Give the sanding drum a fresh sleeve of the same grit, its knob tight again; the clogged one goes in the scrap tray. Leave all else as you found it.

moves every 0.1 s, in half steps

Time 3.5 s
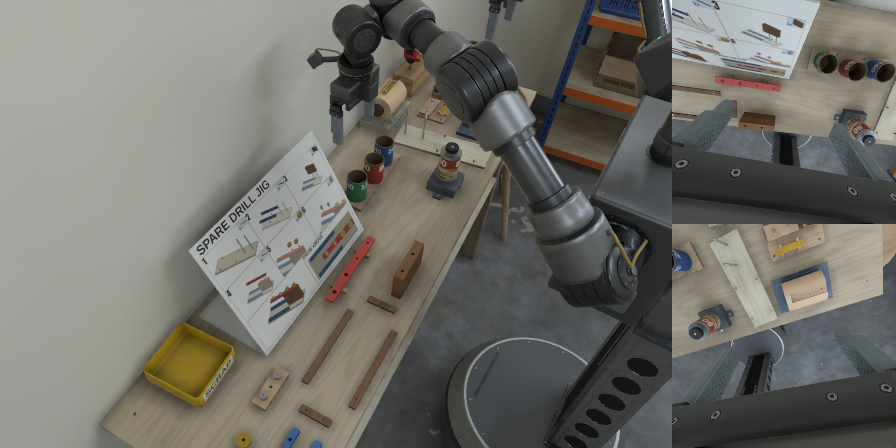C548 R606676580500600500557500582110e663611554 L509678481500600500557500582110e555621437

hold
B500500494
B500500480
R503500501 B500500461
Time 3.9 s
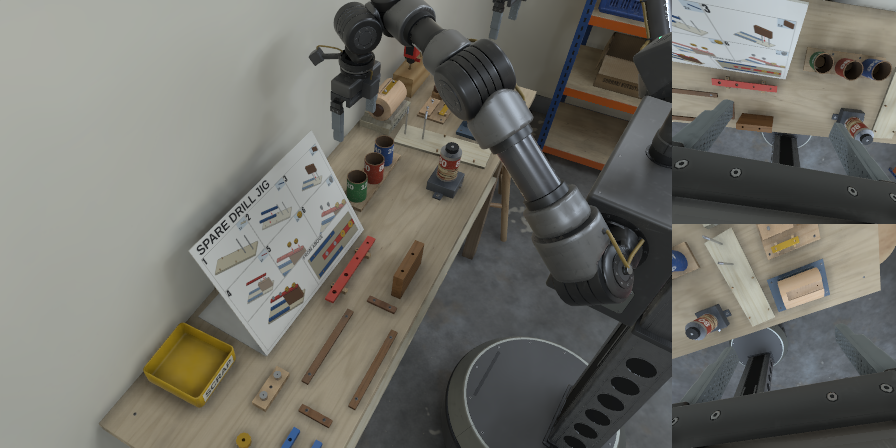C548 R611676581500600500560500580110e666611554 L510678486500600500560500580110e555621439

L505498504 B500500446
R509502506 L507498507 B500500441
R507500503 B500500444
B500500455
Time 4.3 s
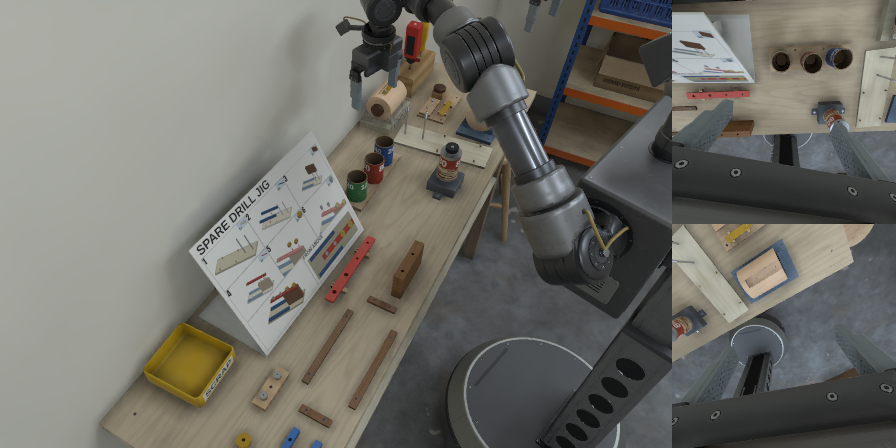C548 R638677588500600500573500569110e686611551 L523678512500600500573500569110e558621457

B500500473
R492498495 L494500494
R491500496 L494500494
hold
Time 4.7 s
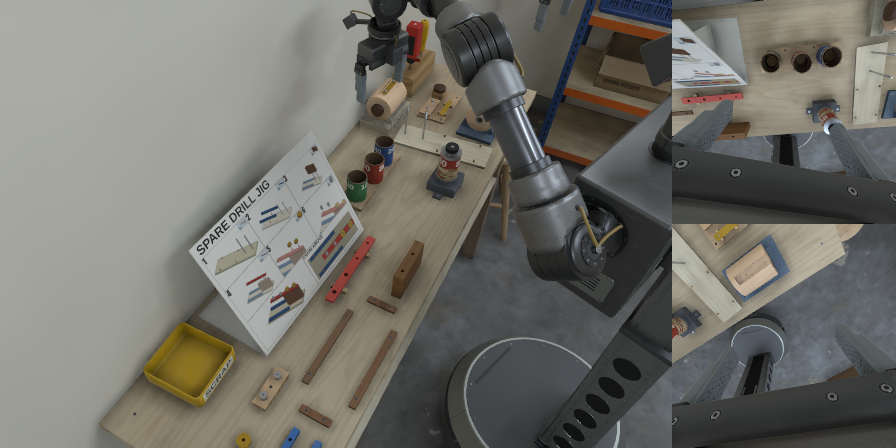C548 R642676588500600500575500567110e692611550 L525678515500600500575500567110e559621461

R500500500
hold
hold
hold
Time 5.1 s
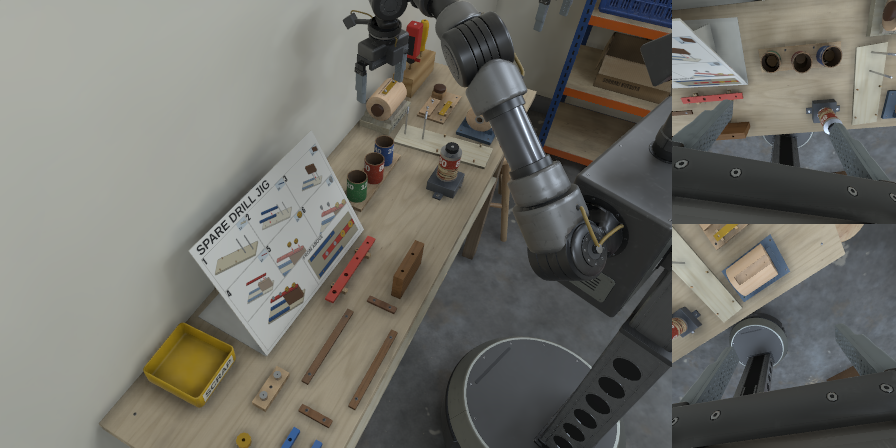C548 R642676588500600500574500567110e692611550 L525678515500600500575500567110e559621461

hold
hold
R500492500e500494500 L500492500e500494500
R502480499e500480500 L502480499e500480500
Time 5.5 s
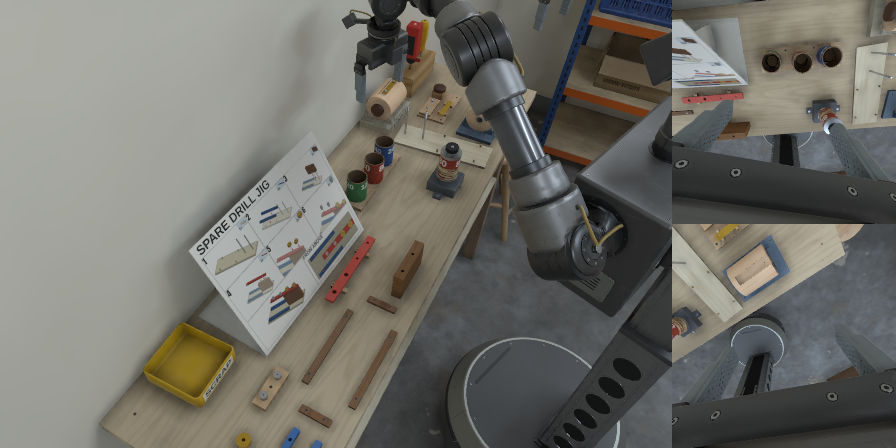C548 R642675588500600500574500567110e692611550 L525677515500600500575500567110e559620461

R502466499e500466500 L502464499e500466500
R499454498e498456497 L500452500e506458501
R499446498e495452496 L500446500e506452501
R500446500e495452496 L500446500e503450498
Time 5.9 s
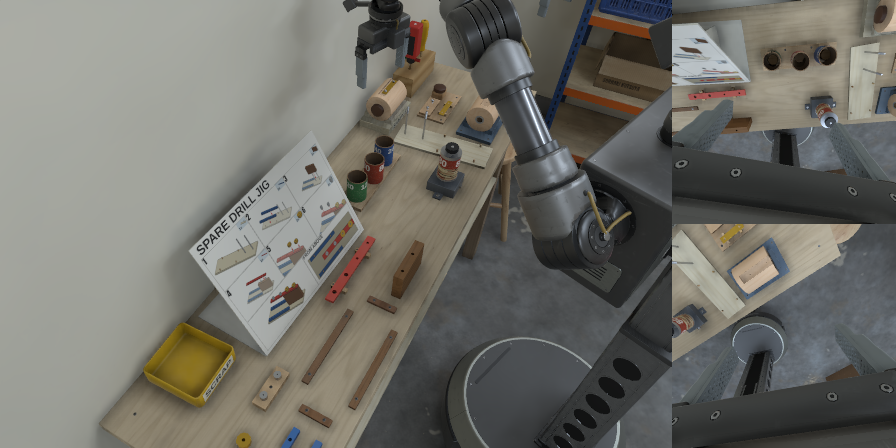C548 R642665588500600500574500567110e691602549 L525667514500600500574500567110e560612461

R500452500e499454498 L500452500e499454498
R500456500e500456500 L500456500e499456498
R500456500e500456500 L498456501e500456500
R500454500e500456500 L498454501e499454498
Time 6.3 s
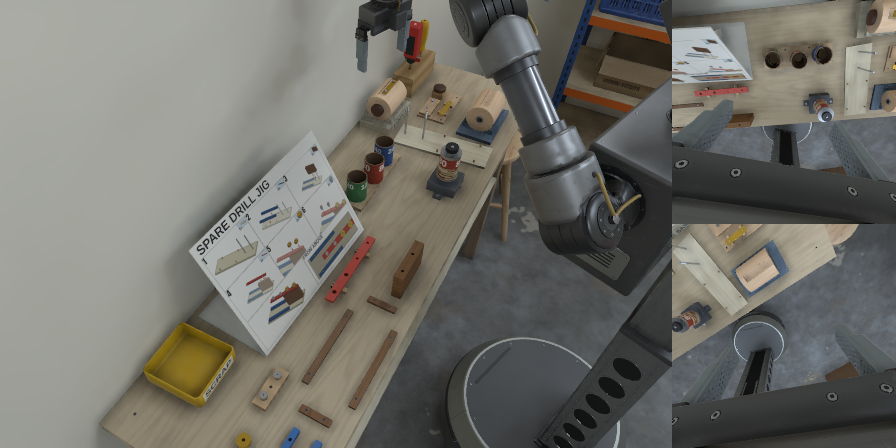C548 R642655588500600500574500567110e691592549 L525657515500600500575500567110e560602461

R500452500e500454500 L500452500e500454500
R502456499e501456502 L500454500e500456500
R502464499e506458506 L500464500e494458501
R500478500e506472506 L500478500e492472498
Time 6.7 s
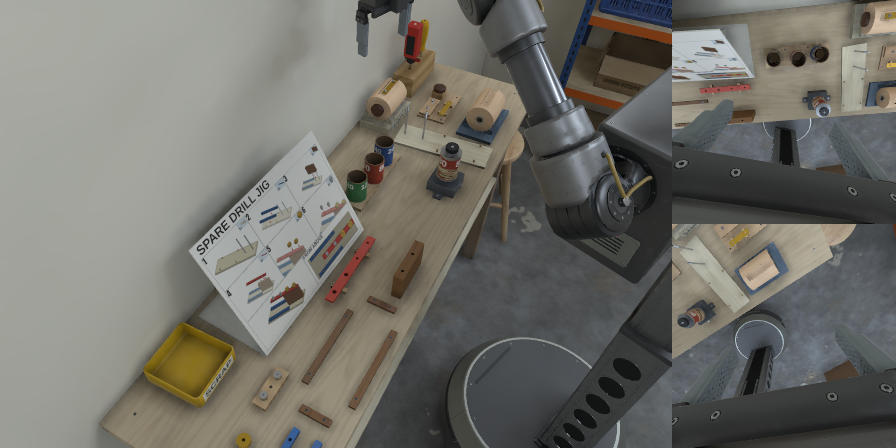C548 R642647588500600500574500567110e692582550 L525648514500600500575500567110e560592461

hold
hold
hold
hold
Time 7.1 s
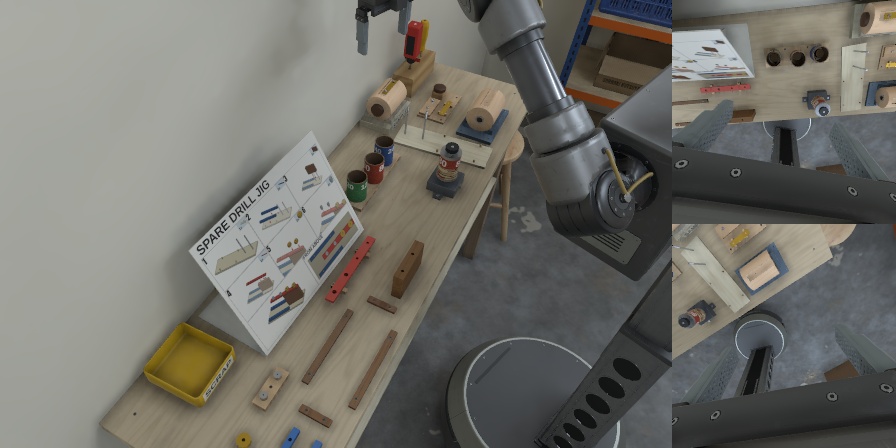C548 R642647588500600500574500567110e692581550 L525648515500600500575500567110e559591461

hold
L514514501500508500460
L528532504500518500460e471490468
L544548506500528500460e464490461
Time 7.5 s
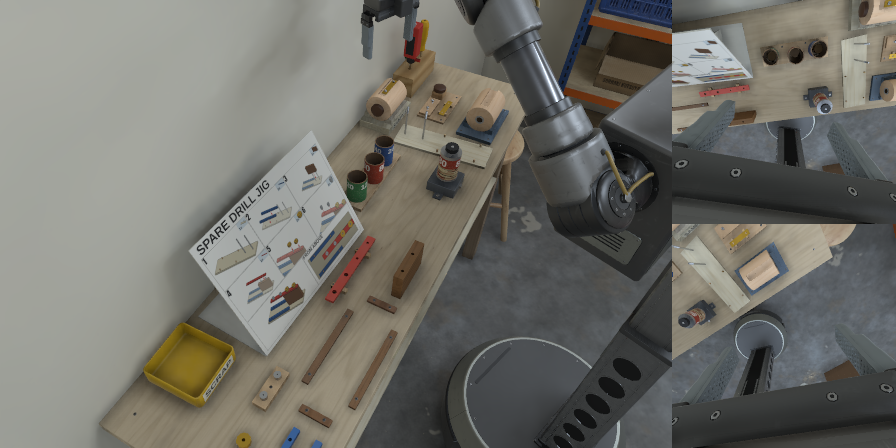C548 R642647588500600500574500567110e692581550 L529653515500600499580500560099e556590458

L556558508500534500460e462498469
L563564511502538499460e463510483
L564566512502538499473e470516493
L564568512500540500500
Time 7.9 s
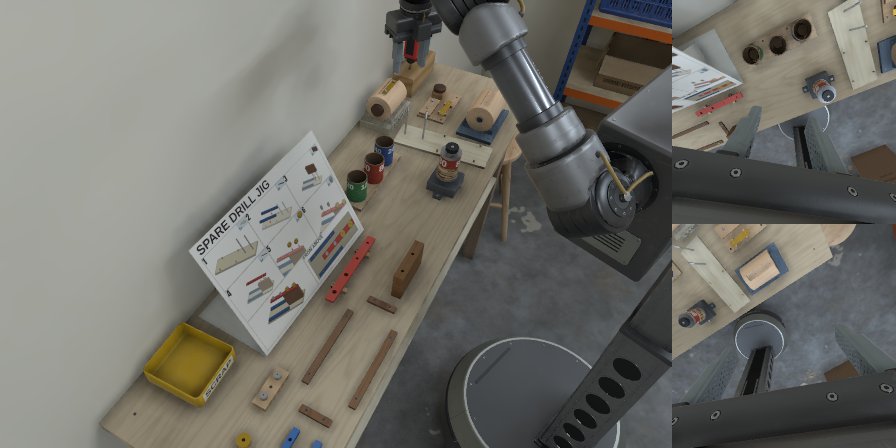C548 R642646588500600500574500567110e692581550 L542667517500600500593500536050e549592454

L561566512500538500500
L560570510500538500500
L559570508502538499500
L556572508501538497500
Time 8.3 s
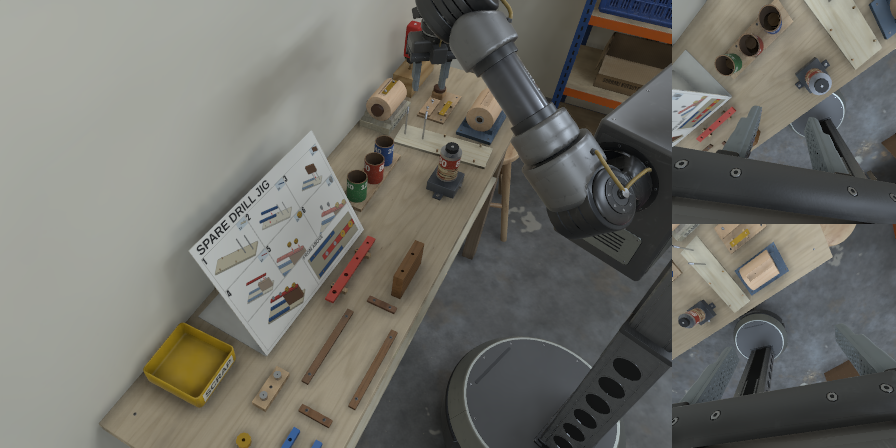C548 R642646588500600500574500567110e692581550 L555682520500600500600500508050e546597457

L555574509499540498500e503530528
L550576509500540500500e508530532
L550578509500538500500e508534532
L546578507500538500500
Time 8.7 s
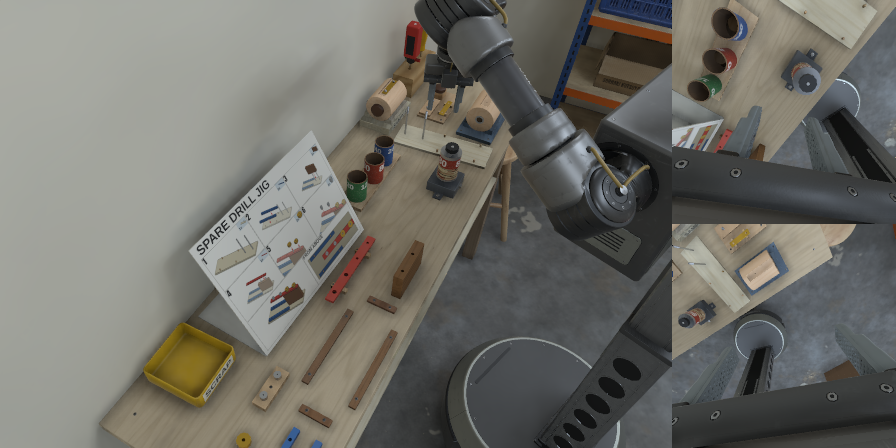C548 R642647588500600500574500567110e692581550 L566698521500600500598500479050e548604464

L542580507500538500500
L539578506502538499500
L539578506502536499500
L531562504500528500500
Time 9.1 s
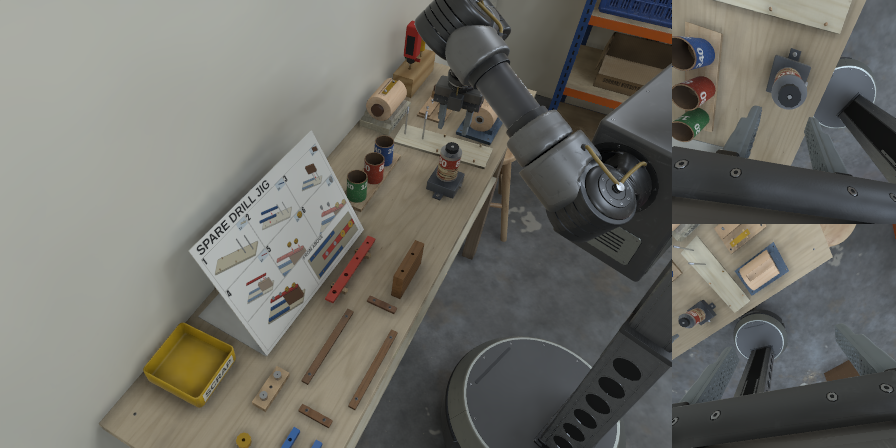C548 R642646588500600500574500567110e692581550 L574715523500600500589500454050e550614472

L521544504500528500500e515520521
L511520503500556500500e516500511
L503506501500588500500e518482503
L499498498502606499500
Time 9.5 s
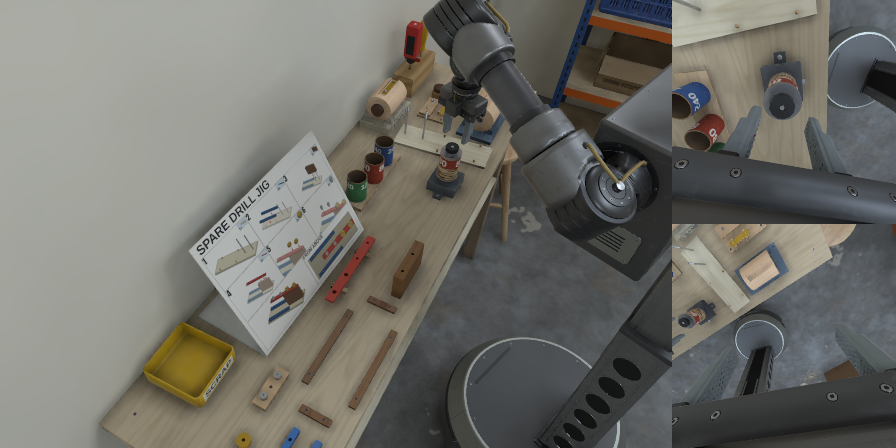C548 R642646588500600500574500567110e692581550 L576719523500600500557500418050e554615475

L499498498500608500500e505490497
L500498500500608500500
L500500500500608500500e497502499
L500500500500610500500
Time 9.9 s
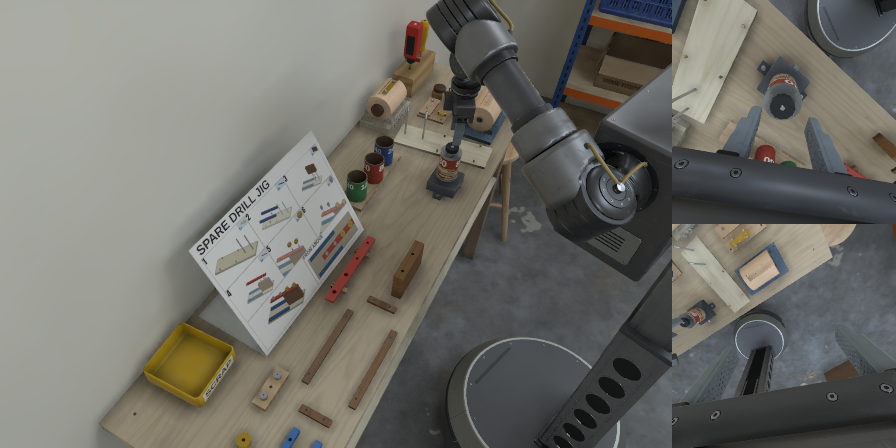C548 R642646588500600500574500567110e692581550 L576719523500600500481500402050e555614475

L500500500500610500500e497502499
L500498500500608500500
L499500498500610500500e494504499
L499500498500608500500
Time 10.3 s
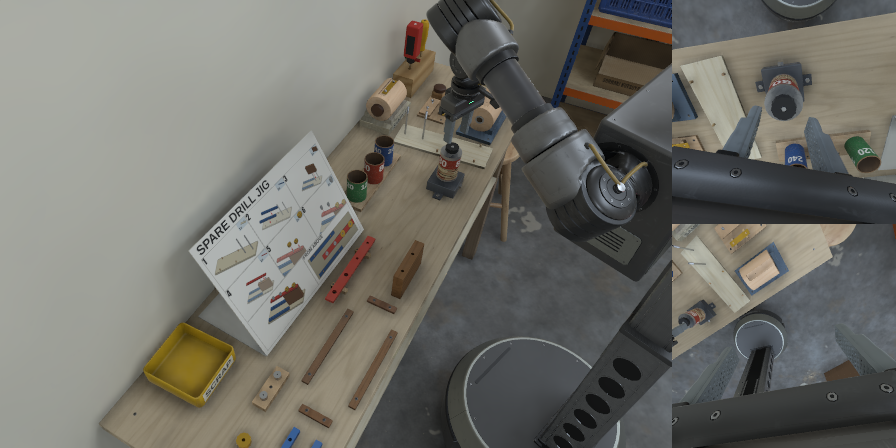C548 R642646588500600500574500567110e692581550 L576719523500600500416500445050e555614475

L500500500500610500500e494504499
L500498500502612499500
L500500500502608499500e497500499
L500500500501608502500e497502499
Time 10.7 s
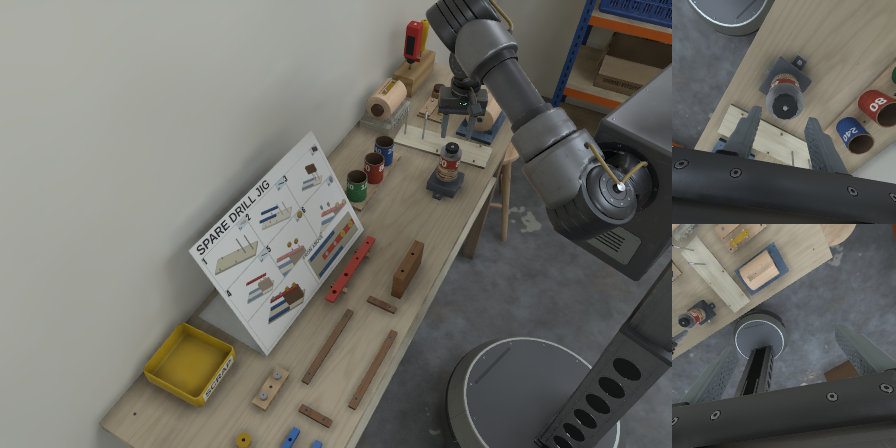C548 R642646588500600500574500567110e692581550 L576719523500600500403500523050e555613475

L500500500500608500500
L500500500500610500500e502498499
L500498500500610500500e500498500
L501500497500610500500e496504500
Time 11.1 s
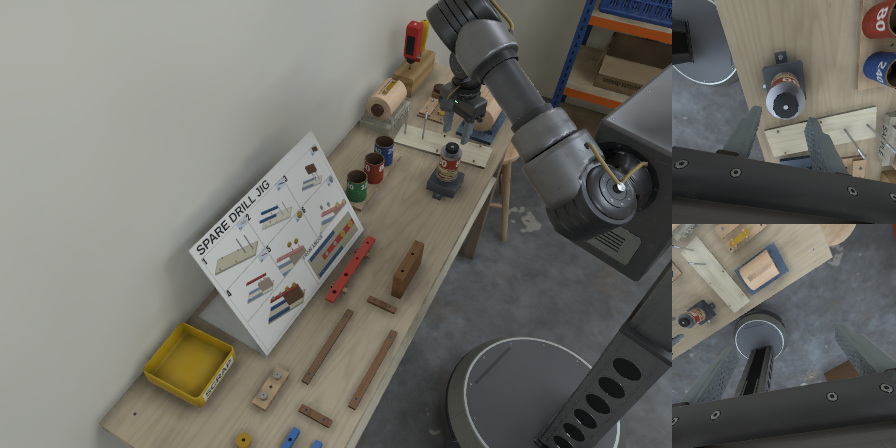C548 R642646588500600500574500567110e692581550 L576719523500600500448500586050e555613475

L499500498500610500500e498502501
L500502500500610500500e498504501
L500500500500602500500
L500498500500566500500
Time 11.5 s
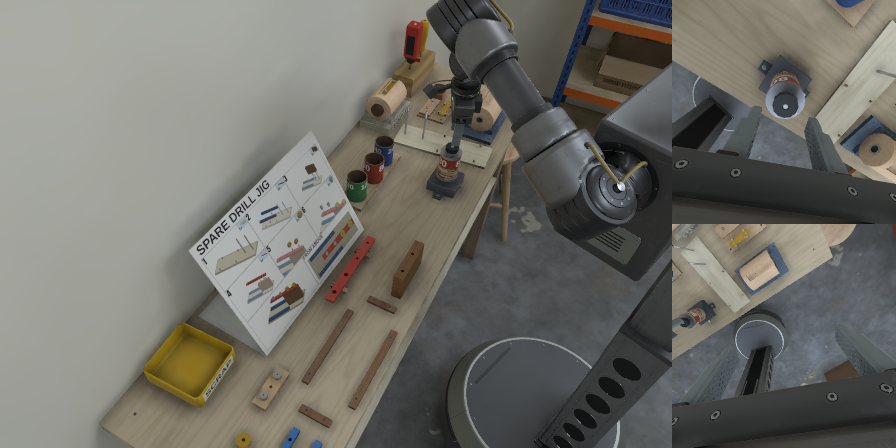C548 R642646588500600500574500567110e692581550 L576719523500600500521500598050e555613475

L500498500500526500500
hold
hold
L500508500500504500500
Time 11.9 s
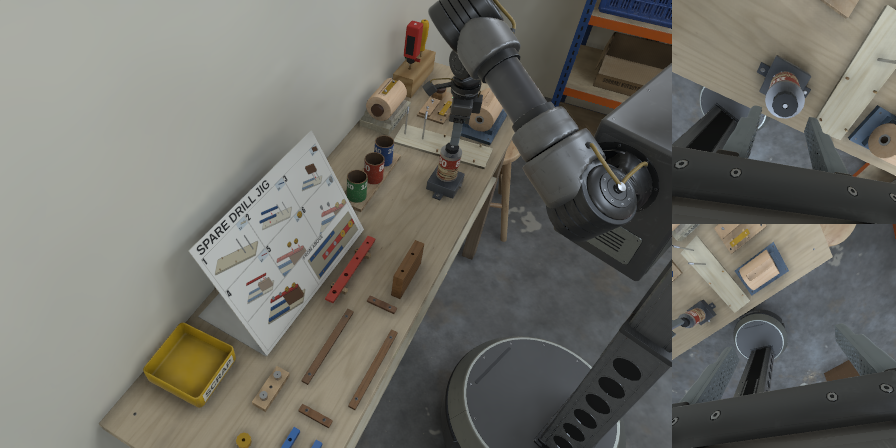C548 R642646588500600500574500567110e692581550 L576719523500600500526500597050e556613475

L500518500500512500500
L498528501500520500500e493526507
L498534501500526500500e486536508
L497536499500526500500e492532510
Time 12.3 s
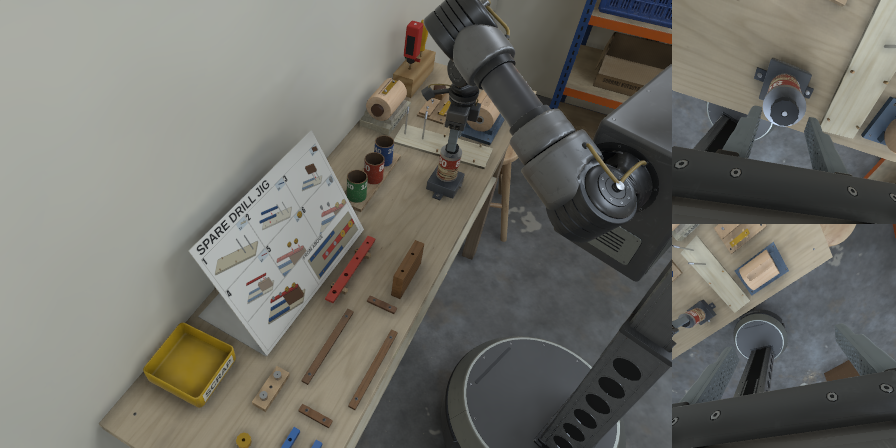C548 R642646588500600500574500567110e692581550 L576725523500600500541500591050e554617476

L498534501501526502500e499524510
L500528500501520502500e504518510
L500518500500514500500
L500508500
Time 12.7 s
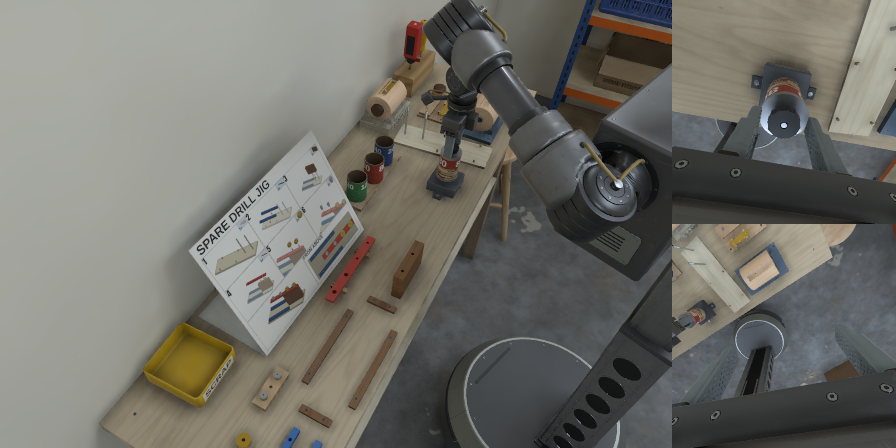C548 R642646588500600500574500567110e692581550 L576730524500600500552500585050e555621478

L499504498500502500500
hold
L501500497500500500460
L502498499500500500460
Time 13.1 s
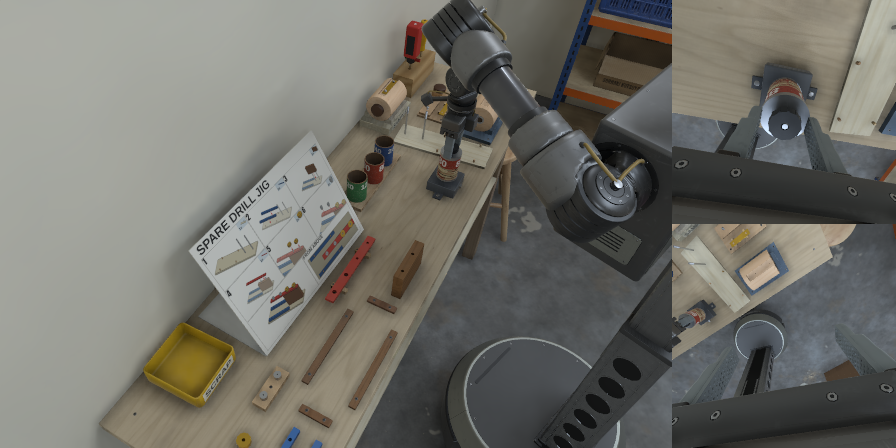C548 R642646588500600500574500567110e692581550 L576731523500600500553500585042e554622478

L500498500500500500460
L500500500500500500465
hold
hold
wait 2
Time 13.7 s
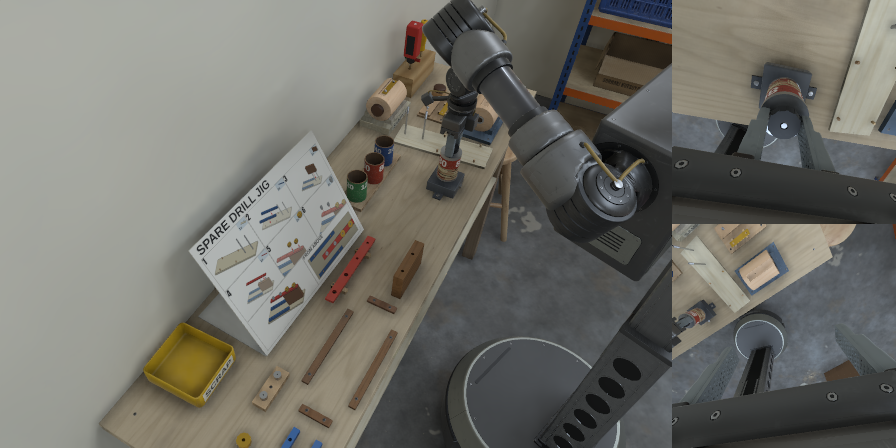C548 R642646588500600500574500567110e692581550 L576731524500600500553500585033e555622478

L500500500500454500500
L500500500500406500500
L499498498500386500500
L499498498500386500500
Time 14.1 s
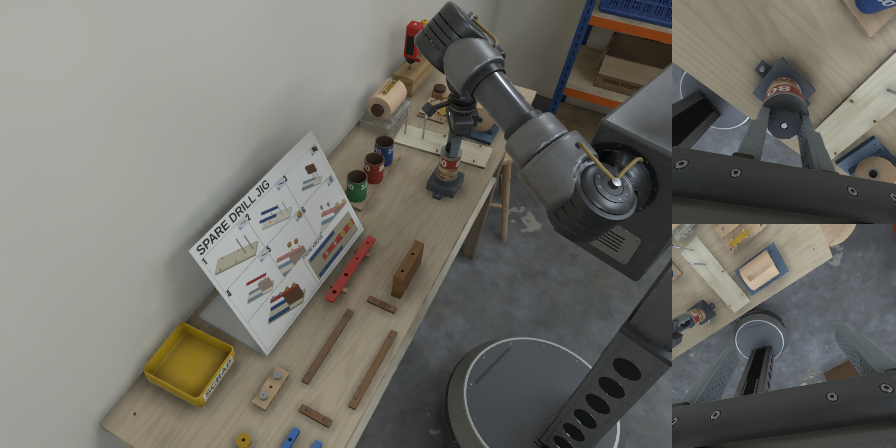C548 R642647588500600500574500567110e692581550 L576731524500600500491500600033e551625478

L499498498500386500500
L499498498500386500500
L499498498502386499500
L499498498502386499500e486522497
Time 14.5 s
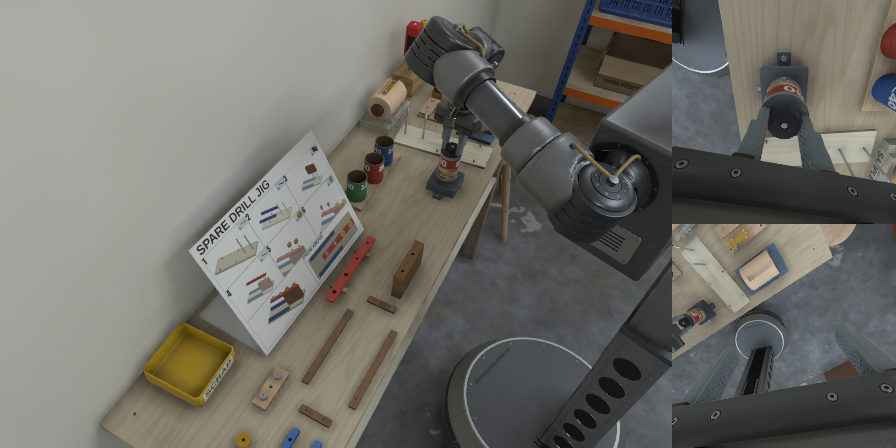C548 R642647588500600500574500567110e692581550 L576730524500600500420500561033e547632477

L499498498500386500500
L501498497500384500500
L501498497500384500500
L501498497500386500500e492518498
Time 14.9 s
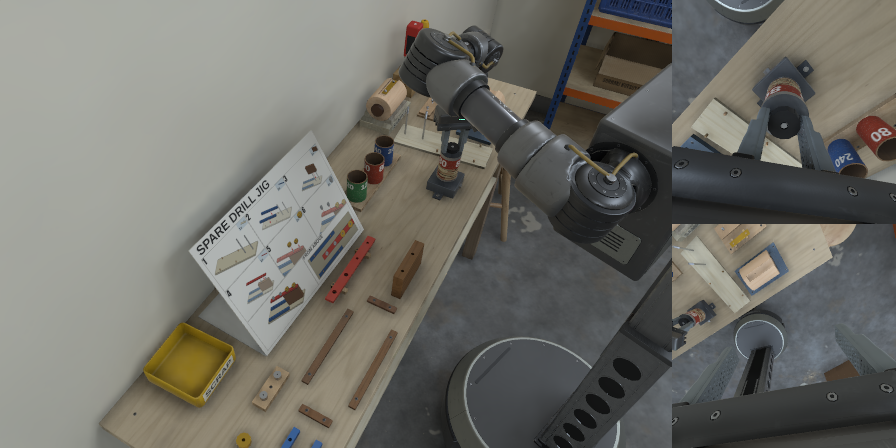C548 R641647588500600500574500567110e692581550 L576730524500600500402500481033e545637477

L501498497500388500500e496502498
L501496497500386500500e500500500
L501496497500384500500e499496498
L501496497500386500500e500500500
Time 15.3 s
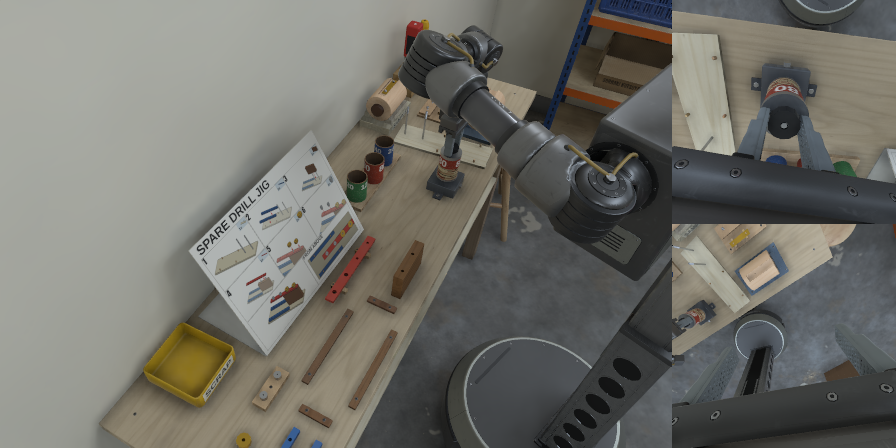C548 R642647588500600500574500567110e692581550 L575730524500600500449500414033e544638476

L501496497500388500500e499494498
L502496499500386500500e499496498
L502496499500384500500e503494501
L502496499502386499500e500500500
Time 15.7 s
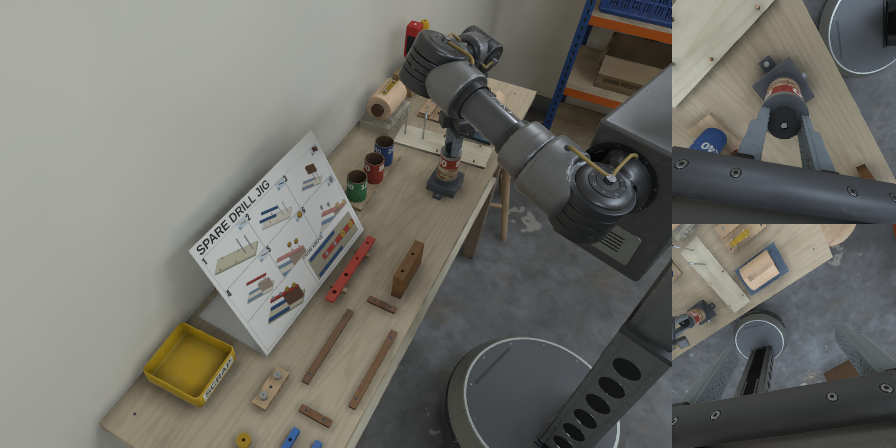C548 R641646588500600500574500567110e692581550 L575730524500600500529500404033e545637477

L502496499500388500500e499496498
L502496499500386500500e500500500
L502496499500384500500e499494498
L502494499500386500500e500498500
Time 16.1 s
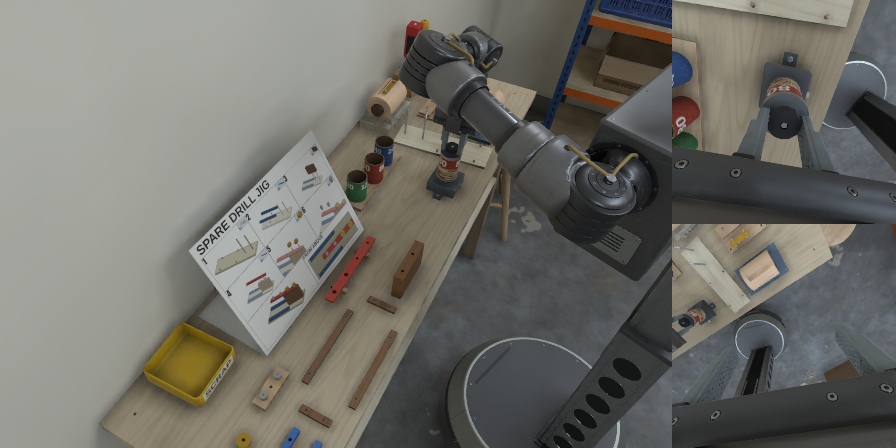C548 R641646588500600500574500567110e692581550 L575730523500600500591500458033e545637477

L502494499500386500500e499496498
L500494500500394500500
L500494500500432500500
L500494500501472502500
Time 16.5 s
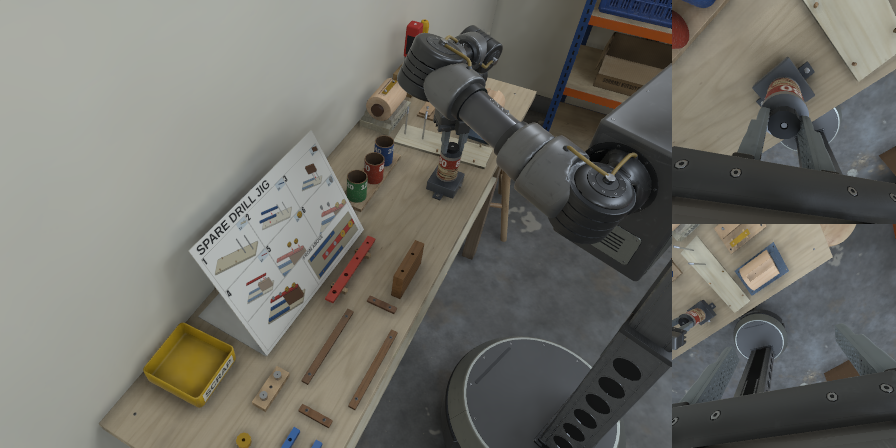C548 R642646588500600500574500567110e692581550 L576730523500600500598500517033e544639476

hold
hold
L500498500500504500512
L500500500500514500500e503490501
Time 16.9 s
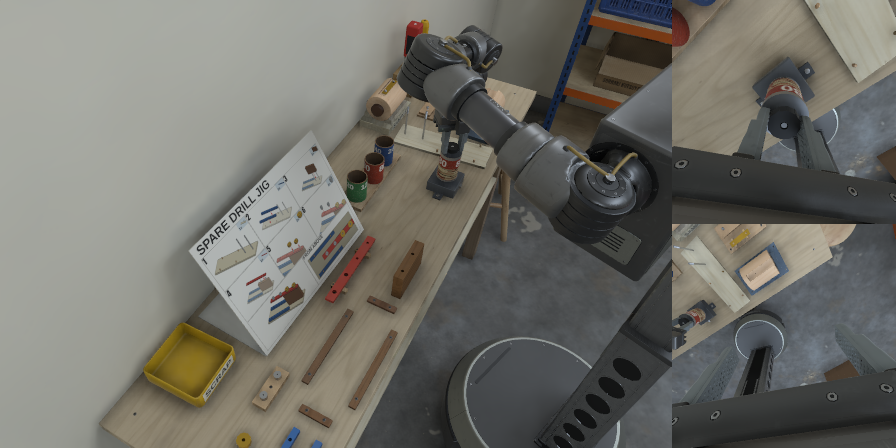C548 R642646588500600500574500567110e692581550 L576730524500600500599500516035e544639476

L500500500501552502500
L500500500501590502500
L500500500500610500500e510474501
L499500498500612500500
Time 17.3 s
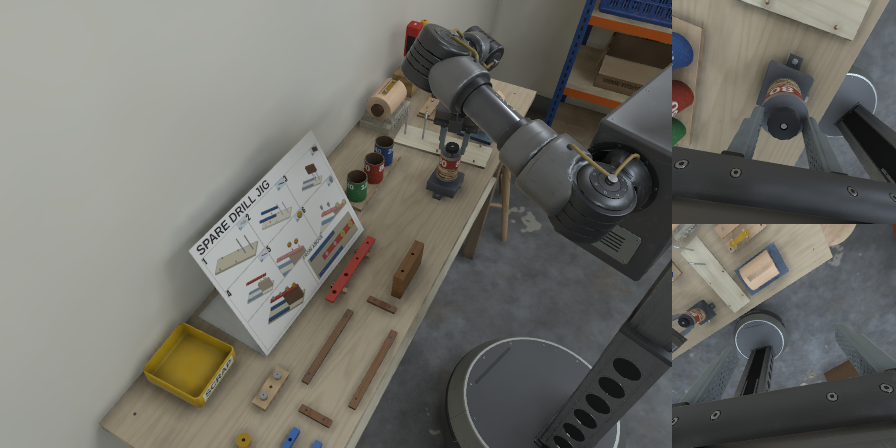C548 R642647588500600500574500567110e692581550 L576730524500600500588500453045e546635477

L499500498500614500500
L500500500500614500500e517472504
L500500500500616500500
L502500499500616500500
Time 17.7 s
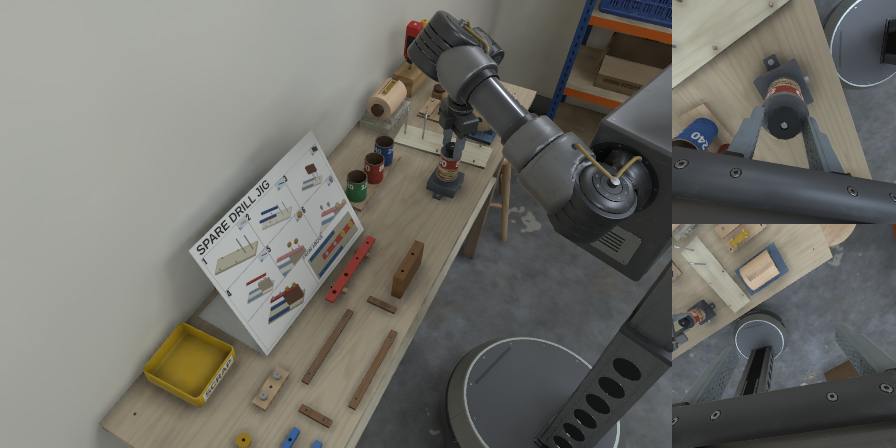C548 R642646588500600500574500567110e692581550 L575730524500600500524500403045e549629477

L500500500500614500500e522472505
L500498500500614500500
L500498500500612500500e510486501
L499498498501614502500e503496501
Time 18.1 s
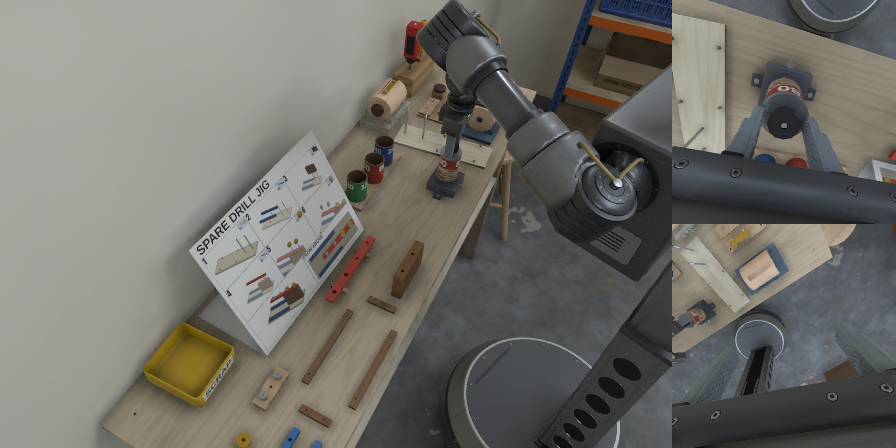C548 R642646588500600500574500567110e692581550 L576730524500600500444500417045e552624478

L500500500500614500500e500500500
L500500500500614500500e501502502
L500500500500614500500e500500500
L500500500500612500500e497502499
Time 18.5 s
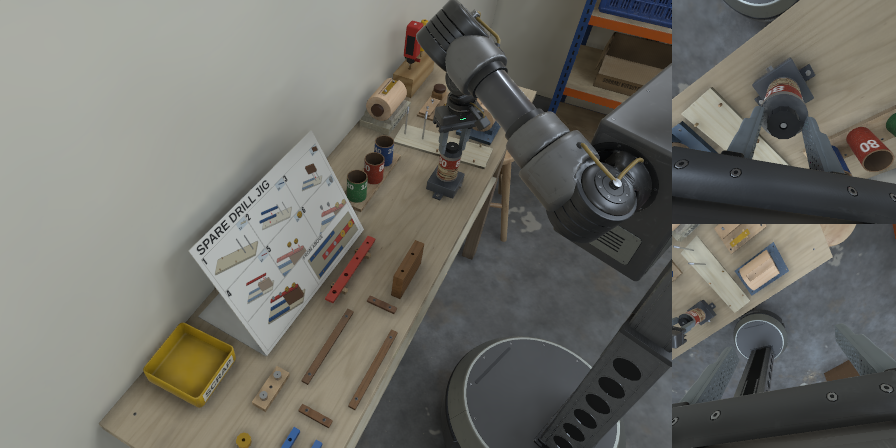C548 R642646588500600500574500567110e692581550 L575730524500600500401500486045e552624478

L502500499500614500500e500500500
L500500500500614500500e500500500
L499500498500616500500e499498498
L500500500500616500500e499498498
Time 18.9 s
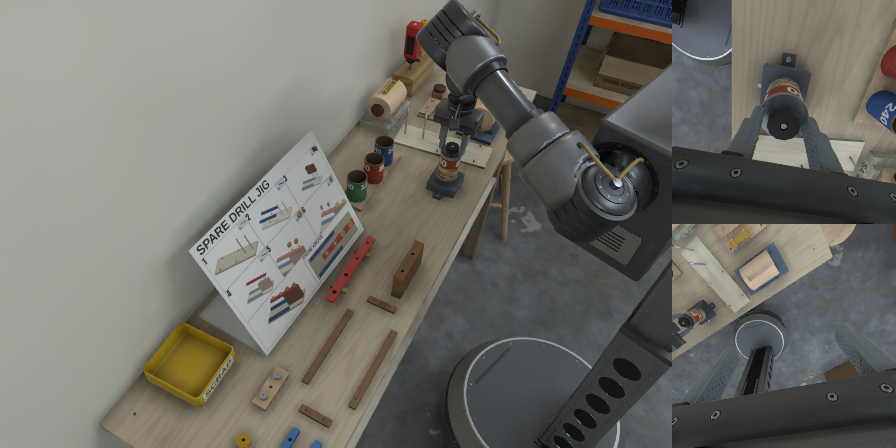C548 R642646588500600500574500567110e692581550 L575730523500600500423500564045e552624478

L500500500500614500500e497502499
L500498500500614500500e500500500
L500500500500614500500e500500500
L500500500500614500500e500502500
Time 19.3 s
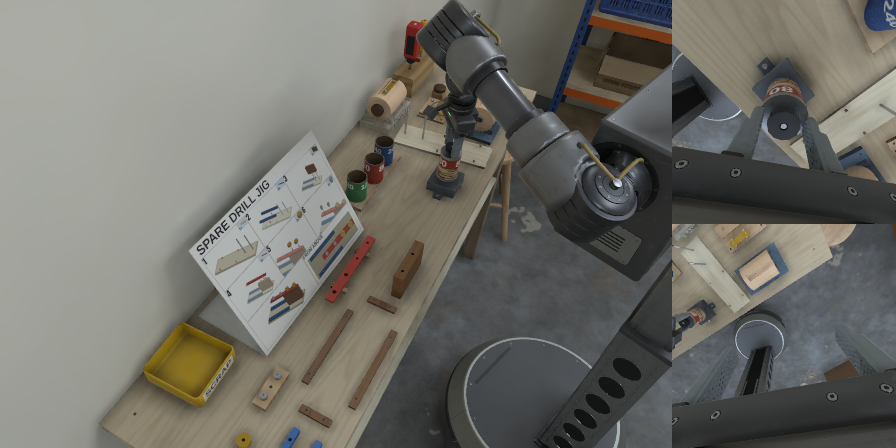C548 R642646588500600500574500567110e692581550 L575730524500600500496500600045e552624478

L502500499500614500500e500500500
L499500498500606500460
L499498498500572500460
L500498500500530500460
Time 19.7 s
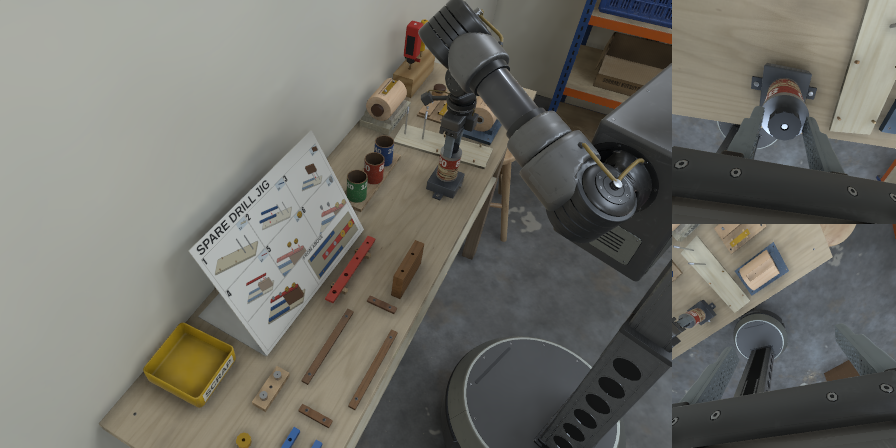C548 R642646588500600500574500567110e692581550 L575730524500600500556500583045e553623478

L500500500500508500500
L500500500
hold
L500500500500500500462
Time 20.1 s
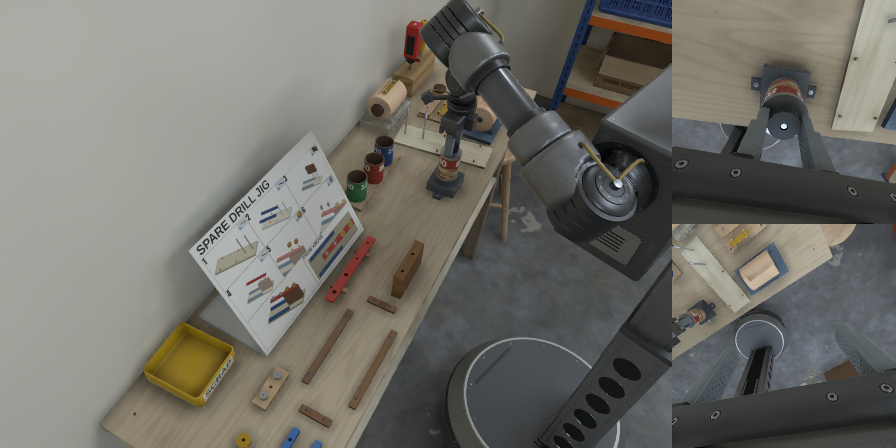C548 R642646588500600500574500567110e692581550 L575730524500600500557500582033e553623478

hold
hold
L500500500500452500500
L500498500500406500500
L500498500500386500500
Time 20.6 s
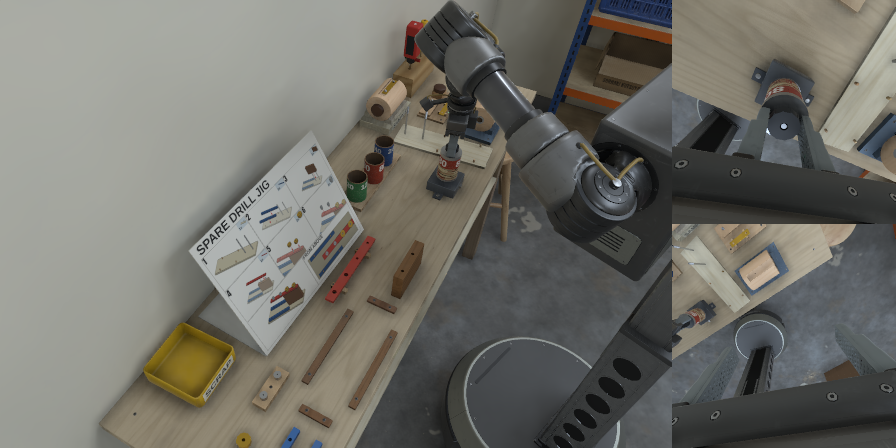C548 R642646588500600500574500567110e692581550 L575730524500600500518500598033e552625478

L500498500500386500500
L500498500500386500500
L500498500500386500500
L500498500500384500500
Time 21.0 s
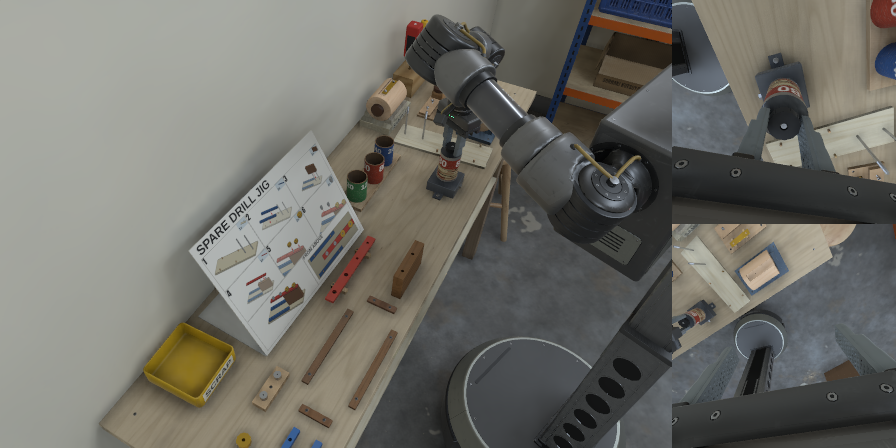C548 R642646588500600500574500567110e692581550 L575730524500600500439500579033e548631477

L500498500500386500500
L500498500502386499500e489520497
L500498500502386499500
L500498500500384500500
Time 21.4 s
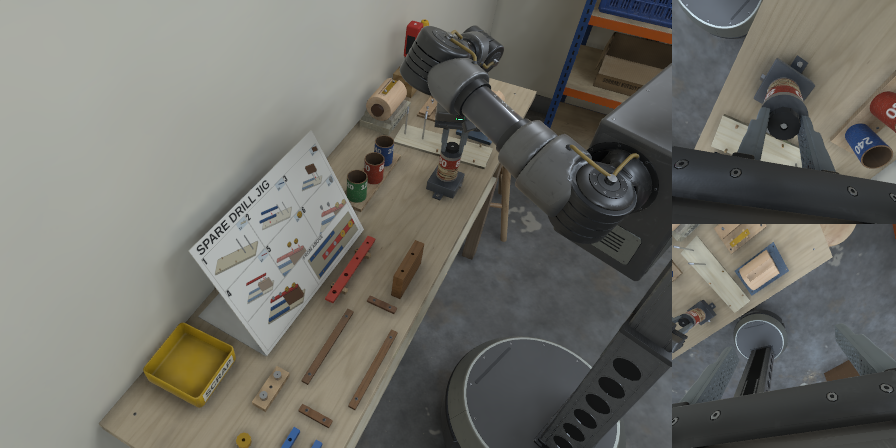C548 R642646588500600500574500567110e692581550 L576730524500600500400500508033e545636477

L500496500500384500500e497506499
L500496500502384499500e499496498
L500496500502388499500e498492497
L500496500500386500500e499496498
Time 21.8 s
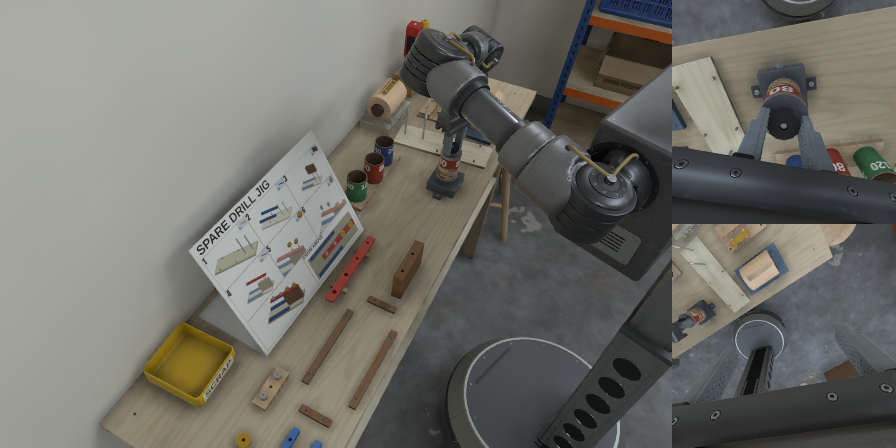C548 R642647588500600500574500567110e692581550 L576730524500600500428500431033e545637477

L500496500500386500500e499496498
L500496500500386500500e496500498
L500496500502386499500e499496498
L499496498500384500500e495496496
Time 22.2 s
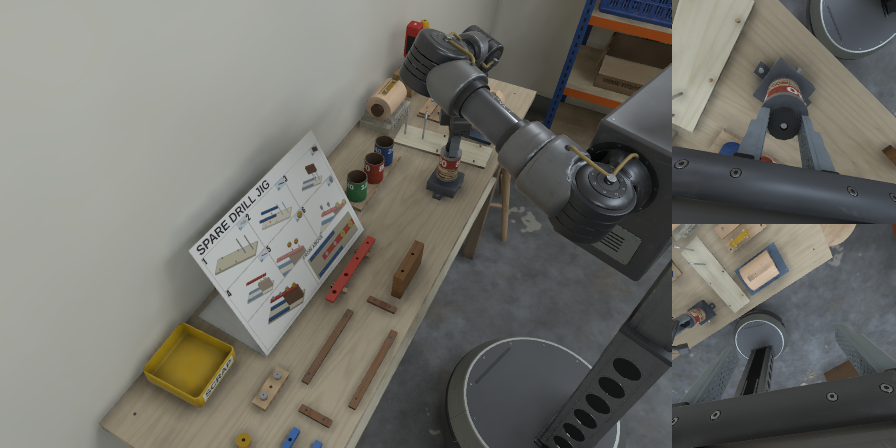C548 R642647588500600500574500567110e692581550 L576730524500600500503500400033e545637477

L499496498500386500500e499496498
L499496498500386500500e496500498
L499494498500386500500e499496498
L499494498500384500500e500500500
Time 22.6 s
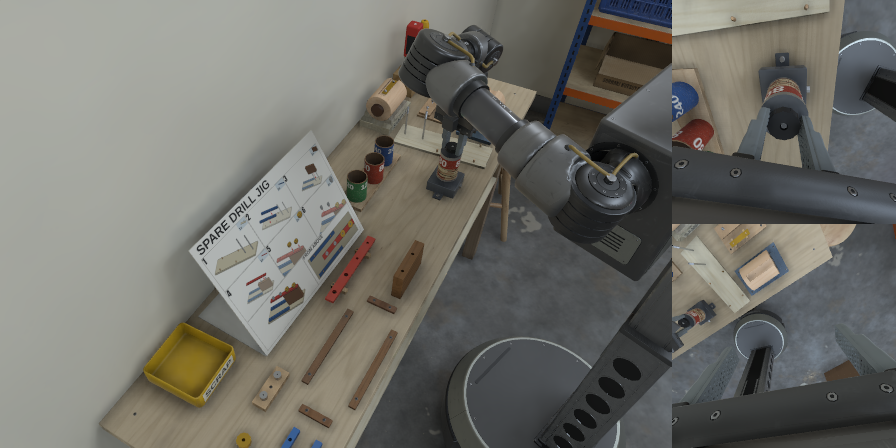C548 R642647588500600500574500567110e692581550 L576730524500600500576500435033e545637477

L499494498500386500500e499496498
L499494498500386500500e496500498
L499494498500392500500e503494501
L499494498500432500500
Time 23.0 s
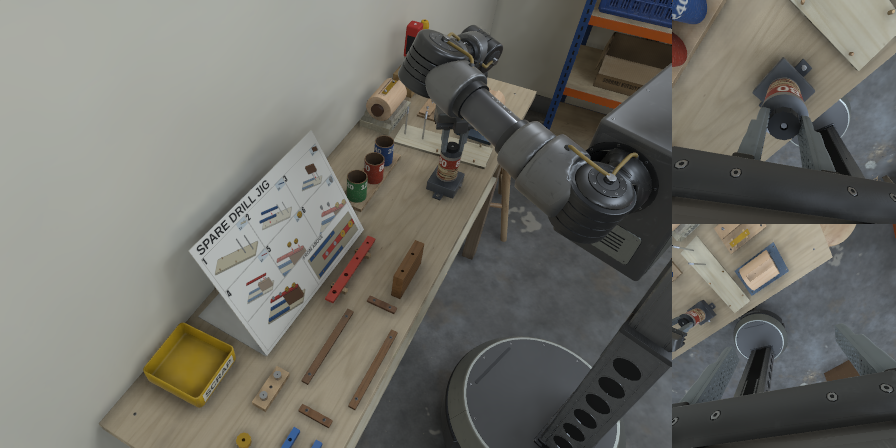C548 R642647588500600500574500567110e692581550 L576730524500600500600500508033e544637476

L499494498500474500500
hold
hold
L499496498500504500512
L499498498500514500500
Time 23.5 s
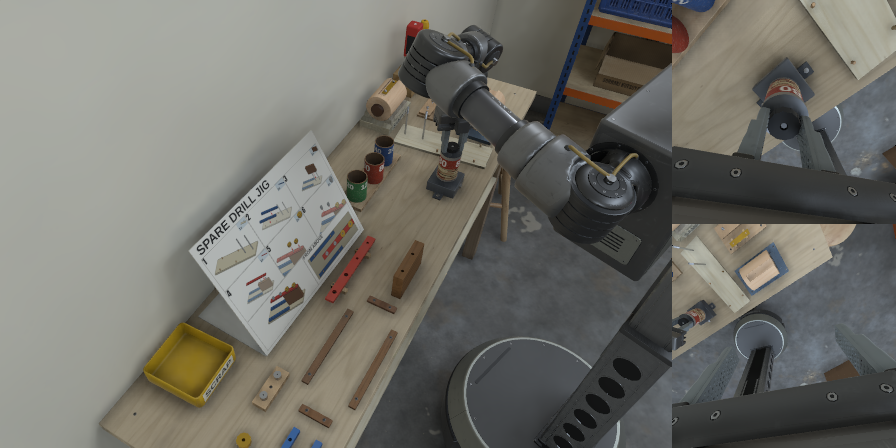C548 R642646588500600500574500567110e692581550 L575730524500600500599500512038e544637476

L501500497500552500500e508482502
L502504499500590500500
L501502502500610500500
L500500500500614500500e514474503
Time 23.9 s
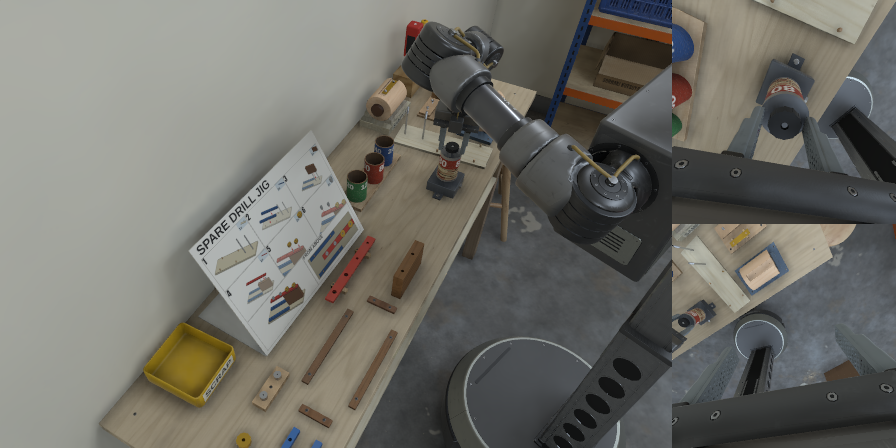C548 R642646588500600500574500567110e692581550 L575730524500600500591500458045e546633477

L500498500501614502500
L501498497501614502500
L501500497500614500500e518470503
L500500500500614500500
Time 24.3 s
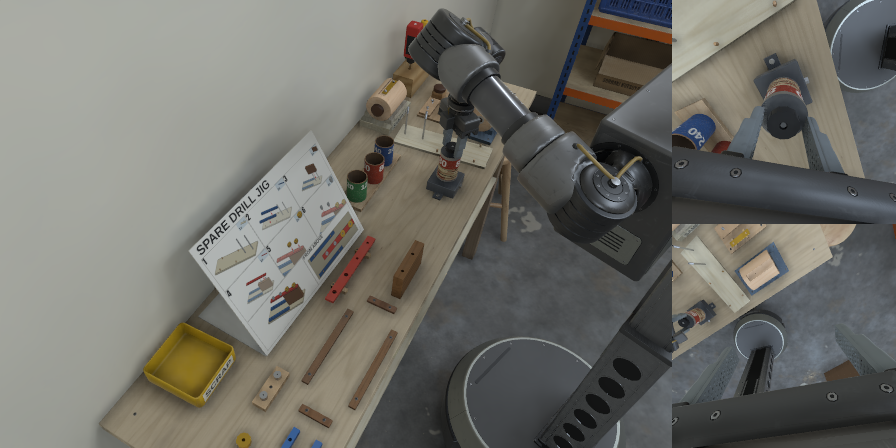C548 R642646588500600500574500567110e692581550 L576730523500600500529500404045e550627477

L500498500500612500500
L500500500500614500500e508490502
L500500500500614500500e500500500
L500500500500612500500
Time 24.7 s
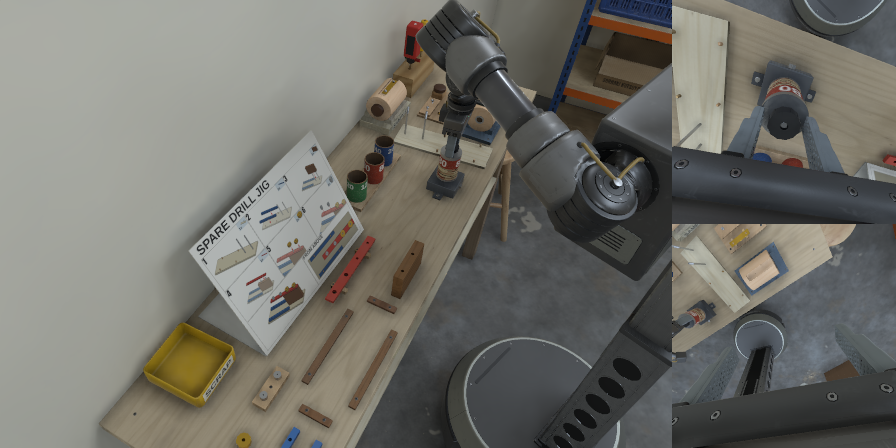C548 R642646588500600500574500567110e692581550 L576730524500600500449500414045e552624478

L499500498500614500500e500502500
L500498500500614500500e497502499
L500500500500614500500e497504499
L500500500501614502500e500502500
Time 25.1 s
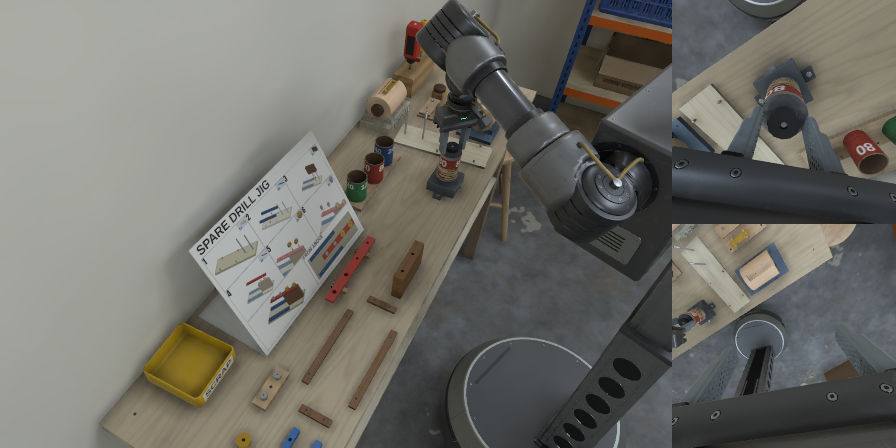C548 R642646588500600500574500567110e692581550 L575730524500600500402500481045e552624478

L500500500500614500500
L500498500500614500500e500498500
L500500500500614500500
L499500498500614500500e497502499
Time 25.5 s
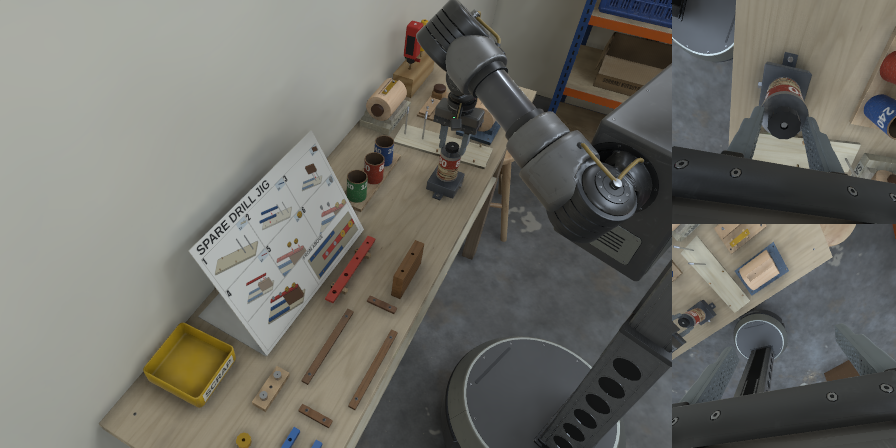C548 R642646588500600500574500567110e692581550 L575730524500600500420500560045e553624478

L500500500500614500500e500500500
L500500500500614500500e497502499
L500500500500612500500e500500500
L500500500500614500500e499498498
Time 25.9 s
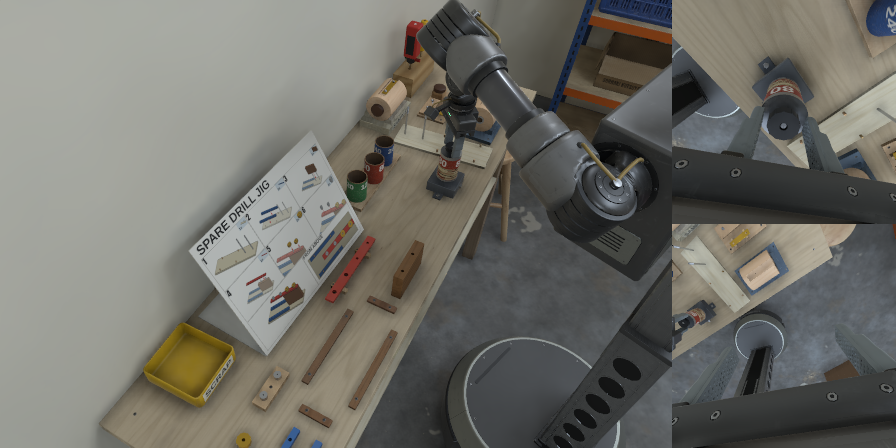C548 R642646588500600500574500567110e692581550 L575730524500600500491500600045e552624478

L502498499500614500500
L502498499500608500460
L500500500500572500460
L499500498500532500460
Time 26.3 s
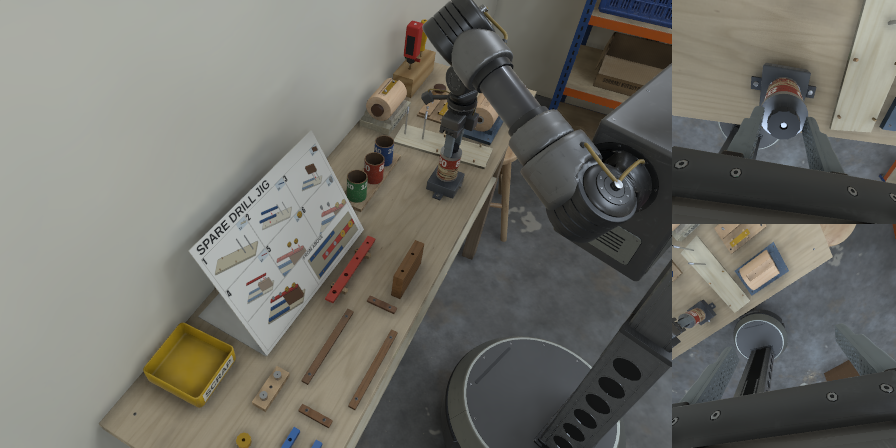C548 R642646588500600500574500567110e692581550 L576730524500600500558500581044e555621478

hold
L500500500500500500490
L500498500500500500490
L500498500500500500490
hold
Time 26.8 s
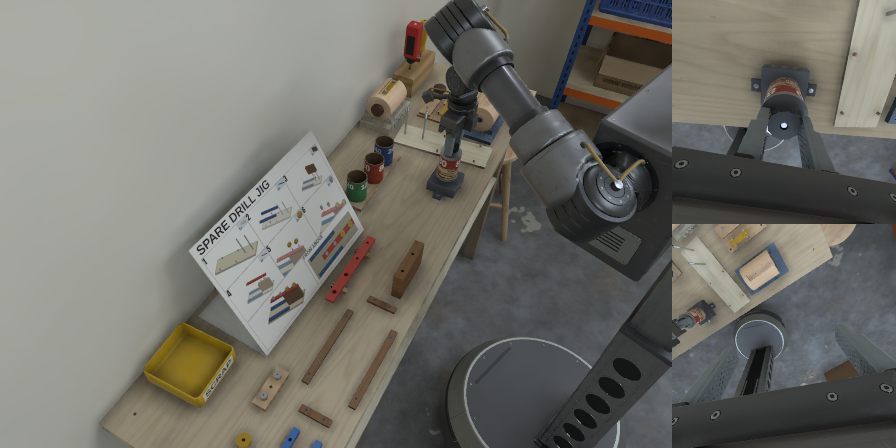C548 R642646588500600500574500567110e692581550 L576730524500600500561500579033e555621478

hold
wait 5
L500496500500454500500
L500496500500406500500
L500496500500386500500
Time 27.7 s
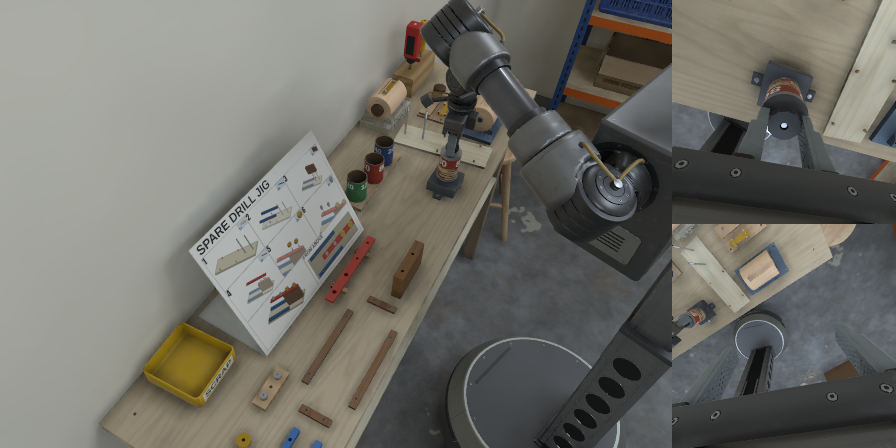C548 R642646588500600500574500567110e692581550 L576730524500600500533500595033e553623478

L500496500500386500500
L500496500500386500500
L499496498500384500500
L499496498500386500500
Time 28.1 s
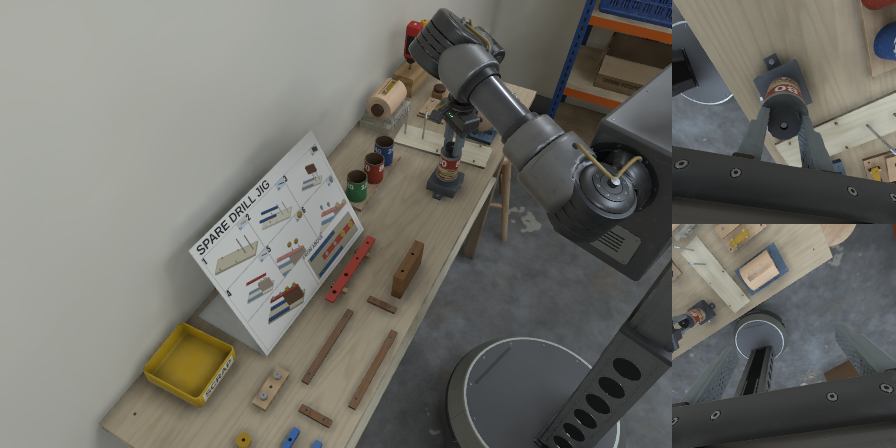C548 R642646588500600500574500567110e692581550 L576730524500600500452500588033e549629477

L499496498500386500500
L499496498500386500500e489518497
L499494498500386500500
L499494498500386500500
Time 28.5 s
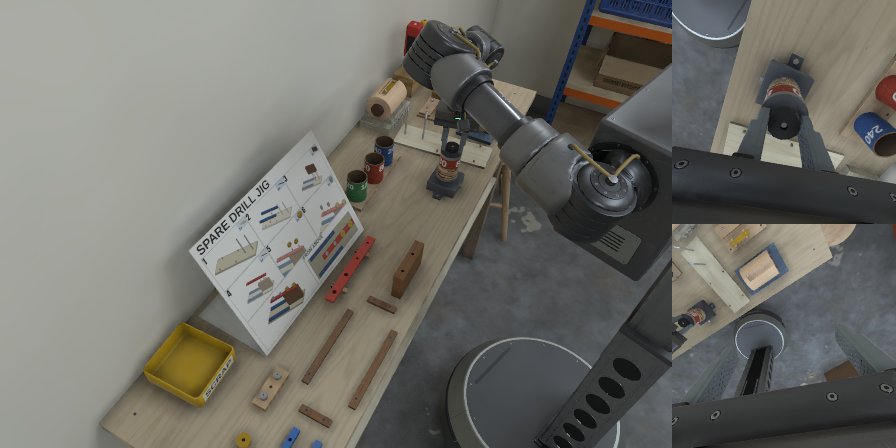C548 R642646588500600500574500567110e692581550 L576730524500600500403500523033e546634477

L499494498500386500500
L499494498500384500500e497506499
L499494498500384500500
L500494500500386500500e498492497
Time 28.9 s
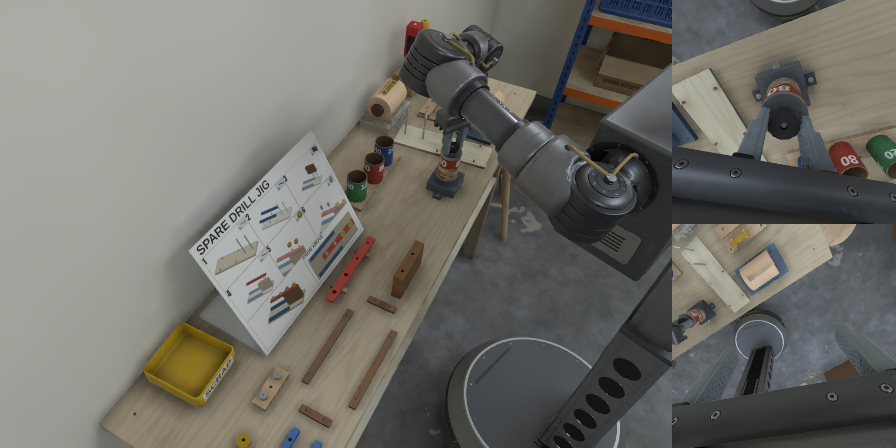C548 R642646588500600500574500567110e692581550 L576730524500600500418500442033e544638476

L500494500500386500500
L500494500501388502500e502490499
L500494500500386500500e499492498
L500494500500386500500e502488499
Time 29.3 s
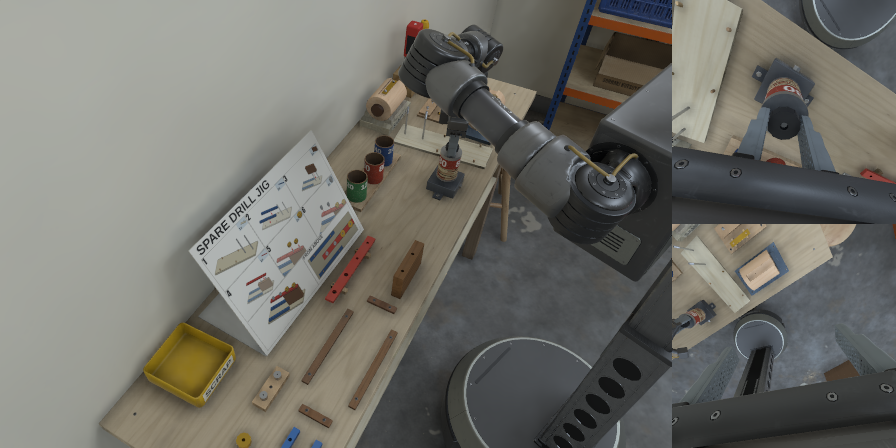C548 R642646588500600500574500567110e692581550 L576730524500600500488500401033e545637476

L500494500501386502500
L500492500501388502500e502490499
L500492500500386500500e499494498
L500492500500384500500e502490499
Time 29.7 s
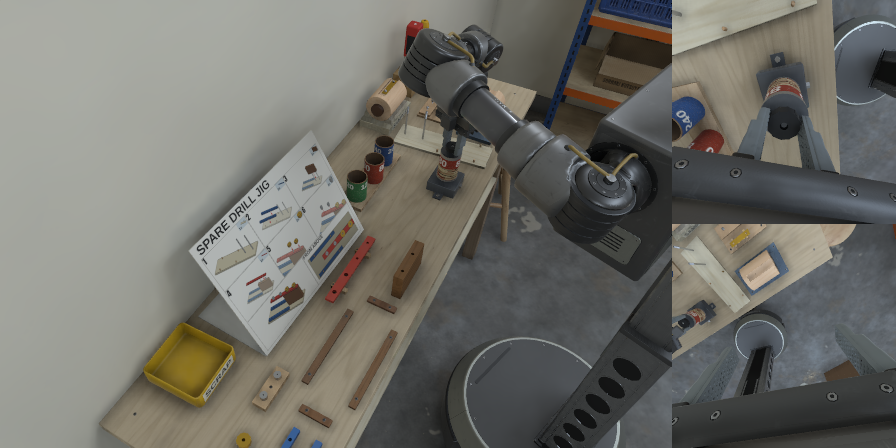C548 R641646588500600500574500567110e692581550 L576730524500600500565500424033e545637476

L500492500500386500500e499496498
L500492500501388502500e502490499
L500492500501392502500e499494498
L500492500500432500500e499494498
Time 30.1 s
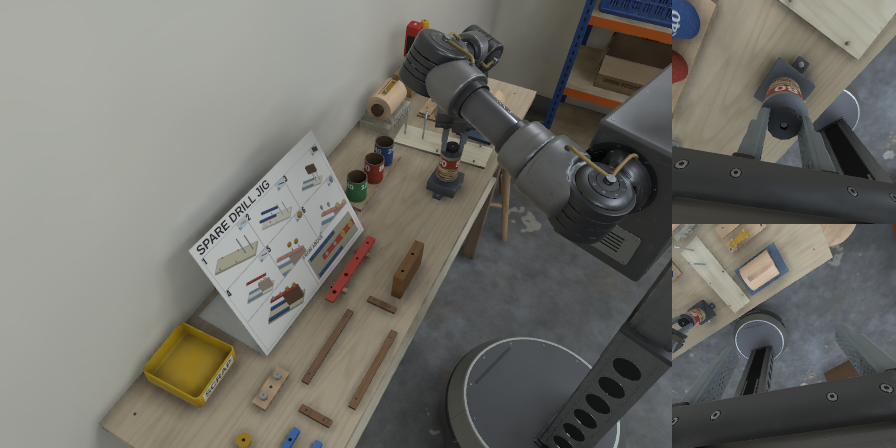C548 R642646588500600500574500567110e692581550 L576730524500600500600500496033e545637476

L500492500500474500500e499494498
Le499496498
hold
hold
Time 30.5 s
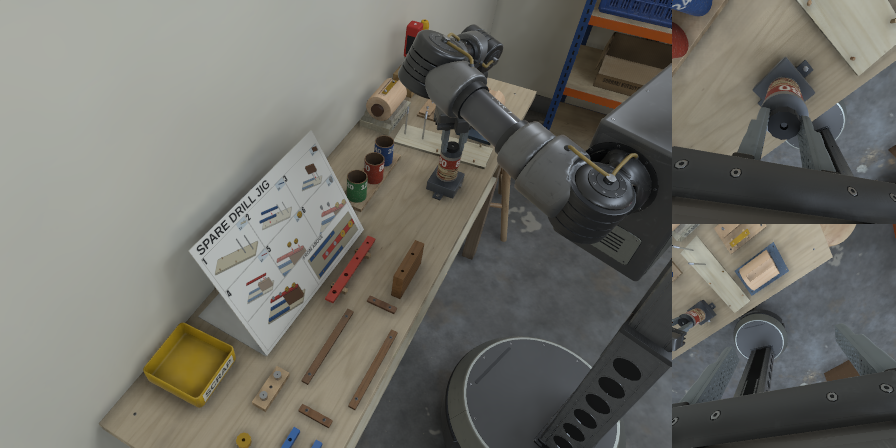C548 R642647588500600500574500567110e692581550 L576730524500600500600500508033e544638476

L500494500501504502512
L500496500501514502500
L500498500500552500500
L501504497499592498500
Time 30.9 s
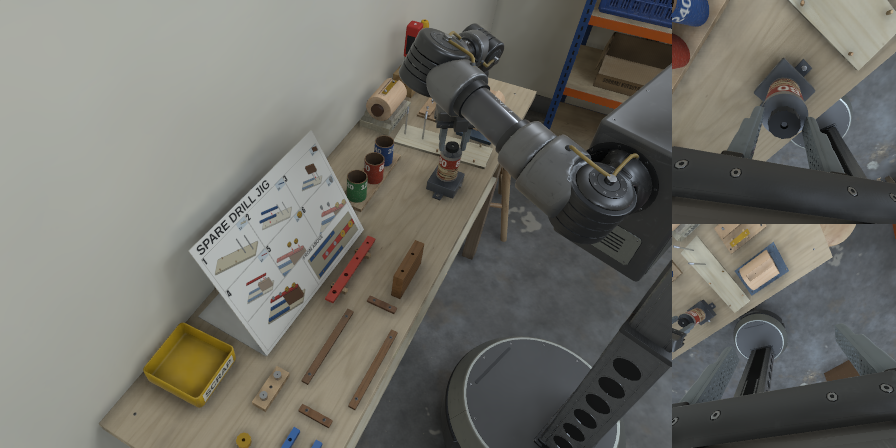C548 R642646588500600500574500567110e692581550 L575729524500600500600500492045e545636476

L499502498500612500500e510472501
L500500500500616500500
L502498499500614500500
L502500499500614500500e515472502
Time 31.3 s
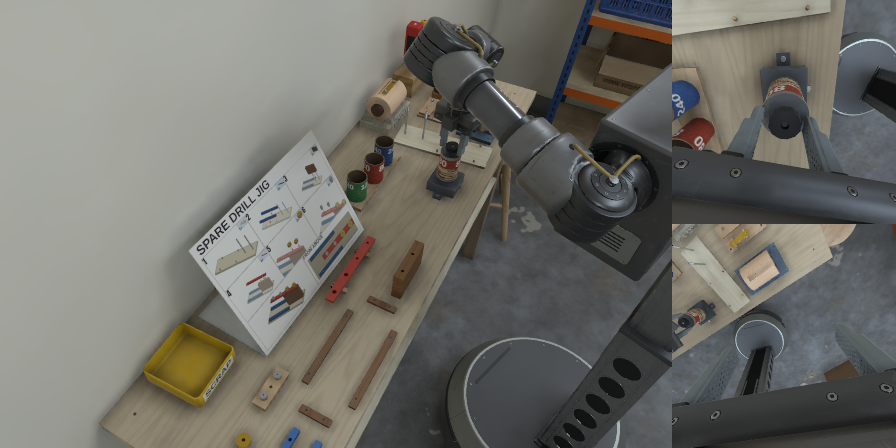C548 R642647588500600500574500567110e692581550 L576729524500600500562500421045e547631477

L499500498500614500500
L499498498501614502500
L500500500501614502500e521472504
L500500500500614500500
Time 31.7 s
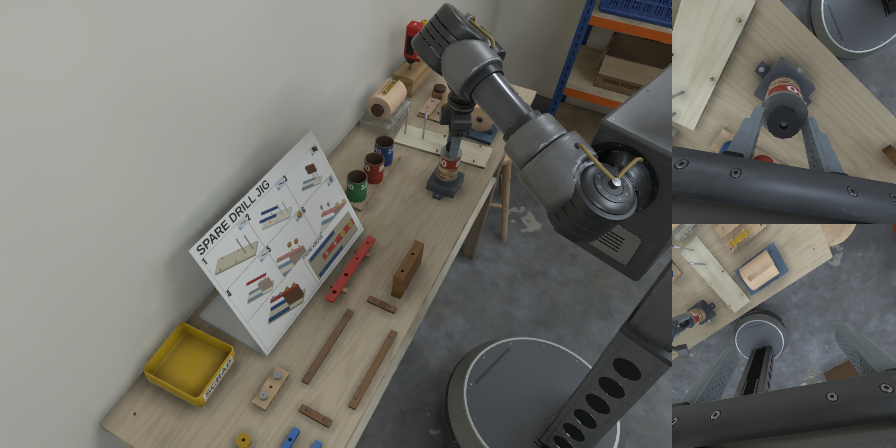C548 R642646588500600500574500567110e692581550 L575730524500600500483500401045e551625477

L500498500500614500500e508490502
L500498500500616500500e500500500
L500500500500614500500e500500500
L499500498500614500500e501502502
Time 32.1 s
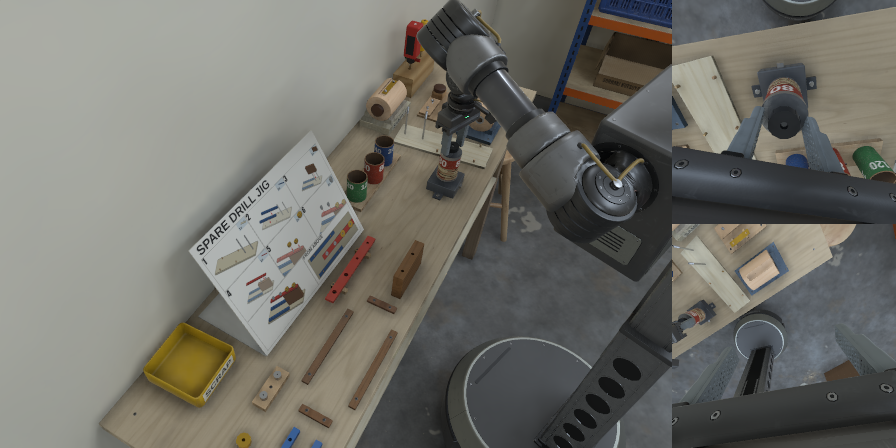C548 R642646588500600500574500567110e692581550 L575730524500600500416500446045e552624478

L500500500500616500500e500500500
L502500499500614500500e500500500
L500500500500614500500e497502499
L500498500500612500500e500498500
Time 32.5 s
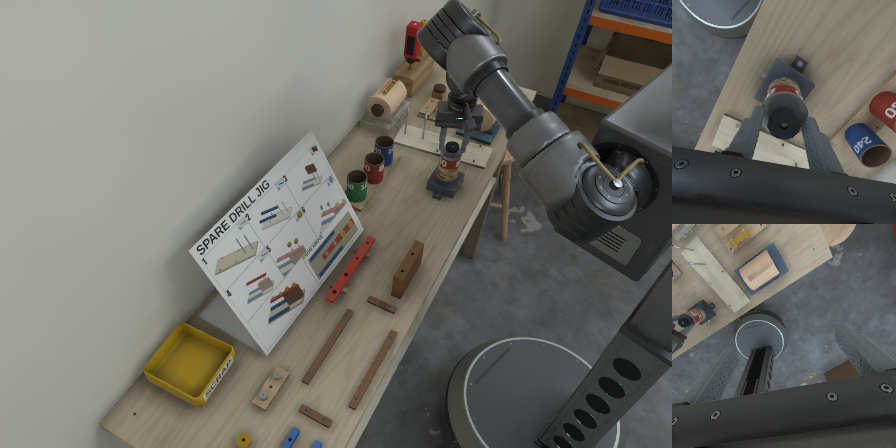C548 R642646588500600500574500567110e692581550 L576730524500600500404500528045e552624478

L500500500500612500500e500500500
L500500500500614500500e500500500
L500500500500616500500e497504499
L500500500500614500500e499498498
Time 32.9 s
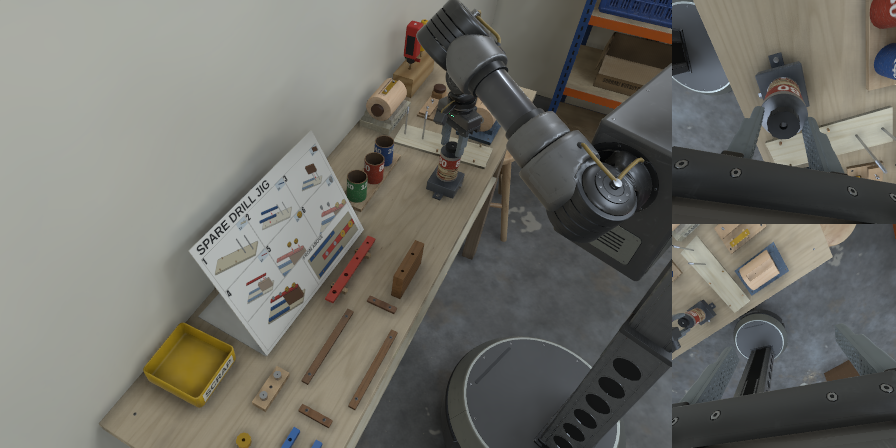C548 R642646588500600500574500567110e692581550 L575729524500600500456500590045e552624478

L499500498500614500500e502496499
L499498498500616500500
L502498499500614500500
L502500499500606500460
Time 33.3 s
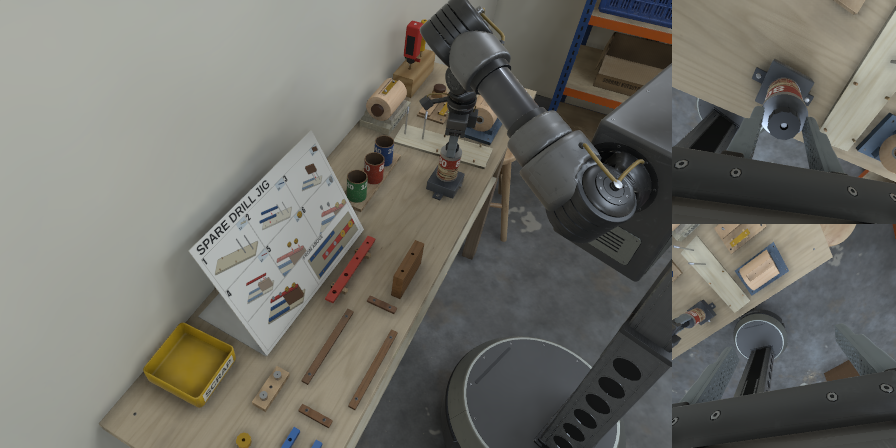C548 R642646588500600500574500567110e692581550 L575729524500600500537500593045e554621478

L500500500500570500460
L498498501500532500460
L500500500500508500466
hold
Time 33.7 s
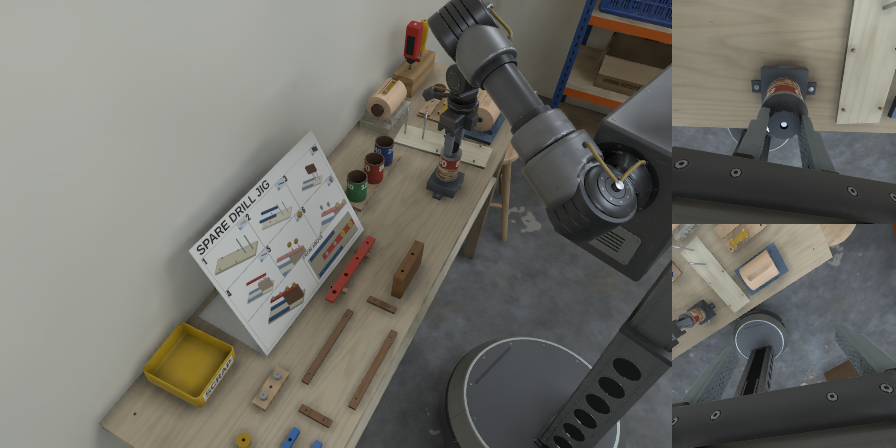C548 R642646588500600500574500567110e692581550 L576730524500600500565500576033e556619478

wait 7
L499502498
hold
hold
L499502498500454500500
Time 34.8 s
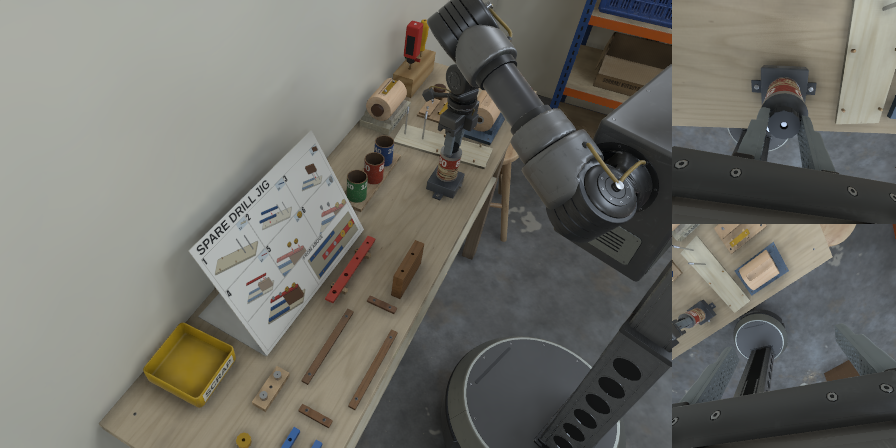C548 R642646588500600500574500567110e692581550 L576730524500600500563500578033e556619478

L500502500500408500500
L500500500500388500500
L499500498500384500500
L499500498500384500500
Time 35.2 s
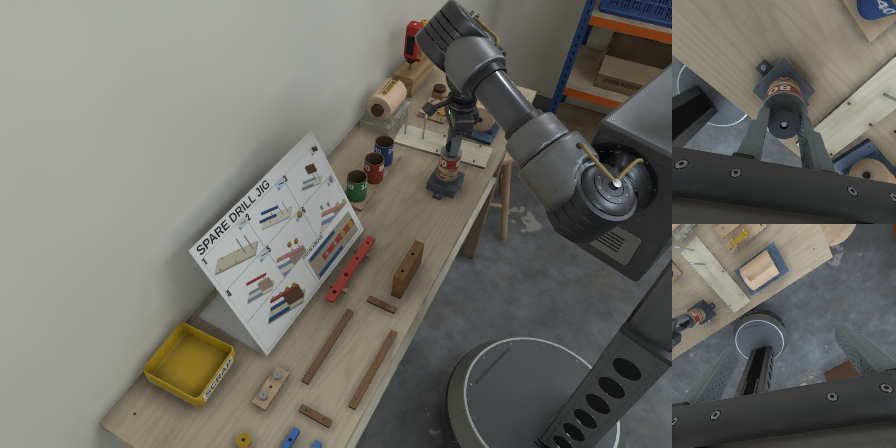C548 R642646588500600500574500567110e692581550 L576729524500600500486500599033e552624478

L499500498500386500500
L499500498500384500500
L499500498500386500500
L499500498500384500500e486520497
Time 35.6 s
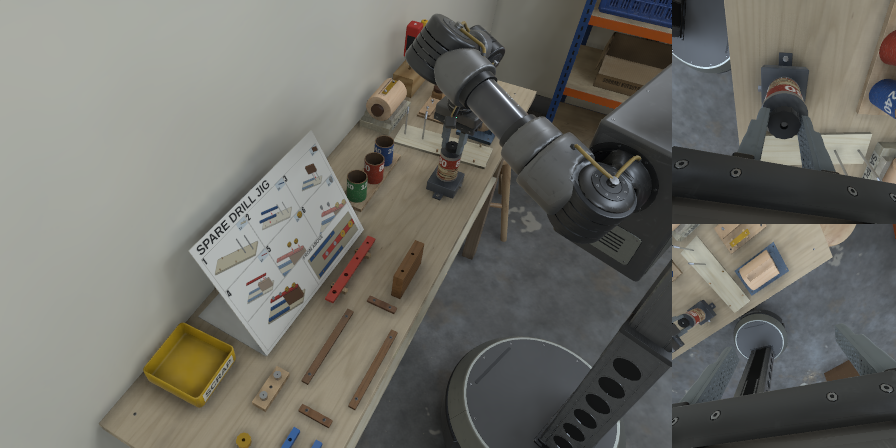C548 R642646588500600500574500567110e692581550 L576729524500600500417500556033e548630477

L499500498500386500500
L499500498500388500500
L499500498500386500500
L499498498500386500500e492520498
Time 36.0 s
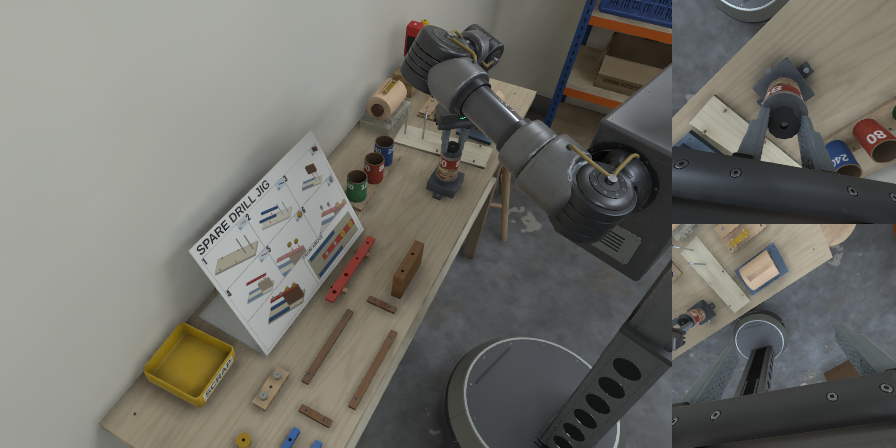C548 R642647588500600500574500567110e692581550 L576729524500600500403500476033e545635476

L499498498500386500500e497506499
L499498498500386500500e500500500
L499498498500384500500e499494498
L499498498500384500500e500500500
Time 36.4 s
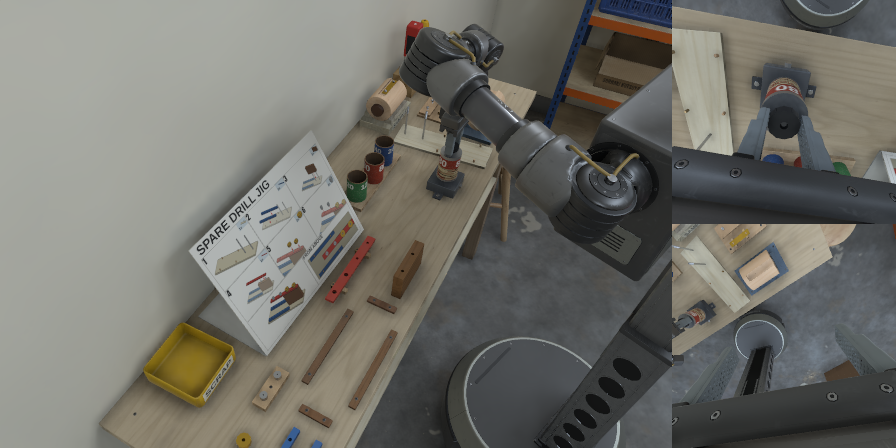C548 R642646588500600500574500567110e692581550 L576729524500600500453500412033e545636476

L499498498500386500500e500498500
L499498498500386500500e500500500
L499498498500386500500e499496498
L499498498500384500500e500500500
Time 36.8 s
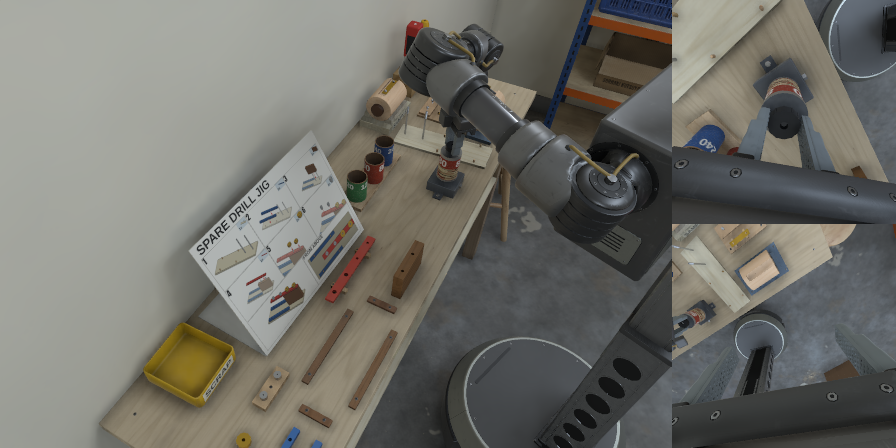C548 R642647588500600500574500567110e692581550 L576729524500600500534500406033e545636476

L499498498500386500500e499496498
L499498498500386500500e500500500
L499496498500384500500e503494501
L499496498500386500500
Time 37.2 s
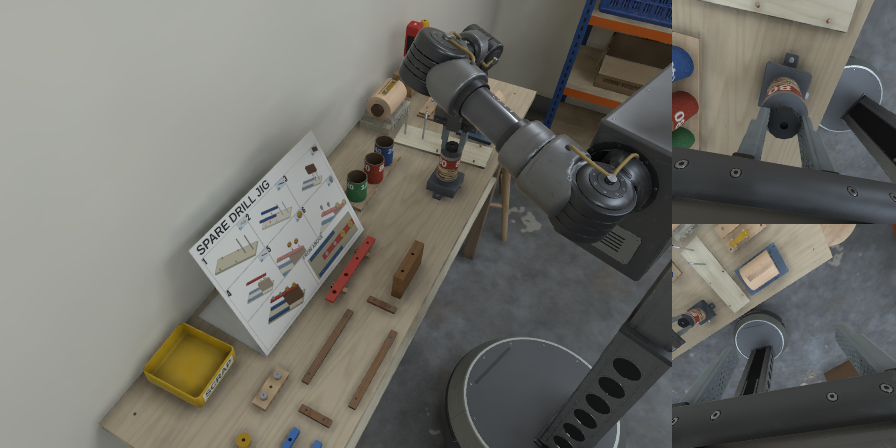C548 R642646588500600500574500567110e692581550 L576729524500600500593500462033e544636476

L499496498500392500500e503494501
L499496498500430500500
hold
hold
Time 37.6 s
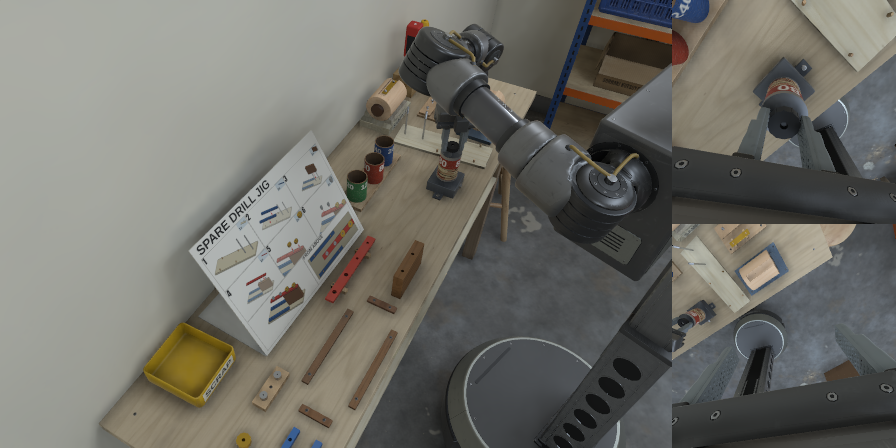C548 R642646588500600500574500567110e692581550 L576729524500600500600500503033e545636476

hold
L499500498500504500512
L499502498500512500500
L499502498500548500500
L500502500500586500500
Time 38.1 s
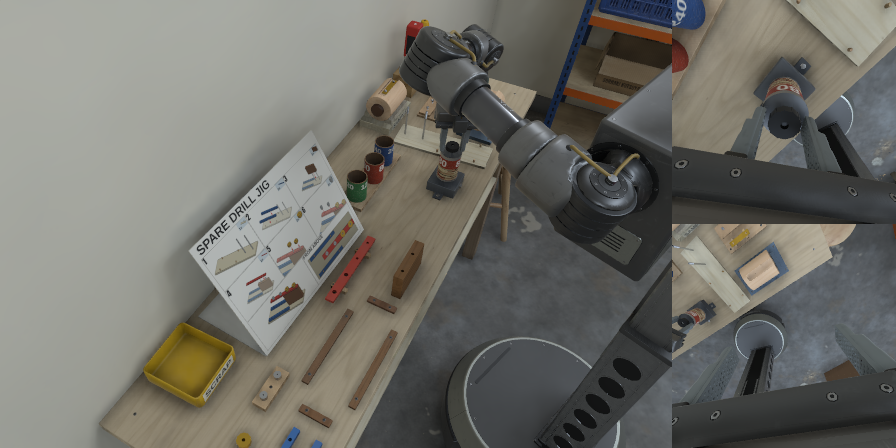C548 R642646588500600500574500567110e692581550 L575729523500600500599500488045e545635476

L500500500500604500500e514472503
L500498500500606500500
L502498499501606502500
L502500499500604500500
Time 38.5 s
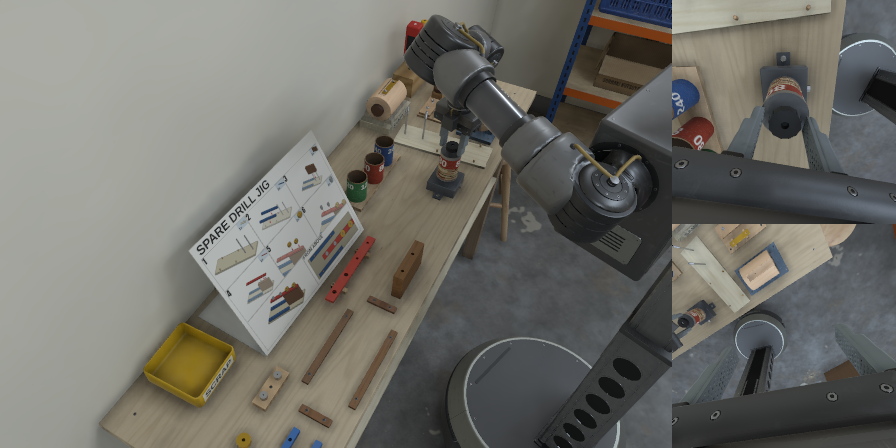C548 R642646588500600500574500567110e692581550 L575729523500600500563500423045e547630477

L500500500500606500500e518472503
L498500501500606500500
L500500500500606500500
L502500499500606500500
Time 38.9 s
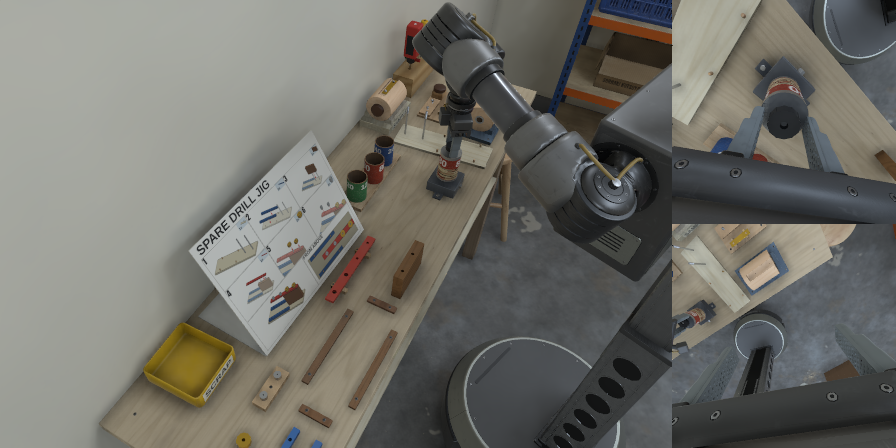C548 R642646588500600500574500567110e692581550 L575730524500600500491500400045e551625477

L500498500500606500500e507488500
L500498500500606500500e500498500
L500500500500606500500
L499500498500606500500e500500500
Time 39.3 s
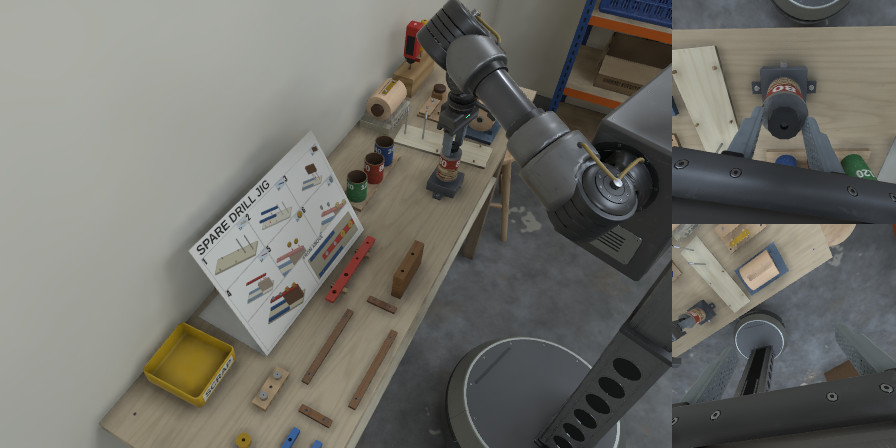C548 R642646588500600500574500567110e692581550 L575729524500600500424500435045e553623478

L502500499500606500500
L500500500500604500500e493504497
L500500500500606500500
L500500500500606500500e496502498
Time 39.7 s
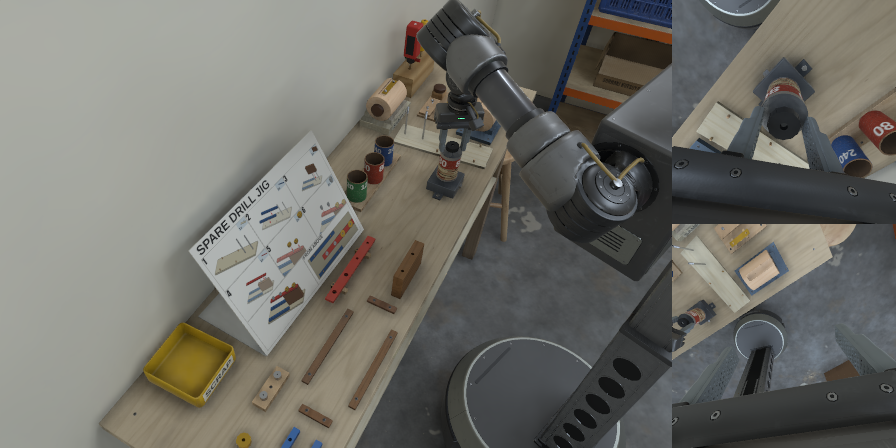C548 R642646588500600500574500567110e692581550 L575730524500600500400500507045e553623478

L500500500500606500500
L500500500500606500500e496502498
L500498500500606500500e494504499
L499500498500606500500e494504499
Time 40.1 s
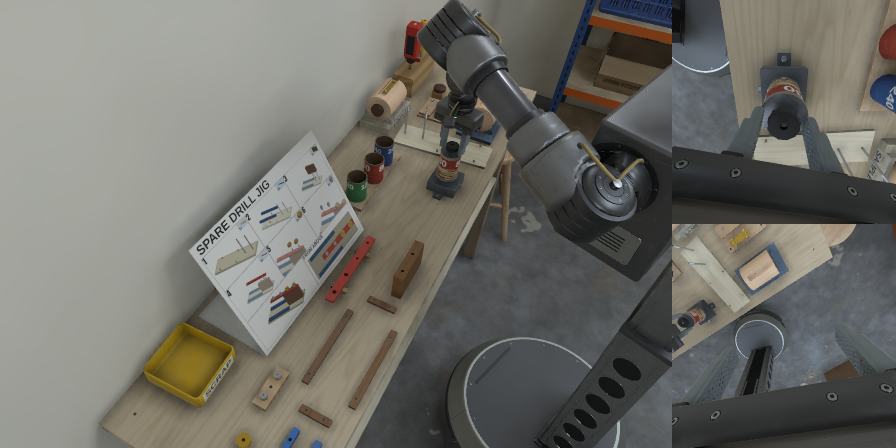C548 R642646588500600500574500567110e692581550 L576729524500600500433500575045e552624478

L499500498500606500500e499498498
L499500498500598500460e500500500
L500498500500566500460
L500500500500530500460
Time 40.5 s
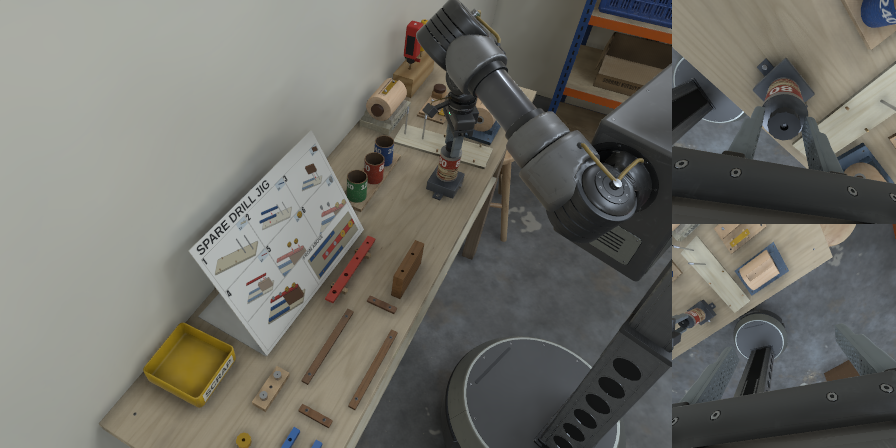C548 R642646588500600500574500567110e692581550 L575729524500600500493500600037e552623478

L502500499500508500464
L502500499
hold
hold
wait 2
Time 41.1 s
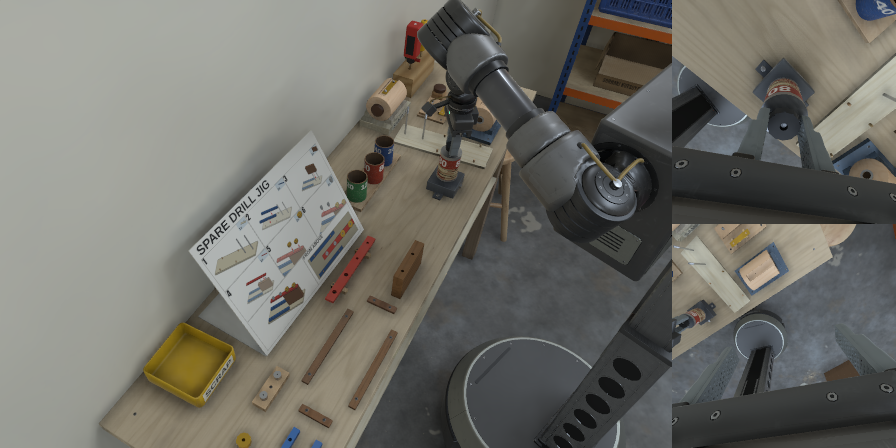C548 R642646588500600500574500567110e692581550 L575729524500600500497500600033e552623478

L502500499500456500500
L502500499500414500500
L502500499500394500500
L502500499502394499500
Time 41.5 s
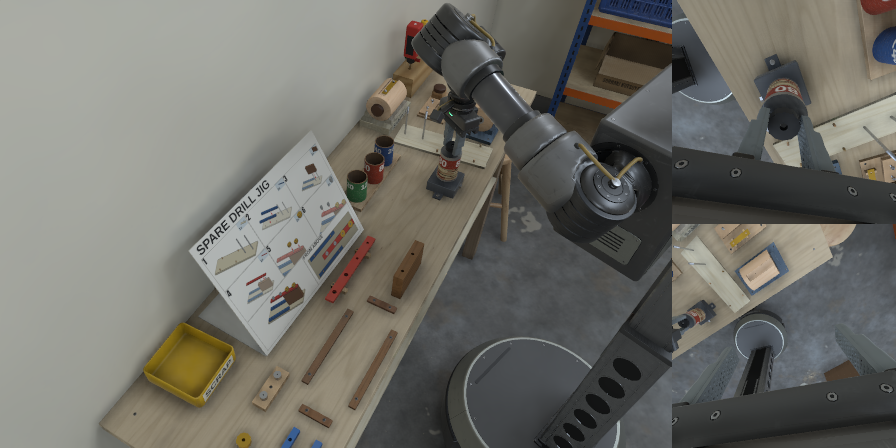C548 R641646588500600500574500567110e692581550 L575729523499600500450500586033e550627477

L500498500502394499500
L500498500500392500500
L500498500500394500500
L500498500502394499500e489520497
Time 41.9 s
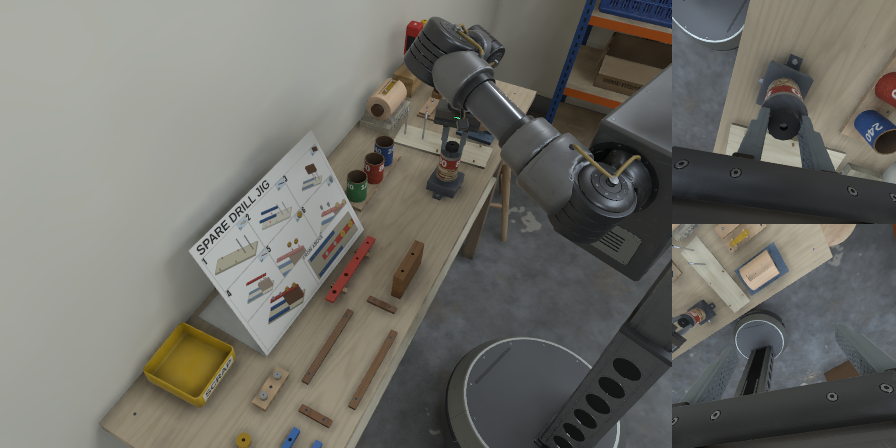C548 R642646588500600500574500567110e692581550 L575729523500600500404500526033e546632477

L500498500502394499500
L500498500500392500500
L498498501500392500500e492518498
L498498501502394499500e497504499
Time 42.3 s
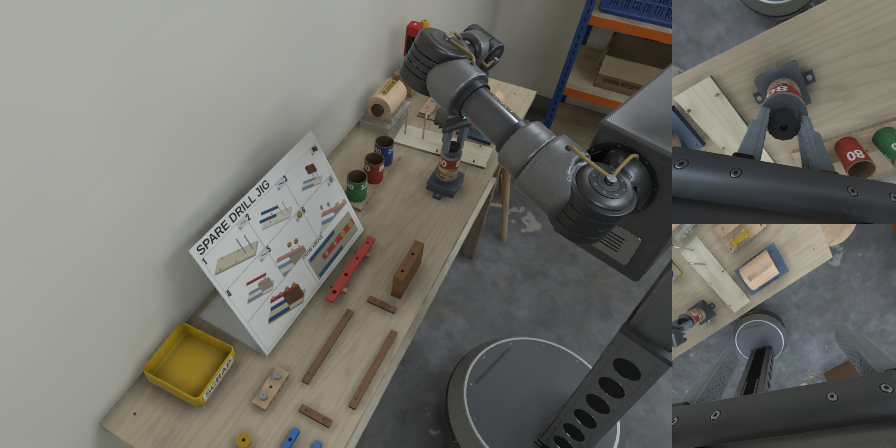C548 R642646588500600500574500567110e692581550 L576729523500600500413500451033e545637476

L498496501500396500500e500498500
L498496501500394500500e503492501
L498496501500392500500
L497496499500394500500e499496498
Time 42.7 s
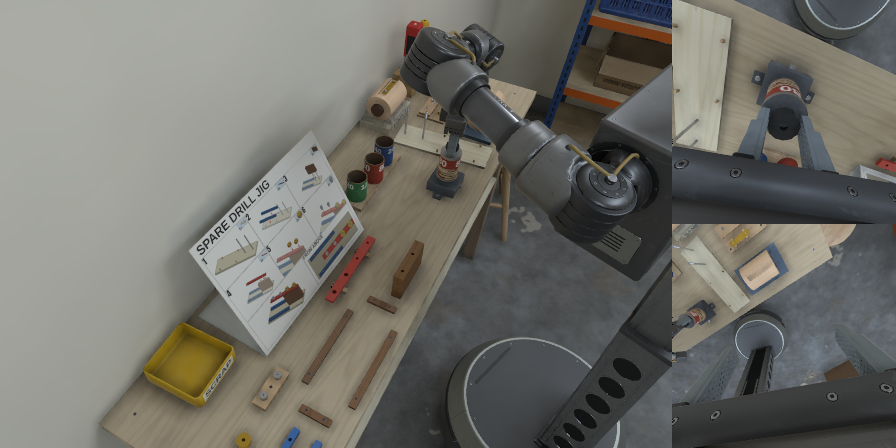C548 R642646588500600500574500567110e692581550 L576729524500600500472500404033e545637476

L497496499501396502500
L497496499501396502500e499496498
L497496499500394500500e498492497
L497496499500400500500e502490499
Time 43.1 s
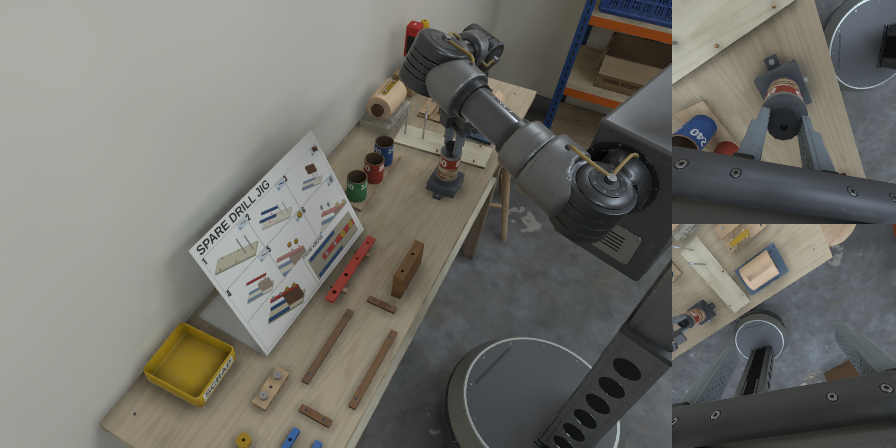C548 R642647588500600500574500567110e692581550 L576729524500600500547500412033e545637476

L499496498500436500500
hold
hold
L499502498
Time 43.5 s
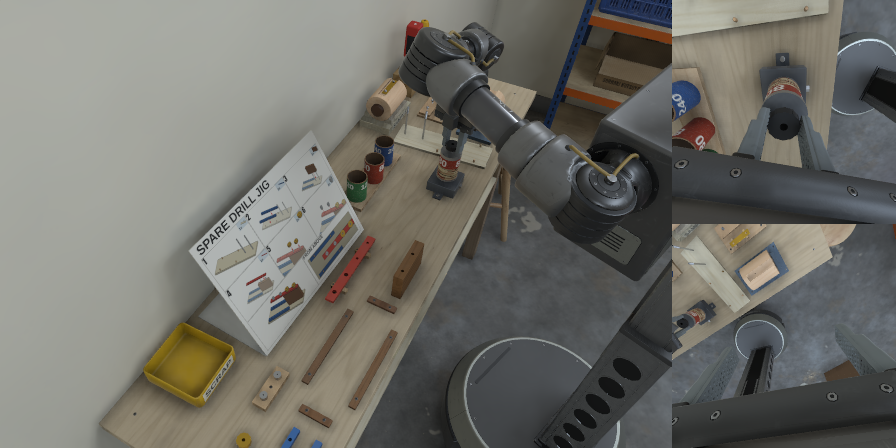C548 R642646588500600500574500567110e692581550 L576729524500600500569500428033e545636476

hold
hold
L499480498
L496460493
L480458468500498500500
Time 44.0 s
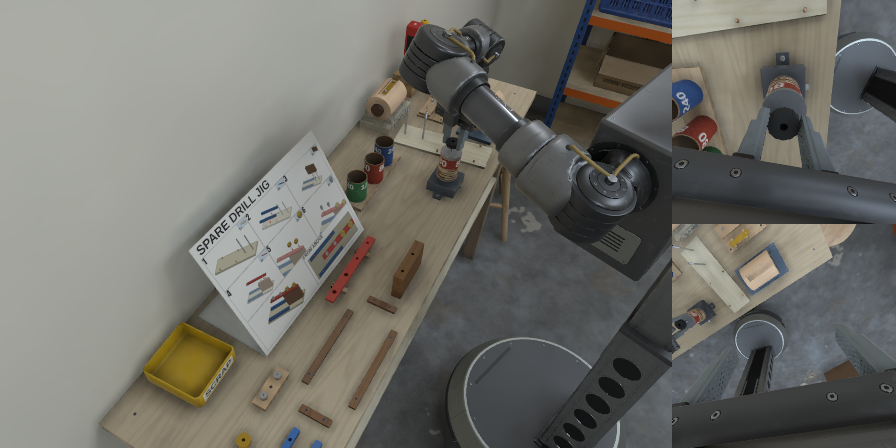C548 R642647588500600500574500567110e692581550 L575725523500600500569500428033e544634475

L462472441
L448492424500498500500e443472441
L447512422500498500500e448476443
L457544435500498500500e454508456
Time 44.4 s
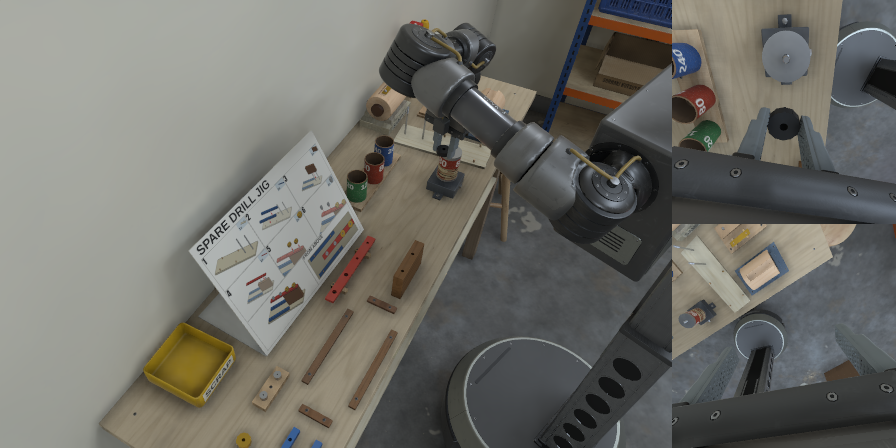C548 R641646588500600500574500567110e692581550 L566723509500600501571501429033e533628464

L470572455500496500500e468544478
L484590477e478572495
L495598491e491584508
L499600498500498500500
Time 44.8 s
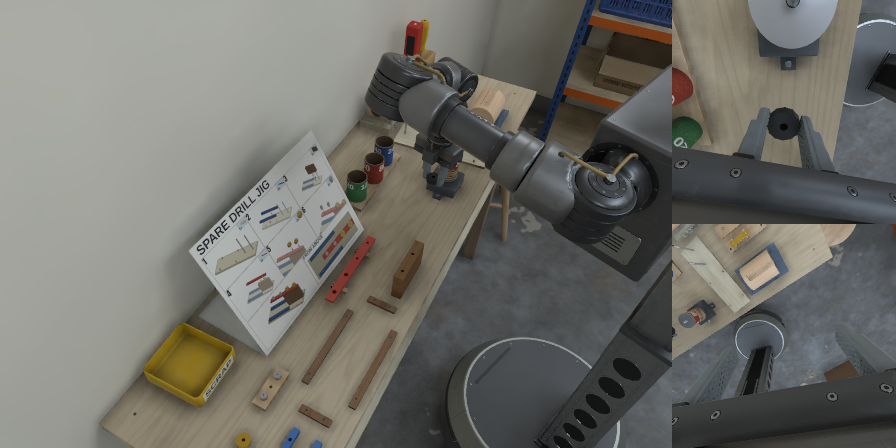C548 R642646588500600500574500567110e692581550 L562740503500600500572500430033e528642462

L500596500500498500500
L501580502500498500500
L500564500
L500542500
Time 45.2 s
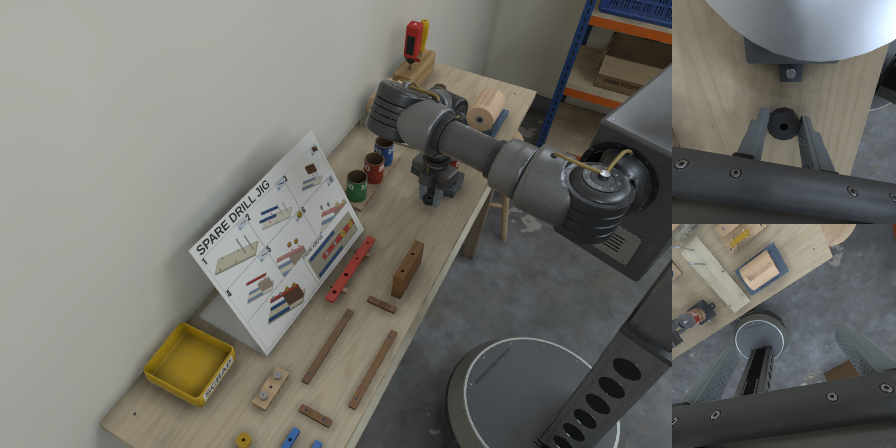C548 R642646588500600500574500567110e692581550 L561758503500600500573500431033e529656464

L502526499
L500512500
hold
hold
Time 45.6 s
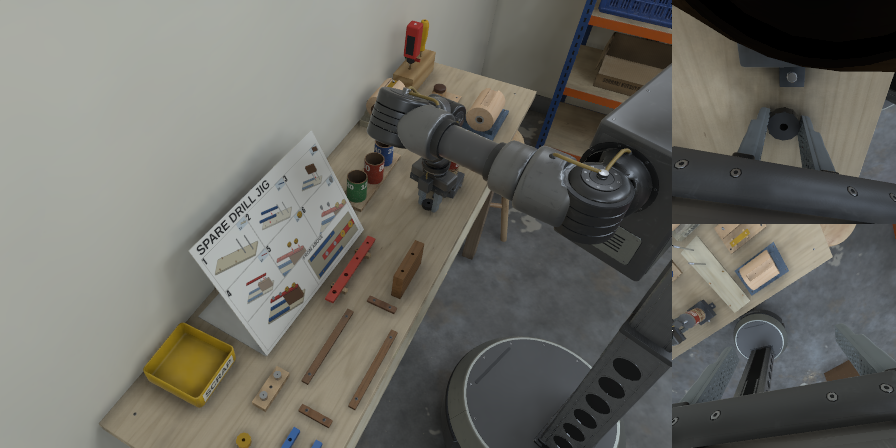C548 R642646588500600500574500567110e692581550 L562761503500600500573500431033e529658464

hold
L500502500500498500517
hold
hold
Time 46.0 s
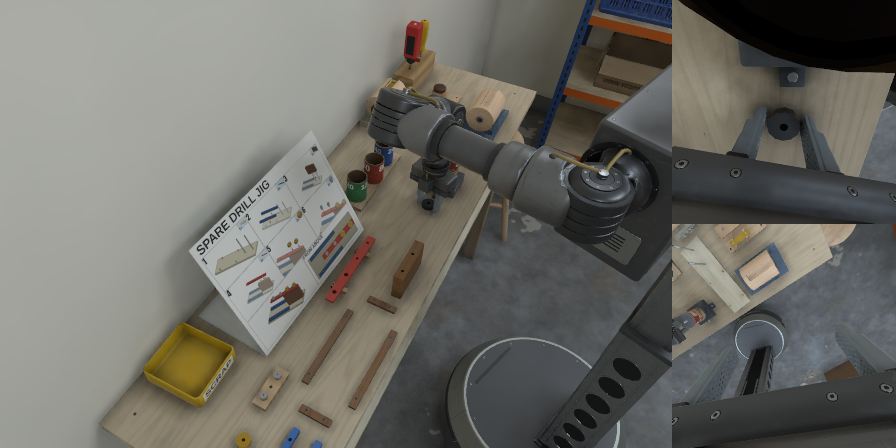C548 R642646588500600500574500567110e692581550 L562762503500600500573500432047e529658464

hold
hold
hold
L500476500
L500450500e494456494
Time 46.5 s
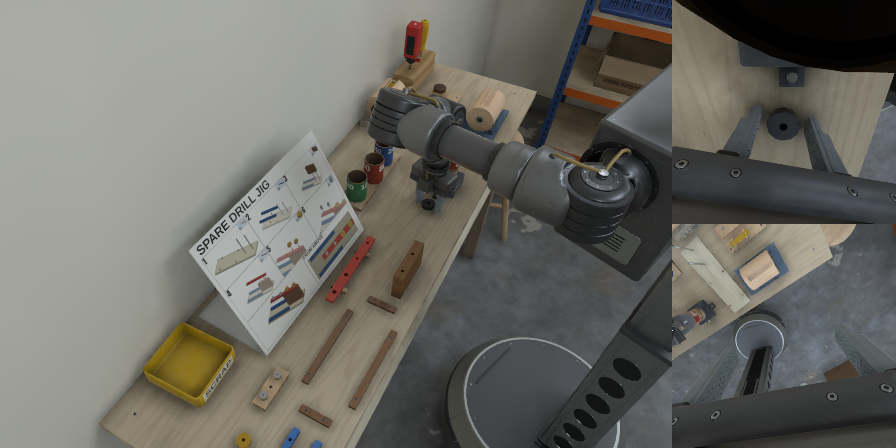C548 R642646588500600500574500567110e692581550 L562760503500600500573500432050e529657464

L499422498e494434494
L502404499
L504392502
L508396509
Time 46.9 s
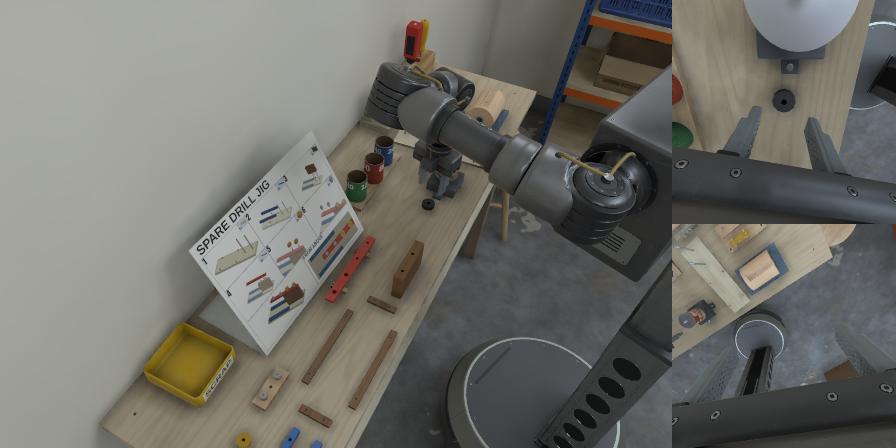C548 R642646588500600500574500567110e692581550 L562741503500600500573500432050e528643462

L520406528
L535424549500502500520
L548452571e560466552
L555484581e573490565
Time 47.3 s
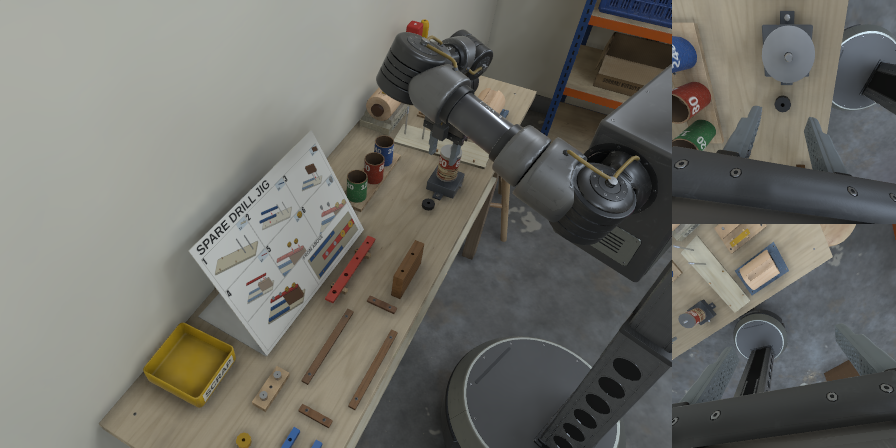C548 R641646588500600500574500567110e692581550 L568725513500600501573501431050e535632467

L545518569
L532538548
L514542522
L500534504
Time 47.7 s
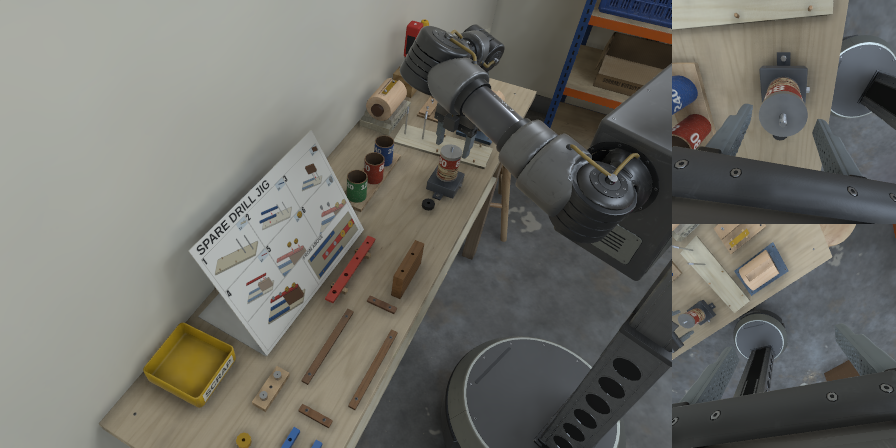C548 R642647588500600500574500567110e692581550 L576731524500600500573500431070e545637477

L497520499
hold
L502500499
L502500499500500500460
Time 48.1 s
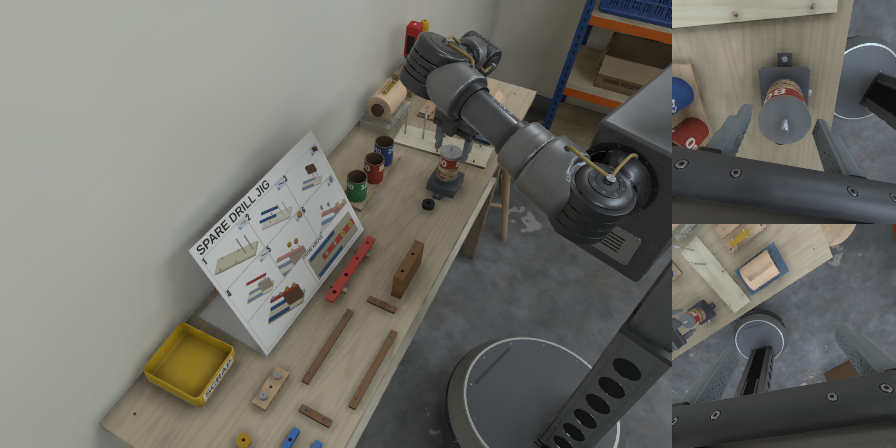C548 R642646588500600500574500567110e692581550 L575733524500600500573501431070e545639477

L500500500500500500460
L499500498500500500460
L499500498500500500460
L499500498500500500490
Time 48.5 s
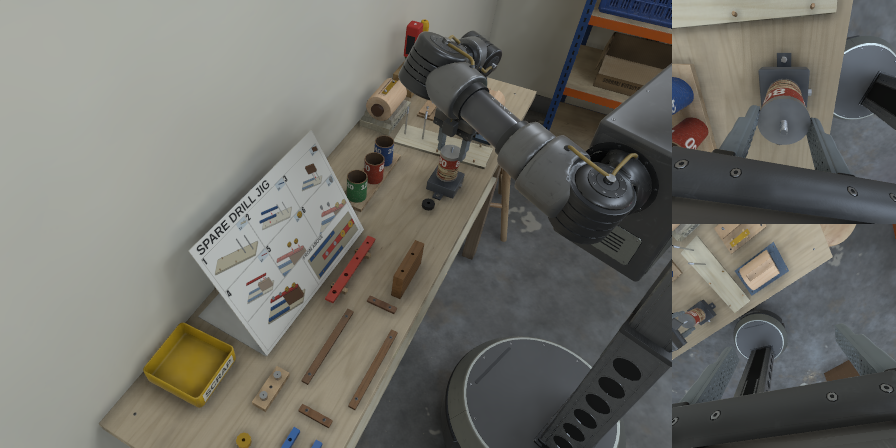C548 R642646588500600500574500567110e692581550 L575733523500600500573500431054e545639477

L500500500500500500490
L500500500500500500490
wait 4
L500478500
L500454500
L497424499
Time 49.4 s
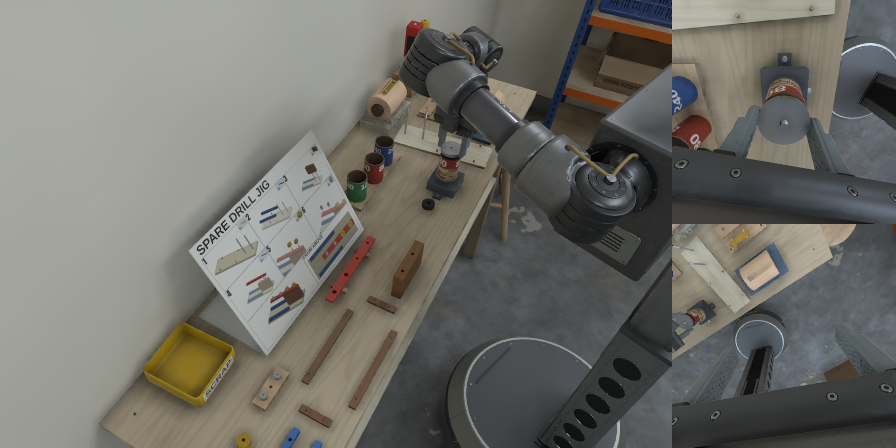C548 R642647588500600500574500567110e692581550 L575729524500600500573500431054e545636476

L492408498e501434483
L468408494500502500500e497420472
L443428491500506500500e487428463
L415462489499510498500e473458460
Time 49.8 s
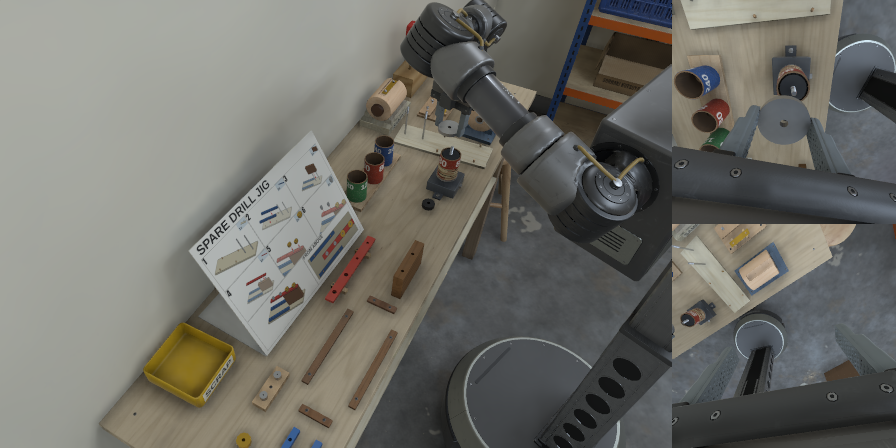C548 R642646588500600500574500567110e692581550 L569711523499600501571501430054e543621470

L404498489499512498500
L419540491500512500500
L440572494501512502500
L470592497501512502500
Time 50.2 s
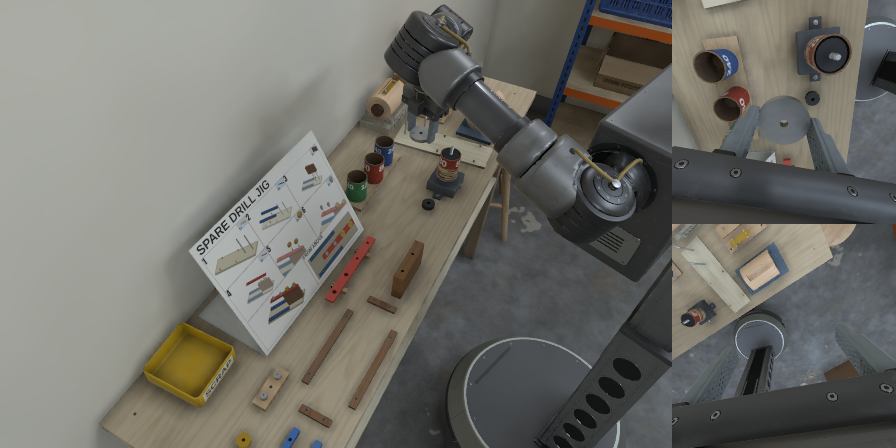C548 R641646588500600500574500567110e692581550 L552718521500600500565500424054e536625466

L492600498501510502500
L503602501501510502500
L503606501500510500500
L500604500500510500500
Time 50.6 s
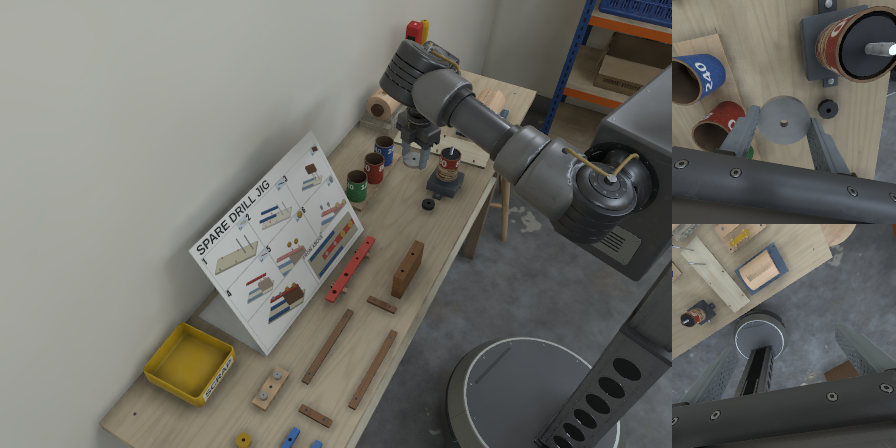C548 R642646588500600500574500567110e692581550 L551740521500600500559500419054e535640469

L499600498500510500500
L500584500500510500500
L502566499500508500500
L500544500
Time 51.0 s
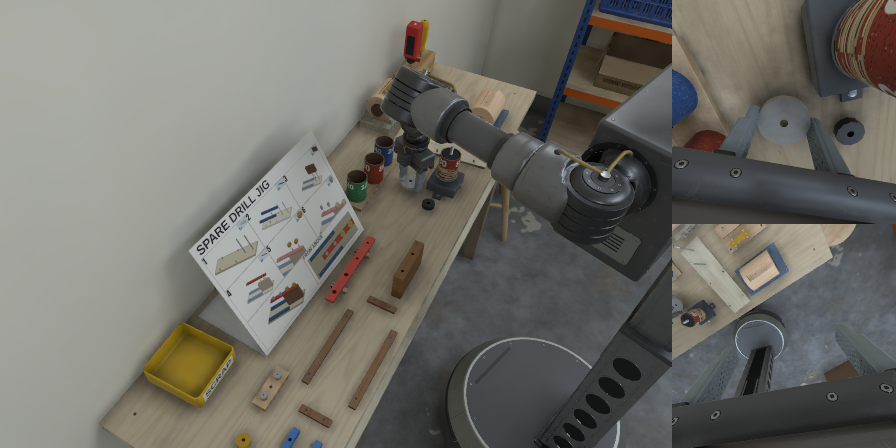C548 R641646588500600500574500567110e692581550 L551759521500600499553499415054e537654472

L500528500
L500512500
hold
hold
L502502499500500500516
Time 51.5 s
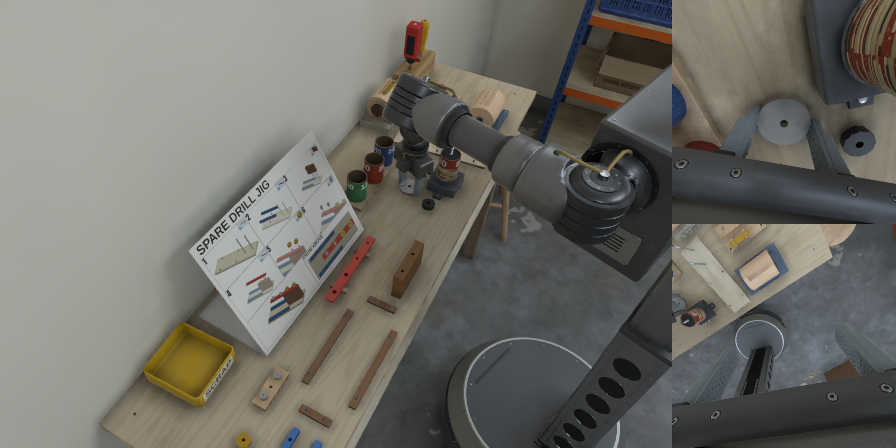C548 R642646588500600500574500567110e692581550 L551762521500600500553500415054e538657472

hold
hold
hold
hold
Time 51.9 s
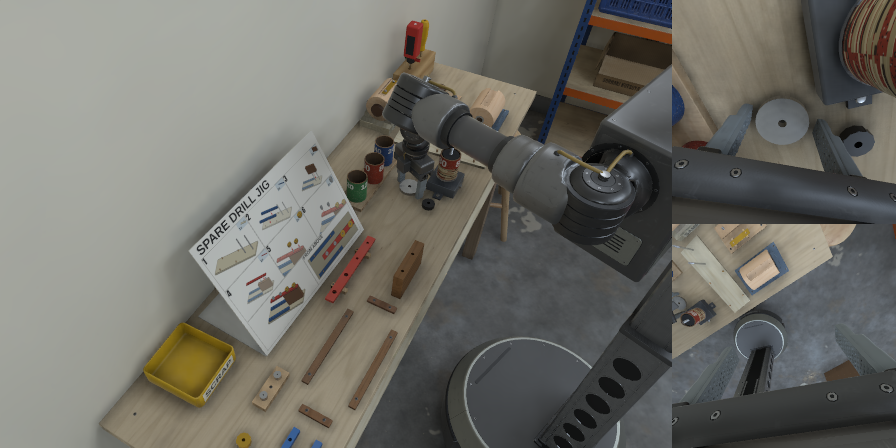C548 R642646588500600500574500567110e692581550 L551762521500600500553500415070e538657472

hold
hold
L500476500
L500448500e493454497
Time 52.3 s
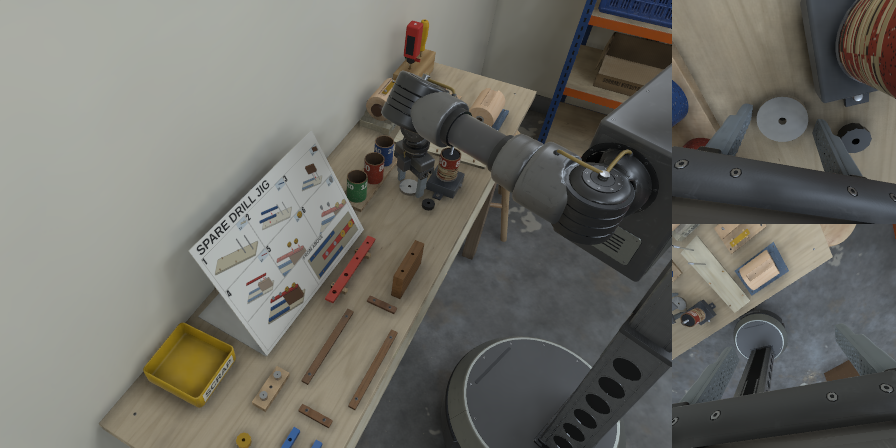C548 R642646588500600500574500567110e692581550 L551759521500600500553500415070e537656472

L498416501
L502398499
L506386499
L513392499502500499500
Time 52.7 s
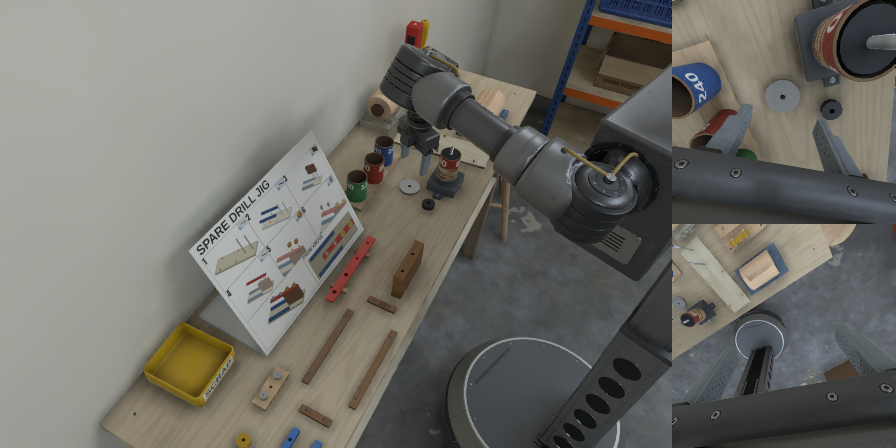C548 R642646588500600500574500567110e692581550 L552737521500600500553500415070e535640470

L527410502504496495500e496436482
L543434504507490489500
L552458508513484483500
L556478510519480477500
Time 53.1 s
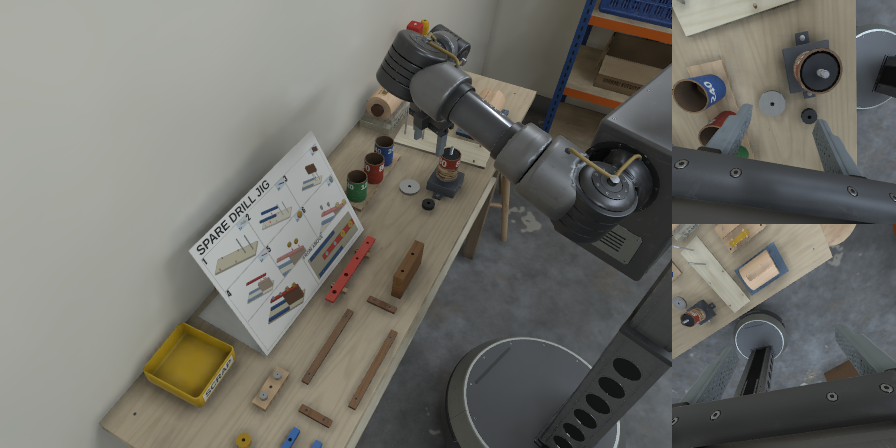C548 R642646588500600500574500567110e692581550 L561725522508599508560502420070e533631465

L563492511521478473500
L567500510519478474500
L562516509517480478500
L549534507514486484500
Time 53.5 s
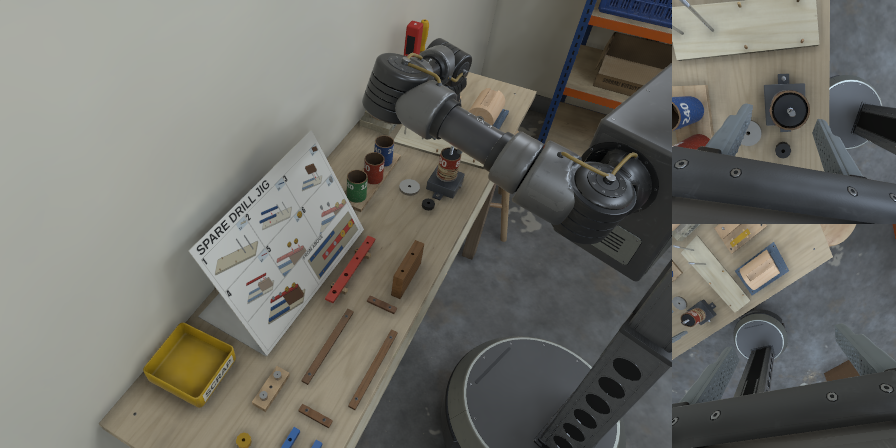C548 R642646588500600500574500567110e692581550 L574726524522594524572501430070e526639460

L528558504508492490500e497550502
L508570502502498496500e502546508
L500560500e501540506
L500542500
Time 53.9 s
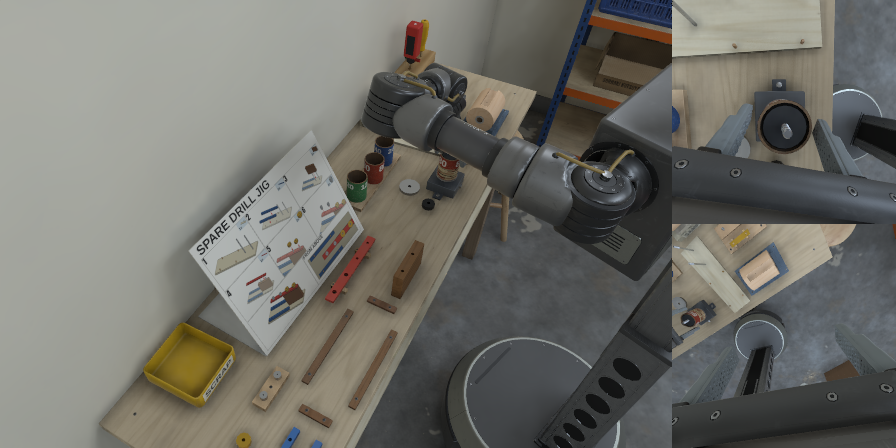C548 R642646588500600500574500567110e692581550 L576739525525593526573500432070e526648461

L501522497
L500506500
hold
L500500500500500500481
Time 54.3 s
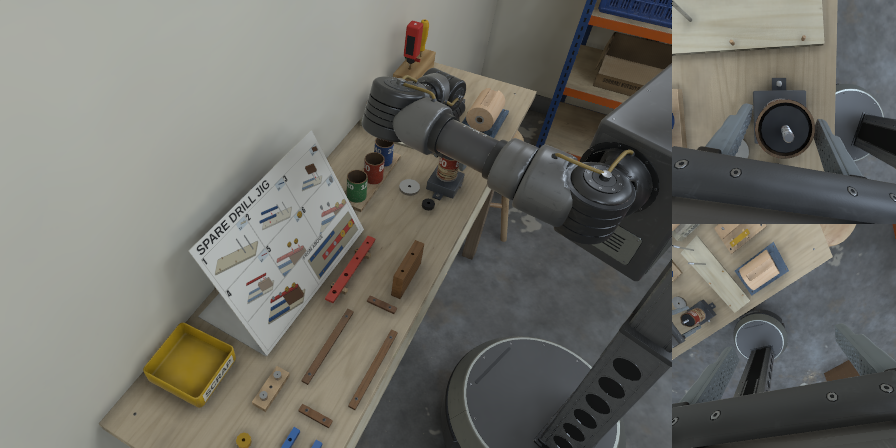C548 R642646588500600500574500567110e692581550 L576741525524593526573500432070e526651461

hold
hold
hold
hold
L500498500500500500496
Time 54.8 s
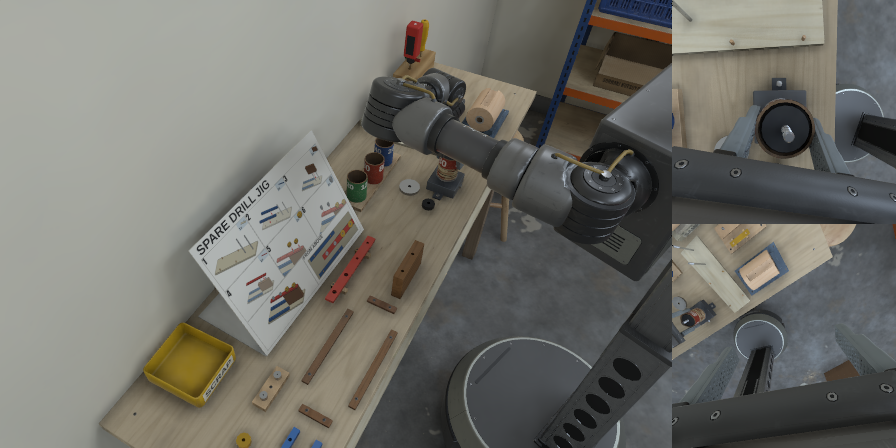C548 R642646588500600500574500567110e692581550 L576741525525593526573500432053e526651461

hold
hold
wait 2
L502476499
L502450499
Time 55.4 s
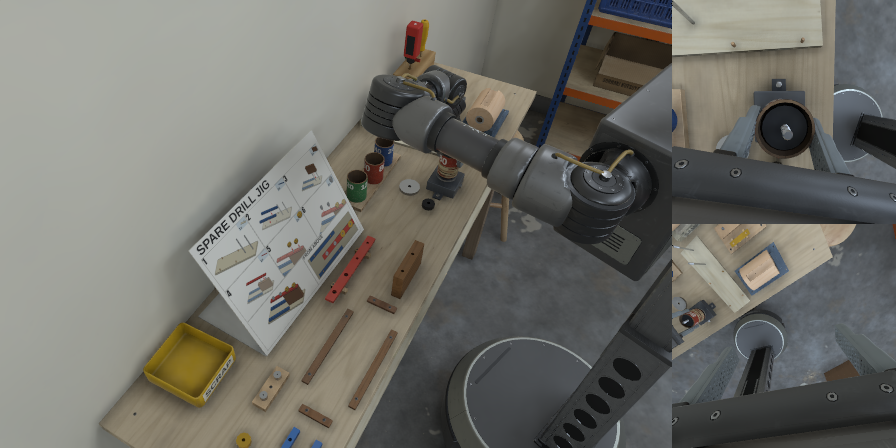C548 R642646588500600500574500567110e692581550 L576737525525593526573500432053e526650461

L499420498
L499400498
L499390498e503418486
L495396491500498500500
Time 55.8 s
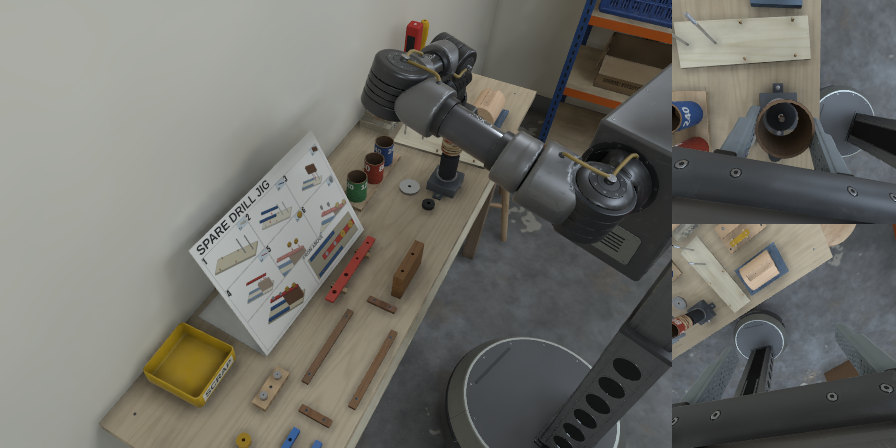C548 R642646588500600500574500567110e692581550 L576717524524593527573500432053e525636458

L471438464500486500500
L445482437500472500500
L429508422499464498500
L423516416499462498500e449510409
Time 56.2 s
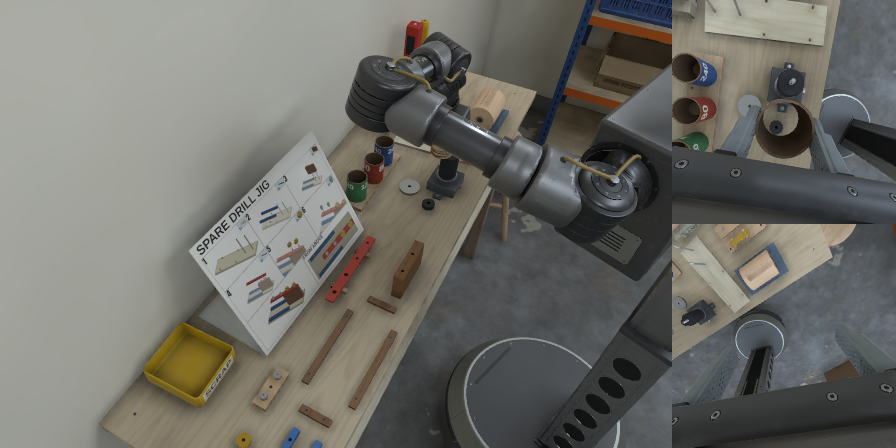C548 R642646588500600500574500567110e692581550 L565712511519593531586500448053e518631445

L425516417500462500500e458504409
L428514417500462500500
L429514419498464501500
L428514417498464501500
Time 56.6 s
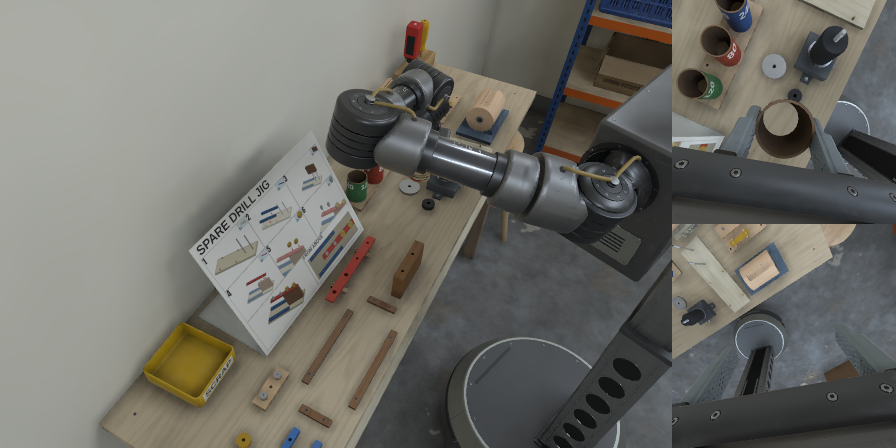C548 R642646588500600500574500567110e692581550 L549716494509593535596500473053e509633424

L426516414500464500500
L428516413500464500500e484514397
L430514414500466500500e492512399
L432512413498468501500e497514396
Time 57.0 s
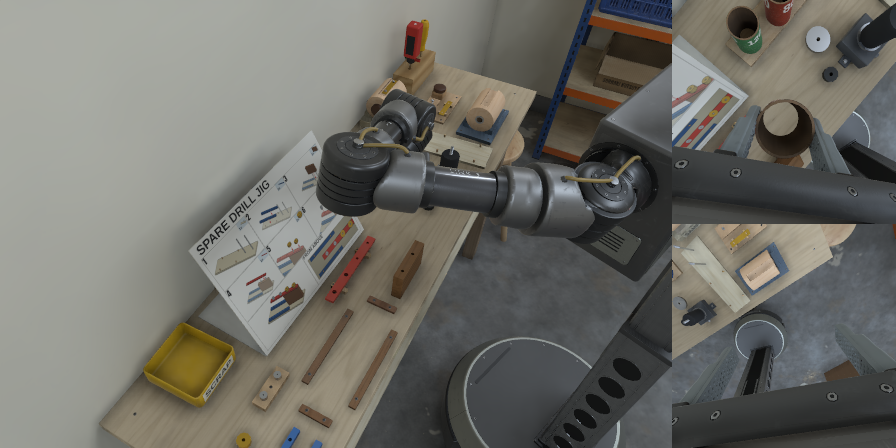C548 R641646588500600500574500567110e692581550 L533719476500593536600500499053e505637402

L431512411498468501500e503518390
L431510411500468500500e511520388
L433510410500470500500e517522391
L435512409500470500500e524524394
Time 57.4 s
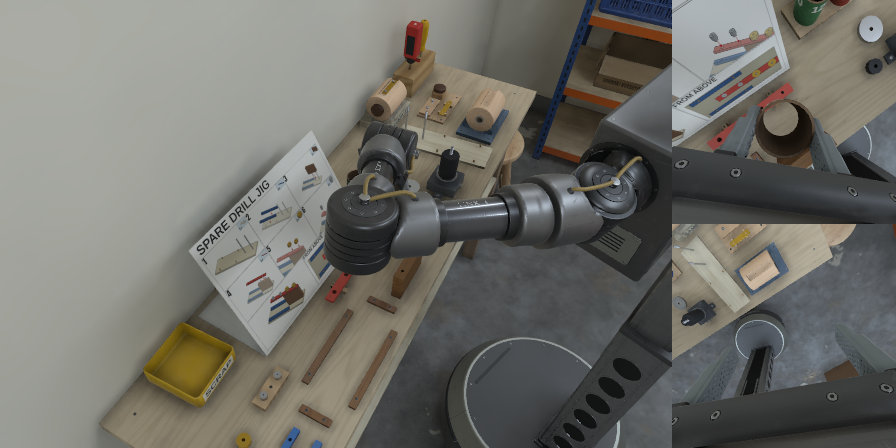C548 R642646588500600500574500567110e692581550 L519721457492593535598500522053e507641378

L436512410500470500500
L436510410500470500500
L435510409498470501500
L432510408498470501500
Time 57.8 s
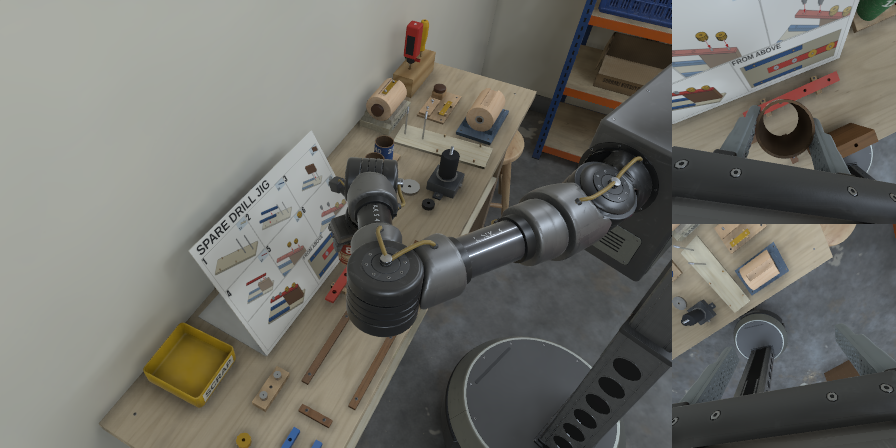C548 R642646588500600500574500567110e692581550 L505723437485593533590500543053e514647357

L432512408500468500500
L436512410500470500500
L437510409498470501500
L435510409498470501500
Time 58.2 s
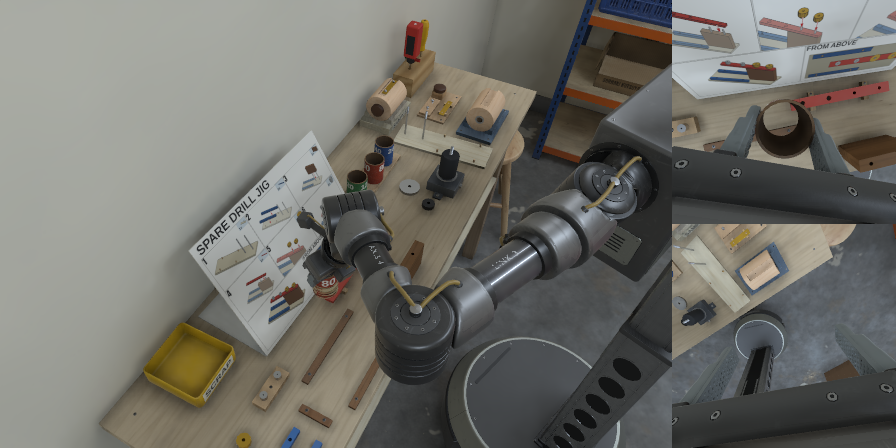C548 R642646588500600500574500567110e692581550 L491726418478593528579500562053e523652343

L435510409500468500500
L436510410500470500500e533518466
L433510410498470501500e526518474
L429512412499468503500
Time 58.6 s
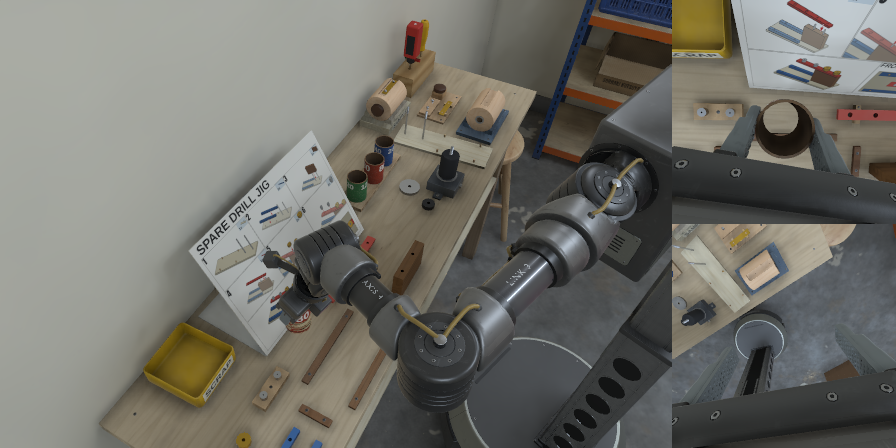C548 R642646588500600500574500567110e692581550 L477728399473593523563499578053e530656335

L422512419499466503500
L414514429498466501500
L404514444500466500500
L399514459500468500500
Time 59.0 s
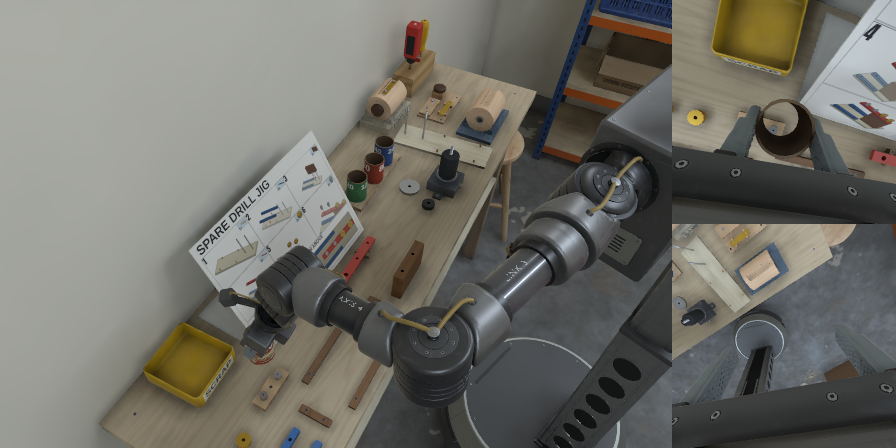C548 R642646588500600500574500567110e692581550 L458731384468593516542499591053e529655336

L394514473498470501500
L391514487498472501500
L391514502499474503500
L394514511499476503500e435490615
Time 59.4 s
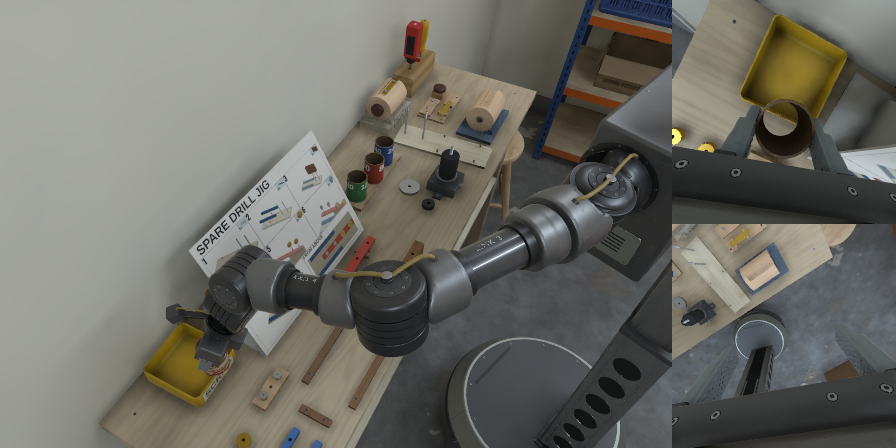C548 R642646588500600500574500567110e692581550 L435735381466593509523499597053e517652353

L418510515498482501500
L441504515498488501500
L471504511
L491500505501498502500
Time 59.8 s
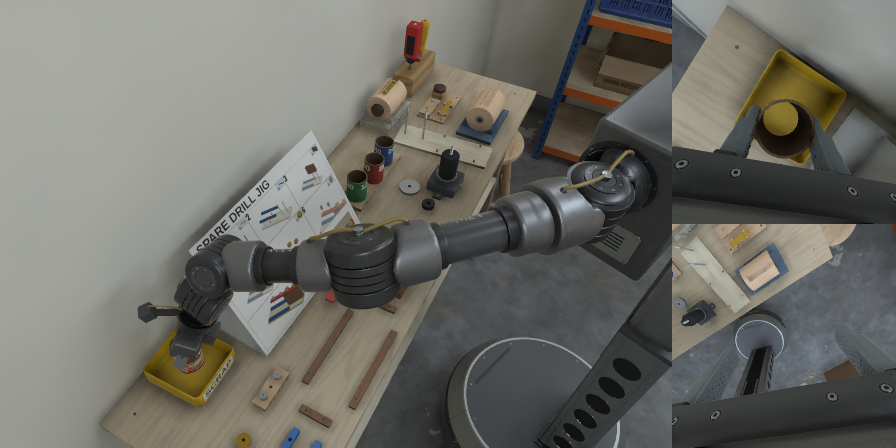C548 R641647588500600500574500567110e692581550 L425736383465593505515500599053e509653371

L498498501501498502500
L500500500
hold
L500504504
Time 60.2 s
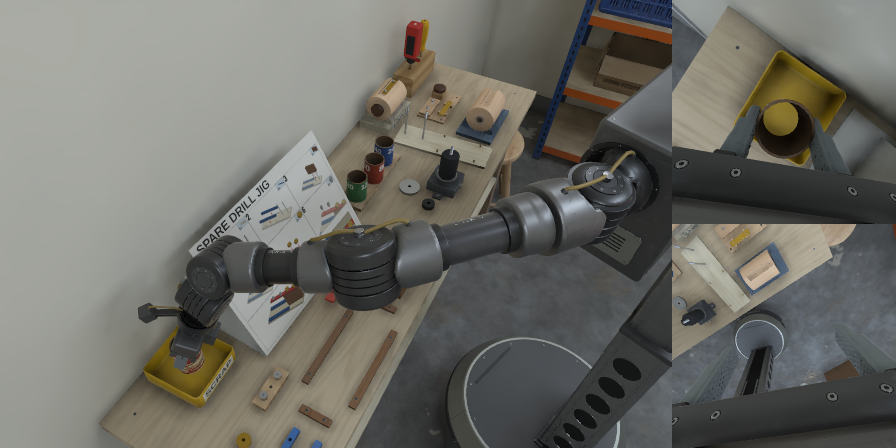C548 R642646588500600500574500567110e692581550 L425736383464593506514500599053e509653371

L499522506
L498542504500502500500
L496558505
L494560506498502501500
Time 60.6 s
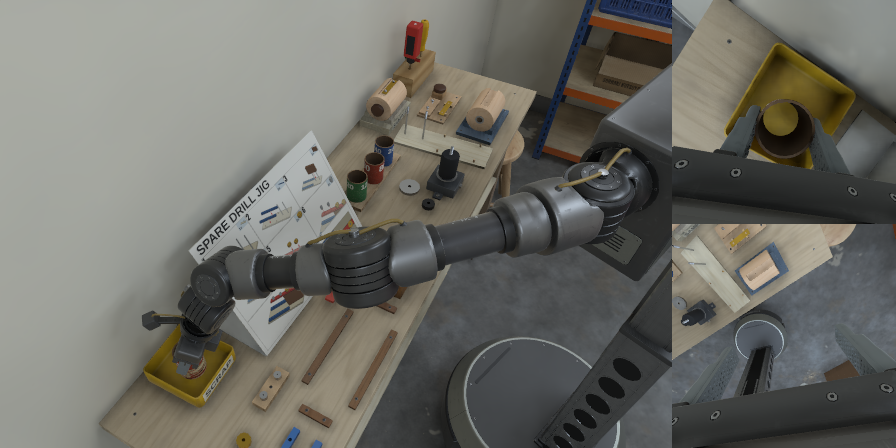C548 R642646588500600500574500567110e692581550 L424746385465593506515500599053e508657374

L495550508
L499530503
L502512499
hold
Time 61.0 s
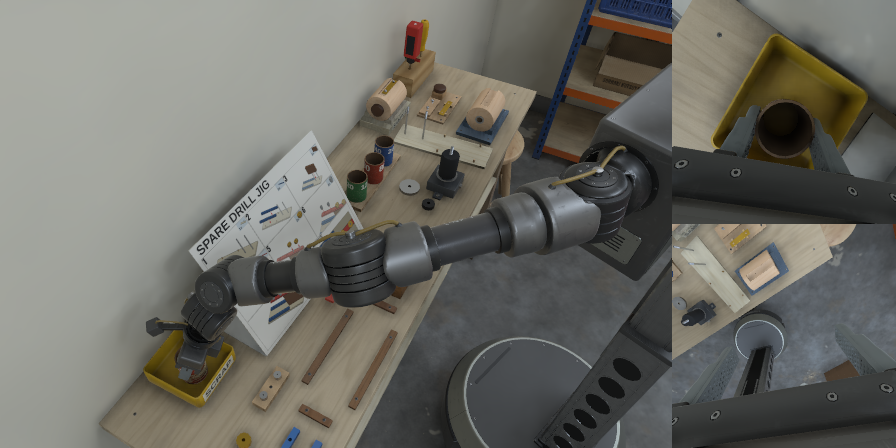C548 R642646588500600500574500567110e692581550 L424751385464593505516500599053e507662377

L502502499
hold
L498502501500500500517
hold
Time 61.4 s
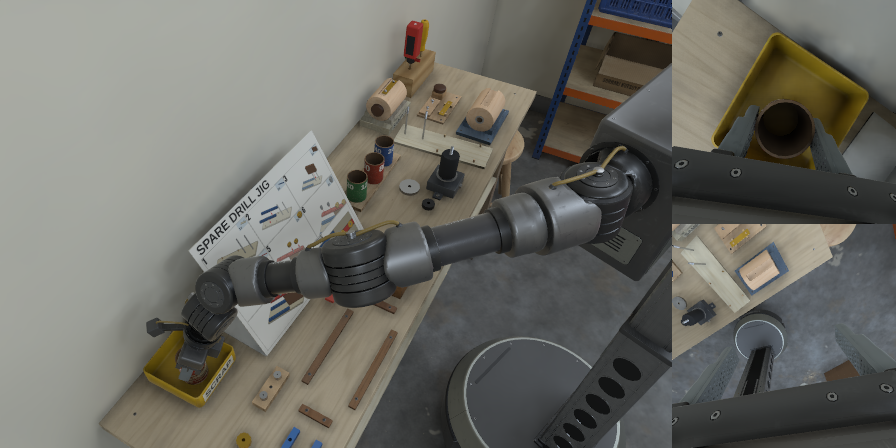C548 R642646588500600500574500567110e692581550 L424751385464593505516500599063e507662377

hold
hold
hold
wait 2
L500476500
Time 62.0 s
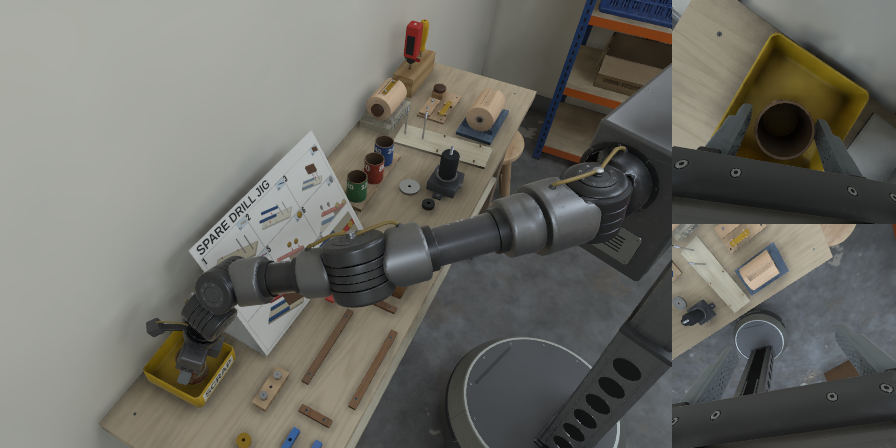C548 R642646588500600500574500567110e692581550 L424751385464593505516500599070e507663378

L500450500
L504420500
L515406498
Re500502500 L548424490500508500500e529448417
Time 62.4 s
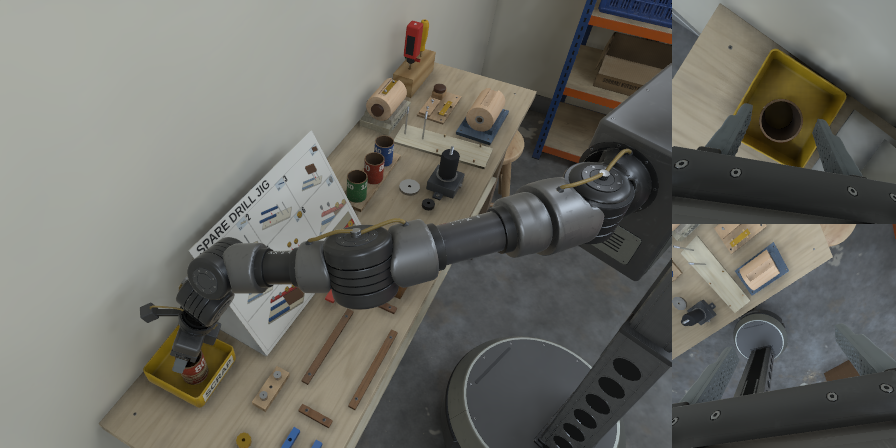C548 R641646588500600500574500567110e692581550 L425737385464593505516500599070e508654371

L581452483499514498500
L602478479501518497500
L607486483502520499500
L609492498501520497500
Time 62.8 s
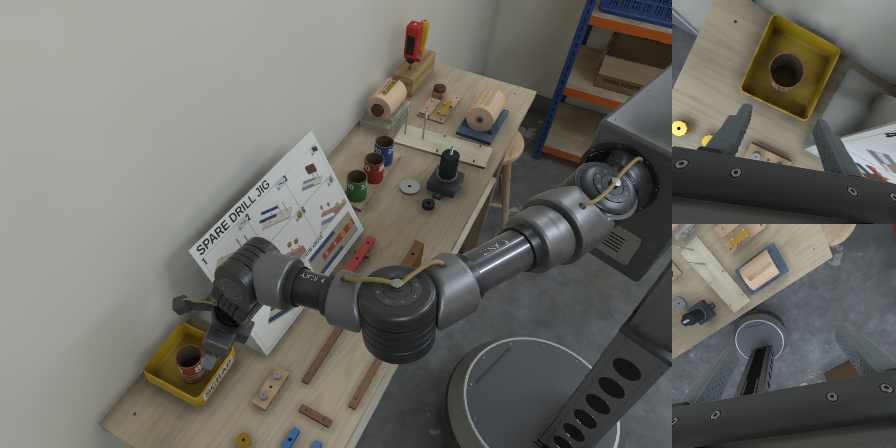C548 R642646588500600500574500567110e692581550 L444729381465593510527500596070e521652346

L607494517499522498500
L599494538496528498500
L592494554493534497500
L580496568492536495500
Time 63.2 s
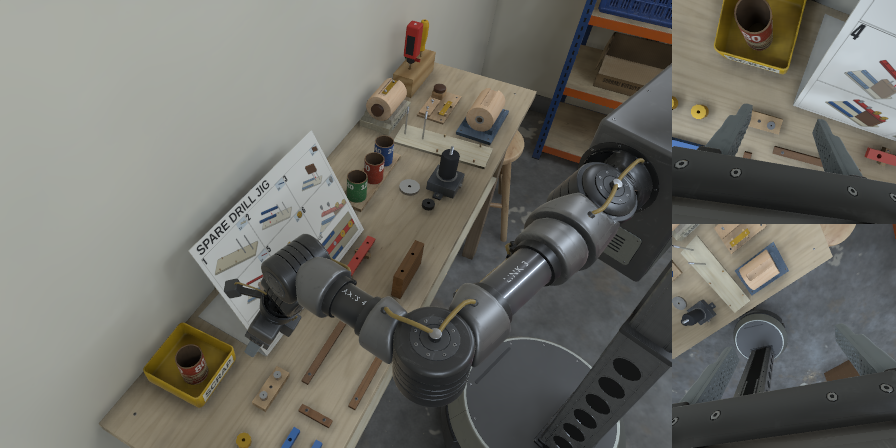C548 R642646588500600500574500567110e692581550 L465728388468594514546503589070e529655336

L575498580492536495500
L569500589492536495500
L567500593493536497500
L563500595493536497500
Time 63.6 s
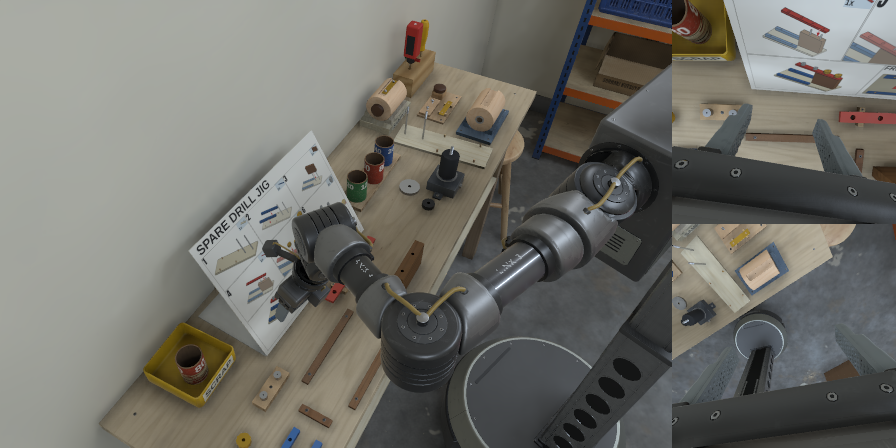C548 R642646588500600500574500567110e692581550 L479727406473595516567506574070e524653341

L565498594492536495500
L564498592491536496500e457470571
L562498593492536498500e456466577
L562496593493534497500e458464584
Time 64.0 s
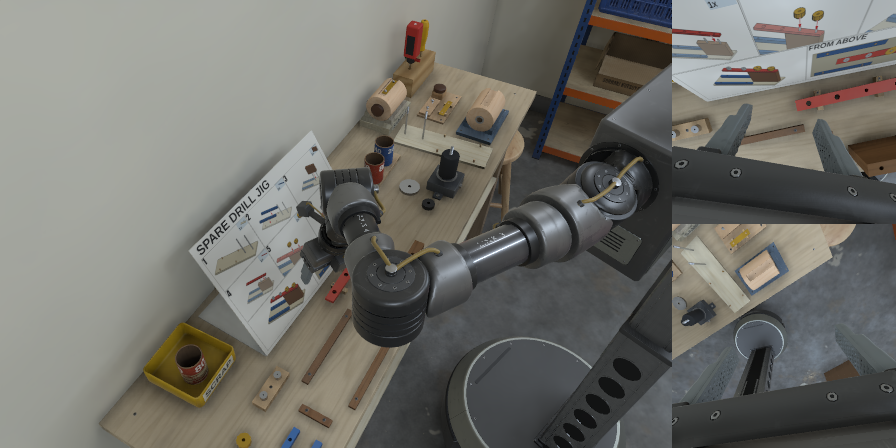C548 R642646588500600500574500567110e692581550 L493726426479596516584509553070e515647356

L564498592493534497500e461470590
L561496592493536497500e466472601
L564498592493536497500e470474608
L563498591493534497500e476476611
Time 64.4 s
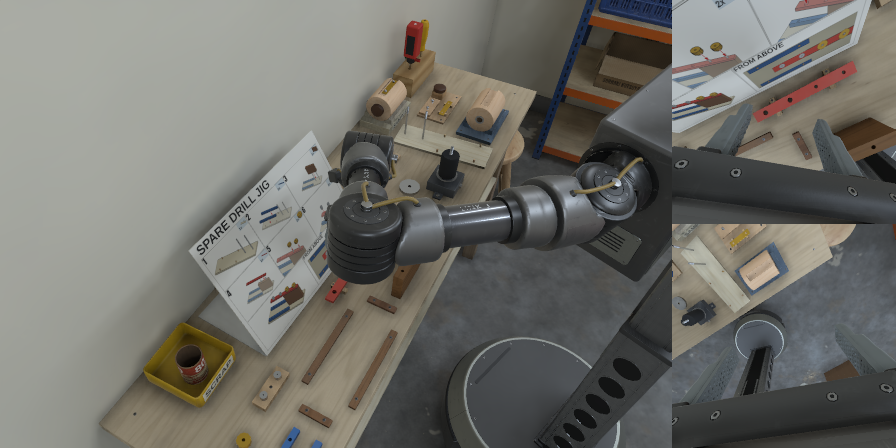C548 R642646588500600500574500567110e692581550 L506726445485598516595510529070e507641377

L561498592492534498500e482476616
L558498591492534498500e491480618
L556496595493532497500e498482616
L552498597493532497500
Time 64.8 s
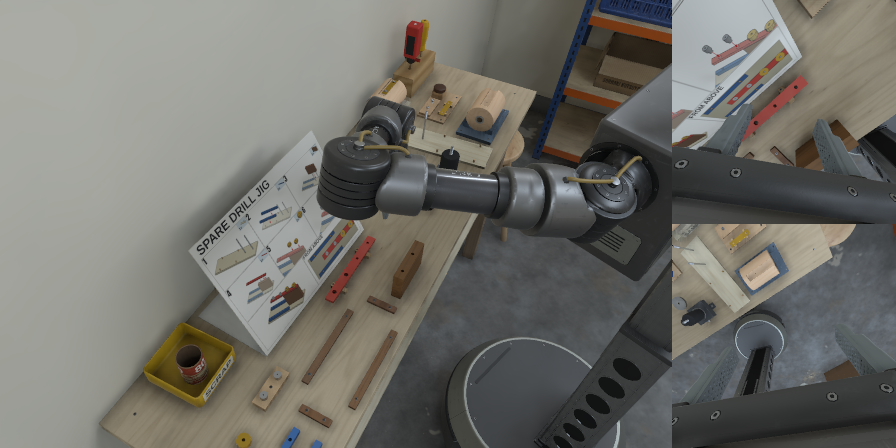C548 R642646588500600500574500567110e692581550 L519726465490599513599510505070e505636403

L548500597493534497500
L540502600493536497500
L533504599494536499500
L525504597493536500500e531492601
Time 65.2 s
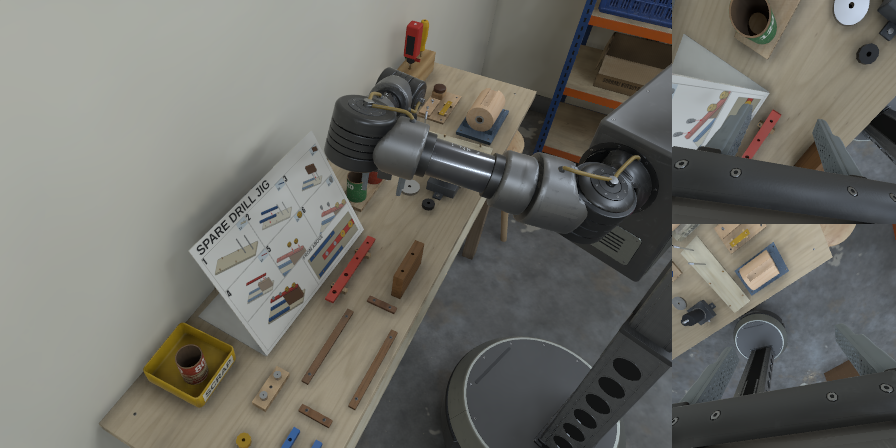C548 R642646588500600500574500567110e692581550 L528726486495599510597507478070e509636427

L515504597492536498500
L504506594493536497500
L499510594494536499500
L491510597494536499500
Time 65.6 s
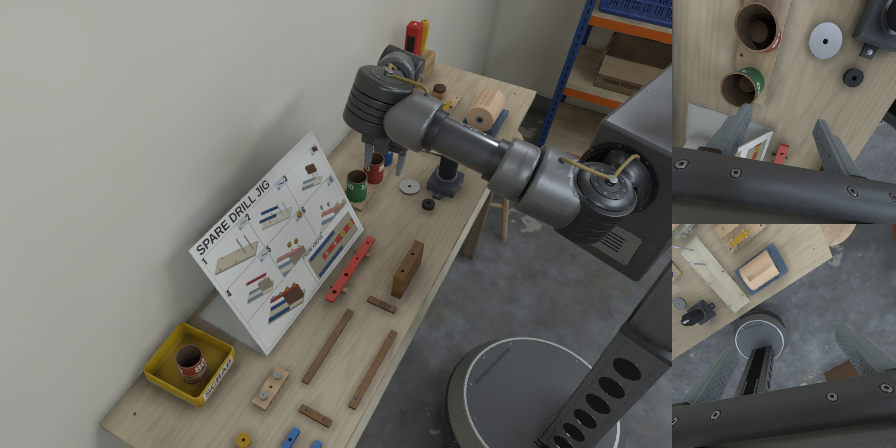C548 R642646588500600500574500567110e692581550 L529728506498600505588504453070e518636447

L489512601493536500500
L488522594493532500500
L490534583494528499500
L492542552497518499500
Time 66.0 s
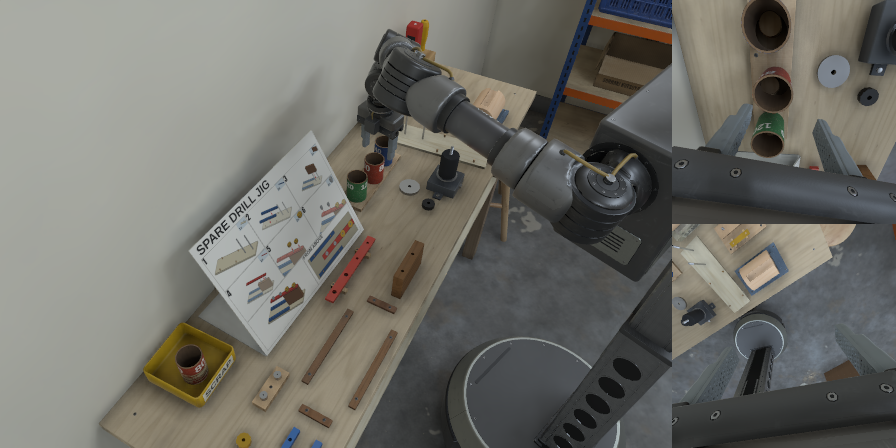C548 R642646588500600500574500567110e692581550 L528732526501600500574499433070e534641469

L494542520
L495528503
hold
hold
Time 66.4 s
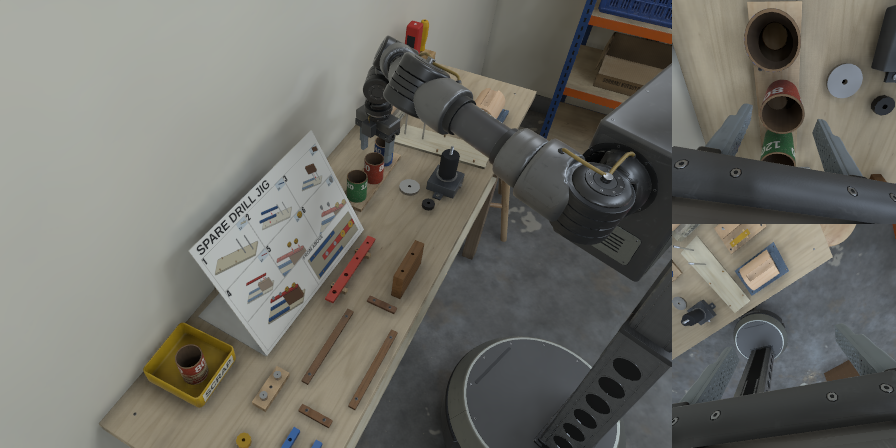C548 R641646588500600500574500567110e692581550 L527738529501600499572499431070e538646473

L500500500501500502500
hold
hold
L499514498
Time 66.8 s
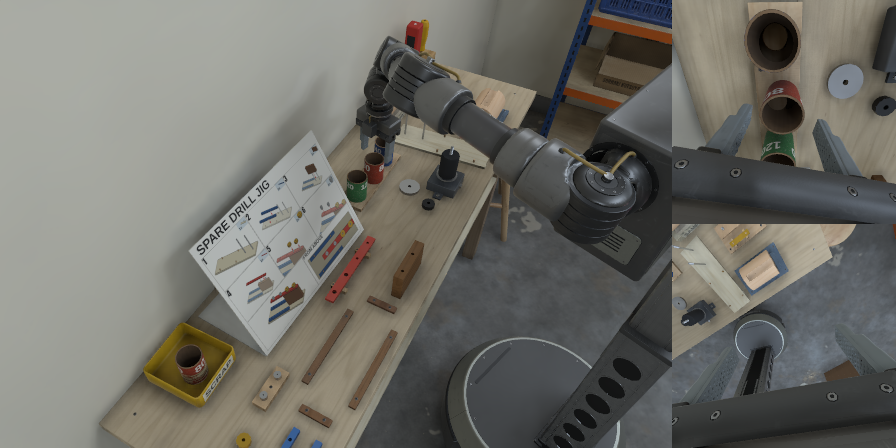C548 R642647588500600500574500567110e692581550 L527738529500600500572500431070e538646472

L496530498
L496542498
L497542499
L500536500500498500500
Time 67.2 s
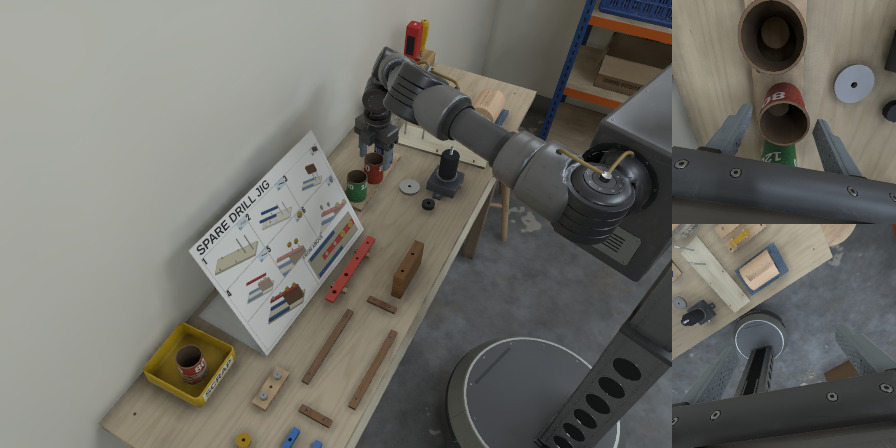C548 R642646588500600500574500567110e692581550 L526746529500600500572500431070e538652473

L500524500
L499512498
L499504498
Le502492499
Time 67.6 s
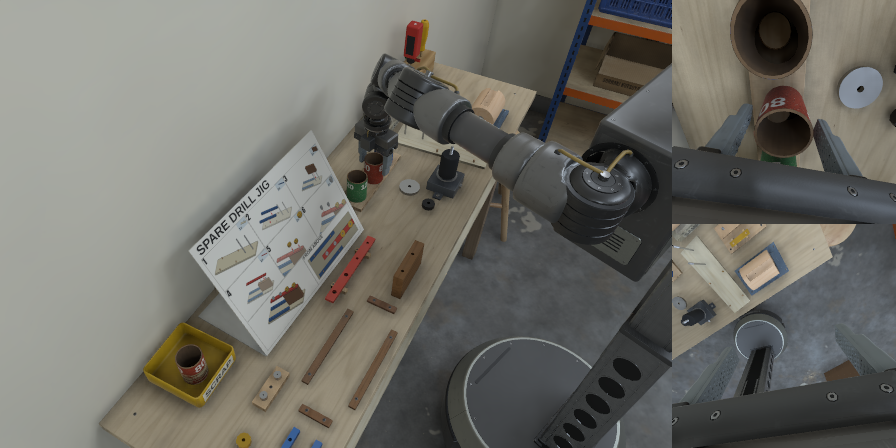C548 R642646588500600500574500567110e692581550 L526749529500600500573500432070e539654473

L500500500500500500481
hold
hold
hold
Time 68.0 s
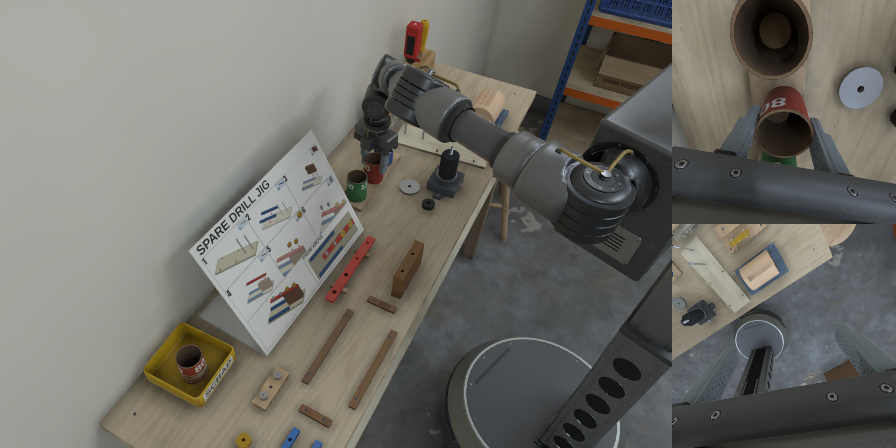C548 R642646588500600500574500567110e692581550 L526749529500600499573500432053e539654474

L500498500502500499496
hold
hold
hold
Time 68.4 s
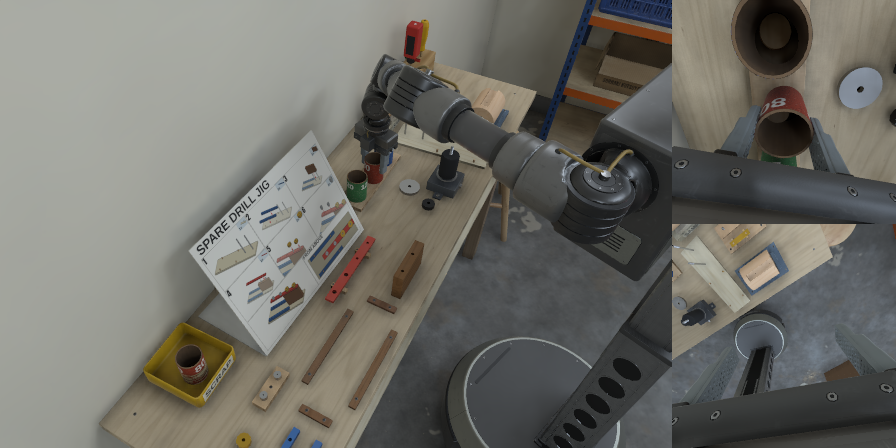C548 R642646588500600500574500567110e692581550 L526749529501600500573500432052e538653473

L500476500
L500450500
L499420498
L503402498
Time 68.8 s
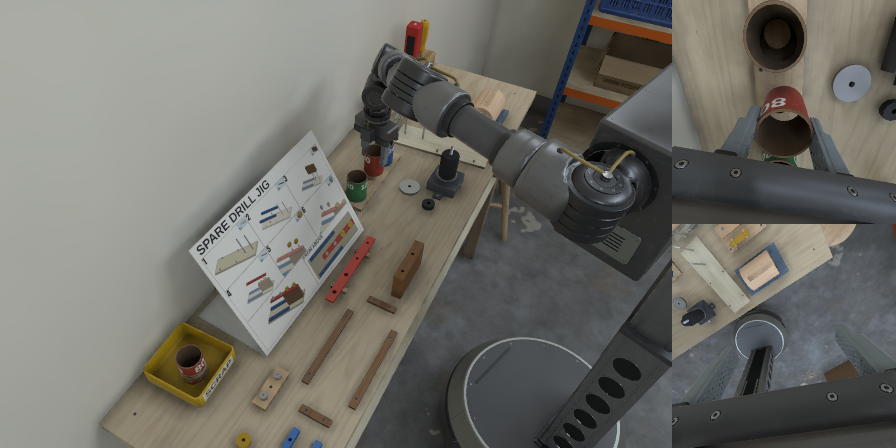C548 R642646588500600500574500567110e692581550 L526740529500600500573500432052e537647472

L512392497
L527394498
L551410495
L575428492e508440490
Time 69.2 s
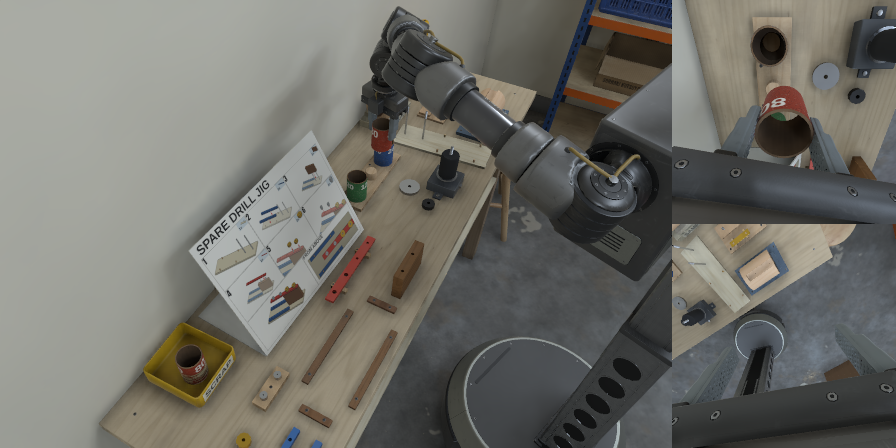C548 R642646588500600500574500567110e692581550 L532718528500600501573500432052e536632469

L593452490e515444493
L603472488e520458502
L609490487e520478509
L610498489
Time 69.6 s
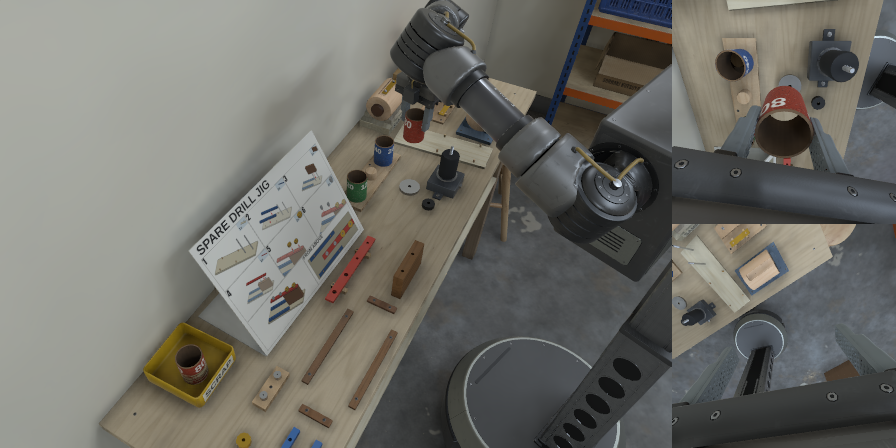C548 R642646588500600500574500567110e692581550 L553711526500600500573500432052e540623468

L609502490
L601506489
L575516492
L544524494
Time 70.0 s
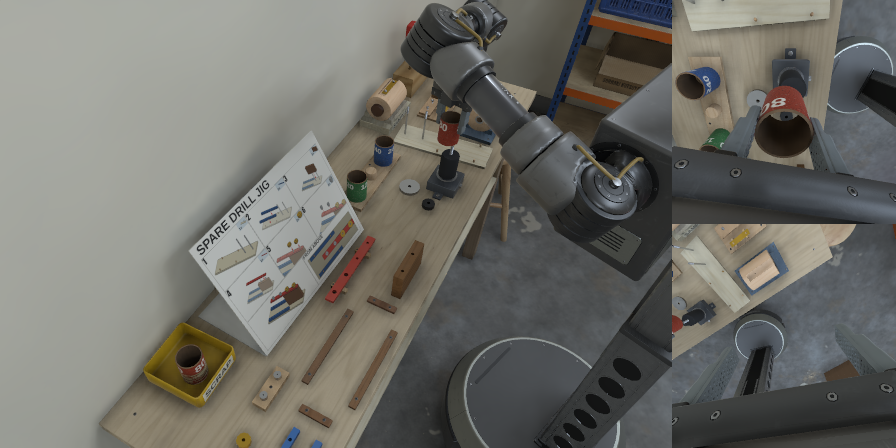C548 R642646588500600500574500567110e692581550 L573713524500600500573500432052e545624473

L520518497
hold
hold
hold
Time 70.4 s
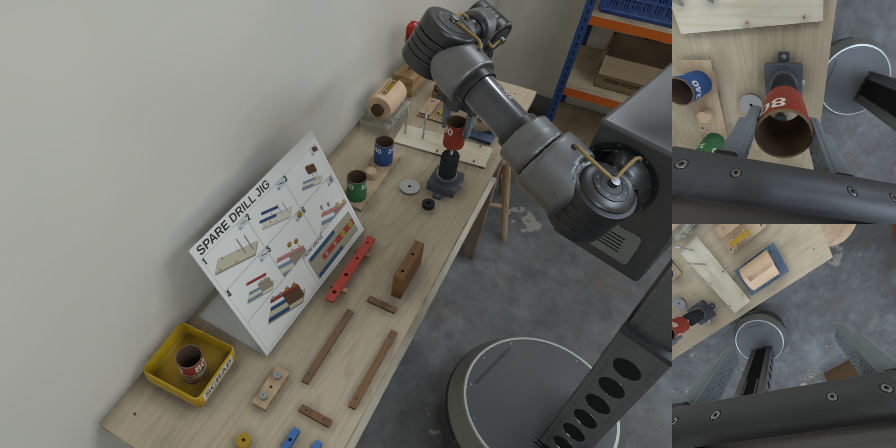C548 R641646588500600500574500567110e692581550 L575715524501600500573500432052e545625474

L500518500
L500536500
L500542500
L498536501
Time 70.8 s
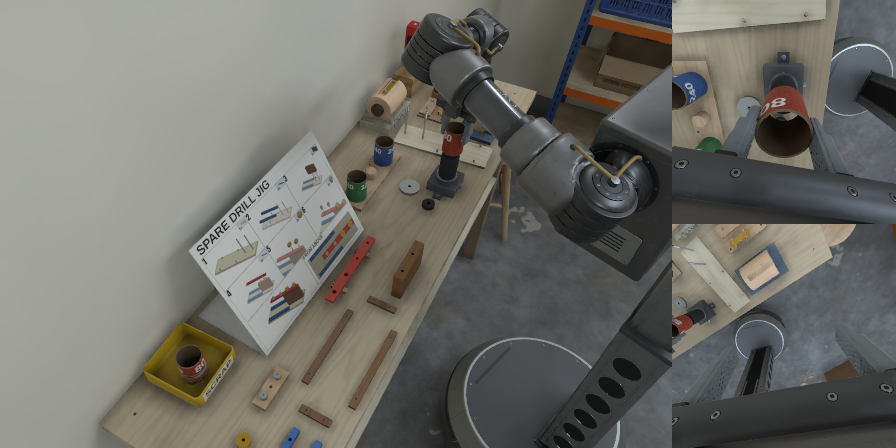C548 R642646588500600500574500567110e692581550 L576721524501600500573500432052e545630475

L498528501
L502524499
L502536499e505520509
L500552500
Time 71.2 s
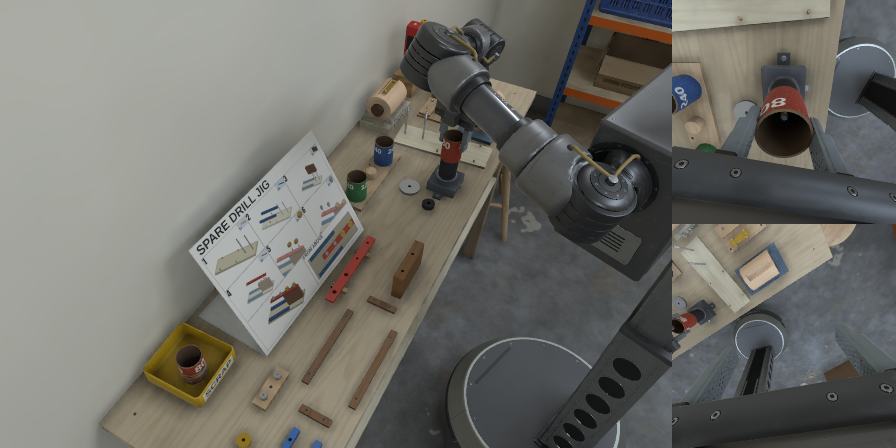C548 R642646588500600500574500567110e692581550 L576727524500600500573500432052e545634476

L500560500
L500558500
L499546498
L499532498
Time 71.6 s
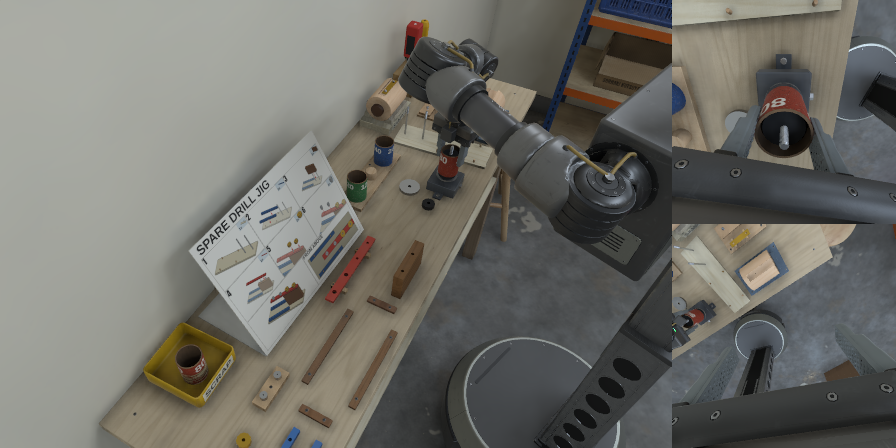C548 R642646588500600500574500567110e692581550 L575739524501600500573500432052e545642478

L500514500
hold
hold
hold
L500500500498500501517
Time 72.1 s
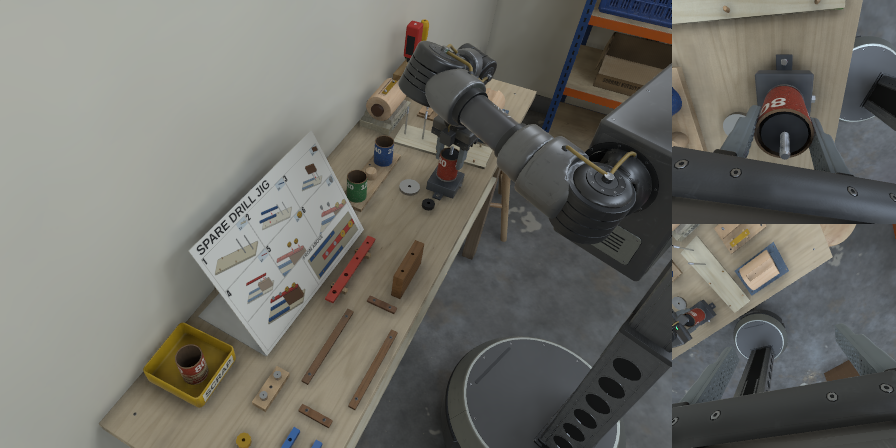C548 R642646588500600500574500567110e692581550 L575741524500600500573500432053e545644478

hold
hold
hold
hold
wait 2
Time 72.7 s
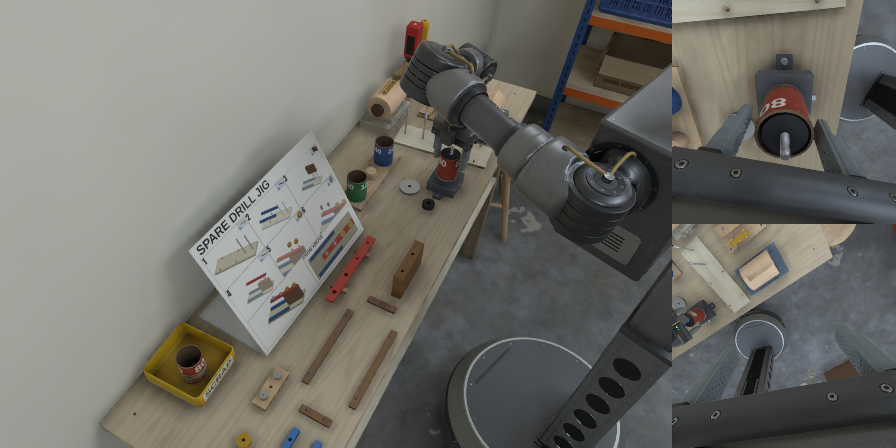C548 R642646588500600500574500567110e692581550 L575741524500600500573500432070e546644478

hold
L500476500
L500450500
L497422499e497440488
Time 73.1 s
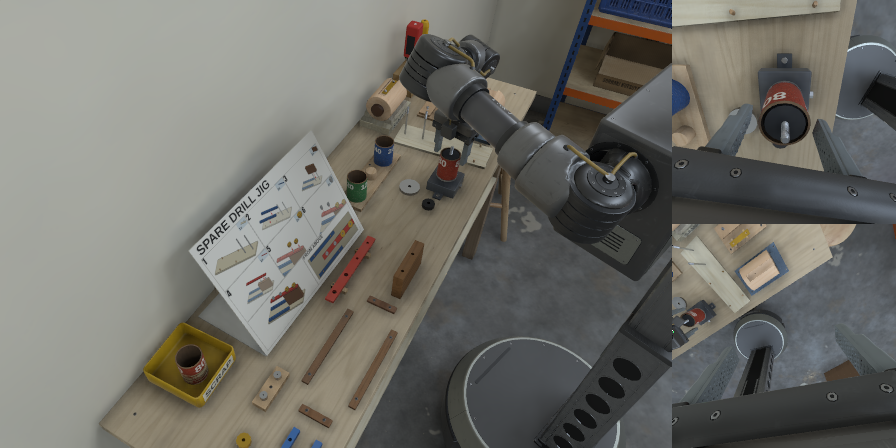C548 R642646588500600500574500567110e692581550 L575734524500600500573500432070e545640478

L488412496500502500500
L451434493500508500500
L414476490500512500500
L397516488500516500500
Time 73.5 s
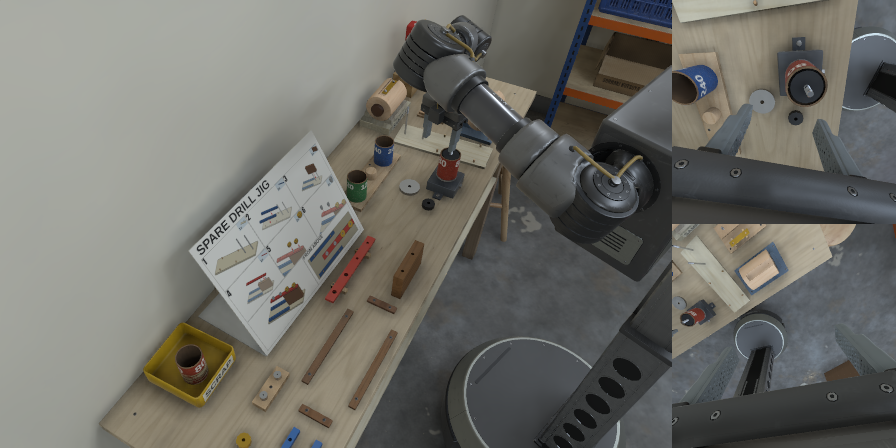C548 R642646588500600500574500567110e692581550 L563724522500600500569500427070e541630472

L404542489500518500500
L432570492500518500500
L465590496500516500500e490554504
L489604497500516500500e500562512
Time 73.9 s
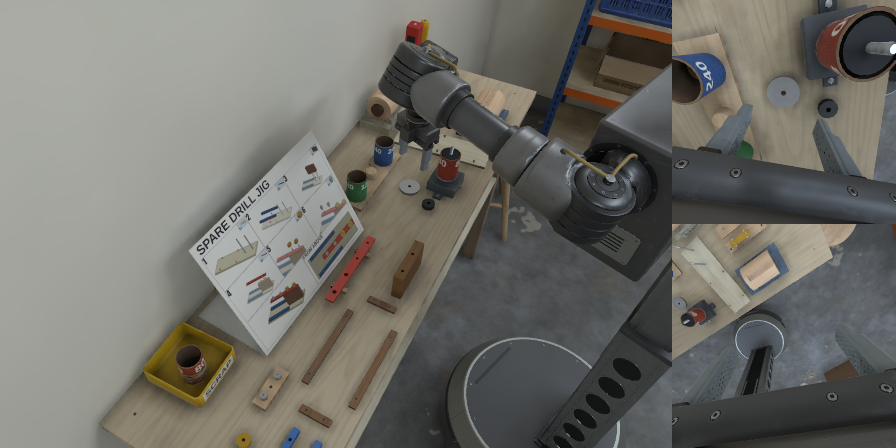C548 R641646588500600500574500567110e692581550 L551740521500600499559499419070e535639469

L499604498501514502500
L500582500501510502500
L500556500500508500500
L500528500
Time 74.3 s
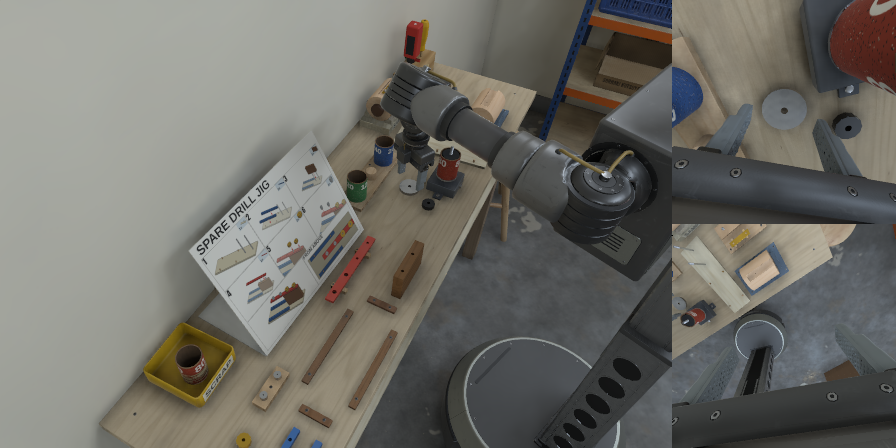C548 R641646588500600500574500567110e692581550 L551755521500600499552499415070e537651472

hold
hold
hold
L500512500
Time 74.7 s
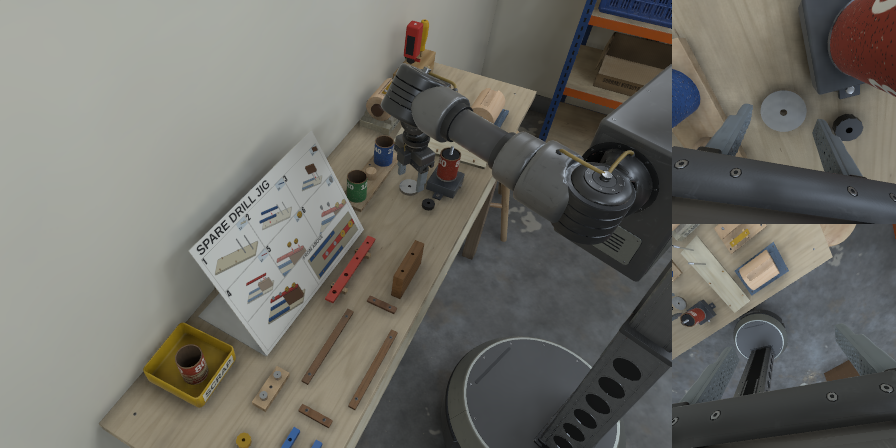C548 R642646588500600500574500567110e692581550 L551756521500600500552500415070e537652472

L498526501
L499530498
L500524500
L500514500503500501500
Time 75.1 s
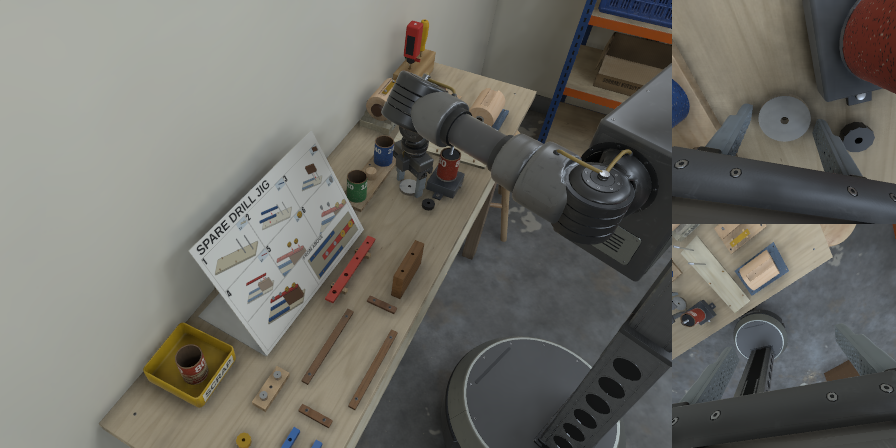C548 R642646588500600500574500567110e692581550 L550761521500600500552500415070e538656472

hold
hold
L500500500500500500460
L500500500500500500460
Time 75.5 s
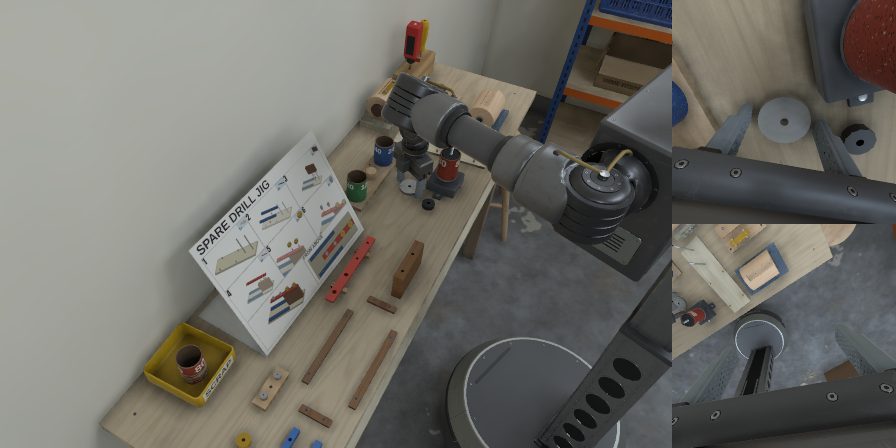C548 R642646588500600500574500567110e692581550 L551762521500600500552500415064e537656472

L502500499500500500460
L500498500500500500460
L500498500500500500490
L500498500500500500490
L500500500500500500490
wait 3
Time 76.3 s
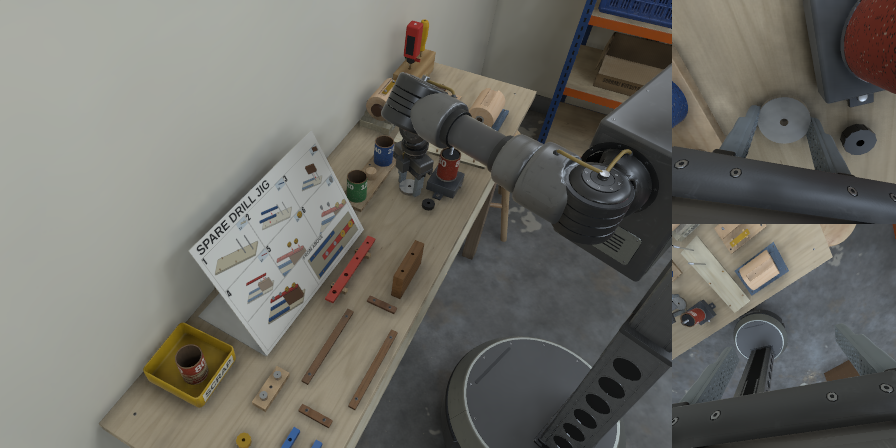C548 R642646588500600500574500567110e692581550 L551762521500600500552500415054e537656472

hold
L502478499
L502452499
L500424500
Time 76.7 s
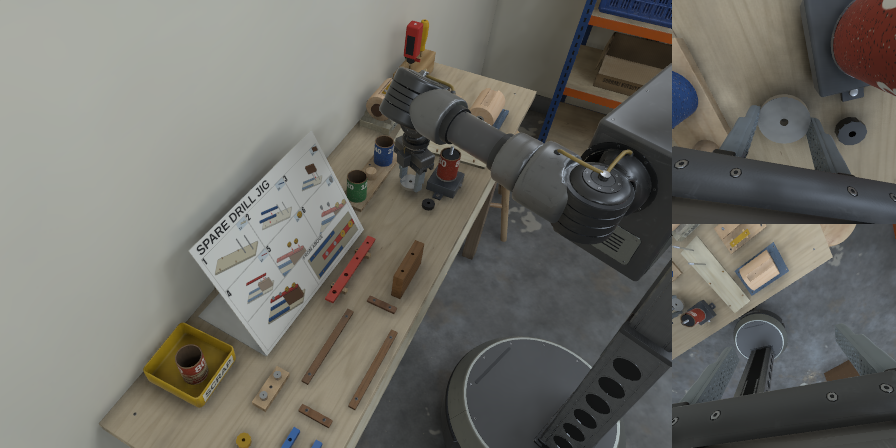C548 R641647588500600500574500567110e692581550 L551756521500600500552500415054e536653471

L499406498e495430491
L503394501e499418491
L507396500
L520398502
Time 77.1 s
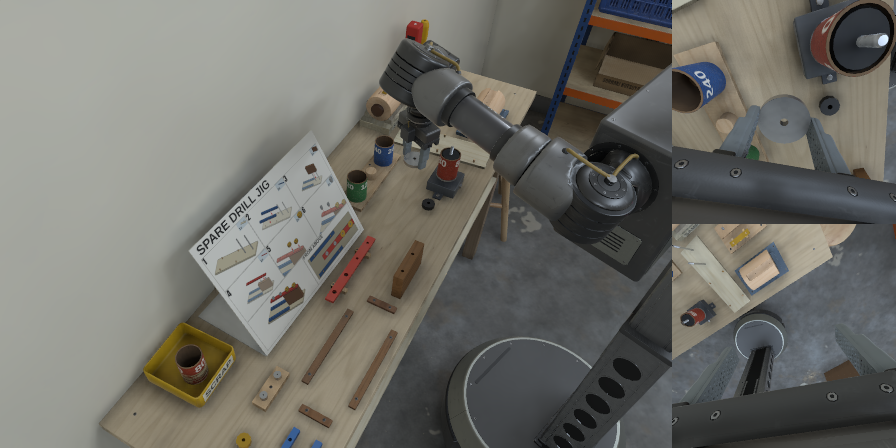C548 R642646588500600500574500567110e692581550 L552734521500600501552501415054e535637469

L534406502500498500500
L553430505499486498500
L565460507497472499500
L582482511498468501500
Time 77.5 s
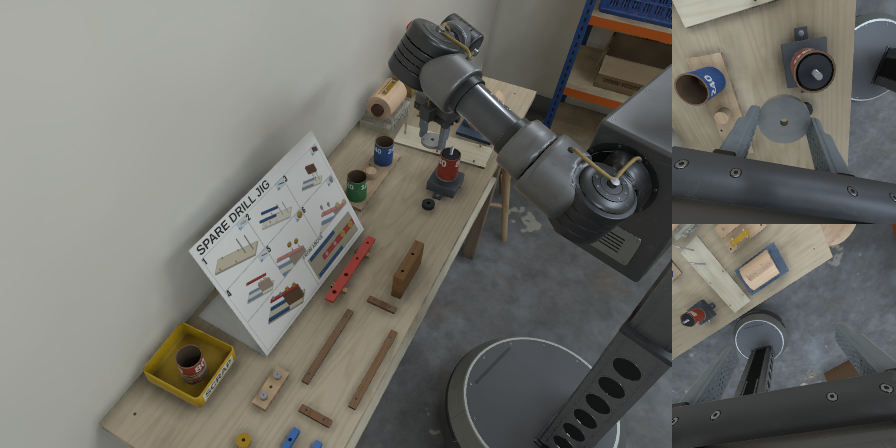C548 R642646588500600500574500567110e692581550 L563721522500600500563500423054e539628470

L587498512500472500500e540504534
L566516509500480500500e531512528
L535524504500488500500e519518519
L514518501
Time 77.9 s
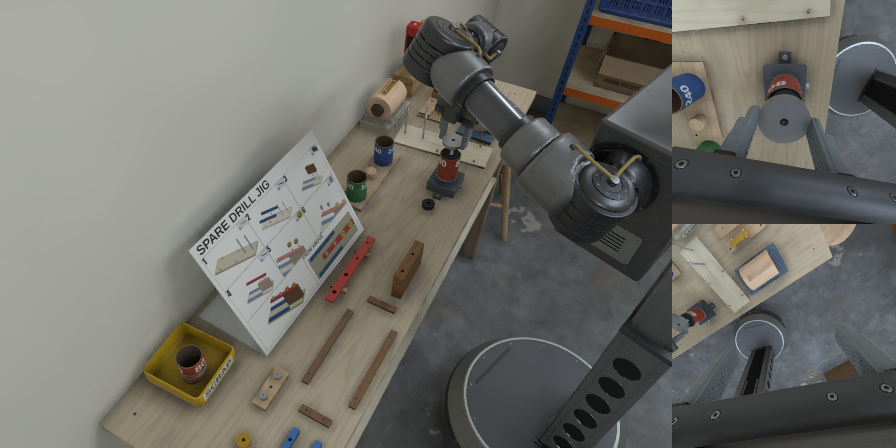C548 R642647588500600500574500567110e692581550 L576724524499600500573500431054e546631476

hold
hold
hold
L500506500
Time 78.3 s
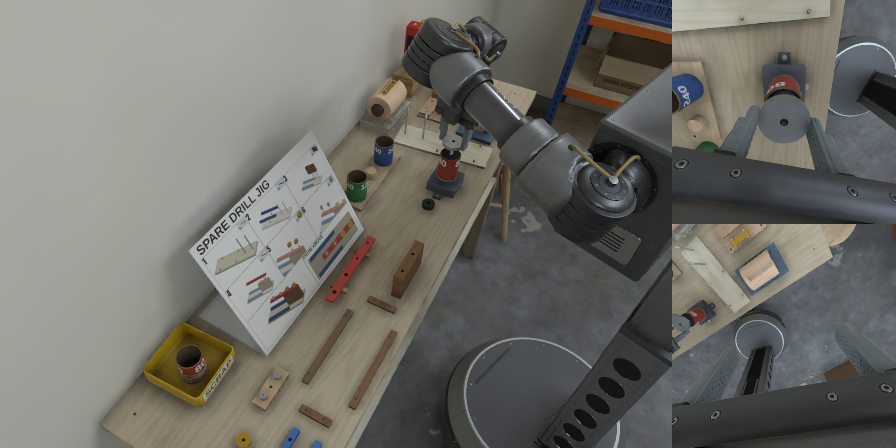C548 R642646588500600500574500567110e692581550 L576725524500600500573500431054e546631476

L499516498
L499526498
L499530498502500499500
L500528500
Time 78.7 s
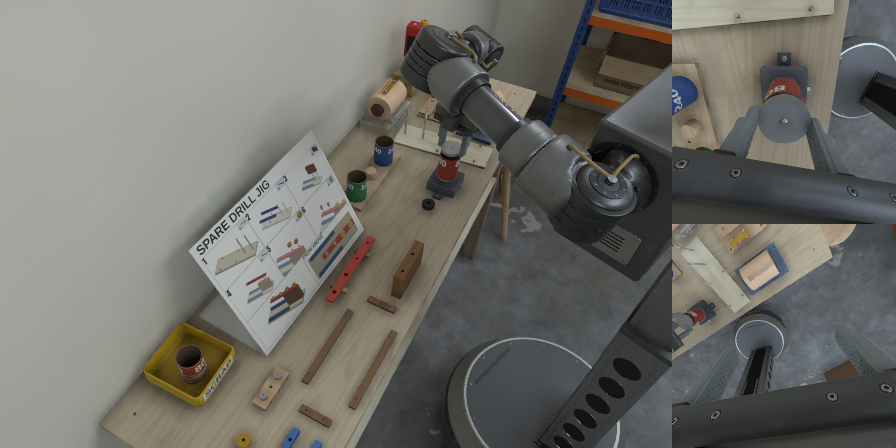C548 R642646588500600500574500567110e692581550 L575731523500600500573500431054e545635476

L500524500
L502514499
hold
hold
hold
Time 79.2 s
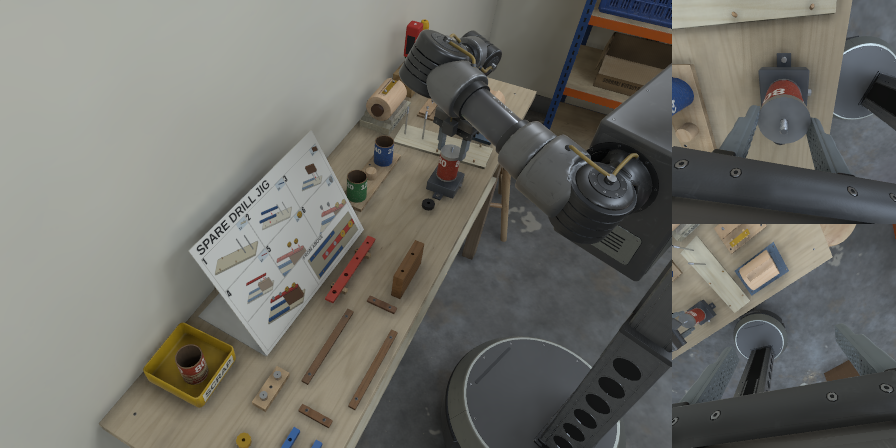C548 R642646588500600500574500567110e692581550 L576733524500600500573500431054e545638477

L500500500500500500516
hold
hold
hold
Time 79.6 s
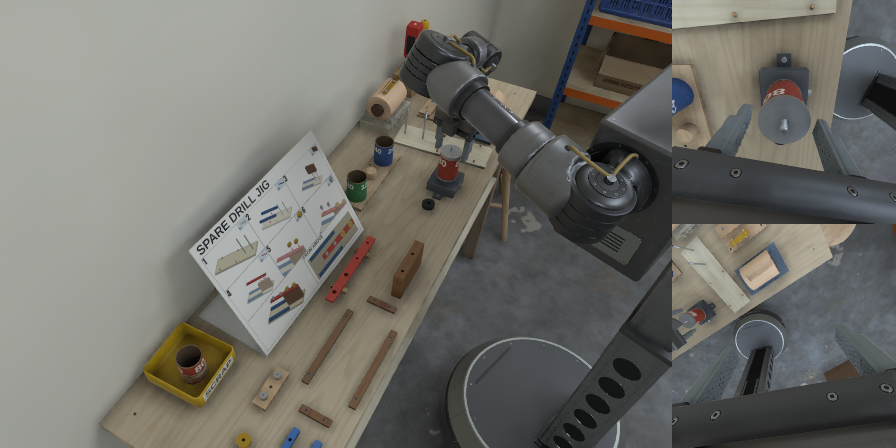C548 R642646588500600500574500567110e692581550 L576733524500600500573500431070e545638477

hold
hold
L499480498
L498460497
L487448482
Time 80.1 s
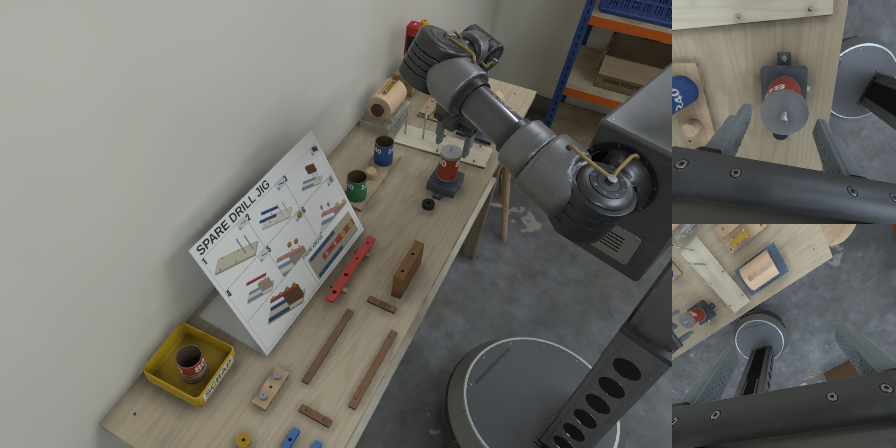C548 R642646588500600500574500567110e692581550 L575728523500600501573500431070e545635476

L474450462500500500480
L461470440e451468450
L449494425
L449528425
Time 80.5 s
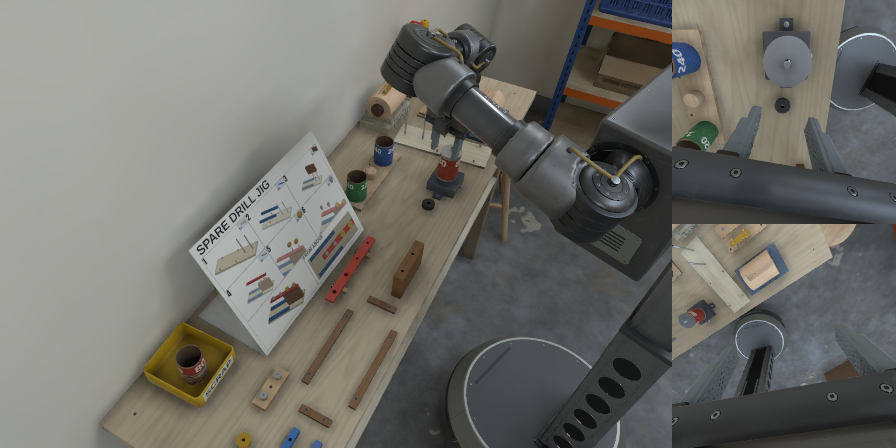C548 R642646588500600500574500567110e692581550 L566723510500600501573501431050e535629466

L457554437
L474576462
L487590482
L497594495e501564513
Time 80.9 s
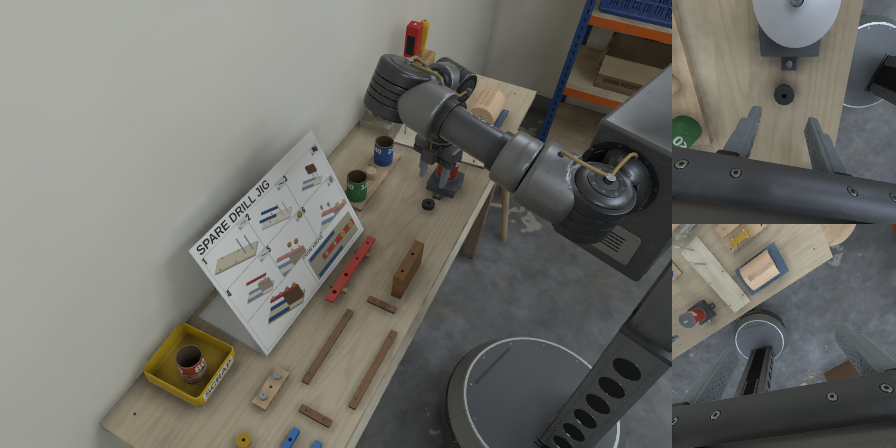C548 R642646588500600500574500567110e692581550 L561740503500600500573500431050e527640461

L499590498
L502572499
L502548499500500500500
L500522500
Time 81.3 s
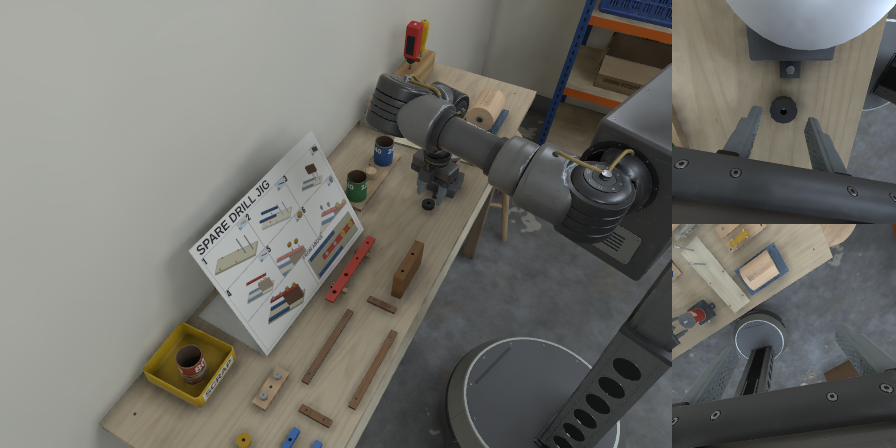C548 R642646588500600500574500567110e692581550 L561754503500600500573500431050e528651463

hold
hold
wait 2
L499518498
L499534498
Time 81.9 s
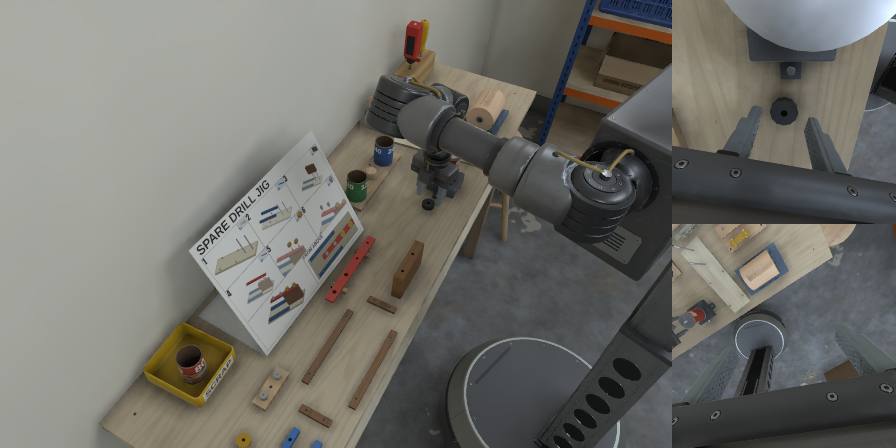C548 R642646588500600500574500567110e692581550 L561755503500600500573500431050e528652463

L500538500
L501528502
L502518499
hold
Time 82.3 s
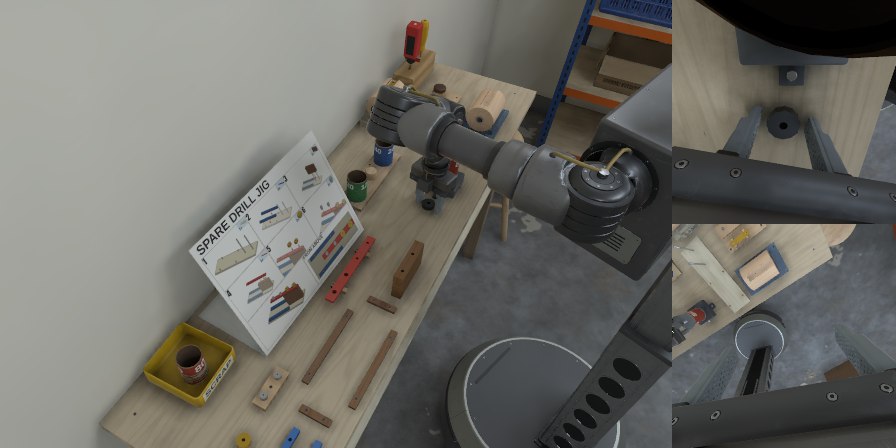C548 R642646588500600500574500567110e692581550 L561761503500600500573500431050e529657464

hold
L500500500500500500460
L500500500500500500460
L500500500500500500460
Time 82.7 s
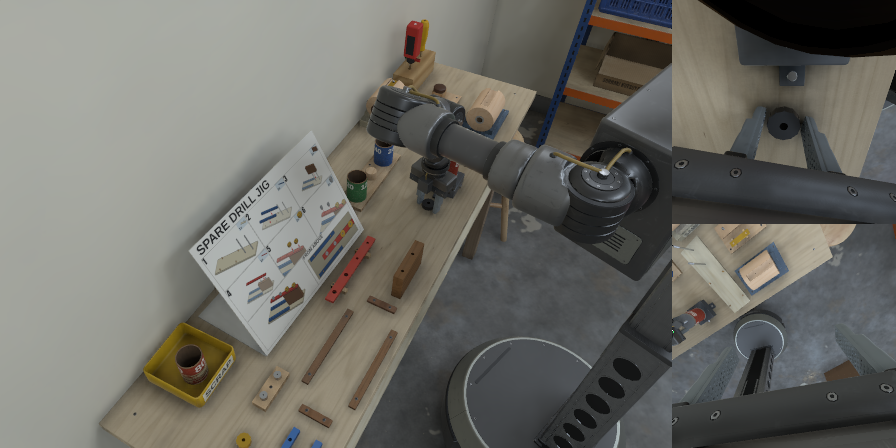C548 R642646588500600500574500567110e692581550 L561762503500600500573500431035e529658464

L500498500500500500460
hold
hold
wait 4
L500480500
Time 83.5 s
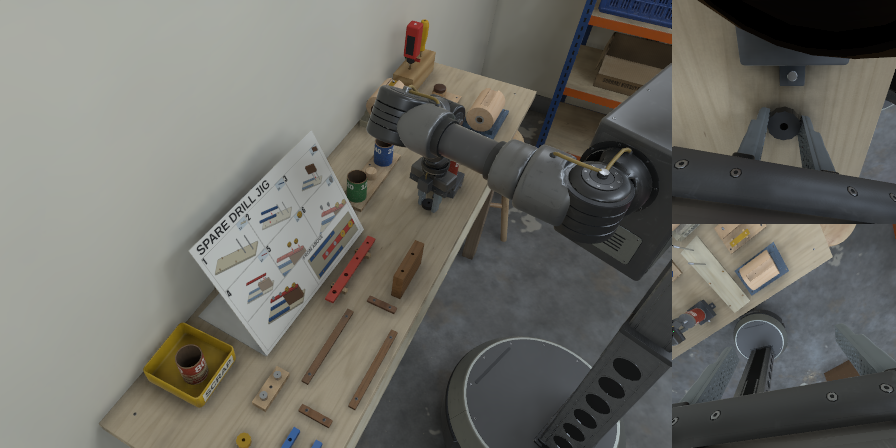C548 R642646588500600500574500567110e692581550 L561761503500600500573500431033e529657464

L500456500
L500430500e494444494
L501412497e495428491
L502402499e499424491
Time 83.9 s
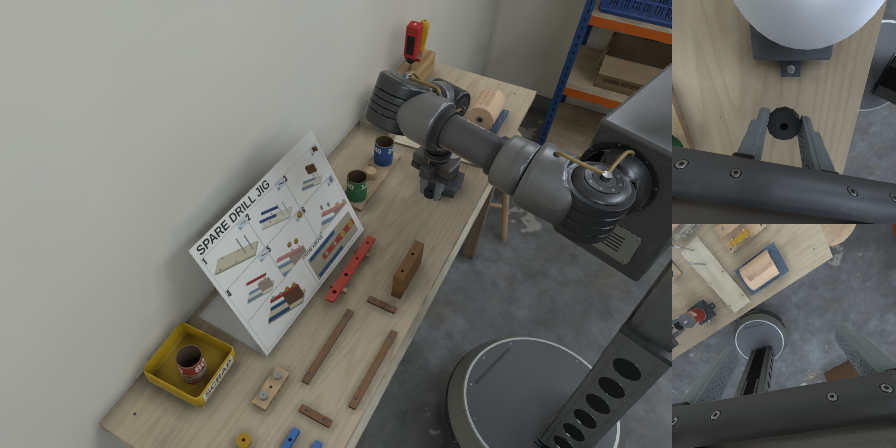C548 R642646588500600500574500567110e692581550 L561748503500600500573500431033e528647463

L505400504
L508402514
L516408526
L530428545
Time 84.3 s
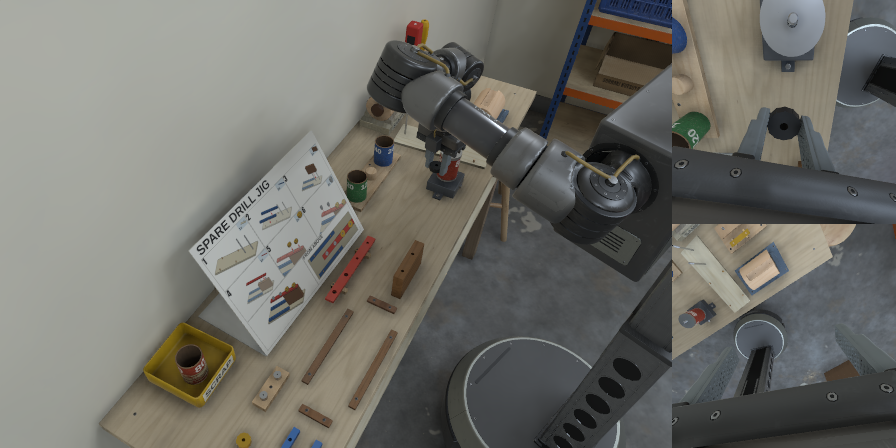C548 R642646588500600500574500567110e692581550 L563727505500600500573500431033e529632461

L543450563
L551476575e566484558
L549496573
L535516553
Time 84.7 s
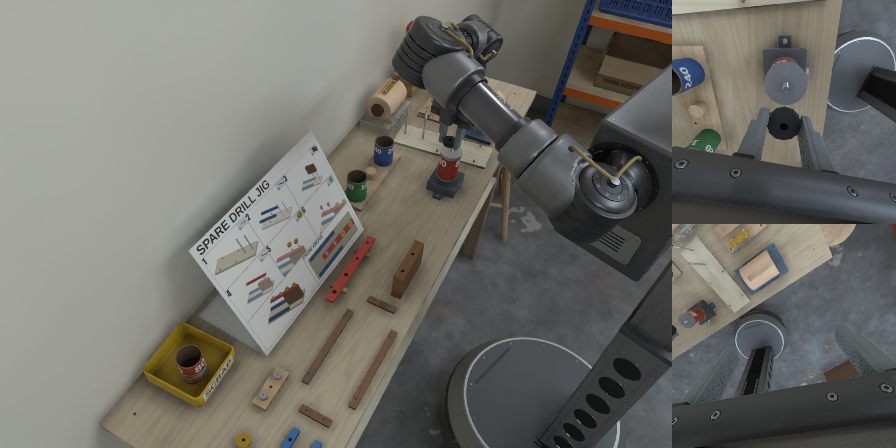C548 R642646588500600500574500567110e692581550 L573721520500600499573500431033e542628472

L520526528
L506518510
hold
hold
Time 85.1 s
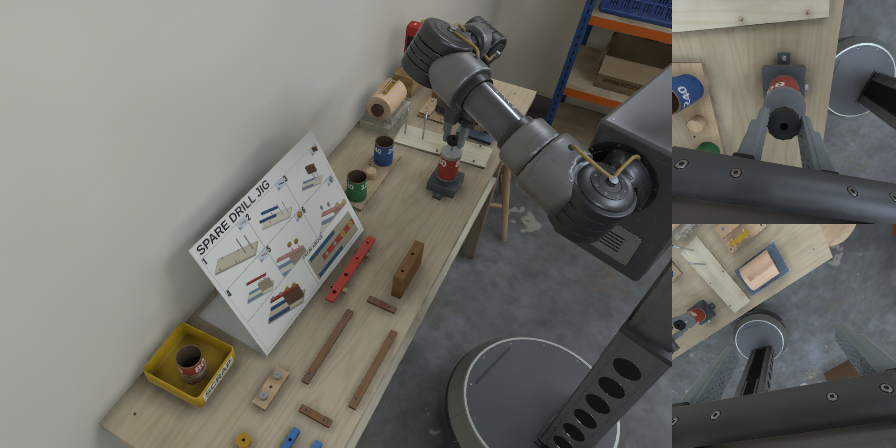C548 R641646588500600500574500567110e692581550 L575724524500600500573500431033e545631476

hold
hold
hold
L500506500
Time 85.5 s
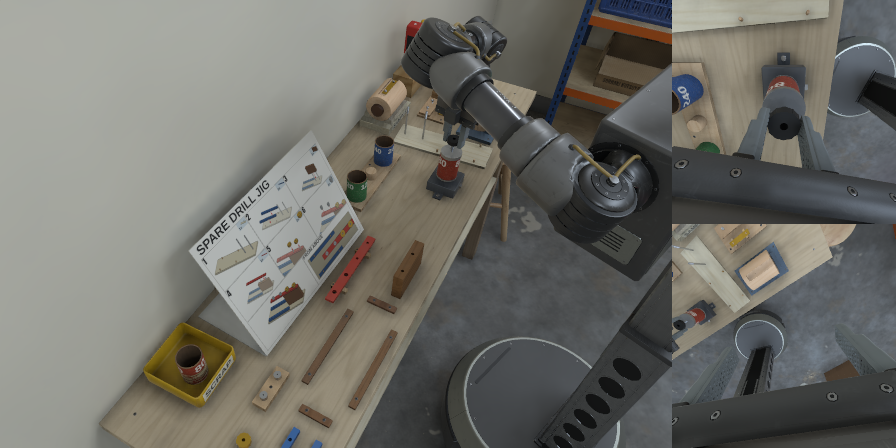C548 R642646588500600500574500567110e692581550 L576724524500600500573500431033e545631476

L500514500
L500516500
L498516501
L500516500
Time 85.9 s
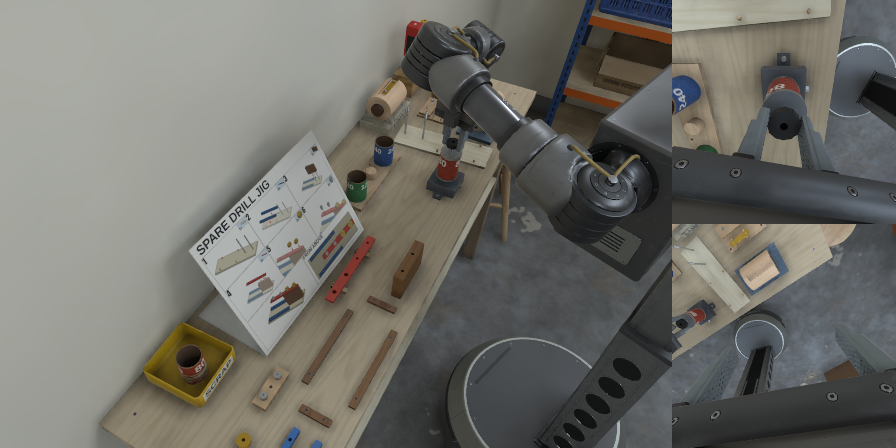C548 R642646588500600500574500567110e692581550 L576727524500600500573500431033e545634476

L500516500
L500510500
L500504500
hold
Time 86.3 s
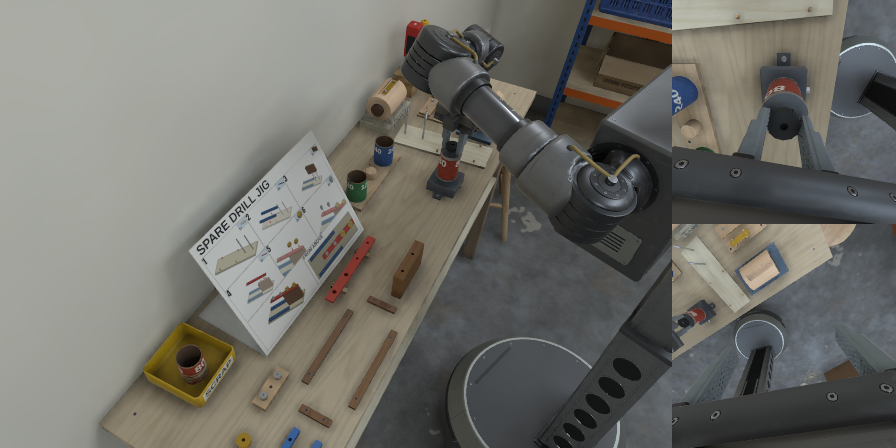C548 R642646588500600500574500567110e692581550 L576729524500600500573500431033e545635477

hold
L500502500500546500500
L500502500500590500500e511478503
L500502500500610500500
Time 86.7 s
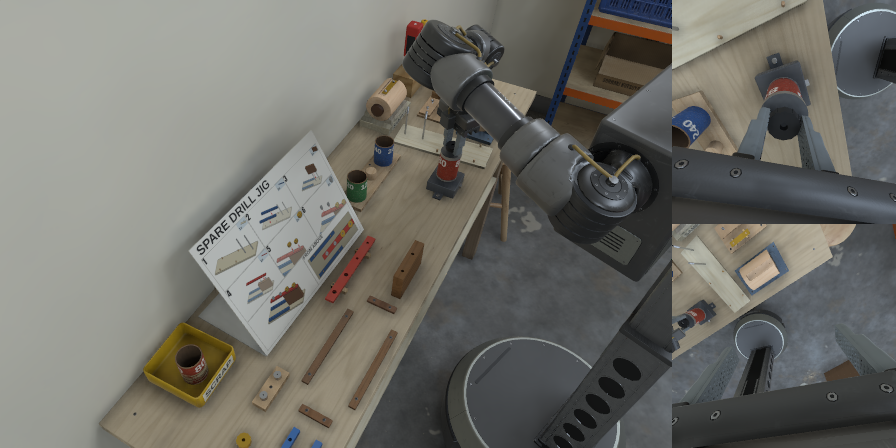C548 R642646588500600500574500567110e692581550 L576729524500600500539500408033e546633477

L500502500500612500500
L500502500500612500500e515472502
L500502500500612500500
L500502500500614500500
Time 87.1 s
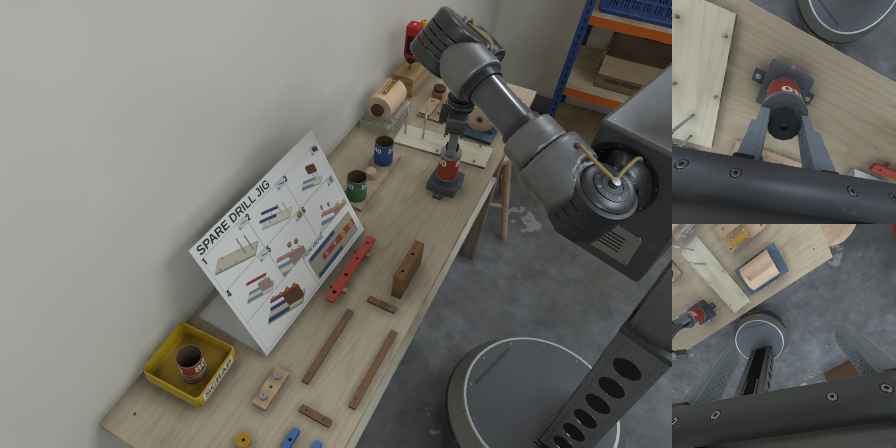C548 R642646588500600500574500567110e692581550 L576730524500600500459500409033e550627477

L500502500500614500500
L500502500500612500500
L500502500500612500500e508492502
L500502500500612500500e497504499
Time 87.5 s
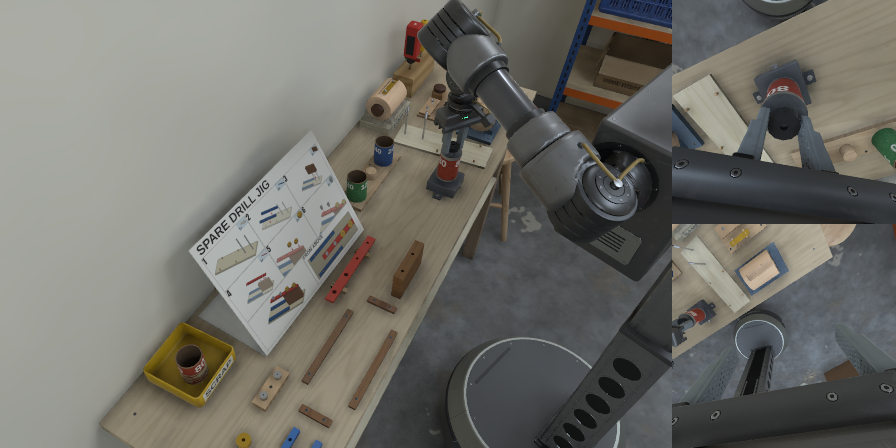C548 R642646588500600500574500567110e692581550 L576730524500600500405500468033e552624478

L500502500500612500500e494506499
L500502500500612500500
L500502500500612500500e500500500
L501502502500610500500
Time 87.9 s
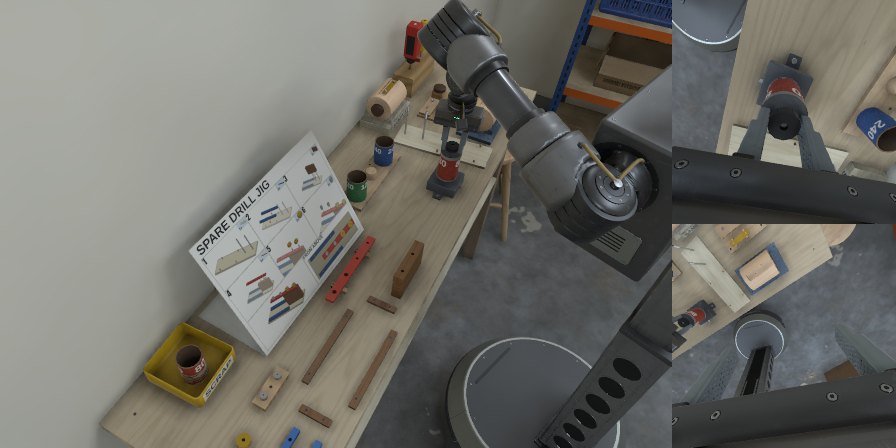C548 R642646588500600500574500567110e692581550 L576730524500600500412500547033e552623478

L501502502500612500500e497504499
L501502502500614500500e497504499
L500502500500612500500e497504499
L500502500500612500500e497502499
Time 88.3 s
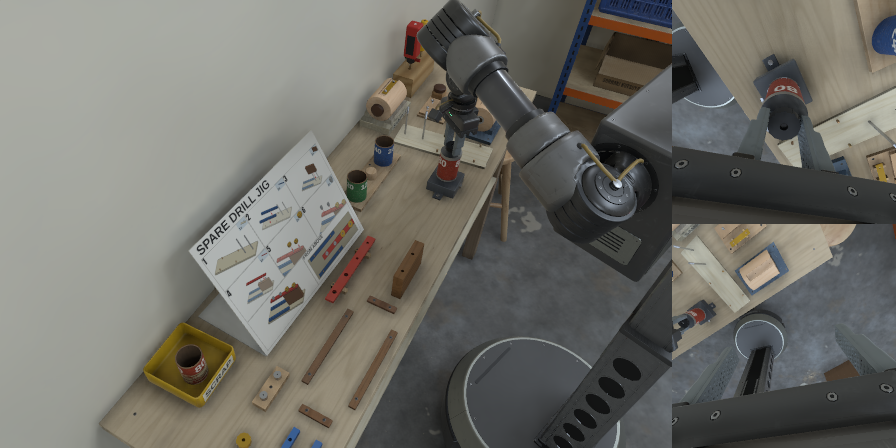C548 R642646588500600500574500567110e692581550 L576730524500600500475500597033e552624478

L500502500500610500500e500500500
L500502500500612500500
L500502500500604500500
L500502500500566500500
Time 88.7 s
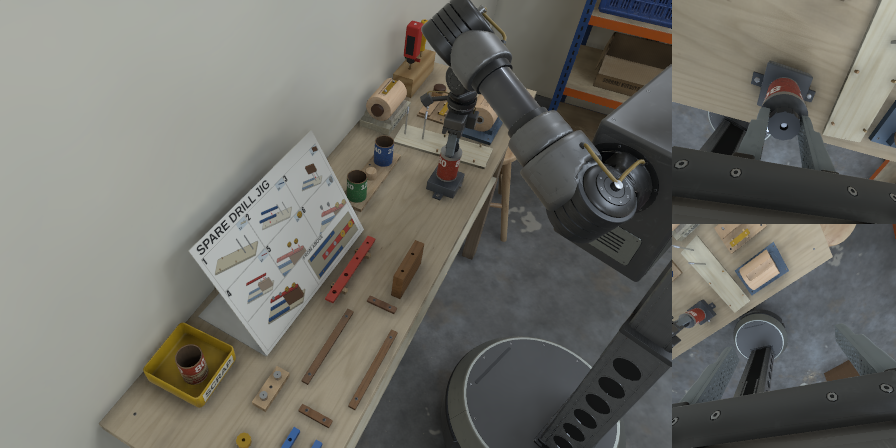C548 R642646588500600500574500567110e692581550 L576730524500600500549500587033e554622478

L500502500500526500500
hold
hold
L500500500500496500512
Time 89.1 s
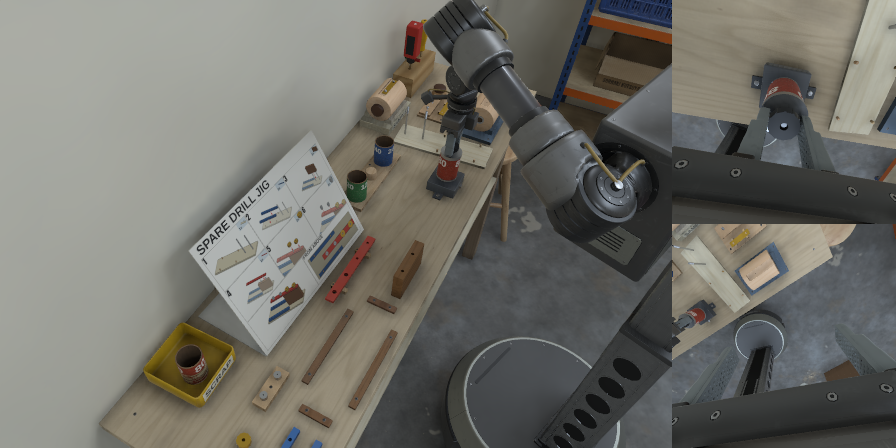C548 R642646588500600500574500567110e692581550 L576730524500600500553500585033e555621478

L500498500500486500500
L500498500500448500500
L500498500500408500500
L500498500500390500500
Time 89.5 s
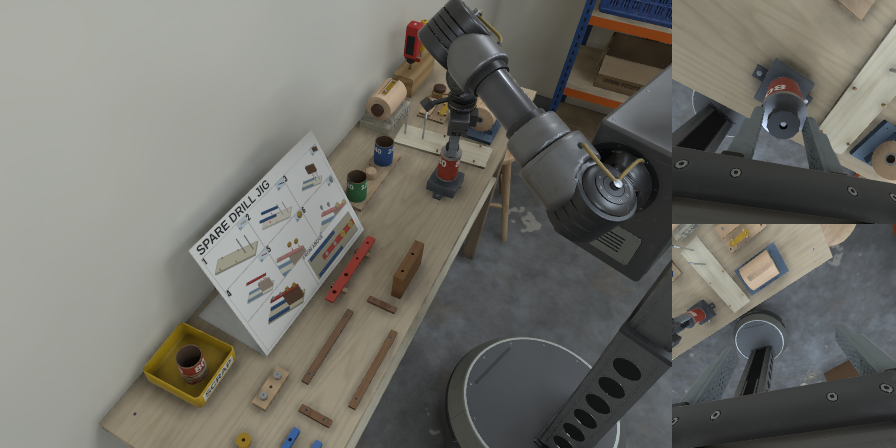C548 R642646588500600500574500567110e692581550 L576729524500600500509500600045e553623478

L499500498500386500500
L500500500500386500500
L500500500500386500500
L500500500500386500500
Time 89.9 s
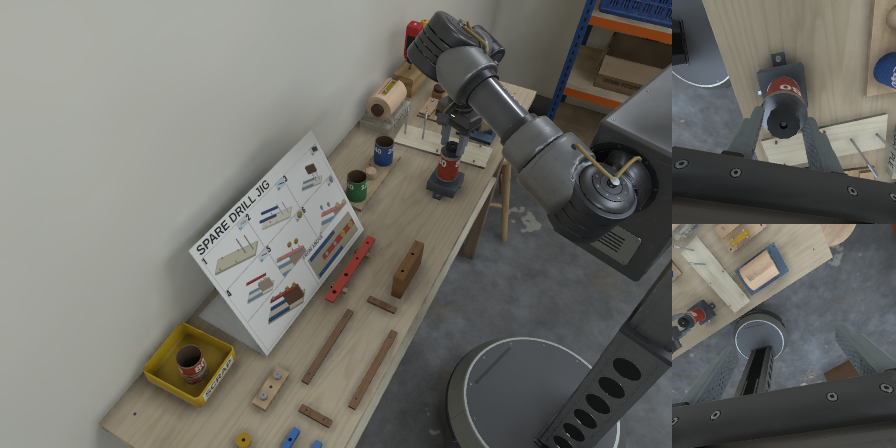C548 R642646588500600500574500567110e692581550 L576729524500600500432500573045e548629477

L500500500500386500500
L500500500500386500500e490522499
L502500499500386500500
L500500500500388500500
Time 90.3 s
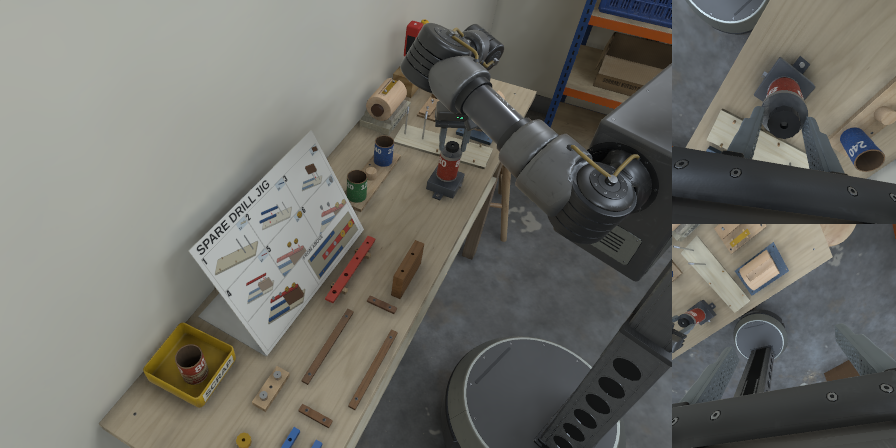C548 R642646588500600500574500567110e692581550 L576729524500600500400500499045e546634477

L500500500500384500500e493522500
L500500500500386500500e497506499
L500500500500386500500e500500500
L499500498500386500500e503494501
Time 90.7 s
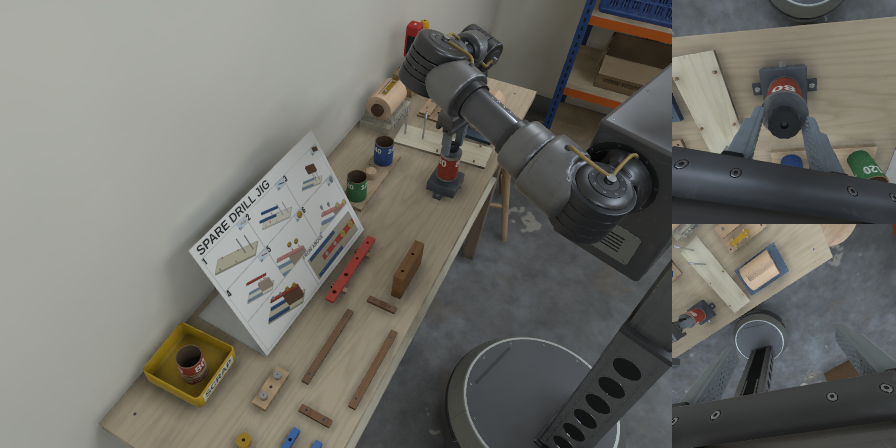C548 R642646588500600500574500567110e692581550 L575729524500600500433500425045e544637476

L501500497500384500500
L502500499500384500500e500500500
L500500500500386500500e504498502
L500498500500388500500e503494501
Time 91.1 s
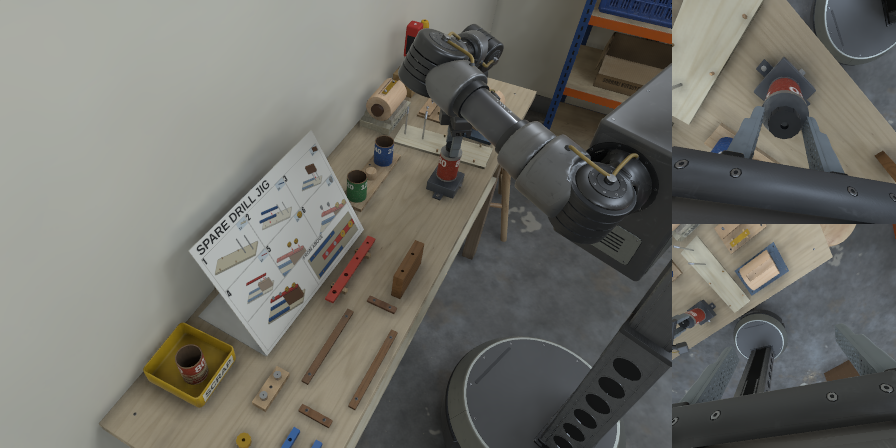C548 R642646588500600500574500567110e692581550 L575729524500600500511500401045e544637476

L500500500499386498500e500502500
L500500500499386498500e500500500
L500500500500384500500e501504502
L499500498500386500500e500498500
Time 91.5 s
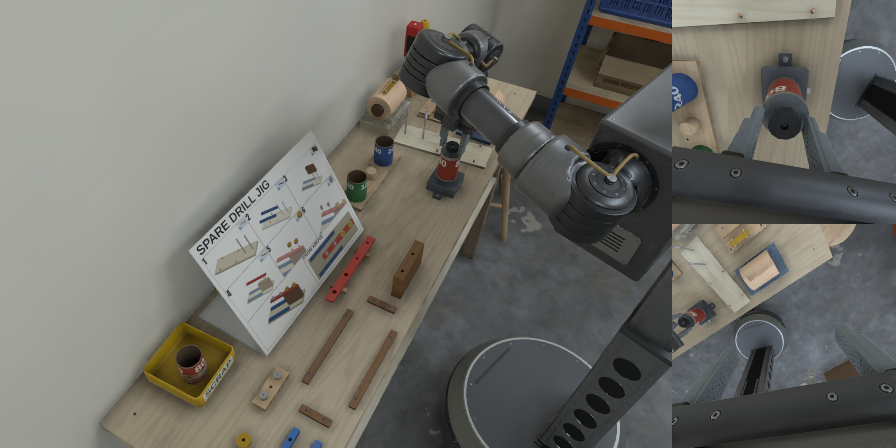C548 R642646588500600500574500567110e692581550 L576729524500600500581500442045e544637476

L501500497500386500500e500500500
L500498500500384500500e504498502
L500500500500392500460
L500500500500430500460
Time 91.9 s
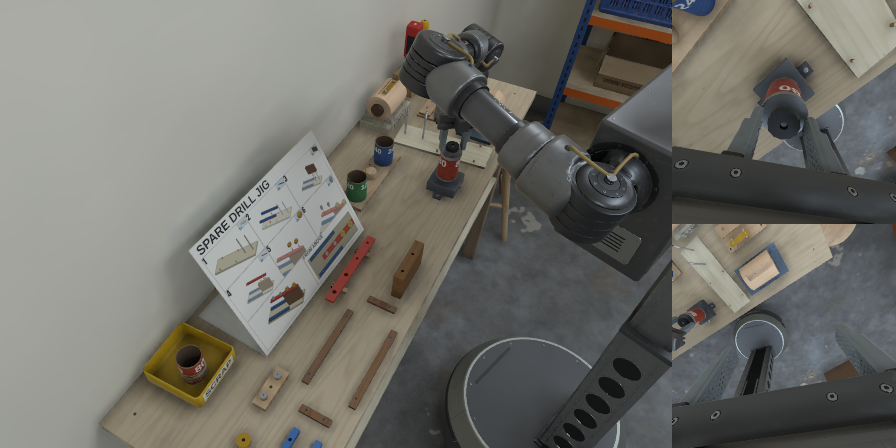C548 R642646588500600500574500567110e692581550 L576729524500600500599500517041e544638476

L500500500499470498460
L500500500500492500466
hold
hold
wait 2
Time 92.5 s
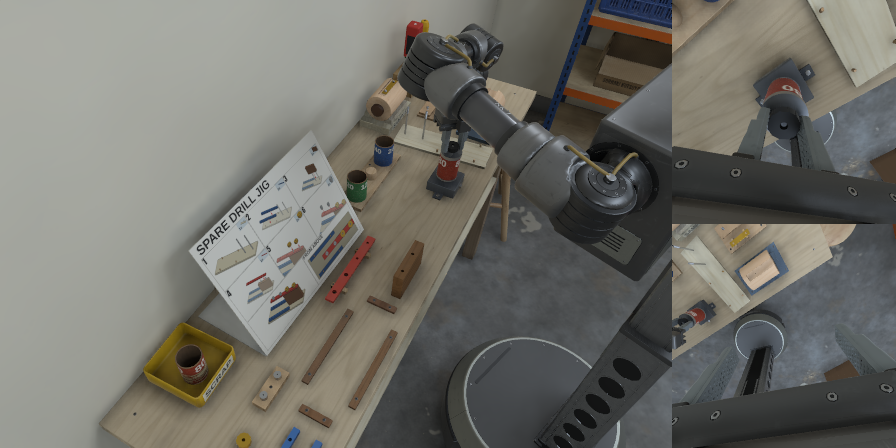C548 R642646588500600500574500567110e692581550 L576729524500600500597500523033e544639476

L500500500500548500500e504482500
L500500500500594500500
L500500500500614500500
L500500500500612500500e510472501
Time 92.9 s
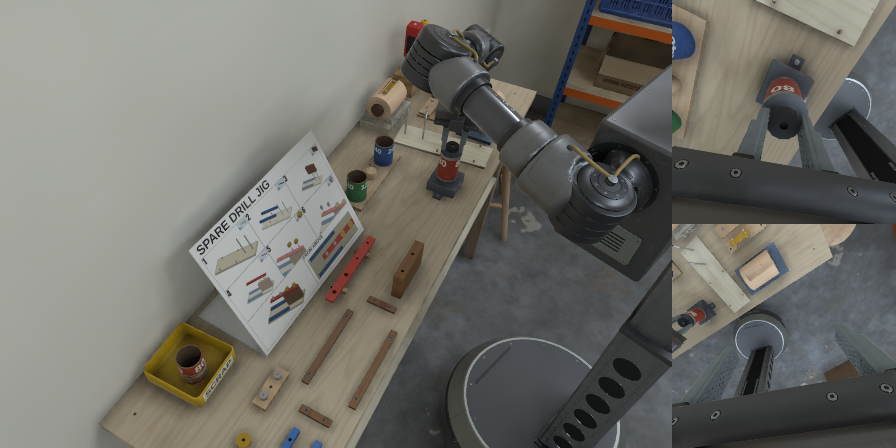C548 R642646588500600500574500567110e692581550 L576729524500600500592500461033e545635477

L500500500500614500500
L500500500500616500500
L500500500500614500500e515472502
L500500500500614500500
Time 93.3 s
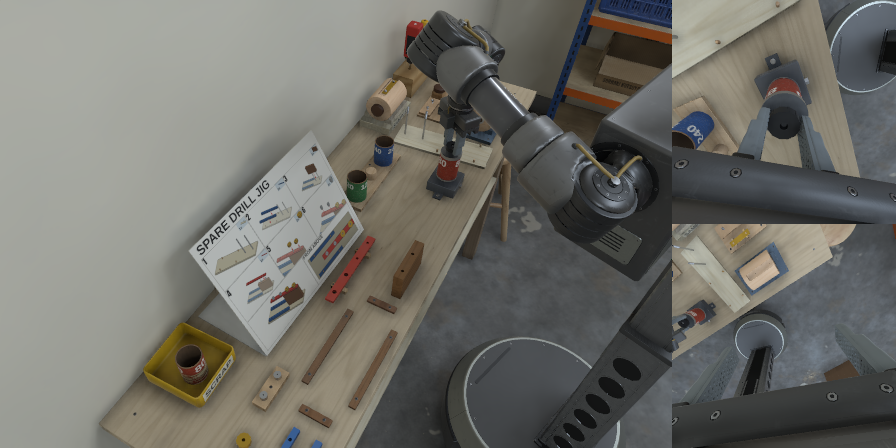C548 R642646588500600500574500567110e692581550 L576729524500600500532500405033e548629477

L500500500500614500500
L500500500500614500500e521472504
L500500500500614500500e515480502
L500500500500614500500
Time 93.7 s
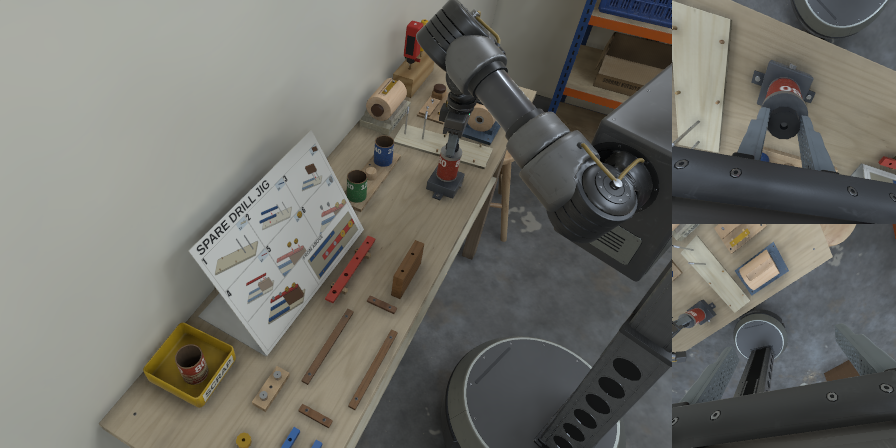C548 R642646588500600500574500567110e692581550 L576729524500600500451500413033e552624478

L500500500500614500500e500500500
L500500500500614500500e497502499
L500500500500614500500e497502499
L500500500500614500500e497502499
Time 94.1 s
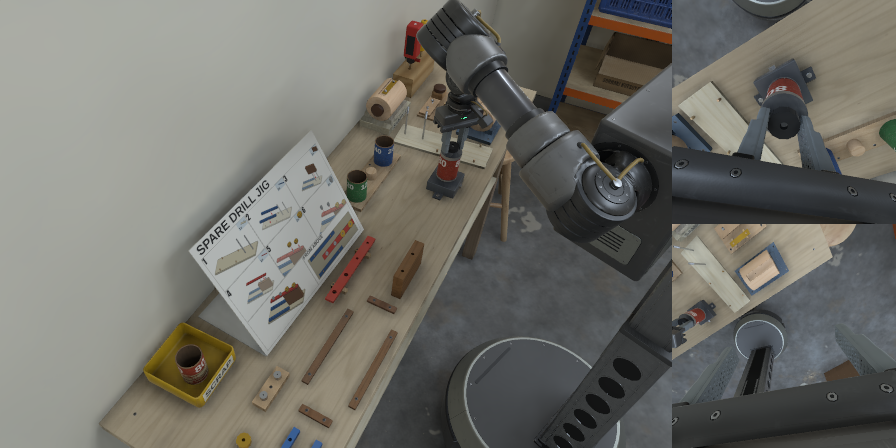C548 R642646588500600500574500567110e692581550 L576730524500600500403500478033e552623478

L500500500500616500500
L500500500500614500500e499500498
L500500500500614500500e497504499
L500500500500614500500e497502499
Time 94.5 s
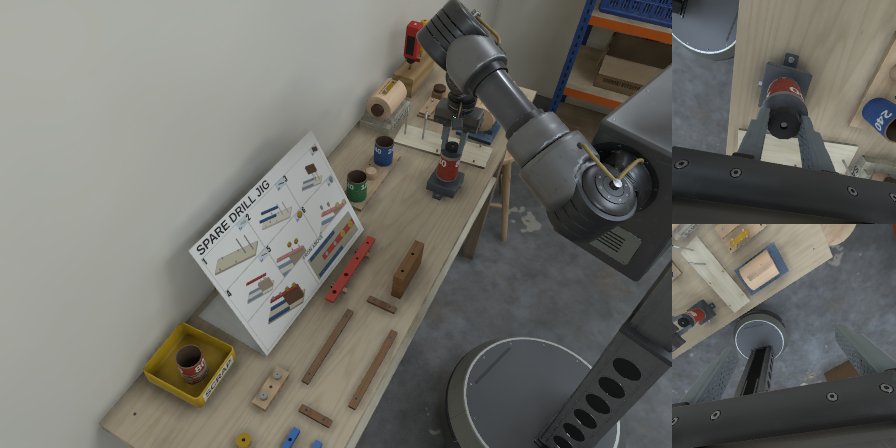C548 R642646588500600500574500567110e692581550 L576730524500600500418500558033e552624478

L500500500500616500500e497502499
L500500500500614500500
L500500500500614500500e499500498
L500500500500614500500e497502499
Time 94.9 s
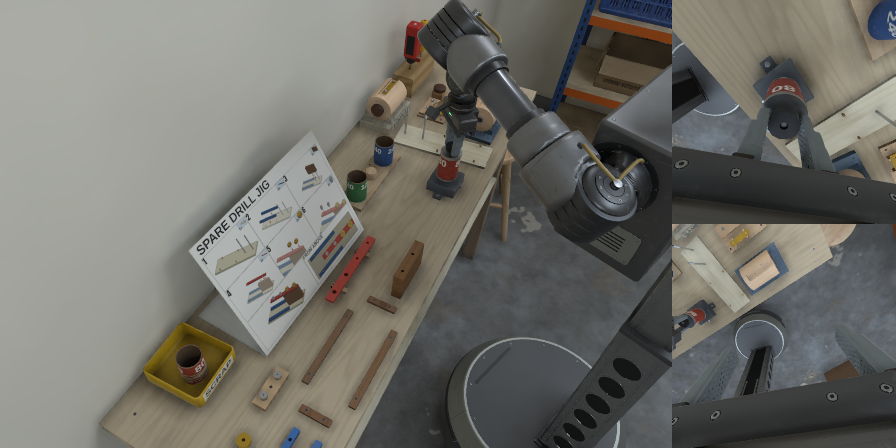C548 R642646588500600500574500567110e692581550 L576730524500600500488500599033e553624478

L500500500500614500500e497502499
L500500500500608500500
L500500500500568500500
L500500500500526500500
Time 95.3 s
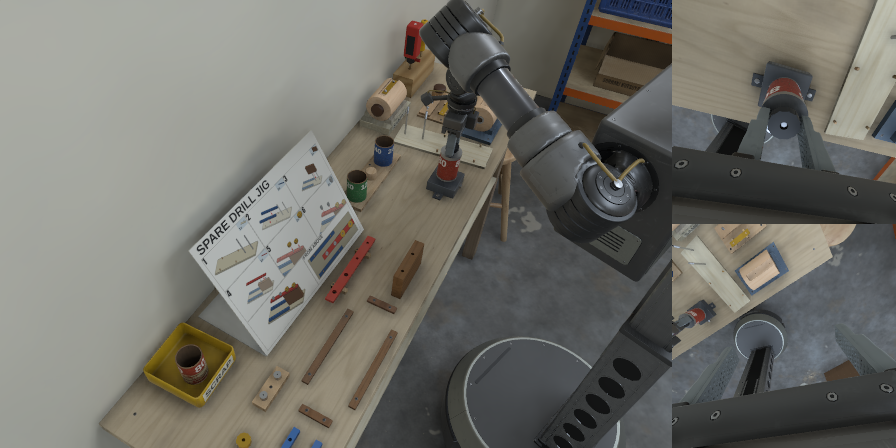C548 R642646588500600500574500567110e692581550 L576730524500600500547500588033e553623478

hold
hold
L500500500500496500512
L500500500500486500500
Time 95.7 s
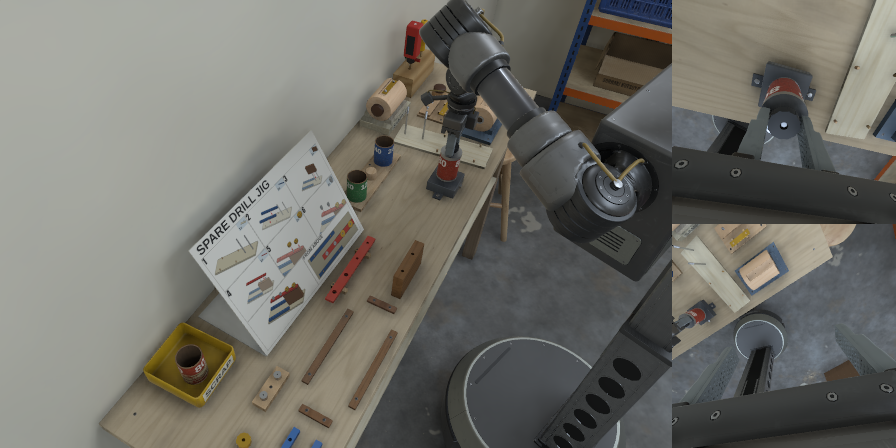C548 R642646588500600500574500567110e692581550 L576730524500600500546500589033e553622478

L500500500500450500500
L500500500500410500500
L500500500500390500500
L499500498500384500500
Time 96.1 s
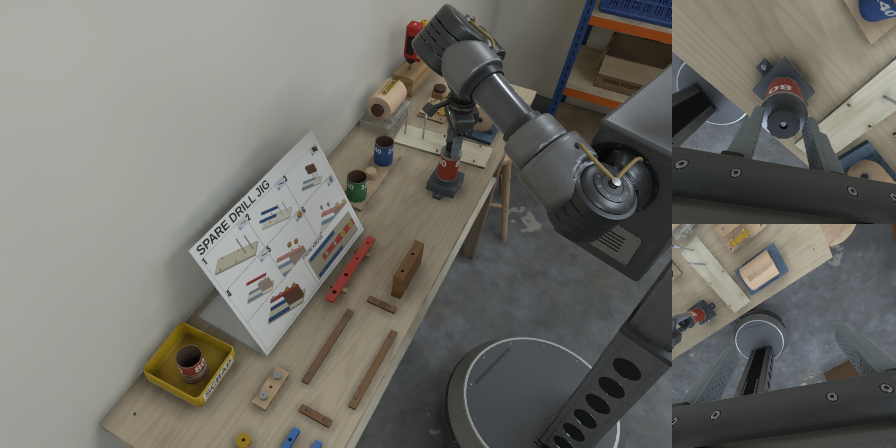C548 R642646588500600500574500567110e692581550 L576730524500600500483500599045e550626478

L499500498500386500500
L500500500500386500500
L500500500500388500500
L500500500500386500500
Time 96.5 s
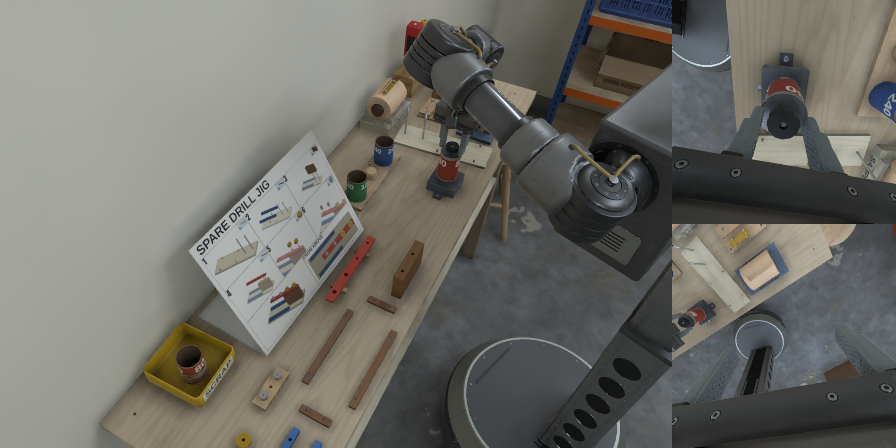C548 R642646588500600500574500567110e692581550 L576730524500600500416500554045e546633477

L500500500500386500500
L500500500500386500500e493522500
L500500500500386500500e497508499
L502500499500386500500e500502500
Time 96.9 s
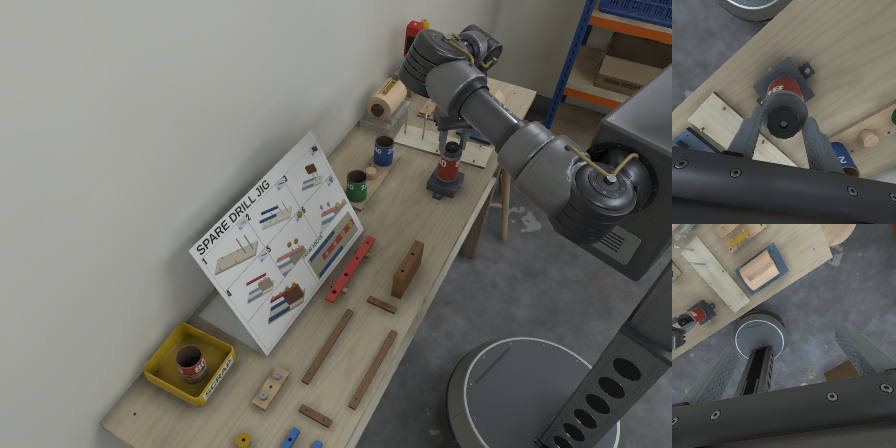C548 R642647588500600500574500567110e692581550 L575730524501600500404501473045e544637476

L502500499500388500500e504498502
L500498500500386500500e501502502
L500500500500386500500e500500500
L499500498500384500500e500500500
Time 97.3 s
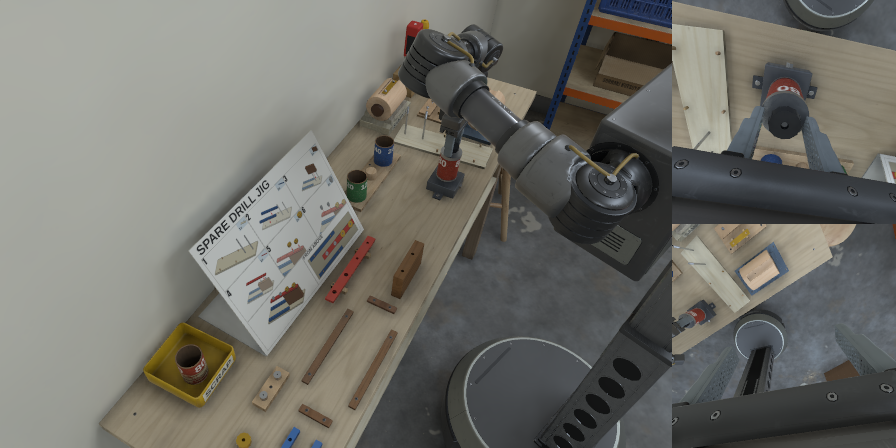C548 R642646588500600500574500567110e692581550 L576730524500600500455501410045e544637476

L499500498498386501500e504498502
L500500500500386500500e500500500
L502500499500386500500e500500500
L502498499500386500500e500502500
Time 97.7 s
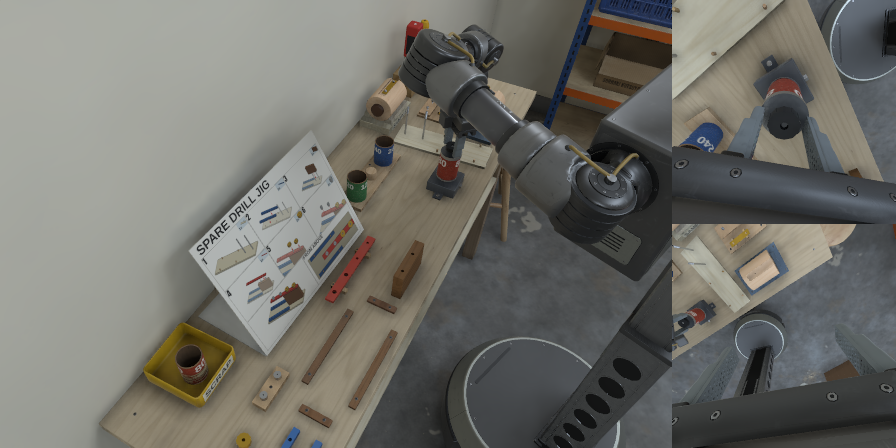C548 R642646588500600500574500567110e692581550 L576730524500600500536500407045e544637476

L500500500499388498500e504498502
L500500500499386498500e500500500
L500498500500384500500e500498500
L500500500500384500500e496502498
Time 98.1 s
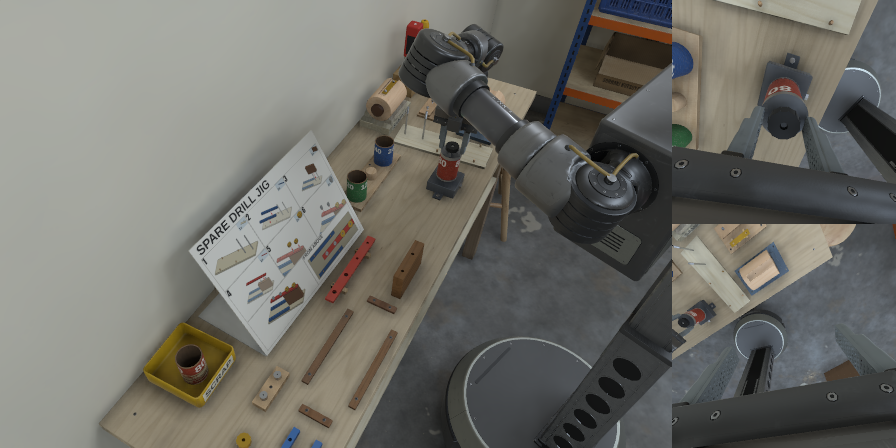C548 R642646588500600500574500567110e692581550 L576730524500600500594500465045e545637476

L500500500500386500500e497506499
L499500498500394500460e500500500
L499500498500430500460
L500500500500470500460
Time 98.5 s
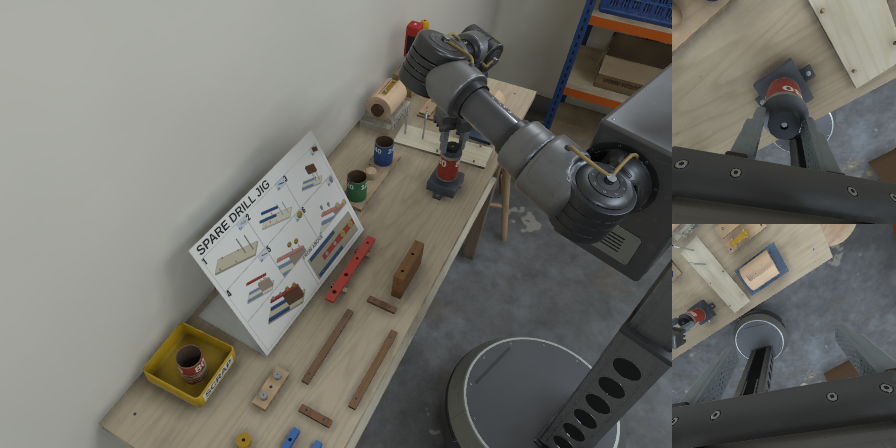C548 R642646588500600500574500567110e692581550 L576730524500600500596500526034e544637476

L500500500500492500460
hold
L500500500500500500500
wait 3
L500500500500546500500
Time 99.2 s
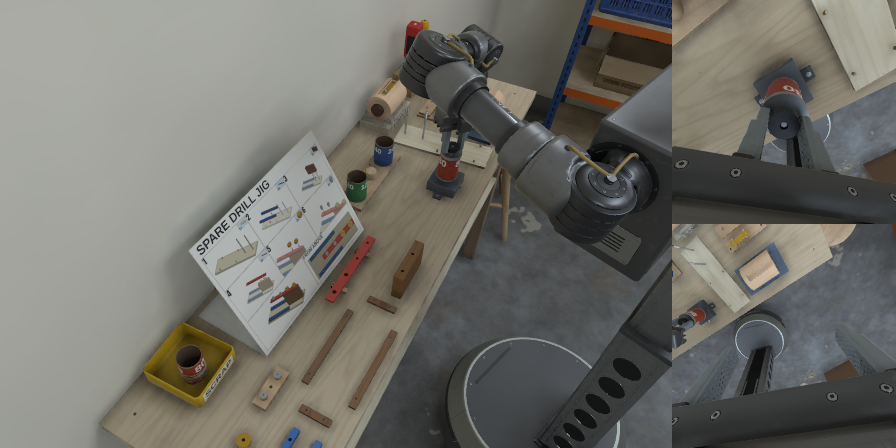C548 R642646588500600500574500567110e692581550 L576730524500600500596500528033e544638476

L500500500500594500500e511476503
L500500500500614500500
L500500500500614500500
L500500500500614500500e515468502
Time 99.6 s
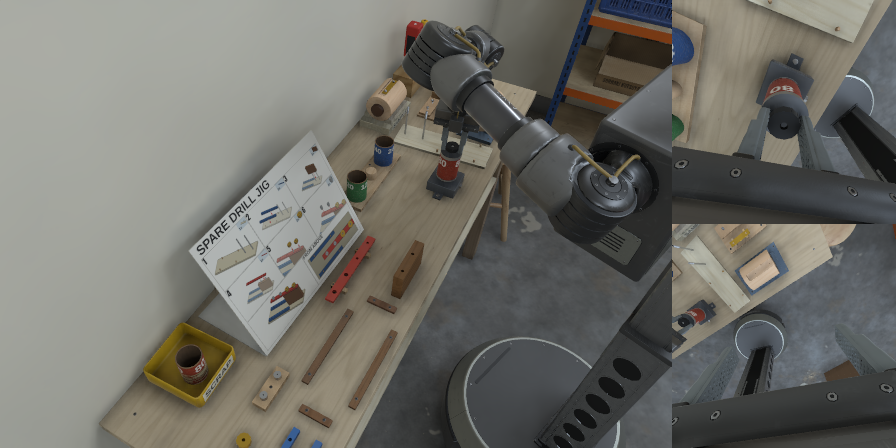C548 R642646588500600500574500567110e692581550 L576730524500600500590500456033e546633477

L500500500500616500500
L500500500500614500500
L500500500500612500500
L500500500500614500500e518474503
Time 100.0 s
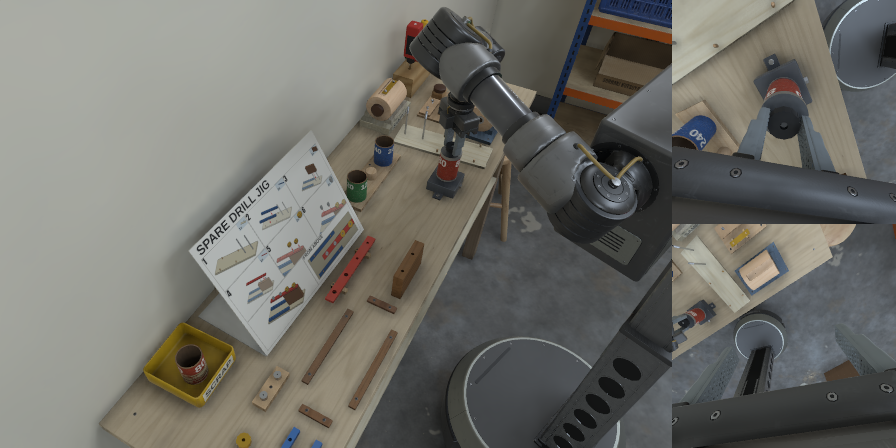C548 R642646588500600500574500567110e692581550 L576730524500600500527500404033e550627477

L500500500500616500500
L500500500500614500500e510486501
L500500500500614500500e500498500
L500500500500614500500
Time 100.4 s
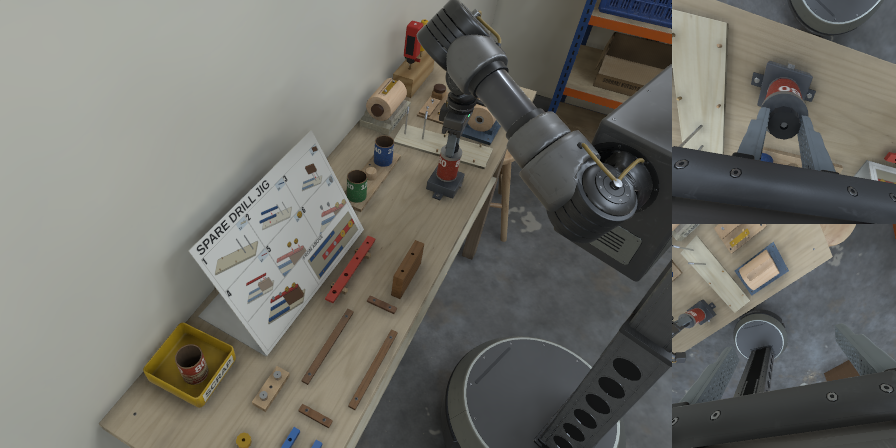C548 R642646588500600500574500567110e692581550 L576730524500600500447500415033e552624478

L500500500500614500500e497504499
L500500500500612500500
L500500500500614500500e499498498
L500500500502614499500e497502499
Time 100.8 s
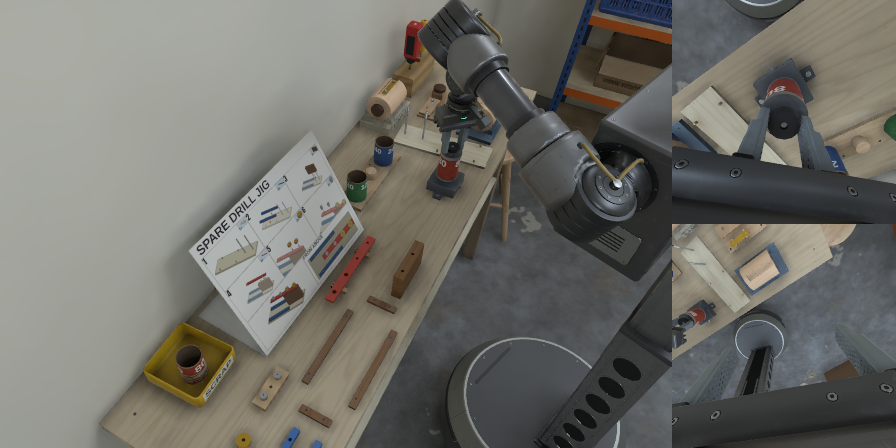C548 R642646588500600500574500567110e692581550 L576730524500600500401500483033e553623478

L500500500500614500500e497502499
L500500500500614500500e497502499
L500500500500616500500e500500500
L500500500500614500500e500500500
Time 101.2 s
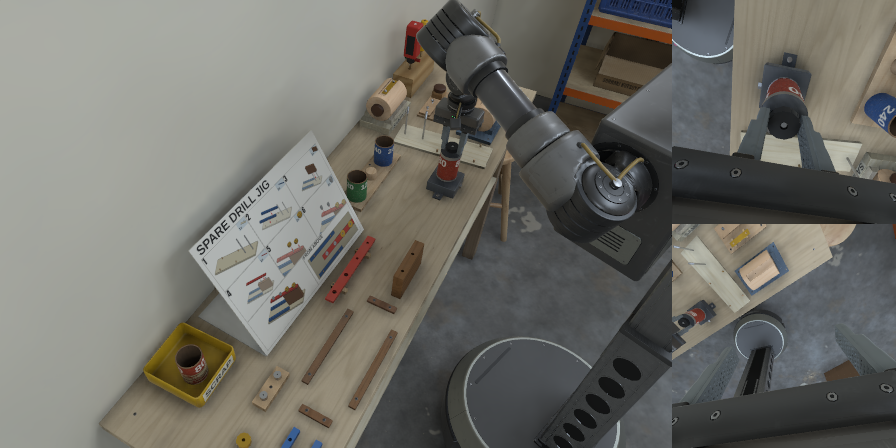C548 R642646588500600500574500567110e692581550 L576730524500600500421500562033e552624478

L500500500500616500500e497502499
L500500500500616500500
L500500500500614500500e499500498
L500500500500614500500
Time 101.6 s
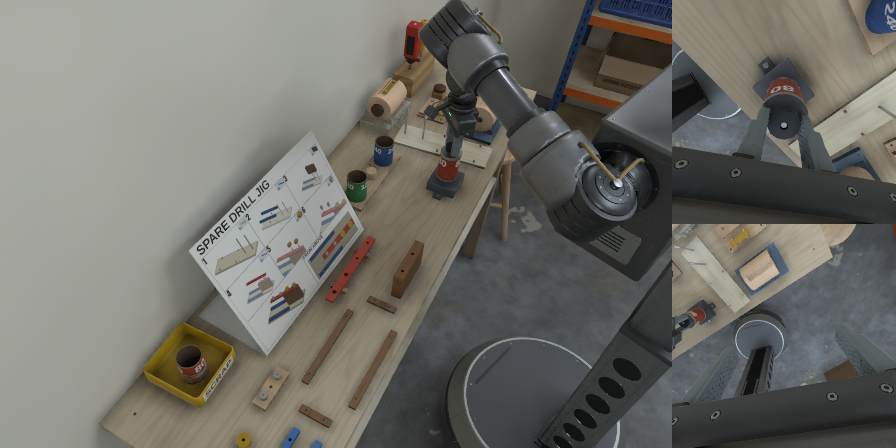C548 R642646588500600500574500567110e692581550 L576730524500600500493500600033e553624478

L500500500500606500500
L500500500500568500500
L500500500500528500500
hold
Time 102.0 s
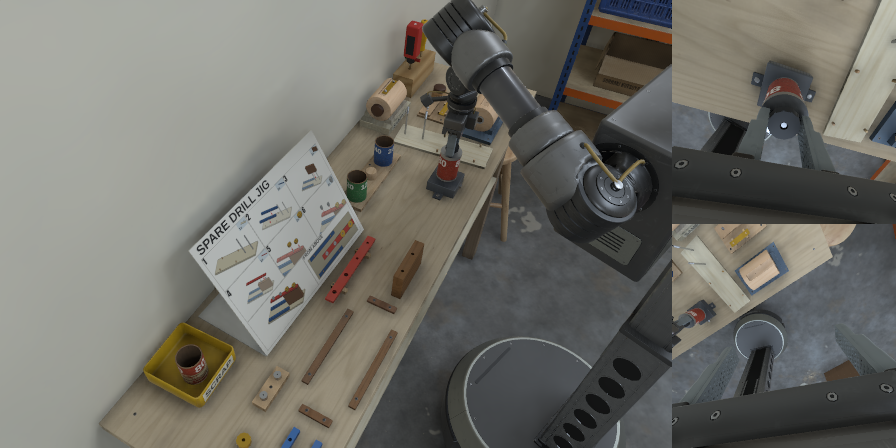C548 R642646588500600500574500567110e692581550 L576730524500600500543500590033e554621478

hold
L500500500500496500512
L500500500500486500500
L500500500500448500500
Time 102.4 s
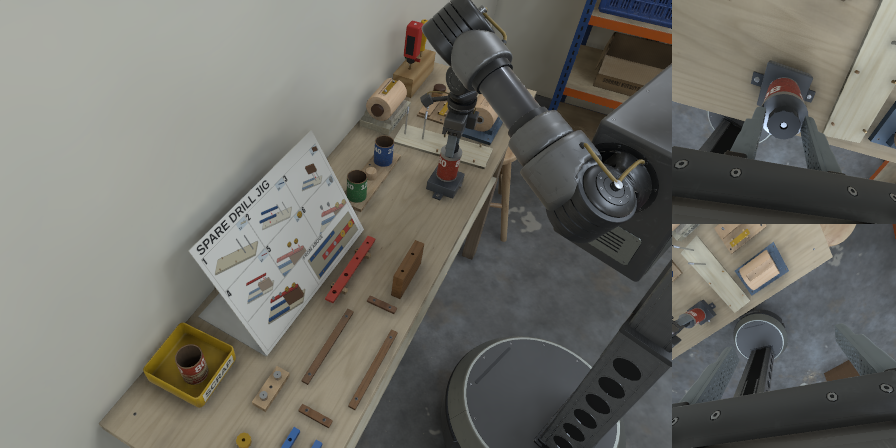C548 R642646588500600500574500567110e692581550 L576730524500600500540500592045e554622478

L500500500500410500500
L500500500500390500500
L500500500500386500500
L499500498500384500500
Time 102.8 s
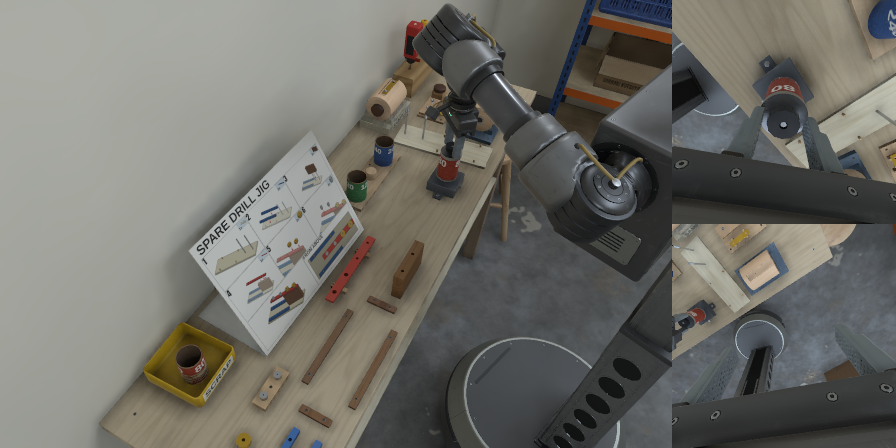C548 R642646588500600500574500567110e692581550 L576730524500600500468500595045e550627478

L499500498500386500500
L500500500500386500500
L500500500500386500500
L500500500500386500500
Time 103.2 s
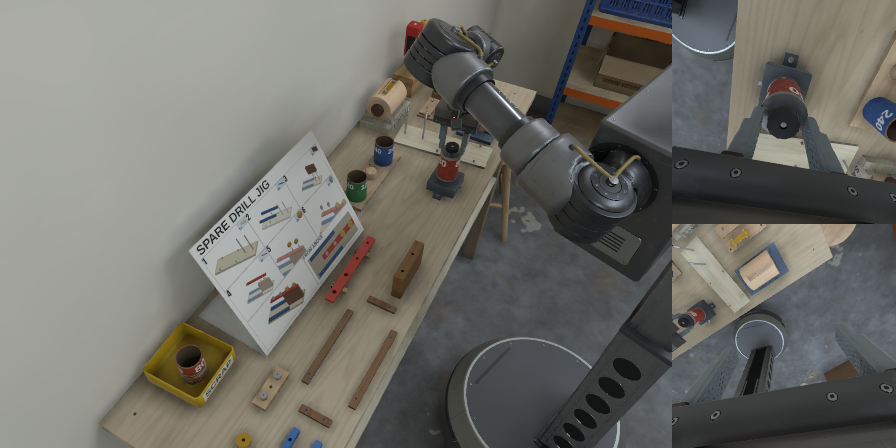C548 R642646588500600500574500567110e692581550 L575730524500600500408500540045e546633477

L500500500500386500500
L500500500500386500500e493522500
L500500500500384500500e497504499
L502500499500386500500
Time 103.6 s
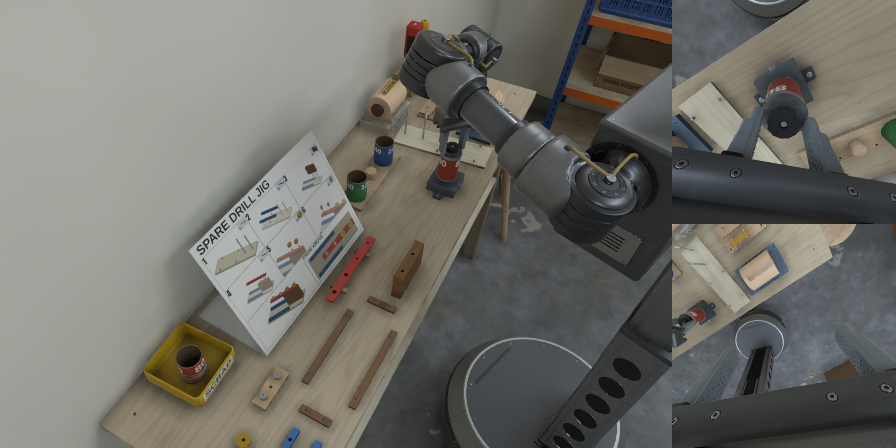C548 R642646588500600500574500567110e692581550 L575730524500600500409500459045e544637476

L502500499500386500500e503494501
L500500500500388500500
L500498500500386500500e503494501
L499500498500384500500
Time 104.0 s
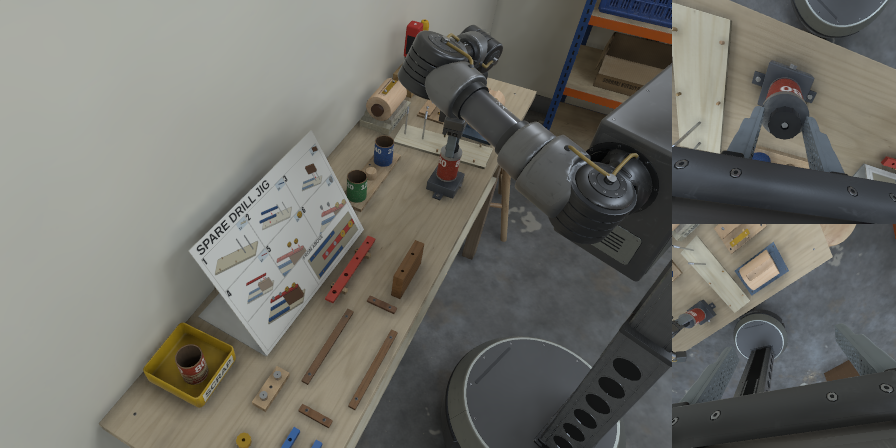C548 R642646588500600500574500567110e692581550 L576730524500600500470501405045e544637476

L499498498500386500500e504498502
L502500499499386498500e500500500
L500500500499386498500e503494501
L500500500500386500500
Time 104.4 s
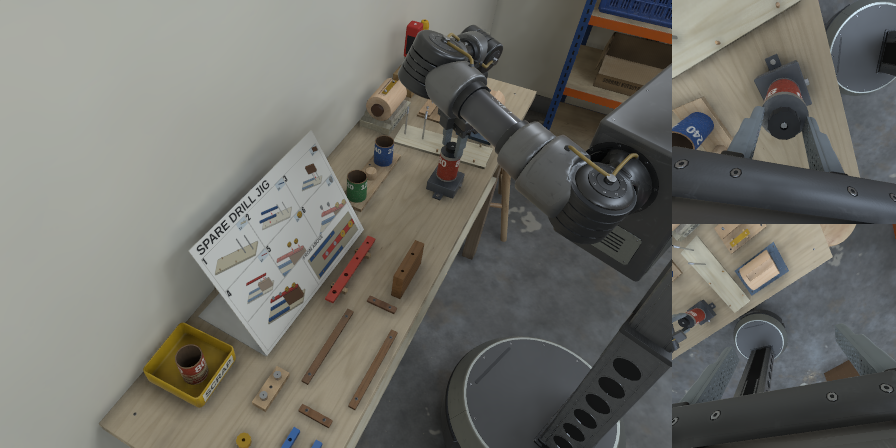C548 R642646588500600500574500567110e692581550 L576730524500600500551500414045e544637476

L500498500500386500500e504498502
L499500498500386500500e500498500
L500500500500388500500e503494501
L502500499499386498500
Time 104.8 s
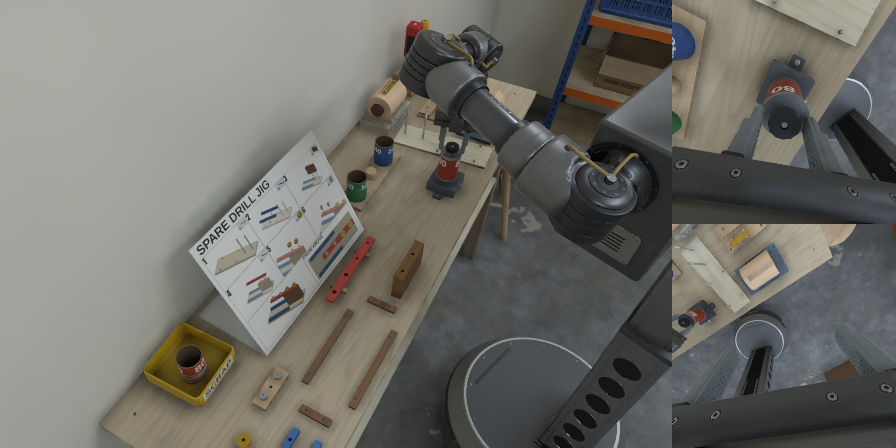C548 R642646588500600500574500567110e692581550 L575730524500600500598500479045e545637476

L502500499499392498460e494514499
L499500498500428500460
L497500499500470500460
L500500500500492500460
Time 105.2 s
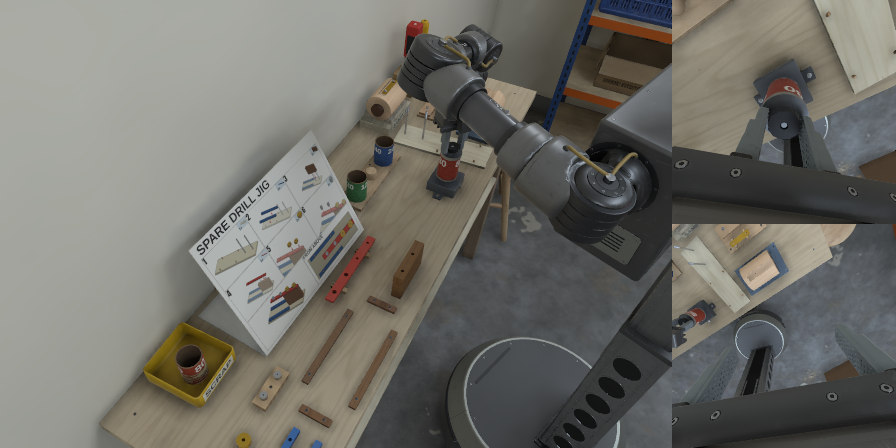C548 R642646588500600500574500567110e692581550 L576730524500600500595500533033e544639476

L500500500500498500490
L500500500500500500490
L500500500500502500490
hold
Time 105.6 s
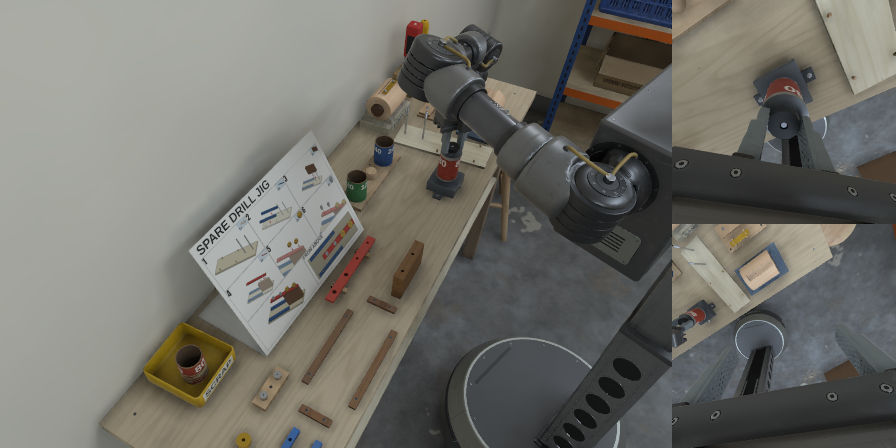C548 R642646588500600500574500567110e692581550 L576730524500600500594500533033e544639476

hold
L500500500500500500500
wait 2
L500500500500546500500
L500500500500592500500
L500500500500614500500e511472503
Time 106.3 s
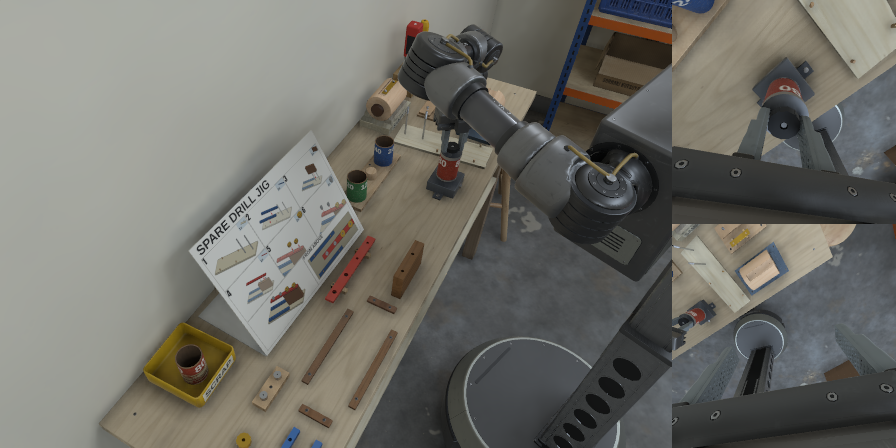C548 R642646588500600500574500567110e692581550 L576730524500600500600500501033e544638476

L500500500500614500500
L500500500500616500500
L500500500500614500500e515468502
L500500500500614500500
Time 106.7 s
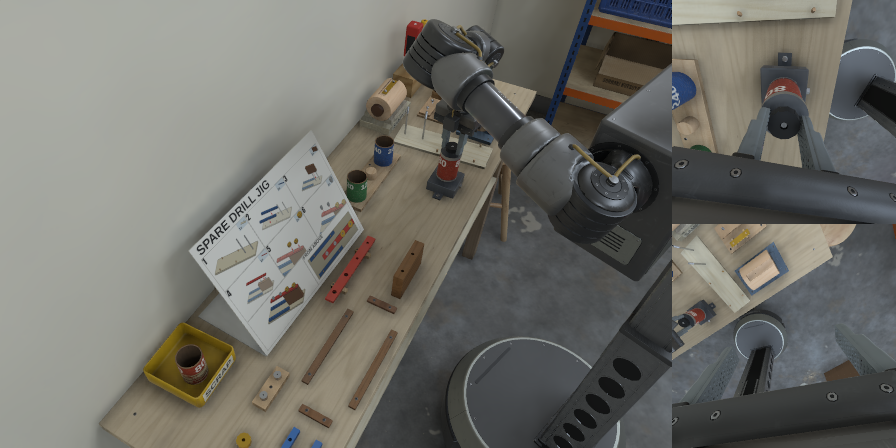C548 R642646588500600500574500567110e692581550 L576730524500600500568500427033e547632477

L500500500500616500500
L500500500500614500500
L500500500500616500500e517470501
L500500500500614500500
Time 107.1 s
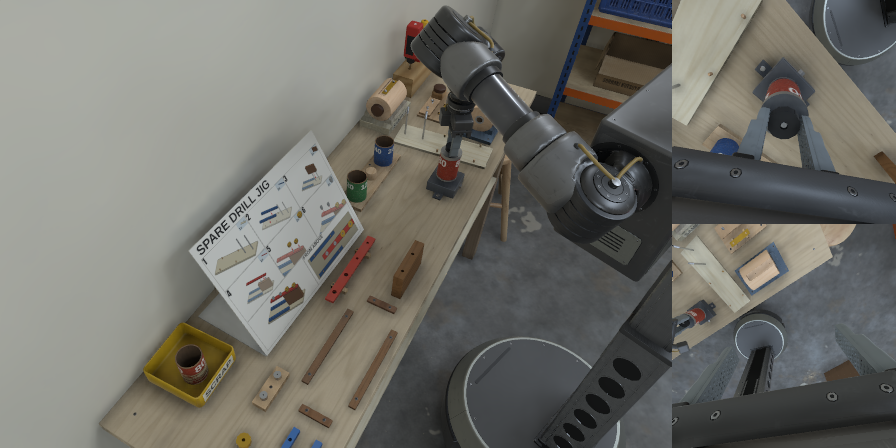C548 R642646588500600500574500567110e692581550 L576730524500600500490500400033e551626478

L500500500500614500500e510486501
L500500500500616500500
L500500500500614500500e500498500
L500500500502614499500e494504499
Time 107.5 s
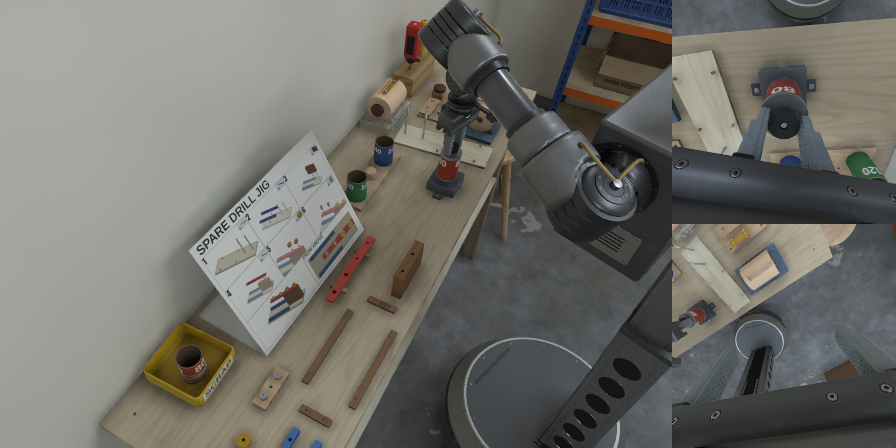C548 R642646588500600500574500567110e692581550 L576730524500600500420500440033e553624478

L500500500502614499500e496500498
L500500500500614500500e497504499
L500500500500614500500
L500500500502616499500e500500500
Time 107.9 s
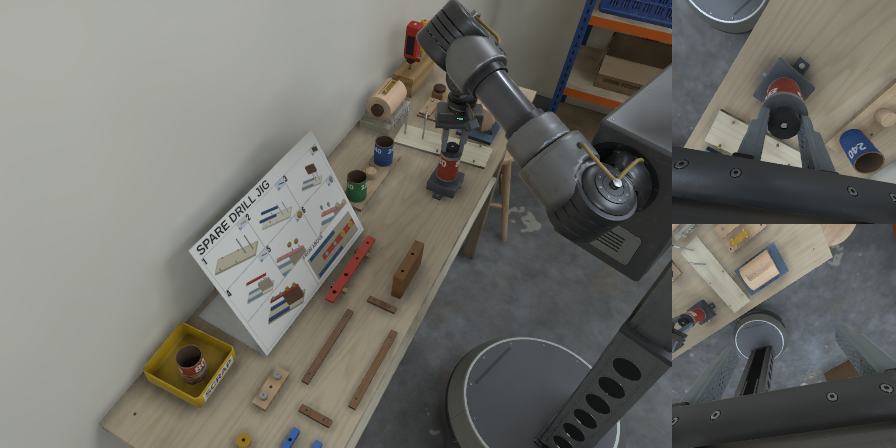C548 R642646588500600500574500567110e692581550 L576730524500600500402500520033e553624478

L500500500500614500500e494504499
L500500500500616500500
L500500500500616500500e500500500
L500500500500614500500e497504499
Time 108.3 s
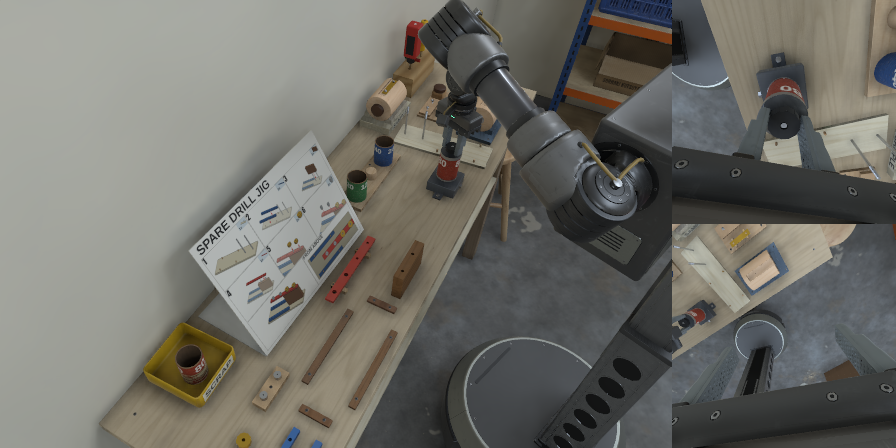C548 R642646588500600500574500567110e692581550 L576730524500600500449500586033e553624478

L500500500500614500500e497504499
L500500500500612500500e500502500
L500500500500606500500e500500500
L500500500500568500500
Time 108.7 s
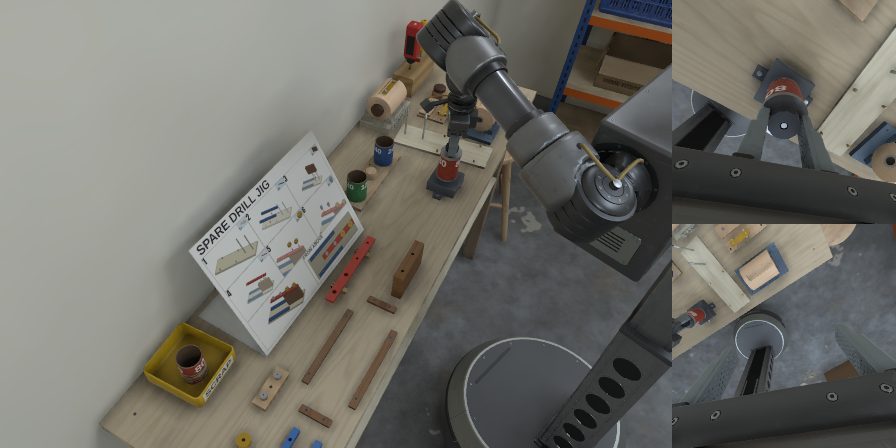C548 R642646588500600500574500567110e692581550 L576730524500600500527500596033e552624478

L500500500500526500500
hold
hold
L500500500500498500512
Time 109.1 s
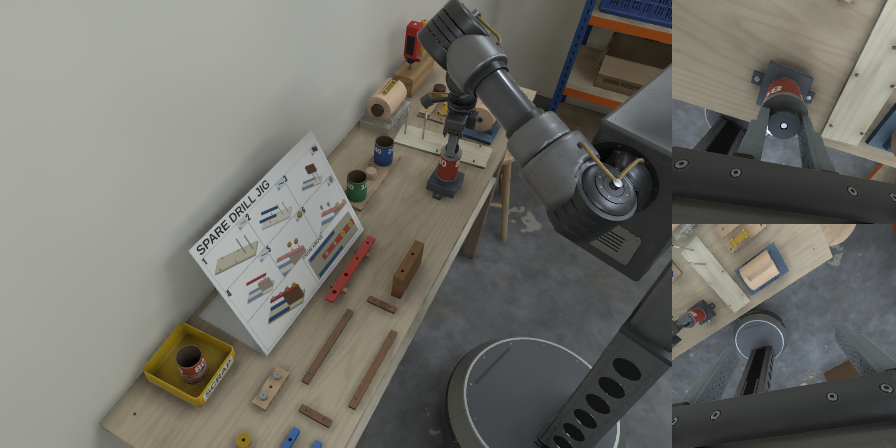C548 R642646588500600500574500567110e692581550 L576730524500600500538500592033e552624478

L500500500500488500500
L500500500500452500500
L500500500500414500500
L499500498500396500500
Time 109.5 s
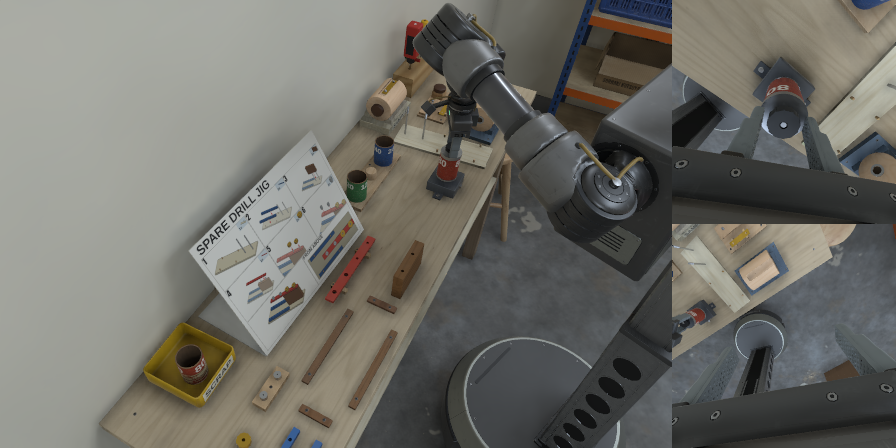C548 R642646588500600500574500567110e692581550 L576730524500600500496500600045e551626478

L499500498500394500500
L500500500500392500500
L500500500500392500500
L500500500500392500500
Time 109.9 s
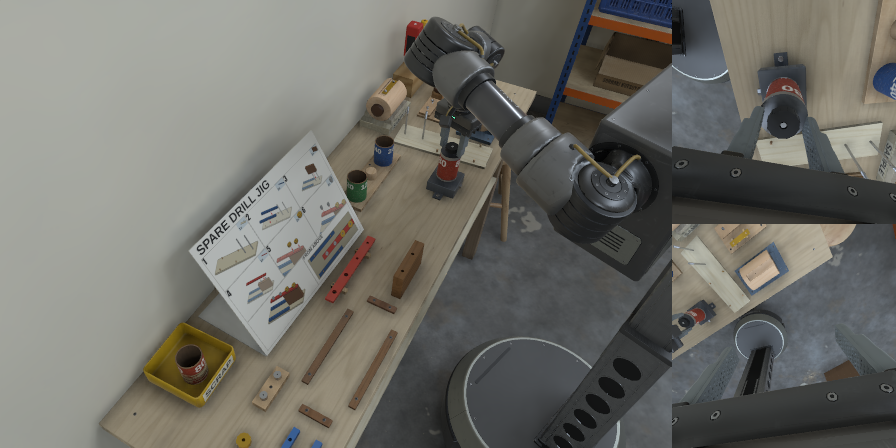C548 R642646588500600500574500567110e692581550 L575730524500600500426500568045e547632477

L500500500500392500500
L500500500500394500500
L499500498500392500500e492520498
L499500498500392500500e497506499
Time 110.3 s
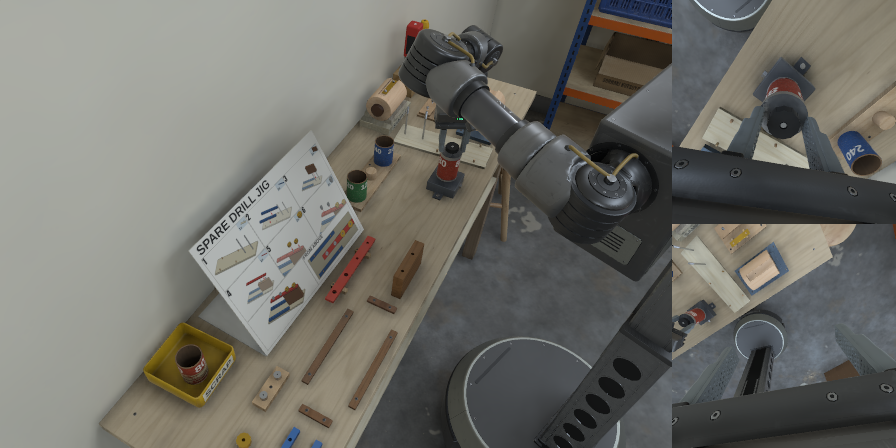C548 R642646588500600500574500567110e692581550 L575730524500600500400500496045e545637477

L500500500500392500500e500500500
L502498499500392500500e504498502
L502500499500392500500e500500500
L500500500500392500500
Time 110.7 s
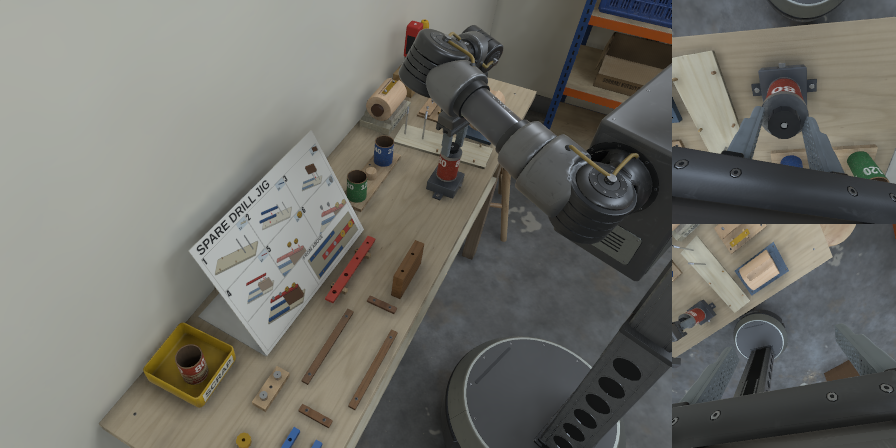C548 R642646588500600500574500567110e692581550 L576730524500600500433500426045e545637476

L500500500500392500500e500502500
L500500500500392500500e503496501
L500498500500392500500e503492501
L500500500500392500500e500500500
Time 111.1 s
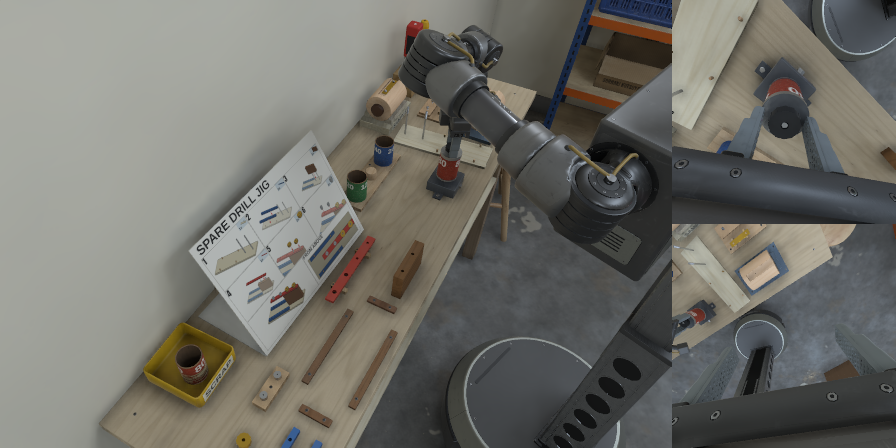C548 R642646588500600500574500567110e692581550 L575730524500600500506500400045e545637476

L500500500500392500500e500500500
L502500499500392500500e497506499
L499498498500394500500e499494498
L499500498499392498500
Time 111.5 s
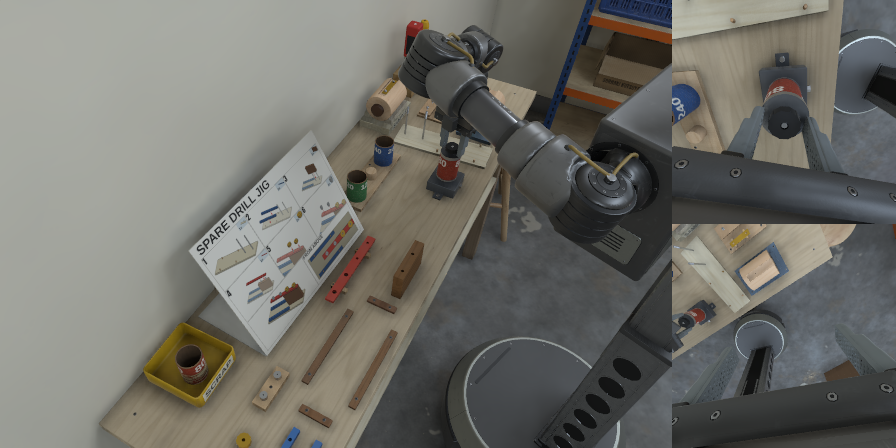C548 R642646588500600500574500567110e692581550 L575730524500600500574500433045e544637476

L500500500499392498500e503496501
L500500500500392500500
L500500500500400500460e497508499
L502500499500432500460
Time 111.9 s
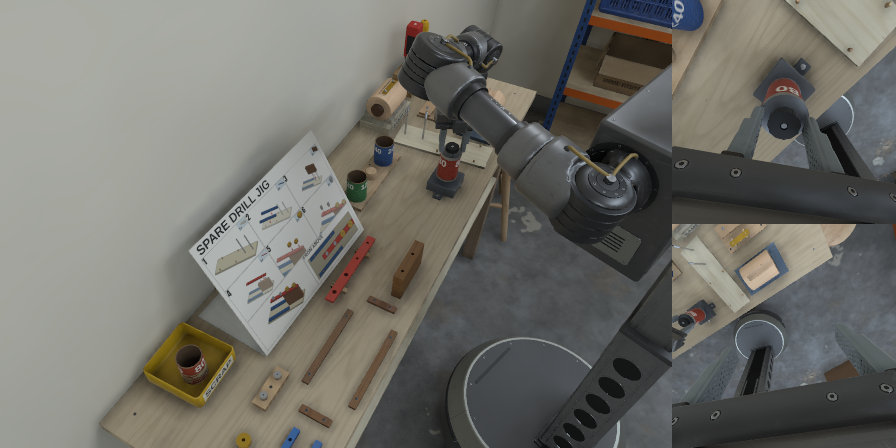C548 R642646588500600500574500567110e692581550 L575730524500600500600500501045e544638476

L500500500500472500460e503492501
L500500500500492500460
hold
hold
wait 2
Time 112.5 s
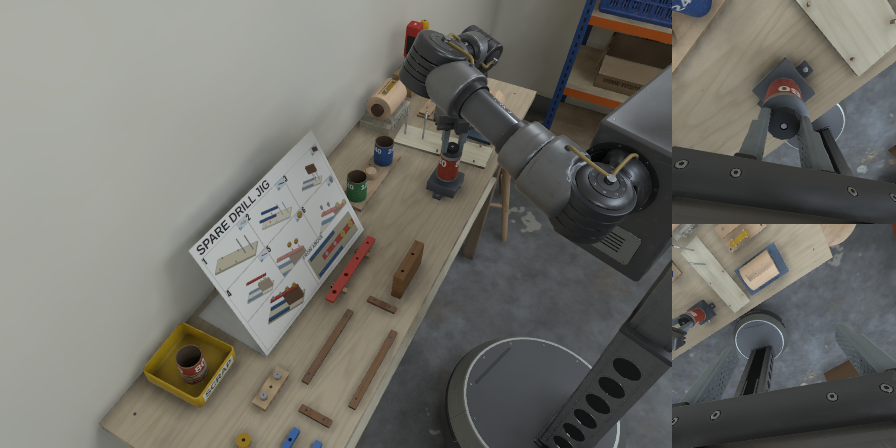C548 R642646588500600500574500567110e692581550 L576730524500600500600500508031e545638476

hold
L499500498500544500500
L500500500500586500500
L499500498500606500500
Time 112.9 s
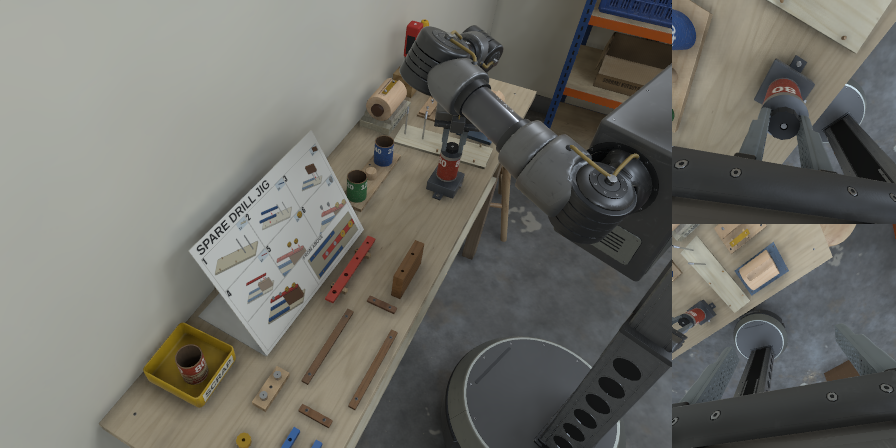C548 R642646588500600500574500567110e692581550 L576730524500600500595500469031e545636477

L499500498500608500500e514472503
L499500498500608500500
L499500498500608500500
L499500498500606500500
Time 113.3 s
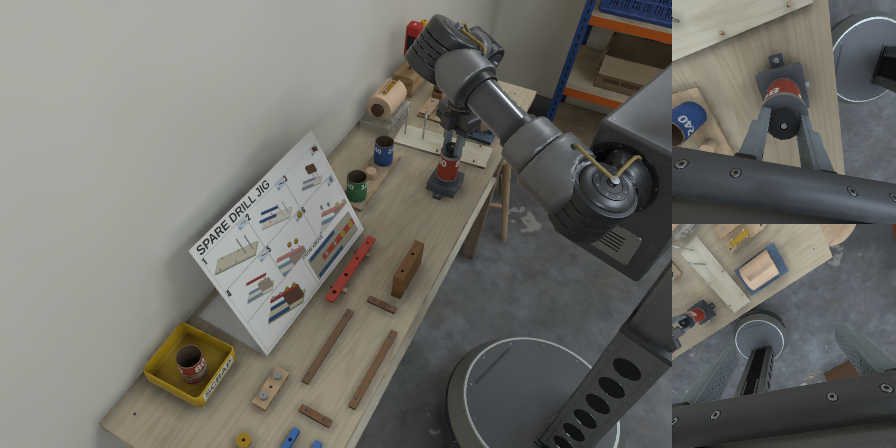C548 R642646588500600500574500567110e692581550 L576730524500600500544500410031e548631477

L500500500500608500500e518470503
L498500501500606500500
L498500501501608502500
L498500501501606502500
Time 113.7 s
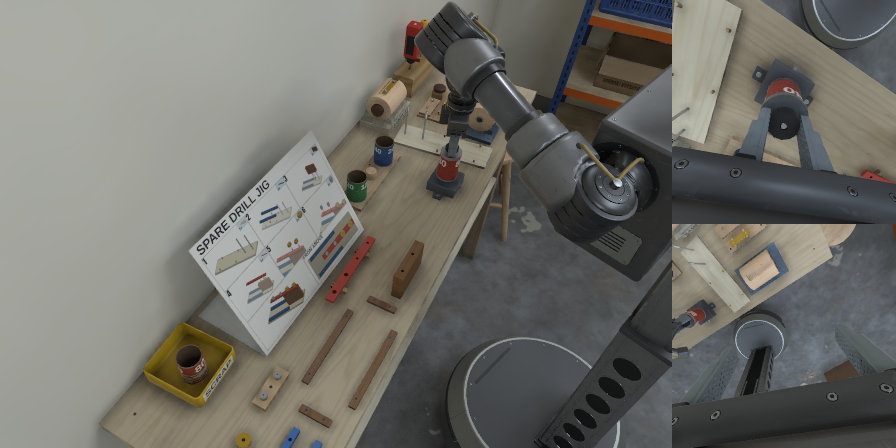C548 R642646588500600500574500567110e692581550 L576730524500600500468500405031e551625478

L498500501500606500500e504492500
L498500501500606500500e496502498
L498500501502606499500
L498500501502608499500e500498500
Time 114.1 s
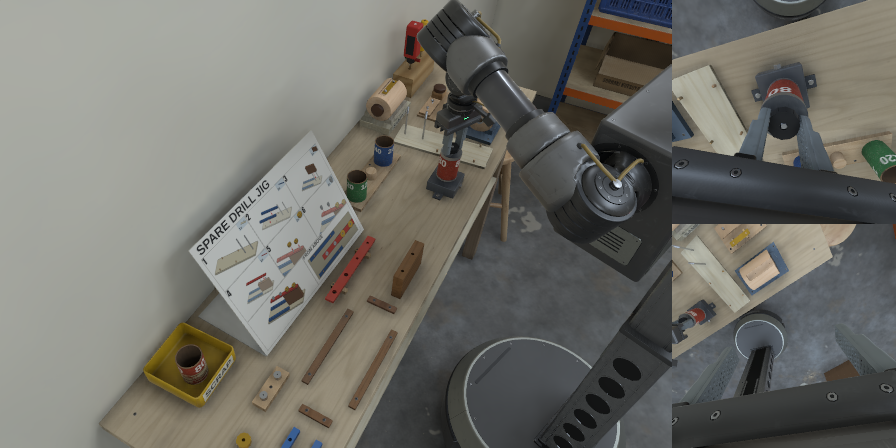C548 R642646588500600500574500567110e692581550 L576730523500600500411500455031e552624478

L498500501502608499500e497500499
L498500501502608499500e494504499
L499500503502608499500e493504497
L499500503502606499500e497502499
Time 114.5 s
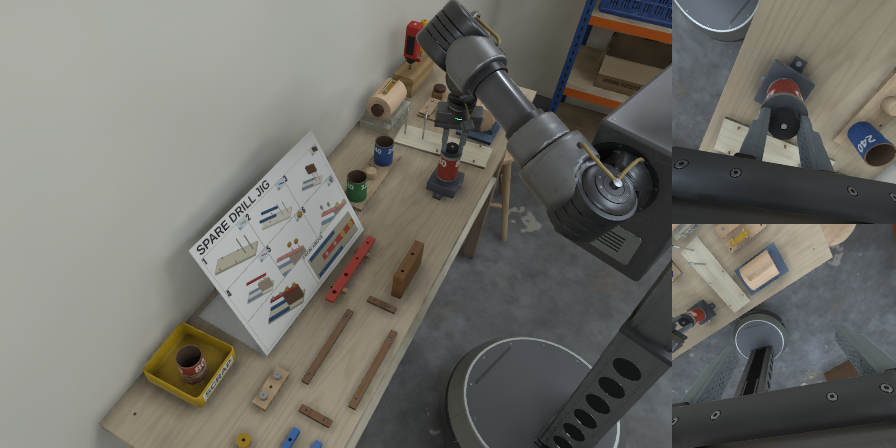C548 R642646588500600500574500567110e692581550 L576730523500600499405500532031e552624478

L501500502502608499500e500500500
L501500502502606499500e499498498
L501500502502604499500e493504497
L501500502502592499500
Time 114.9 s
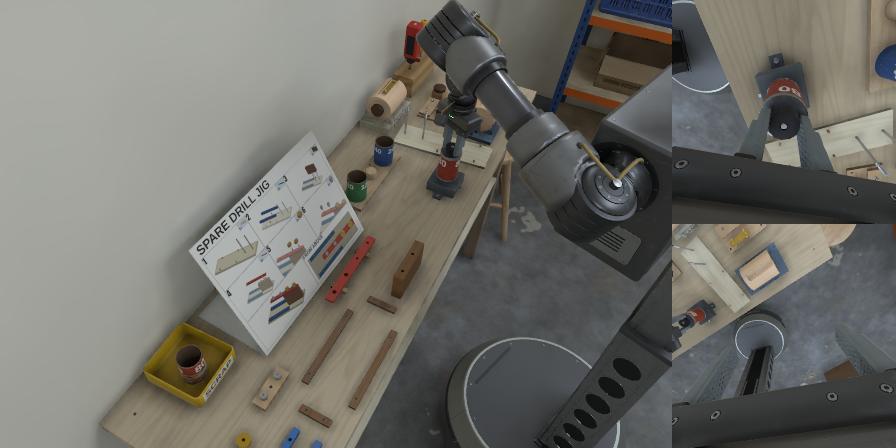C548 R642646588500600500574500567110e692581550 L575730524500600500453500588031e552624478

L501500502500580500500e497502499
L500500500500576500500
L500500500500570500500e500500500
L500500500500546500500
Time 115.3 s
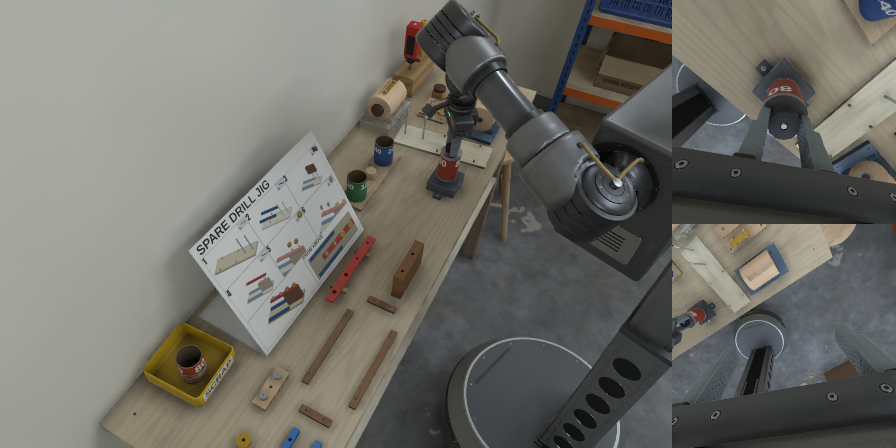C548 R642646588500600500574500567110e692581550 L576730524500600500499500600032e552624478

L500500500500522500500
hold
hold
L500500500500504500523
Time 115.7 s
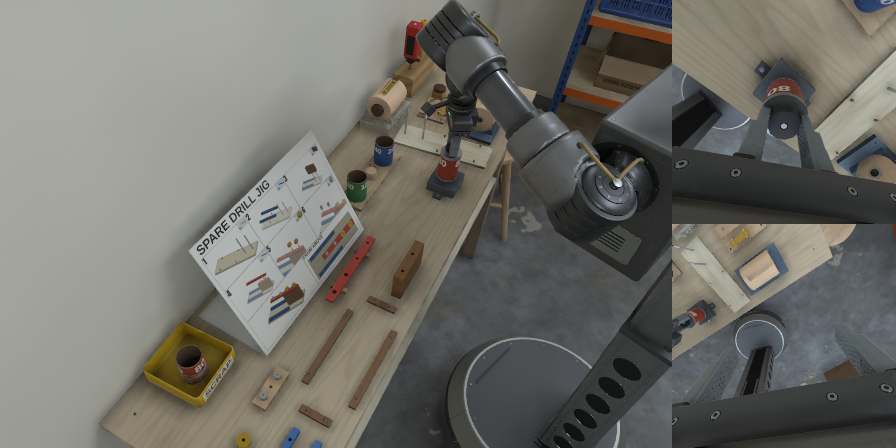C548 R642646588500600500574500567110e692581550 L576730524500600500503500600032e552624478

hold
hold
hold
L500496500
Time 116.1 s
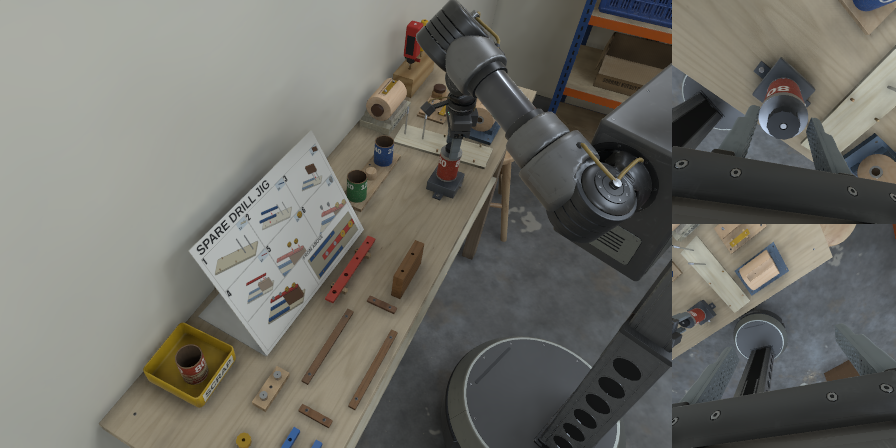C548 R642646588500600500574500567110e692581550 L575730524500600500505500600055e552624478

L500476500
L500454500500500500540
L501426497500500500540
L501406497500500500540
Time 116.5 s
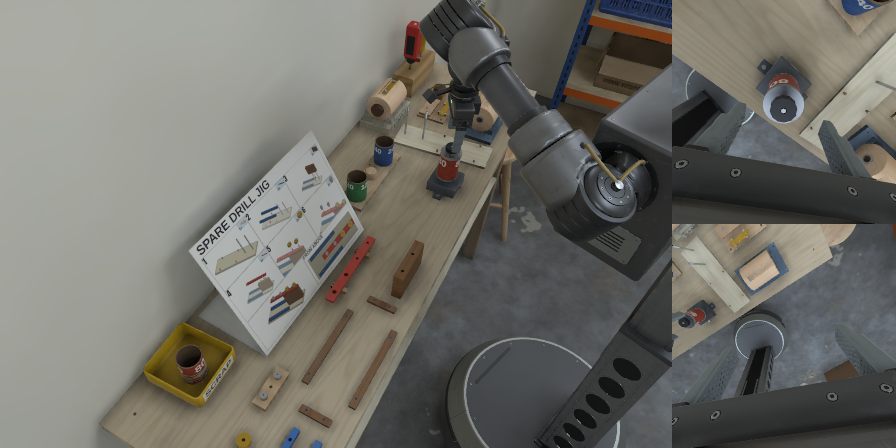C548 R642646588500600500574500567110e692581550 L576719524500600500505500600091e552618475

L500396500500500500527
L502402499
L500422500
L500446500
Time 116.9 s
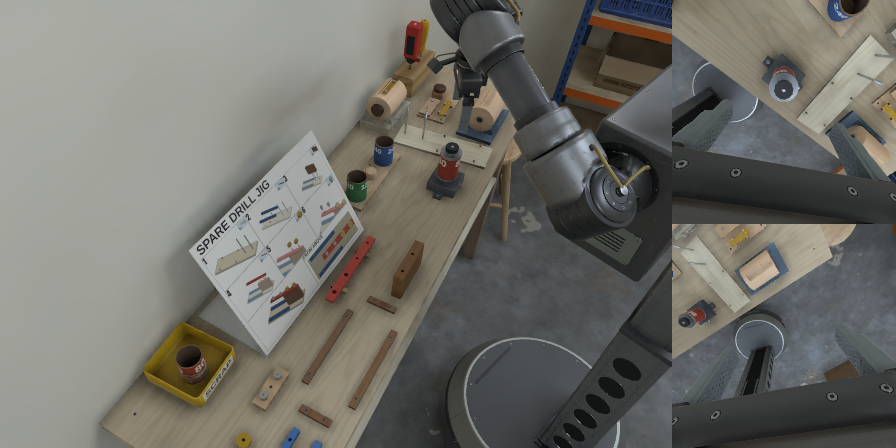C548 R642646588500600500574500567110e692581550 L576700524500600500505500600110e554605469

L497474499
hold
L500500500
hold
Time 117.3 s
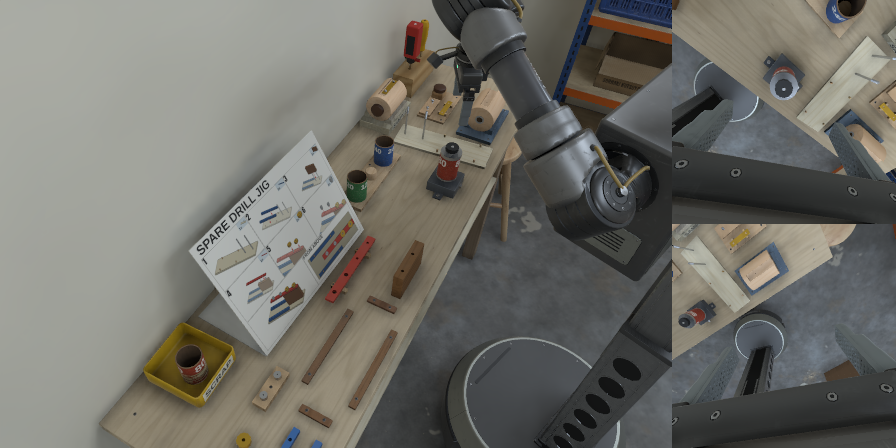C548 R642646588500600500574500567110e692581550 L575698524500600500505500600110e555603468

hold
hold
hold
hold
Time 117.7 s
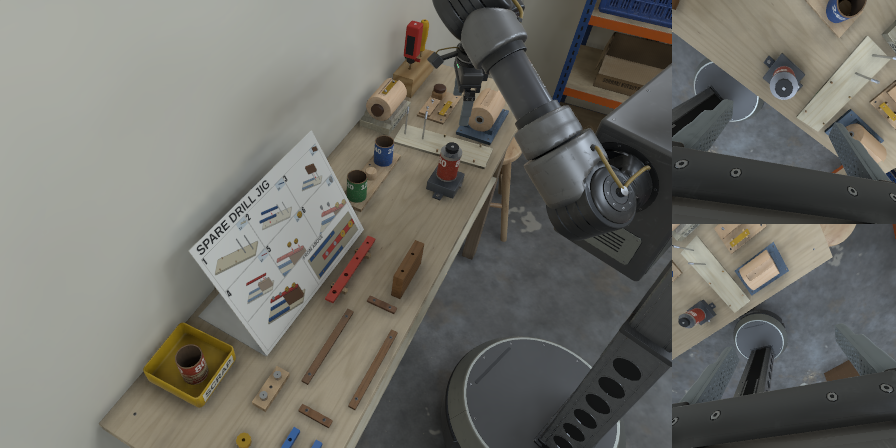C548 R642646588500600500574500567110e692581550 L576698524500600500505500600110e555603468

hold
hold
hold
hold
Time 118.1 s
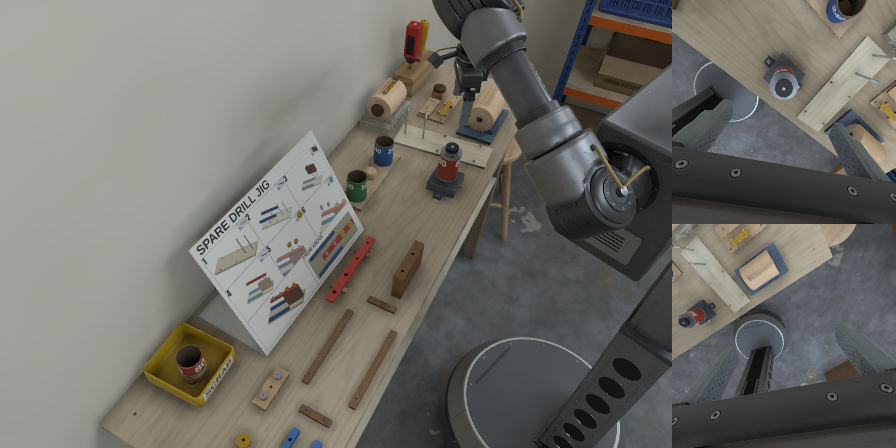C548 R642646588500600500574500567110e692581550 L576698524500600500505500600110e555603468

done
